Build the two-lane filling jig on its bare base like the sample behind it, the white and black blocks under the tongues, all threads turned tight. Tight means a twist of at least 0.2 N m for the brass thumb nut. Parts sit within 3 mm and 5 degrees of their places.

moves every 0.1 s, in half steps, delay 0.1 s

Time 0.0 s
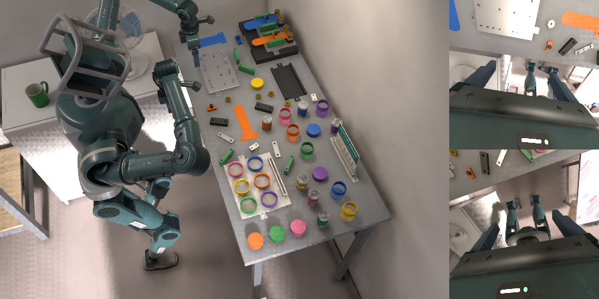C558 R444790469501600500522500403110e465747397 L454809556499600500523500403110e387740586

hold
R506506485
R515514461
R529524432
R541534406
R546538393e469554387
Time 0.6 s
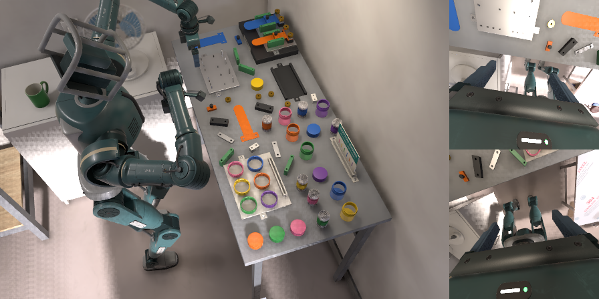C558 R449794459501600500523500403110e464752389 L454809556499600500523500403110e387740587

R545540389e456556388
R545540391e446556395
R545540391e437558402
R545540391e428552414
R545540389497500501500
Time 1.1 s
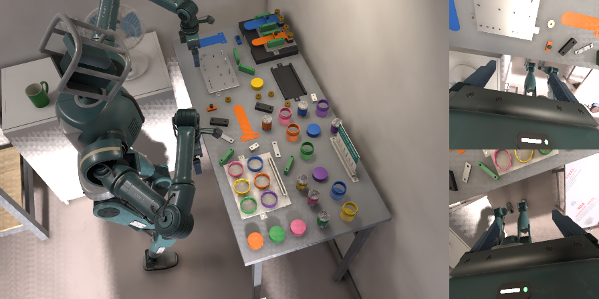C558 R461804430500600501523501403110e452767360 L454809556499600500523500403110e387740587

R545540389
R547538390
R542534403
R534528423
R521518452
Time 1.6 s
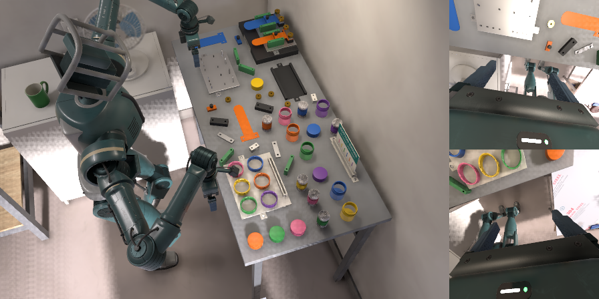C558 R473814403500600501523501403110e433778344 L454809556499600500523500403110e387740587

R510506480
hold
hold
hold
hold
B501499500
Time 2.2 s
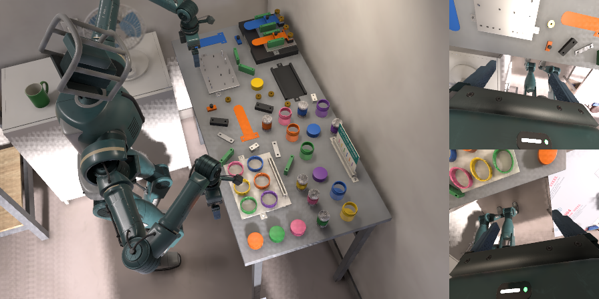C558 R475816399500600500523500403110e429780342 L454809556499600500523500403110e387740586

B507496498
B517489494
B529481489
B539474486
B546469483
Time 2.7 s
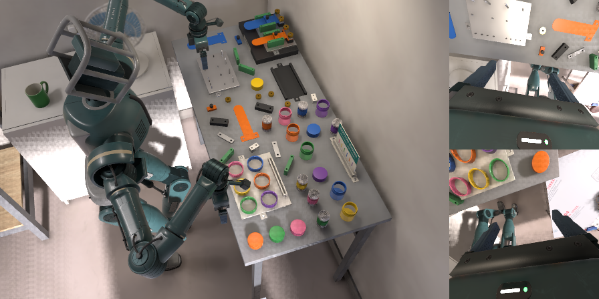C558 R483815393500600500521500402110e435780338 L465809550500600500520500402110e396740584

B551465482
B552465481
B550467482
B544470484
B536476487
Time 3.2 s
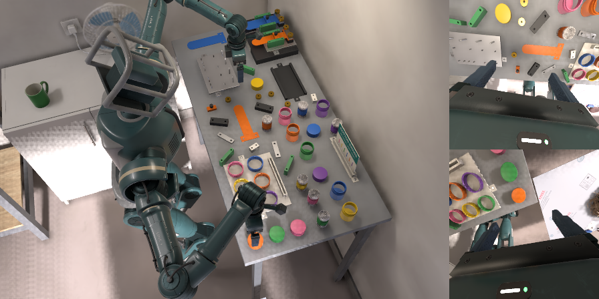C558 R507816374500600500514500401110e455780323 L501809532499600500514500401110e433740570

B527482490
B515490494
hold
hold
hold
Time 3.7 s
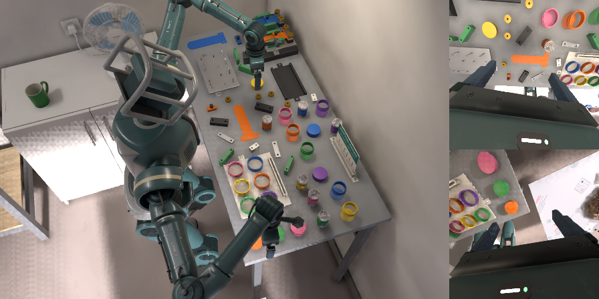C558 R516816367500600501512501401110e464780315 L513809525499600500512500401110e450740563

hold
hold
hold
hold
hold
L499498502500498500500
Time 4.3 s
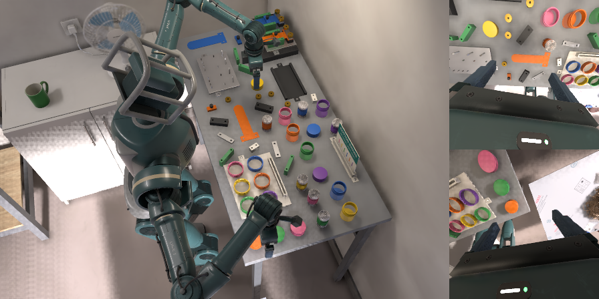C558 R516816367500600500512500401110e464780315 L512809525499600500512500401110e449740563

L499494508499494497500
L496490516495488496500
L494486521493484495500
L492482525492480493500
L491480529490476492500
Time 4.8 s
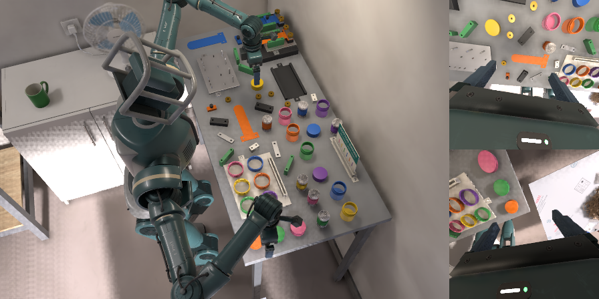C558 R516816367500600500512500401110e464780315 L512806528503600497521496402110e446742565

L488478530488474491500
L488478532485470490500
L486480531480468490500e446542528
L485482528478468491500e446550528
L485484522474468490500e450564528
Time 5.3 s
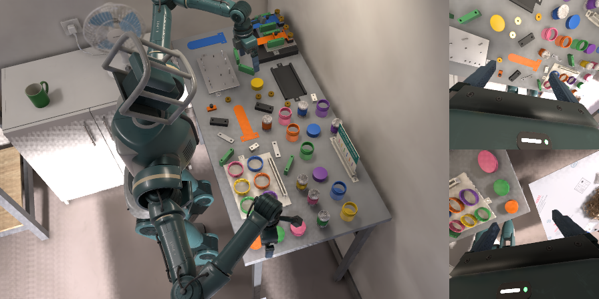C558 R516816367500600500512500401110e464780315 L508801536514598485545480413110e433750573

L485490516471468491500e458576526
L487496510468470494500e465582523
L490504503468472498500e478588519
L494514493468476500500e492596514
L500526483470482505500e503596510
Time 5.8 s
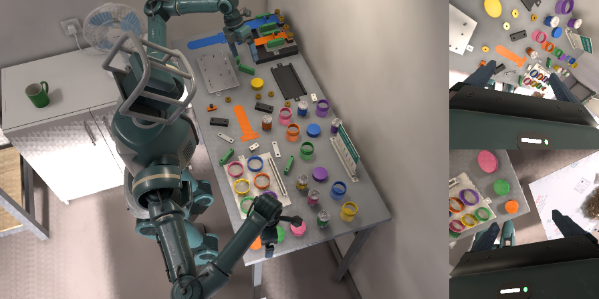C558 R516816367500600500512500401110e464780315 L505800539526590464564456437110e422771579

Re500500500 L505536472473486509500e522592504
L509548461477492515500e537590497
L512554447481498516500e553586491
L517552436486504518500e563572486
L516550425493508519500e574562480
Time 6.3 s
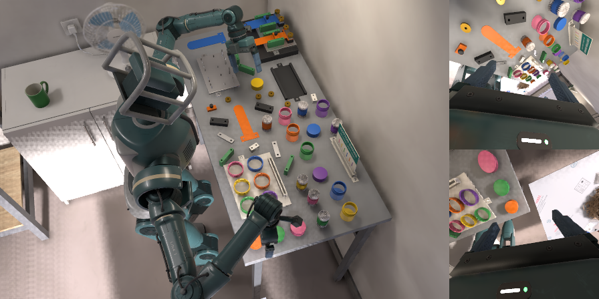C558 R516816367500600500512500401110e464780315 L507811529521583447574452453110e429795580

L516542416500512517500e582548476
L513536413505514515500e587538470
L510530409508516514500e591526465
L509522411513518511500e589508464
L505518416519518507500e588496461
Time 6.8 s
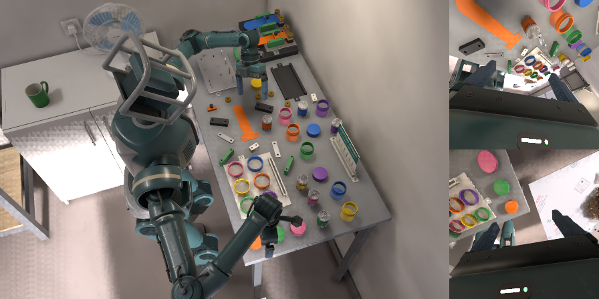C558 R516816367500600500512500401110e464780315 L511821506502586448574464443110e451807573

L502514423522518504500e584486460
L499512431525518501500e578480460
L498510439526516499500e572472457
L497508447527514498500e563470460
L497506458527512496500e556466462
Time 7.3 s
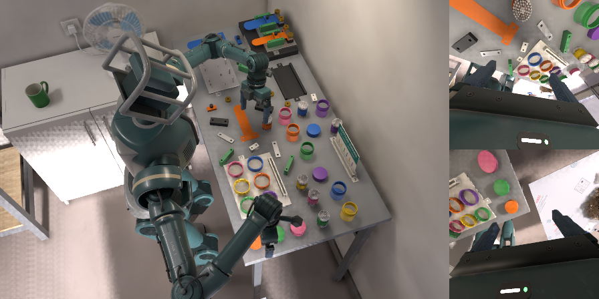C558 R516816367500600500512500401110e464780315 L511824487493595469564481425110e474803562

L499506465526510493500e549464461
L498504471524508492500e542464465
L500504478523506492500e533468470
L500502485520506493500e527470474
L499502491516504493500e519478479
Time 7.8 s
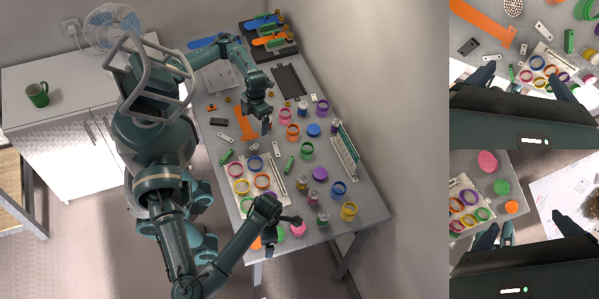C558 R516816367500600500512500401110e464780315 L511825480497600492557495418110e486794552

L500500494510504495500e514482486
L500500496508502497500
L501500498
hold
hold
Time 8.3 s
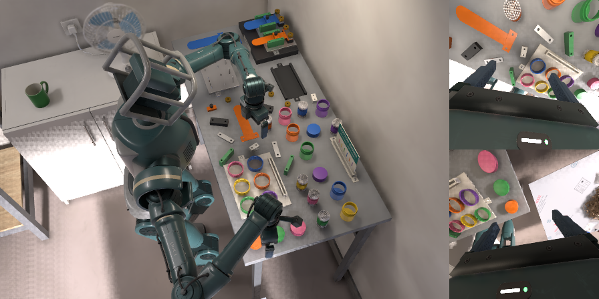C558 R516816367500600500512500401110e464781315 L511826478500600500555500416110e490790548

hold
L500528500500498500460e495494507
L500558500500496500460e491502512
L500586500499494502460e489526511
L500600500497494501460
L500594500498496499460
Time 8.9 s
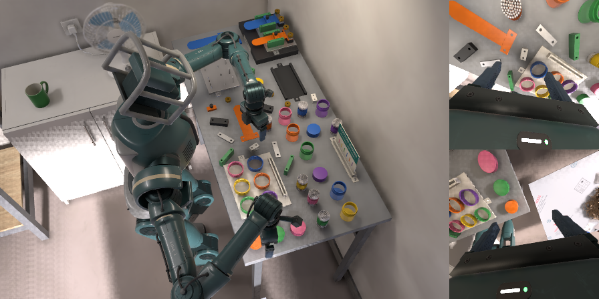C558 R516815367500600500512500401110e464780315 L511836478500600500557500418087e489791549

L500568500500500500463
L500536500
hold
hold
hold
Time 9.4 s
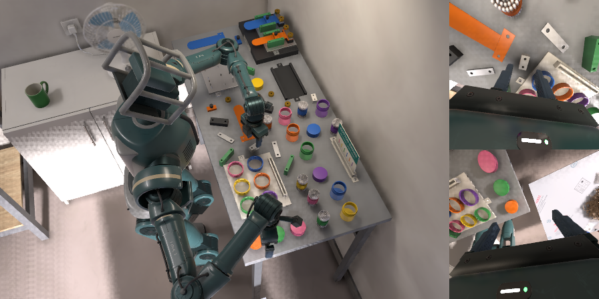C558 R516816367500600500512500401110e464780315 L511851478499600500558500418042e487799550

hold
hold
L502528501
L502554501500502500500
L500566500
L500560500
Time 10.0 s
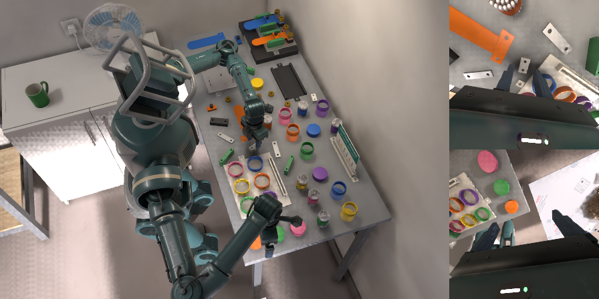C558 R516816367500600500512500401110e464780315 L511857478499600500557500418041e486802550

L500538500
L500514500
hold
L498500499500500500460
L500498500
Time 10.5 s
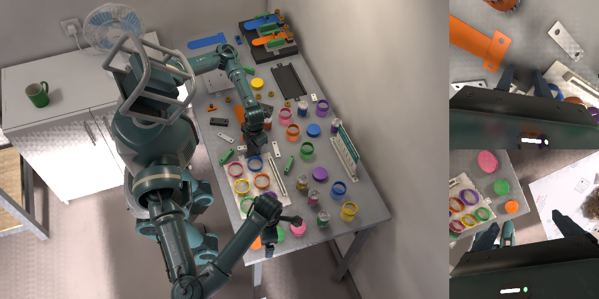C558 R516816367500600500512500401110e464780315 L511865478499600500557500418041e485806549

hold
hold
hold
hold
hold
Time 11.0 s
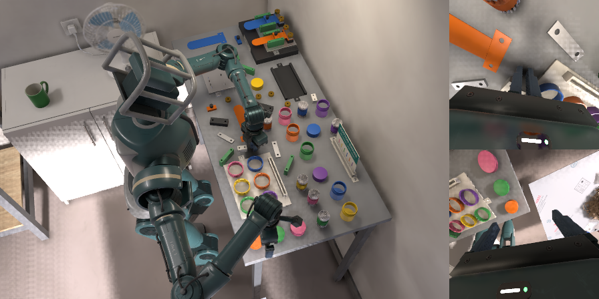C558 R516816367500600500512500401110e464780315 L511865478499600500557500418005e485806549

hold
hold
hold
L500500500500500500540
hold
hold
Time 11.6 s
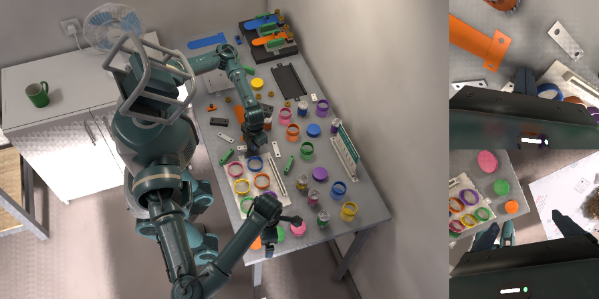C558 R516816367500600500512500401110e464780315 L511865478499600500557500418005e485806549

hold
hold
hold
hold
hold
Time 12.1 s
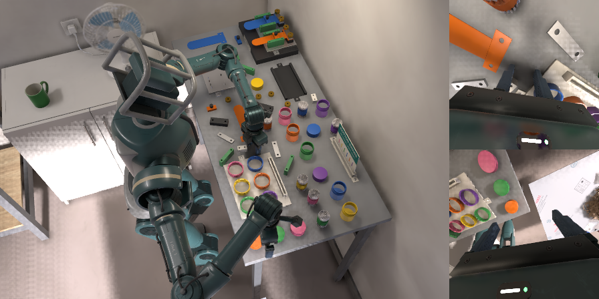C558 R516816367500600500512500401110e464780315 L511865478499600500557500418040e485806549

L500492500
L500476500
L500462500e505478504
L500452500e507472503
L500452500e506476502
L500458500500498500500e504482501
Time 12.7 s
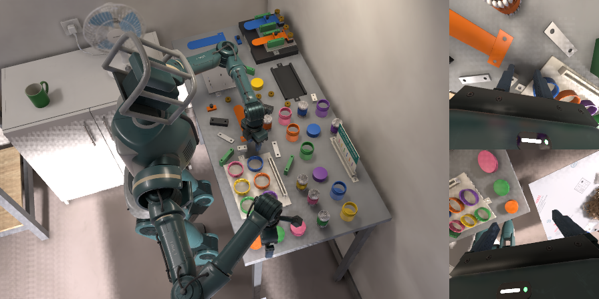C558 R516816367500600500512500401110e464780315 L511858478499600500557500418040e486802550

L500468500e504484501
hold
hold
hold
L500474500
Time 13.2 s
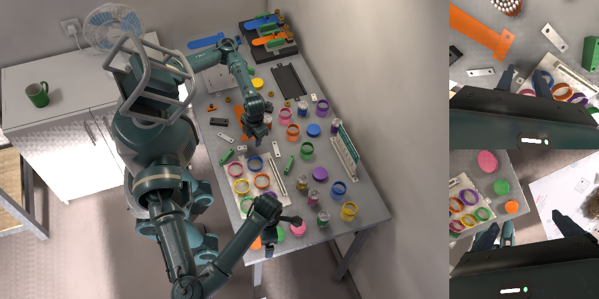C558 R516816367500600500512500401110e464780315 L511851478500600500558500419040e487799550

L498450499500504500500
L496440499501522498500
L489450500500544500504
L487466499500564500500
L485486500500576500500
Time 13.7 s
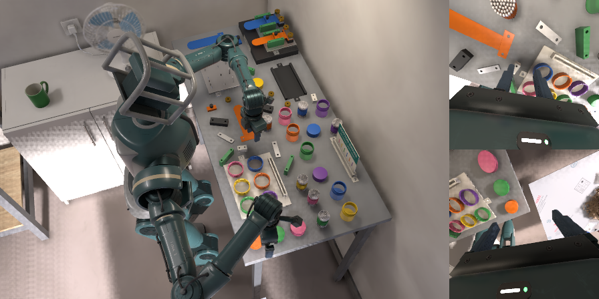C558 R516816367500600500512500401110e464780315 L510840478500600500544500410043e488794550

L484498498500582500500
L483500500502584501500
L483500500502584501500e500494500
L483500500500584500500e498488506
L483502500500584500500
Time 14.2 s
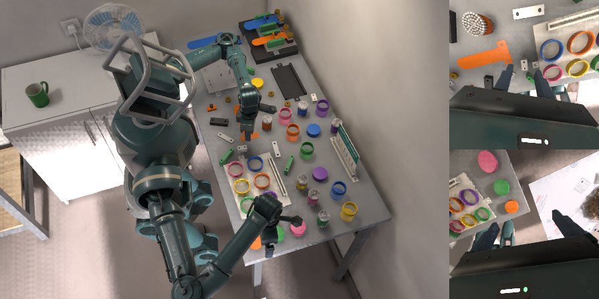C558 R516816367500600500512500401110e464780315 L506839478499600500473500404044e488792550

L483502500500584500500
L484500498500586500500
L484502498500584500500
L483508500501582498500
L485520500501576498500
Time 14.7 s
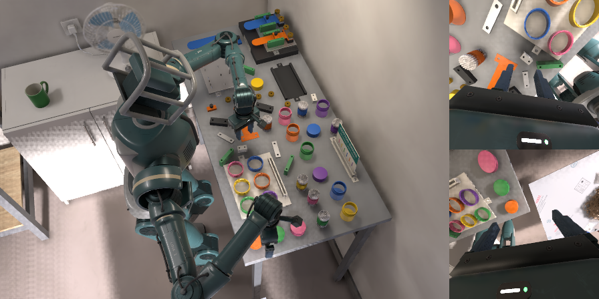C558 R516816367500600500512500401110e464780315 L501839478499600500414499450044e487792551

L489544500502554501500
L496566499502528501500
L498572499500510500500
L500562500
L500536500
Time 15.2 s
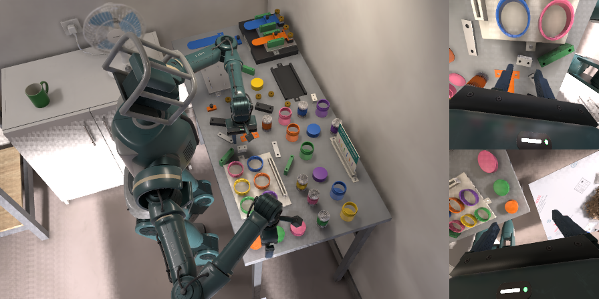C558 R516816367500600500512500401110e464780315 L499851478500600501401500488044e486798551

hold
hold
hold
hold
L499512502
L499526502e496508500
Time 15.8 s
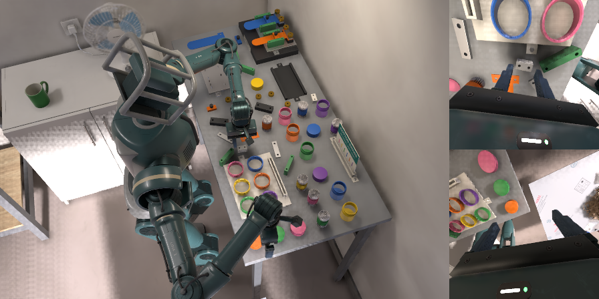C558 R516816367500600500512500401110e464780315 L499856478500600500401500488044e485800551

L499534502e496510500
L502532501500498500500e498508499
L500520500e498508499
L501506498
hold
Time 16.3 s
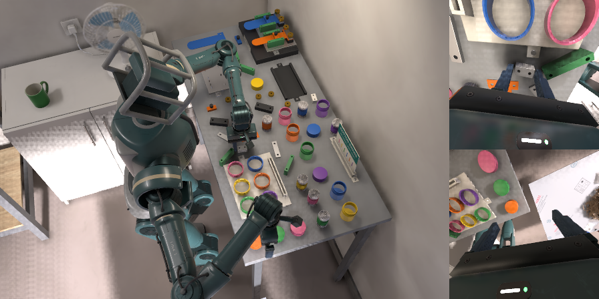C558 R516816367500600500512500401110e464780315 L499863478500600501401500487044e485803551

L500500500500500500460
L500500500500500500460
L500500500500500500460
hold
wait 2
L500472500
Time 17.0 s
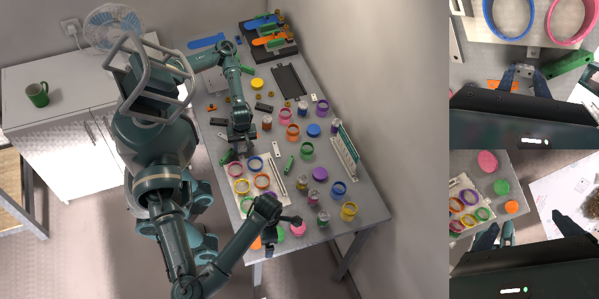C558 R516816367500600500512500401110e464780315 L499863478500600501401500487037e485803551

L500442500
L500416500
L499406504
L495400513500496500500
L489406528500488500500
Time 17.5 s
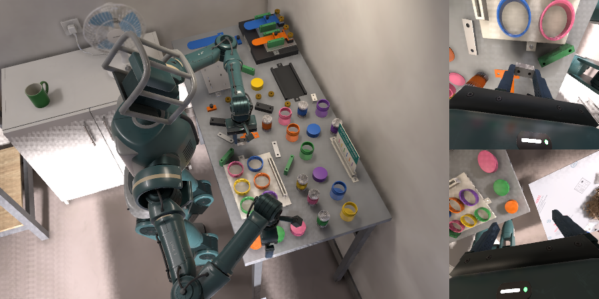C558 R516816367500600500512500401110e464780315 L499847478500600500401500487037e486795552

L477434558500474500500
L468464586499462502500
L464486604499456502500
L462496608502456501500
L460500607502454501500
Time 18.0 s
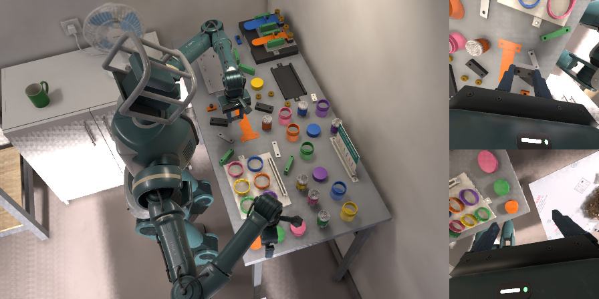C558 R516816367500600500512500401110e464780315 L493832495500600500407500463037e472788566

L461502605499454502500
L463502606500454500500
L462500608502454501500
L461500605502454501500
L464500604500456500500
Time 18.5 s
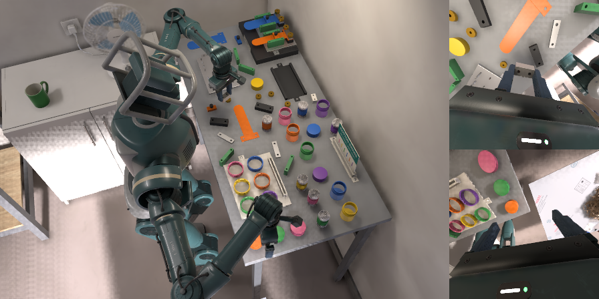C558 R516816367500600500512500401110e464780315 L482832523500600500430500428037e434785580

L462500608500454500500e370484488
L463500606500454500500
L463500606500454500500
L460500607502456501500
L461500605502456501500
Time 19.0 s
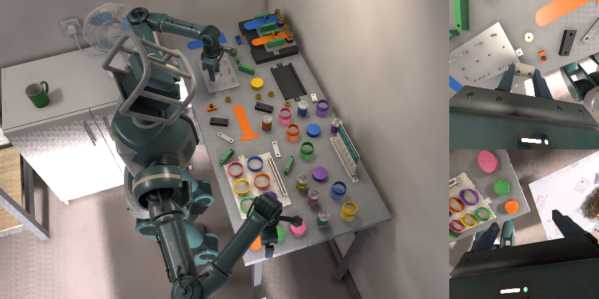C558 R516816367500600500512500401110e464780315 L472832550500600499466499406037e401780576

L463500606502454501500e444494474
L464500604500454500500e461500478
L463504606500454500500e471500482
L464520602500458500500e477498487
L466542592502462501500e486500492
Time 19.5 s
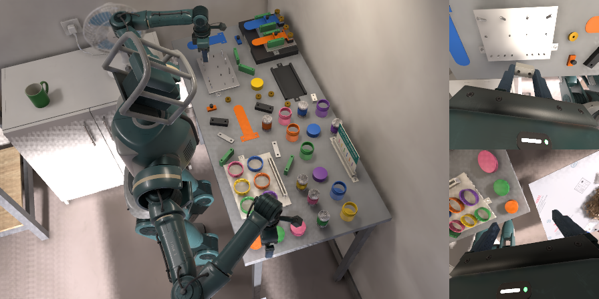C558 R516816367500600500512500401110e464780315 L462832578500600499506499400037e387778569

L478574567502472501500
L489600539502482501500
L496590516
L499566504
L500534500
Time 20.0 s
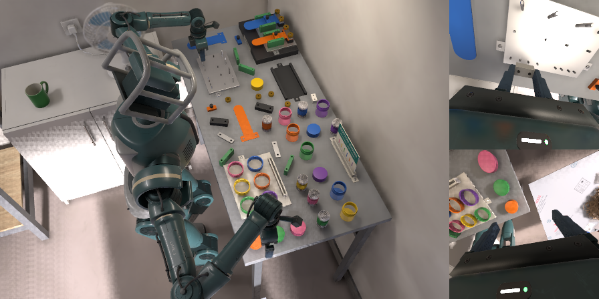C558 R516816367500600500512500401110e464780315 L456851593499600500528500404037e388778569

hold
hold
hold
L501502498
L503506497
L503512499
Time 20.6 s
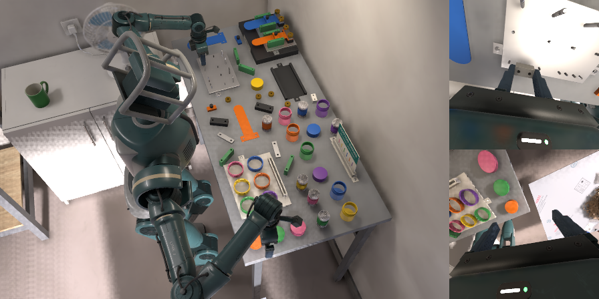C558 R516816367500600500512500401110e464780315 L456856593499600500528500404037e389778570

L500516500
L500518500
L500516500
L500510500
hold
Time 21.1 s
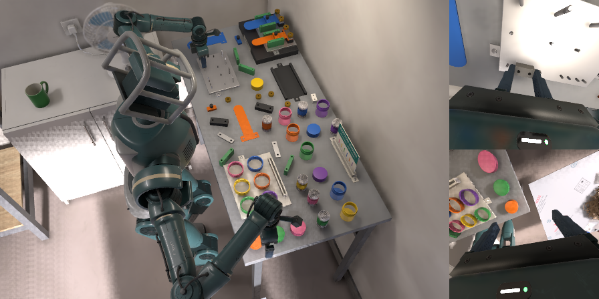C558 R516816367500600500512500401110e464780315 L457860593499600500528500404037e390778571

hold
L500502500498498499510
L500502500500498500509
L500502500500500500500
hold
L500484500e491508496
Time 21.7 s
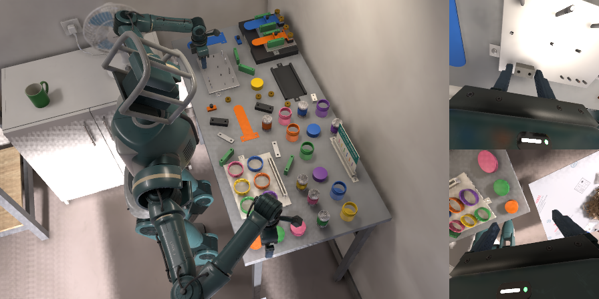C558 R516816367500600500512500401110e464780315 L457860593499600500529500404046e390778571

L500458500
L511434489500502500500
L528418472500508500500
L551426451500514500503
L570454431500520500500
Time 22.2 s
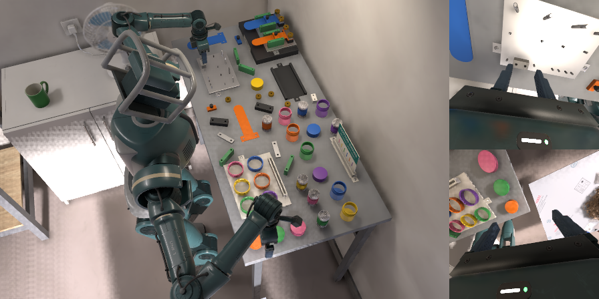C558 R516816367500600500512500401110e464779315 L459847590500600500526500404046e388778570

L581480418500524500500e564512529
L584494417500524500500e576520532
L587500416500524500500
L587500416500524500500
L587502416498524499500
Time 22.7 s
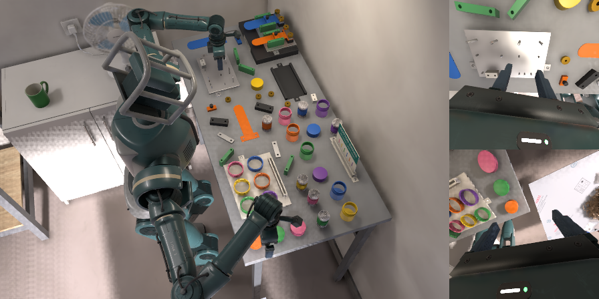C558 R516815367500600500512500401110e464780315 L480841570500600500506500400049e405781577

L587500416498524499500
L587500416500524500500
L584500417500524500500
L584502417500526500500
L586504418498524499500
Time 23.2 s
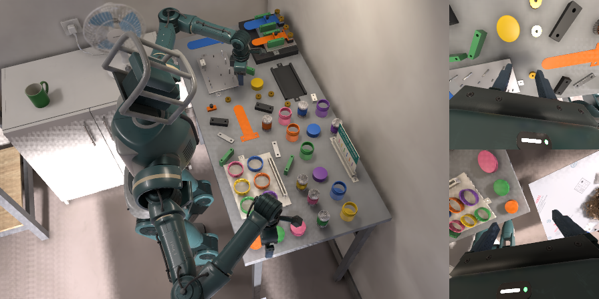C558 R516816367500600500512500401110e464780315 L503841548499600500484500401049e435785580

L583520421498524499500
L572550431501520498500e594518464
L552570449501514498500
L527570474501508498500
L507552492
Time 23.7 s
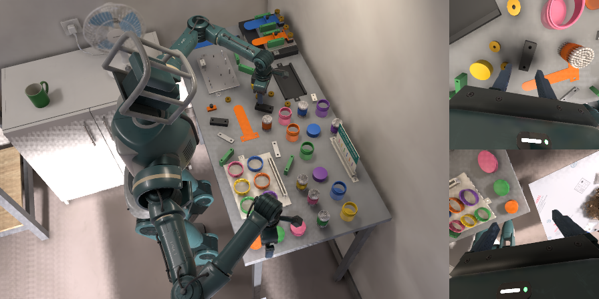C558 R516816367500600500512500401110e464780315 L523850530499600500466500406049e461790572

L501524498
hold
hold
L499500502
hold
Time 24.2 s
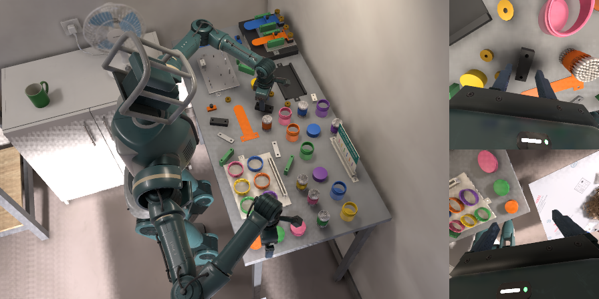C558 R516816367500600500512500401110e464780315 L524857528500600500464500407049e463793571

hold
L499500502
hold
hold
hold
L500516500
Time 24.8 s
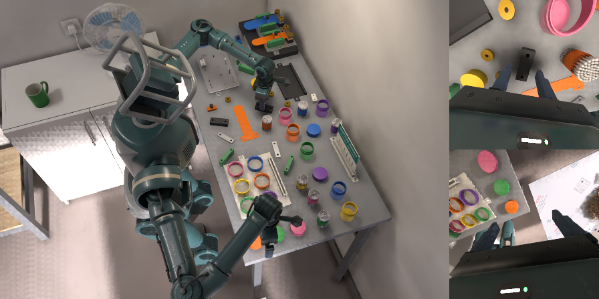C558 R516816367500600500512500401110e464780315 L523857529500600500464500407049e462793571

L500530500500502500500
L500538500
L500536500
L500522500
hold
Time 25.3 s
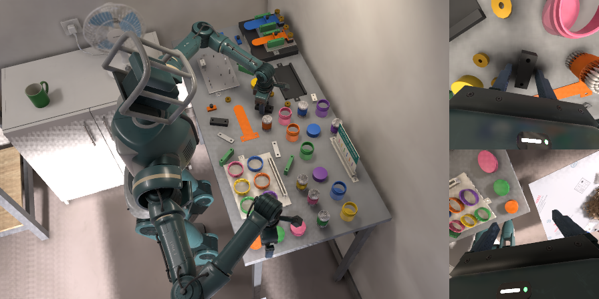C558 R516816367500600500512500401110e464780315 L523865529499600500463500407049e463796571

hold
L500500500500500500460
L500500500500500500460
L500500500500500500460
L500498500500500500460
hold
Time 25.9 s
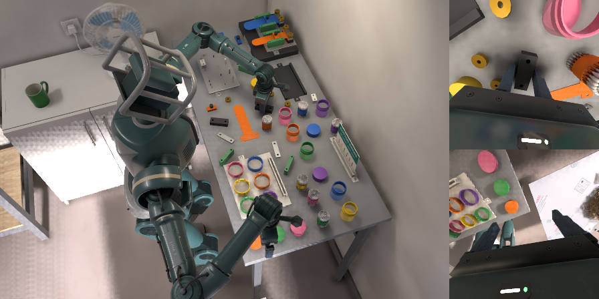C558 R516816367500600500512500401110e464780315 L523865529500600500463500407032e463796571

hold
L500500500
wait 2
L500472500
L499440502500498500500
L495408509500492500500
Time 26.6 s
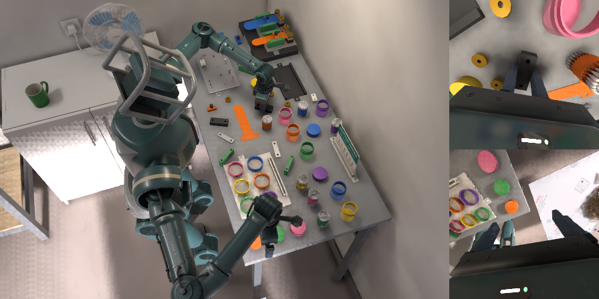C558 R516816367500600500512500401110e464780315 L523863529499600500463500407027e462795571

L486396520500482500500e479458515
L475412542500464500500
L463444561499448502500
L458476574497440501500
L457492578498436499500
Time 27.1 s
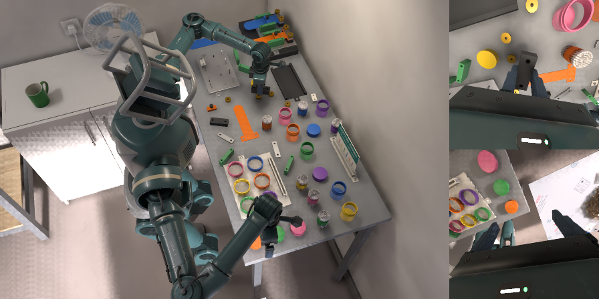C558 R516816367500600500512500401110e464780315 L519842537500600500487500401027e454787575

L455502577500434500500
L455500577499434502500
L457500578499434502500
L457500578500434500500
L457500578500436500500
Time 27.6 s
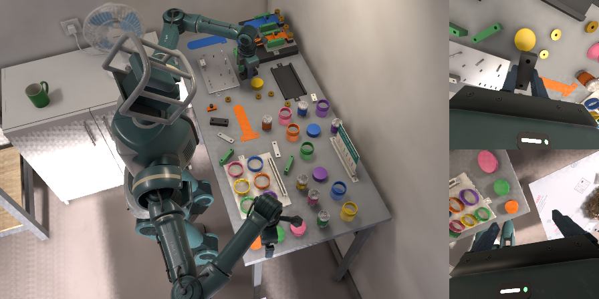C558 R516816367500600500512500401110e464780315 L507841557500600499546499411027e435785580

L455500577500436500500
L455500577500434500500
L458500576500436500500
L457500578500436500500
L457500578502436501500
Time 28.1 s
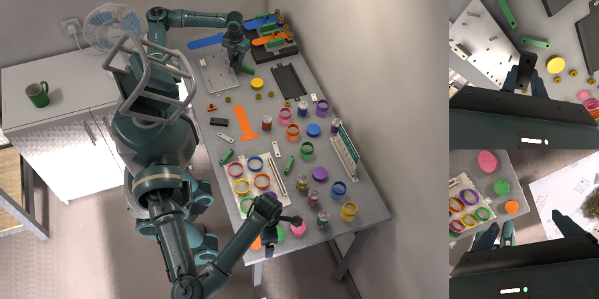C558 R516816367500600500512500401110e464780315 L495841578500600499588499453027e419783580

L455500577502434501500
L457502578500436500500e469498497
L458512576500436500500e474502496
L462526569500442500500
L474540546500462500500
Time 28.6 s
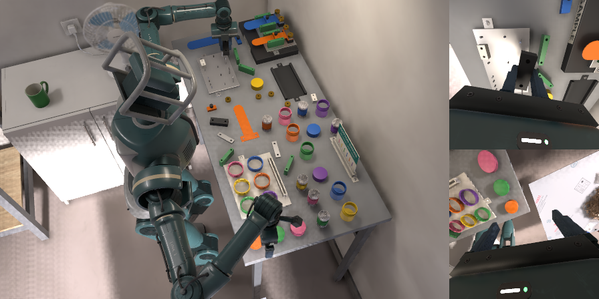C558 R516816367500600500512500401110e464780315 L483842598500600500599500510027e410782579

L488544521500482500500
L496530505
hold
hold
hold
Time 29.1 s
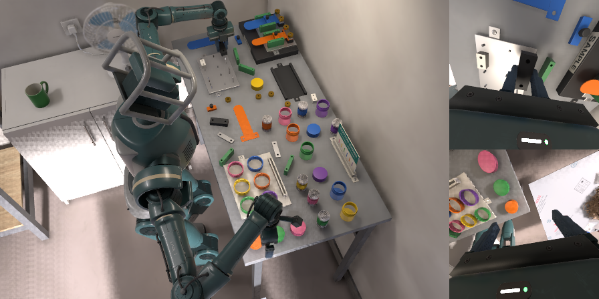C558 R516816367500600500512500401110e464780315 L479850604500600500596500528027e410782578

hold
hold
L503500499
hold
L501498498
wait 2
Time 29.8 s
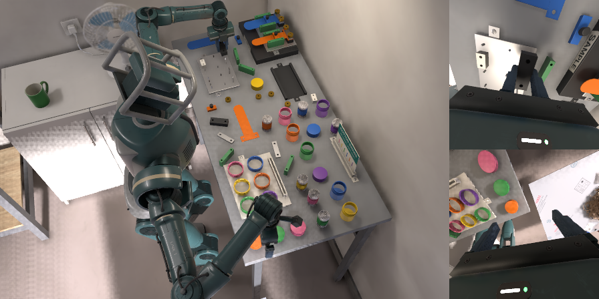C558 R516816367500600500512500401110e464780315 L480849604500600500596500528027e410782578

L500500500
L503502493
L507506477500498500500
L508512473
L506514485
L501516496
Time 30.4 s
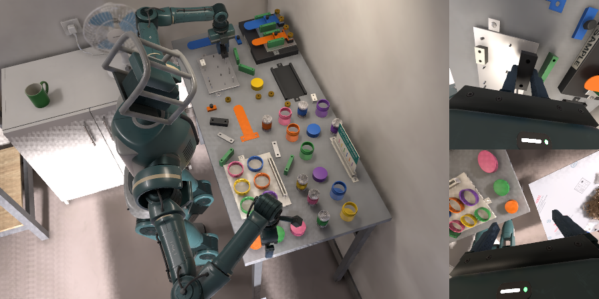C558 R516816367500600500512500401110e464780315 L481851600500600500596500529027e410782578

L500516500
L500516500
L500516500
L500512500
hold
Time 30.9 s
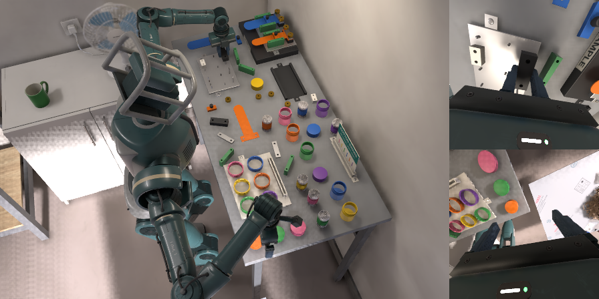C558 R516816367500600500512500401110e464780315 L481854600500600500596500529027e411782579

hold
L499508502
L499504504
hold
L499506504
L500502500
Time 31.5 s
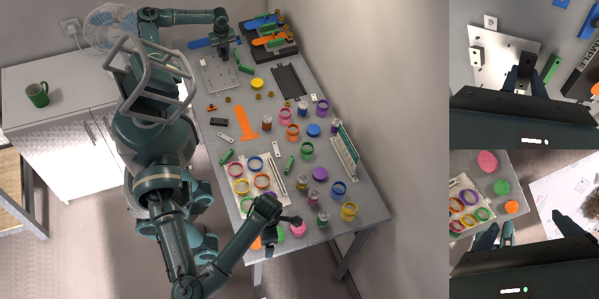C558 R516816367500600500512500401110e464780315 L481855600500600500596500529027e411782579

L501502498
hold
hold
hold
L501516498
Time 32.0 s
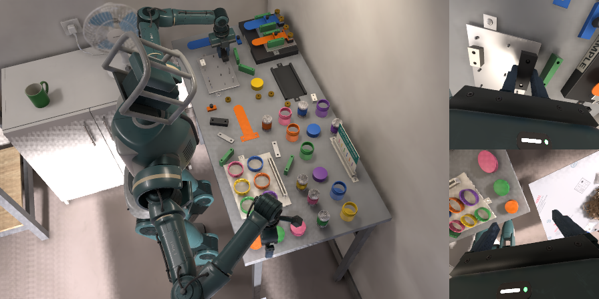C558 R516816367500600500512500401110e464780315 L481855600500600500596500529027e411782579

L501532498
L500534500
L500526500500500500510
L500514500500500500509
hold
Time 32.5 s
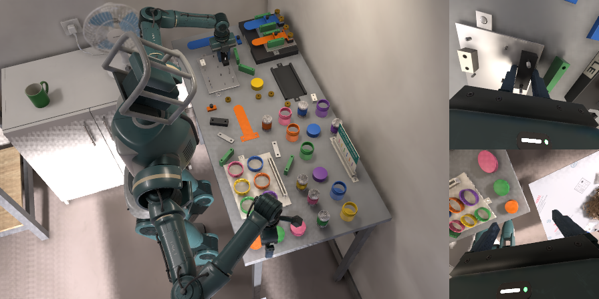C558 R516816367500600500512500401110e464780315 L481862600500600500596500529035e413782579

L500500500
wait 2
L500474500
L502444501
L506420502500502500500
L517420505500504500497
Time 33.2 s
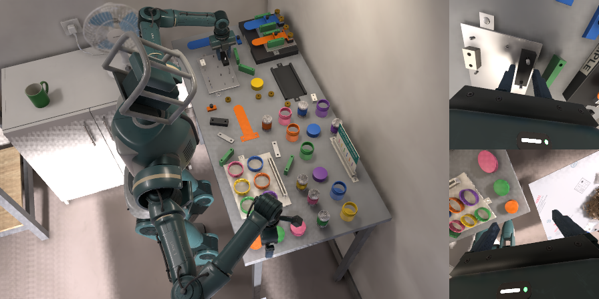C558 R516816367500600500512500401110e464780315 L481857600500600500596500529036e412782579

L552450516500508500500
L580496525500514500500
L569534521500512500500
L534550511
L509538505500502500500
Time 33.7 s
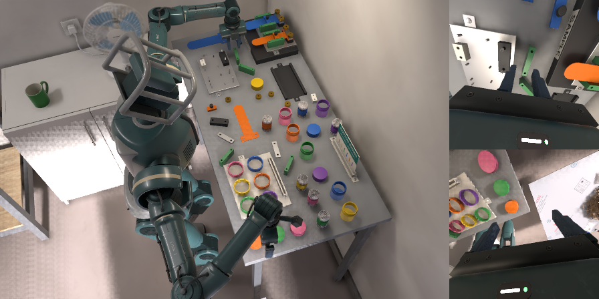C558 R516816367500600500512500401110e464780315 L494849604500600499598500521033e423784580

hold
hold
L501500498
L501502498
L503518499500502500500
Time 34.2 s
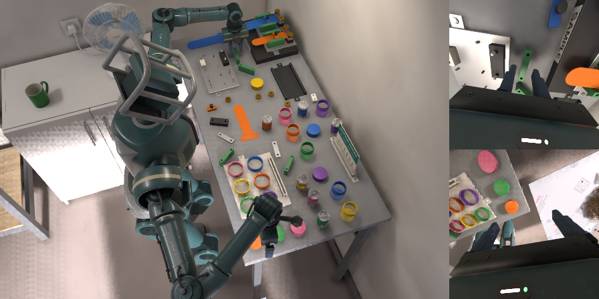C558 R516816367500600500512500401110e464780315 L495854604500600499598500520033e425785580

L503534499500504500500
L501544498
L500542500
L500526500
hold
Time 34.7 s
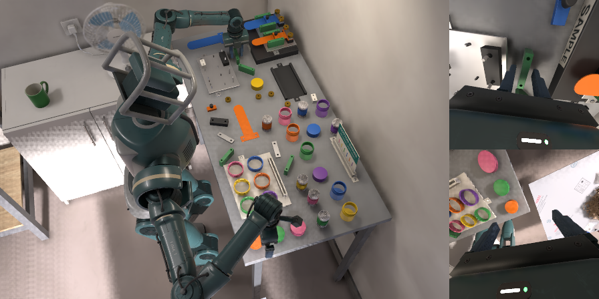C558 R516816367500600500512500401110e464780315 L496862604500600499598500518033e427786580

hold
L500500500502500501467
hold
hold
hold
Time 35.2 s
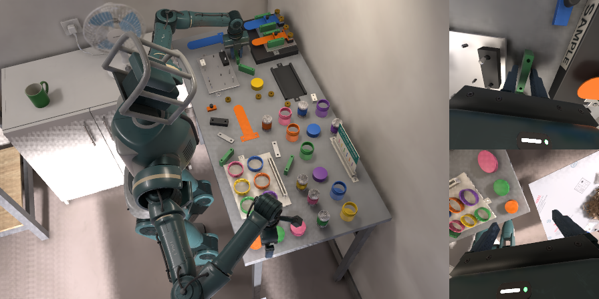C558 R516816367500600500512500401110e464780315 L496863604500600500598500518021e427786580

hold
hold
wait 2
L500470500
L498438499498502499500
L493412497500510500500
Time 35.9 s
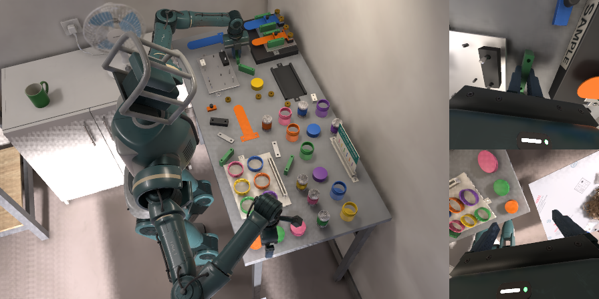C558 R516816367500600500512500401110e464780315 L496861604500600500598500518013e427786580

L482408491500524500500
L467430481500546500500
L453462473500566500500
Re501500498 L446484468500578500500e443494493
L444496467499580502500e442498490
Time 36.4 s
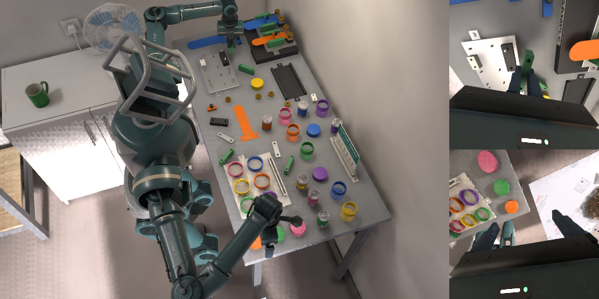C558 R516816367500600500512500401110e464780315 L489842600501600500599499487013e417782580

L445502466499580502500e447494488
L444502467502582501500e446490485
L444502467502580501500e445490483
L444510467500580500500e445494481
L451534470500570500500e453494482
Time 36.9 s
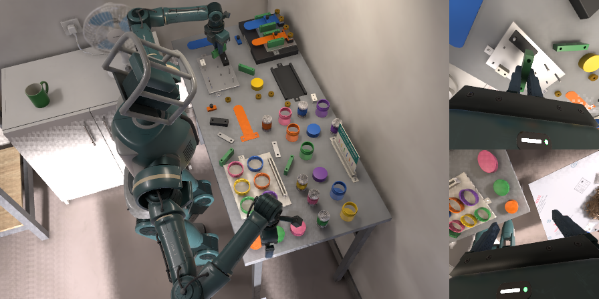C558 R516816367500600500512500401110e464780315 L475842592500600500565500424013e401780576

L462556477500556500500e473494487
L477564487499534502500e489498496
L493552495499514502500
L500530500
hold
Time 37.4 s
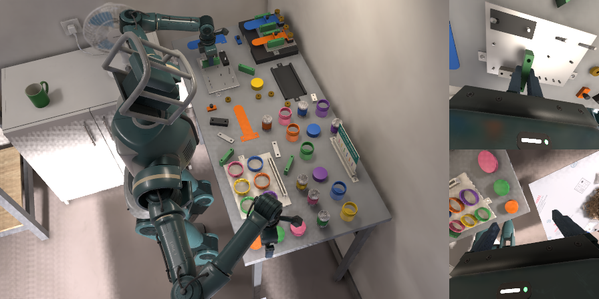C558 R516815367500600500512500401110e464780315 L466854586499600500528500404013e395780573

L500500500
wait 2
L500502500
L500506500
L499512502
L499516502
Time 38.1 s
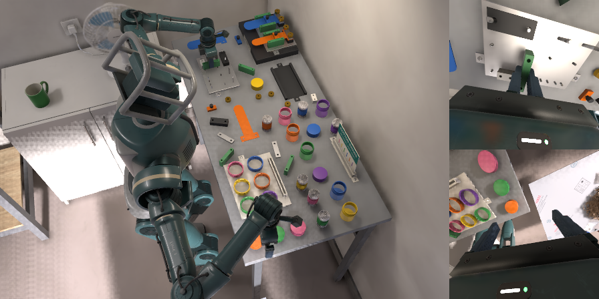C558 R516816367500600500512500401110e464780315 L466856586499600500528500404013e396779574

L498518499
L500516500
L500510500
hold
hold
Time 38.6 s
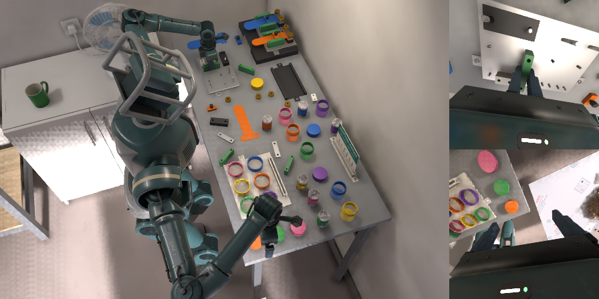C558 R516816367500600500512500401110e464780315 L466860587499600500528500404013e397779574

L500504500500500500510
L500504500500500500509
hold
hold
L500494500
L500470500
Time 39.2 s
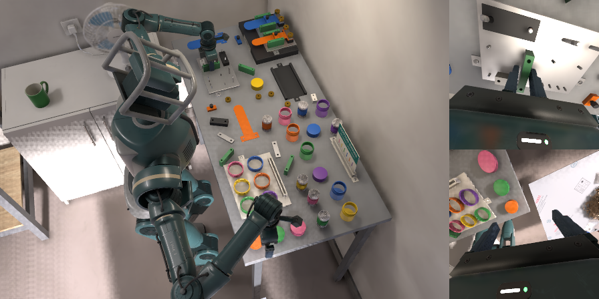C558 R516816367500600500512500401110e464780315 L466860587499600500528500404022e397780574

L503444499
L523428496500512500500
L547428495500526500512
L576450493500542500500
L592478491500550500500
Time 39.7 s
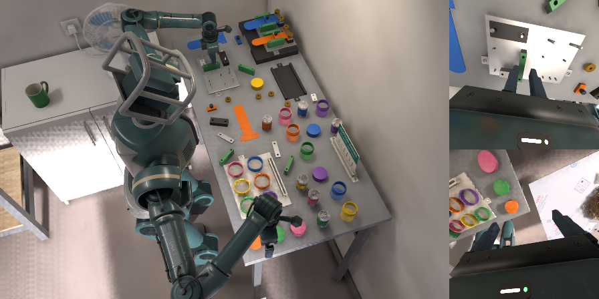C558 R515816367500600500512500401110e464780315 L471847586499600500519500402027e398779575

L603494489500556500500
L603502489500556500500
L603514489501556498500
L594526490501552498500
L569544493502538501500
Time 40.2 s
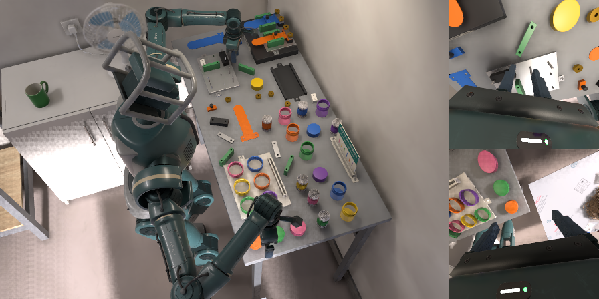C558 R516816367500600500512500401110e464780315 L497845584499600500471499404034e422784580

L537552497502520501500
L513536499501508498500
L502514501
hold
hold
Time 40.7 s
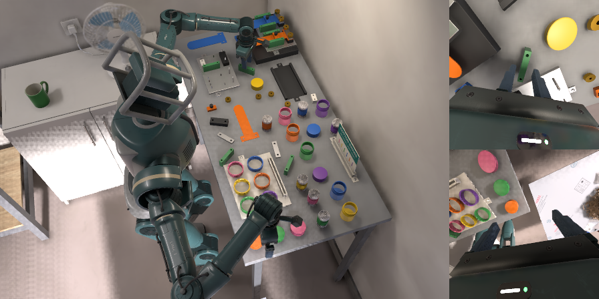C558 R516816367500600500512500401110e464780315 L507854583499600500453500412034e433787580

L499518502500502500500
L497534501500504500500
L497544501
L500542500
L500526500
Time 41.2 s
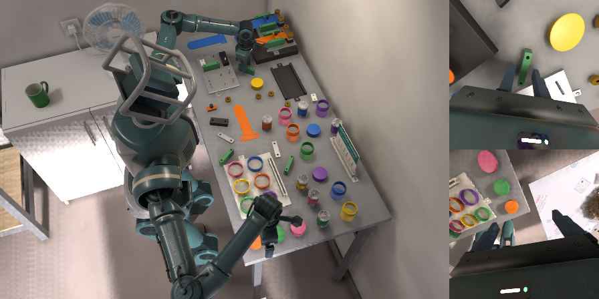C558 R516816367500600500512500401110e464780315 L506859583500600500452500413034e433788580

hold
L500500500
L500500500500500500466
hold
hold
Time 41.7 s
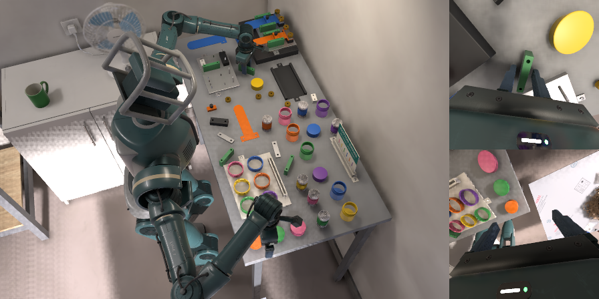C558 R516816367500600500512500401110e464780315 L506863583500600500452500413029e434789580

hold
hold
hold
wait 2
L500476500
L497446501
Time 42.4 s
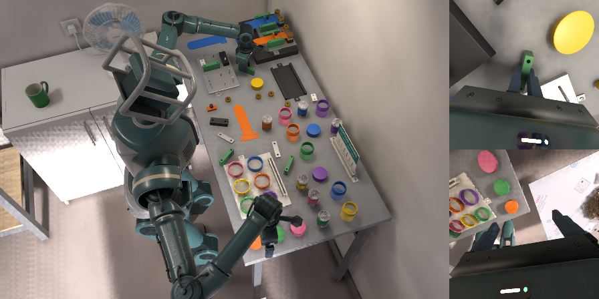C558 R516816367500600500512500401110e464780315 L506863583500600500452500413013e434789580

L487418506500494500500
L474406511500488500500
L450422523500476500500
L429448533499464502500
L416476540499456502500
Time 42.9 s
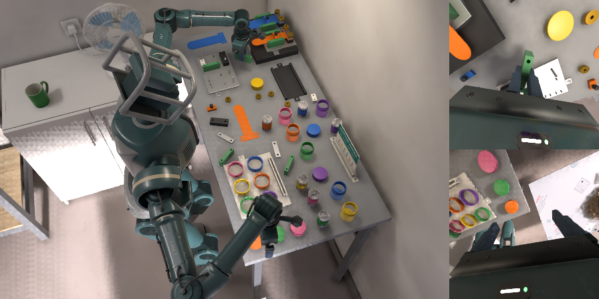C558 R516816367500600500512500401110e464780315 L501844585500600500460500408013e426784580

Re501500498 L410492542500456500500e418492490
L410500542498454499500
L410502542498454499500
L410508542499456502500
L413518541499456502500
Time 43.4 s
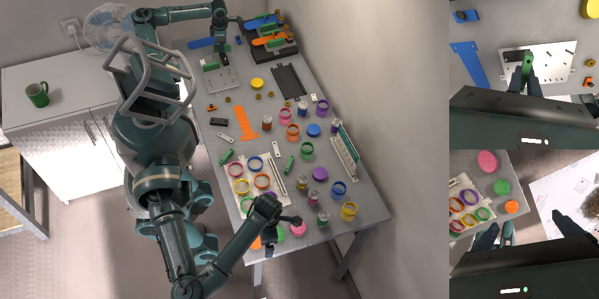C558 R516816367500600500512500401110e464780315 L478841596500600500500500400013e405781577

L429542534500464500500e453496482
L449564525500474500500e472502489
L473564513502486501500
L492548505
L500526500
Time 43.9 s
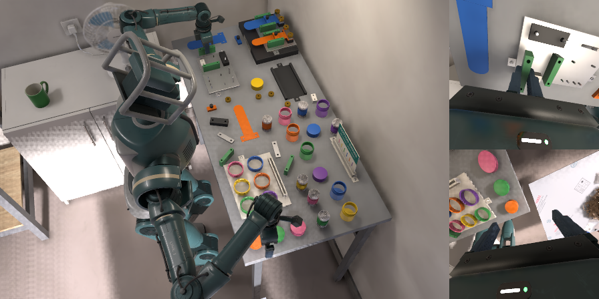C558 R516815367500600500512500401110e464779315 L462852604500600500528500404013e395780573

L503508499500500500500
L500500500
hold
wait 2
L500502500
L500504500
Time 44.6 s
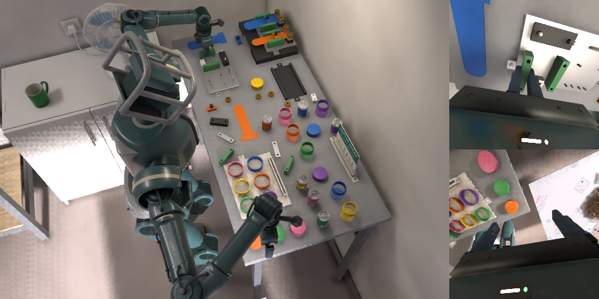C558 R516816367500600500512500401110e464779315 L461856604499600500528500404013e396780574

L500510500
L500516500
L500518500
L500518500
hold
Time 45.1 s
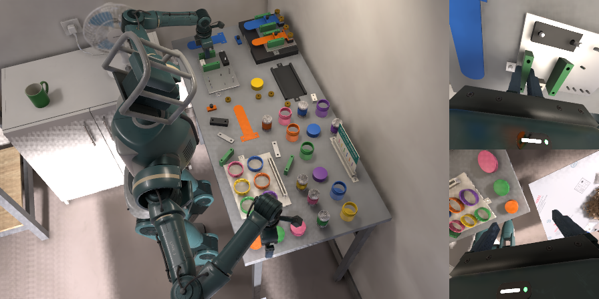C558 R516816367500600500512500401110e464779315 L461859604499600500528500404013e397780574

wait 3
L500502500
hold
hold
L499504502500500500510
L499504502500500500509
hold
hold
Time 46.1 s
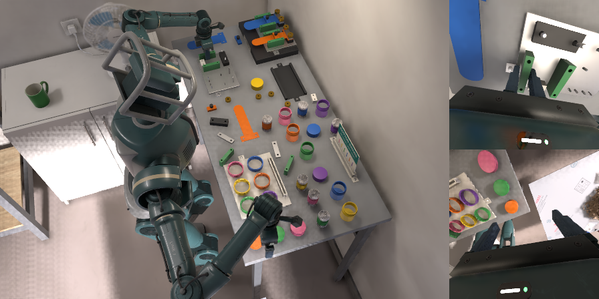C558 R516816367500600500512500401110e464779315 L461860604499600500528500404022e397780574

L501484498
L500460500
L503436508
L510422523
L523432550500500500540
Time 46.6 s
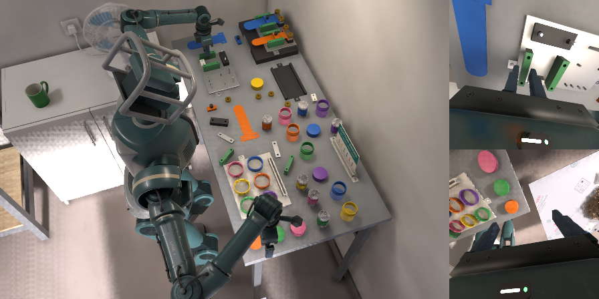C558 R516816367500600500512500401110e464779315 L462853604500600500528500404022e396780574

L540460584500500500540
L551486606500500500540
L554502609500500500540
L548518598500500500540
L540540580502500501540
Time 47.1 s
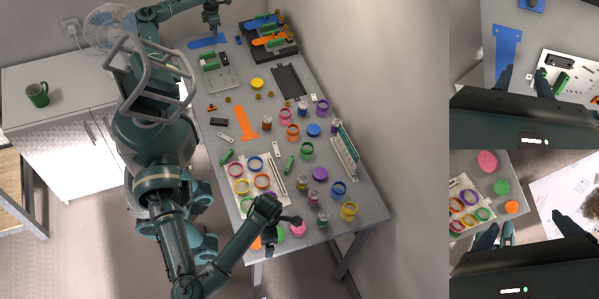C558 R516816367500600500512500401110e464779315 L472843626500600499528499404050e413782579

L531558564502500501538
L519566544
L509564521
L502546507
L499518502
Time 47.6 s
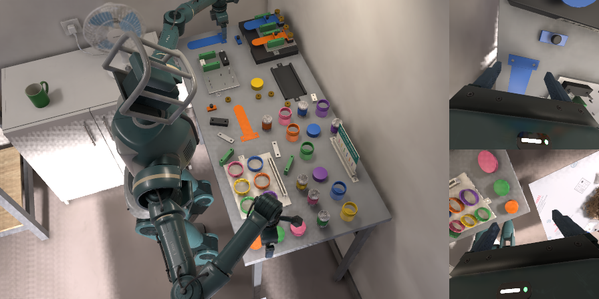C558 R516816367500600500512500401110e464779315 L479857640500600499528499404095e436789580

hold
L500500500
L500502500
L498514499
L498530499
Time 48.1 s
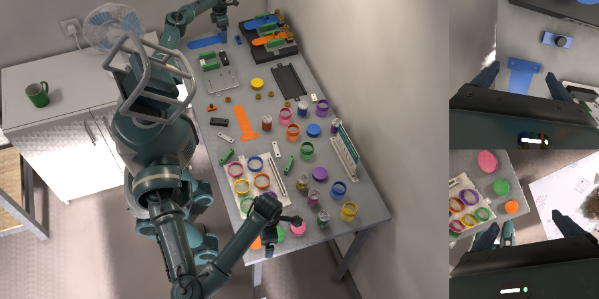C558 R516816367500600500512500401110e464779315 L478860640500600499528500404097e437789580

L500534500
L501526498
L500514500
hold
hold
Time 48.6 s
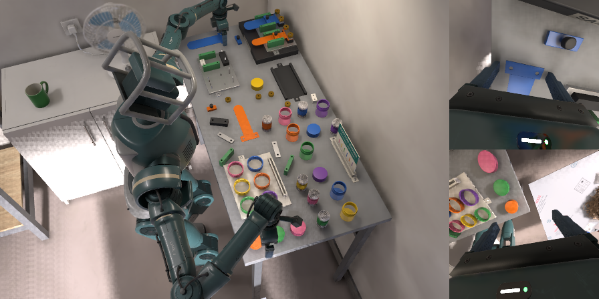C558 R516816367500600500512500401110e464779315 L478866640500600500528500404097e438792579

L500502500500500500460
L500502500500500500460
L500502500500500500460
L500502500500500500460
L500502500500502500460
L500502500500502500490
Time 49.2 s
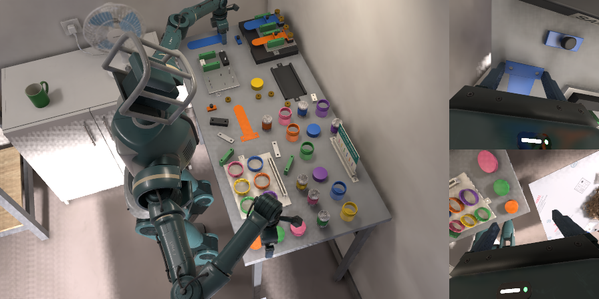C558 R516816367500600500512500401110e464779315 L478866640499600500528500404076e438792579

L500502500500500500490
L500502500500500500490
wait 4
L500482500
L500460500
L499432502
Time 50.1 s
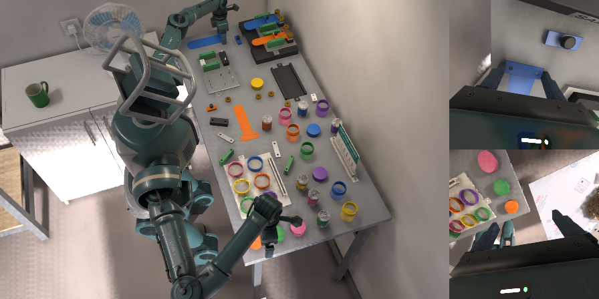C558 R516816367500600500512500401110e464779315 L478865640499600500527500404075e438791579

L500418500
L500410500
L498414499
L498428499
L500446500
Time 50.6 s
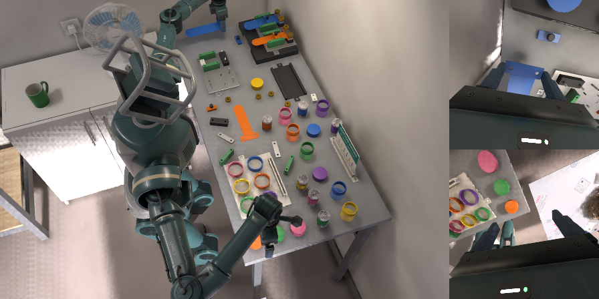C558 R516816367500600500512500401110e464779315 L478844640500600500527500404075e433785580

L500470500
hold
hold
hold
B501503500
B505509500
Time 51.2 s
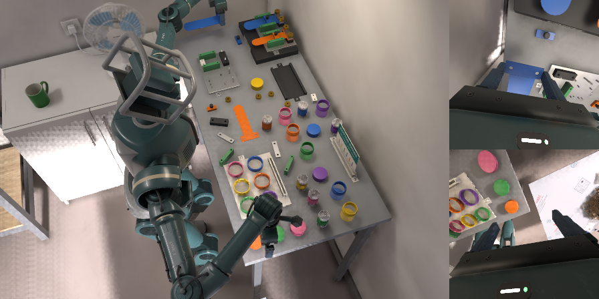C558 R516816367500600500512500401110e464779315 L478837640500600500528500404075e433784580

B510517500
B513521500
B512519500
B508511500
hold
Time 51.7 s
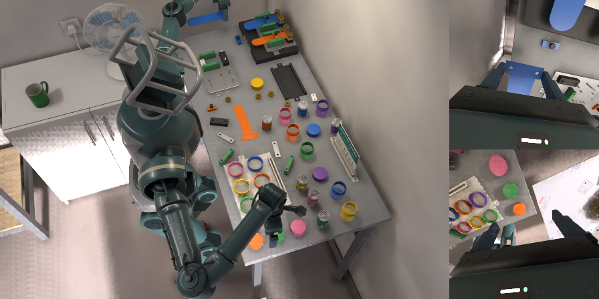C558 R520815376500600500512500401110e468779323 L482837648499600500528500404075e436784589

hold
hold
hold
hold
hold
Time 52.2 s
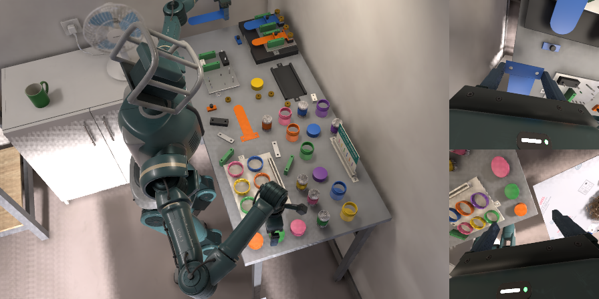C558 R520816376500600500512500401110e468779324 L483837649500600500528500404075e437784589

L500500496
L496500477
L491500451
L485500423
L483500401
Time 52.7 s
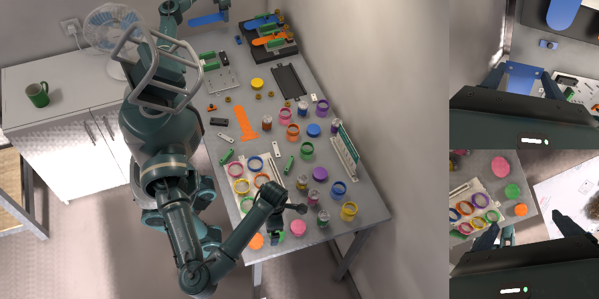C558 R520816376500600500512500401110e468779324 L482837644499600500528501404075e430784590

L480502387
L479502384
L479504384498498499500
L481510383e443492482
L482530397e455500484
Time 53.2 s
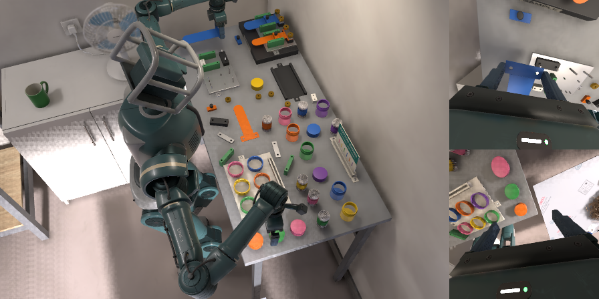C558 R520816376500600500512500401110e468779324 L477837616500600501528501404075e408779586

L486552415
L491558447
L495550479
L500528496
L502512501
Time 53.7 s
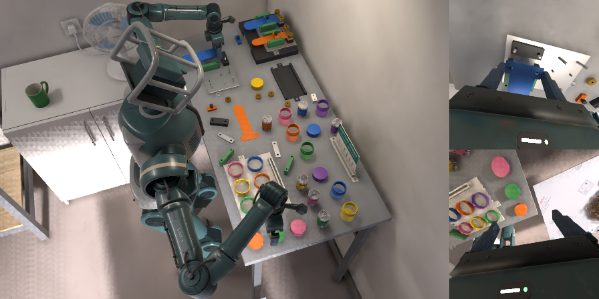C558 R520816376500600500512500401110e468779324 L474848598500600500528500404075e402779583

hold
L500500500
L500500500
L512500502
L523504507
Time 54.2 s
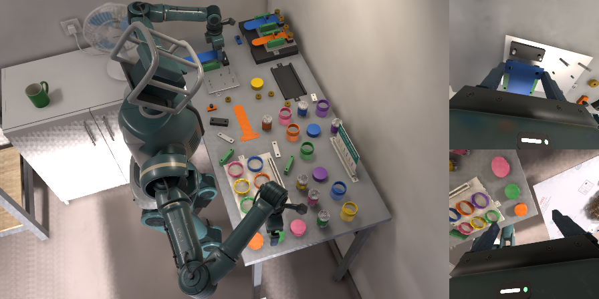C558 R520816376500600500512500401110e468779324 L474850598500600500528500404075e402779584

L531506510
L531506510500498500500
L519508505
L508512501
L500514500
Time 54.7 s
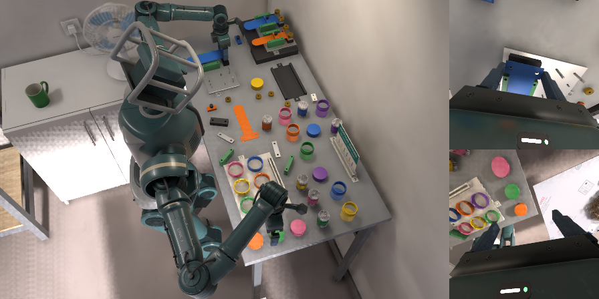C558 R520816376500600500512500401110e468779324 L480852600500600500529500404075e408780586

L500516500
L500516500
L500516500
hold
L500504500
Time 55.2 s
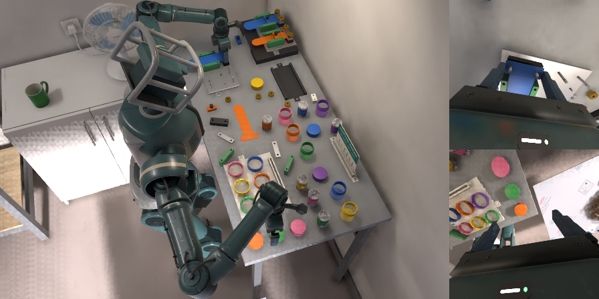C558 R520816376500600500512500401110e468779324 L481856600500600500529500404075e409780586

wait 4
L500498500
hold
hold
hold
L500506500
L500512500500500500510
L500510500500500500509
hold
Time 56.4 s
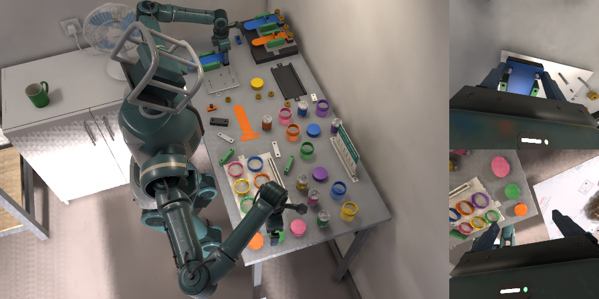C558 R520816376500600500512500401110e468779324 L481857600500600500529500404079e410780586

hold
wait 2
L500476500
L501450503
L509432516
L520430538500500500460
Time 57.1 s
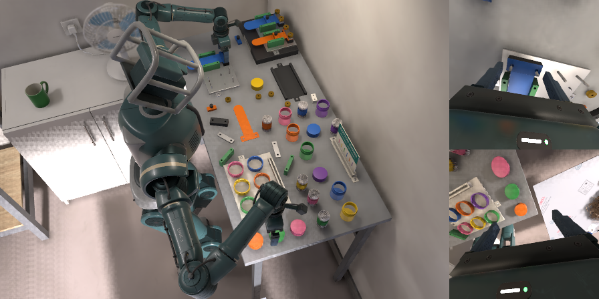C558 R520816376500600500512500401110e468779324 L481853600500600500529500404084e409780586

L536450568500500500460
L548474592500498500460
L555496601500498500467
L555508601500498500500
L547528589
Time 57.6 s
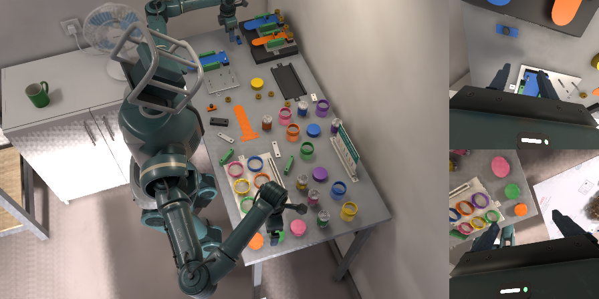C558 R520816376500600500512500401110e468779324 L490842619500600500530500405052e421782589

L537546570502498501500
L523556541
L509556516
L500536504
L497514501
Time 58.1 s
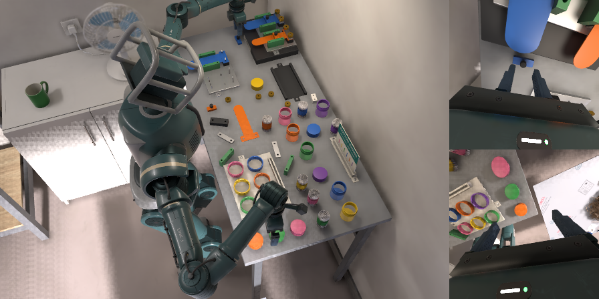C558 R520816376500600500512500401110e468779324 L498853633500600499531499405037e438787589

hold
hold
L500514500
L500528500500498500500
L500534500
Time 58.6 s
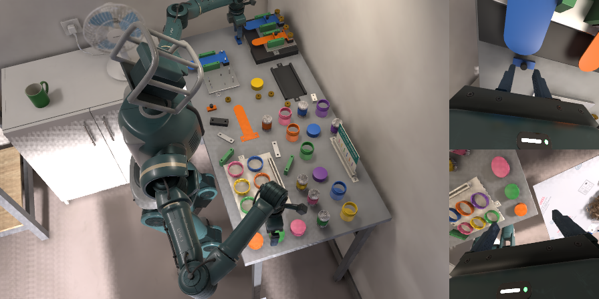C558 R520816376500600500512500401110e468779324 L498855633500600500531500405037e438788589

L500530500
L500518500
hold
hold
L500500500500500500464
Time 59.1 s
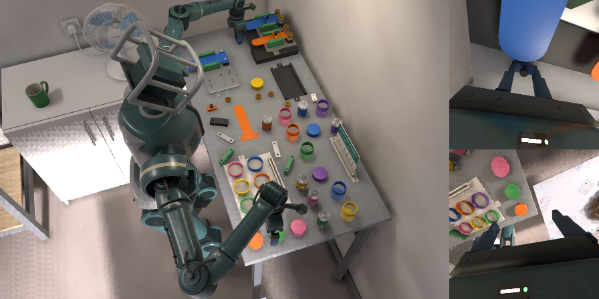C558 R520816376500600500512500401110e468779324 L498861633500600500532500405037e440789589

hold
hold
hold
hold
hold
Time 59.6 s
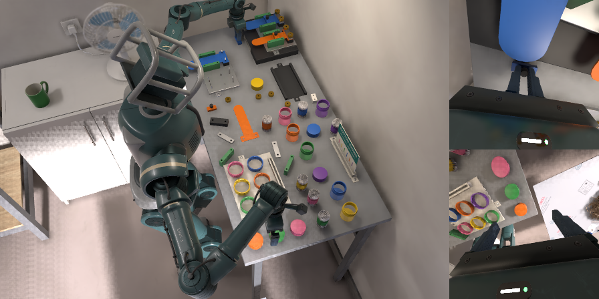C558 R520816376500600500512500401110e468779324 L498861633500600500532500405015e440789589

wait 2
L500472500
L500442500
L498416499
L494408493
L475414471
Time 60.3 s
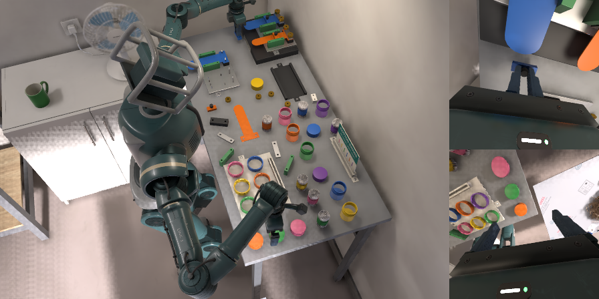C558 R520816376500600500512500401110e468779324 L498851633500600500532500405015e438787589

L453434445500502500500
L432462422e393480495
L420486407498504499500e385486485
L415500398e385490476
L415506398497504501500e392492469
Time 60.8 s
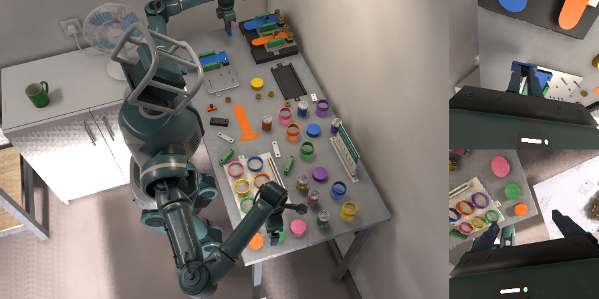C558 R520816376500600500512500401110e469780324 L485836618501600501531501405015e416782588

L421526405e406492466
L431546417497502501500e423492466
L458556447e455494478
L482554476e486494492
L496534494
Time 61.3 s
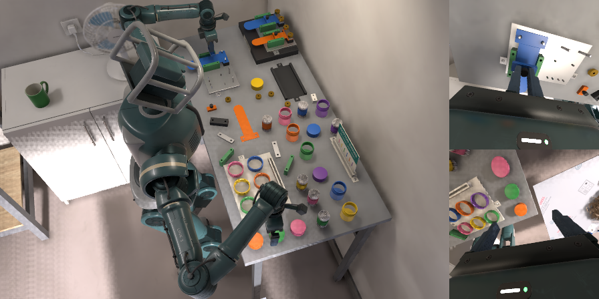C558 R520816376500600500512500401110e468779324 L467844597500600501529501404015e394780580

hold
hold
hold
L500502500
L500506500
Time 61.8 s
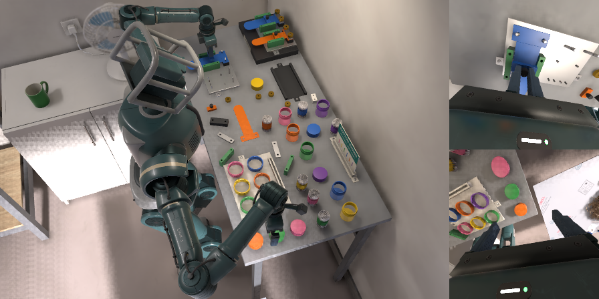C558 R520816376500600500512500401110e468779324 L467848596500600500528500404015e394779580

L500512500
L500516500
L500520500
L500518500
L500510500
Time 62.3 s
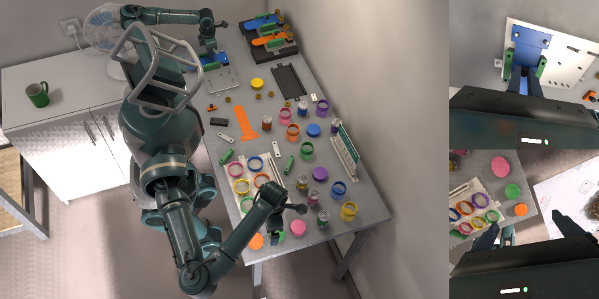C558 R520816376500600500512500401110e468779324 L466852596500600500528500404015e395779580

hold
hold
L500500500500500500510
hold
hold
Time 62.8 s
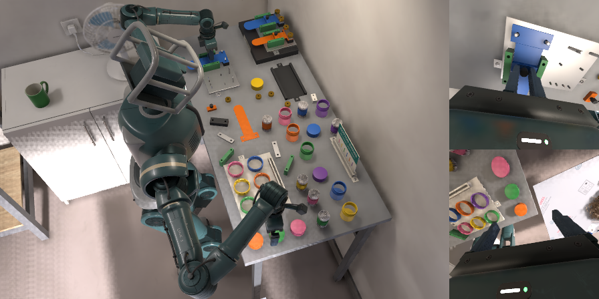C558 R520816376500600500512500401110e468779324 L466853596500600500528500404024e395779580

hold
L500496500
L500472500
L503446497
L523424485500510500500
L549420474501522498508e526510515
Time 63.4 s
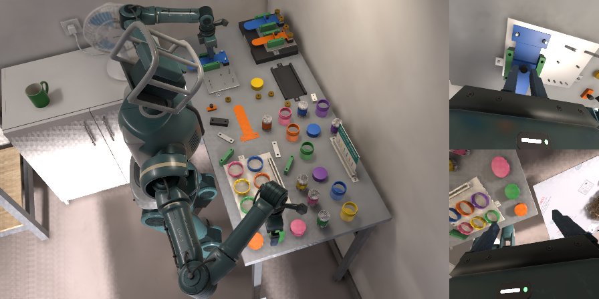C558 R520816376500600500512500401110e468779324 L467847596500600500528500404025e394779580

L575446461501534496500e556516526
L591476454501542496500
L599492449501544496500
L600498447501544496500
L600500447501546496500
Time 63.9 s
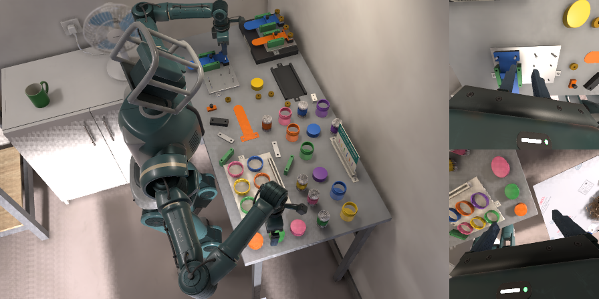C558 R520816376500600500512500401110e468780324 L486835586503600501499501400033e409781586

L599502449504546495500
L599500449504544495500
L600498447504544495500
L599498449504544495500
L600500447504546495500e599504487
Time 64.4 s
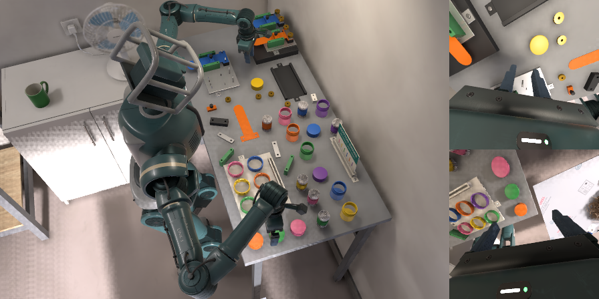C558 R520816376500600500512500401110e468780324 L513835572507600501459504409033e436784589

L599500449504544495500
L599498449505544493500
L600500447507544494500
L600500447507544494500
L599500449506544496500
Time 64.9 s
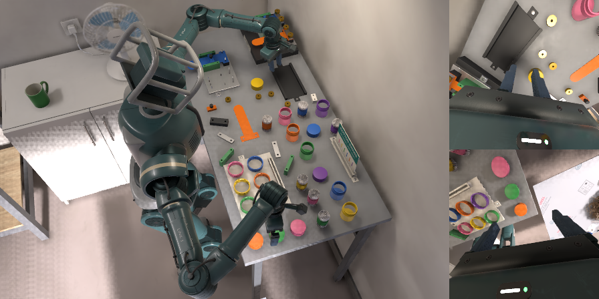C558 R520816376500600500512500401110e468780324 L539835558511599501426509434033e462786583

L599498449506546496500
L599500449508544495500
L597504450508542495500e578492432
L594520451508542495500
L586540456506538496500
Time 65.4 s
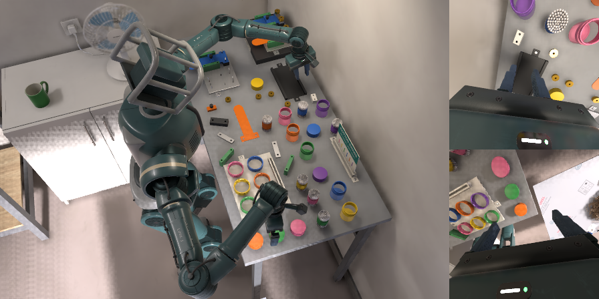C558 R520816376500600500512500401110e468780324 L565836545515599502406515469033e486786567

L556566472503524497500
L523582492
L503580503501500498500
L499568504501500498500
L499540502
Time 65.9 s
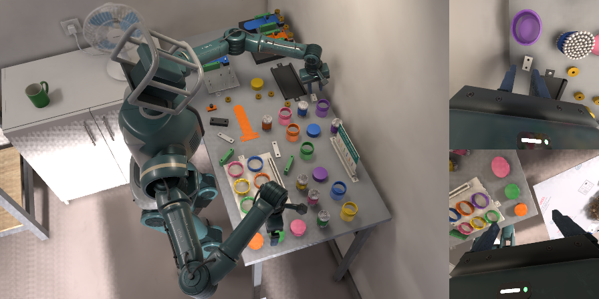C558 R520815376500600500512500401110e469780324 L578852539517599502402517487033e495793555

hold
hold
hold
L502514501500498500500
L502528501
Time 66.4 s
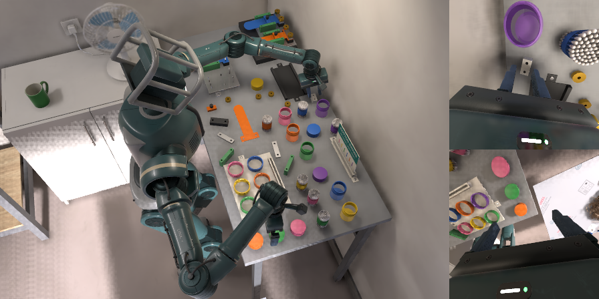C558 R520816376500600500512500401110e469780324 L577857539517598502402518487033e495795555

L500536500500498500500
L500532500
L500520500
hold
hold
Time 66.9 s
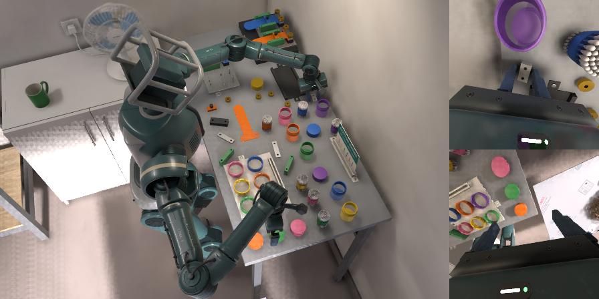C558 R520816376500600500512500401110e469780324 L578864539518598502403518486033e495799554

L500500500500500500468
hold
hold
hold
hold
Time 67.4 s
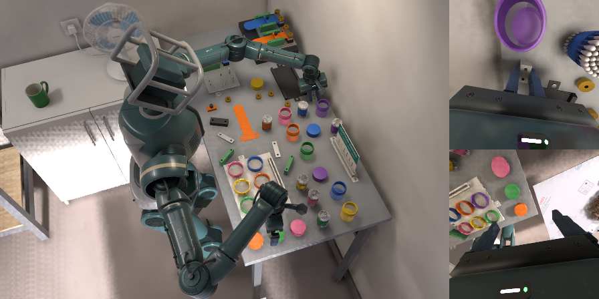C558 R520816376500600500512500401110e469780324 L578864539518598502403518486020e495799554

hold
hold
hold
L500474500e500480504
L497446501
L484420509499502502500
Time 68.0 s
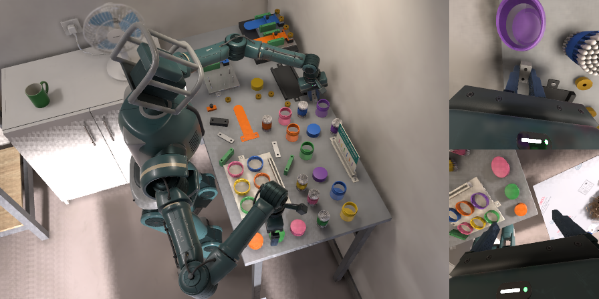C558 R520815376500600500512500401110e468780324 L578861539518598502403518486020e495798554

L463418518500504504500
L432434536500506504500
L405462551500506506500
L389480560499508508500
L386490561500510511500e411484573
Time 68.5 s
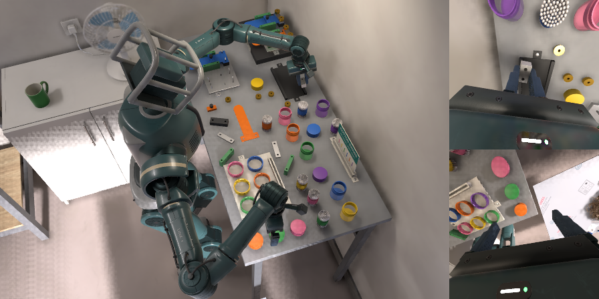C558 R520816376500600500512500401110e468780324 L562845547514599502402514490020e485790568

L388494557500510511500
L385492558500510511500
L388492557498510510500
L389494560498510510500
L389496560498508510500
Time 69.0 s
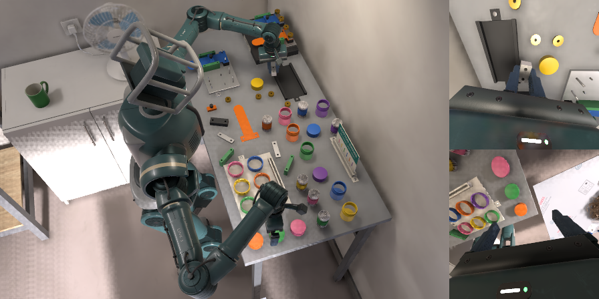C558 R520816376500600500512500401110e468780324 L532842562506600501400506499020e460787584

L392498557501508509500
L411506547500508506500
L438512532500506506500
L467512517
L489506506
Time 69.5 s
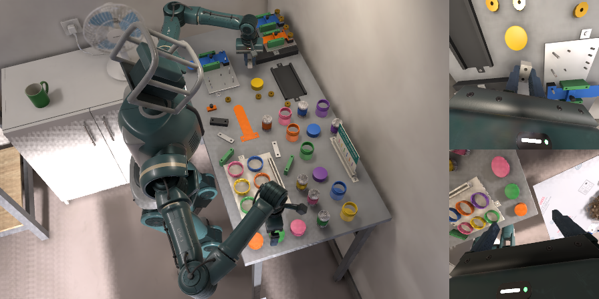C558 R520816376500600500512500401110e468780324 L509843574500600500400500506020e436785589

hold
hold
B500499501
B499496507
B498490518
B497482531
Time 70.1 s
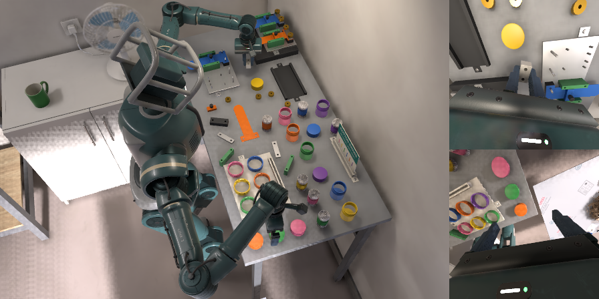C558 R521816376500600500512500401110e469780324 L508844574500600500400500505020e434785589

B496475542
B495470550
B495467556
B495466558
B495466557
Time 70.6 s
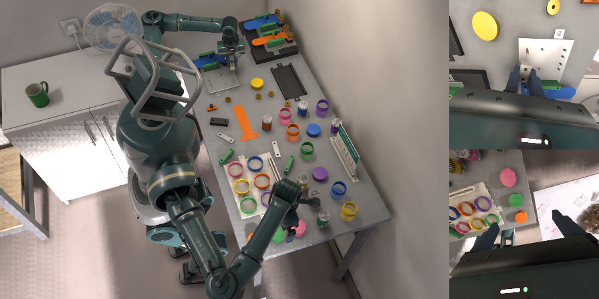C558 R531816379500600500527500404110e489780319 L488844572500600500401500490020e413785575

B495470552
B496474545
B497480534
B498487522
B499495510
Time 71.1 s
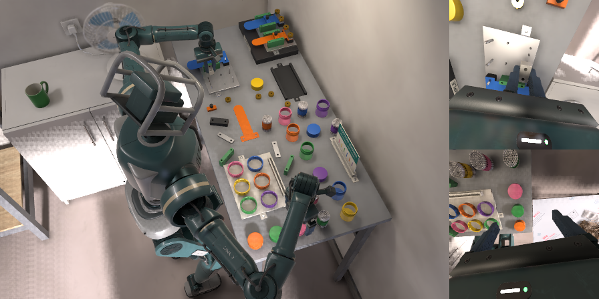C558 R543816383500600500544500410110e511780317 L466844566500600500404500472020e392785556

hold
hold
hold
L501498498
hold
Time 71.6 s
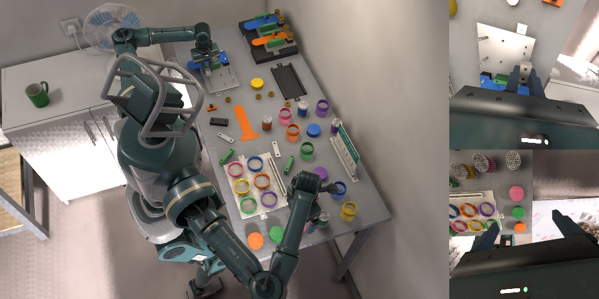C558 R544816384500600500546500411110e514780318 L464844566500600500404500470020e390785554

hold
hold
L503526499500502500500
L505552498
L505562498500502500500
L504552500
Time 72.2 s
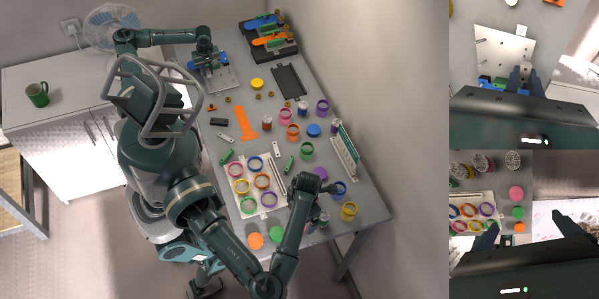C558 R544816384500600500546500411110e514780317 L465849565500600500404499471020e391786554

L502530501
L500510500
L500500500
hold
L500500500
L500506500
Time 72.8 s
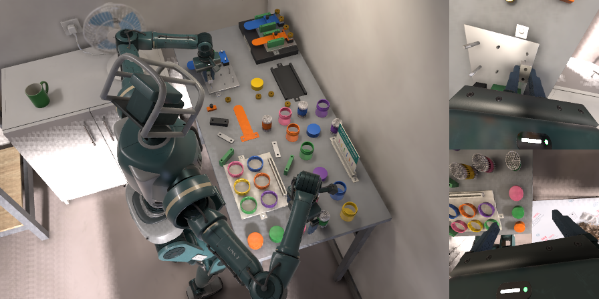C558 R544816384500600500546500411110e514780317 L465856565500600500404500472020e392787555

L500514500
L502518501
L500518500
L500518500
L500518500
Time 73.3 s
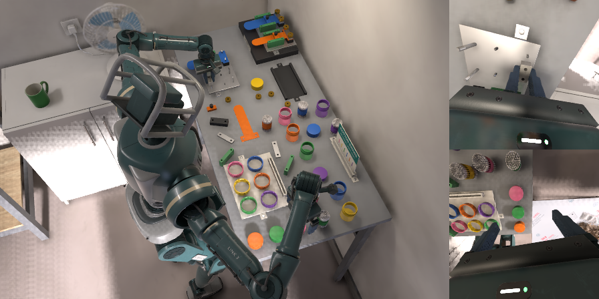C558 R544816384500600500546500411110e514780317 L465860565500600500404500472020e392788555

hold
hold
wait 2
L499502502500502500510
L499502502500502500509
hold
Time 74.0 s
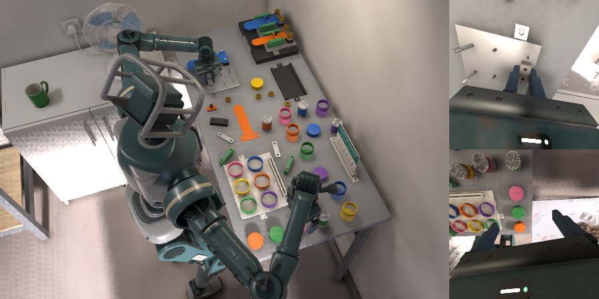C558 R544816384500600500546500411110e514780317 L465862565500600500404500472026e393788555

hold
L501496498
L501474498
L501450498500502500500
L502436484500518500500
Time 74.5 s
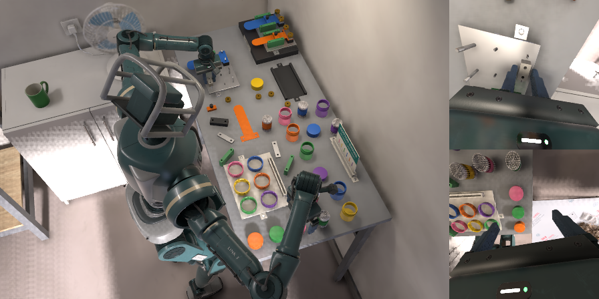C558 R544816384500600500546500411110e514780317 L465858565500600500404500473029e393788555

L507438466500536500519
L510458448500554500500
L511482438500566500500
L512496436500570500500
L513500434500572500500
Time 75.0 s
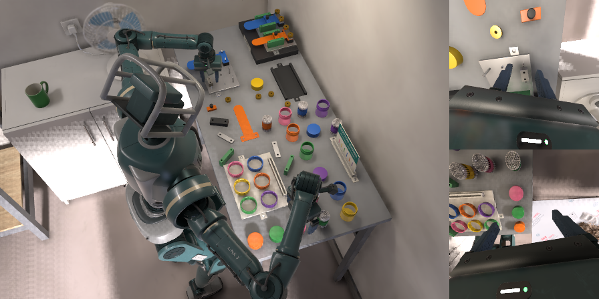C558 R544816384500600500546500411110e514780317 L467847554500600500401500515048e392786555

L513502434500572500500
L512502436500570500500
L512500436500570500500e528500506
L513500434500570500500e532500506
L513500434500572500500e536502506
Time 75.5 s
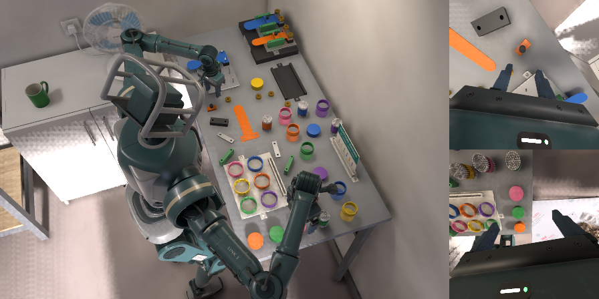C558 R544816384500600500546500411110e514780317 L471848537500600500431500572048e397788556

L512500436500570500500
L513500434500570500500
L513504434500570500500
L512516436500570500500
L510528442500564500500
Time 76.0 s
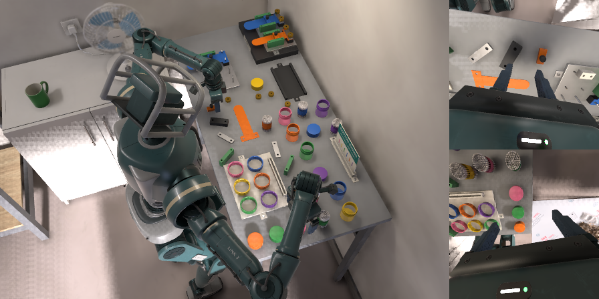C558 R544816384500600500546500411110e514780317 L474848519500600500488500599048e408789558

L507542460500544500500
L504548478500524500500
L501534492
hold
hold
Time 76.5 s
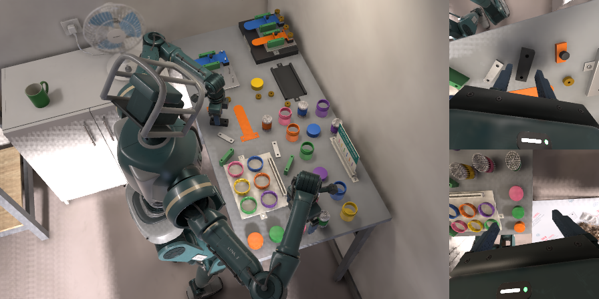C558 R544816384500600500546500411110e514780317 L476857512500600500517500598048e416794557

hold
hold
hold
L502500501
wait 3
L500514500
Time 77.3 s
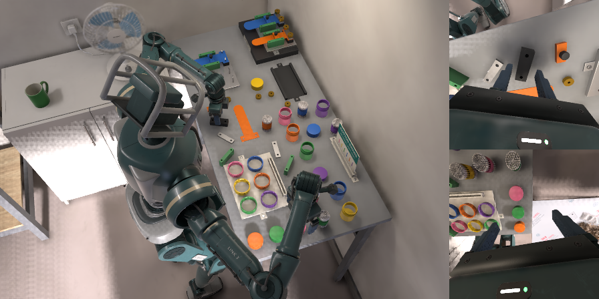C558 R544816384500600500546500411110e514780317 L476857512500600500517500599048e416794557

L500528500
L500536500
L500532500
L500520500
L500508500
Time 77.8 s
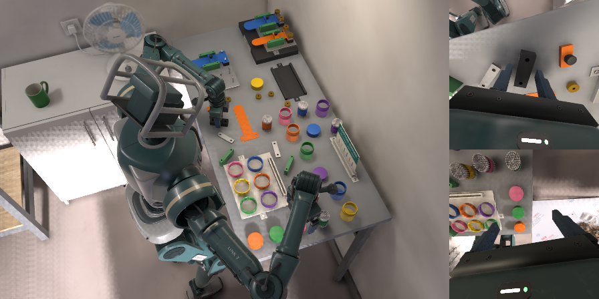C558 R544816384500600500546500411110e514780317 L476864512500600500517500599048e416797557

hold
L500500500500500500460
L500500500500500500460
L500500500500500500460
L500500500500500500466
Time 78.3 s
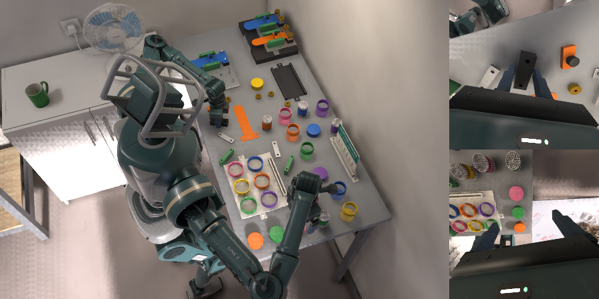C558 R544816384500600500546500411110e514780317 L476865512500600500517500599034e416797557

hold
hold
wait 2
L500470500
L501438503500498500500e496472505
L504410512500488500500e491458507
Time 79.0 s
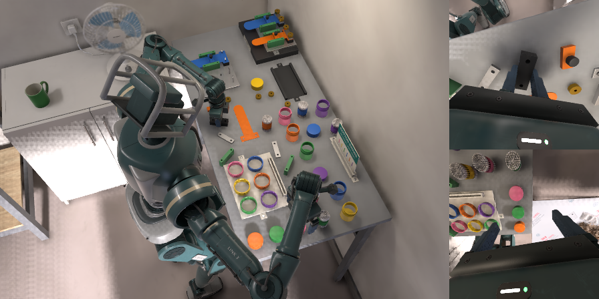C558 R544816384500600500546500411110e514780317 L476863512500600500517500599027e416796557

L507400526500474500500
L510422545499454502500
L515454562499438502500
L517482571500428500500
L519494572500426500500
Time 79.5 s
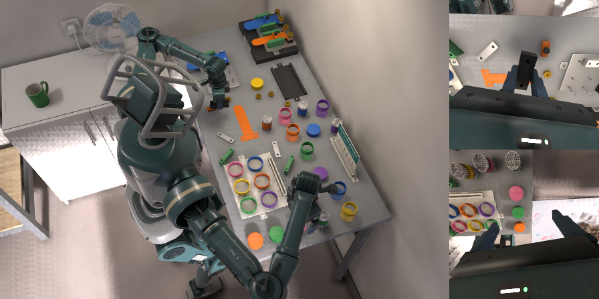C558 R544816384500600500546500411110e514780317 L478843521500600500486500599027e412788558

L519500572500426500500
L519500572500426500500
L518500574500426500500
L518500574500426500500
L519500572500426500500e506496500
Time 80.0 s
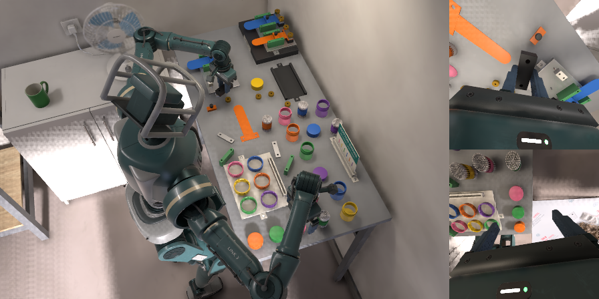C558 R544816384500600500546500411110e514780317 L483842540500600499427500568027e410788558

L521500573503426499500e513492501
L521500573503426499500
L519502572500426500500
L518508569500428500500
L516518564500434500500
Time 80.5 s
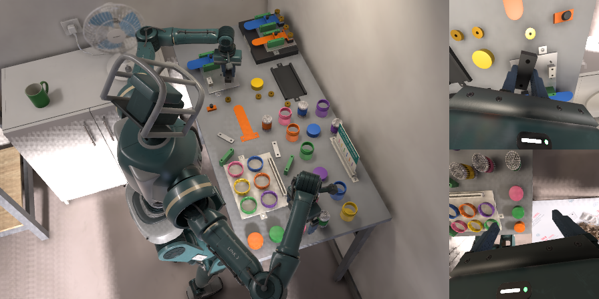C558 R544816384500600500546500411110e514780317 L488842559500600500400500506027e413788558

L513530544501454498500
L506540522501478498500
L502528507
L499510502500498500500
hold
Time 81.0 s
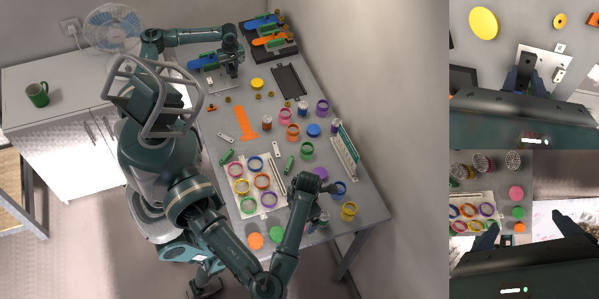C558 R544816384500600500546500411110e514780317 L490850569500600500404500472027e416790558

hold
hold
hold
L497504514
L494508526
L494512521
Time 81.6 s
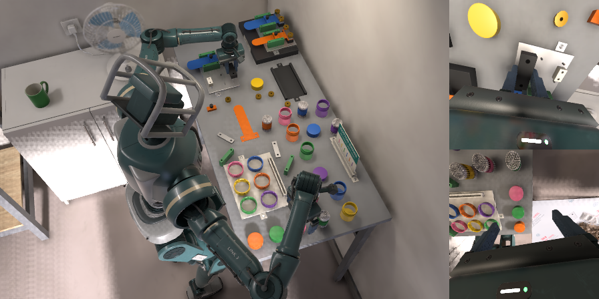C558 R544816384500600500546500411110e514780317 L490850571500600500404500472027e416790558

L497514507
L500516500
L500516500
L500516500
L500514500
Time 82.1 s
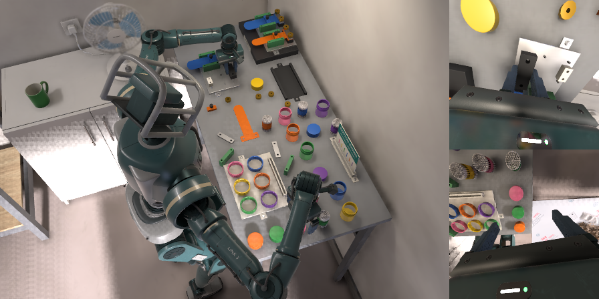C558 R544816384500600500546500411110e514780317 L489854573500600500404500472027e416791557

L500510500
hold
L500500500
hold
L500502500
L500516500
L500530500
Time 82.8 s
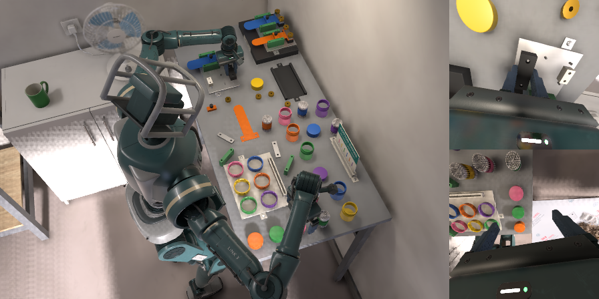C558 R544816384500600500546500411110e514780317 L489856573500600500404500472027e416792557

L500532500
L500524500500500500510
L500514500500500500509
hold
hold
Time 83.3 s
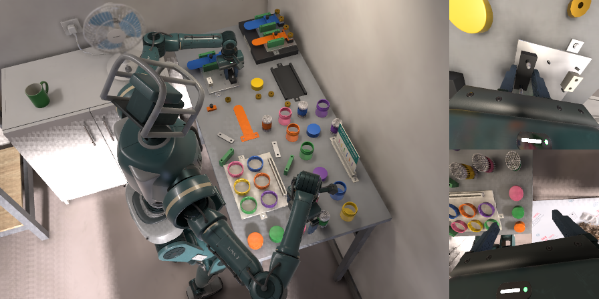C558 R544816384500600500546500411110e514780317 L489862572500600500404500472036e417794557

hold
hold
L500474500e501484503
L500444500
L501418498
L504406491500502500500
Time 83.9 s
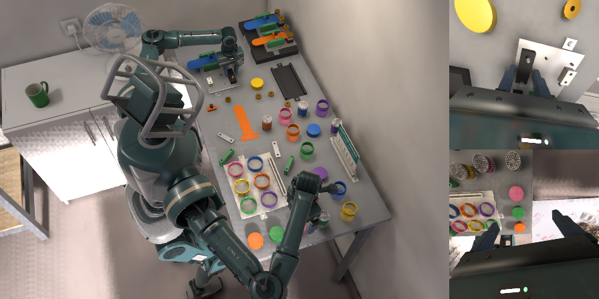C558 R544816384500600500546500411110e514780317 L489855572500600500404500472036e416792557

L516406465500506500500
L529422436500510500497
L542452409500516500500
L547478396499518502500
L552494389499520502500e559494493
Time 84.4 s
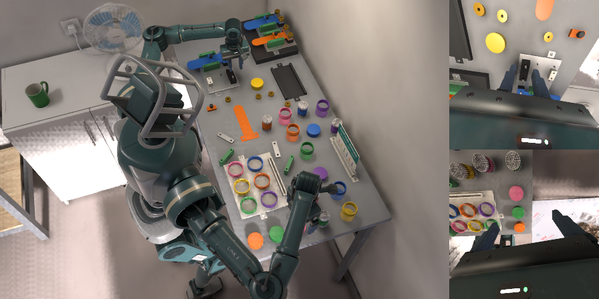C558 R544816384500600500546500411110e514780317 L496836558501600500402501481033e419787558

L552500389500520500500
L552500389500520500500
L550500389500518500500
L552502389500518500500
L552502389498520499500
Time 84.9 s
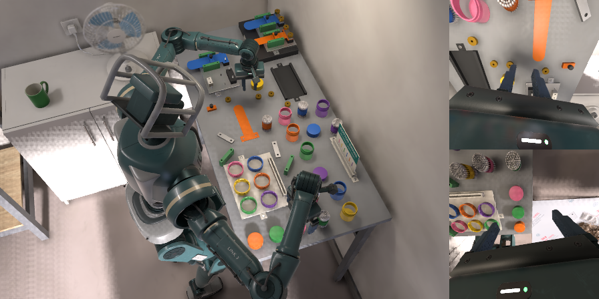C558 R544816384500600500546500411110e514780317 L510835529500600501400500498033e437787554

L552500389498520499500e579498462
L551500387498520499500
L552498389500518500500
L552500389500520500500
L552500389500520500500
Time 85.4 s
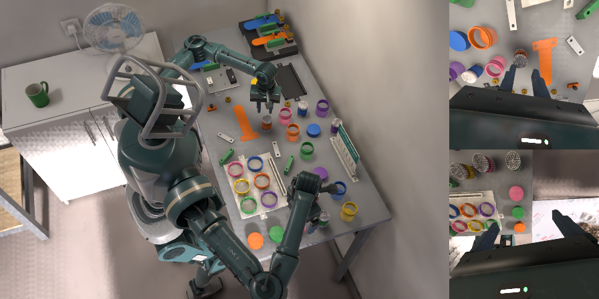C558 R544816384500600500546500411110e514780318 L524835499500600500401500516033e459787543

L550500389500520500500
L551500391500518500500e565492420
L552502389499520497500e565490410
L550510393499520497500
L546524398500518500500
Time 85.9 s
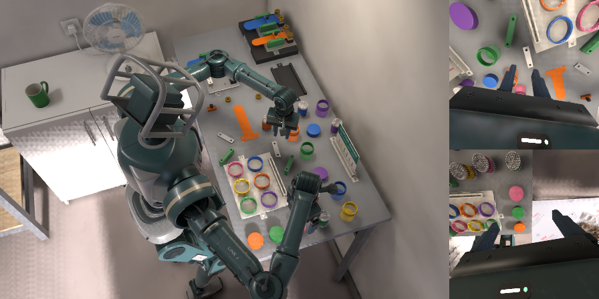C558 R544815384500600500546500411110e514780317 L538836470500600500406500534033e479786522

L534550423500512500500
L521572457499508497500
L510578485
L503564497
L500538500500500500500
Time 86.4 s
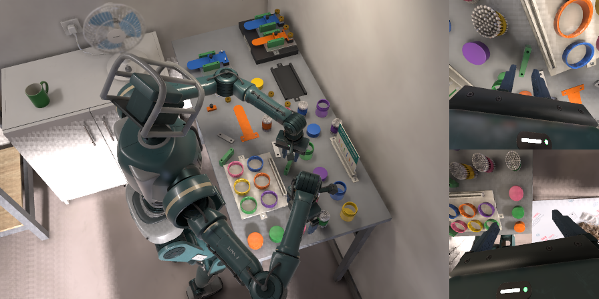C558 R544816384500600500546500411110e514779317 L544851456500600500409500542033e487793505

hold
hold
hold
L499518502
L499536502
L499546502e500516496
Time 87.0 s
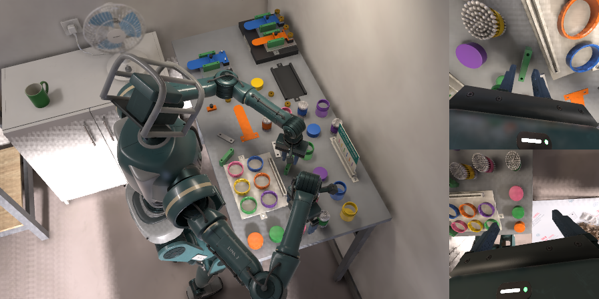C558 R544816384500600500546500411110e514779317 L544855456500600500409500542033e486796505

L500540500500502500500
L500524500
hold
hold
L500500500500500500467
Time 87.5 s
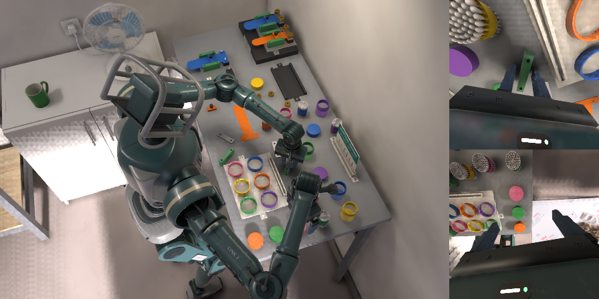C558 R544816384500600500546500411110e514779317 L544863456500600500409500542033e486799504

hold
hold
hold
hold
hold
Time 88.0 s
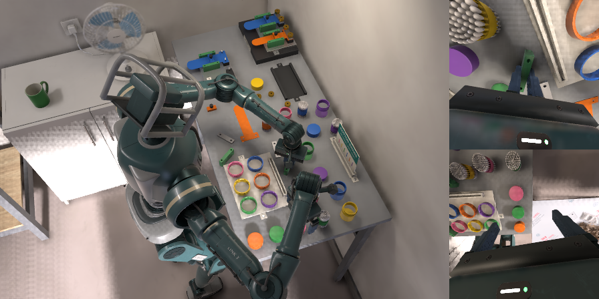C558 R544816384500600500546500411110e514779317 L544863456500600500409500542013e486799504

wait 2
L500472500
L500442500
L500418500
L497408501
L495398507500496500500
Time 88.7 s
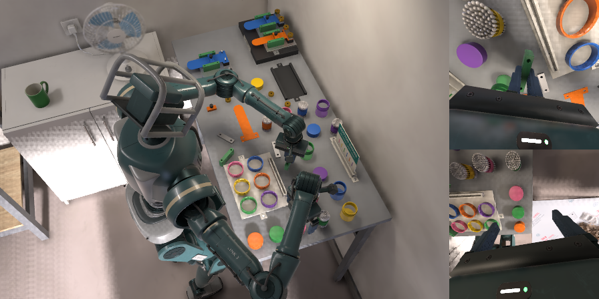C558 R544816384500600500546500411110e514779317 L544850456500600500409500542013e486795505

L488404519500488500500e494446526
L471430547499474502500
L456460573499460502500
L447484587499452502500
L445494590500450500500
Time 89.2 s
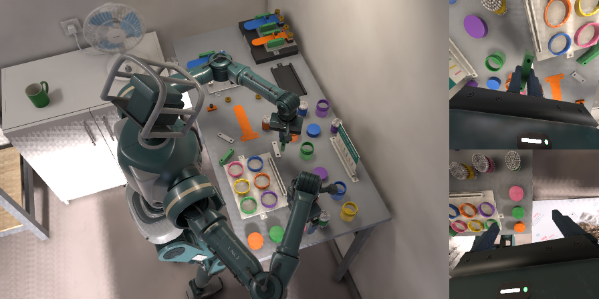C558 R544816384500600500546500411110e514780317 L537832468500600500402500521013e483784516

L444500588500452500500
L444502588499452502500
L445502590499450502500e434498571
L445500590499450502500
L446498588500452500500
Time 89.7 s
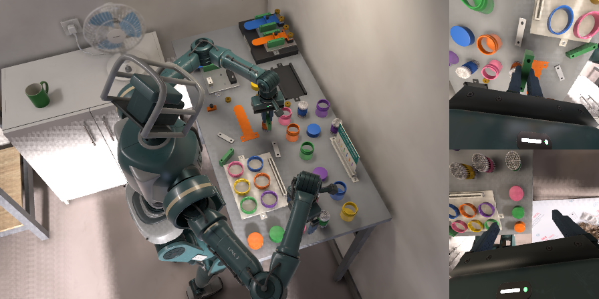C558 R544816384500600500546500411110e514780317 L522832491501600500403500476013e466786537

L446500588500450500500
L446502588499450502500
L445500590499450502500
L446500588502452501500
L444500590502450501500e415496531
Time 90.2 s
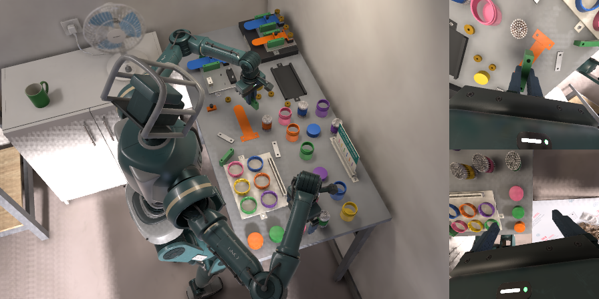C558 R544816384500600500546500411110e514780318 L508832515501600500423500436013e445787551

L444500590499450502500e414490527
L446500588500452500500
L446500588500450500500
L446498588500452500500
L445500590500452500500
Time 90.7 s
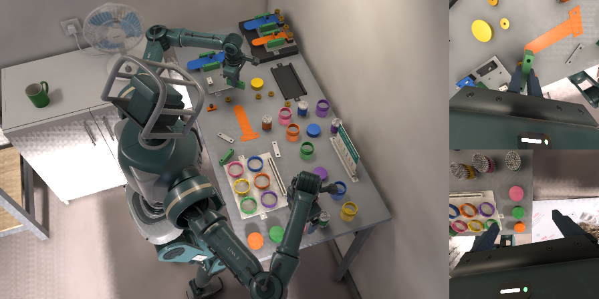C558 R544816384500600500546500411110e514781318 L493832538500600500459500409013e423786557

L445500590500450500500
L445500590499450502500
L446502588499450502500e444494495
L447512587500452500500e446492494
L448528583502454501500
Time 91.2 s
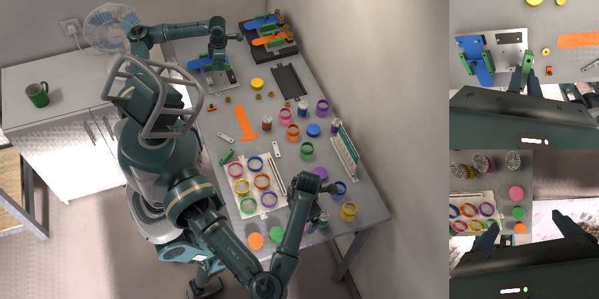C558 R544815384500600500546500411110e514780318 L478832561500600499504499400013e405786557

L459562568502464501500
L473588547500474500500
L486590525500486500500
L495572509
L500538500
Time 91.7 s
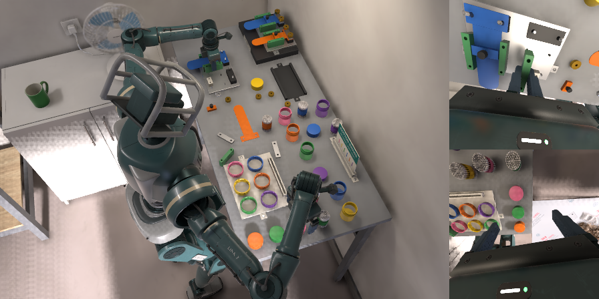C558 R544816384500600500546500411110e514779317 L470850575500600500528500404013e398787556

L501514498
hold
hold
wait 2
L501510498
L501522498
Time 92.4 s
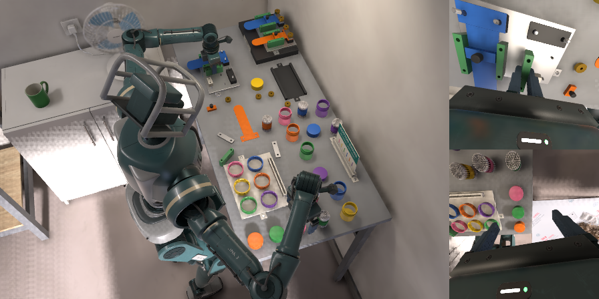C558 R544816384500600500546500411110e514779317 L470853574500600500528500404013e398788556

L498526499
L500520500
L500518500
L500518500
hold
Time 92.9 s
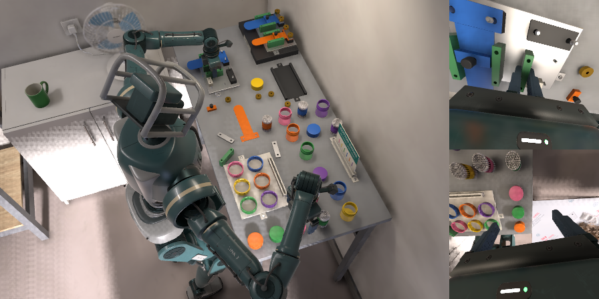C558 R544816384500600500546500411110e514779317 L470859574500600500528500404013e398790556

hold
L500502500500500500510
L500504500500500500509
hold
hold
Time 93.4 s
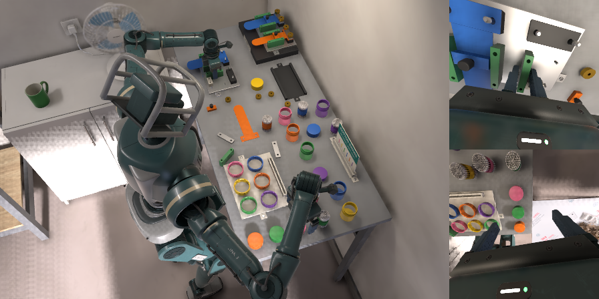C558 R544816384500600500546500411110e514779317 L470861574500600500528500404022e399790556

L500494500
L500470500
L500442500
L501414492501498498500
L501402477500496500500
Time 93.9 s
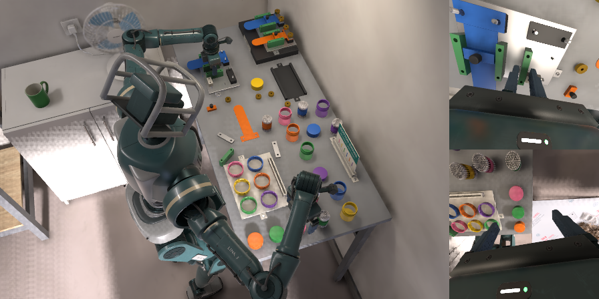C558 R544816384500600500546500411110e514779317 L470852574500600500528500404022e398789556

L507412443500490500500
L511434410500484500510
L516466388500482500500e511492504
L516488377497480501500e522494504
L517500374497480501500e532500506
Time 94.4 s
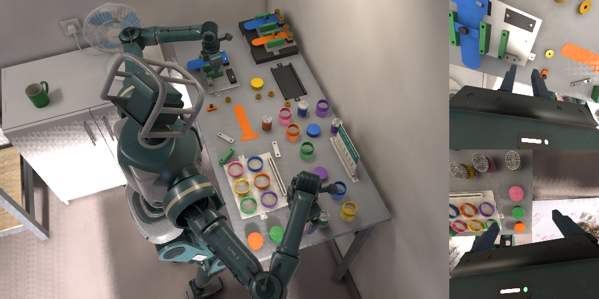C558 R544816384500600500546500411110e514780317 L473835554500600501539501408032e397786556

L516502375498478499500e543504506
L517502374498478499500e555506507
L517502374497478501500e573504505
L516502375497480501500
L516500375498480499500
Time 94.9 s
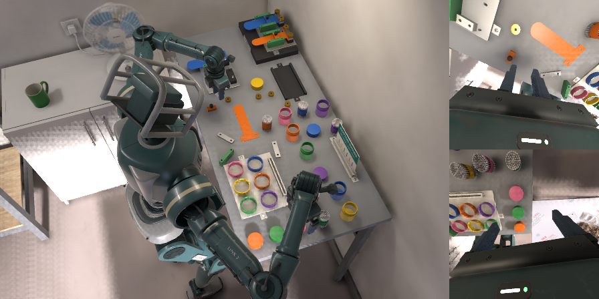C558 R544816384500600500546500411110e514780317 L477835521500600500556500417032e410786558

L516500375498478499500
L516502377500478500500
L516502375499478502500
L518502376498478499500
L517516380498478499500
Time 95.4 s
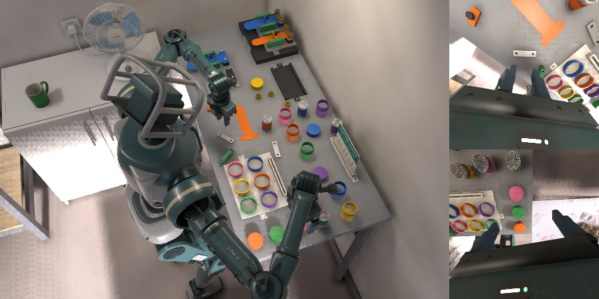C558 R544816384500600500546500411110e514780317 L482835489500600501571501429032e440788553

L515532390498480499500
L510548425e566522451
L505554465498494499500
L501538492
L500516500
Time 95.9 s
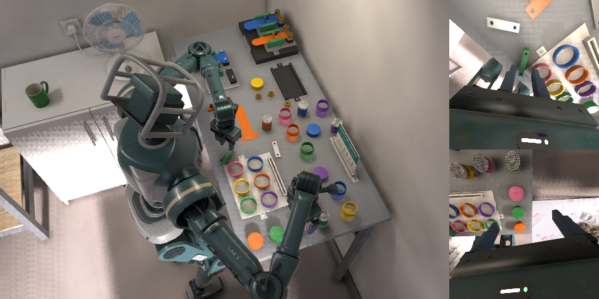C558 R544816384500600500546500411110e514780317 L485845469500600501579500438032e462793540

hold
hold
L500520500
L502540501
L502556501500502500500
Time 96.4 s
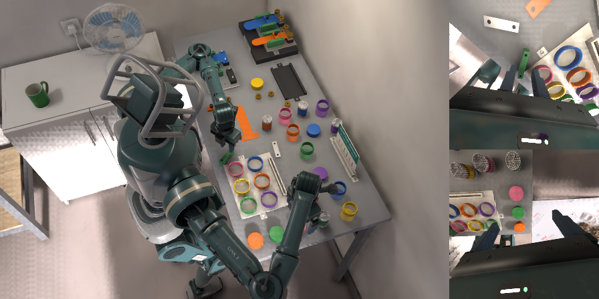C558 R544816384500600500546500411110e514780317 L485849469500600500579500438032e461795540

L500558500
L500554500
L500544500500500500500
L500528500
L500510500
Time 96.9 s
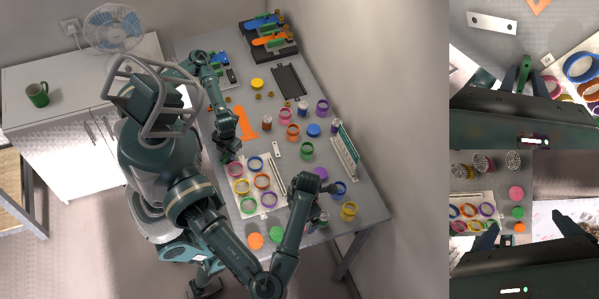C558 R544816384500600500546500411110e514780317 L485862469500600500578500437032e459803540

hold
L500498500500500500468
hold
hold
L500500500
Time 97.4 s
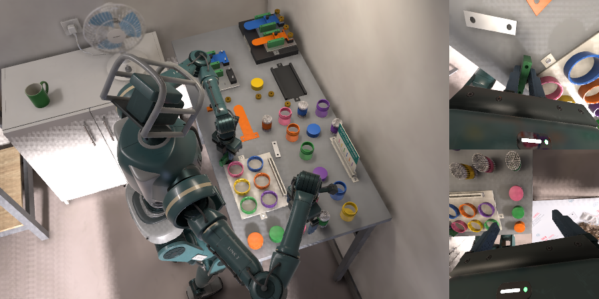C558 R544816384500600500546500411110e514780317 L485863469500600500578500437015e459804540

hold
hold
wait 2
L500474500
L500446500
L500420500
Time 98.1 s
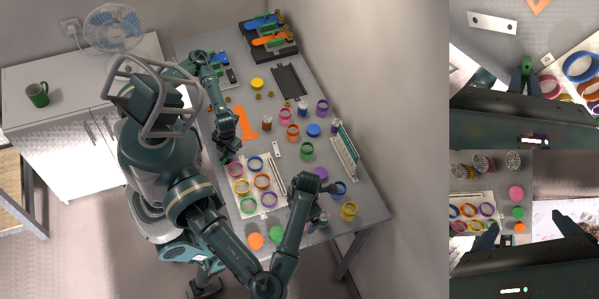C558 R544816384500600500546500411110e514780317 L485859469500600500578500437013e459803540

L499408502e512444502
L500404506500502500500
L498406521500504500500
L495428556499510502500
L492454593500518500500
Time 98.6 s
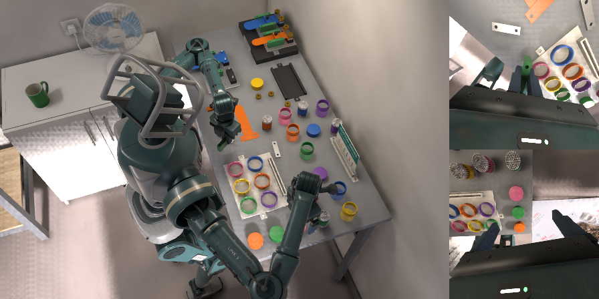C558 R544816384500600500546500411110e514780317 L485836472501600500577500436013e460790542

L490480614500522500500
L490494619502522501500
L492500619502522501500
L492500619502522501500
L490500620502524501500
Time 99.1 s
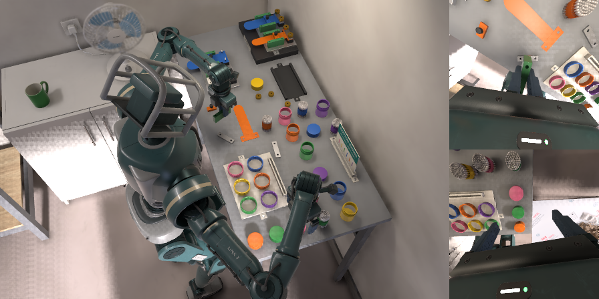C558 R544816384500600500546500411110e514780317 L482832502500600499563499422013e433787555

L490500620502524501500
L491500617503524499500
L491500617503522499500
L490500619500522500500
L492502619500524500500
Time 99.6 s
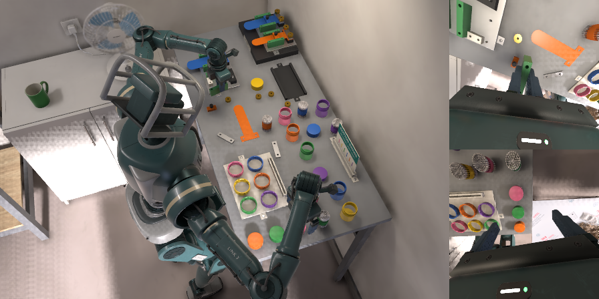C558 R544816384500600500546500411110e514780317 L479832533500600500546500411013e410787558

L493514617502524501500
L492534609502522501500e479496498
L495564580502516501500
L497586551503510499500
L499588523
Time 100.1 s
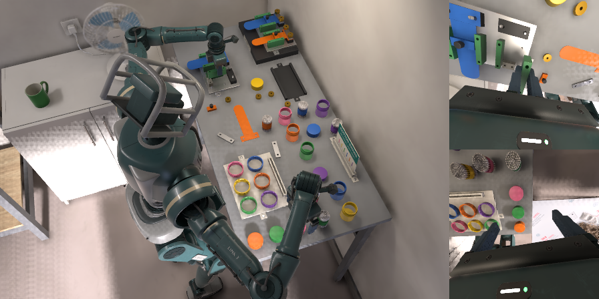C558 R544816384500600500546500411110e514779317 L477841559499600500529500404013e402786557

L502570507
L501538498
L501512498
hold
hold
L501504498
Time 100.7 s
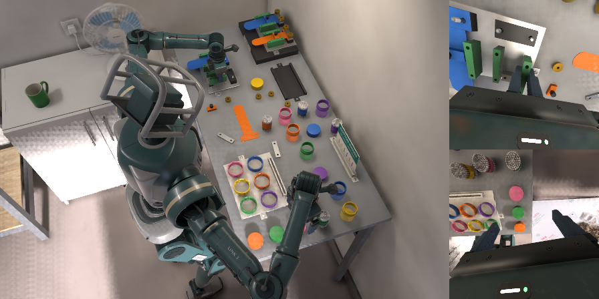C558 R544816384500600500546500411110e514780317 L477853561500600500528500404013e402790557

L501508498500498500500
L499516497
L500522500
L500522500
L500518500
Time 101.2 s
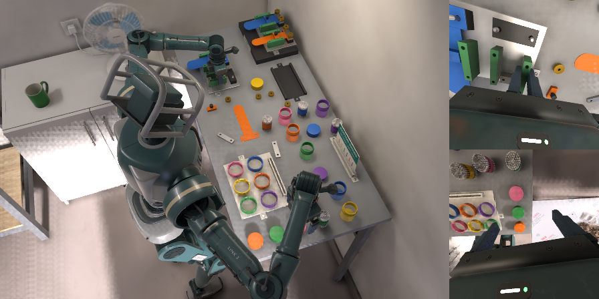C558 R544816384500600500546500411110e514780317 L477856561500600500529500404013e402790557

L501516498
L500514500
L500508500
hold
hold
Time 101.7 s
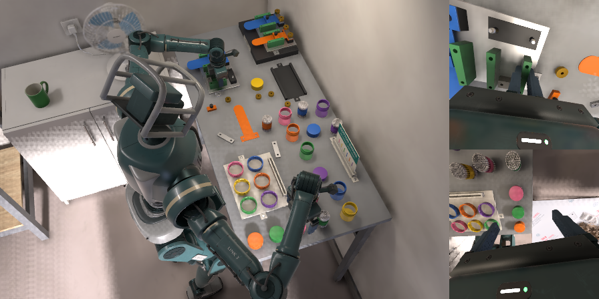C558 R544816384500600500546500411110e514779317 L477860561500600500529500404013e403791557

L500502500500500500510
L500502500500500500509
L500502500
hold
L500486500
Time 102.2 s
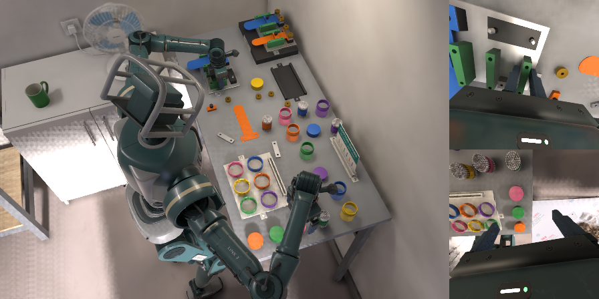C558 R544816384500600500546500411110e514780317 L477860561500600500529500404022e403791557

L500460500
L501430498500502500500
L502408494500504500500
L509408478500514500500
L520426450500532500500
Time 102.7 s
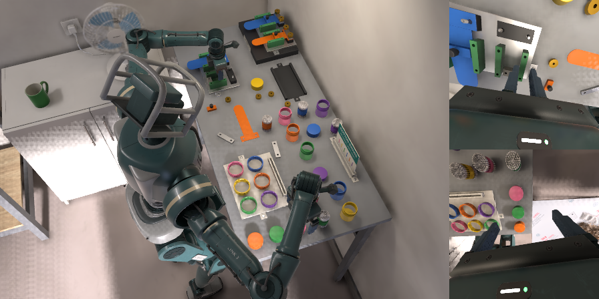C558 R544816384500600500546500411110e514780317 L477845560500600500527500404022e402789557

L532450429500548500540e539490504
L536478419499554502540e550492504
L538494414499558502540
L536500413500556500540
L538500414500556500540
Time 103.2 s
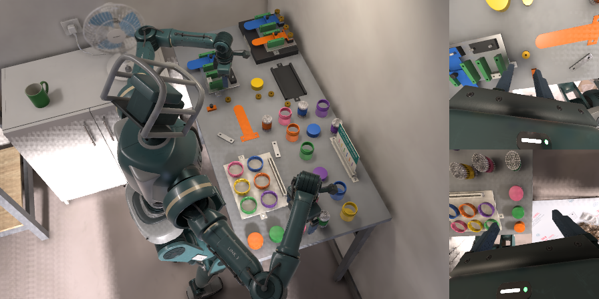C558 R544816384500600500546500411110e514780317 L486836540500600500482500402046e412787558

L538502414500558500532
L537502416500558500500
L536500413500558500500
L536500413500558500500
L539500412500556500500
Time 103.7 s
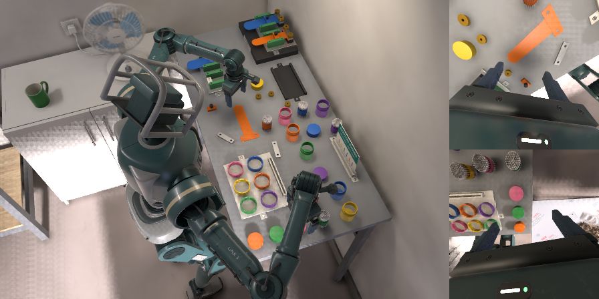C558 R544816384500600500546500411110e514780317 L496836518500600501435500424083e429789556

L538502414500556500500e580502471
L537506416498556499500e574498469
L534524423498552499500
L528550440500540500500
L516566463500524500500
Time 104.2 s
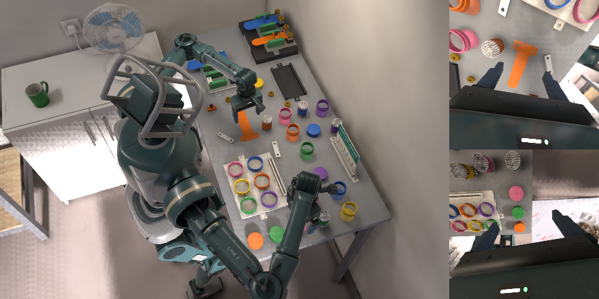C558 R544816384500600500546500411110e514780317 L505839496500600500407500464083e450790549

L506568485
L501550496
L500524500
hold
hold
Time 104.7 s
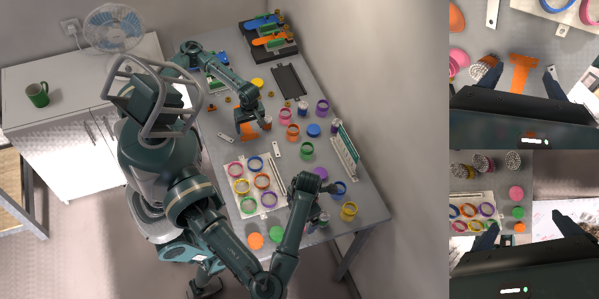C558 R544816384500600500546500411110e514780317 L507852493500600500404500471083e453797546

L499520502500502500500
L501540503
L500558500
L500560500
L500550500
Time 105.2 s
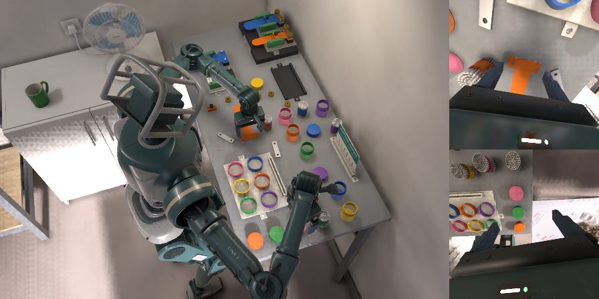C558 R544816384500600500546500411110e514780317 L507861493500600500404500472083e453800545

L500530500
L500516500
hold
hold
L500506500501500498460
L500504500501500498460
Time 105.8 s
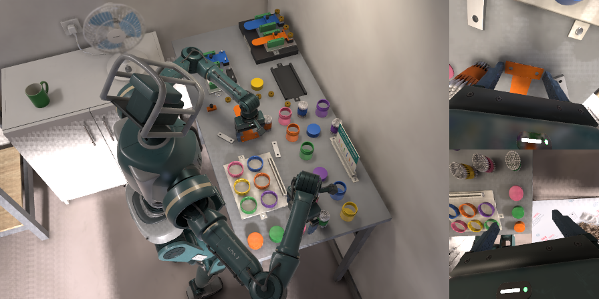C558 R544816384500600500546500411110e514780317 L507866493499600500404499472083e452803544

L502504501501500498460
L504504501501500498490
L502504501501500498490
L502504501501500498490
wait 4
L502476501
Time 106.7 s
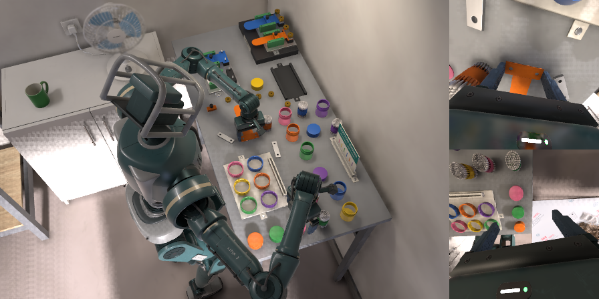C558 R544816384500600500546500411110e514780317 L507866493499600500404499473075e453803544

L502446501
L500418500e503456510
L497404501500498500500
L497396507500494500500
L493404519499488502500
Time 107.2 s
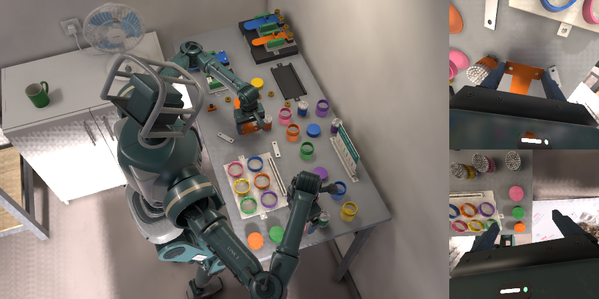C558 R544815384500600500546500411110e514779317 L507851493501600500404501472075e453796546

L486430548499472502500
L477458577500456500500
L470482593500448500500
L470494598500444500500
L471500596499444502500e426494525
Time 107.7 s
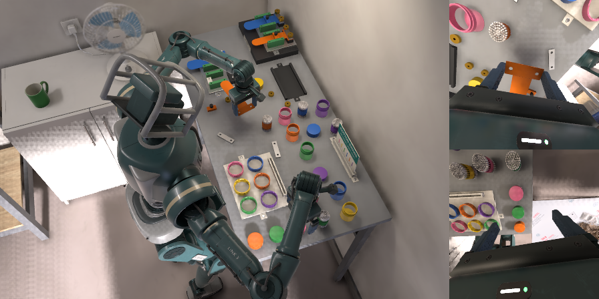C558 R544816384500600500546500411110e514780317 L502835508501600500416500445075e442789552

L471502596500444500500e427488521
L472502594500444500500
L470500598500442500500
L472498599500444500500
L471500596502446501500
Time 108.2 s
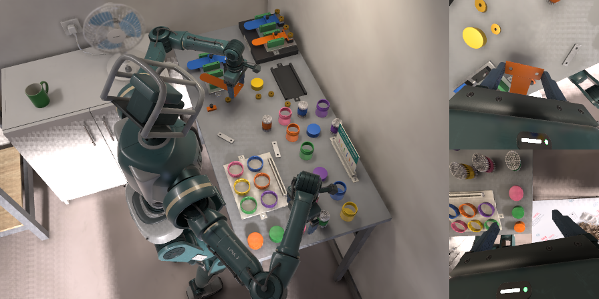C558 R544816384500600500546500411110e514780317 L495835533500600499455500411075e423787557

L471500596502446501500
L471502596500444500500
L472508594500444500500
L471518592500446500500
L477544575500456500500
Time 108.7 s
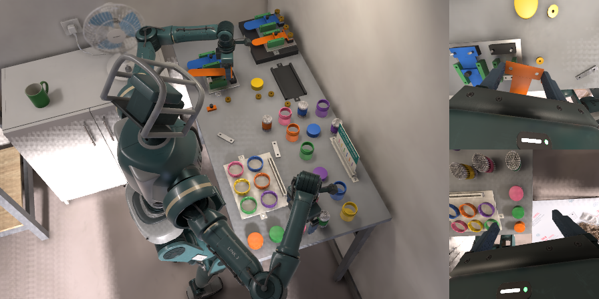C558 R544816384500600500546500411110e514780317 L487835558500600500504500400075e412787558

L483568554502470501500
L492570531502482501500e496512499
L498554512e498506499
L500528500
hold
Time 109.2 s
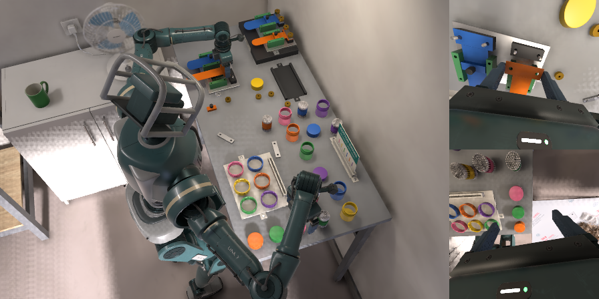C558 R544816384500600500546500411110e514779317 L483850571500600500529500404075e409790557

hold
hold
L514500503
L526502506
L531504508
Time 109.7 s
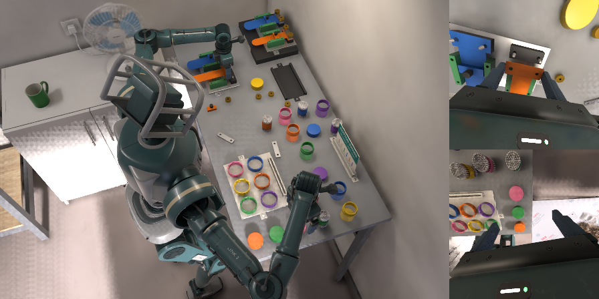C558 R544816384500600500546500411110e514780317 L484851571500600500528500404075e410790558

L529504507500498500500
L519508505
L507512503
L500516500
L498518499
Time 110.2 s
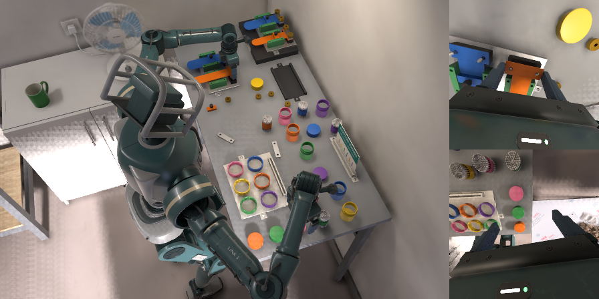C558 R544816384500600500546500411110e514780317 L489853572500600500529500404075e416792557

L500518500
L500516500
hold
hold
L500500500
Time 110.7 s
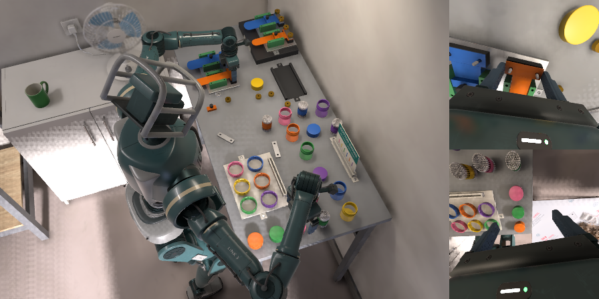C558 R544816384500600500546500411110e514780317 L489857572500600500529500404075e416793557

hold
hold
L500506500
L500512500500500500510
L500510500500500500509
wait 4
L500472500
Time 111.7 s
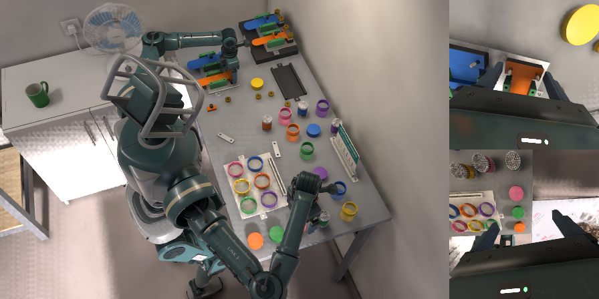C558 R544816384500600500546500411110e514780317 L489858572500600500529500404084e416793557

L501440498500502500500
L504410489500506500500
L510400474500512500500
L523420447500528500500e519476501
L535452421500542500460e530484499
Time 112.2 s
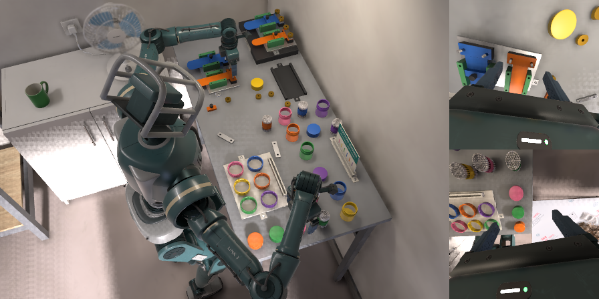C558 R544816384500600500546500411110e514780317 L490842570500600500525500403084e416789558

L543480405500550500460e542490497
L545494402500550500460
L545500402500550500465
L546500400499552502500
L546500400499552502500
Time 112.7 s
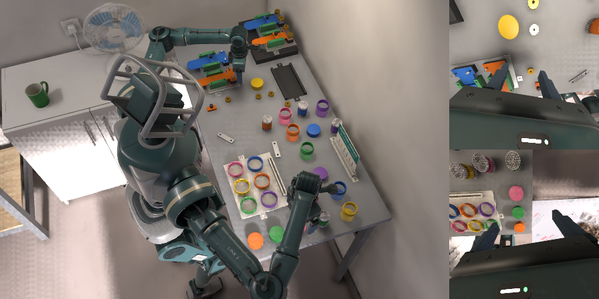C558 R544816384500600500546500411110e514780317 L501835547500600500483501401058e427787557

L545500402500550500500
L545502402500550500500
L545502402500552500500e571496472
L547500402500552500500
L547498402498552499500
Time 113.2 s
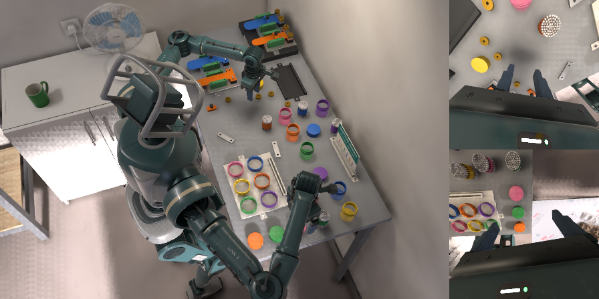C558 R544816384500600500546500411110e514780317 L513836520500600501440500420041e445788551

L545498402498550499500
L544502403500550500500
L545502402501552498500
L545508402501550498500
L538530414500544500500e555508442
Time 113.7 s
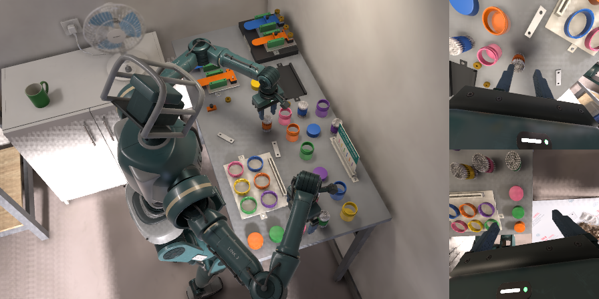C558 R544816384500600500546500411110e514780318 L526835494500600500410500457041e465788538

L533556427500538500500e544518447
L520576459498522499500
L508584486
L500580500
L499568502501500498500
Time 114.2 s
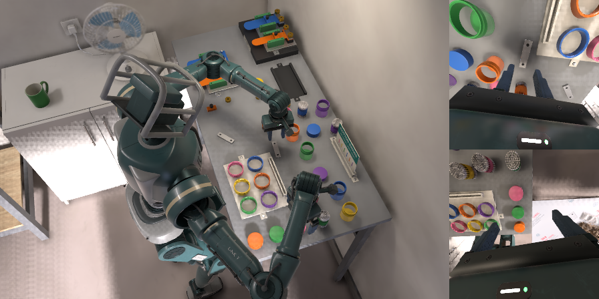C558 R544816384500600500546500411110e514780317 L532850479500600500402499482041e474795527

L499540502
hold
hold
L500500500
L500502500
L500512500
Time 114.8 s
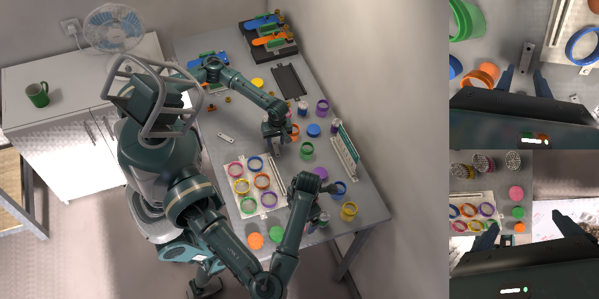C558 R544816384500600500546500411110e514780317 L532859480500600500402500482041e474799527

L500522500
L500528500
L500526500500502500500
L500516500
L500506500500500500500
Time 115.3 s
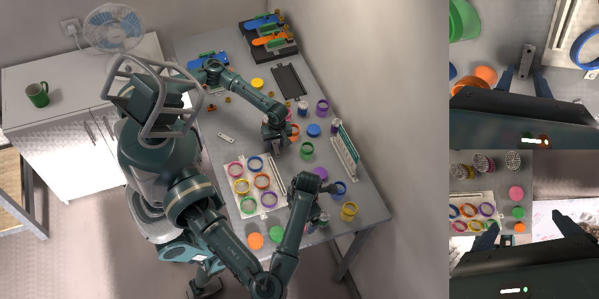C558 R544816384500600500546500411110e514780317 L532865480500600500401500483041e473802526

hold
L500500500500500500460
hold
hold
hold
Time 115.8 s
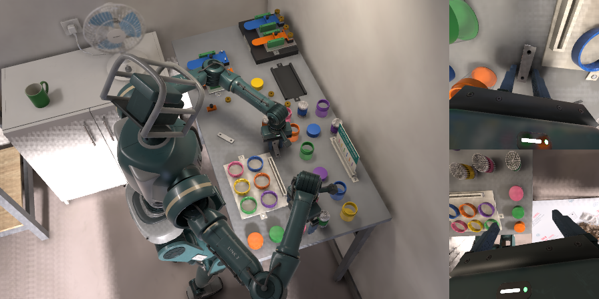C558 R544816384500600500546500411110e514780317 L532865479500600500401500483028e473802526

hold
hold
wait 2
L502472501
L500444500
L500418500e505454508
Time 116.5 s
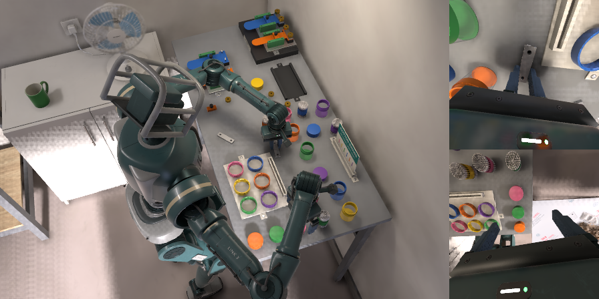C558 R544816384500600500546500411110e514780317 L532864479500600500401500483020e473802526

L498408499
L497400507
L490406520
L474428554500498500500
L459458589500496500500
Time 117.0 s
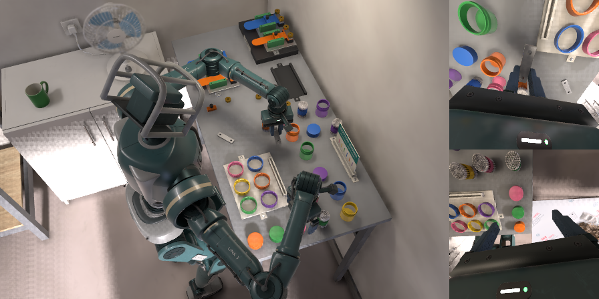C558 R544816384500600500546500411110e514780317 L531840481500600500401500483020e473790529

L450480611499494502500
L449494613e417494569
L447500614500496500500e413494563
L447500613500496500500e415496553
L447500613502496501500e416496545
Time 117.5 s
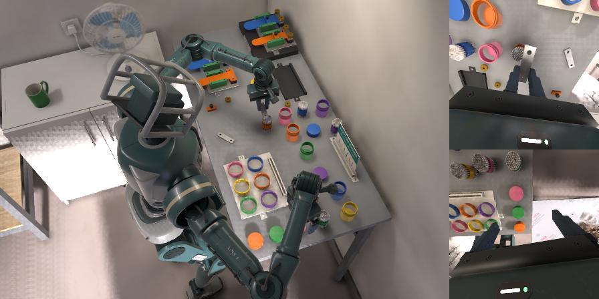C558 R544816384500600500546500411110e514780317 L519834508500600500402500480020e454787546

L449500615502496501500
L449500613500496500500
L449498613500496500500
L447500613500496500500
L447500613500496500500
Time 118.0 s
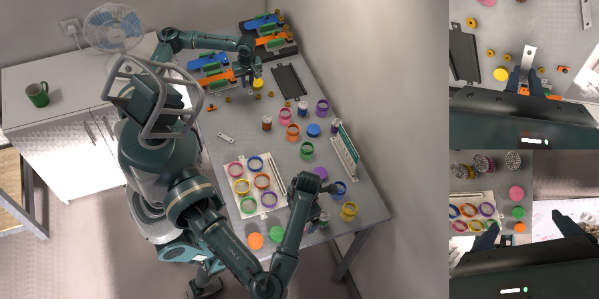C558 R544815384500600500546500411110e514780318 L505834538500600500403500476020e432787556

L450506611502496501500e441492509
L451516610502496501500
L459542594500496500500
L468568571
L482570540502498501500
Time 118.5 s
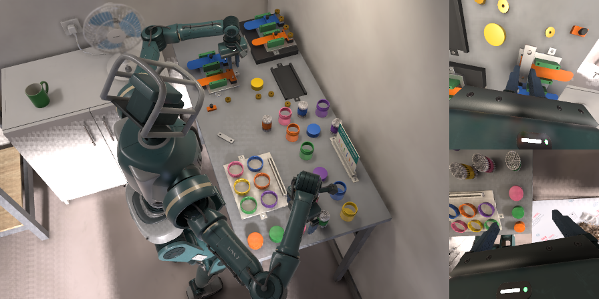C558 R544816384500600500546500411110e514780317 L492838566500600499404500473020e417787558

L493554512
L500530500
L501510498
hold
hold
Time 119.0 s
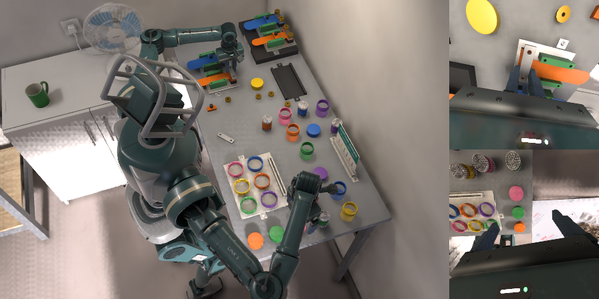C558 R544816384500600500546500411110e514780317 L489850571500600500404500472020e416791558

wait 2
L498502516
L493506529
L495512524
L499514508
L500516500
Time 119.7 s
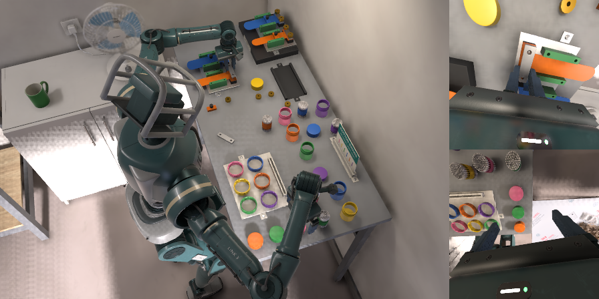C558 R544816384500600500546500411110e514780317 L488852575500600500404500472020e415791558

L500518500
L500516500
L500514500
hold
L500510500
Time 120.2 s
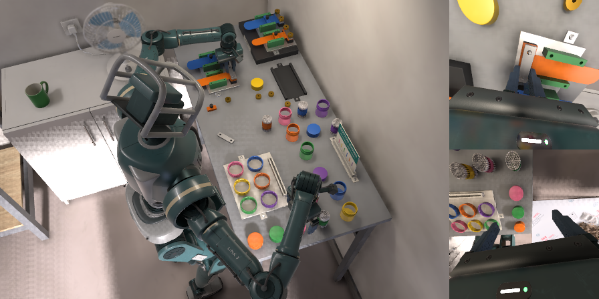C558 R544816384500600500546500411110e514780317 L488855575500600500404500472020e416792557

hold
hold
L498506499
L496504499
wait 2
L500502500
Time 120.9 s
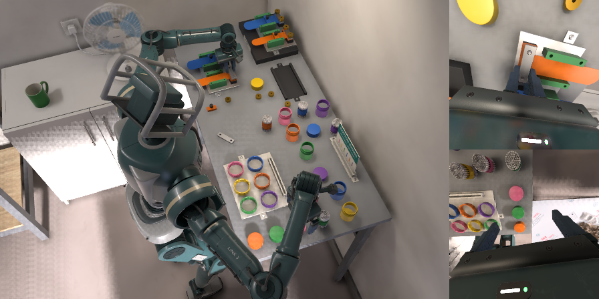C558 R544816384500600500546500411110e514780317 L488855575500600500404500472020e415792557

L502502501
L502502501
hold
hold
L500504500
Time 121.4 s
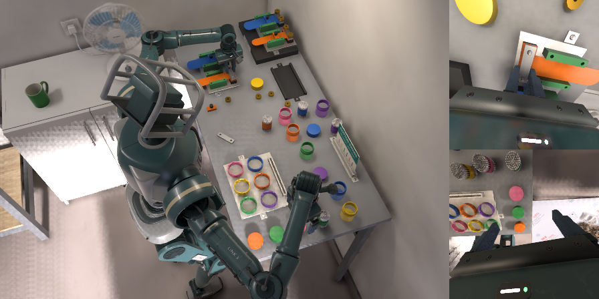C558 R544816384500600500546500411110e514780317 L488856575500600500404500472020e416792557

L500510500500500500510
L500508500500500500509
hold
hold
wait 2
L500470500
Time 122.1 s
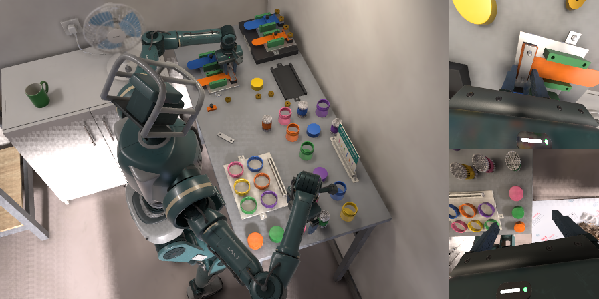C558 R544816384500600500546500411110e514780317 L488857575500600500404500472029e416793557

L500440496500498500500
L498422471500492500500e490472503
L494426438500486500512
L492448405500480500500
L489478384500474500500
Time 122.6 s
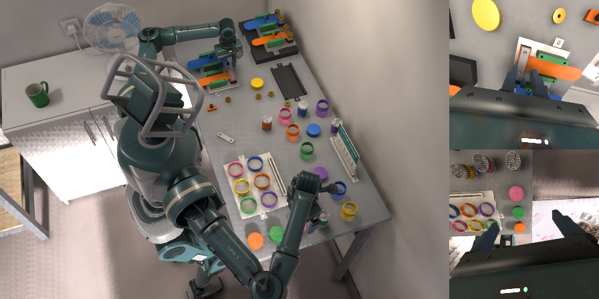C558 R544815384500600500546500411110e514779317 L488843569500600500406500467033e413788558

L490496376497470501500
L490502376497470501500
L490502372497470501500e514500501
L490502372498470499500
L492500372498470499500
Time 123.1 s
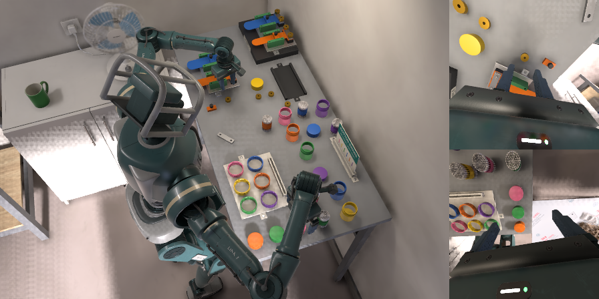C558 R544816384500600500546500411110e514779317 L486840538500600501417501444041e413788558

L491502374497472501500
L489508373497472501500
L490516376497472501500
L492546394497474501500e574524482
L495578414499478502500
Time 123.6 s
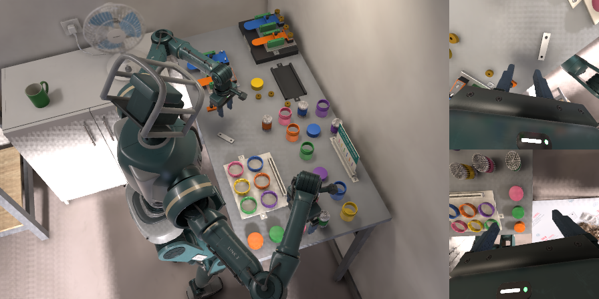C558 R544816384500600500546500411110e514780317 L483841505500600500434501425041e428791556

L496586449500488500500
L498574478498496499500
L500544496498498499500
L500516500
hold
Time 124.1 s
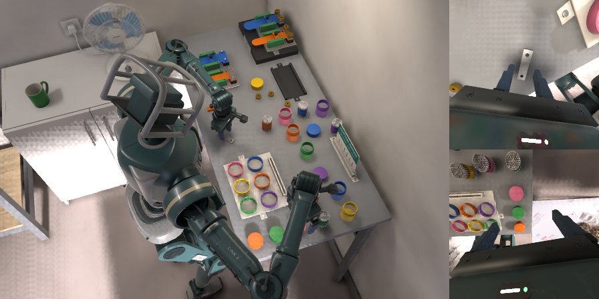C558 R544816384500600500546500411110e514780317 L482859492500600500442500418041e437800552

hold
L500522500
L498540499500502500460
L498534499
hold
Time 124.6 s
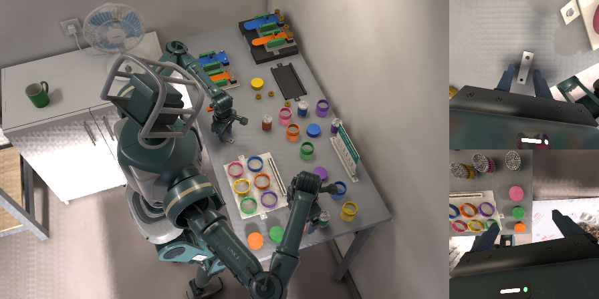C558 R544816384500600500546500411110e514780317 L482864492500600500442500418035e437802552

hold
L500500500
hold
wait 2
L500470500
L499436502
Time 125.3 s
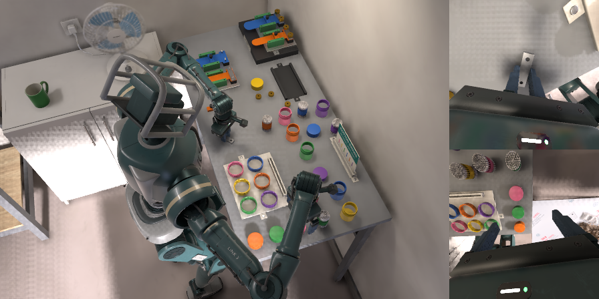C558 R544816384500600500546500411110e514780317 L482865492500600500442500419020e437803552

L500402511500494500500
L499390523500486500500
L498406549500468500500
L498434572500452500500
L499468590500442500500e431472516
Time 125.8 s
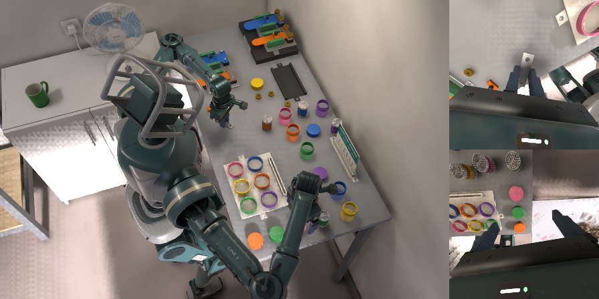C558 R544816384500600500546500411110e514780317 L482843498500600500451500413020e433793555

L499490596500440500500
L498500598500438500500
L498500598500438500500
L500500599500438500500
L499500596500438500500
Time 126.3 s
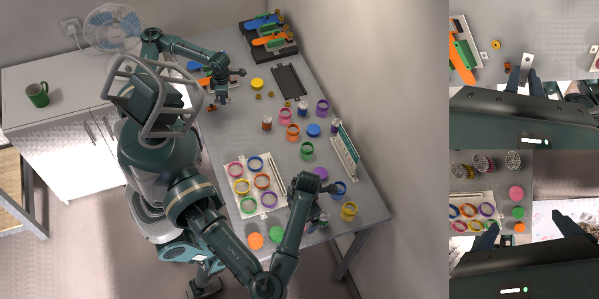C558 R544816384500600500546500411110e514780317 L481839522500600500505500400020e415789558

L498500598500438500500
L499498596500440500500
L499498596502438501500
L498500598502436501500
L498500598501438498500
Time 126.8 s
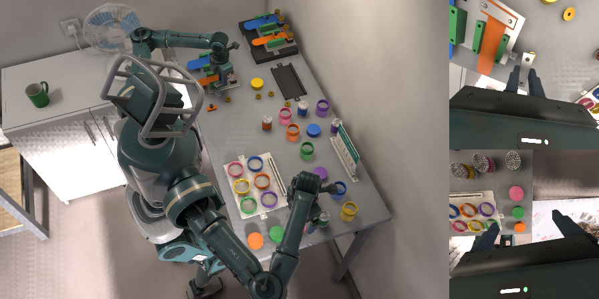C558 R544816384500600500546500411110e514780317 L481839548500600499557500418020e407788557

L499498596501440498500
L500498599500438500500e510494502
L500500599500438500500e514494501
L500500599502438501500e521494502
L499500596502438501500e525498501
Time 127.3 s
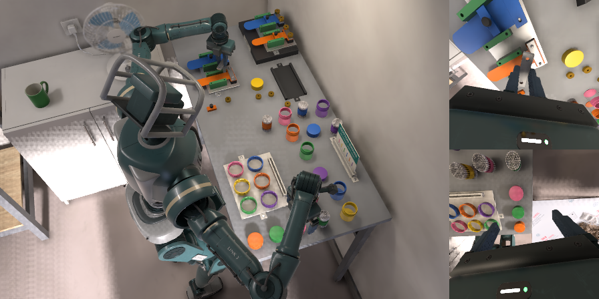C558 R544816384500600500546500411110e514780317 L481839574500600499593500462020e407787558

L500500594500440500500
L500504594500440500500
L501524586503446499500
L500544571503454499500
L500552543502472501500
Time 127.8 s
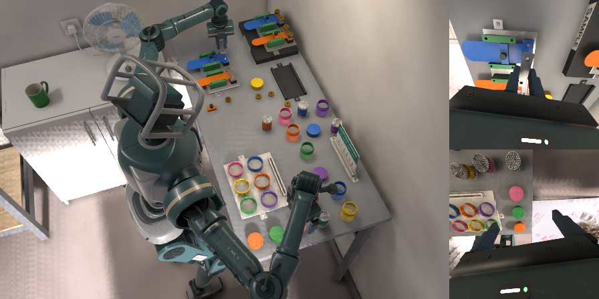C558 R544815384500600500546500411110e514780318 L480841599500600499599500516020e417788558

L500548515
L502530501
hold
hold
hold
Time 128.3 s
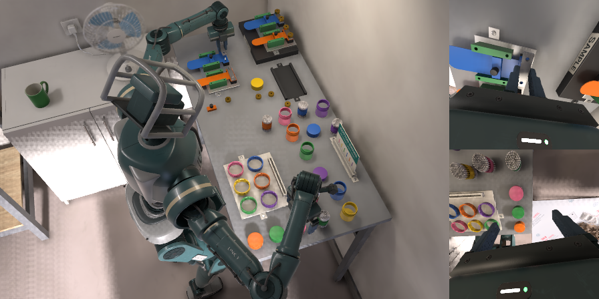C558 R544816384500600500546500411110e514780318 L480850604500600500596500528020e421791557

hold
L505502483
L508506469
L508510475
L504512491
L503516499498500499500
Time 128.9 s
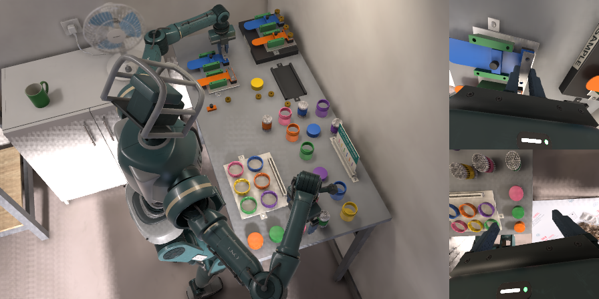C558 R544816384500600500546500411110e514780318 L481852600499600501596500528020e419792557

L500516500
L500516500
L500514500
hold
L500502500
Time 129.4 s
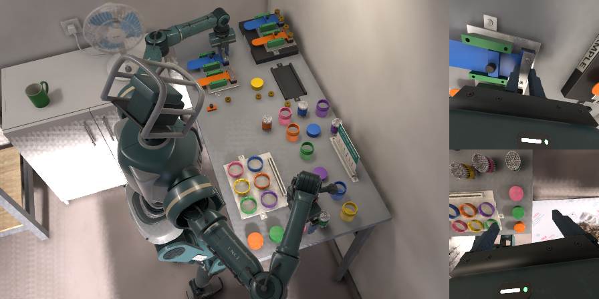C558 R544816384500600500546500411110e514780318 L481856600500600500596500528020e420793557

hold
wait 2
L500504500
L500508500500500500510
L500506500500500500509
hold
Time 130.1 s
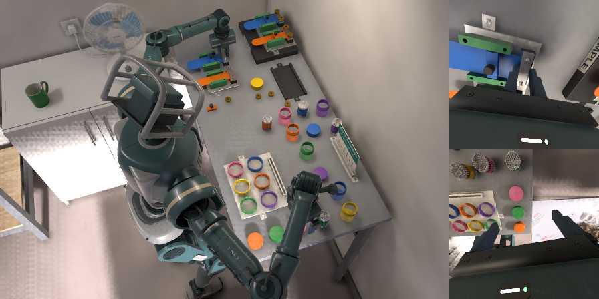C558 R544816384500600500546500411110e514780318 L481857600500600500596500528027e420794557

hold
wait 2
L500472500
L501442498
L511420483500498500500
L523420464500496500517e501472503
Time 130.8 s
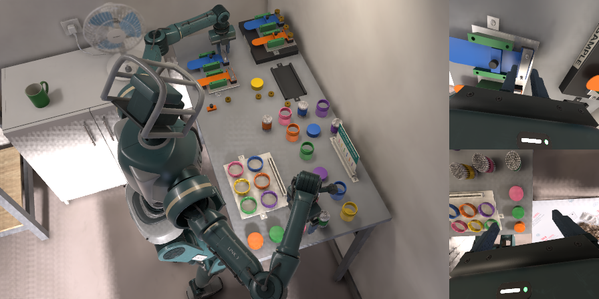C558 R544816384500600500546500411110e514780318 L481849599500600500596500528029e419792557

L543442433500492500500e508480501
L560470407500490500500e520492499
L569492394500490500500e531502497
L571498395500490500500e536500495
L570502392498488499500
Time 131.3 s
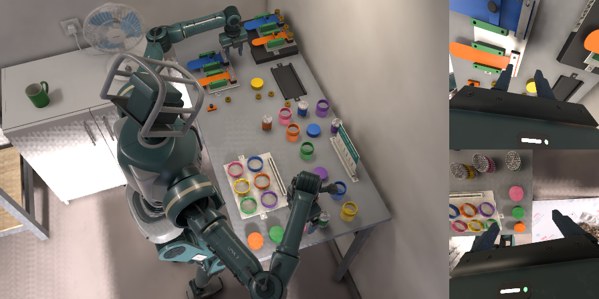C558 R544816384500600500546500411110e514779317 L495839579500600500593500536046e422788557

L570500392498488499500
L570506392498488499500
L568520398500490500500
L558552413500492500500
L544580436500492500500e547528480
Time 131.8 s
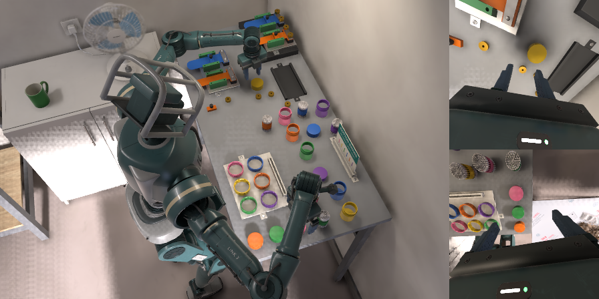C558 R544816384500600500546500411110e514780317 L514842551500600501590500545046e437791554

L525588463
L510572487
L501544498
hold
L500500500
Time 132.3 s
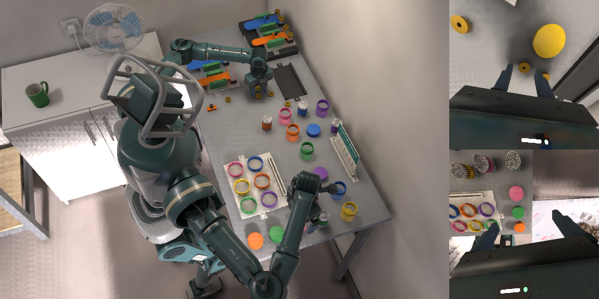C558 R544816384500600500546500411110e514780317 L518859544500600500588500547046e444798550

hold
L500500500498498499500
L500508500498490499500
L501518498500484500500
L501528498500486500500
L501530498
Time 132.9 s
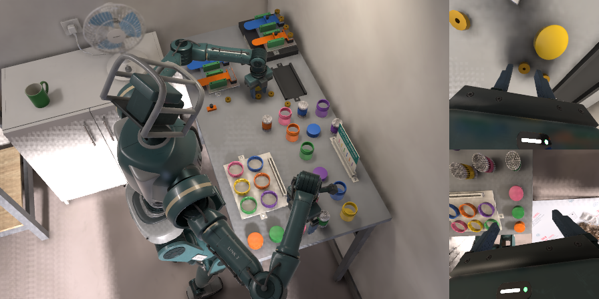C558 R544816384500600500546500411110e514780317 L518860544500600500585500553046e443799550

L500522500500498500500
hold
hold
L500500500500500500460
L500500500500500500460
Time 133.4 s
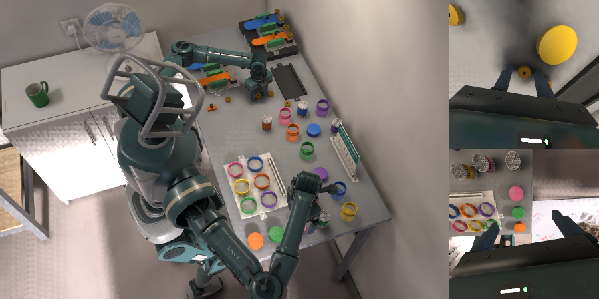C558 R544816384500600500546500411110e514780317 L518865544500600500583500555046e444801550

L500500500500500500460
L500500500500500500467
hold
hold
hold
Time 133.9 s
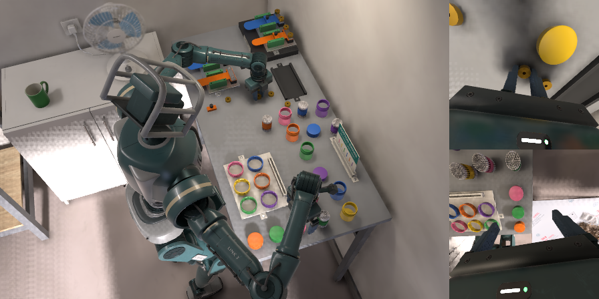C558 R544816384500600500546500411110e514780317 L518865544500600500583500555025e444801550

hold
L500474500
L499444502
L493416506500496500500
L480410514499488502500
L459424533500474500500e460466521
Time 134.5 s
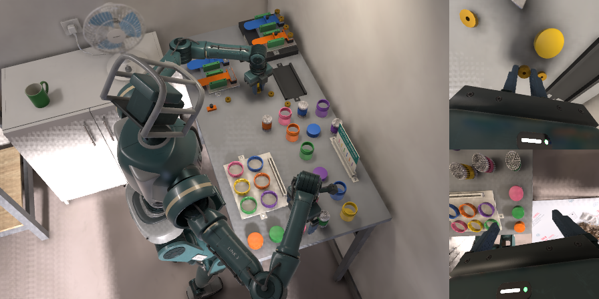C558 R544816384500600500546500411110e514780317 L517852545500600500582500557025e443797551

L437454553500462500500e439470525
L425480561500454500500e424484524
L421494564499452502500
L424506563499454502500
L430514559500456500500
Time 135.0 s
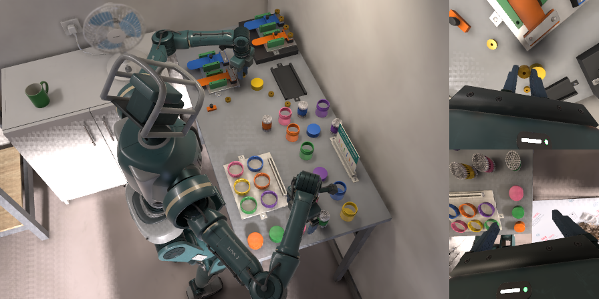C558 R544816384500600500546500411110e514780317 L500844559500600500556500583025e427791556

L450528541500470500500
L475534520500486500500
L493526506
hold
L500500500500500500500
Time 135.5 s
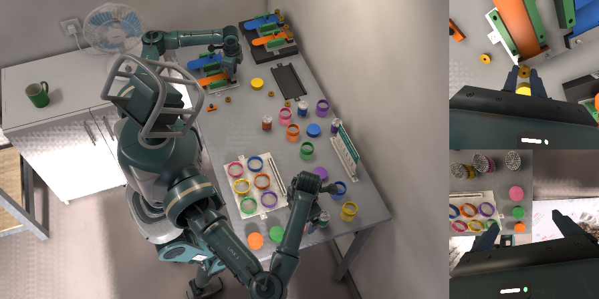C558 R544816384500600500546500411110e514780317 L491850566500600500540500592025e416792557

hold
hold
L501502498
L501506498
L501512498
L500516500
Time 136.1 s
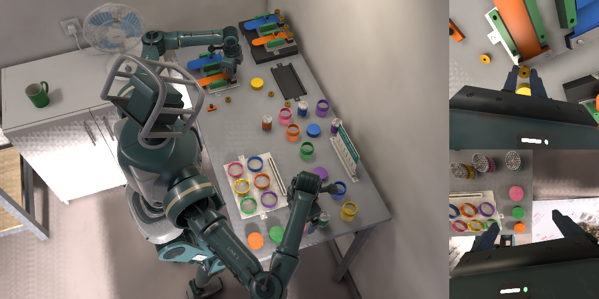C558 R544816384500600500546500411110e514780317 L491851566500600500540500592025e416793557

L500512500
hold
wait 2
L500504500
L500508500500508500500
L500508500500550500500
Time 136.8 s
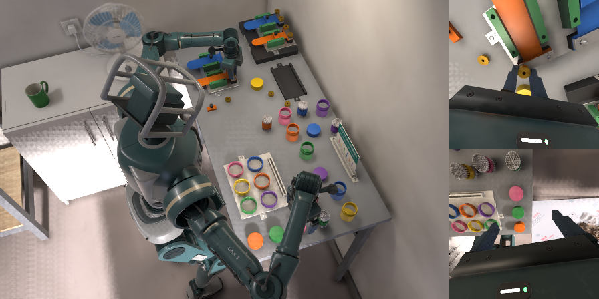C558 R544816384500600500546500411110e514780317 L491853566500600500540500592025e417793557

L498504499500594500500e502496501
L498504499500618500500
L498504499502624501500
L500504500502626501500
L500504500502626501500e502494501
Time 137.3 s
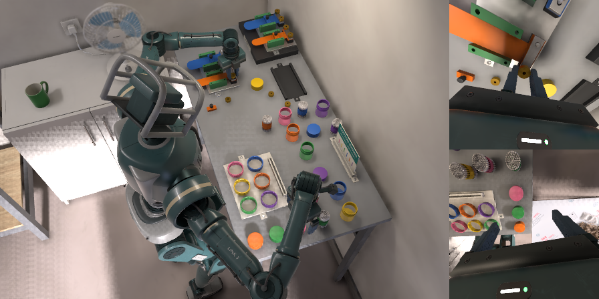C558 R544816384500600500546500411110e514780317 L491853566500600500593500537025e417793557

L500504500500626500500
L500504500500626500500
L500504500502626501500
L500504500502626501500
L500502500502626501500e502494501
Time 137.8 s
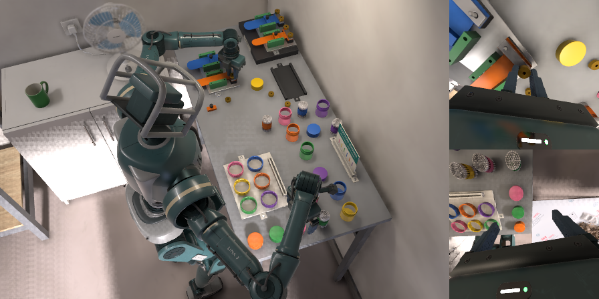C558 R544816384500600500546500411110e514780317 L491853566500600500574500433025e416793557

L502502501500626500500
L502502501502626501500
L502502501503624499500
L503502499502624501500
L503502499502624501500e502492501
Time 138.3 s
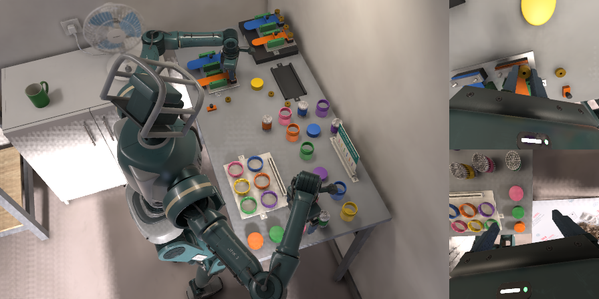C558 R544816384500600500546500411110e514780317 L491853566500600500471500404025e416792557

L503502499500626500500
L503502499500626500500
L503502499501622498500
L501502498501624498500
L501502498500624500500
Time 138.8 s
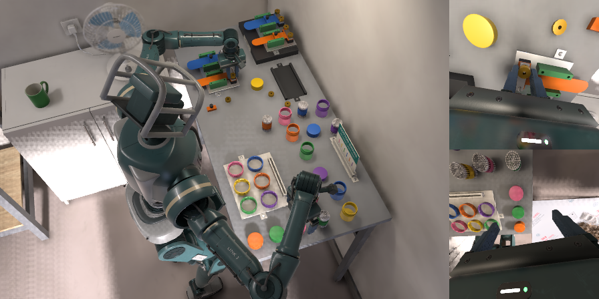C558 R544816384500600500546500411110e514780317 L491854566500600500401500484025e417791557

L501502498500626500500e502492501
L501502498500624500500
L501502498502614501510
L501502498501574498507
L501502498501530498500
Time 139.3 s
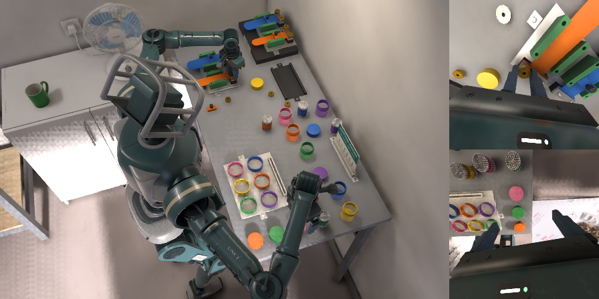C558 R544816384500600500546500411110e514780317 L491854566500600500441500581027e417791558

hold
L500500500500492500500
L499498502500450500500
L497498501500404500500
L498500499498380499500
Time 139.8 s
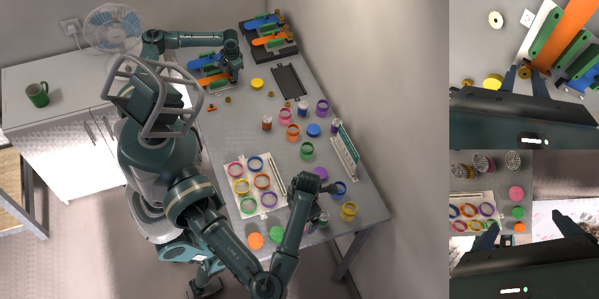C558 R544816384500600500546500411110e514780317 L491854566500600500441500581032e417791557

L500500500498378499500e500500500
L500500500497376501500
L502500501498374499500
L500500500500376500500
L500500500500376500500e502496501
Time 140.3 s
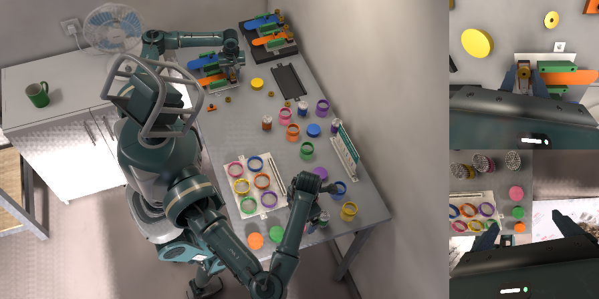C558 R544816384500600500546500411110e514779317 L491854566500600500401500484032e416792557

L500500500498376499500
L500500500498378499500
L500500500498376499500
L500500500498374499500
L500500500498376499500e500500500
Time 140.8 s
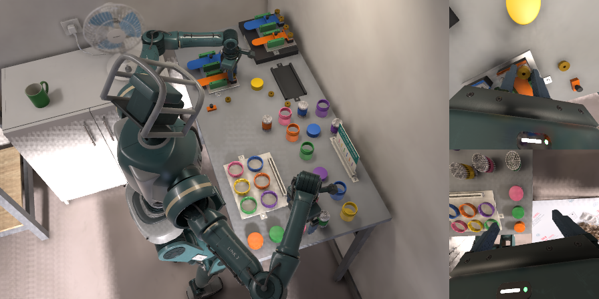C558 R544816384500600500546500411110e514780317 L491854566500600500471500404032e416792557

L500500500497376501500
L500500500499376502500
L500502500500376500500
L500500500498378499500e502496501
L500498500498376499500
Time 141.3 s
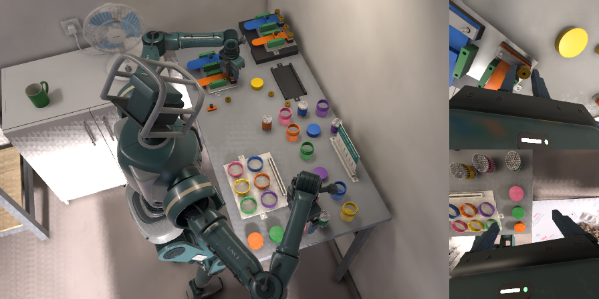C558 R544816384500600500546500411110e514780317 L491854566500600500574501433032e417793557

L500498500500378500500
L500502500500376500500
L500500500498376499500
L500500500498376499500
L500500500498376499500e502496501
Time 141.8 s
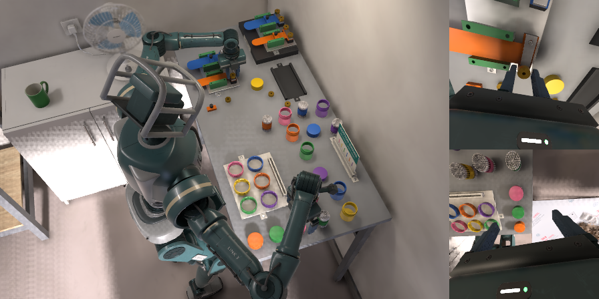C558 R544816384500600500546500411110e514780317 L491854566500600500593500538032e417793557

L500500500500384500469
L500500500500426500500
hold
L500500500500496500500
hold
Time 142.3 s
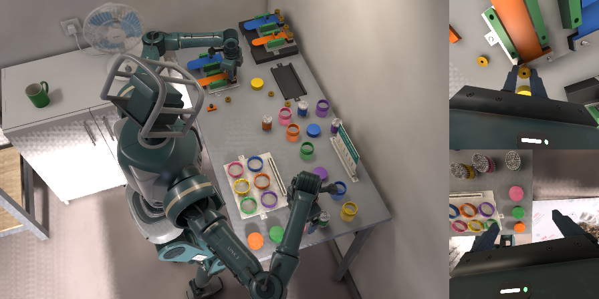C558 R544816384500600500546500411110e514779317 L491854566500600500540500592025e417793557

hold
L500500500500550500500
L500500500500600500500
L500500500502622501500
L500500500502624501500
L500500500500624500500e497490501
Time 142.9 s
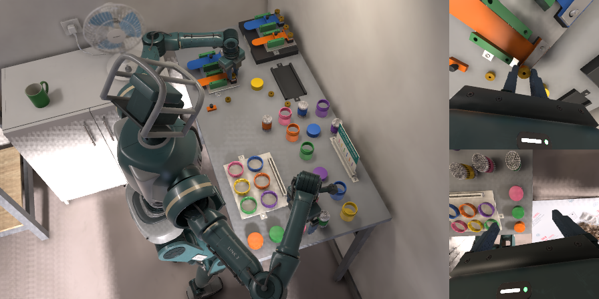C558 R544816384500600500546500411110e514780317 L491854566500600500583500556025e417793557

L500500500500622500500
L500500500502624501500
L500500500502626501500
L500502500500626500500
L500502500500622500500
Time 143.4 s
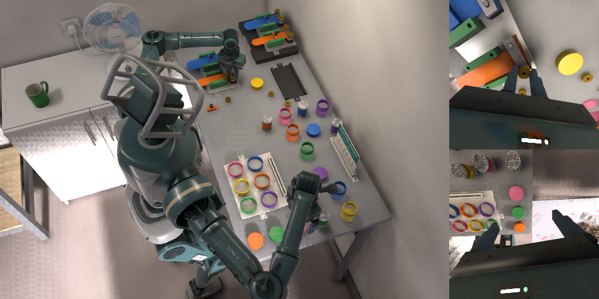C558 R544816384500600500546500411110e514780317 L491854566500600500586500449025e417793557

L500500500502624501500e502492501
L500500500502624501500
L501500498502624501500
L501500498502622501500
L501500498501622498500
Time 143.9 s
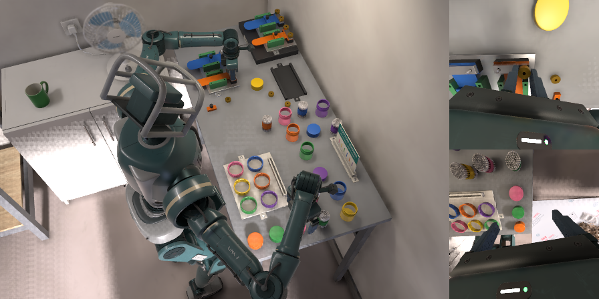C558 R544816384500600500546500411110e514779317 L491854566500600500492500400025e417792557

L501500498501624498500
L501500498502624501500e502494501
L501500498502624501500
L501500498500624500500
L501500498500626500500
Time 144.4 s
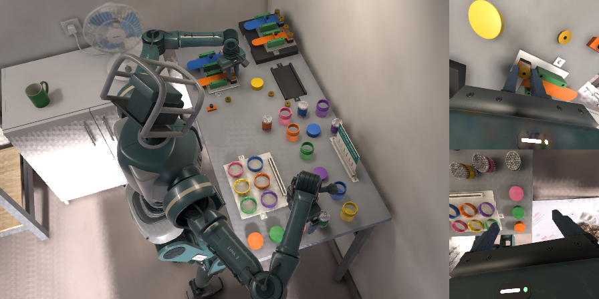C558 R544816384500600500546500411110e514780317 L491854566500600500407500463025e417791557

L501500498501624498500
L501500498500624500500e502494501
L501500498502624501500
L501500498500614500510
L501500498500576500507
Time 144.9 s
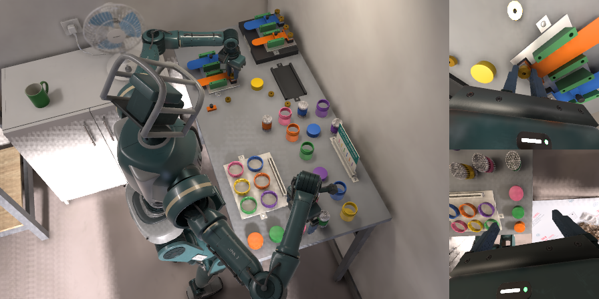C558 R544816384500600500546500411110e514780317 L491854566500600500426500567025e417791557

hold
hold
L499500502500492500500
L499500502500450500500
L500500500500404500500
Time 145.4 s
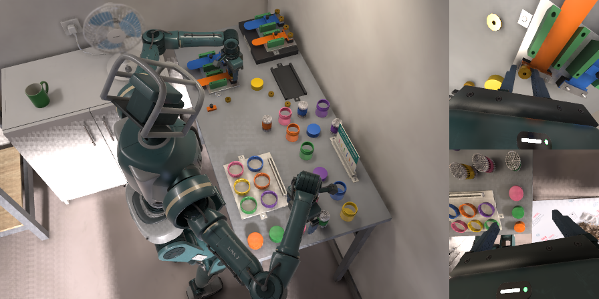C558 R544816384500600500546500411110e514780317 L491854566500600500451500587032e417791557

L500500500500380500500e500498500
L500500500500376500500
L500500500498378499500
L500500500498378499500
L500500500500376500500e502494501
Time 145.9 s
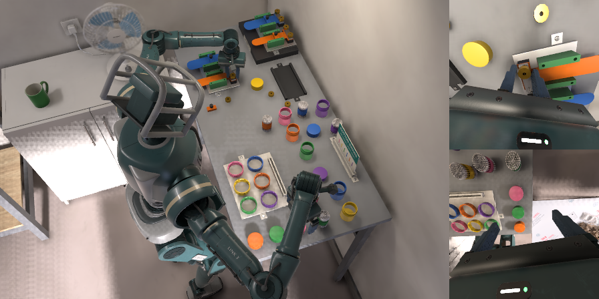C558 R544816384500600500546500411110e514779317 L491854566500600500400500506032e417792557

L500500500500376500500
L500500500498378499500
L498500499498376499500
L500500500500376500500
L500500500500376500500
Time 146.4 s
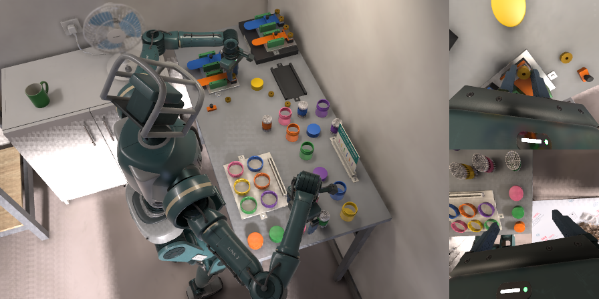C558 R544816384500600500546500411110e514780317 L491854566500600500451500413032e416792557

L500500500498374499500e502496501
L500500500498376499500
L500498500498376499500
L500500500498376499500
L500500500498376499500
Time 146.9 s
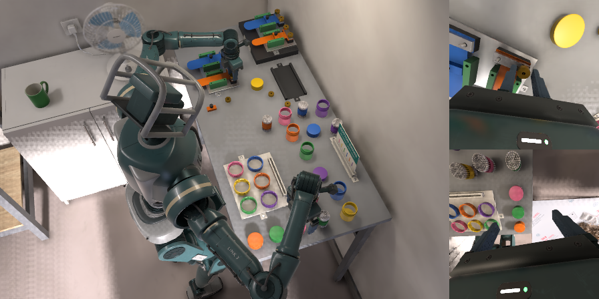C558 R544816384500600500546500411110e514780317 L491854566500600500557500418032e417792557

L500502500500378500500
L500500500500376500500e500498500
L500500500498376499500
L500500500498376499500
L500500500498376499500
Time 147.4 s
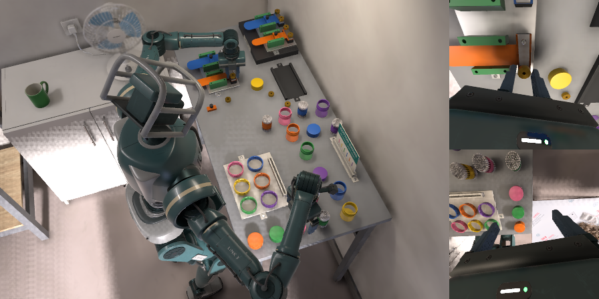C558 R544816384500600500546500411110e514780317 L491854566500600500599500515032e417793557

L500500500498376499500
L500500500498382499469e502496501
L500500500500426500500
L500500500500470500500
hold
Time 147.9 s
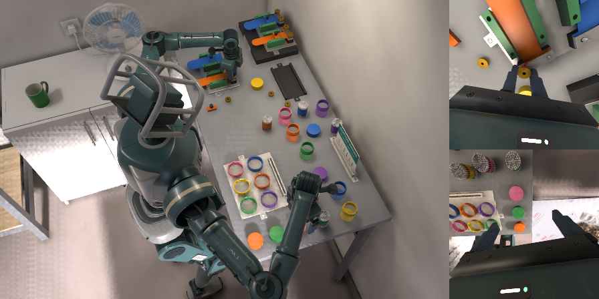C558 R544816384500600500546500411110e514780317 L491854566500600500542500591026e417793557

hold
hold
hold
L500500500500550500500
L500500500502600501500
L500500500502622501500
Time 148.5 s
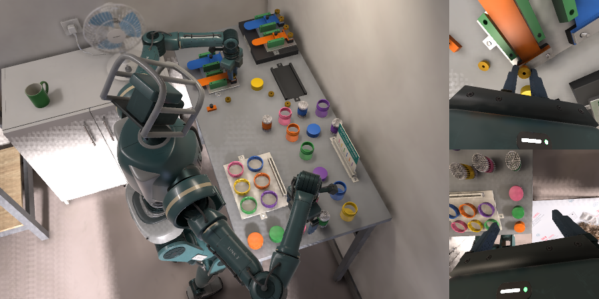C558 R544816384500600500546500411110e514780317 L491854566500600500560500580025e417793557

L500500500502624501500
L500500500500624500500
L500500500500626500500e502494501
L500500500502626501500
L500500500502624501500
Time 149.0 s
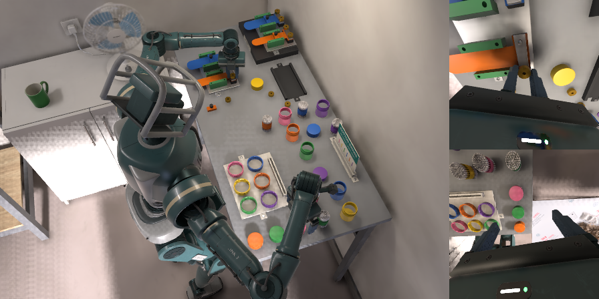C558 R544815384500600500546500411110e514779317 L491854566500600500598500481025e417793557

L500500500502624501500
L500500500500624500500e502496501
L500500500502622501500
L502500501502624501500
L503500499502624501500
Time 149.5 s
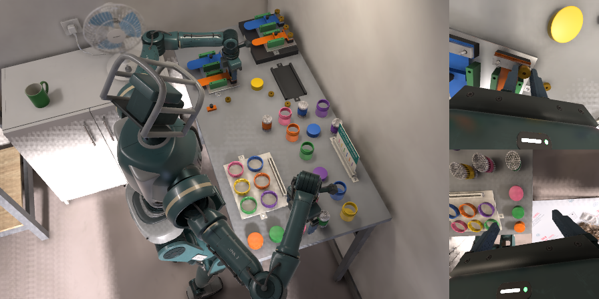C558 R544816384500600500546500411110e514779317 L491854566500600500526500403025e416792557

L503500499502624501500e502494501
L501500498500624500500
L501500498500626500500
L501500498500624500500
L501500498501624498500
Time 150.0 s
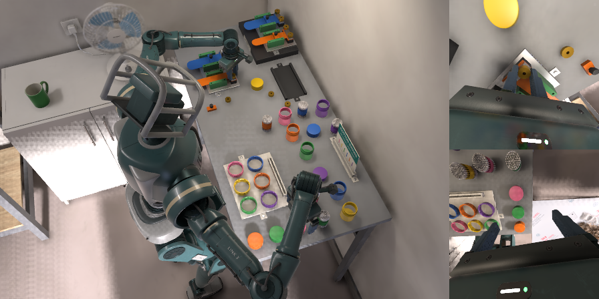C558 R544816384500600500546500411110e514780317 L491854566500600500424500434025e417792557

L501500498503624499500e502496501
L501500498502624501500
L501500498500622500500
L501500498500624500500
L501500498500624500500e502494501
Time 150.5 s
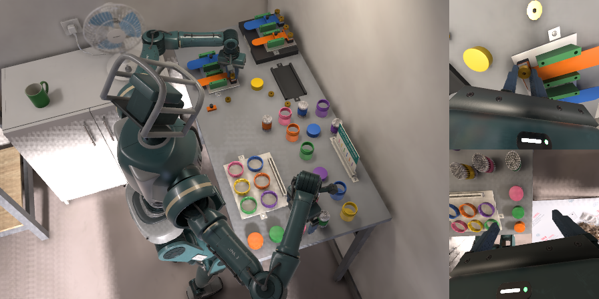C558 R544816384500600500546500411110e514780317 L491854566500600500408500539025e417792557

L501500498500616500510
L501500498500574500507
hold
hold
L499500502500492500500
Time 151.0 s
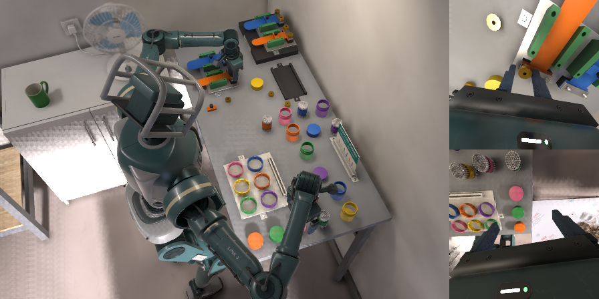C558 R544816384500600500546500411110e514780317 L491854566500600500452500588035e417791557

L500500500500450500500
L500498500500404500500
L500500500500380500500
L500500500500376500500e500496500
L500500500498376499500
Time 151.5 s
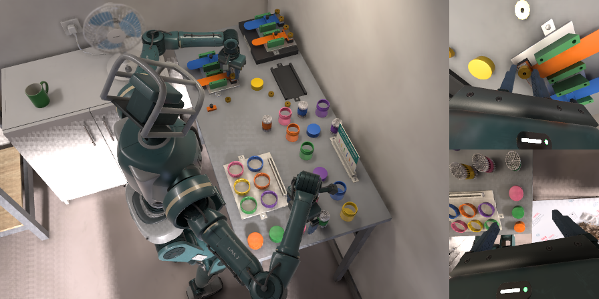C558 R544816384500600500546500411110e514780317 L491854566500600500408500539032e417792557

L500498500498376499500
L498500499498374499500
L500500500500376500500
L500500500500378500500e502496501
L500502500498376499500
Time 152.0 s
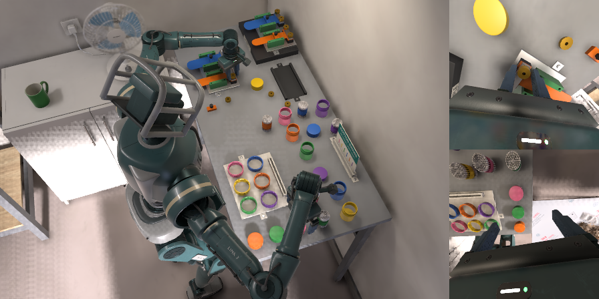C558 R544816384500600500546500411110e514779317 L491854566500600500425500434032e416792557

L500500500498374499500
L500500500498376499500
L500500500498376499500
L500500500498376499500e500500500
L500500500497376501500
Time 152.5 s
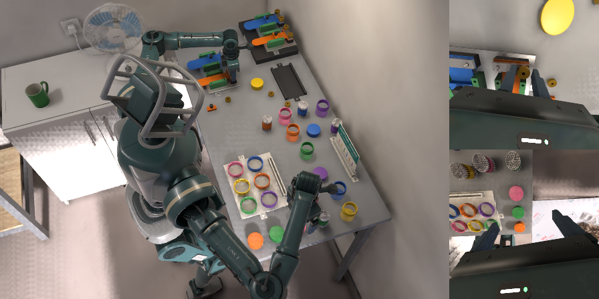C558 R544816384500600500546500411110e514780317 L491854566500600500527500404032e416793557

L500498500499376502500
L500500500500378500500
L500500500500376500500e500500500
L500500500498376499500
L500500500498376499500
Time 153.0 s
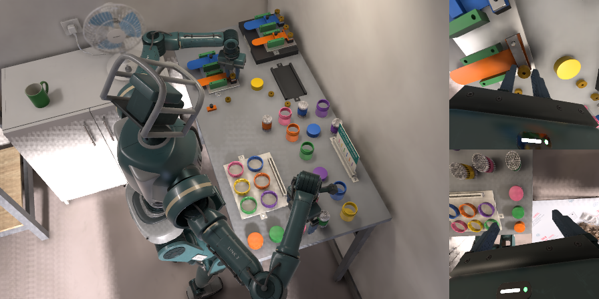C558 R544816384500600500546500411110e514780317 L491854566499600500598501482032e417793557

L500500500498376499500
L500502500500376500500e500498500
L500500500500376500500
L500498500500384500468
L500500500500428500500
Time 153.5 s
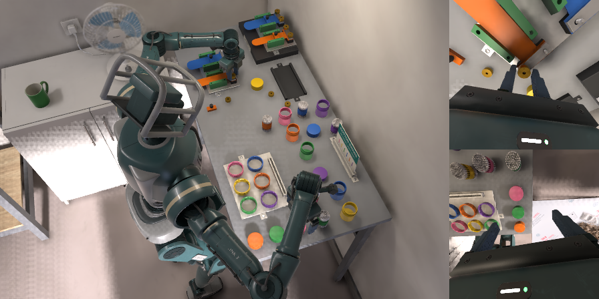C558 R544816384500600500546500411110e514779317 L491854566500600500559500581032e417793557

L500500500501470498500
hold
hold
hold
L500500500500550500500
L500500500500600500500
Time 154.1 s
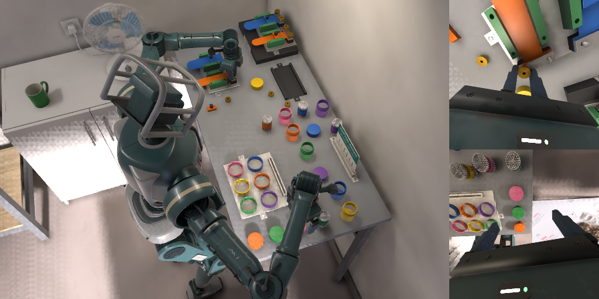C558 R544816384500600500546500411110e514779317 L491854566500600500539500592025e416794557

L500500500502622501500e504490501
L500500500502624501500
L500500500502624501500
L500500500500624500500
L500500500500624500500
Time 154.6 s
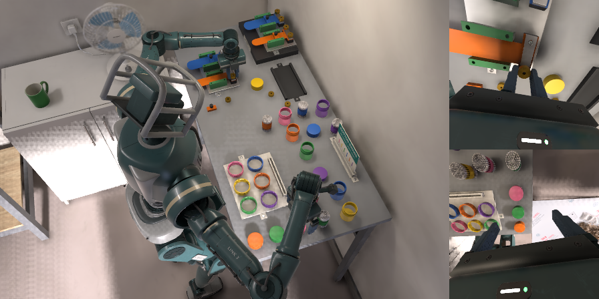C558 R544816384500600500546500411110e514780317 L491854566500600500599500515025e416793557

L500500500502624501500
L500500500502624501500e502494501
L500500500502622501500
L500500500502624501500
L500500500502624501500
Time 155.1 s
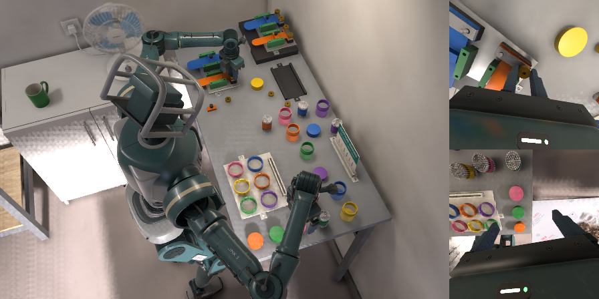C558 R544816384500600500546500411110e514780317 L491854566500600500556500417025e416792557

L501500498502622501500
L501500498502622501500e502494501
L501500498502624501500
L501500498502624501500
L501500498500626500500
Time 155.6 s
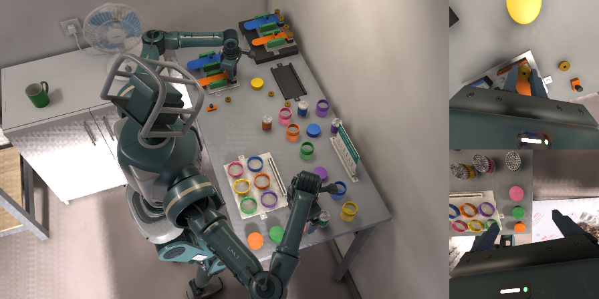C558 R544816384500600500546500411110e514779317 L491854566500600500451500413025e417792557

L501500498500624500500
L501500498501624498500e497494501
L501500498501626498500
L501500498500626500500
L501500498502624501500
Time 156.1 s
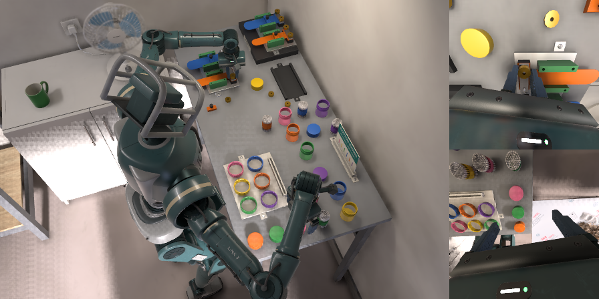C558 R544816384500600500546500411110e514780317 L491854566500600500400500507025e417791557

L501500498502624501500e500494500
L501500498500616500510
L501500498500576500507
hold
hold
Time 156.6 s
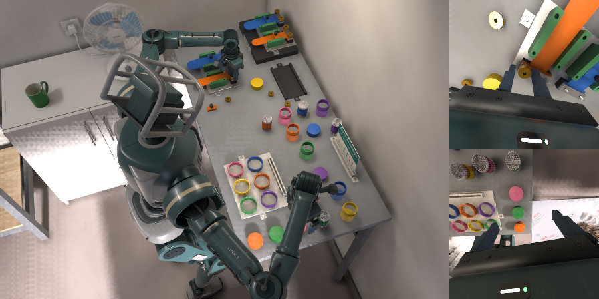C558 R544816384500600500546500411110e514779317 L491854565500600500451500587034e417791557

L499500502500492500500
L499500502500450500500
L500500500498404499500
L500500500498382499500
L500500500500378500500e500500500
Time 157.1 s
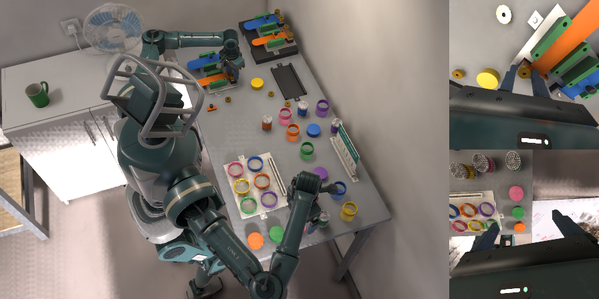C558 R544816384500600500546500411110e514779317 L491854566500600500425500566032e417791557

L500500500500376500500
L500500500498376499500
L500500500498376499500e500500500
L500500500498376499500
L500500500500378500500
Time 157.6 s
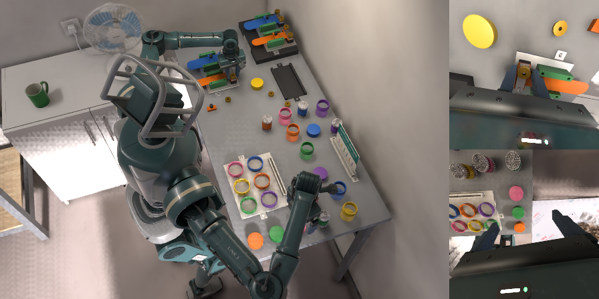C558 R544816384500600500546500411110e514779317 L491854566500600500407500462032e416792557

L500500500499376502500
L500500500498376499500e502496501
L500500500498376499500
L500498500498376499500
L500500500498376499500
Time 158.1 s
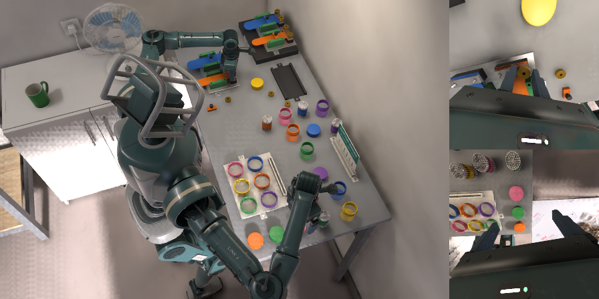C558 R544816384500600500546500411110e514780317 L491854566500600500493500400032e416792557

L500500500500376500500
L498502499500376500500e502496501
L500500500498376499500
L500498500498376499500
L500500500498374499500
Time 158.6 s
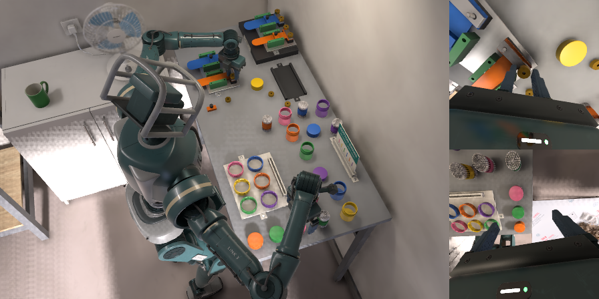C558 R544816384500600500546500411110e514780317 L491854566500600500586500449032e417792557

L500502500498378499500
L500500500498378499500
L500500500500378500500e500498500
L500500500500376500500
L500498500498384499468
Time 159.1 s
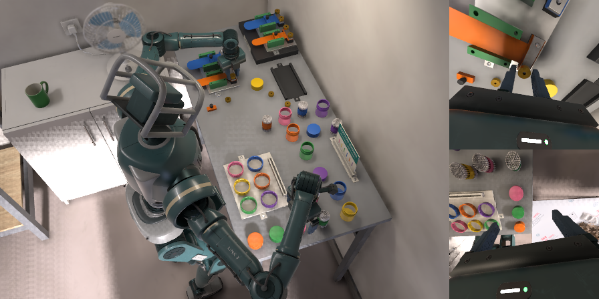C558 R544816384500600500546500411110e514780317 L491854566500600500583500555032e417793557

L500500500498426499500
L500500500500470500500
hold
hold
hold
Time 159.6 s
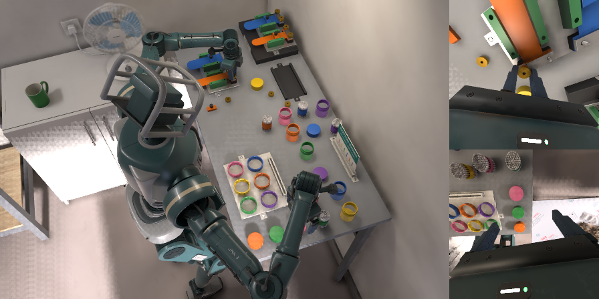C558 R544816384500600500546500411110e514780317 L491854566500600500541500591025e416794557

hold
L501500498500548500500
L501500498500596500500
L500500500502618501500e502494501
L500500500502618501500
L500500500500618500500
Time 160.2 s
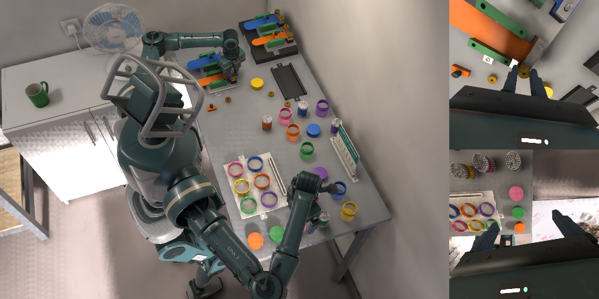C558 R544816384500600500546500411110e514779317 L491854566500600500588500548025e417793557

L501500498500618500500
L501500498500618500500
L501500498500618500500e497490501
L500500500500618500500
L500500500502618501500
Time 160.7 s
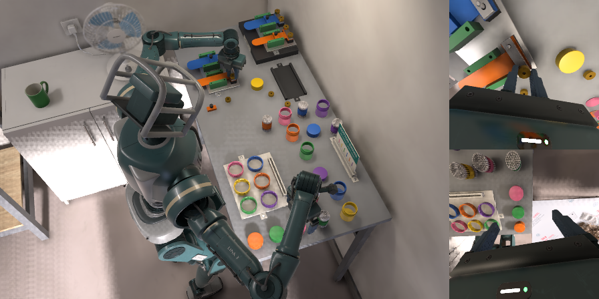C558 R544816384500600500546500411110e514780317 L491854566500600500584500446025e417792557

L500500500503618499500
L501500498502620501500
L501500498502620501500
L501500498500620500500e502494501
L501500498500616500500
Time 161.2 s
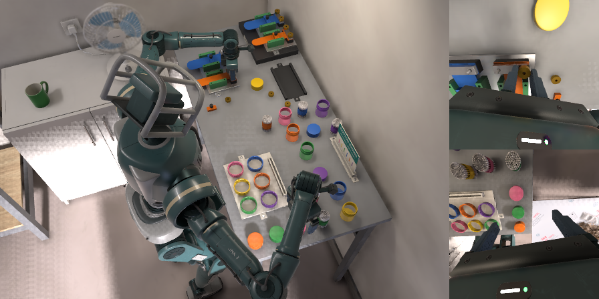C558 R544816384500600500546500411110e514780317 L491854566500600500493500400025e416792557

L501500498502618501500
L501500498502618501500
L501500498502620501500
L501500498500620500500e500496500
L501500498500620500500
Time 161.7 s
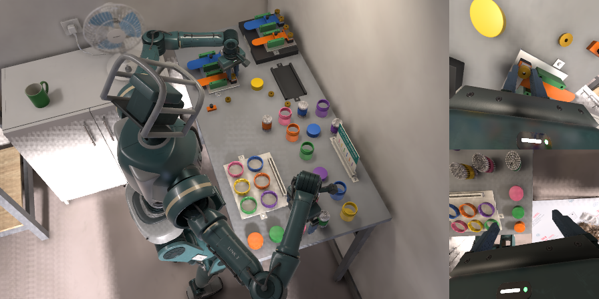C558 R544816384500600500546500411110e514780317 L491854566500600500409500458025e417792557

L500500500500618500500
L499502502503620499500
L502502501503622499500e502494501
L500500500500612500500
L502500501500572500500
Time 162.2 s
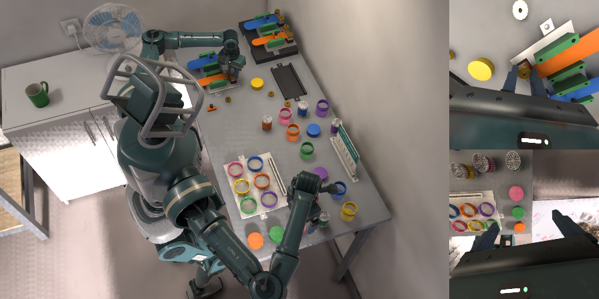C558 R544816384500600500546500411110e514779317 L491854566500600500420500560025e417791557

hold
L501500498
hold
L501500498500506500500
L501500498500530500500
L501500498500552500500
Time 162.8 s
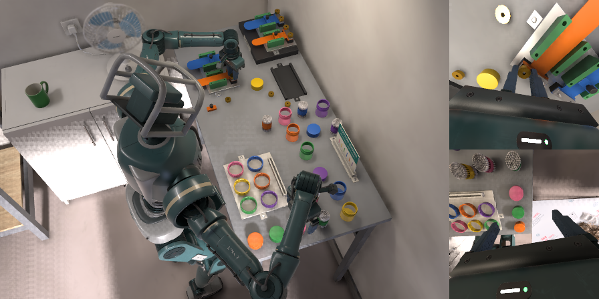C558 R544816384500600500546500411110e514779317 L491854566500600500434500576025e417791557

L501500498500542500500
hold
hold
hold
L503500499498500499510
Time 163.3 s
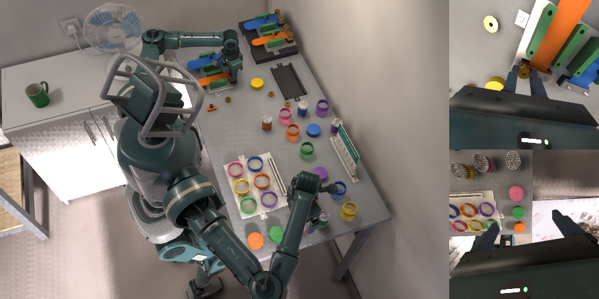C558 R544816384500600500546500411110e514779317 L491854566500600500456500590025e417791557

L503500499498500499509
L500500500
hold
L499484502
L500458500
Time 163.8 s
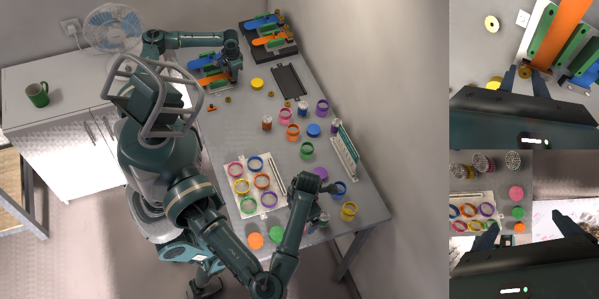C558 R544816384500600500546500411110e514779317 L491854565500600500456500590034e417791557

L498444493500482500500
L494452483500452500500
L491468473500428500512
L491486469500418500500e493488502
L492498467500416500500e491490501
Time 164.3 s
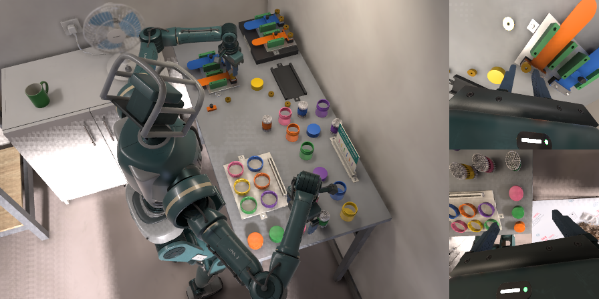C558 R544816384500600500546500411110e514779317 L490843562500600500431500573034e415789558

L492500465498414499500e489500500
L490500464498412499500e494504500
L490500466497412501500e494504500
L492500467497414501500e496498500
L492502465498412499500
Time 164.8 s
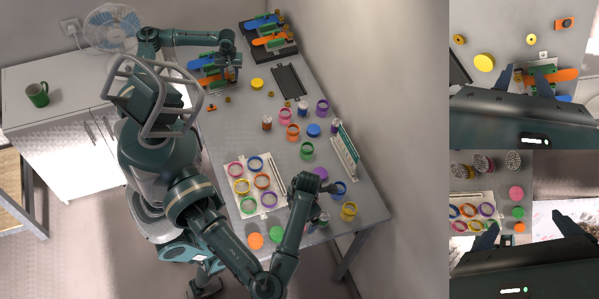C558 R544816384500600500546500411110e514779317 L488843553500600500400500504046e413788558

L492502467500414500500
L492502467500414500500
L493520469498418499500
L492548471498426499500
L494568478497442501500
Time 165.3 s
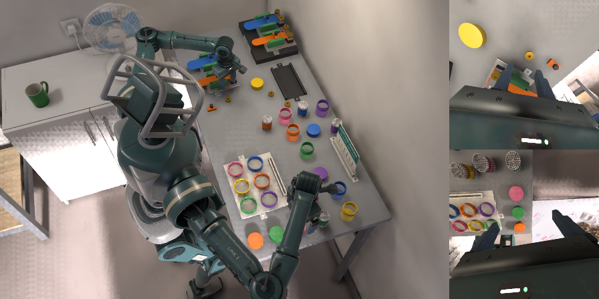C558 R544816384500600500546500411110e514780317 L486844544501600500426501433046e412789558

L498570489499468502500
L500554496500488500500
hold
L500506500
hold
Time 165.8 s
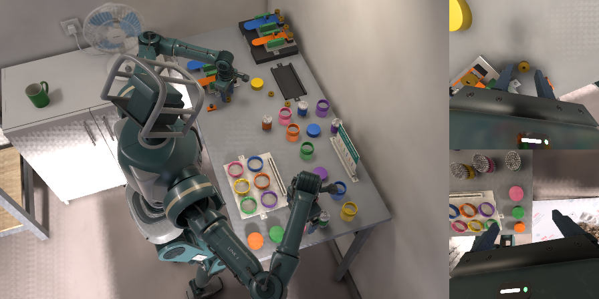C558 R544816384500600500546500411110e514780317 L485859541500600500447500415046e412793557

hold
L500510500500492500500
L500520500500486500500
L499530502
L500530500
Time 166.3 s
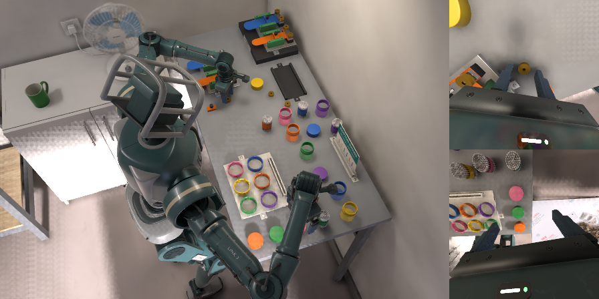C558 R544816384500600500546500411110e514780317 L485861541500600500452500412046e412794557

L500520500
hold
hold
L500500500500500500460
L500500500500500500460
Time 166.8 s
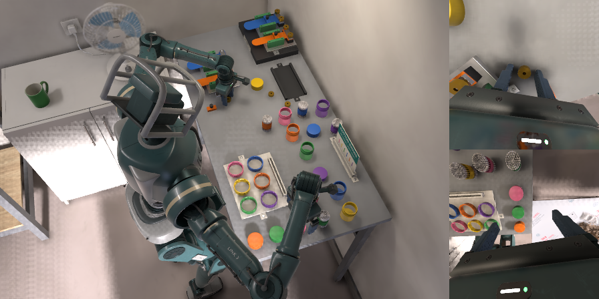C558 R544816384500600500546500411110e514780317 L485865542500600500452500412045e413795557

L500500500500500500460
hold
hold
hold
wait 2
L500470500500498500500
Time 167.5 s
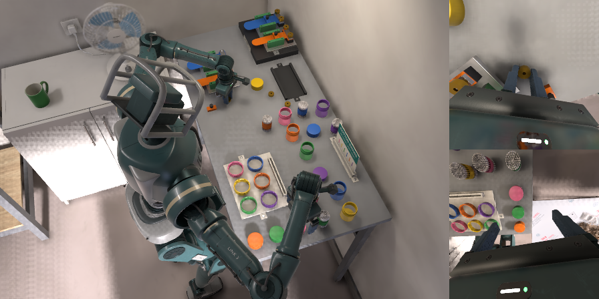C558 R544816384500600500546500411110e514780317 L485865542500600500452500412025e413795557

L500438500500496500500e492476503
L500410506500484500500e492468503
L499404513499466502500e492470503
L502424522500442500500e495476502
L502456529500424500500
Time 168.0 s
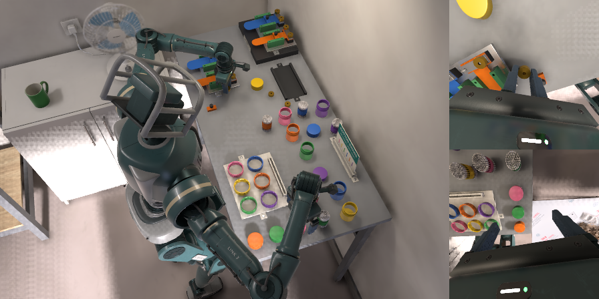C558 R544816384500600500546500411110e514780317 L485846543500600500469500405025e411790558

L502484533497414501500
L502496533498412499500
L502500533500412500500
L502500533500412500500
L502502533500412500500
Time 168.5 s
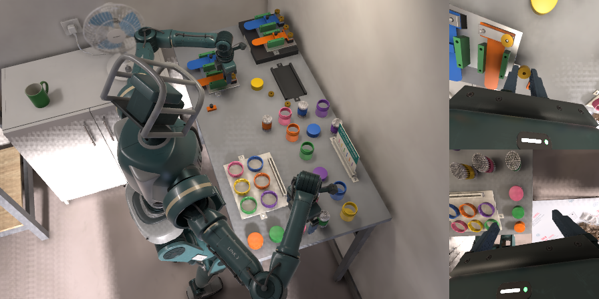C558 R544816384500600500546500411110e514780317 L486843552500600500545500410025e411788558

L503500536500412500500
L504500534500412500500
L502500533500412500500e502492501
L502500533500412500500
L502498533501412498500
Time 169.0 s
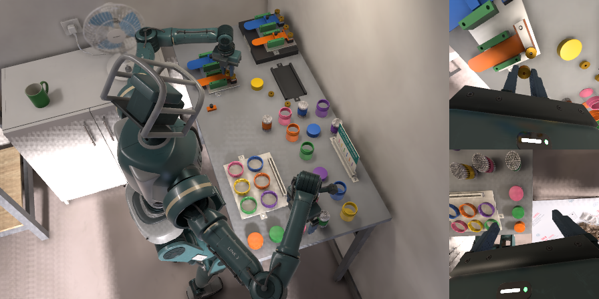C558 R544816384500600500546500411110e514780317 L486843561499600500595501470025e411788558

L502500533501412498500
L501500535500412500500
L502500533498410499500
L502500533498412499500
L502500533500412500500
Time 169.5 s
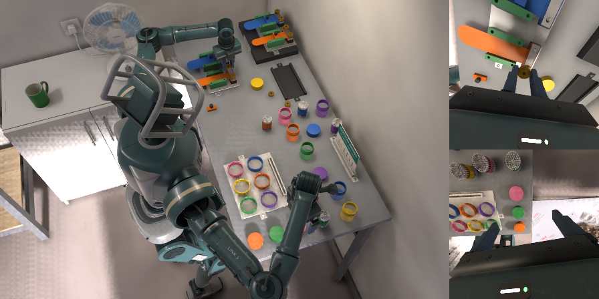C558 R544816384500600500546500411110e514780317 L487843570500600500587500549025e412789558

L502500533500412500500
L503506531501414498500e506498500
L503516531501420498500e506498500
L503530520500446500500
L500538511500472500500
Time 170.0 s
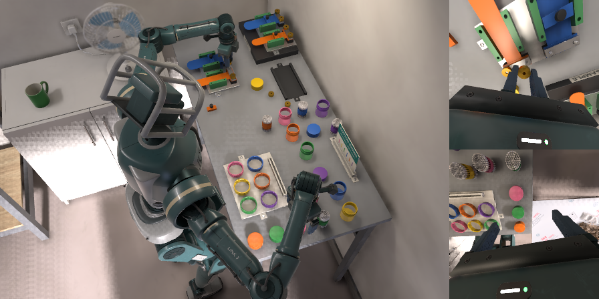C558 R544816384500600500546500411110e514780317 L487845578500600500531500595025e414789558

L499528504500490500500
L500510500
L500500500500500500500
hold
L500500500
L501502498
L501506498
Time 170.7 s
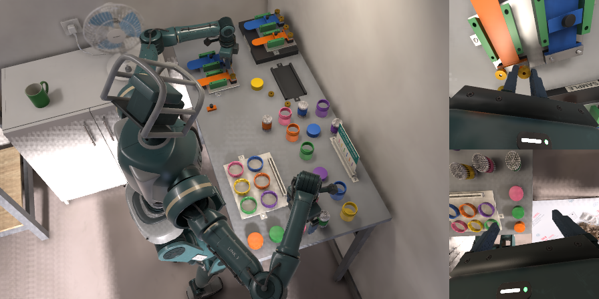C558 R544816384500600500546500411110e514780317 L487850579500600500524500597025e415791558

L501512498
L500516500
hold
L500504500
hold
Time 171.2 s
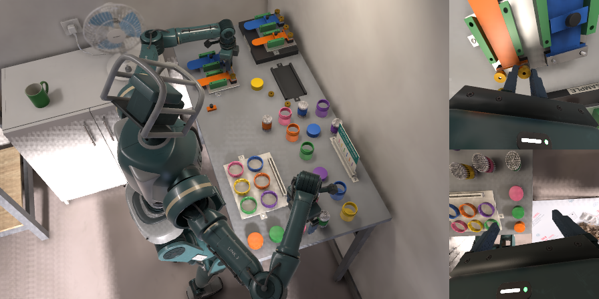C558 R544816384500600500546500411110e514780317 L487853579500600500524500597025e415792558

hold
L500504500
L500508500500508500500
L500508500500548500500
L501504498500594500500
L500504500502620501500
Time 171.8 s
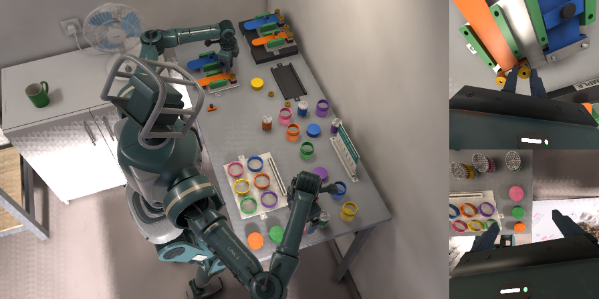C558 R544816384500600500546500411110e514780317 L487853579500600500545500589025e415792557

L500504500502624501500e500496500
L500504500502626501500
L500504500500624500500
L502504501500624500500
L502502501502624501500e500496500
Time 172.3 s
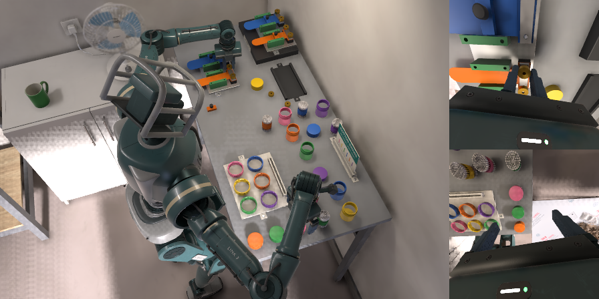C558 R544816384500600500546500411110e514780317 L487854579500600500600500498025e415792557

L502502501502624501500
L502502501502624501500
L502502501500622500500
L502502501500626500500
L502502501503624499500e497494501
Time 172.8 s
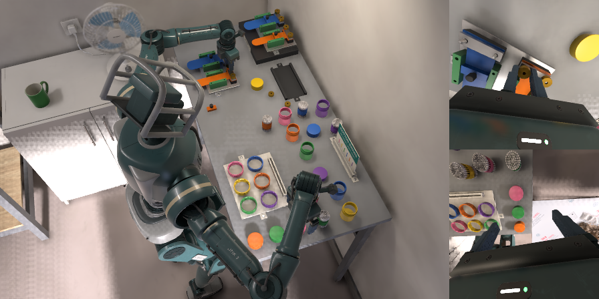C558 R544816384500600500546500411110e514780317 L487854579500600500543500410025e416792557

L503502499503624499500
L503502499502624501500
L503502499502626501500
L503502499502626501500
L503502499500624500500e500492500
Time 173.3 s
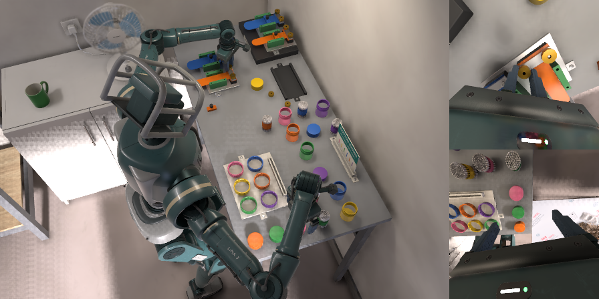C558 R544815384500600500546500411110e514780317 L487854579500600500437500423025e415791558

L503502499500622500500
L503502499501624498500
L503502499501624498500
L503502499502626501500
L503502499502624501500
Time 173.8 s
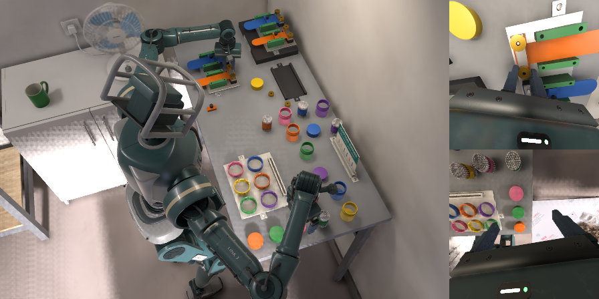C558 R544816384500600500546500411110e514780317 L487854579500600500403500523025e416791558

L503502499501616498510e502496501
L503502499500574500507
L500500500
L498500499500504500500
L497500501500492500500
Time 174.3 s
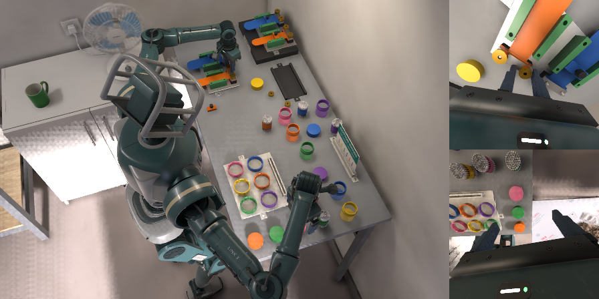C558 R544816384500600500546500411110e514779317 L488854578500600500438500578032e416790558

L500498500500450500500
L500498500500404500500
L500500500498382499500
L500500500498378499500
L500500500500374500500e502496501
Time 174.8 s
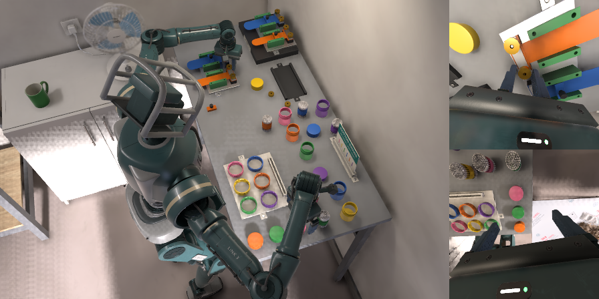C558 R544816384500600500546500411110e514779317 L488854579500600500403500522032e416791558

L500500500500376500500
L500500500500376500500
L500500500498376499500
L500500500498376499500
L500500500498376499500e502498501
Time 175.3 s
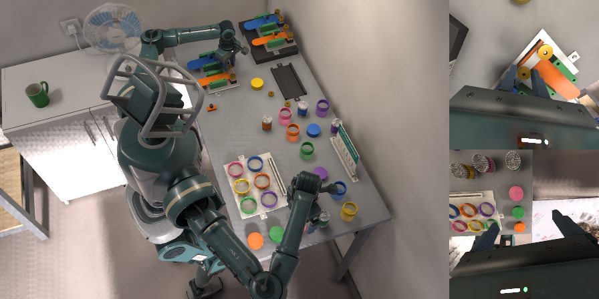C558 R544816384500600500546500411110e514780317 L488854578500600500437500422032e416791557

L500500500500374500500
L500500500500376500500
L500500500498376499500
L500500500498378499500e502496501
L500500500498376499500
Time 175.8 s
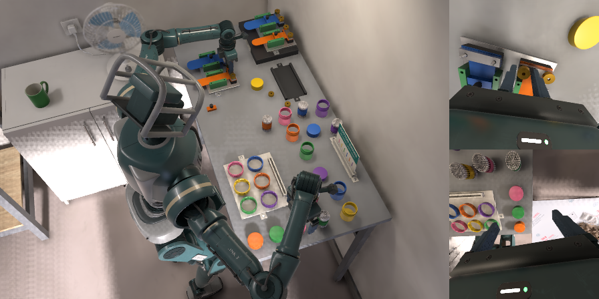C558 R544816384500600500546500411110e514779317 L488854579500600500543500410032e415792557

L500500500498374499500
L500500500498374499500
L500500500500376500500
L500500500500376500500e502498501
L500500500498378499500
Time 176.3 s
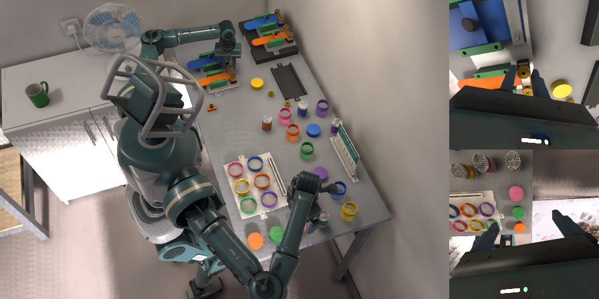C558 R544816384500600500546500411110e514780317 L487854579500600500600500500032e415792557

L500500500498376499500
L500500500498376499500
L500500500498376499500
L500500500500384500469e500496500
L500500500500426500500
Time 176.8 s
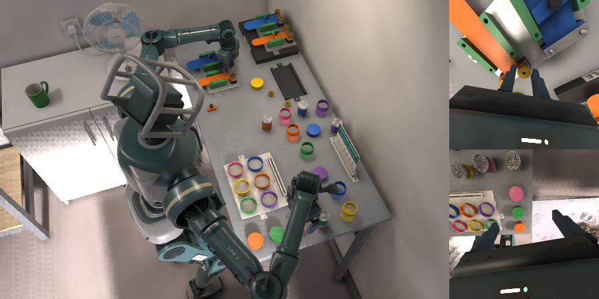C558 R544816384500600500546500411110e514780317 L488854579500600500545500589032e415792557

L500500500500470500500
hold
hold
hold
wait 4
L499502497500550500500
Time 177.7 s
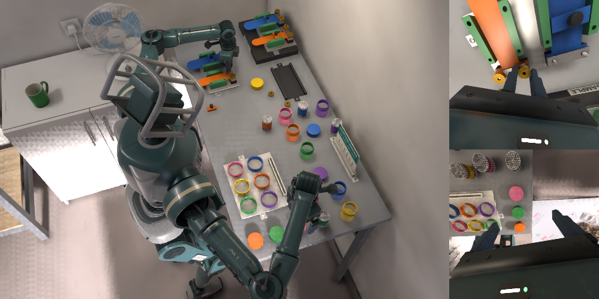C558 R544816384500600500546500411110e514779317 L487854579500600500523500597025e416792557

L499502497500600500500
L498502499500622500500
L500502500502624501500
L500502500502624501500e502494501
L500502500502624501500
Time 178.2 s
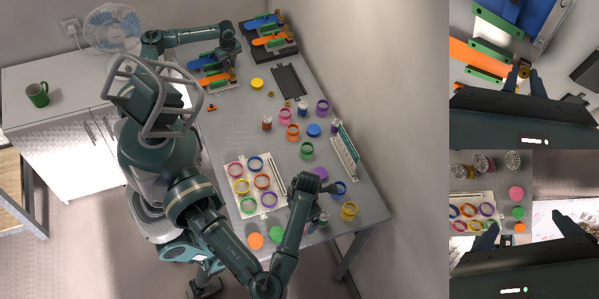C558 R544816384500600500546500411110e514779317 L487854578500600500591500542025e415792557

L500502500500624500500
L500502500502624501500
L500502500502624501500
L502502501502624501500e502494501
L502502501500626500500
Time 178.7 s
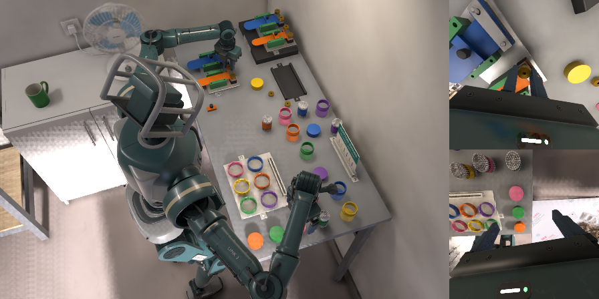C558 R544816384500600500546500411110e514779317 L487854579500600500577500437025e415792557

L503502499500622500500
L503502499502624501500
L503502499502624501500
L503502499502626501500
L503502499500624500500e502494501
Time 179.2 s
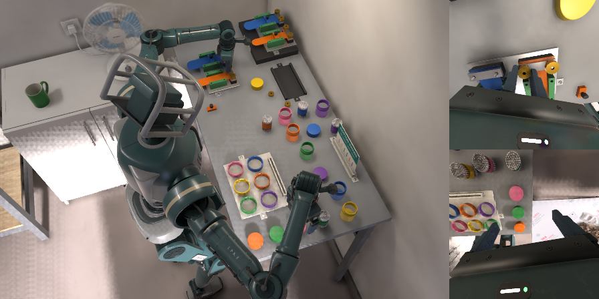C558 R544816384500600500546500411110e514779317 L487854579500600500477500403025e415791557

L503502497500624500500
L503502497500624500500
L501502496500624500500
L501502496500626500500
L501502496500624500500e500498500
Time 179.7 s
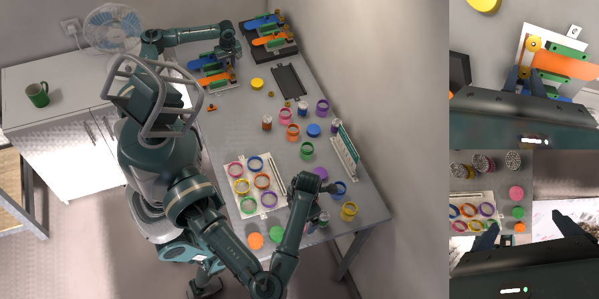C558 R544816384500600500546500411110e514780317 L487854579500600500402500478025e416791558

L501502496500624500500
L501502496500624500500
L501502496500616500510
L500502496500574500507
L501500498500530500500
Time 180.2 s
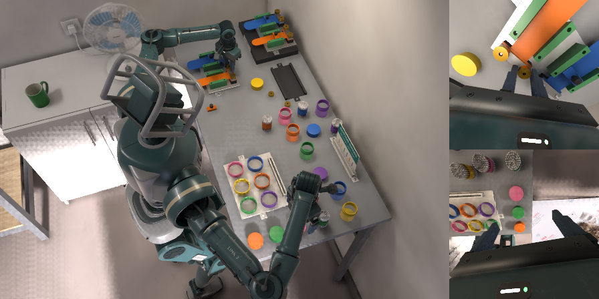C558 R544816384500600500546500411110e514780317 L487854578500600500434500575031e416791558

L499498502e502494501
L499498502500492500500e502494501
L500500500500450500500e502496501
L500500500500404500500
L500500500500380500500
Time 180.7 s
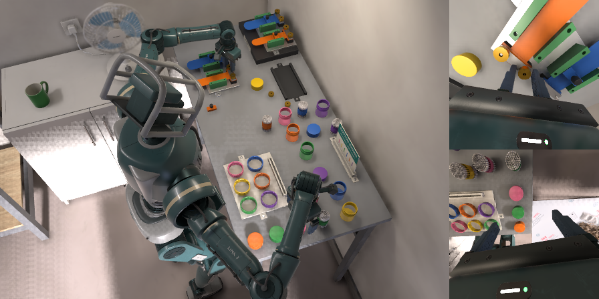C558 R544816384500600500546500411110e514779317 L487854578500600500422500562032e416790558

L500500500500376500500
L500500500498376499500e502500501
L500500500498376499500
L500498500500374500500
L500500500500376500500
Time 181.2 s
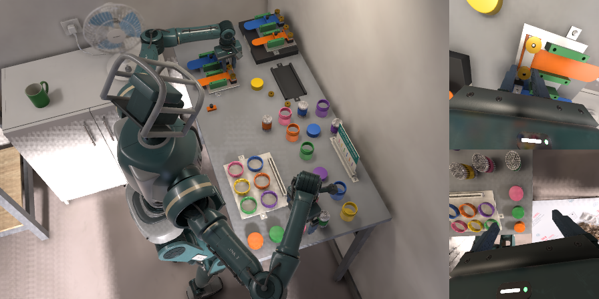C558 R544816384500600500546500411110e514779317 L487854579500600500410500457032e415791558

L500500500498376499500e502498501
L500500500498376499500
L500500500500376500500
L500502500500376500500
L500500500498378499500e502500501
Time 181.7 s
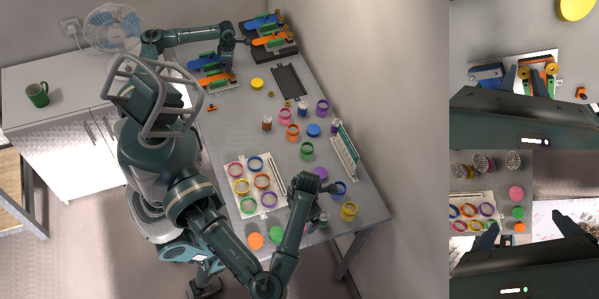C558 R544816384500600500546500411110e514779317 L487854579500600500500500400032e415791557

L500500500498376499500
L500500500498376499500
L500500500498376499500e502498501
L500500500500376500500
L500498500500374500500
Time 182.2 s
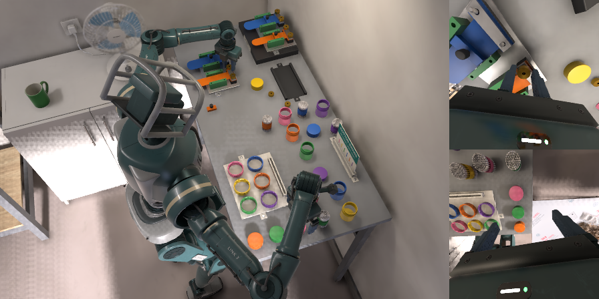C558 R544816384500600500546500411110e514780317 L487854578500600500590500456032e415792557

L501500498498376499500
L500500500498378499500
L500502500498376499500e502498501
L500500500500376500500
L500498500500374500500
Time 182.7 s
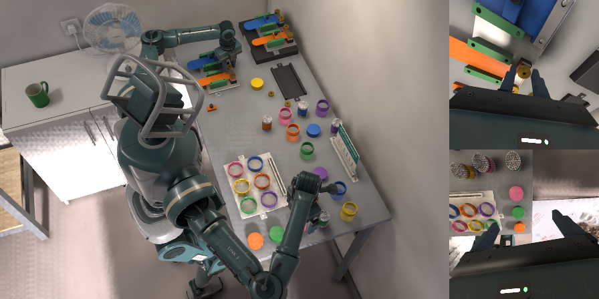C558 R544816384500600500546500411110e514780317 L487854578500600500579500561032e416792557

L500500500498384499468
L500502500498426499500
L500500500500470500500
hold
hold
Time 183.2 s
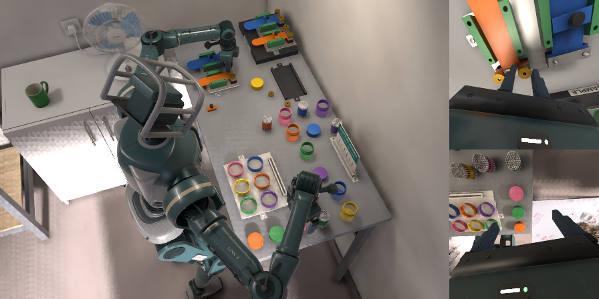C558 R544816384500600500546500411110e514780317 L487854578500600500523500597032e415793557

hold
hold
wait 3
L498500499500550500500e497492501
L498500499500600500500
L498500499502622501500
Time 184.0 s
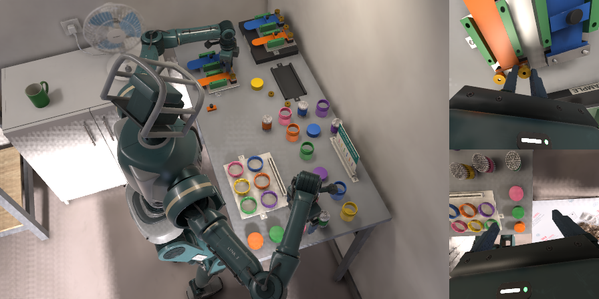C558 R544816384500600500546500411110e514780317 L488854579500600500536500593025e415792557

L498500499502624501500
L500500500502624501500
L500500500502624501500e500494500
L500500500502624501500
L500500500500624500500
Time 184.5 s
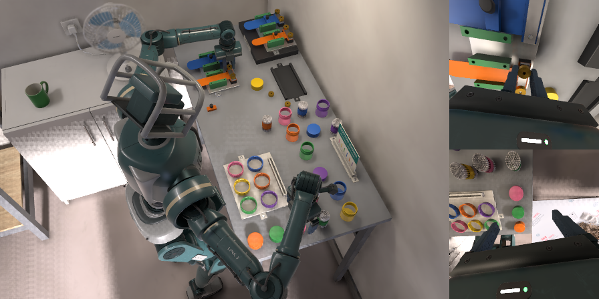C558 R544815384500600500546500411110e514780317 L487854578500600500599500510025e415792557

L500500500500624500500
L502500501502624501500
L502500501502624501500e500492500
L503500499502626501500
L503500499502624501500
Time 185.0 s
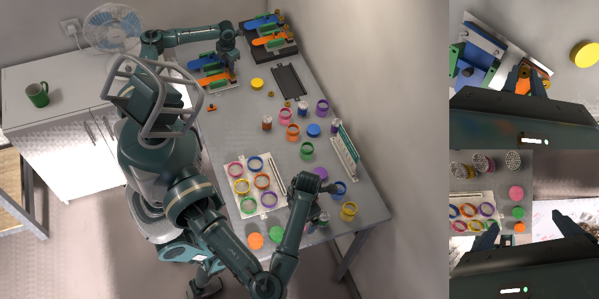C558 R544816384500600500546500411110e514780317 L487854579500600500552500415025e415791558

L503500499502624501500
L503500499501624498500
L503500497501626498500
L503500497500624500500e500494500
L503500497502624501500
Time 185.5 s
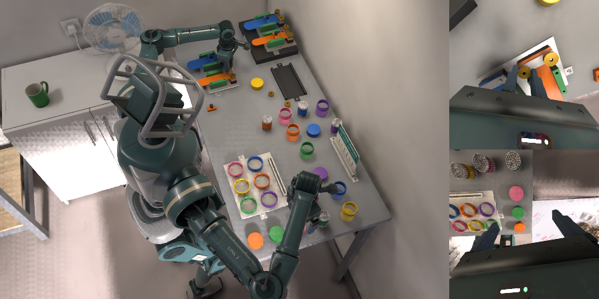C558 R544816384500600500546500411110e514780317 L487854579500600500446500416025e415791557

L503500497502626501500
L501500496500626500500
L501500496500626500500
L501500496500624500500e502494501
L501500496500626500500
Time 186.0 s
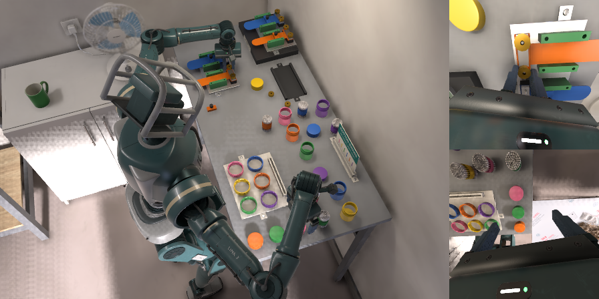C558 R544816384500600500546500411110e514780317 L487854579500600500401500511025e415791558

L500500496500616500510
L500500496500574500507
L500500500500530500500
hold
L500500500500492500500
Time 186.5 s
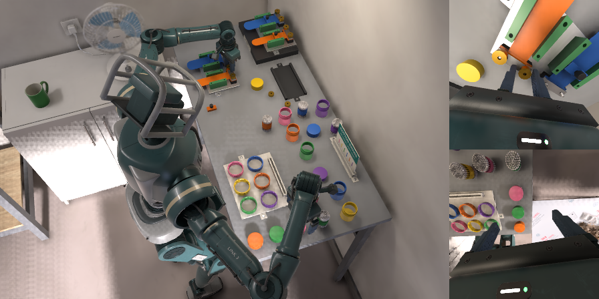C558 R544816384500600500546500411110e514780317 L487854578500600500438500578032e415790558

L498500499500450500500
L498500499500404500500
L500500500500380500500
L502500501498378499500e500496500
L500500500498378499500
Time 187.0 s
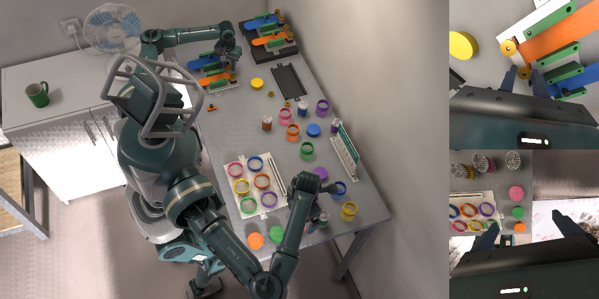C558 R544816384500600500546500411110e514780317 L487854578500600500405500532032e415791558

L500498500498374499500
L500500500498378499500
L500500500498376499500
L500502500499374502500e504496500
L500500500499374502500
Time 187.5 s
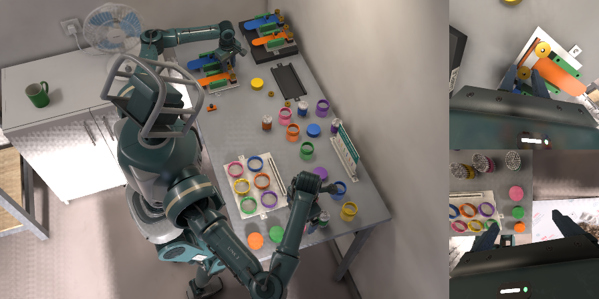C558 R544816384500600500546500411110e514780317 L487854578501600500429500430032e415791557

L500498500498378499500
L498500499498378499500
L500500500498376499500
L500502500500376500500e504498501
L500500500500376500500
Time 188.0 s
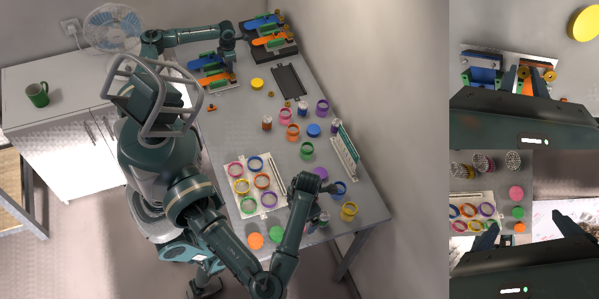C558 R544816384500600500546500411110e514779317 L487854578500600500533500405032e415792557

L500498500498376499500
L500500500498376499500
L500502500500376500500
L500500500500376500500e502496501
L500500500498376499500
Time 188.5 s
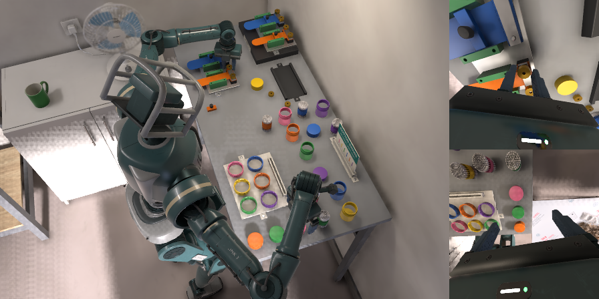C558 R544816384500600500546500411110e514780317 L487854578500600500599500488032e416792557

L500498500498376499500
L500500500498376499500
L500500500500376500500
L500502500500386500468e502498501
L500500500500426500500
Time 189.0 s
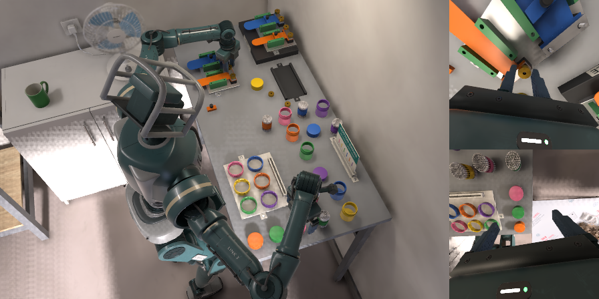C558 R544816384500600500546500411110e514780317 L487854578500600500554500584032e415792557

hold
hold
L500500500500500500500
hold
hold
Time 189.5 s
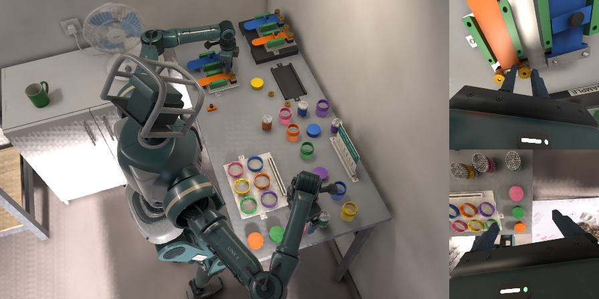C558 R544816384500600500546500411110e514780317 L487854579500600500524500597026e415792557

hold
hold
hold
L501500498500550500500
L501500498500600500500
L501500498500622500500
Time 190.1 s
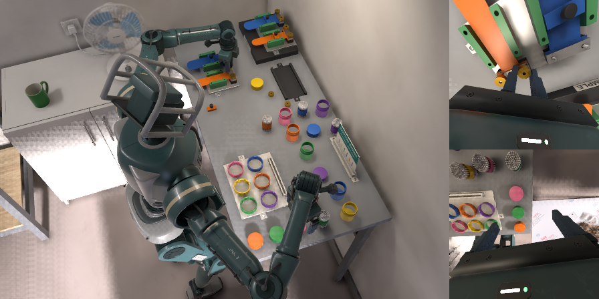C558 R544816384500600500546500411110e514780317 L487854579500600500546500589025e415792557

L501500498502622501500
L501500498502624501500e502494501
L501500498500624500500
L501500498500624500500
L501500498500624500500
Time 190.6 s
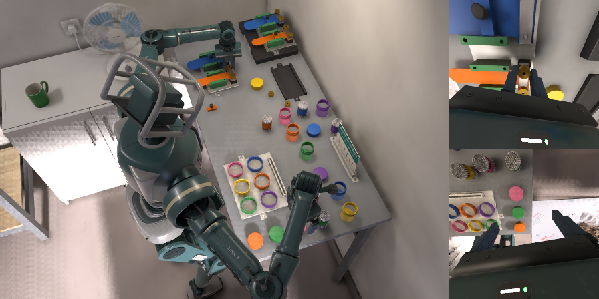C558 R544816384500600500546500411110e514780317 L487854579500600500600500499025e416791557

L501500498500626500500
L501500498502624501500e502496501
L501500498502624501500
L501500498500626500500
L501500498500626500500
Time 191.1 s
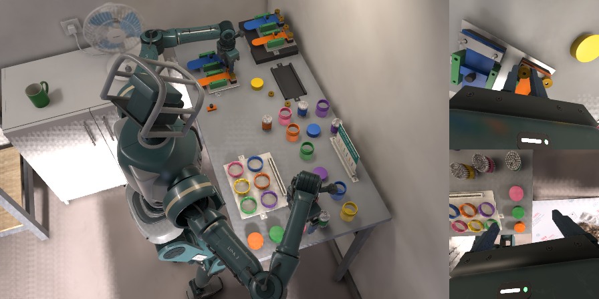C558 R544816384500600500546500411110e514779317 L487854579500600500543500410025e415791557

L501500498502624501500e504494501
L501500498502624501500
L501500498502624501500
L501500498500626500500
L501500498500624500500
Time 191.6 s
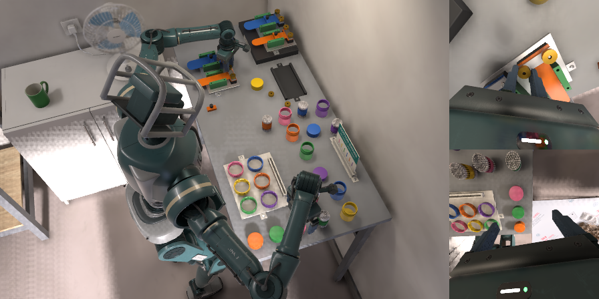C558 R544816384500600500546500411110e514780317 L487854579500600500437500422025e415791558

L501500498500624500500e500494500
L501500496502624501500
L501500496503622499500
L501500498500624500500
L501500498500626500500
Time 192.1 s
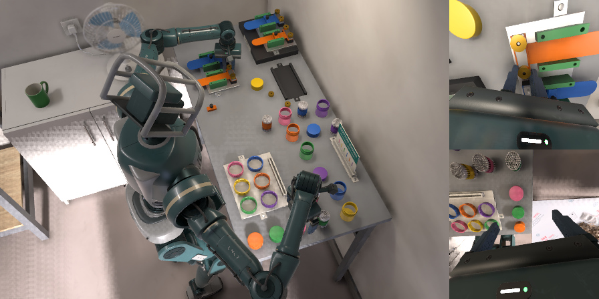C558 R544816384500600500546500411110e514779317 L487854579500600501403500523025e415791558

L501500498500616500510
L501500498500576500506e502496501
hold
hold
L500500500500492500500
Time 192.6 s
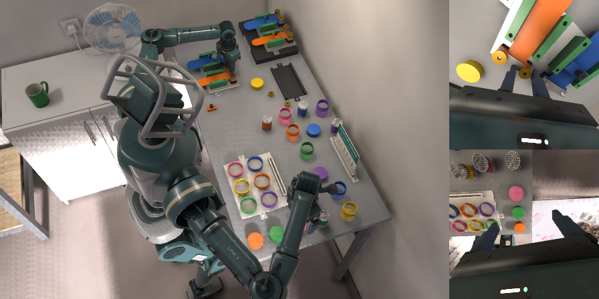C558 R544816384500600500546500411110e514780317 L488854578500600500438500578031e416790558

L500500500500450500500
L500500500500404500500
L500500500500382500500
L500500500498378499500e502498501
L500500500498376499500
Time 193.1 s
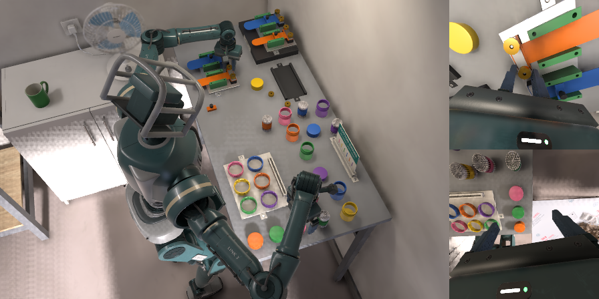C558 R544816384500600500546500411110e514779317 L487854578500600500403500522031e416791557

L499498502500376500500
L498500499500376500500
L500500500498376499500e502500501
L500500500498374499500
L500500500498376499500
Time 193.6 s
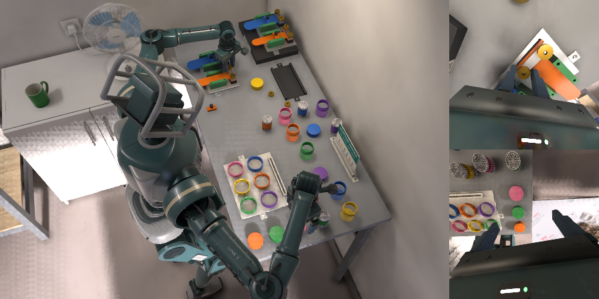C558 R544816384500600500546500411110e514780317 L487854579500600500437500422031e415791558

L500502500500378500500e500498500
L500500500500376500500
L501498498498376499500
L500500500498376499500
L500500500498376499500
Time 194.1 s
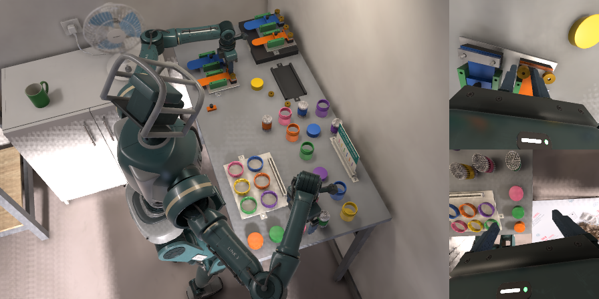C558 R544816384500600500546500411110e514780317 L487854578500600500543500409031e415791558

L500500500498378499500e502496501
L500500500498376499500
L500500500500376500500
L500500500500378500500
L500500500498376499500
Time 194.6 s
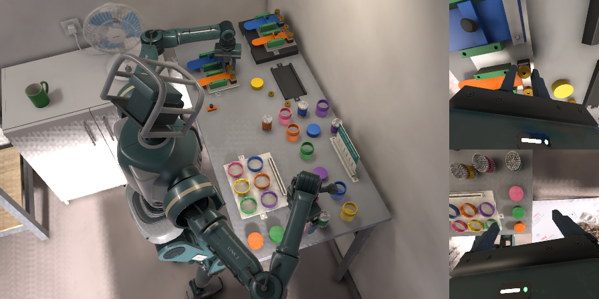C558 R544816384500600500546500411110e514779317 L487854578500600500600500499031e415792557

L500500500498376499500e500498500
L500500500498376499500
L500500500500376500500
L498502499500384500469
L500500500500426500500
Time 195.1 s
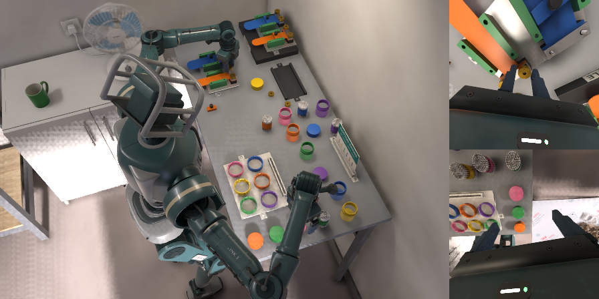C558 R544816384500600500546500411110e514779317 L487854578500600500545500589031e415792557

L500500500500472500500
hold
hold
hold
L499500497500550500500e497490501
L498500499500598500500
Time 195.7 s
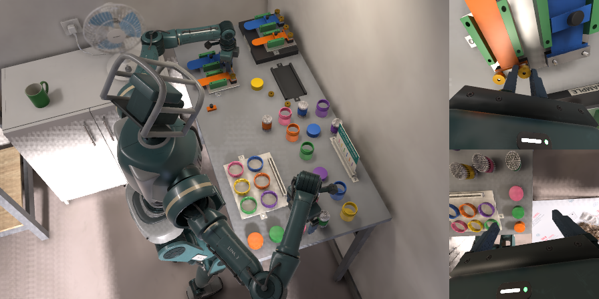C558 R544816384500600500546500411110e514779317 L487854579500600500524500597025e416793557

L498500499500618500500
L500500500502622501500
L500500500502620501500
L500500500502622501500
L500500500500622500500
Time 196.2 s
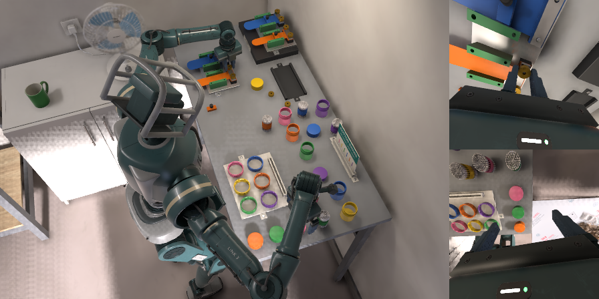C558 R544816384500600500546500411110e514780317 L487854578500600500594500533025e415792557

L500500500500622500500e502494501
L500500500502620501500
L502500501502620501500
L502500501502620501500
L503500499500620500500
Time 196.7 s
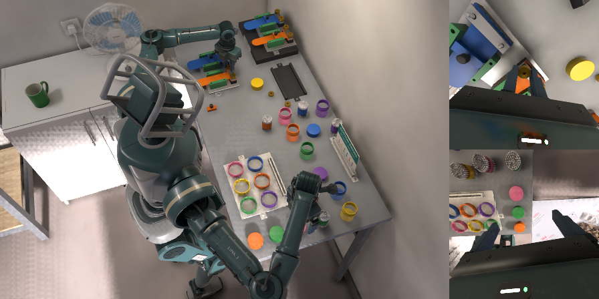C558 R544816384500600500546500411110e514779317 L487854579500600500573500432025e415792557

L503500499500620500500e500494500
L503500499502622501500
L503500499503620499500
L503500499501620498500
L503500499500622500500
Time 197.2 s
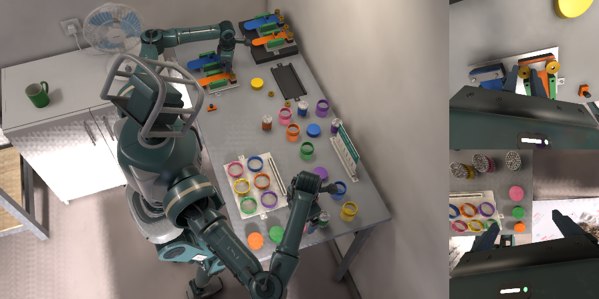C558 R544816384500600500546500411110e514779317 L487854579500600500474500403025e415791557

L503500497502620501500e500494500
L501500496502620501500
L501500496500622500500
L501500496500620500500
L501500496500620500500
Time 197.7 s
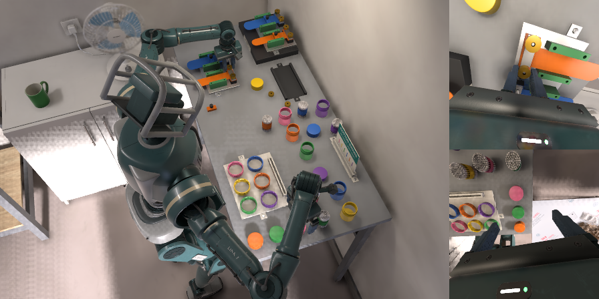C558 R544816384500600500546500411110e514780317 L487854579500600500402500479025e416791558

L501500498500622500500e502494501
L502500501501614498500
L502500501501572498500
L503500499501532498500
hold
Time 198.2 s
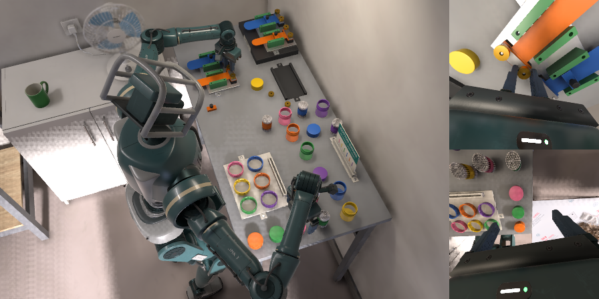C558 R544816384500600500546500411110e514780317 L487854579500600500426500567026e415790558

hold
L503500499500528500500
L503500499500554500500
L501500498500544500500
hold
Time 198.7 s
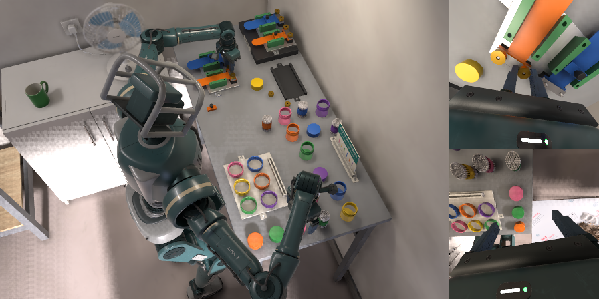C558 R544816384500600500546500411110e514780317 L487854579500600500442500582025e415791558

hold
hold
L501500498500502500510
L501500498500502500509
L500500500500500500500
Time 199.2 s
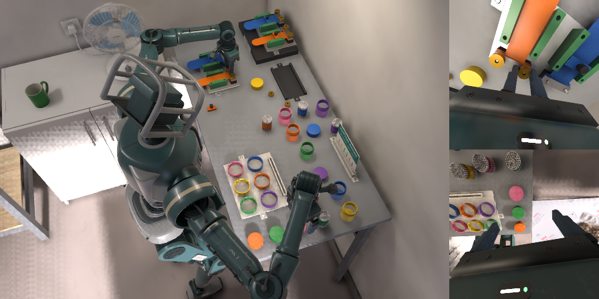C558 R544816384500600500546500411110e514780317 L487854579500600500448500586029e415791558

L500500500
L500484500
L500458500
L509432493500492500500
L526416478500480500500
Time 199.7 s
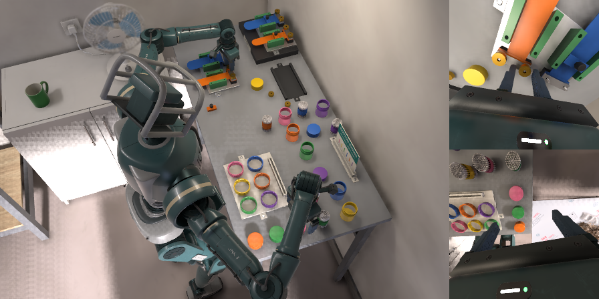C558 R544816384500600500546500411110e514780317 L487851578500600500448500586034e415790558

L549426463498466499512
L566456451498454499500e560486495
L576484442499446502500e568492490
L580496439499444502500e574494486
L580500439500442500500
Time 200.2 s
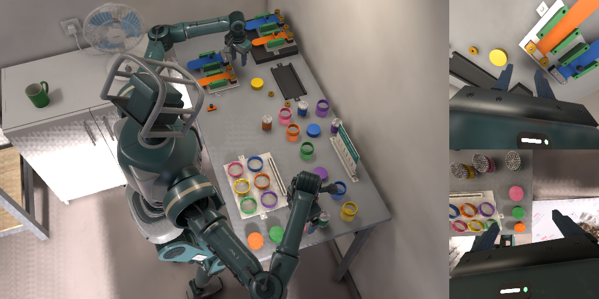C558 R544816384500600500546500411110e514779317 L501836569500600500424500565046e426786557

L579500441500442500500
L577500440500444500500
L577500440498444499500
L577500440499444497500
L579500441501444498500
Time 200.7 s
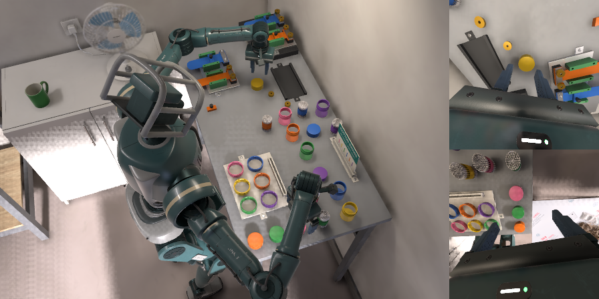C558 R544816384500600500546500411110e514779317 L522836553500600500402500518046e447786550

L580502439500444500500e578492449
L580502439500442500500
L576514444500446500500
L567538449500452500500
L549564461500464500500
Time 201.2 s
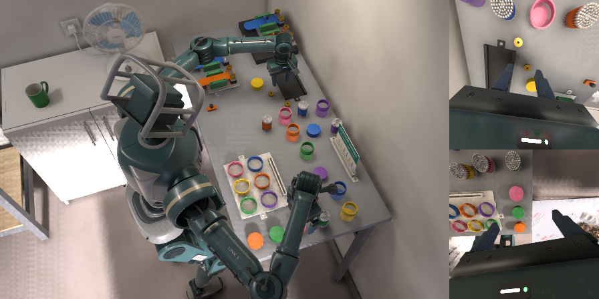C558 R544816384500600500546500411110e514780317 L542837537500600500405500468046e467785536

L524578482501482498500
L505582498
L499574502
L502552501
L502524501
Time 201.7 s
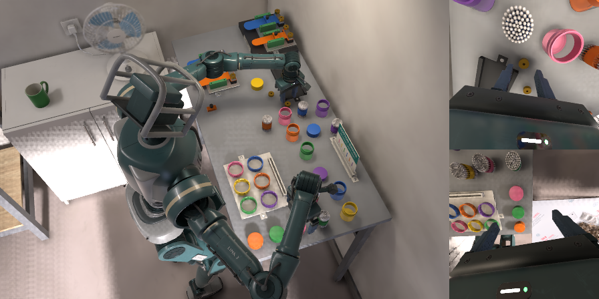C558 R544816384500600500546500411110e514780317 L549856532500600500412500453046e474795528

L500504500
hold
hold
hold
hold
hold
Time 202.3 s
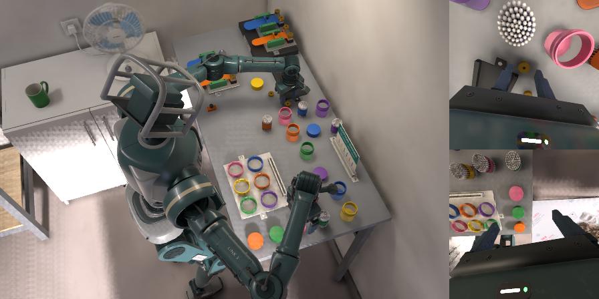C558 R544816384500600500546500411110e514780317 L549859532500600500412500453046e474796527

L500498500
hold
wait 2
L500508500500486500500
L500518500500474500500
L500530500500476500500
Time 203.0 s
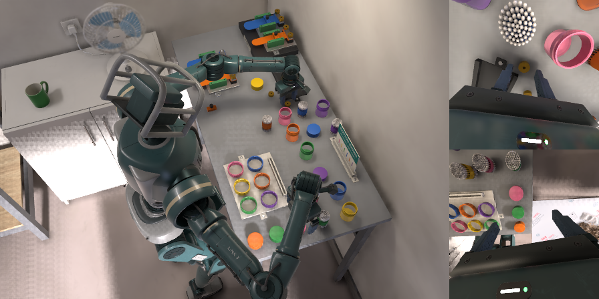C558 R544816384500600500546500411110e514780317 L549859532500600500413500450046e474796527

L500534500500484500500
L500524500
hold
hold
L500500500500500500460
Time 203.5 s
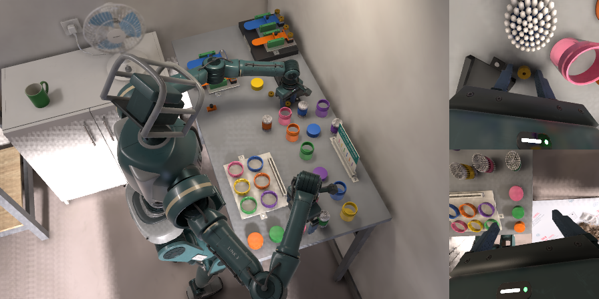C558 R544816384500600500546500411110e514780317 L549865532500600500421500439046e475799526

L500500500500500500460
L500500500500500500460
hold
hold
hold
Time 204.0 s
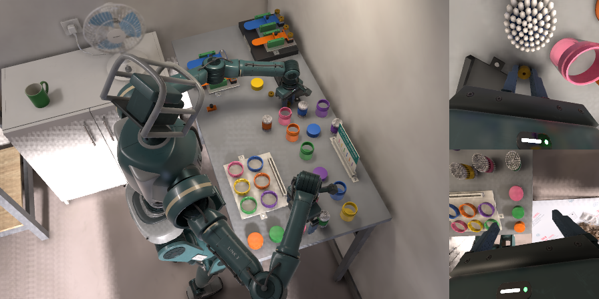C558 R544816384500600500546500411110e514780317 L549865532500600500421500439025e475799526

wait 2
L500470500
L500438500e496464516
L497406501500498500500e496450520
L493390506500492500500e494446521
L485394518498472499500e483452528
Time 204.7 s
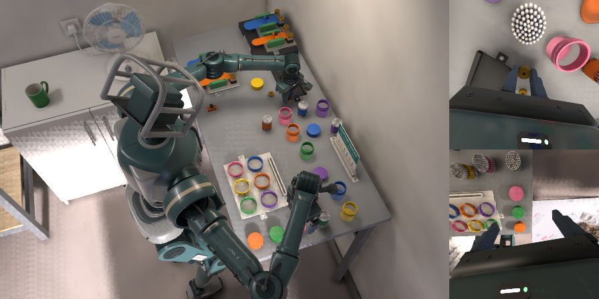C558 R544816384500600500546500411110e514779317 L549854532500600501421501439025e474793528

L474410528498452499500e474460533
L461448539499436502500e464476537
L457478545499426502500
L455496549499422502500
L455498549498420499500
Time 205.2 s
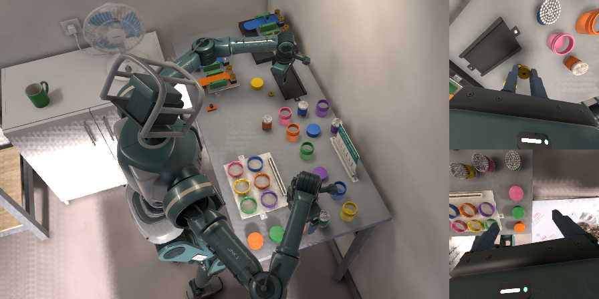C558 R544816384500600500546500411110e514780317 L541835540500600500455500411025e466785537

L455502549498420499500
L454500551500418500500
L455500549499420502500e455500527
L456500547499420502500e458498524
L455500549500418500500e454496525
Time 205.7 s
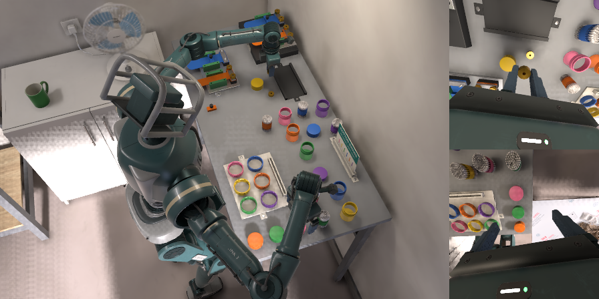C558 R544816384500600500546500411110e514780317 L529835553500600500526500404025e455786546

L455500549500420500500
L455500549498420499500
L453500548498420499500
L453500548500420500500
L455500549500418500500
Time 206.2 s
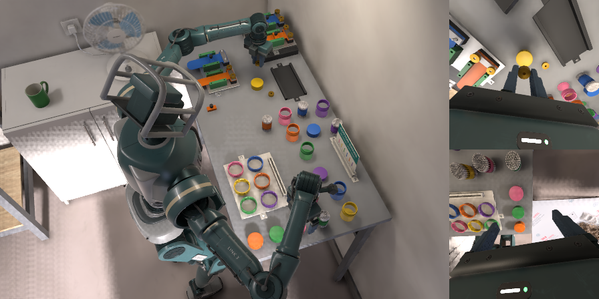C558 R544816384500600500546500411110e514780317 L517835566500600500584500446025e443786552

L455500549500418500500
L455500549500420500500
L455500549500420500500e468494511
L455500549500420500500
L455500549498420499500
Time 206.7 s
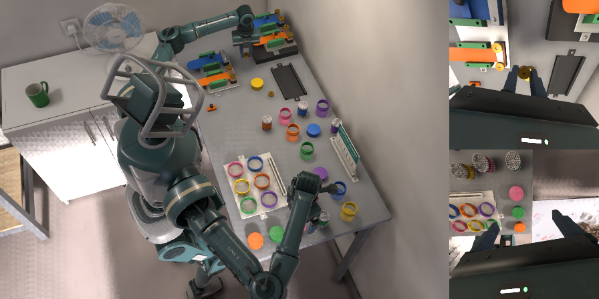C558 R544816384500600500546500411110e514780317 L505835579500600500599500517025e434787555

L455500549498420499500
L455500549500420500500
L455500549500420500500
L456500547500420500500
L453500548500420500500e479494505
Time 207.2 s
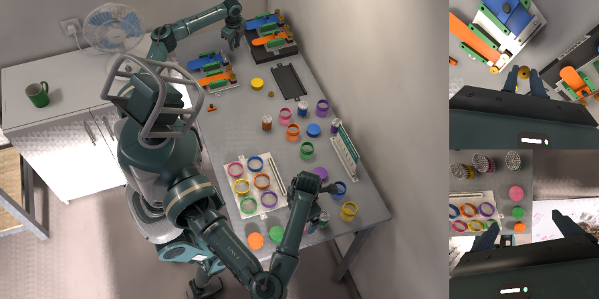C558 R544816384500600500546500411110e514780317 L493835591500600500562500578025e427787557

L455502549500420500500e481490503
L456508547500422500500
L460536542500430500500
L469562535500444500500
L481570521500466500500
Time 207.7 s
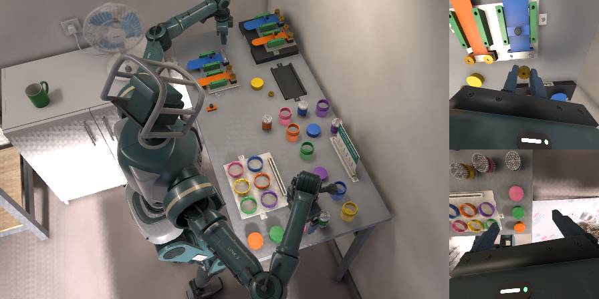C558 R544816384500600500546500411110e514780317 L482838604500600500496500600025e422787557

L495558509500486500500
L499532502
L500512500
hold
L500500500500500500500
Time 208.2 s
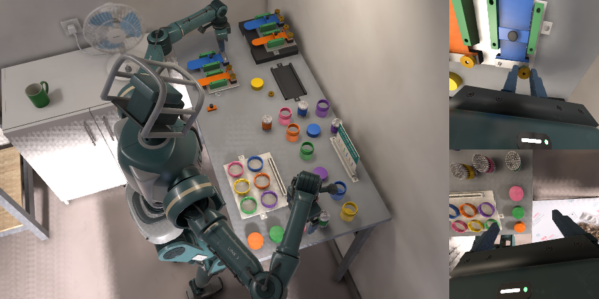C558 R544816384500600500546500411110e514780317 L479850606500600500481500598025e422791557

hold
L501502498
L501504498
L500510500
L500514500
L500512500
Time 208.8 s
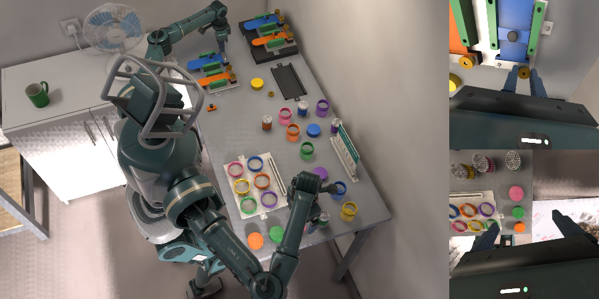C558 R544816384500600500546500411110e514780317 L479851606500600500481500598025e422792557

hold
hold
hold
L503504499
L502508501500508500500
L500508500500550500500
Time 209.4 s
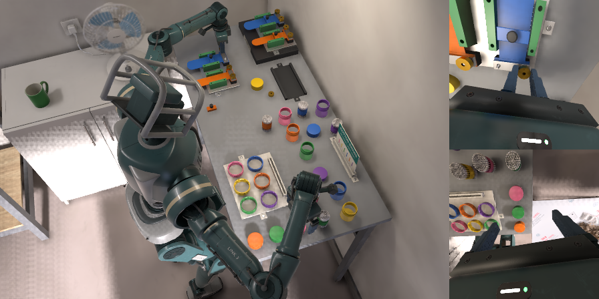C558 R544816384500600500546500411110e514780317 L479853606500600500481500598025e423793557

L501504498500594500500
L500504500500618500500
L500504500500624500500e502494501
L500502500502626501500
L500502500502624501500
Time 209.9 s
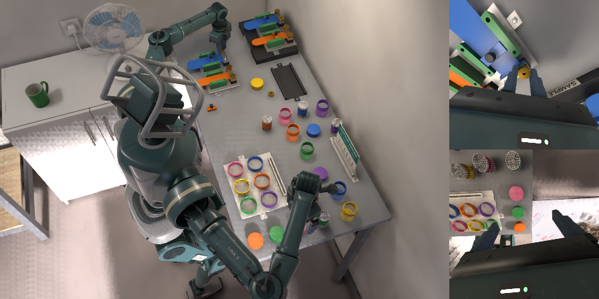C558 R544816384500600500546500411110e514780317 L479853606500600500565500576025e423793557

L502502501500624500500
L503502499500624500500
L503502499502624501500
L503502499502626501500e498498499
L503502499500626500500
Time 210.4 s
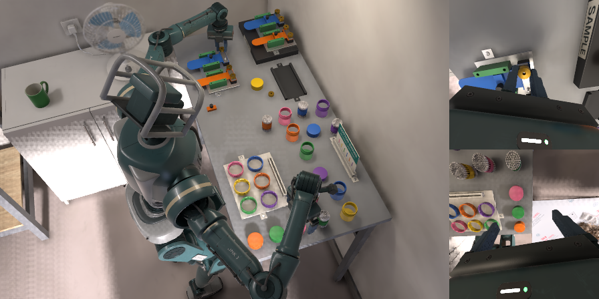C558 R544816384500600500546500411110e514780317 L479854607500600500597500475025e423793557

L503502499500624500500
L503502499500622500500
L503502499502624501500e499494502
L503502499502626501500
L503502499502626501500
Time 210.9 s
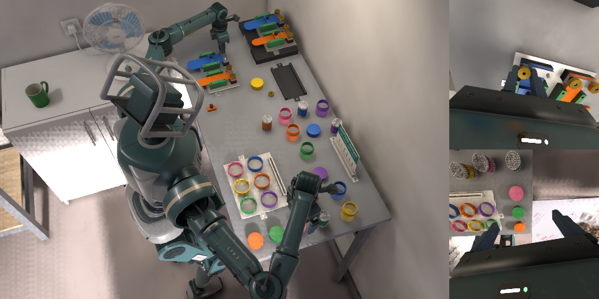C558 R544816384500600500546500411110e514779317 L479854606500600500520500402025e423792557

L503502499500624500500
L501502498500624500500
L501502498502624501500
L501502498502622501500e496496500
L501502498500624500500
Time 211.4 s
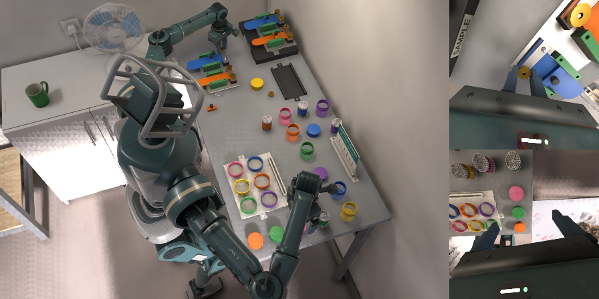C558 R544816384500600500546500411110e514780317 L479854606500600500420500440025e423793557

L501502498500624500500
L501502498500624500500
L501502498500616500510
L501502498500576500507e496494499
L501502498500530500500
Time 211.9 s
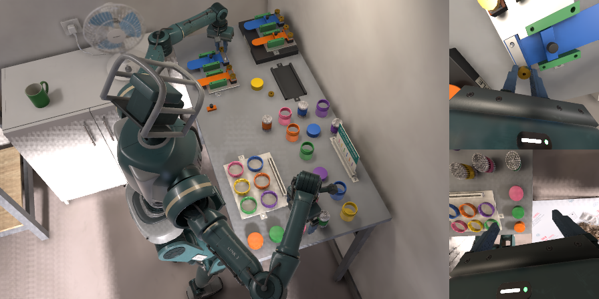C558 R544816384500600500546500411110e514780317 L479854606500600500409500540030e423792557

hold
L500500500500492500500
L501498503500448500500
L501498503500404500500
L500500500498382499500
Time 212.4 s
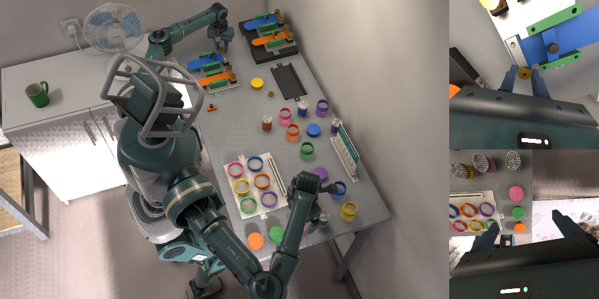C558 R544816384500600500546500411110e514779317 L479854606500600500403500523032e423792557

L498500499498376499500
L498500499500376500500e496498500
L500500500500376500500
L500500500498376499500
L500500500498376499500
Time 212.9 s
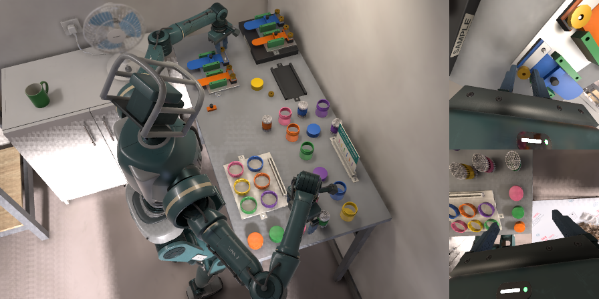C558 R544816384500600500546500411110e514779317 L479854606500600500436500423032e423792557

L500500500500376500500e501496503
L500500500500376500500
L500498500498376499500
L500500500498374499500
L500502500498376499500
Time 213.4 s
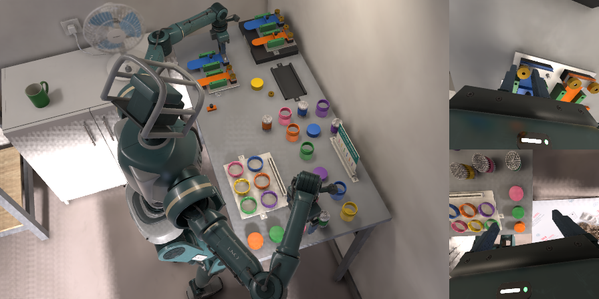C558 R544815384500600500546500411110e514780317 L479854606500600500542500409032e423792557

L500500500498378499500e502494501
L500500500500378500500
L500498500500376500500
L500502500498376499500
L500500500498376499500
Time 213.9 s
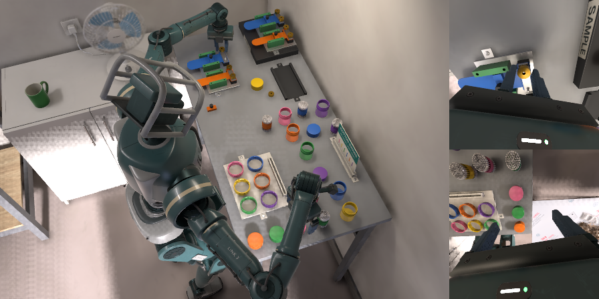C558 R544816384500600500546500411110e514780317 L479854606500600500600500498032e423792557

L500500500498376499500
L500500500500376500500
L500500500500376500500e501494503
L500500500500376500500
L500498500500376500500
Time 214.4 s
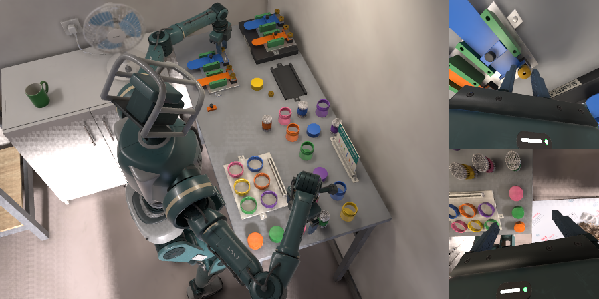C558 R544816384500600500546500411110e514780317 L479854606500600500546500589032e423793557

L500500500498384499469
L500500500498426499500
L500500500500470500500
hold
hold
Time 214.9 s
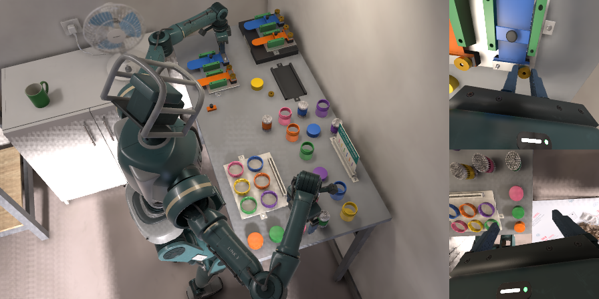C558 R544816384500600500546500411110e514780317 L479854606500600500480500598025e423793557

hold
L501500498500552500500
L501500498500602500500
L501500498502624501500
L500500500503624499500e499494504
L500500500500626500500
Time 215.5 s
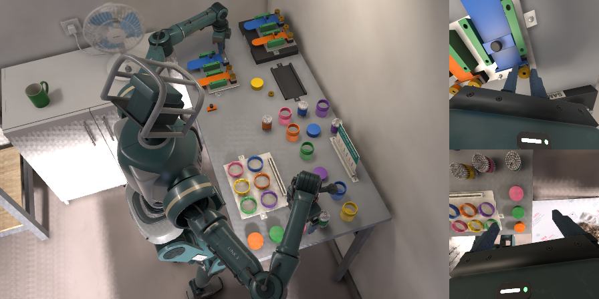C558 R544816384500600500546500411110e514780317 L479854606500600500535500594025e423793557

L500500500500626500500
L500500500503624499500
L500500500502624501500
L500500500502622501500e498496499
L502500501500624500500
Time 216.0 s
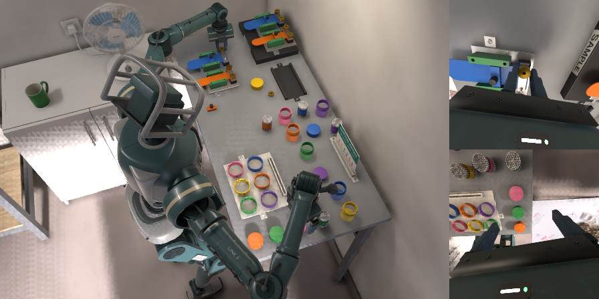C558 R544816384500600500546500411110e514780317 L479854606500600500600500508025e423793557

L502500501500624500500
L502500501502624501500
L502500501502622501500e499492502
L502500501502622501500
L503500499502624501500
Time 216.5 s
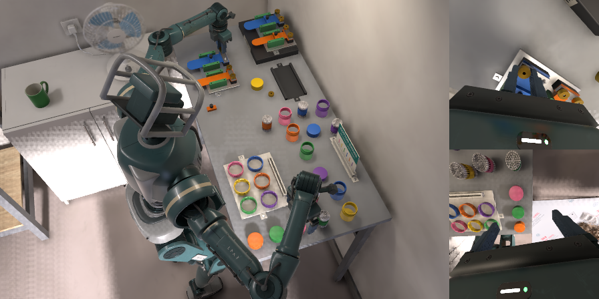C558 R544816384500600500546500411110e514780317 L479854606500600500551500414025e423792557

L503500499503626499500
L503500499501624498500
L503500499502624501500
L503500499502624501500
L503500499500624500500e501496498
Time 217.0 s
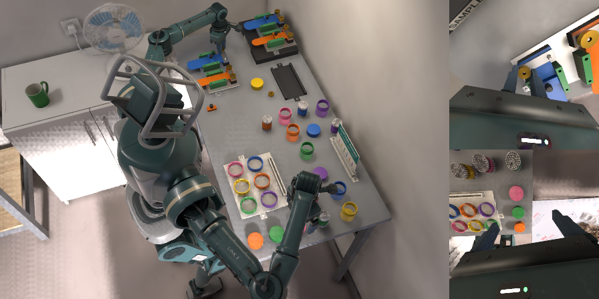C558 R544816384500600500546500411110e514780317 L479854607500600500445500417025e423792557

L503500499500626500500
L503500499500626500500
L501500498500624500500
L501500498503614499510e495496502
L501500498501574498507
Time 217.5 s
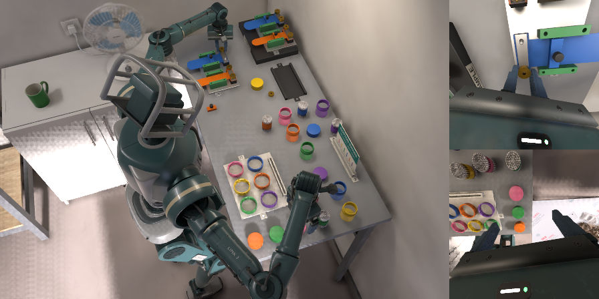C558 R544816384500600500546500411110e514780317 L479854607500600500401500514025e423792557

L501500498500528500500
hold
L500502500500492500500
L500500500500450500500
L500498500500404500500
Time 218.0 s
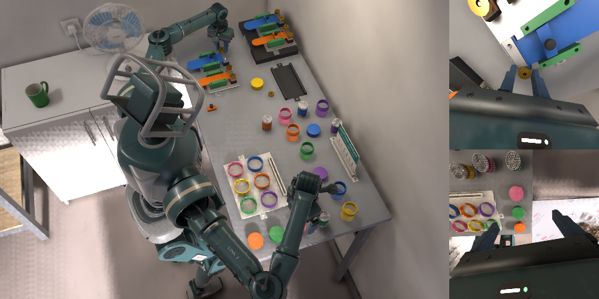C558 R544816384500600500546500411110e514779317 L479854606500600500410500543032e423792557

L500498500500382500500
L500500500498378499500e498498499
L500500500498376499500
L500500500498374499500
L500500500498376499500
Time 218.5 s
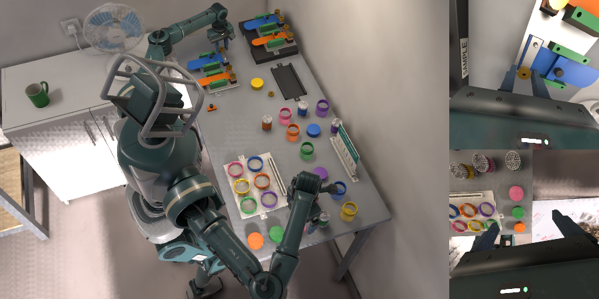C558 R544816384500600500546500411110e514779317 L479854606500600500414500449032e423792557

L500500500498376499500e498498499
L500500500500376500500
L500500500500376500500
L500500500498376499500
L500500500498376499500e502496501
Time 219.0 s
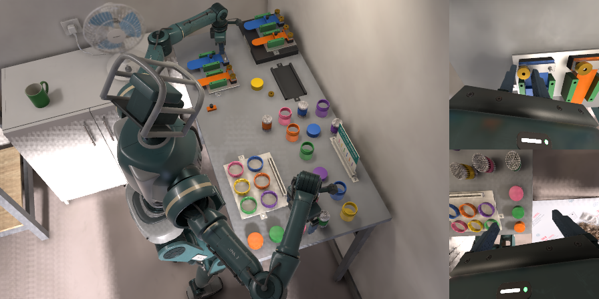C558 R544816384500600500546500411110e514779317 L479854606500600501509501400032e423792557

L500500500498376499500
L500500500498376499500
L498500499498376499500
L500500500498378499500
L500500500498376499500
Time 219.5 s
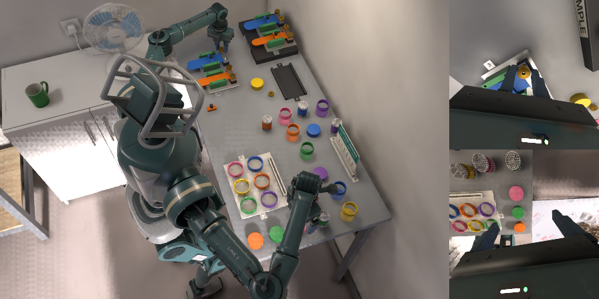C558 R544816384500600500546500411110e514780317 L479854606500600500594500465032e423793557

L500500500498376499500e502498501
L500500500500376500500
L500500500500376500500
L500502500498376499500
L500500500498378499500e500498500
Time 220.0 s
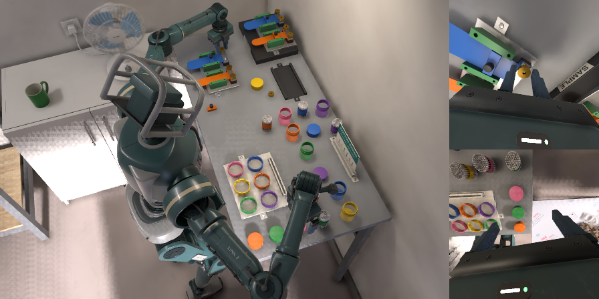C558 R544816384500600500546500411110e514779317 L479854606500600500572500570032e423793557

L500500500498376499500
L500498500500382500469
L500500500500426500500
hold
hold
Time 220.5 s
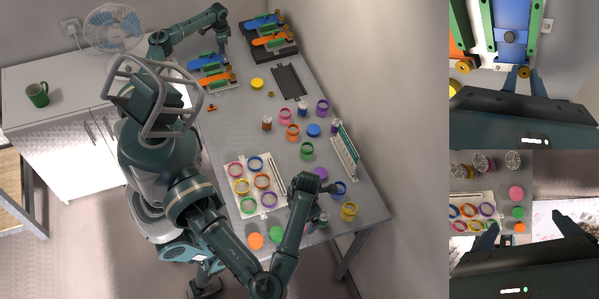C558 R544816384500600500546500411110e514779317 L479854606500600500482500598025e423793557

L501500498500500500500
hold
hold
L501500498500550500500
L501500498500600500500e498496499
L501500498500624500500
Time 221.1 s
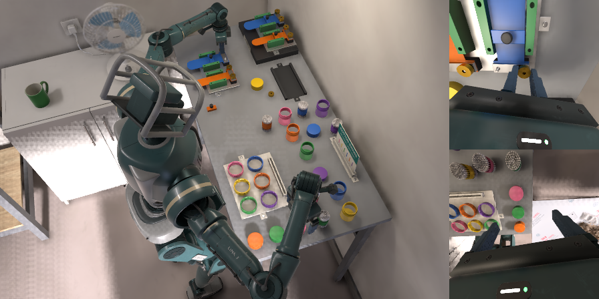C558 R544816384500600500546500411110e514779317 L479854606500600500503500600025e423793557

L500500500502626501500
L500500500502624501500
L500500500502622501500e501492503
L500500500502622501500
L500500500502624501500
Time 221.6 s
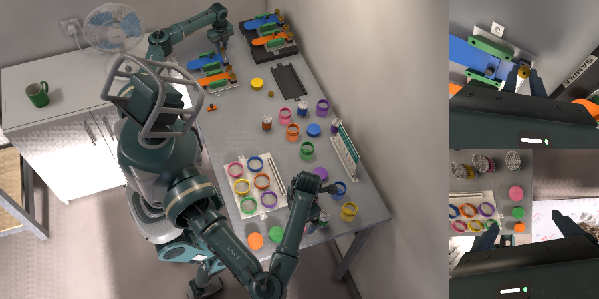C558 R544816384500600500546500411110e514780317 L479854606500600500591500541025e423793557

L500500500502624501500
L502500501500624500500
L502500501500624500500
L502500501502624501500e502494501
L502500501503624499500
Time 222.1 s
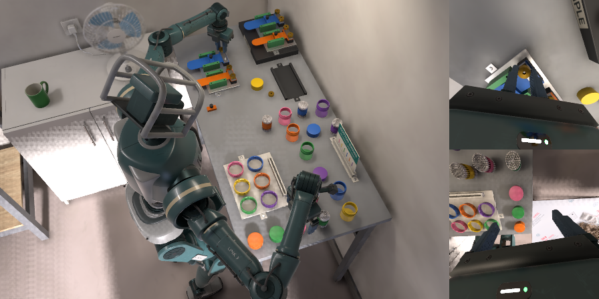C558 R544816384500600500546500411110e514780317 L479854606500600500576500435025e423793557

L502500501503624499500
L503500499502622501500
L503500499502622501500
L503500499502624501500
L503500499502626501500e500496500
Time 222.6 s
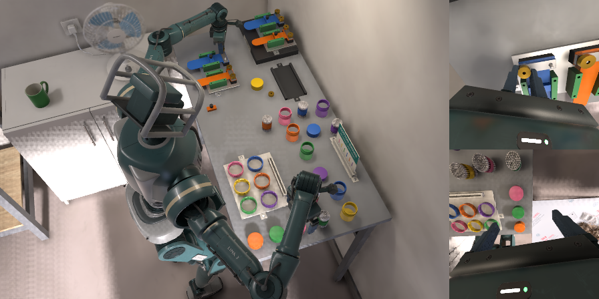C558 R544816384500600500546500411110e514780317 L479854607500600500475500403025e423792557

L503500499500624500500
L503500499500626500500
L503500497500626500500
L503500497500624500500e500496500
L501500496500624500500
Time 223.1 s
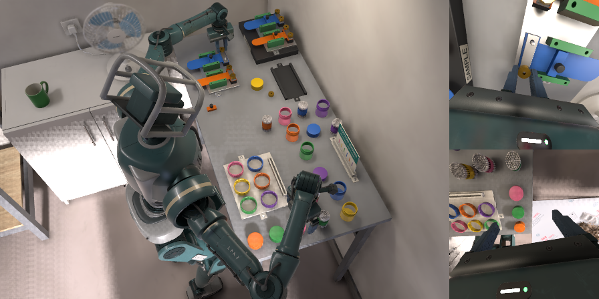C558 R544816384500600500546500411110e514779317 L479854607500600500402500481025e423792557

L501500496500614500510
L501500498500574500507
L501500498
hold
L499502502500492500500
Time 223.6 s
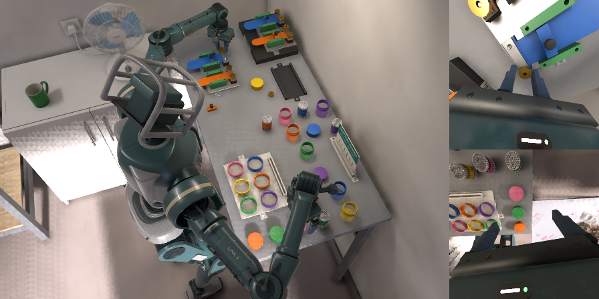C558 R544816384500600500546500411110e514780317 L479854606500600500411500545032e423792557

L499500502500450500500
L500500500500404500500
L498500499500382500500e497494501
L498500499498378499500
L500498500498374499500
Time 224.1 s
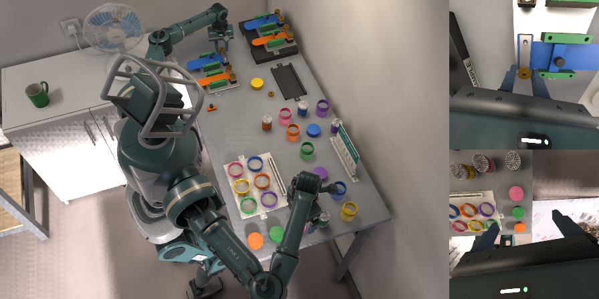C558 R544816384500600500546500411110e514780317 L479854606500600500402500479032e423792557

L500500500498376499500
L502500501500376500500
L500500500500376500500
L501500498498378499500e498498499
L498500499498378499500
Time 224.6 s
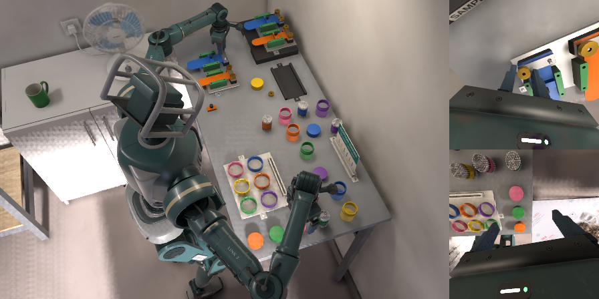C558 R544816384500600500546500411110e514780317 L479854606500600500476500403032e423793557

L500500500500376500500
L500500500500376500500
L500500500498376499500e500498500
L500500500498376499500
L500500500498374499500
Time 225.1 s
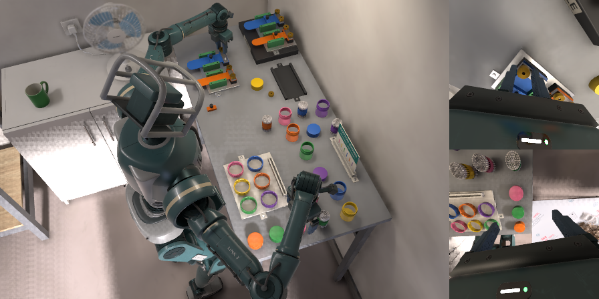C558 R544816384500600500546500411110e514780317 L479854606500600500577500436032e423793557

L501500498498378499500
L500500500498378499500e500496500
L500500500500378500500
L499500502500376500500
L500500500498374499500
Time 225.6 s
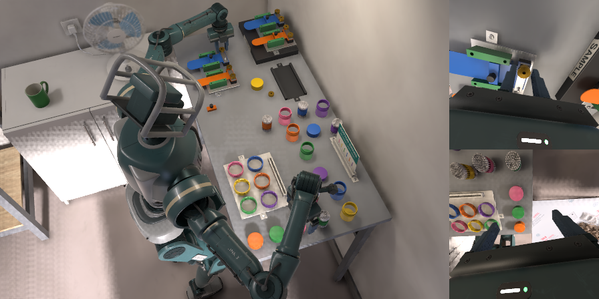C558 R544816384500600500546500411110e514779317 L479854606500600500591500541032e423792557

L500500500498376499500
L500500500500376500500e501496503
L500500500500376500500
L500498500500384500469
L500500500498426499500
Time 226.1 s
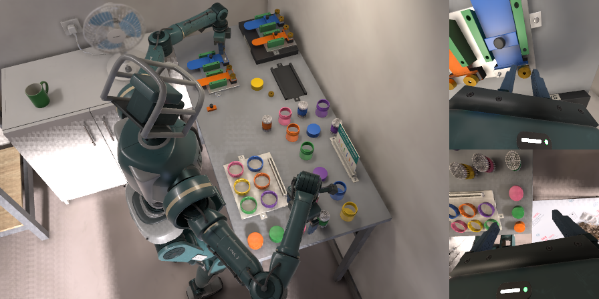C558 R544816384500600500546500411110e514780317 L479854606500600500503500600031e423793557

L500502500500472500500
hold
L501502498500500500500
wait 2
L501502498500550500500
L501502498500600500500
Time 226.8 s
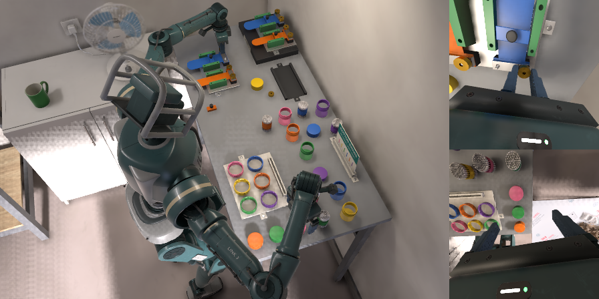C558 R544816384500600500546500411110e514780317 L479854606500600500480500598025e423793557

L501502498500626500500
L500502500502626501500e498496499
L500502500502624501500
L500502500502624501500
L500502500500626500500
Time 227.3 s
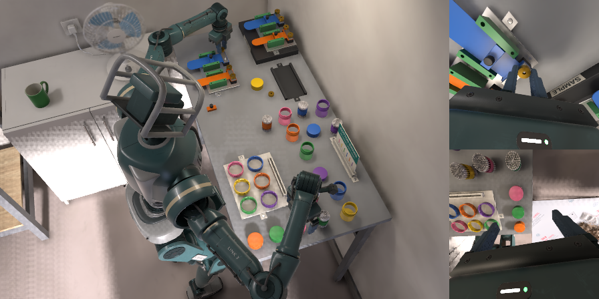C558 R544816384500600500546500411110e514779317 L479854606500600500572500569025e423793557

L500502500500624500500e498498499
L500502500502624501500
L502502501502624501500
L502502501502624501500
L502502501502624501500e500496500
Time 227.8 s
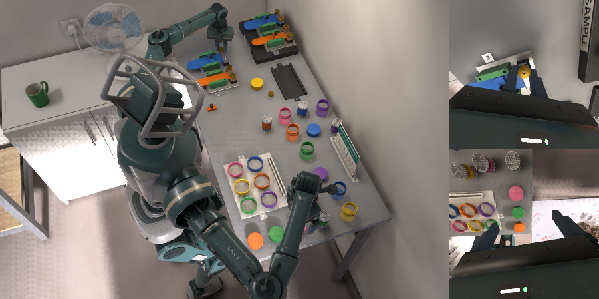C558 R544816384500600500546500411110e514780317 L479854606500600500593500464025e423793557

L502502501500626500500
L503502499500626500500
L503502499502624501500
L503502499502624501500
L503500499502624501500e498496499
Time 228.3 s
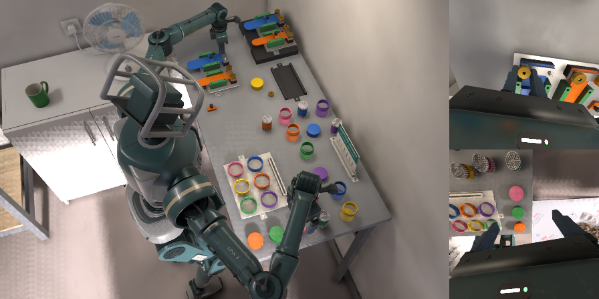C558 R544816384500600500546500411110e514779317 L479854606500600500508500400025e423793557

L503500499500626500500
L503500499500624500500
L503500499500622500500
L503500499500624500500e500494500
L503500499502626501500
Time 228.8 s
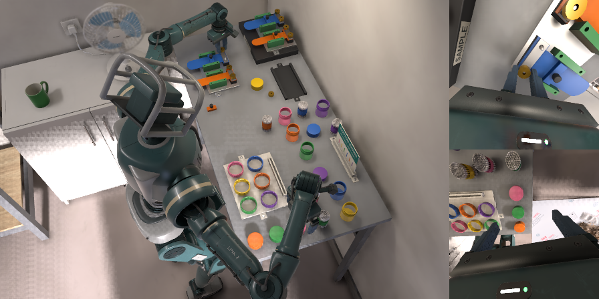C558 R544816384500600500546500411110e514779317 L479854607500600500414500448025e423793557

L501500498502626501500
L501500498500616500510
L501500498500574500507
hold
L500500500500504500500
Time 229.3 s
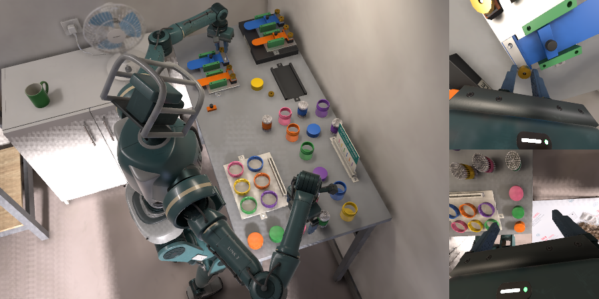C558 R544816384500600500546500411110e514780317 L479854606500600500410500543032e423792557

L500500500500492500500
L500500500498450499500
L500500500498404499500e502494501
L500500500500380500500
L500498500500376500500
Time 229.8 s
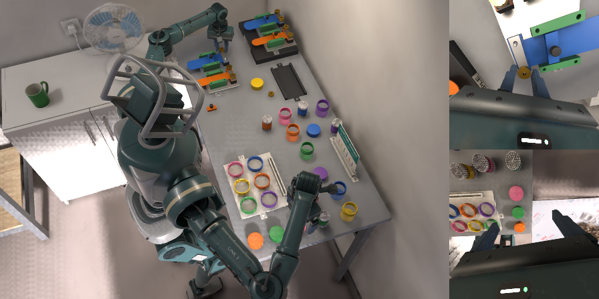C558 R544816384500600500546500411110e514780317 L479854606500600500401500513032e423792557

L500500500498378499500
L500500500498376499500
L500500500500376500500
L500500500500378500500e498498499
L500500500498376499500
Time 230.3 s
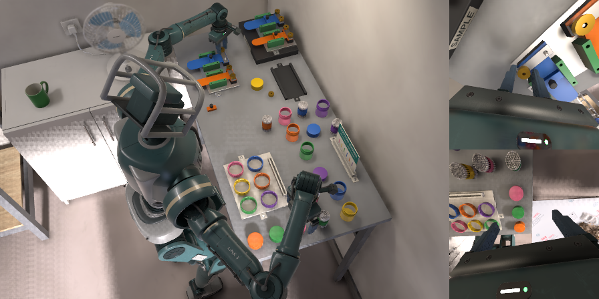C558 R544816384500600500546500411110e514780317 L479854606500600500445500417032e423793557

L500500500498376499500
L500502500498376499500
L500500500500376500500e501496503
L500500500500376500500
L500498500498378499500
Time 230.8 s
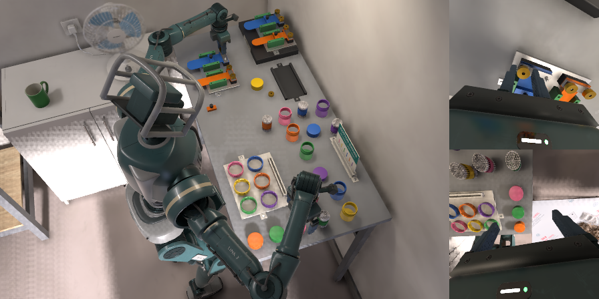C558 R544816384500600500546500411110e514780317 L479854606500600500551500414032e423792557

L500500500498378499500
L500502500498376499500
L500500500498376499500
L500498500500376500500e500496500
L500500500500378500500
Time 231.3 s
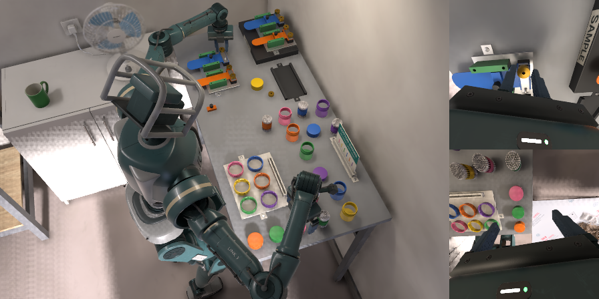C558 R544816384500600500546500411110e514780317 L479854606500600500600500509032e423793557

L500500500500376500500
L498502499498376499500
L500500500498376499500e500498500
L500500500498376499500
L499498502500384500468
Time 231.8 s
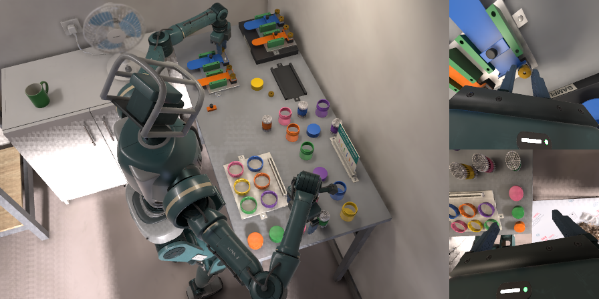C558 R544816384500600500546500411110e514780317 L479854606500600500536501593032e423793557

L500500500500426500500
hold
L501500498500496500500
hold
hold
L501502498500546500500
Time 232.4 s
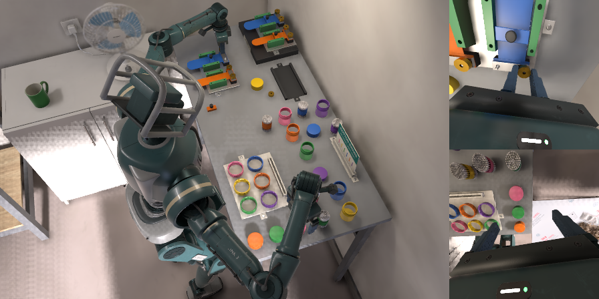C558 R544816384500600500546500411110e514780317 L479854606500600500482500598025e423793557

L501502498500594500500
L501502498502616501500e497494501
L500502500502618501500
L500502500500616500500
L500502500500616500500
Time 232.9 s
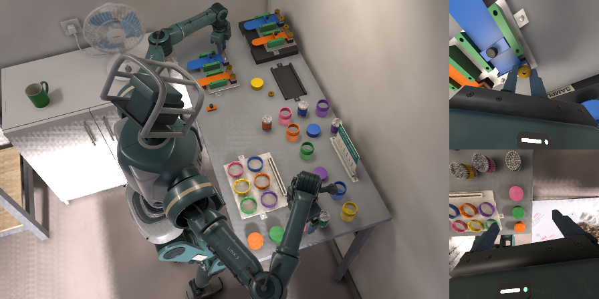C558 R544816384500600500546500411110e514780317 L479854606500600500553500585025e423793557

L500502500500614500500
L500502500502616501500
L500502500502614501500e501494503
L502500501502616501500
L502500501500616500500
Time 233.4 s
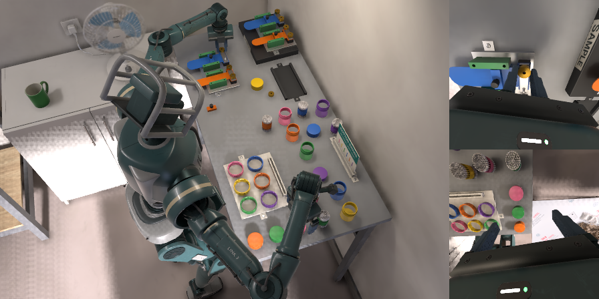C558 R544816384500600500546500411110e514780317 L479854606500600500600500497025e423793557

L502502501500616500500
L502502501502616501500
L502502501502616501500
L503500499502616501500e498496499
L503500499500616500500
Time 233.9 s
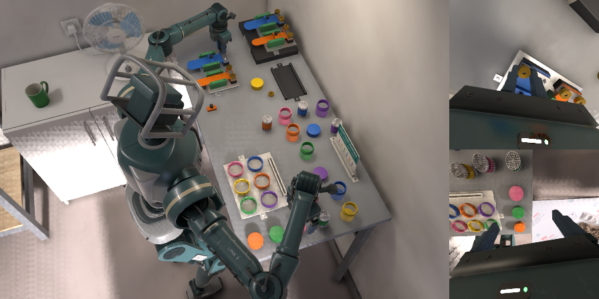C558 R544816384500600500546500411110e514780317 L479854606500600500548500412025e423793557

L503500499500614500500
L503500499500616500500
L503500499500616500500e500496500
L503500499501616498500
L503500499503616499500
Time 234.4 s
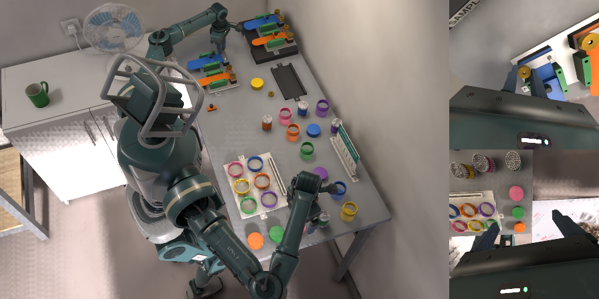C558 R544816384500600500546500411110e514779317 L479854607500600500448500414025e423792557

L500500500502616501500
L499500502502618501500
L502502501500610500500e499494497
L502502501501572498500
L502500501501528498500
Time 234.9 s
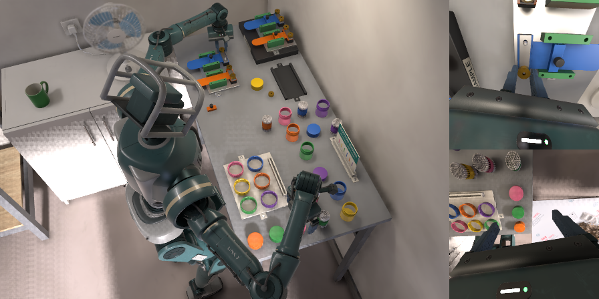C558 R544815384500600500546500411110e514780317 L479854606500600500400500499026e423792557

L502500501
hold
L502500501500506500500
L502500501500532500500
L502500501500554500500
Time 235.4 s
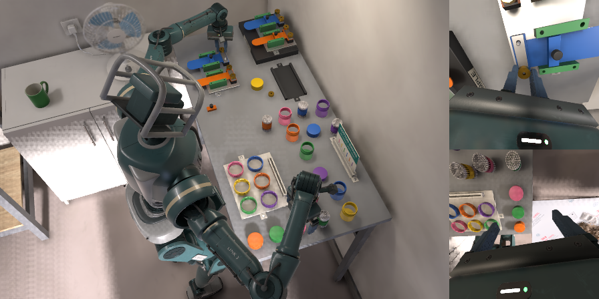C558 R544816384500600500546500411110e514780317 L479854606500600500401500514025e423792557

L503500499501542498500
L501500498501518498500
hold
hold
L503500499500500500510
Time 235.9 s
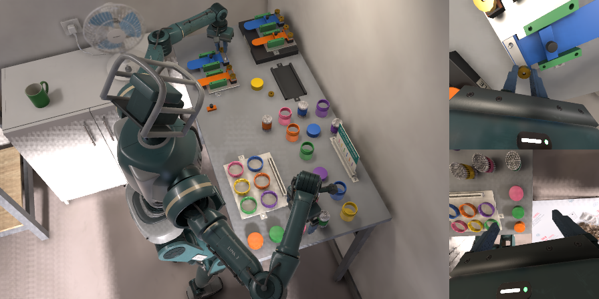C558 R544816384500600500546500411110e514780317 L479854606500600500407500537025e423792557

L503500499500500500508
hold
hold
L497486501
L497458501
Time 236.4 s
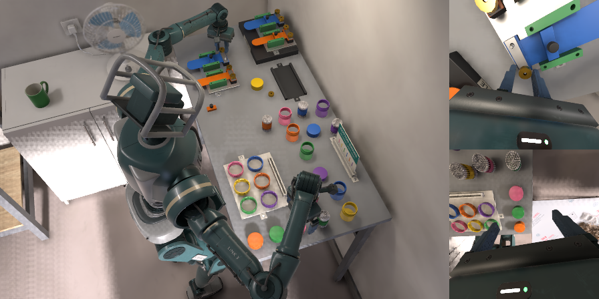C558 R544816384500600500546500411110e514780317 L479854606500600500407500537033e423792557

L508434490500492500500
L524426473500476500500
L539440455500458500512
L551466441500444500500
L558488433497438501500e520492497
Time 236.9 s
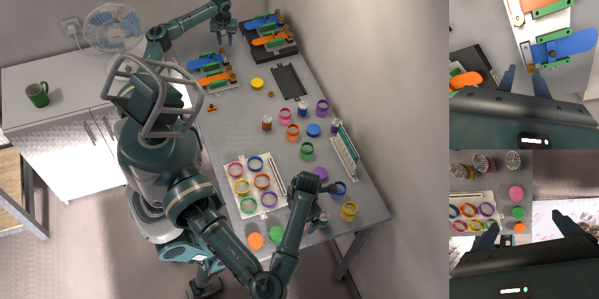C558 R544816384500600500546500411110e514780317 L485839600501600501401500517041e422787557

L562498430497436501500
L561498432498436499500
L562500430498434499500
L561502432500434500500
L561502432500436500500
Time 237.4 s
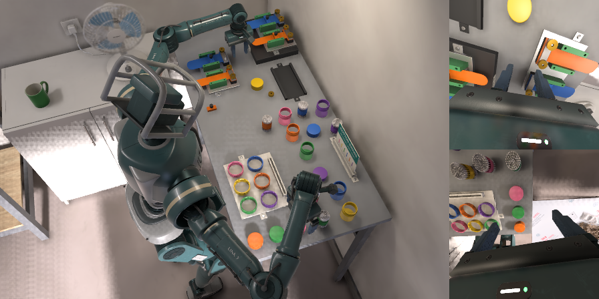C558 R544815384500600500546500411110e514780318 L501838582500600500408500460045e429787556

L562500430498436499500
L562500430498434499500
L561500432498434499500
L561500432500436500500
L561504432500436500500e555498474
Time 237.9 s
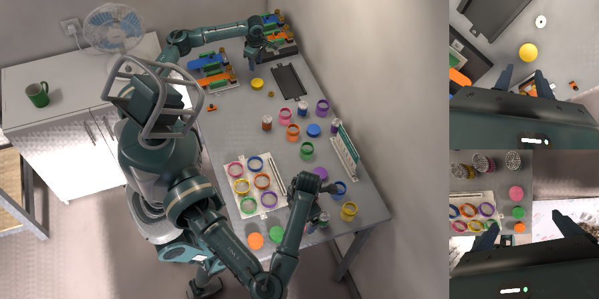C558 R544816384500600500546500411110e514780318 L518838564500600500446500416045e442788552

L561512432498436499500
L551536441498442499500
L542572452500452500500
L529590469500470500500
L515586484500486500500
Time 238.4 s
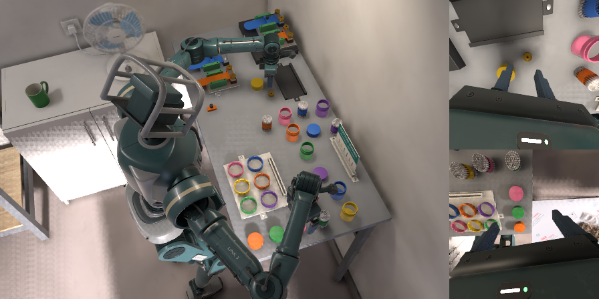C558 R544816384500600500546500411110e514780317 L531849548500600500493500400045e455792545

L503558497
L500526500
hold
hold
hold
L500508500500510500500
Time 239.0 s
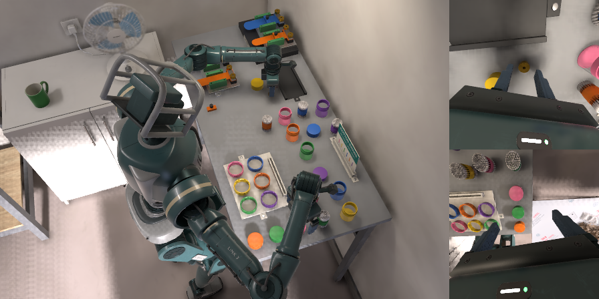C558 R544816384500600500546500411110e514780317 L532859547500600500496500400045e457798543

L500518500500520500500
L498530499500518500500
L500532500500510500500
L500522500
L500508500
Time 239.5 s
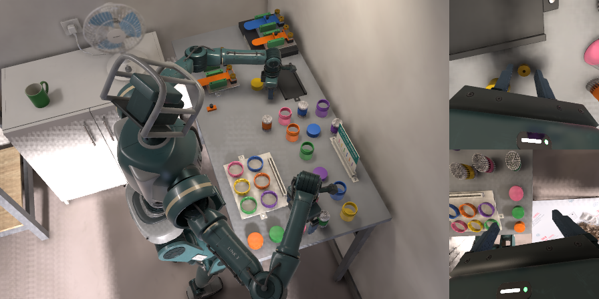C558 R544816384500600500546500411110e514780317 L532864547500600500485500401045e458800542

hold
L500500500500500500460
L500500500500500500460
L500500500500500500460
hold
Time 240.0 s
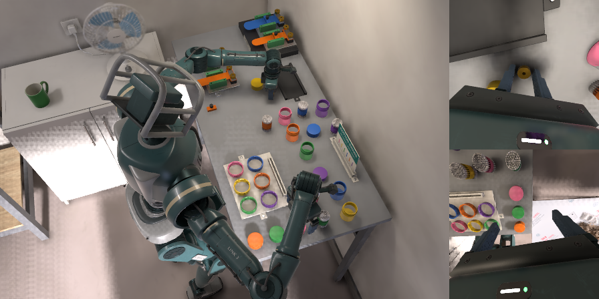C558 R544816384500600500546500411110e514780317 L532865547500600500485500401032e458801542

hold
hold
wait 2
L500472500e495478507
L499440502500498500500
L493408506500490500500
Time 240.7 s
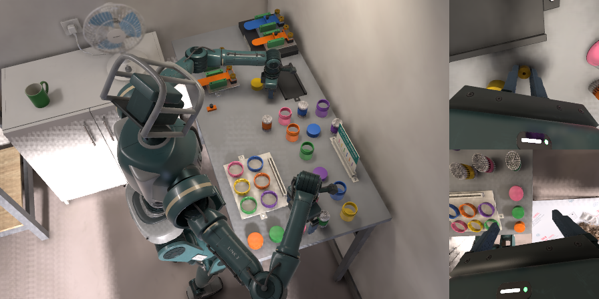C558 R544816384500600500546500411110e514780317 L532863547500600500485500401025e458799542

L487398510498476499500
L477414521498456499500
L466444532500436500500
L459476538499426502500
L459492540498422499500
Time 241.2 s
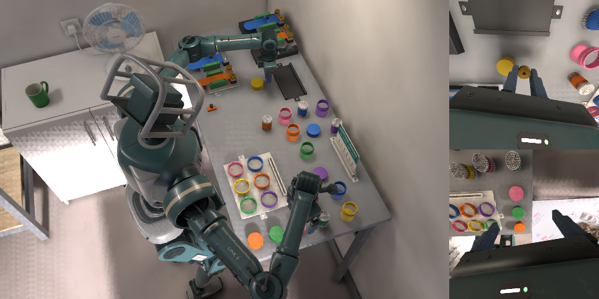C558 R544816384500600500546500411110e514780317 L527842551500600500516500401025e452791547

L459502540498420499500e460500521
L459502540500420500500e460496519
L459500540499420502500e464494516
L459500538499422502500e463500513
L461500539500422500500
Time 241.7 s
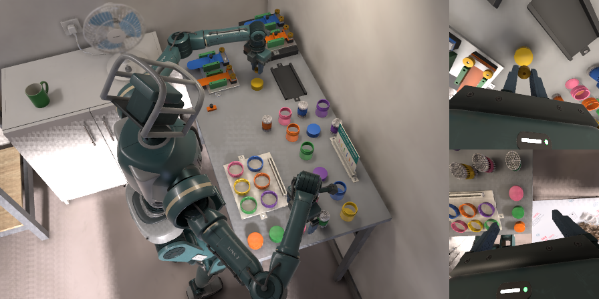C558 R544816384500600500546500411110e514780317 L516841562500600500577500436025e442790552

L461500540500420500500
L459500540500420500500
L459500540500420500500
L459500540500420500500
L459500540498422499500
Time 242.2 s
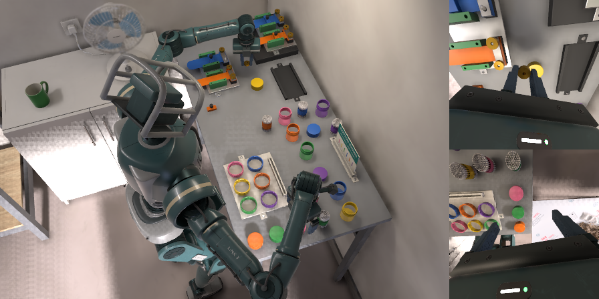C558 R544816384500600500546500411110e514780317 L506841572500600500600500503025e433791555

L459500538498420499500e465492508
L459500540500420500500
L459498540500420500500
L459500540500420500500
L459500540500420500500
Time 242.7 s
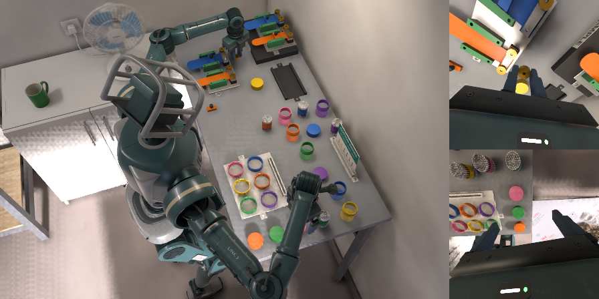C558 R544816384500600500546500411110e514780317 L495841582500600500573500569025e424790557

L459504540500422500500
L461514539500424500500
L465526534500430500500
L476540523500454500500
L489544511500478500500
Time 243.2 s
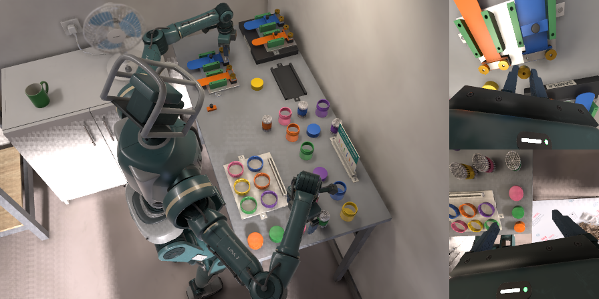C558 R544816384500600500546500411110e514780317 L484844592500600500512500599025e418792557

L497530501
hold
L500500500
hold
hold
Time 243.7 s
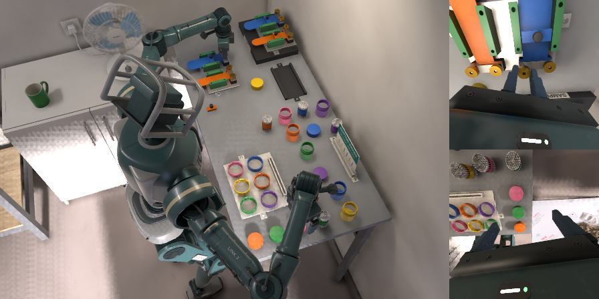C558 R544816384500600500546500411110e514780317 L483850594500600500502500600025e417794557

L503500499
L503504499
L500510500
L500516500
hold
L500504500
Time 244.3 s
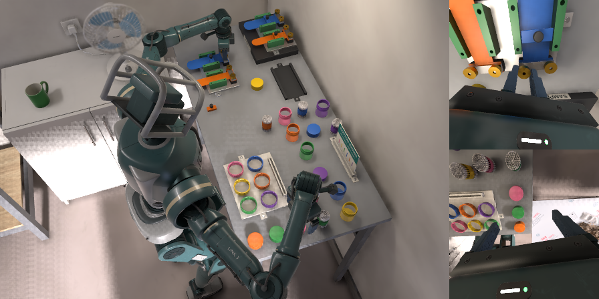C558 R544816384500600500546500411110e514780317 L483852594500600500502500600025e417794557

L500500500
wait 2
L500504500e502496501
L500510500500508500500e500496500
L500508500500548500500e500496500
L500502500500594500500
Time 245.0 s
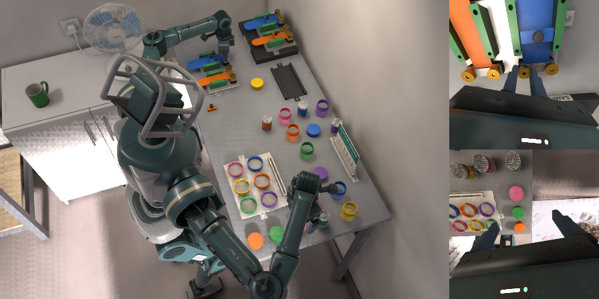C558 R544816384500600500546500411110e514779317 L483853594500600500508500600025e417794557

L502502501502618501500
L502502501502624501500
L502502501502626501500
L502502501500624500500
L502502501500624500500e500496500
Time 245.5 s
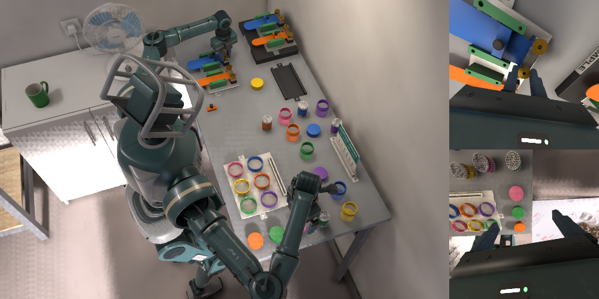C558 R544816384500600500546500411110e514779317 L483853593499600500591501542025e418794557

L502502501501624498500
L502502501503624499500
L502502501503626499500
L502502501502624501500e502496501
L502502501502624501500
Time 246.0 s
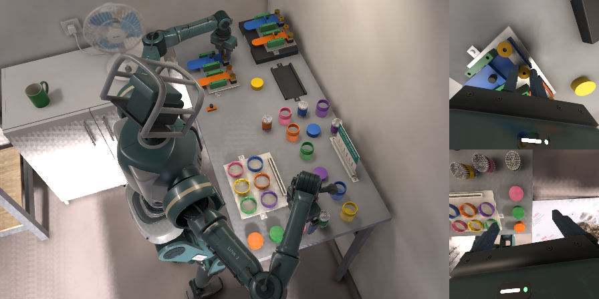C558 R544816384500600500546500411110e514780317 L483854593500600500577500436025e417794557

L502502501500624500500
L502502501502624501500
L502502501502624501500e500496500
L503502499502624501500
L503502499502624501500
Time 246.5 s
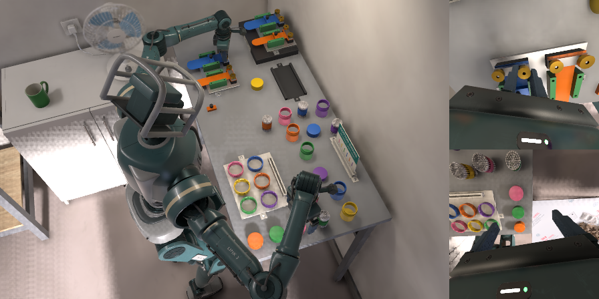C558 R544816384500600500546500411110e514779317 L483854594500600500476500403025e417793557

L503502499500624500500
L503502499501624498500
L503502499501624498500e499494502
L503502499502626501500
L503500499503626499500
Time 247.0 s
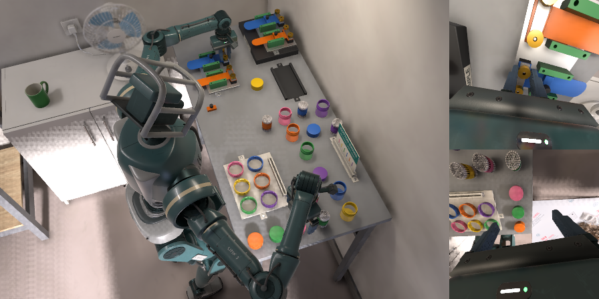C558 R544816384500600500546500411110e514780317 L483854594500600500402500479025e417793557

L503500499500624500500
L503502499500616500510
L503500499501576498507
L500500500
L497500501500504500500
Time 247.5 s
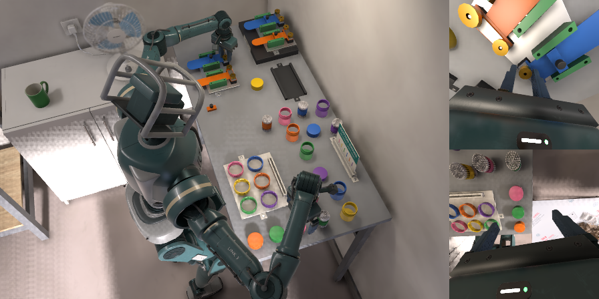C558 R544816384500600500546500411110e514780317 L483854593500600500422500563032e418793557

L499500502500492500500
L500500500500450500500e502496501
L500498500500404500500
L500498500498382499500
L500500500498376499500
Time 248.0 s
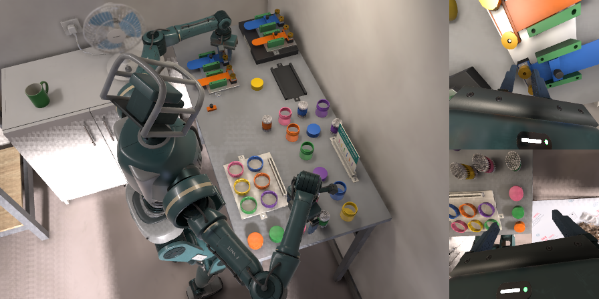C558 R544816384500600500546500411110e514779317 L483853594500600500403500522032e417792557

L500502500498378499500e502498501
L500502500498378499500
L500500500500376500500
L500500500499374502500
L500500500498376499500e502500501
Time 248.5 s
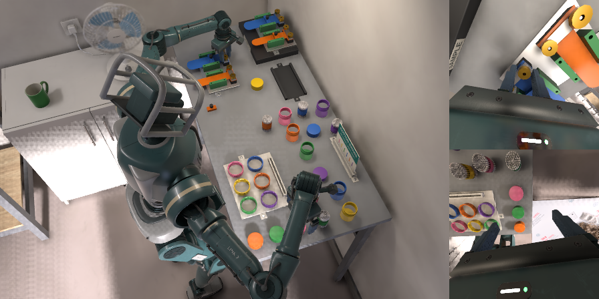C558 R544816384500600500546500411110e514779317 L483854593500600501437501422032e417793557

L500500500498376499500
L500498500498376499500
L500500500498378499500
L500500500500376500500e499494502
L498500499500376500500
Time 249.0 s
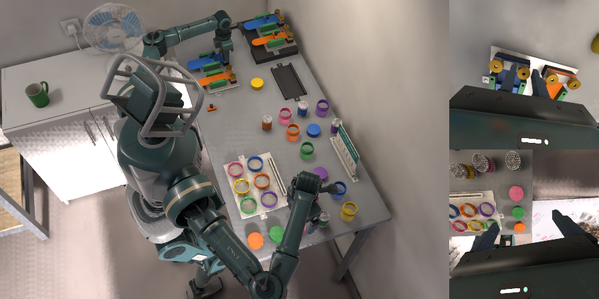C558 R544816384500600500546500411110e514779317 L483854594500600500543500410032e417794557

L500498500498376499500
L500500500498376499500
L500502500498376499500
L500500500500376500500
L500500500500376500500
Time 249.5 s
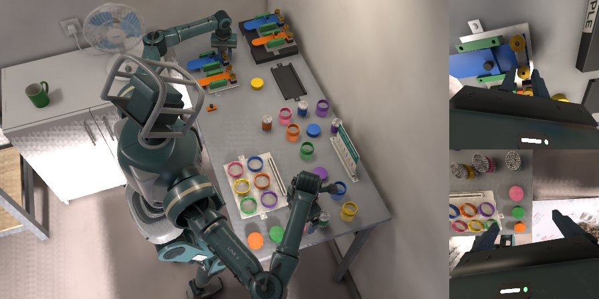C558 R544816384500600500546500411110e514780317 L483854593500600500600500499032e417794557

L500500500498376499500e500496500
L500500500498378499500
L499500502500376500500
L500500500500376500500
L500500500498384499469
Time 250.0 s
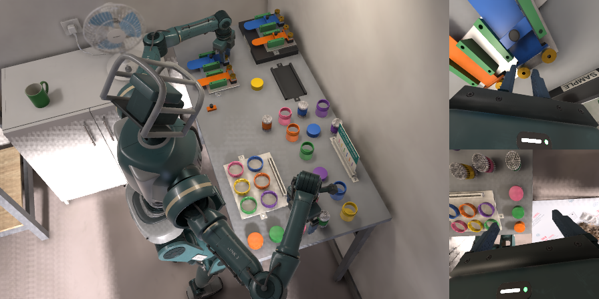C558 R544816384500600500546500411110e514780317 L483854594500600500544500590032e418794557

L500500500500426500500
L500500500500470500500
hold
hold
hold
L500500500500550500500e499490502
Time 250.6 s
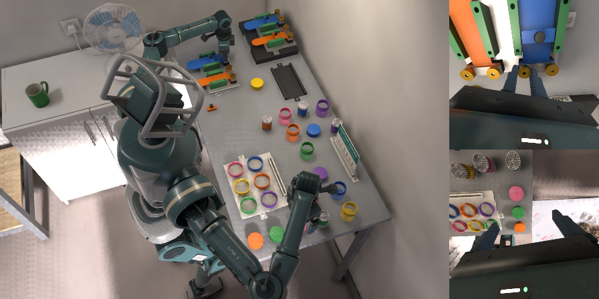C558 R544816384500600500546500411110e514780317 L483854594500600500501500600025e418795557

L500500500502600501500
L500500500502622501500
L500500500500622500500
L500500500500624500500
L502500501503624499500
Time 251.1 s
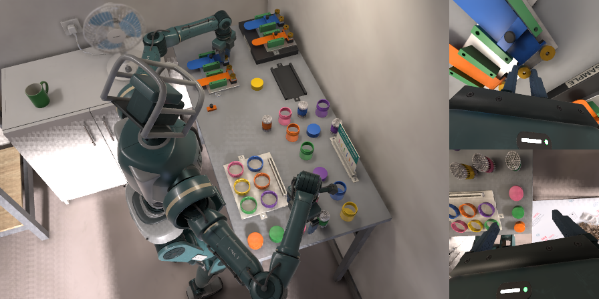C558 R544816384500600500546500411110e514780317 L483854593500600500572501569025e418794557

L501500503503624499500e499492502
L501500503500622500500
L501500503500622500500
L502500501503624499500
L502500501503624499500
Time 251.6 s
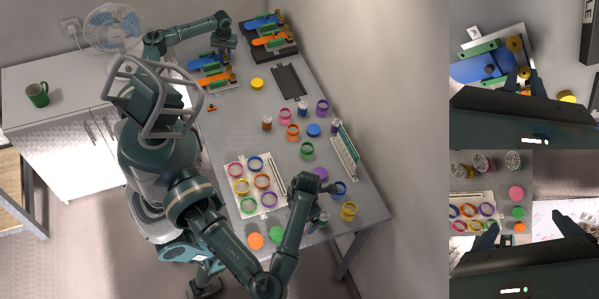C558 R544816384500600500546500411110e514780317 L483854593500600499594500465025e417793557

L504500501502624501500
L504500501502624501500e504496500
L504500501502626501500
L504500501501626498500
L504500501501624498500
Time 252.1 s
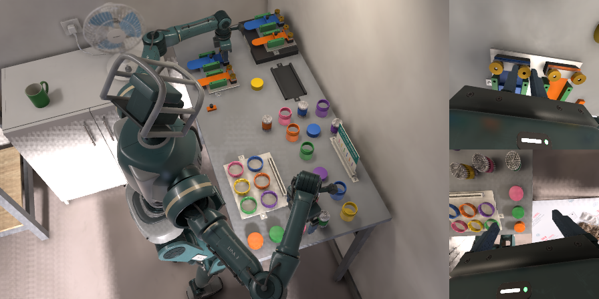C558 R544815384500600500546500411110e514779317 L483854594499600500509500400025e417793557

L504500500503624499500
L503500499503624499500e499496502
L503500499501624498500
L503500499500624500500
L503500499502624501500
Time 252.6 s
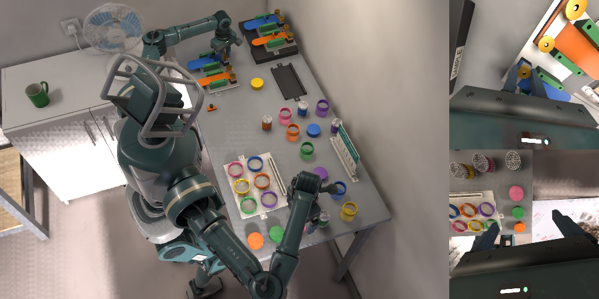C558 R544816384500600500546500411110e514780317 L483854594500600500415500448025e417793557

L503500499501626498500e499492502
L503500499501624498500
L503500499500614500510
L501500498500572500507
L501500498500528500500
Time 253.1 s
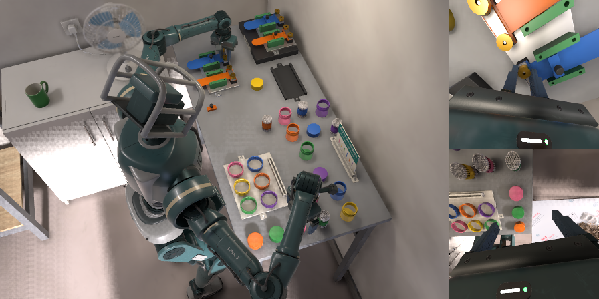C558 R544816384500600500546500411110e514780318 L483854594500600500415500553026e418792557

hold
L499500502500492500500
L499500502500450500500
L500500500500404500500
L500500500500382500500
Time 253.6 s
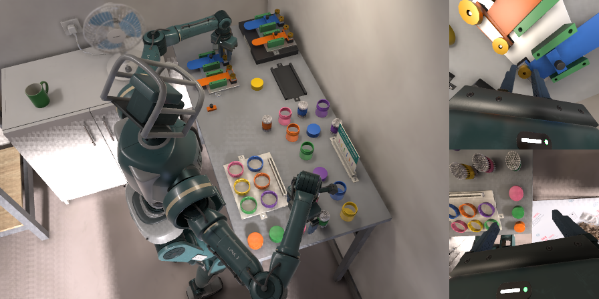C558 R544816384500600500546500411110e514780317 L483854594500600500414500551032e418792557

L500500500498378499500e500496500
L500500500498378499500
L500500500500376500500
L500502500500376500500
L500500500498374499500
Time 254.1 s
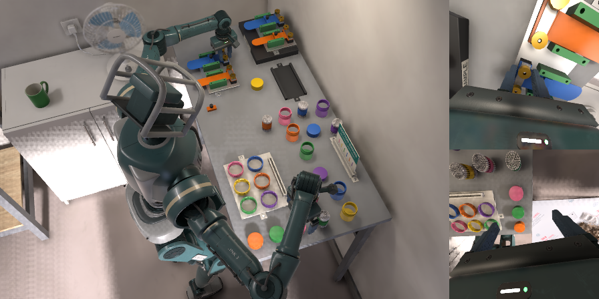C558 R544816384500600500546500411110e514779317 L483854594500600500415500448032e417793557

L500500500498376499500e500498500
L500500500500378500500
L500500500500376500500
L498500499498376499500
L500500500498378499500
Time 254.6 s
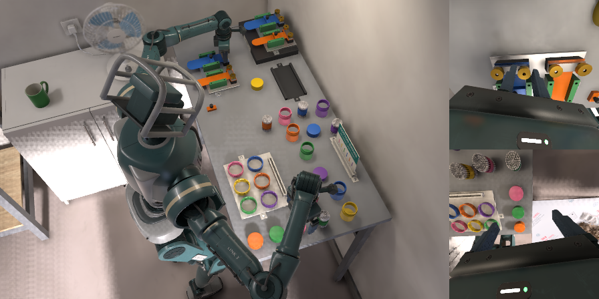C558 R544816384500600500546500411110e514779317 L483854594500600501511501401032e417793557

L500500500498378499500e502498501
L501500498498376499500
L500498500500376500500
L500500500500376500500
L502500501498378499500e500496500
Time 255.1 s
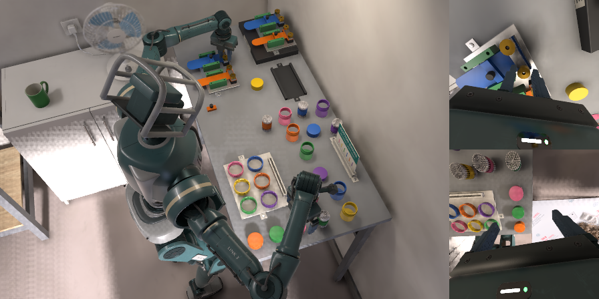C558 R544816384500600500546500411110e514779317 L483854594500600500594500467032e417794557

L500500500498378499500
L499498502498374499500
L500500500500374500500
L500502500500378500500
L501500498500376500500
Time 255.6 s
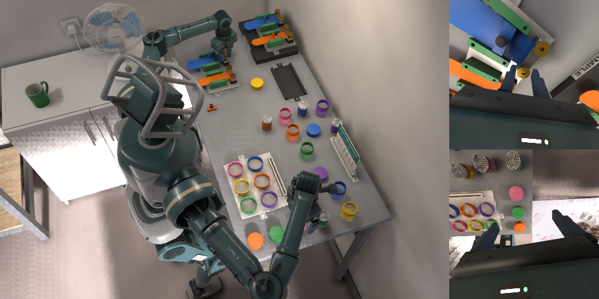C558 R544816384500600500546500411110e514780317 L483854594500600500572500570032e418794557

L498500499498382499468e498500499
L500500500498428499500
L499500502500472500500
hold
hold
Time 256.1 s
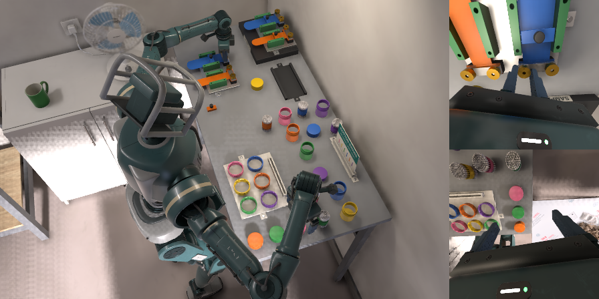C558 R544816384500600500546500411110e514779317 L483854594500600500502500600025e418794557

hold
L500500500500550500500
L500502500502600501500
L500502500502624501500
L500500500502624501500e497494501
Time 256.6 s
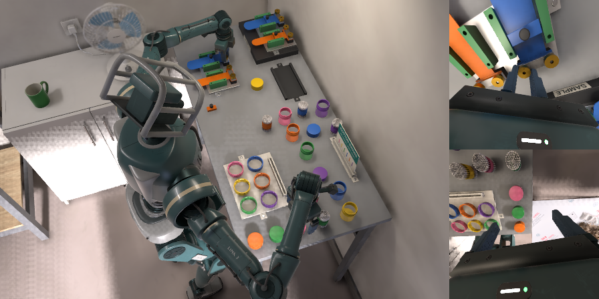C558 R544816384500600500546500411110e514779317 L483854593499600500546500589025e418794557

L500500500500622500500
L502500501500624500500
L501500503500624500500
L501502503500624500500e500492500
L501502503503622499500
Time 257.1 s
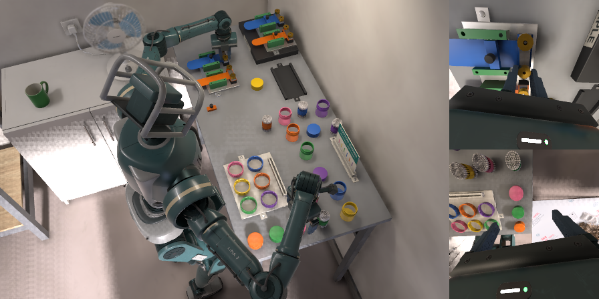C558 R544816384500600500546500411110e514780317 L483854593499600500600500498025e418794557

L502502501503624499500
L502502501502624501500
L504500501502626501500
L504500501502624501500
L504500501500624500500
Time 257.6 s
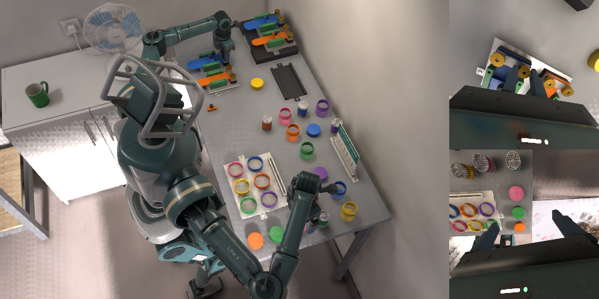C558 R544816384500600500546500411110e514780317 L483854593500600500542500409025e417793557

L504500501502624501500e502492501
L504500501503626499500
L504500500501624498500
L504500500501624498500
L503500499501624498500
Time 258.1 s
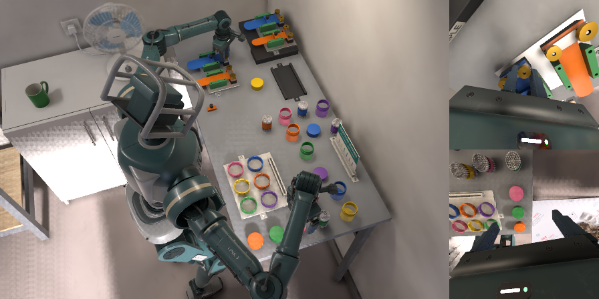C558 R544816384500600500546500411110e514780318 L483854594500600500437500423025e417793557

L503500499503624499500
L503500499503624499500e498496499
L503500499500626500500
L503500499500624500500
L503500499500616500510
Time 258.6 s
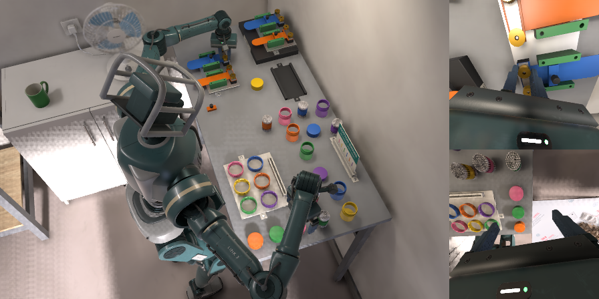C558 R544816384500600500546500411110e514779317 L483854594500600500403500523025e418792557

L501500498500576500507
hold
hold
L499502502500492500500
L499500502500450500500e499492502
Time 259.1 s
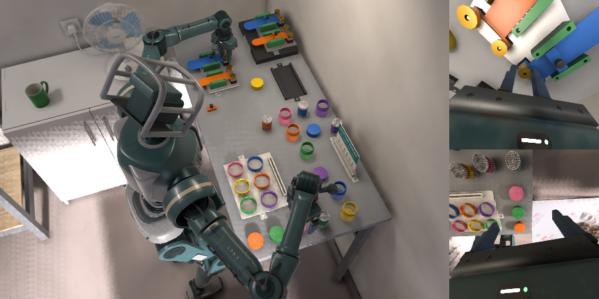C558 R544816384500600500546500411110e514779317 L483854593500600500422500562032e418793557

L500500500500404500500
L500498500500382500500
L500500500500378500500
L500500500498376499500
L501500498498376499500
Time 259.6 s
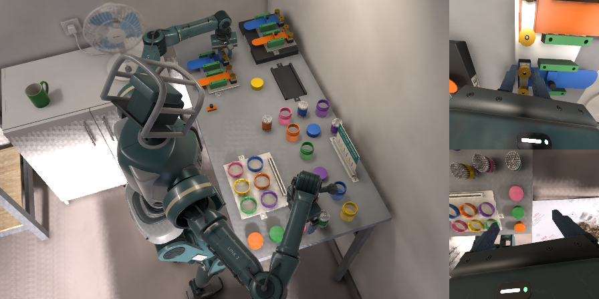C558 R544815384500600500546500411110e514780317 L483854594500600500402500479032e417793557

L500500500500376500500e500496500
L500500500500376500500
L500500500498374499500
L500500500498374499500
L500500500500376500500
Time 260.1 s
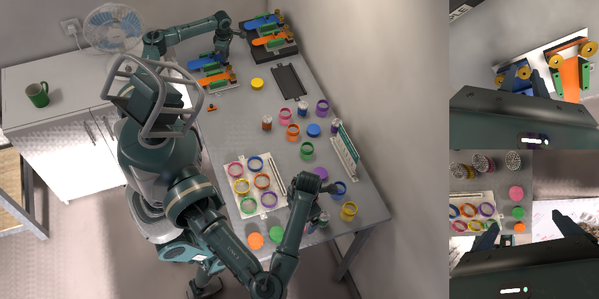C558 R544816384500600500546500411110e514779317 L483854594500600500477500403032e417793557

L500500500500376500500e502500501
L500500500498378499500
L500500500498376499500
L500500500498374499500
L500500500500376500500e500498500
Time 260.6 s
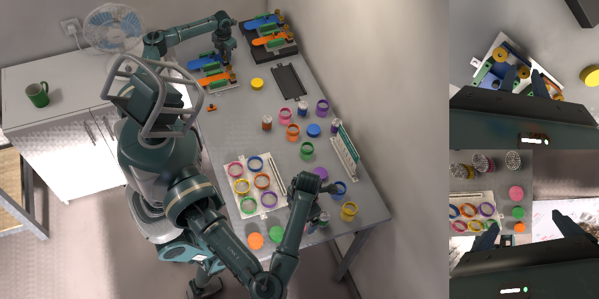C558 R544816384500600500546500411110e514780317 L483854594500600500578500437032e418794557

L500500500500376500500
L500500500498376499500
L500500500498376499500
L500500500500376500500e498500499
L500500500500374500500
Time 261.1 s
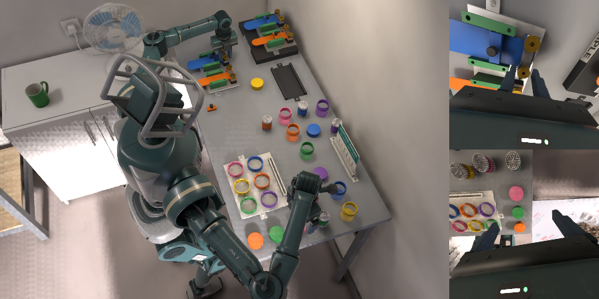C558 R544816384500600500546500411110e514779317 L483854594500600500590500543032e418794557

L500500500500376500500
L500500500498378499500e498500499
L500500500498384499468
L499500502500426500500
L500500500500470500500
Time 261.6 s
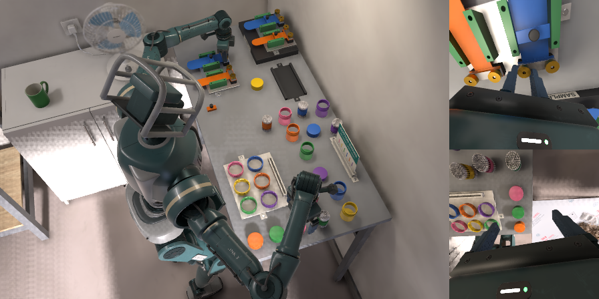C558 R544816384500600500546500411110e514779317 L483854593500600499507501600026e418794557

hold
hold
hold
L500500500502550501500
L500500500502600501500
L500500500503622499500e497496501
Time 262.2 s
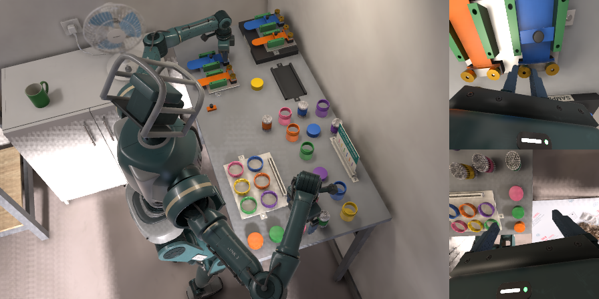C558 R544816384500600500546500411110e514779317 L483854593500600500514500599025e418794557

L500500500501624498500
L499500502502622501500
L501500503502624501500
L501500503502626501500e500496500
L501500503502624501500
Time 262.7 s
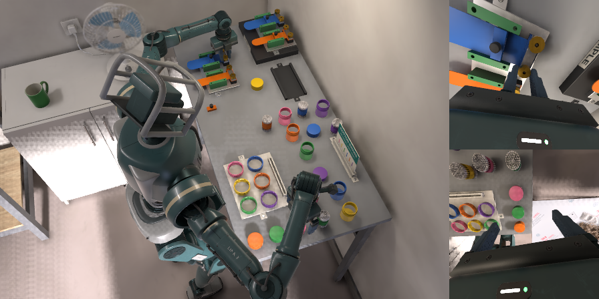C558 R544816384500600500546500411110e514779317 L483854593500600500595500531025e418794557

L501500503502626501500
L501500503500622500500
L503500503500622500500e500492500
L504500501503626499500
L504500501503624499500
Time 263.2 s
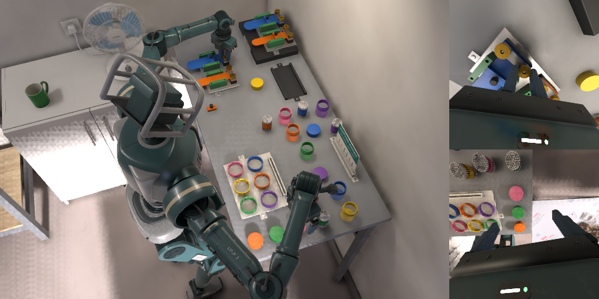C558 R544816384500600500546500411110e514779317 L483854593499600499570500428025e418793557

L504500501503626499500
L504500501503624499500
L504500501503624499500
L504500500502626501500e502492501
L504500500502626501500
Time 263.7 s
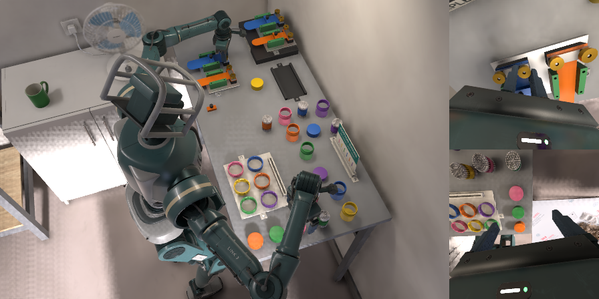C558 R544816384500600500546500411110e514780317 L483854594500600500466500406025e417793557

L504500500501624498500
L503500499501624498500
L503500499501624498500
L503500499500624500500
L503500499500624500500e501496498
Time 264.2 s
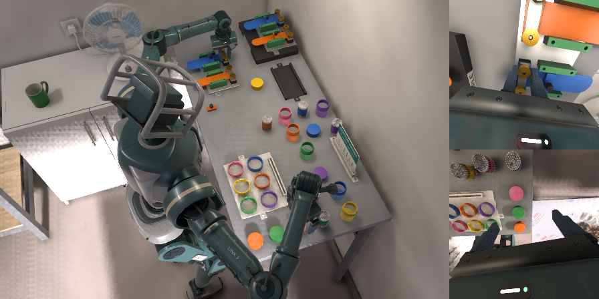C558 R544816384500600500546500411110e514780318 L483854594500600500401500490025e417793557

L503502499500616500510
L501500498501576498507
hold
hold
L500502500500492500500
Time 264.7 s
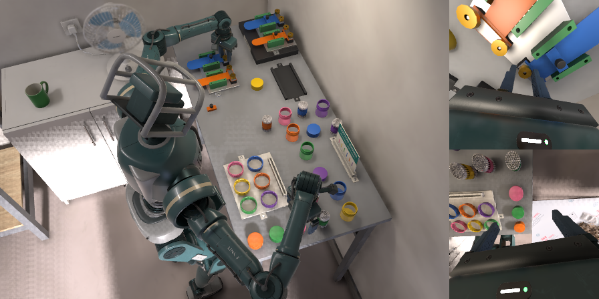C558 R544816384500600500546500411110e514779317 L483854594501600500422501563032e417792557

L500500500499450502500
L500500500499406502500
L500500500500382500500e499494502
L500500500500378500500
L500498500498376499500
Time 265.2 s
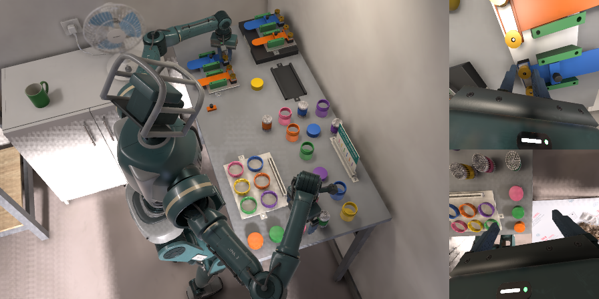C558 R544816384500600500546500411110e514780317 L483854593500600500401500512032e417792557

L500500500498376499500
L500500500500378500500
L500500500500378500500
L500500500498376499500
L500500500498376499500e502494501
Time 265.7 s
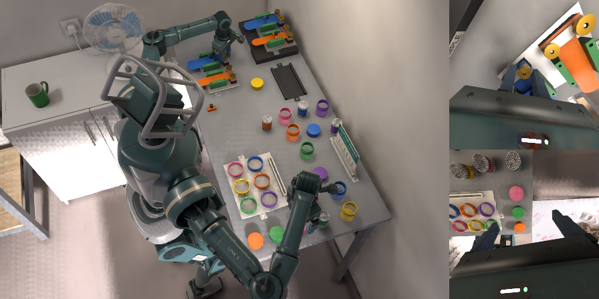C558 R544816384500600500546500411110e514780318 L483854594500600500446500416032e417793557

L500500500498376499500
L500500500500376500500
L500502500498378499500
L500500500498376499500
L500500500498376499500
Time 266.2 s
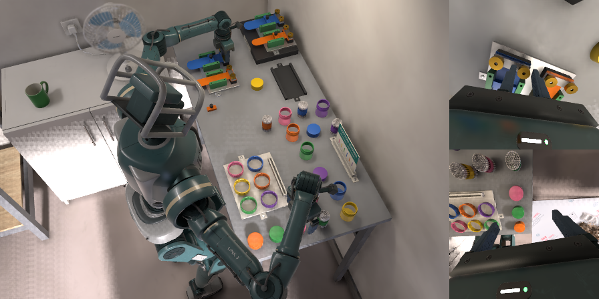C558 R544816384500600500546500411110e514780317 L483854594500600500552500415032e417793557

L500500500500376500500e502498501
L500500500500376500500
L500498500498378499500
L500500500498376499500
L500500500498376499500
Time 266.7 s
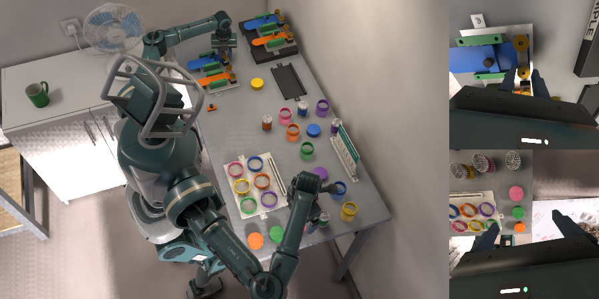C558 R544816384500600500546500411110e514780317 L483854594500600500600500509032e417794557

L500500500498376499500e500498500
L500500500500378500500
L500500500500378500500
L500500500498384499468
L500500500500426500500
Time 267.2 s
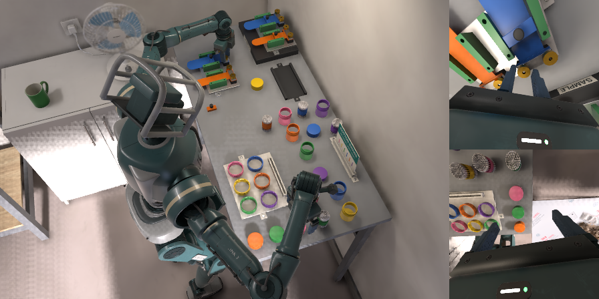C558 R544816384500600500546500411110e514779317 L483854593500600500536500593032e418794557

L500500500500470500500
hold
hold
hold
L500500500500548500500
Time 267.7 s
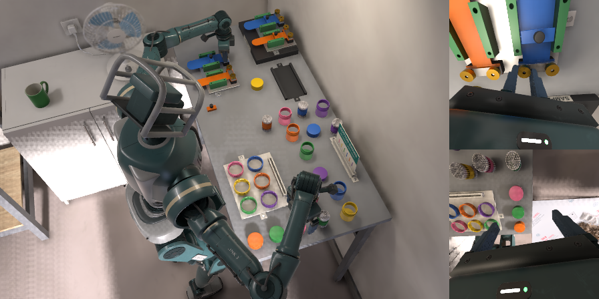C558 R544816384500600500546500411110e514779317 L483854594500600500503500600025e418795557

L500500500502596501500e499490502
L500500500502618501500
L500500500502620501500
L500500500500620500500
L501500503500618500500
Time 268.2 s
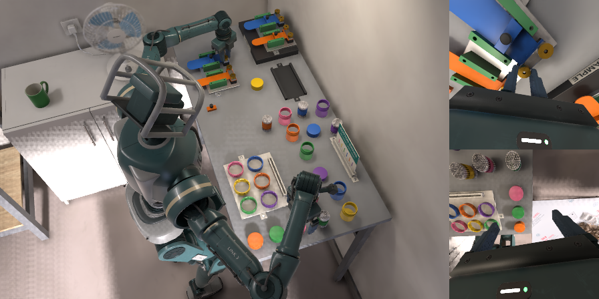C558 R544816384500600500546500411110e514780317 L483854593500600500579500562025e417794557

L501500503500618500500
L501500503503620499500e499492502
L501500503503620499500
L502500501503620499500
L502500501502620501500
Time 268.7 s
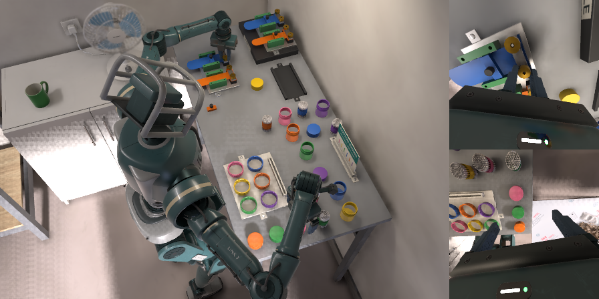C558 R544816384500600500546500411110e514780317 L483854593500600500592500460025e417793557

L502500501502618501500
L502500501502618501500
L502500501502622501500
L502500501502620501500e502494501
L502500501502622501500
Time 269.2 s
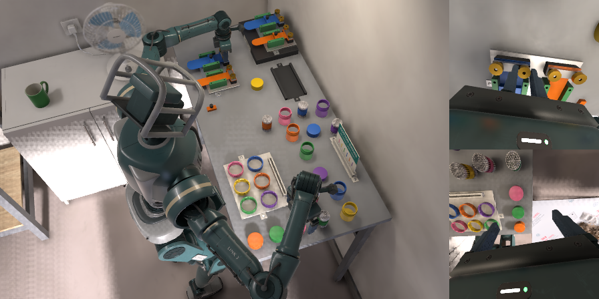C558 R544816384500600500546500411110e514780317 L483854594500600500508500400025e417794557

L502500501502620501500
L502500501502620501500
L502500501502620501500
L502500501501622498500e499492502
L503500499501620498500
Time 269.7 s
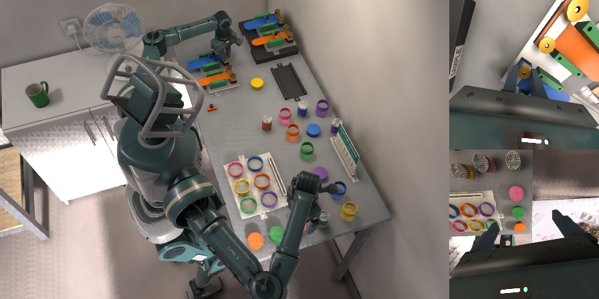C558 R544816384500600500546500411110e514779317 L483854594499600500416500446025e418793557

L502500501503620499500
L502500501502622501500
L502500501500614500500
L503502499500572500500
L501502498501528498500
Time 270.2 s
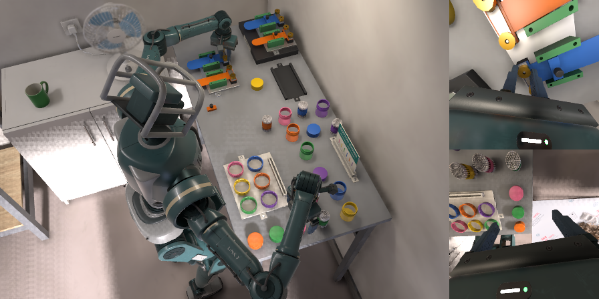C558 R544816384500600500546500411110e514780317 L483854594500600500410500544026e418793557

hold
hold
L501502498500530500500
L501502498500554500500
L502500501500542500500
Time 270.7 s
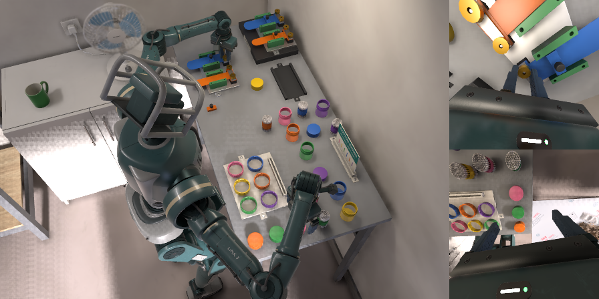C558 R544816384500600500546500411110e514780317 L483854594500600500420500560026e417793557

L502500501500516500500
hold
hold
L502500501500500500510
L502500501500500500509
hold
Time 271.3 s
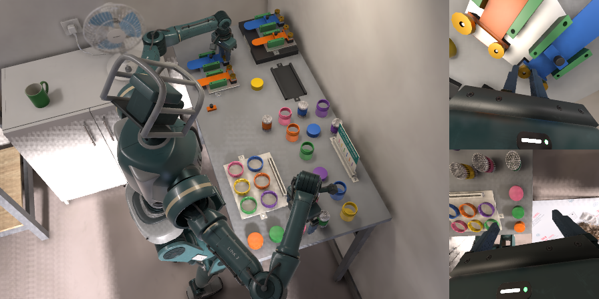C558 R544816384500600500546500411110e514780317 L483854594500600500428500570027e417793557

hold
L498486499
L498458499
L495440481500492500500e481472503
L485438449500476500500e463476503
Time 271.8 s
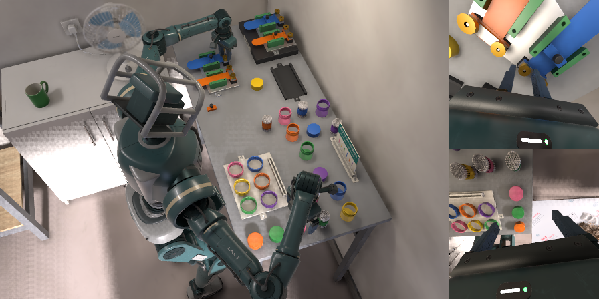C558 R544816384500600500546500411110e514780317 L483850594500600500428500570034e417792557

L477454420498462499503e448486501
L474478406498454499500e442490499
L474496397497450501500
L474498397497448501500
L472500397498448499500
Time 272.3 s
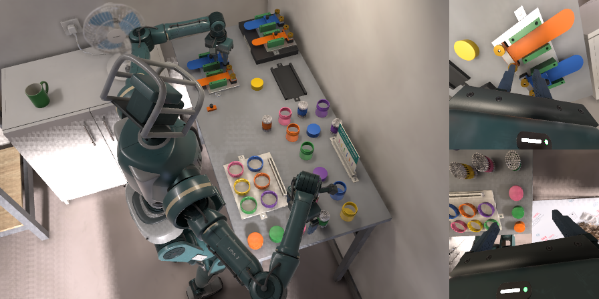C558 R544816384500600500546500411110e514780317 L478841574500600500410500543037e404788557

L472502395500448500500
L473502393497448501500
L474502397497450501500
L474518402498452499500
L478542408498454499500
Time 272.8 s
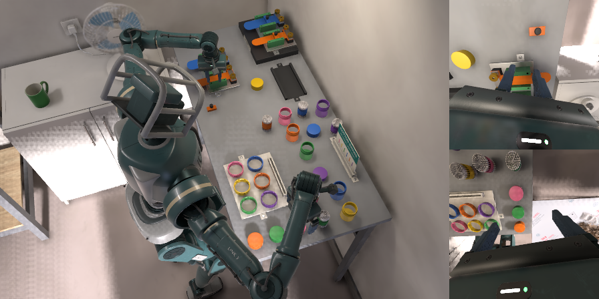C558 R544816384500600500546500411110e514780318 L471841546500600500400500498037e396787556

L483562427497464501500
L492566460497480501500
L495552485
L498526495500498500500
hold
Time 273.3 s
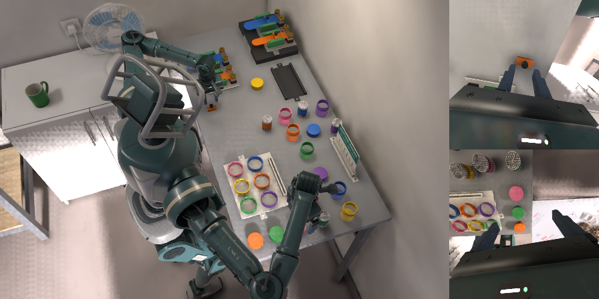C558 R544816384500600500546500411110e514780318 L467854531500600500404500472037e397790556

hold
hold
L499512502
L499526502500498500500
L500532500
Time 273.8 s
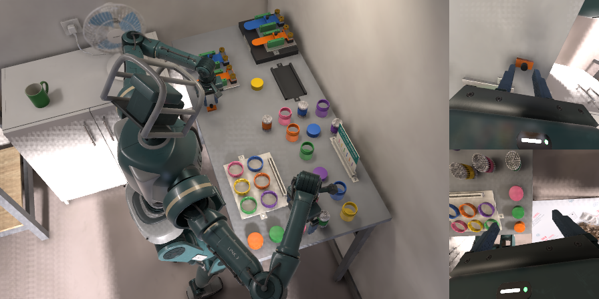C558 R544816384500600500546500411110e514780317 L467856531500600500404500472037e397790556

L500528500
L500518500
hold
hold
L500500500500500500464
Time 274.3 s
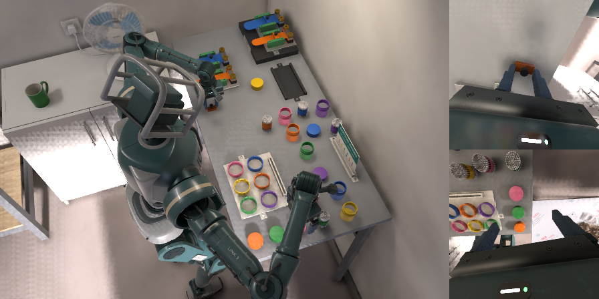C558 R544816384500600500546500411110e514780317 L467861531500600500404500471037e398792556

hold
hold
hold
hold
hold
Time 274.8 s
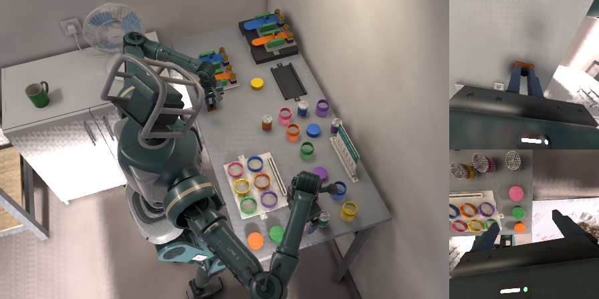C558 R544816384500600500546500411110e514780317 L467861531500600500404500471015e398792556

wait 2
L500472500
L501442503500496500500
L503418514500482500500
L506414528500466500500e491474501
L509436544500446500500
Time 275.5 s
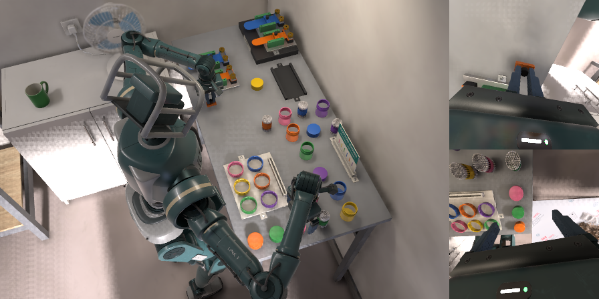C558 R544816384500600500546500411110e514780317 L468851532500600500406500466015e396790556

L512466556500432500500
L512490563498426499500
L514498563498424499500
L514500563500424500500
L515500562500424500500
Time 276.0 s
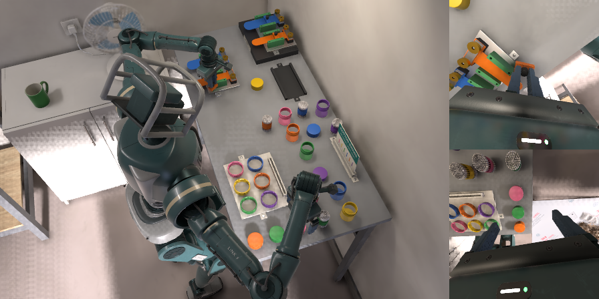C558 R544816384500600500546500411110e514780317 L470842546500600499441500419015e395787556

L515500562500424500500
L513502561500426500500
L513508561500426500500
L512514556500432500500
L509526538502454501500
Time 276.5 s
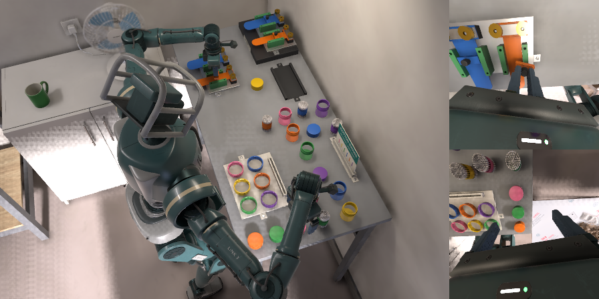C558 R544816384500600500546500411110e514780317 L474843563500600499506499400015e399788556

L503536519502476501500
L500528504e502498501
L499510502501498498500
hold
hold
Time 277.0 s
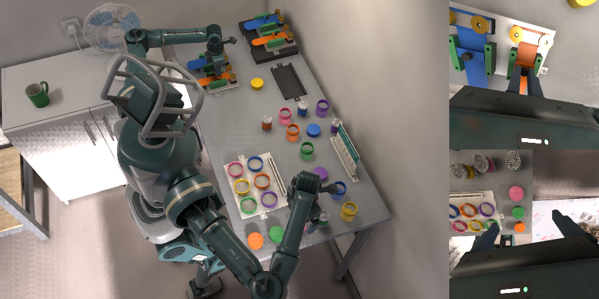C558 R544816384500600500546500411110e514779317 L475849568500600500528500404015e401789557

L500502500
L498504499
L498510499
L498516499
L499520502
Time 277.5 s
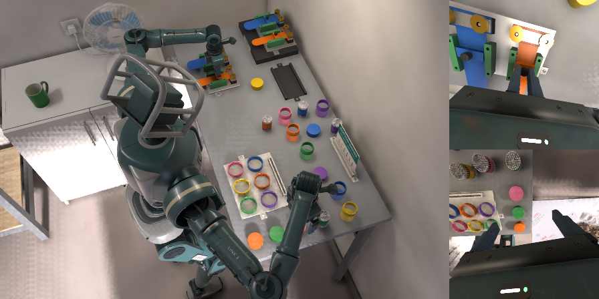C558 R544816384500600500546500411110e514780317 L475850568500600500528500404015e400789557

L500520500
L500512500
hold
hold
L500502500500498500510
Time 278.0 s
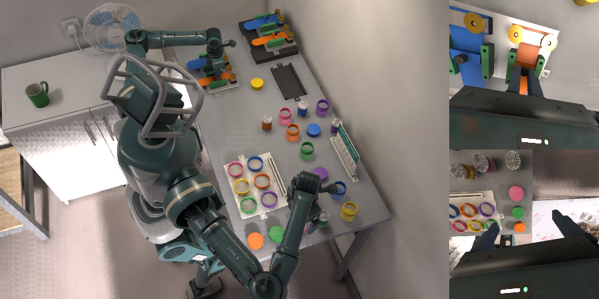C558 R544816384500600500546500411110e514780317 L474853568500600500528500404015e400790557

hold
hold
hold
L500482500
L500454500
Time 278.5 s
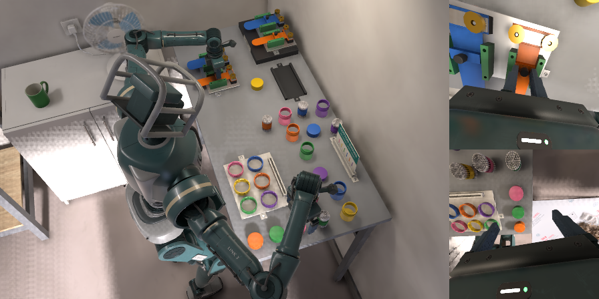C558 R544816384500600500546500411110e514780317 L474853568500600500529500404025e400790557

L480428490
L446418473
L415418458500500500536
L399428450
L405442452
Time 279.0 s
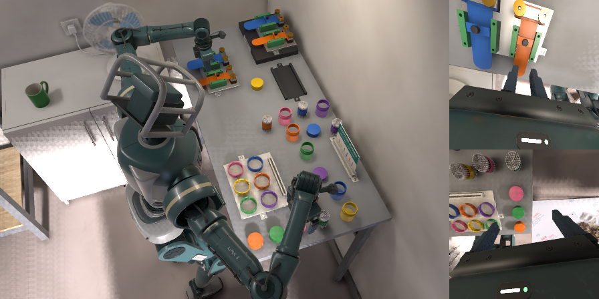C558 R544816384500600500546500411110e514780317 L462834562501600501529501404029e390785554

L421456461
L448472473
L477488489
hold
hold
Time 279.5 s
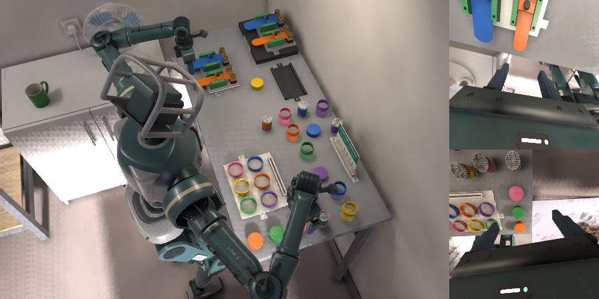C558 R544816384500600500546500411110e514780317 L448826554501600501529500404061e373781547

L500500500
hold
hold
hold
hold
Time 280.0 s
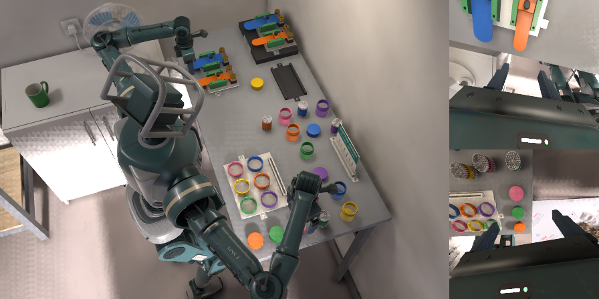C558 R544816384500600500546500411110e514780317 L448826554500600500529500404061e373781547

hold
hold
hold
hold
hold
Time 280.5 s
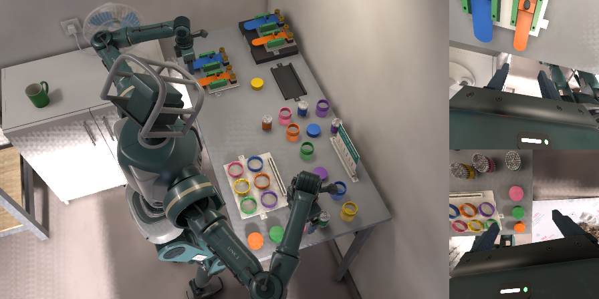C558 R544816384500600500546500411110e514780317 L448826554500600500529500404061e373781547

done
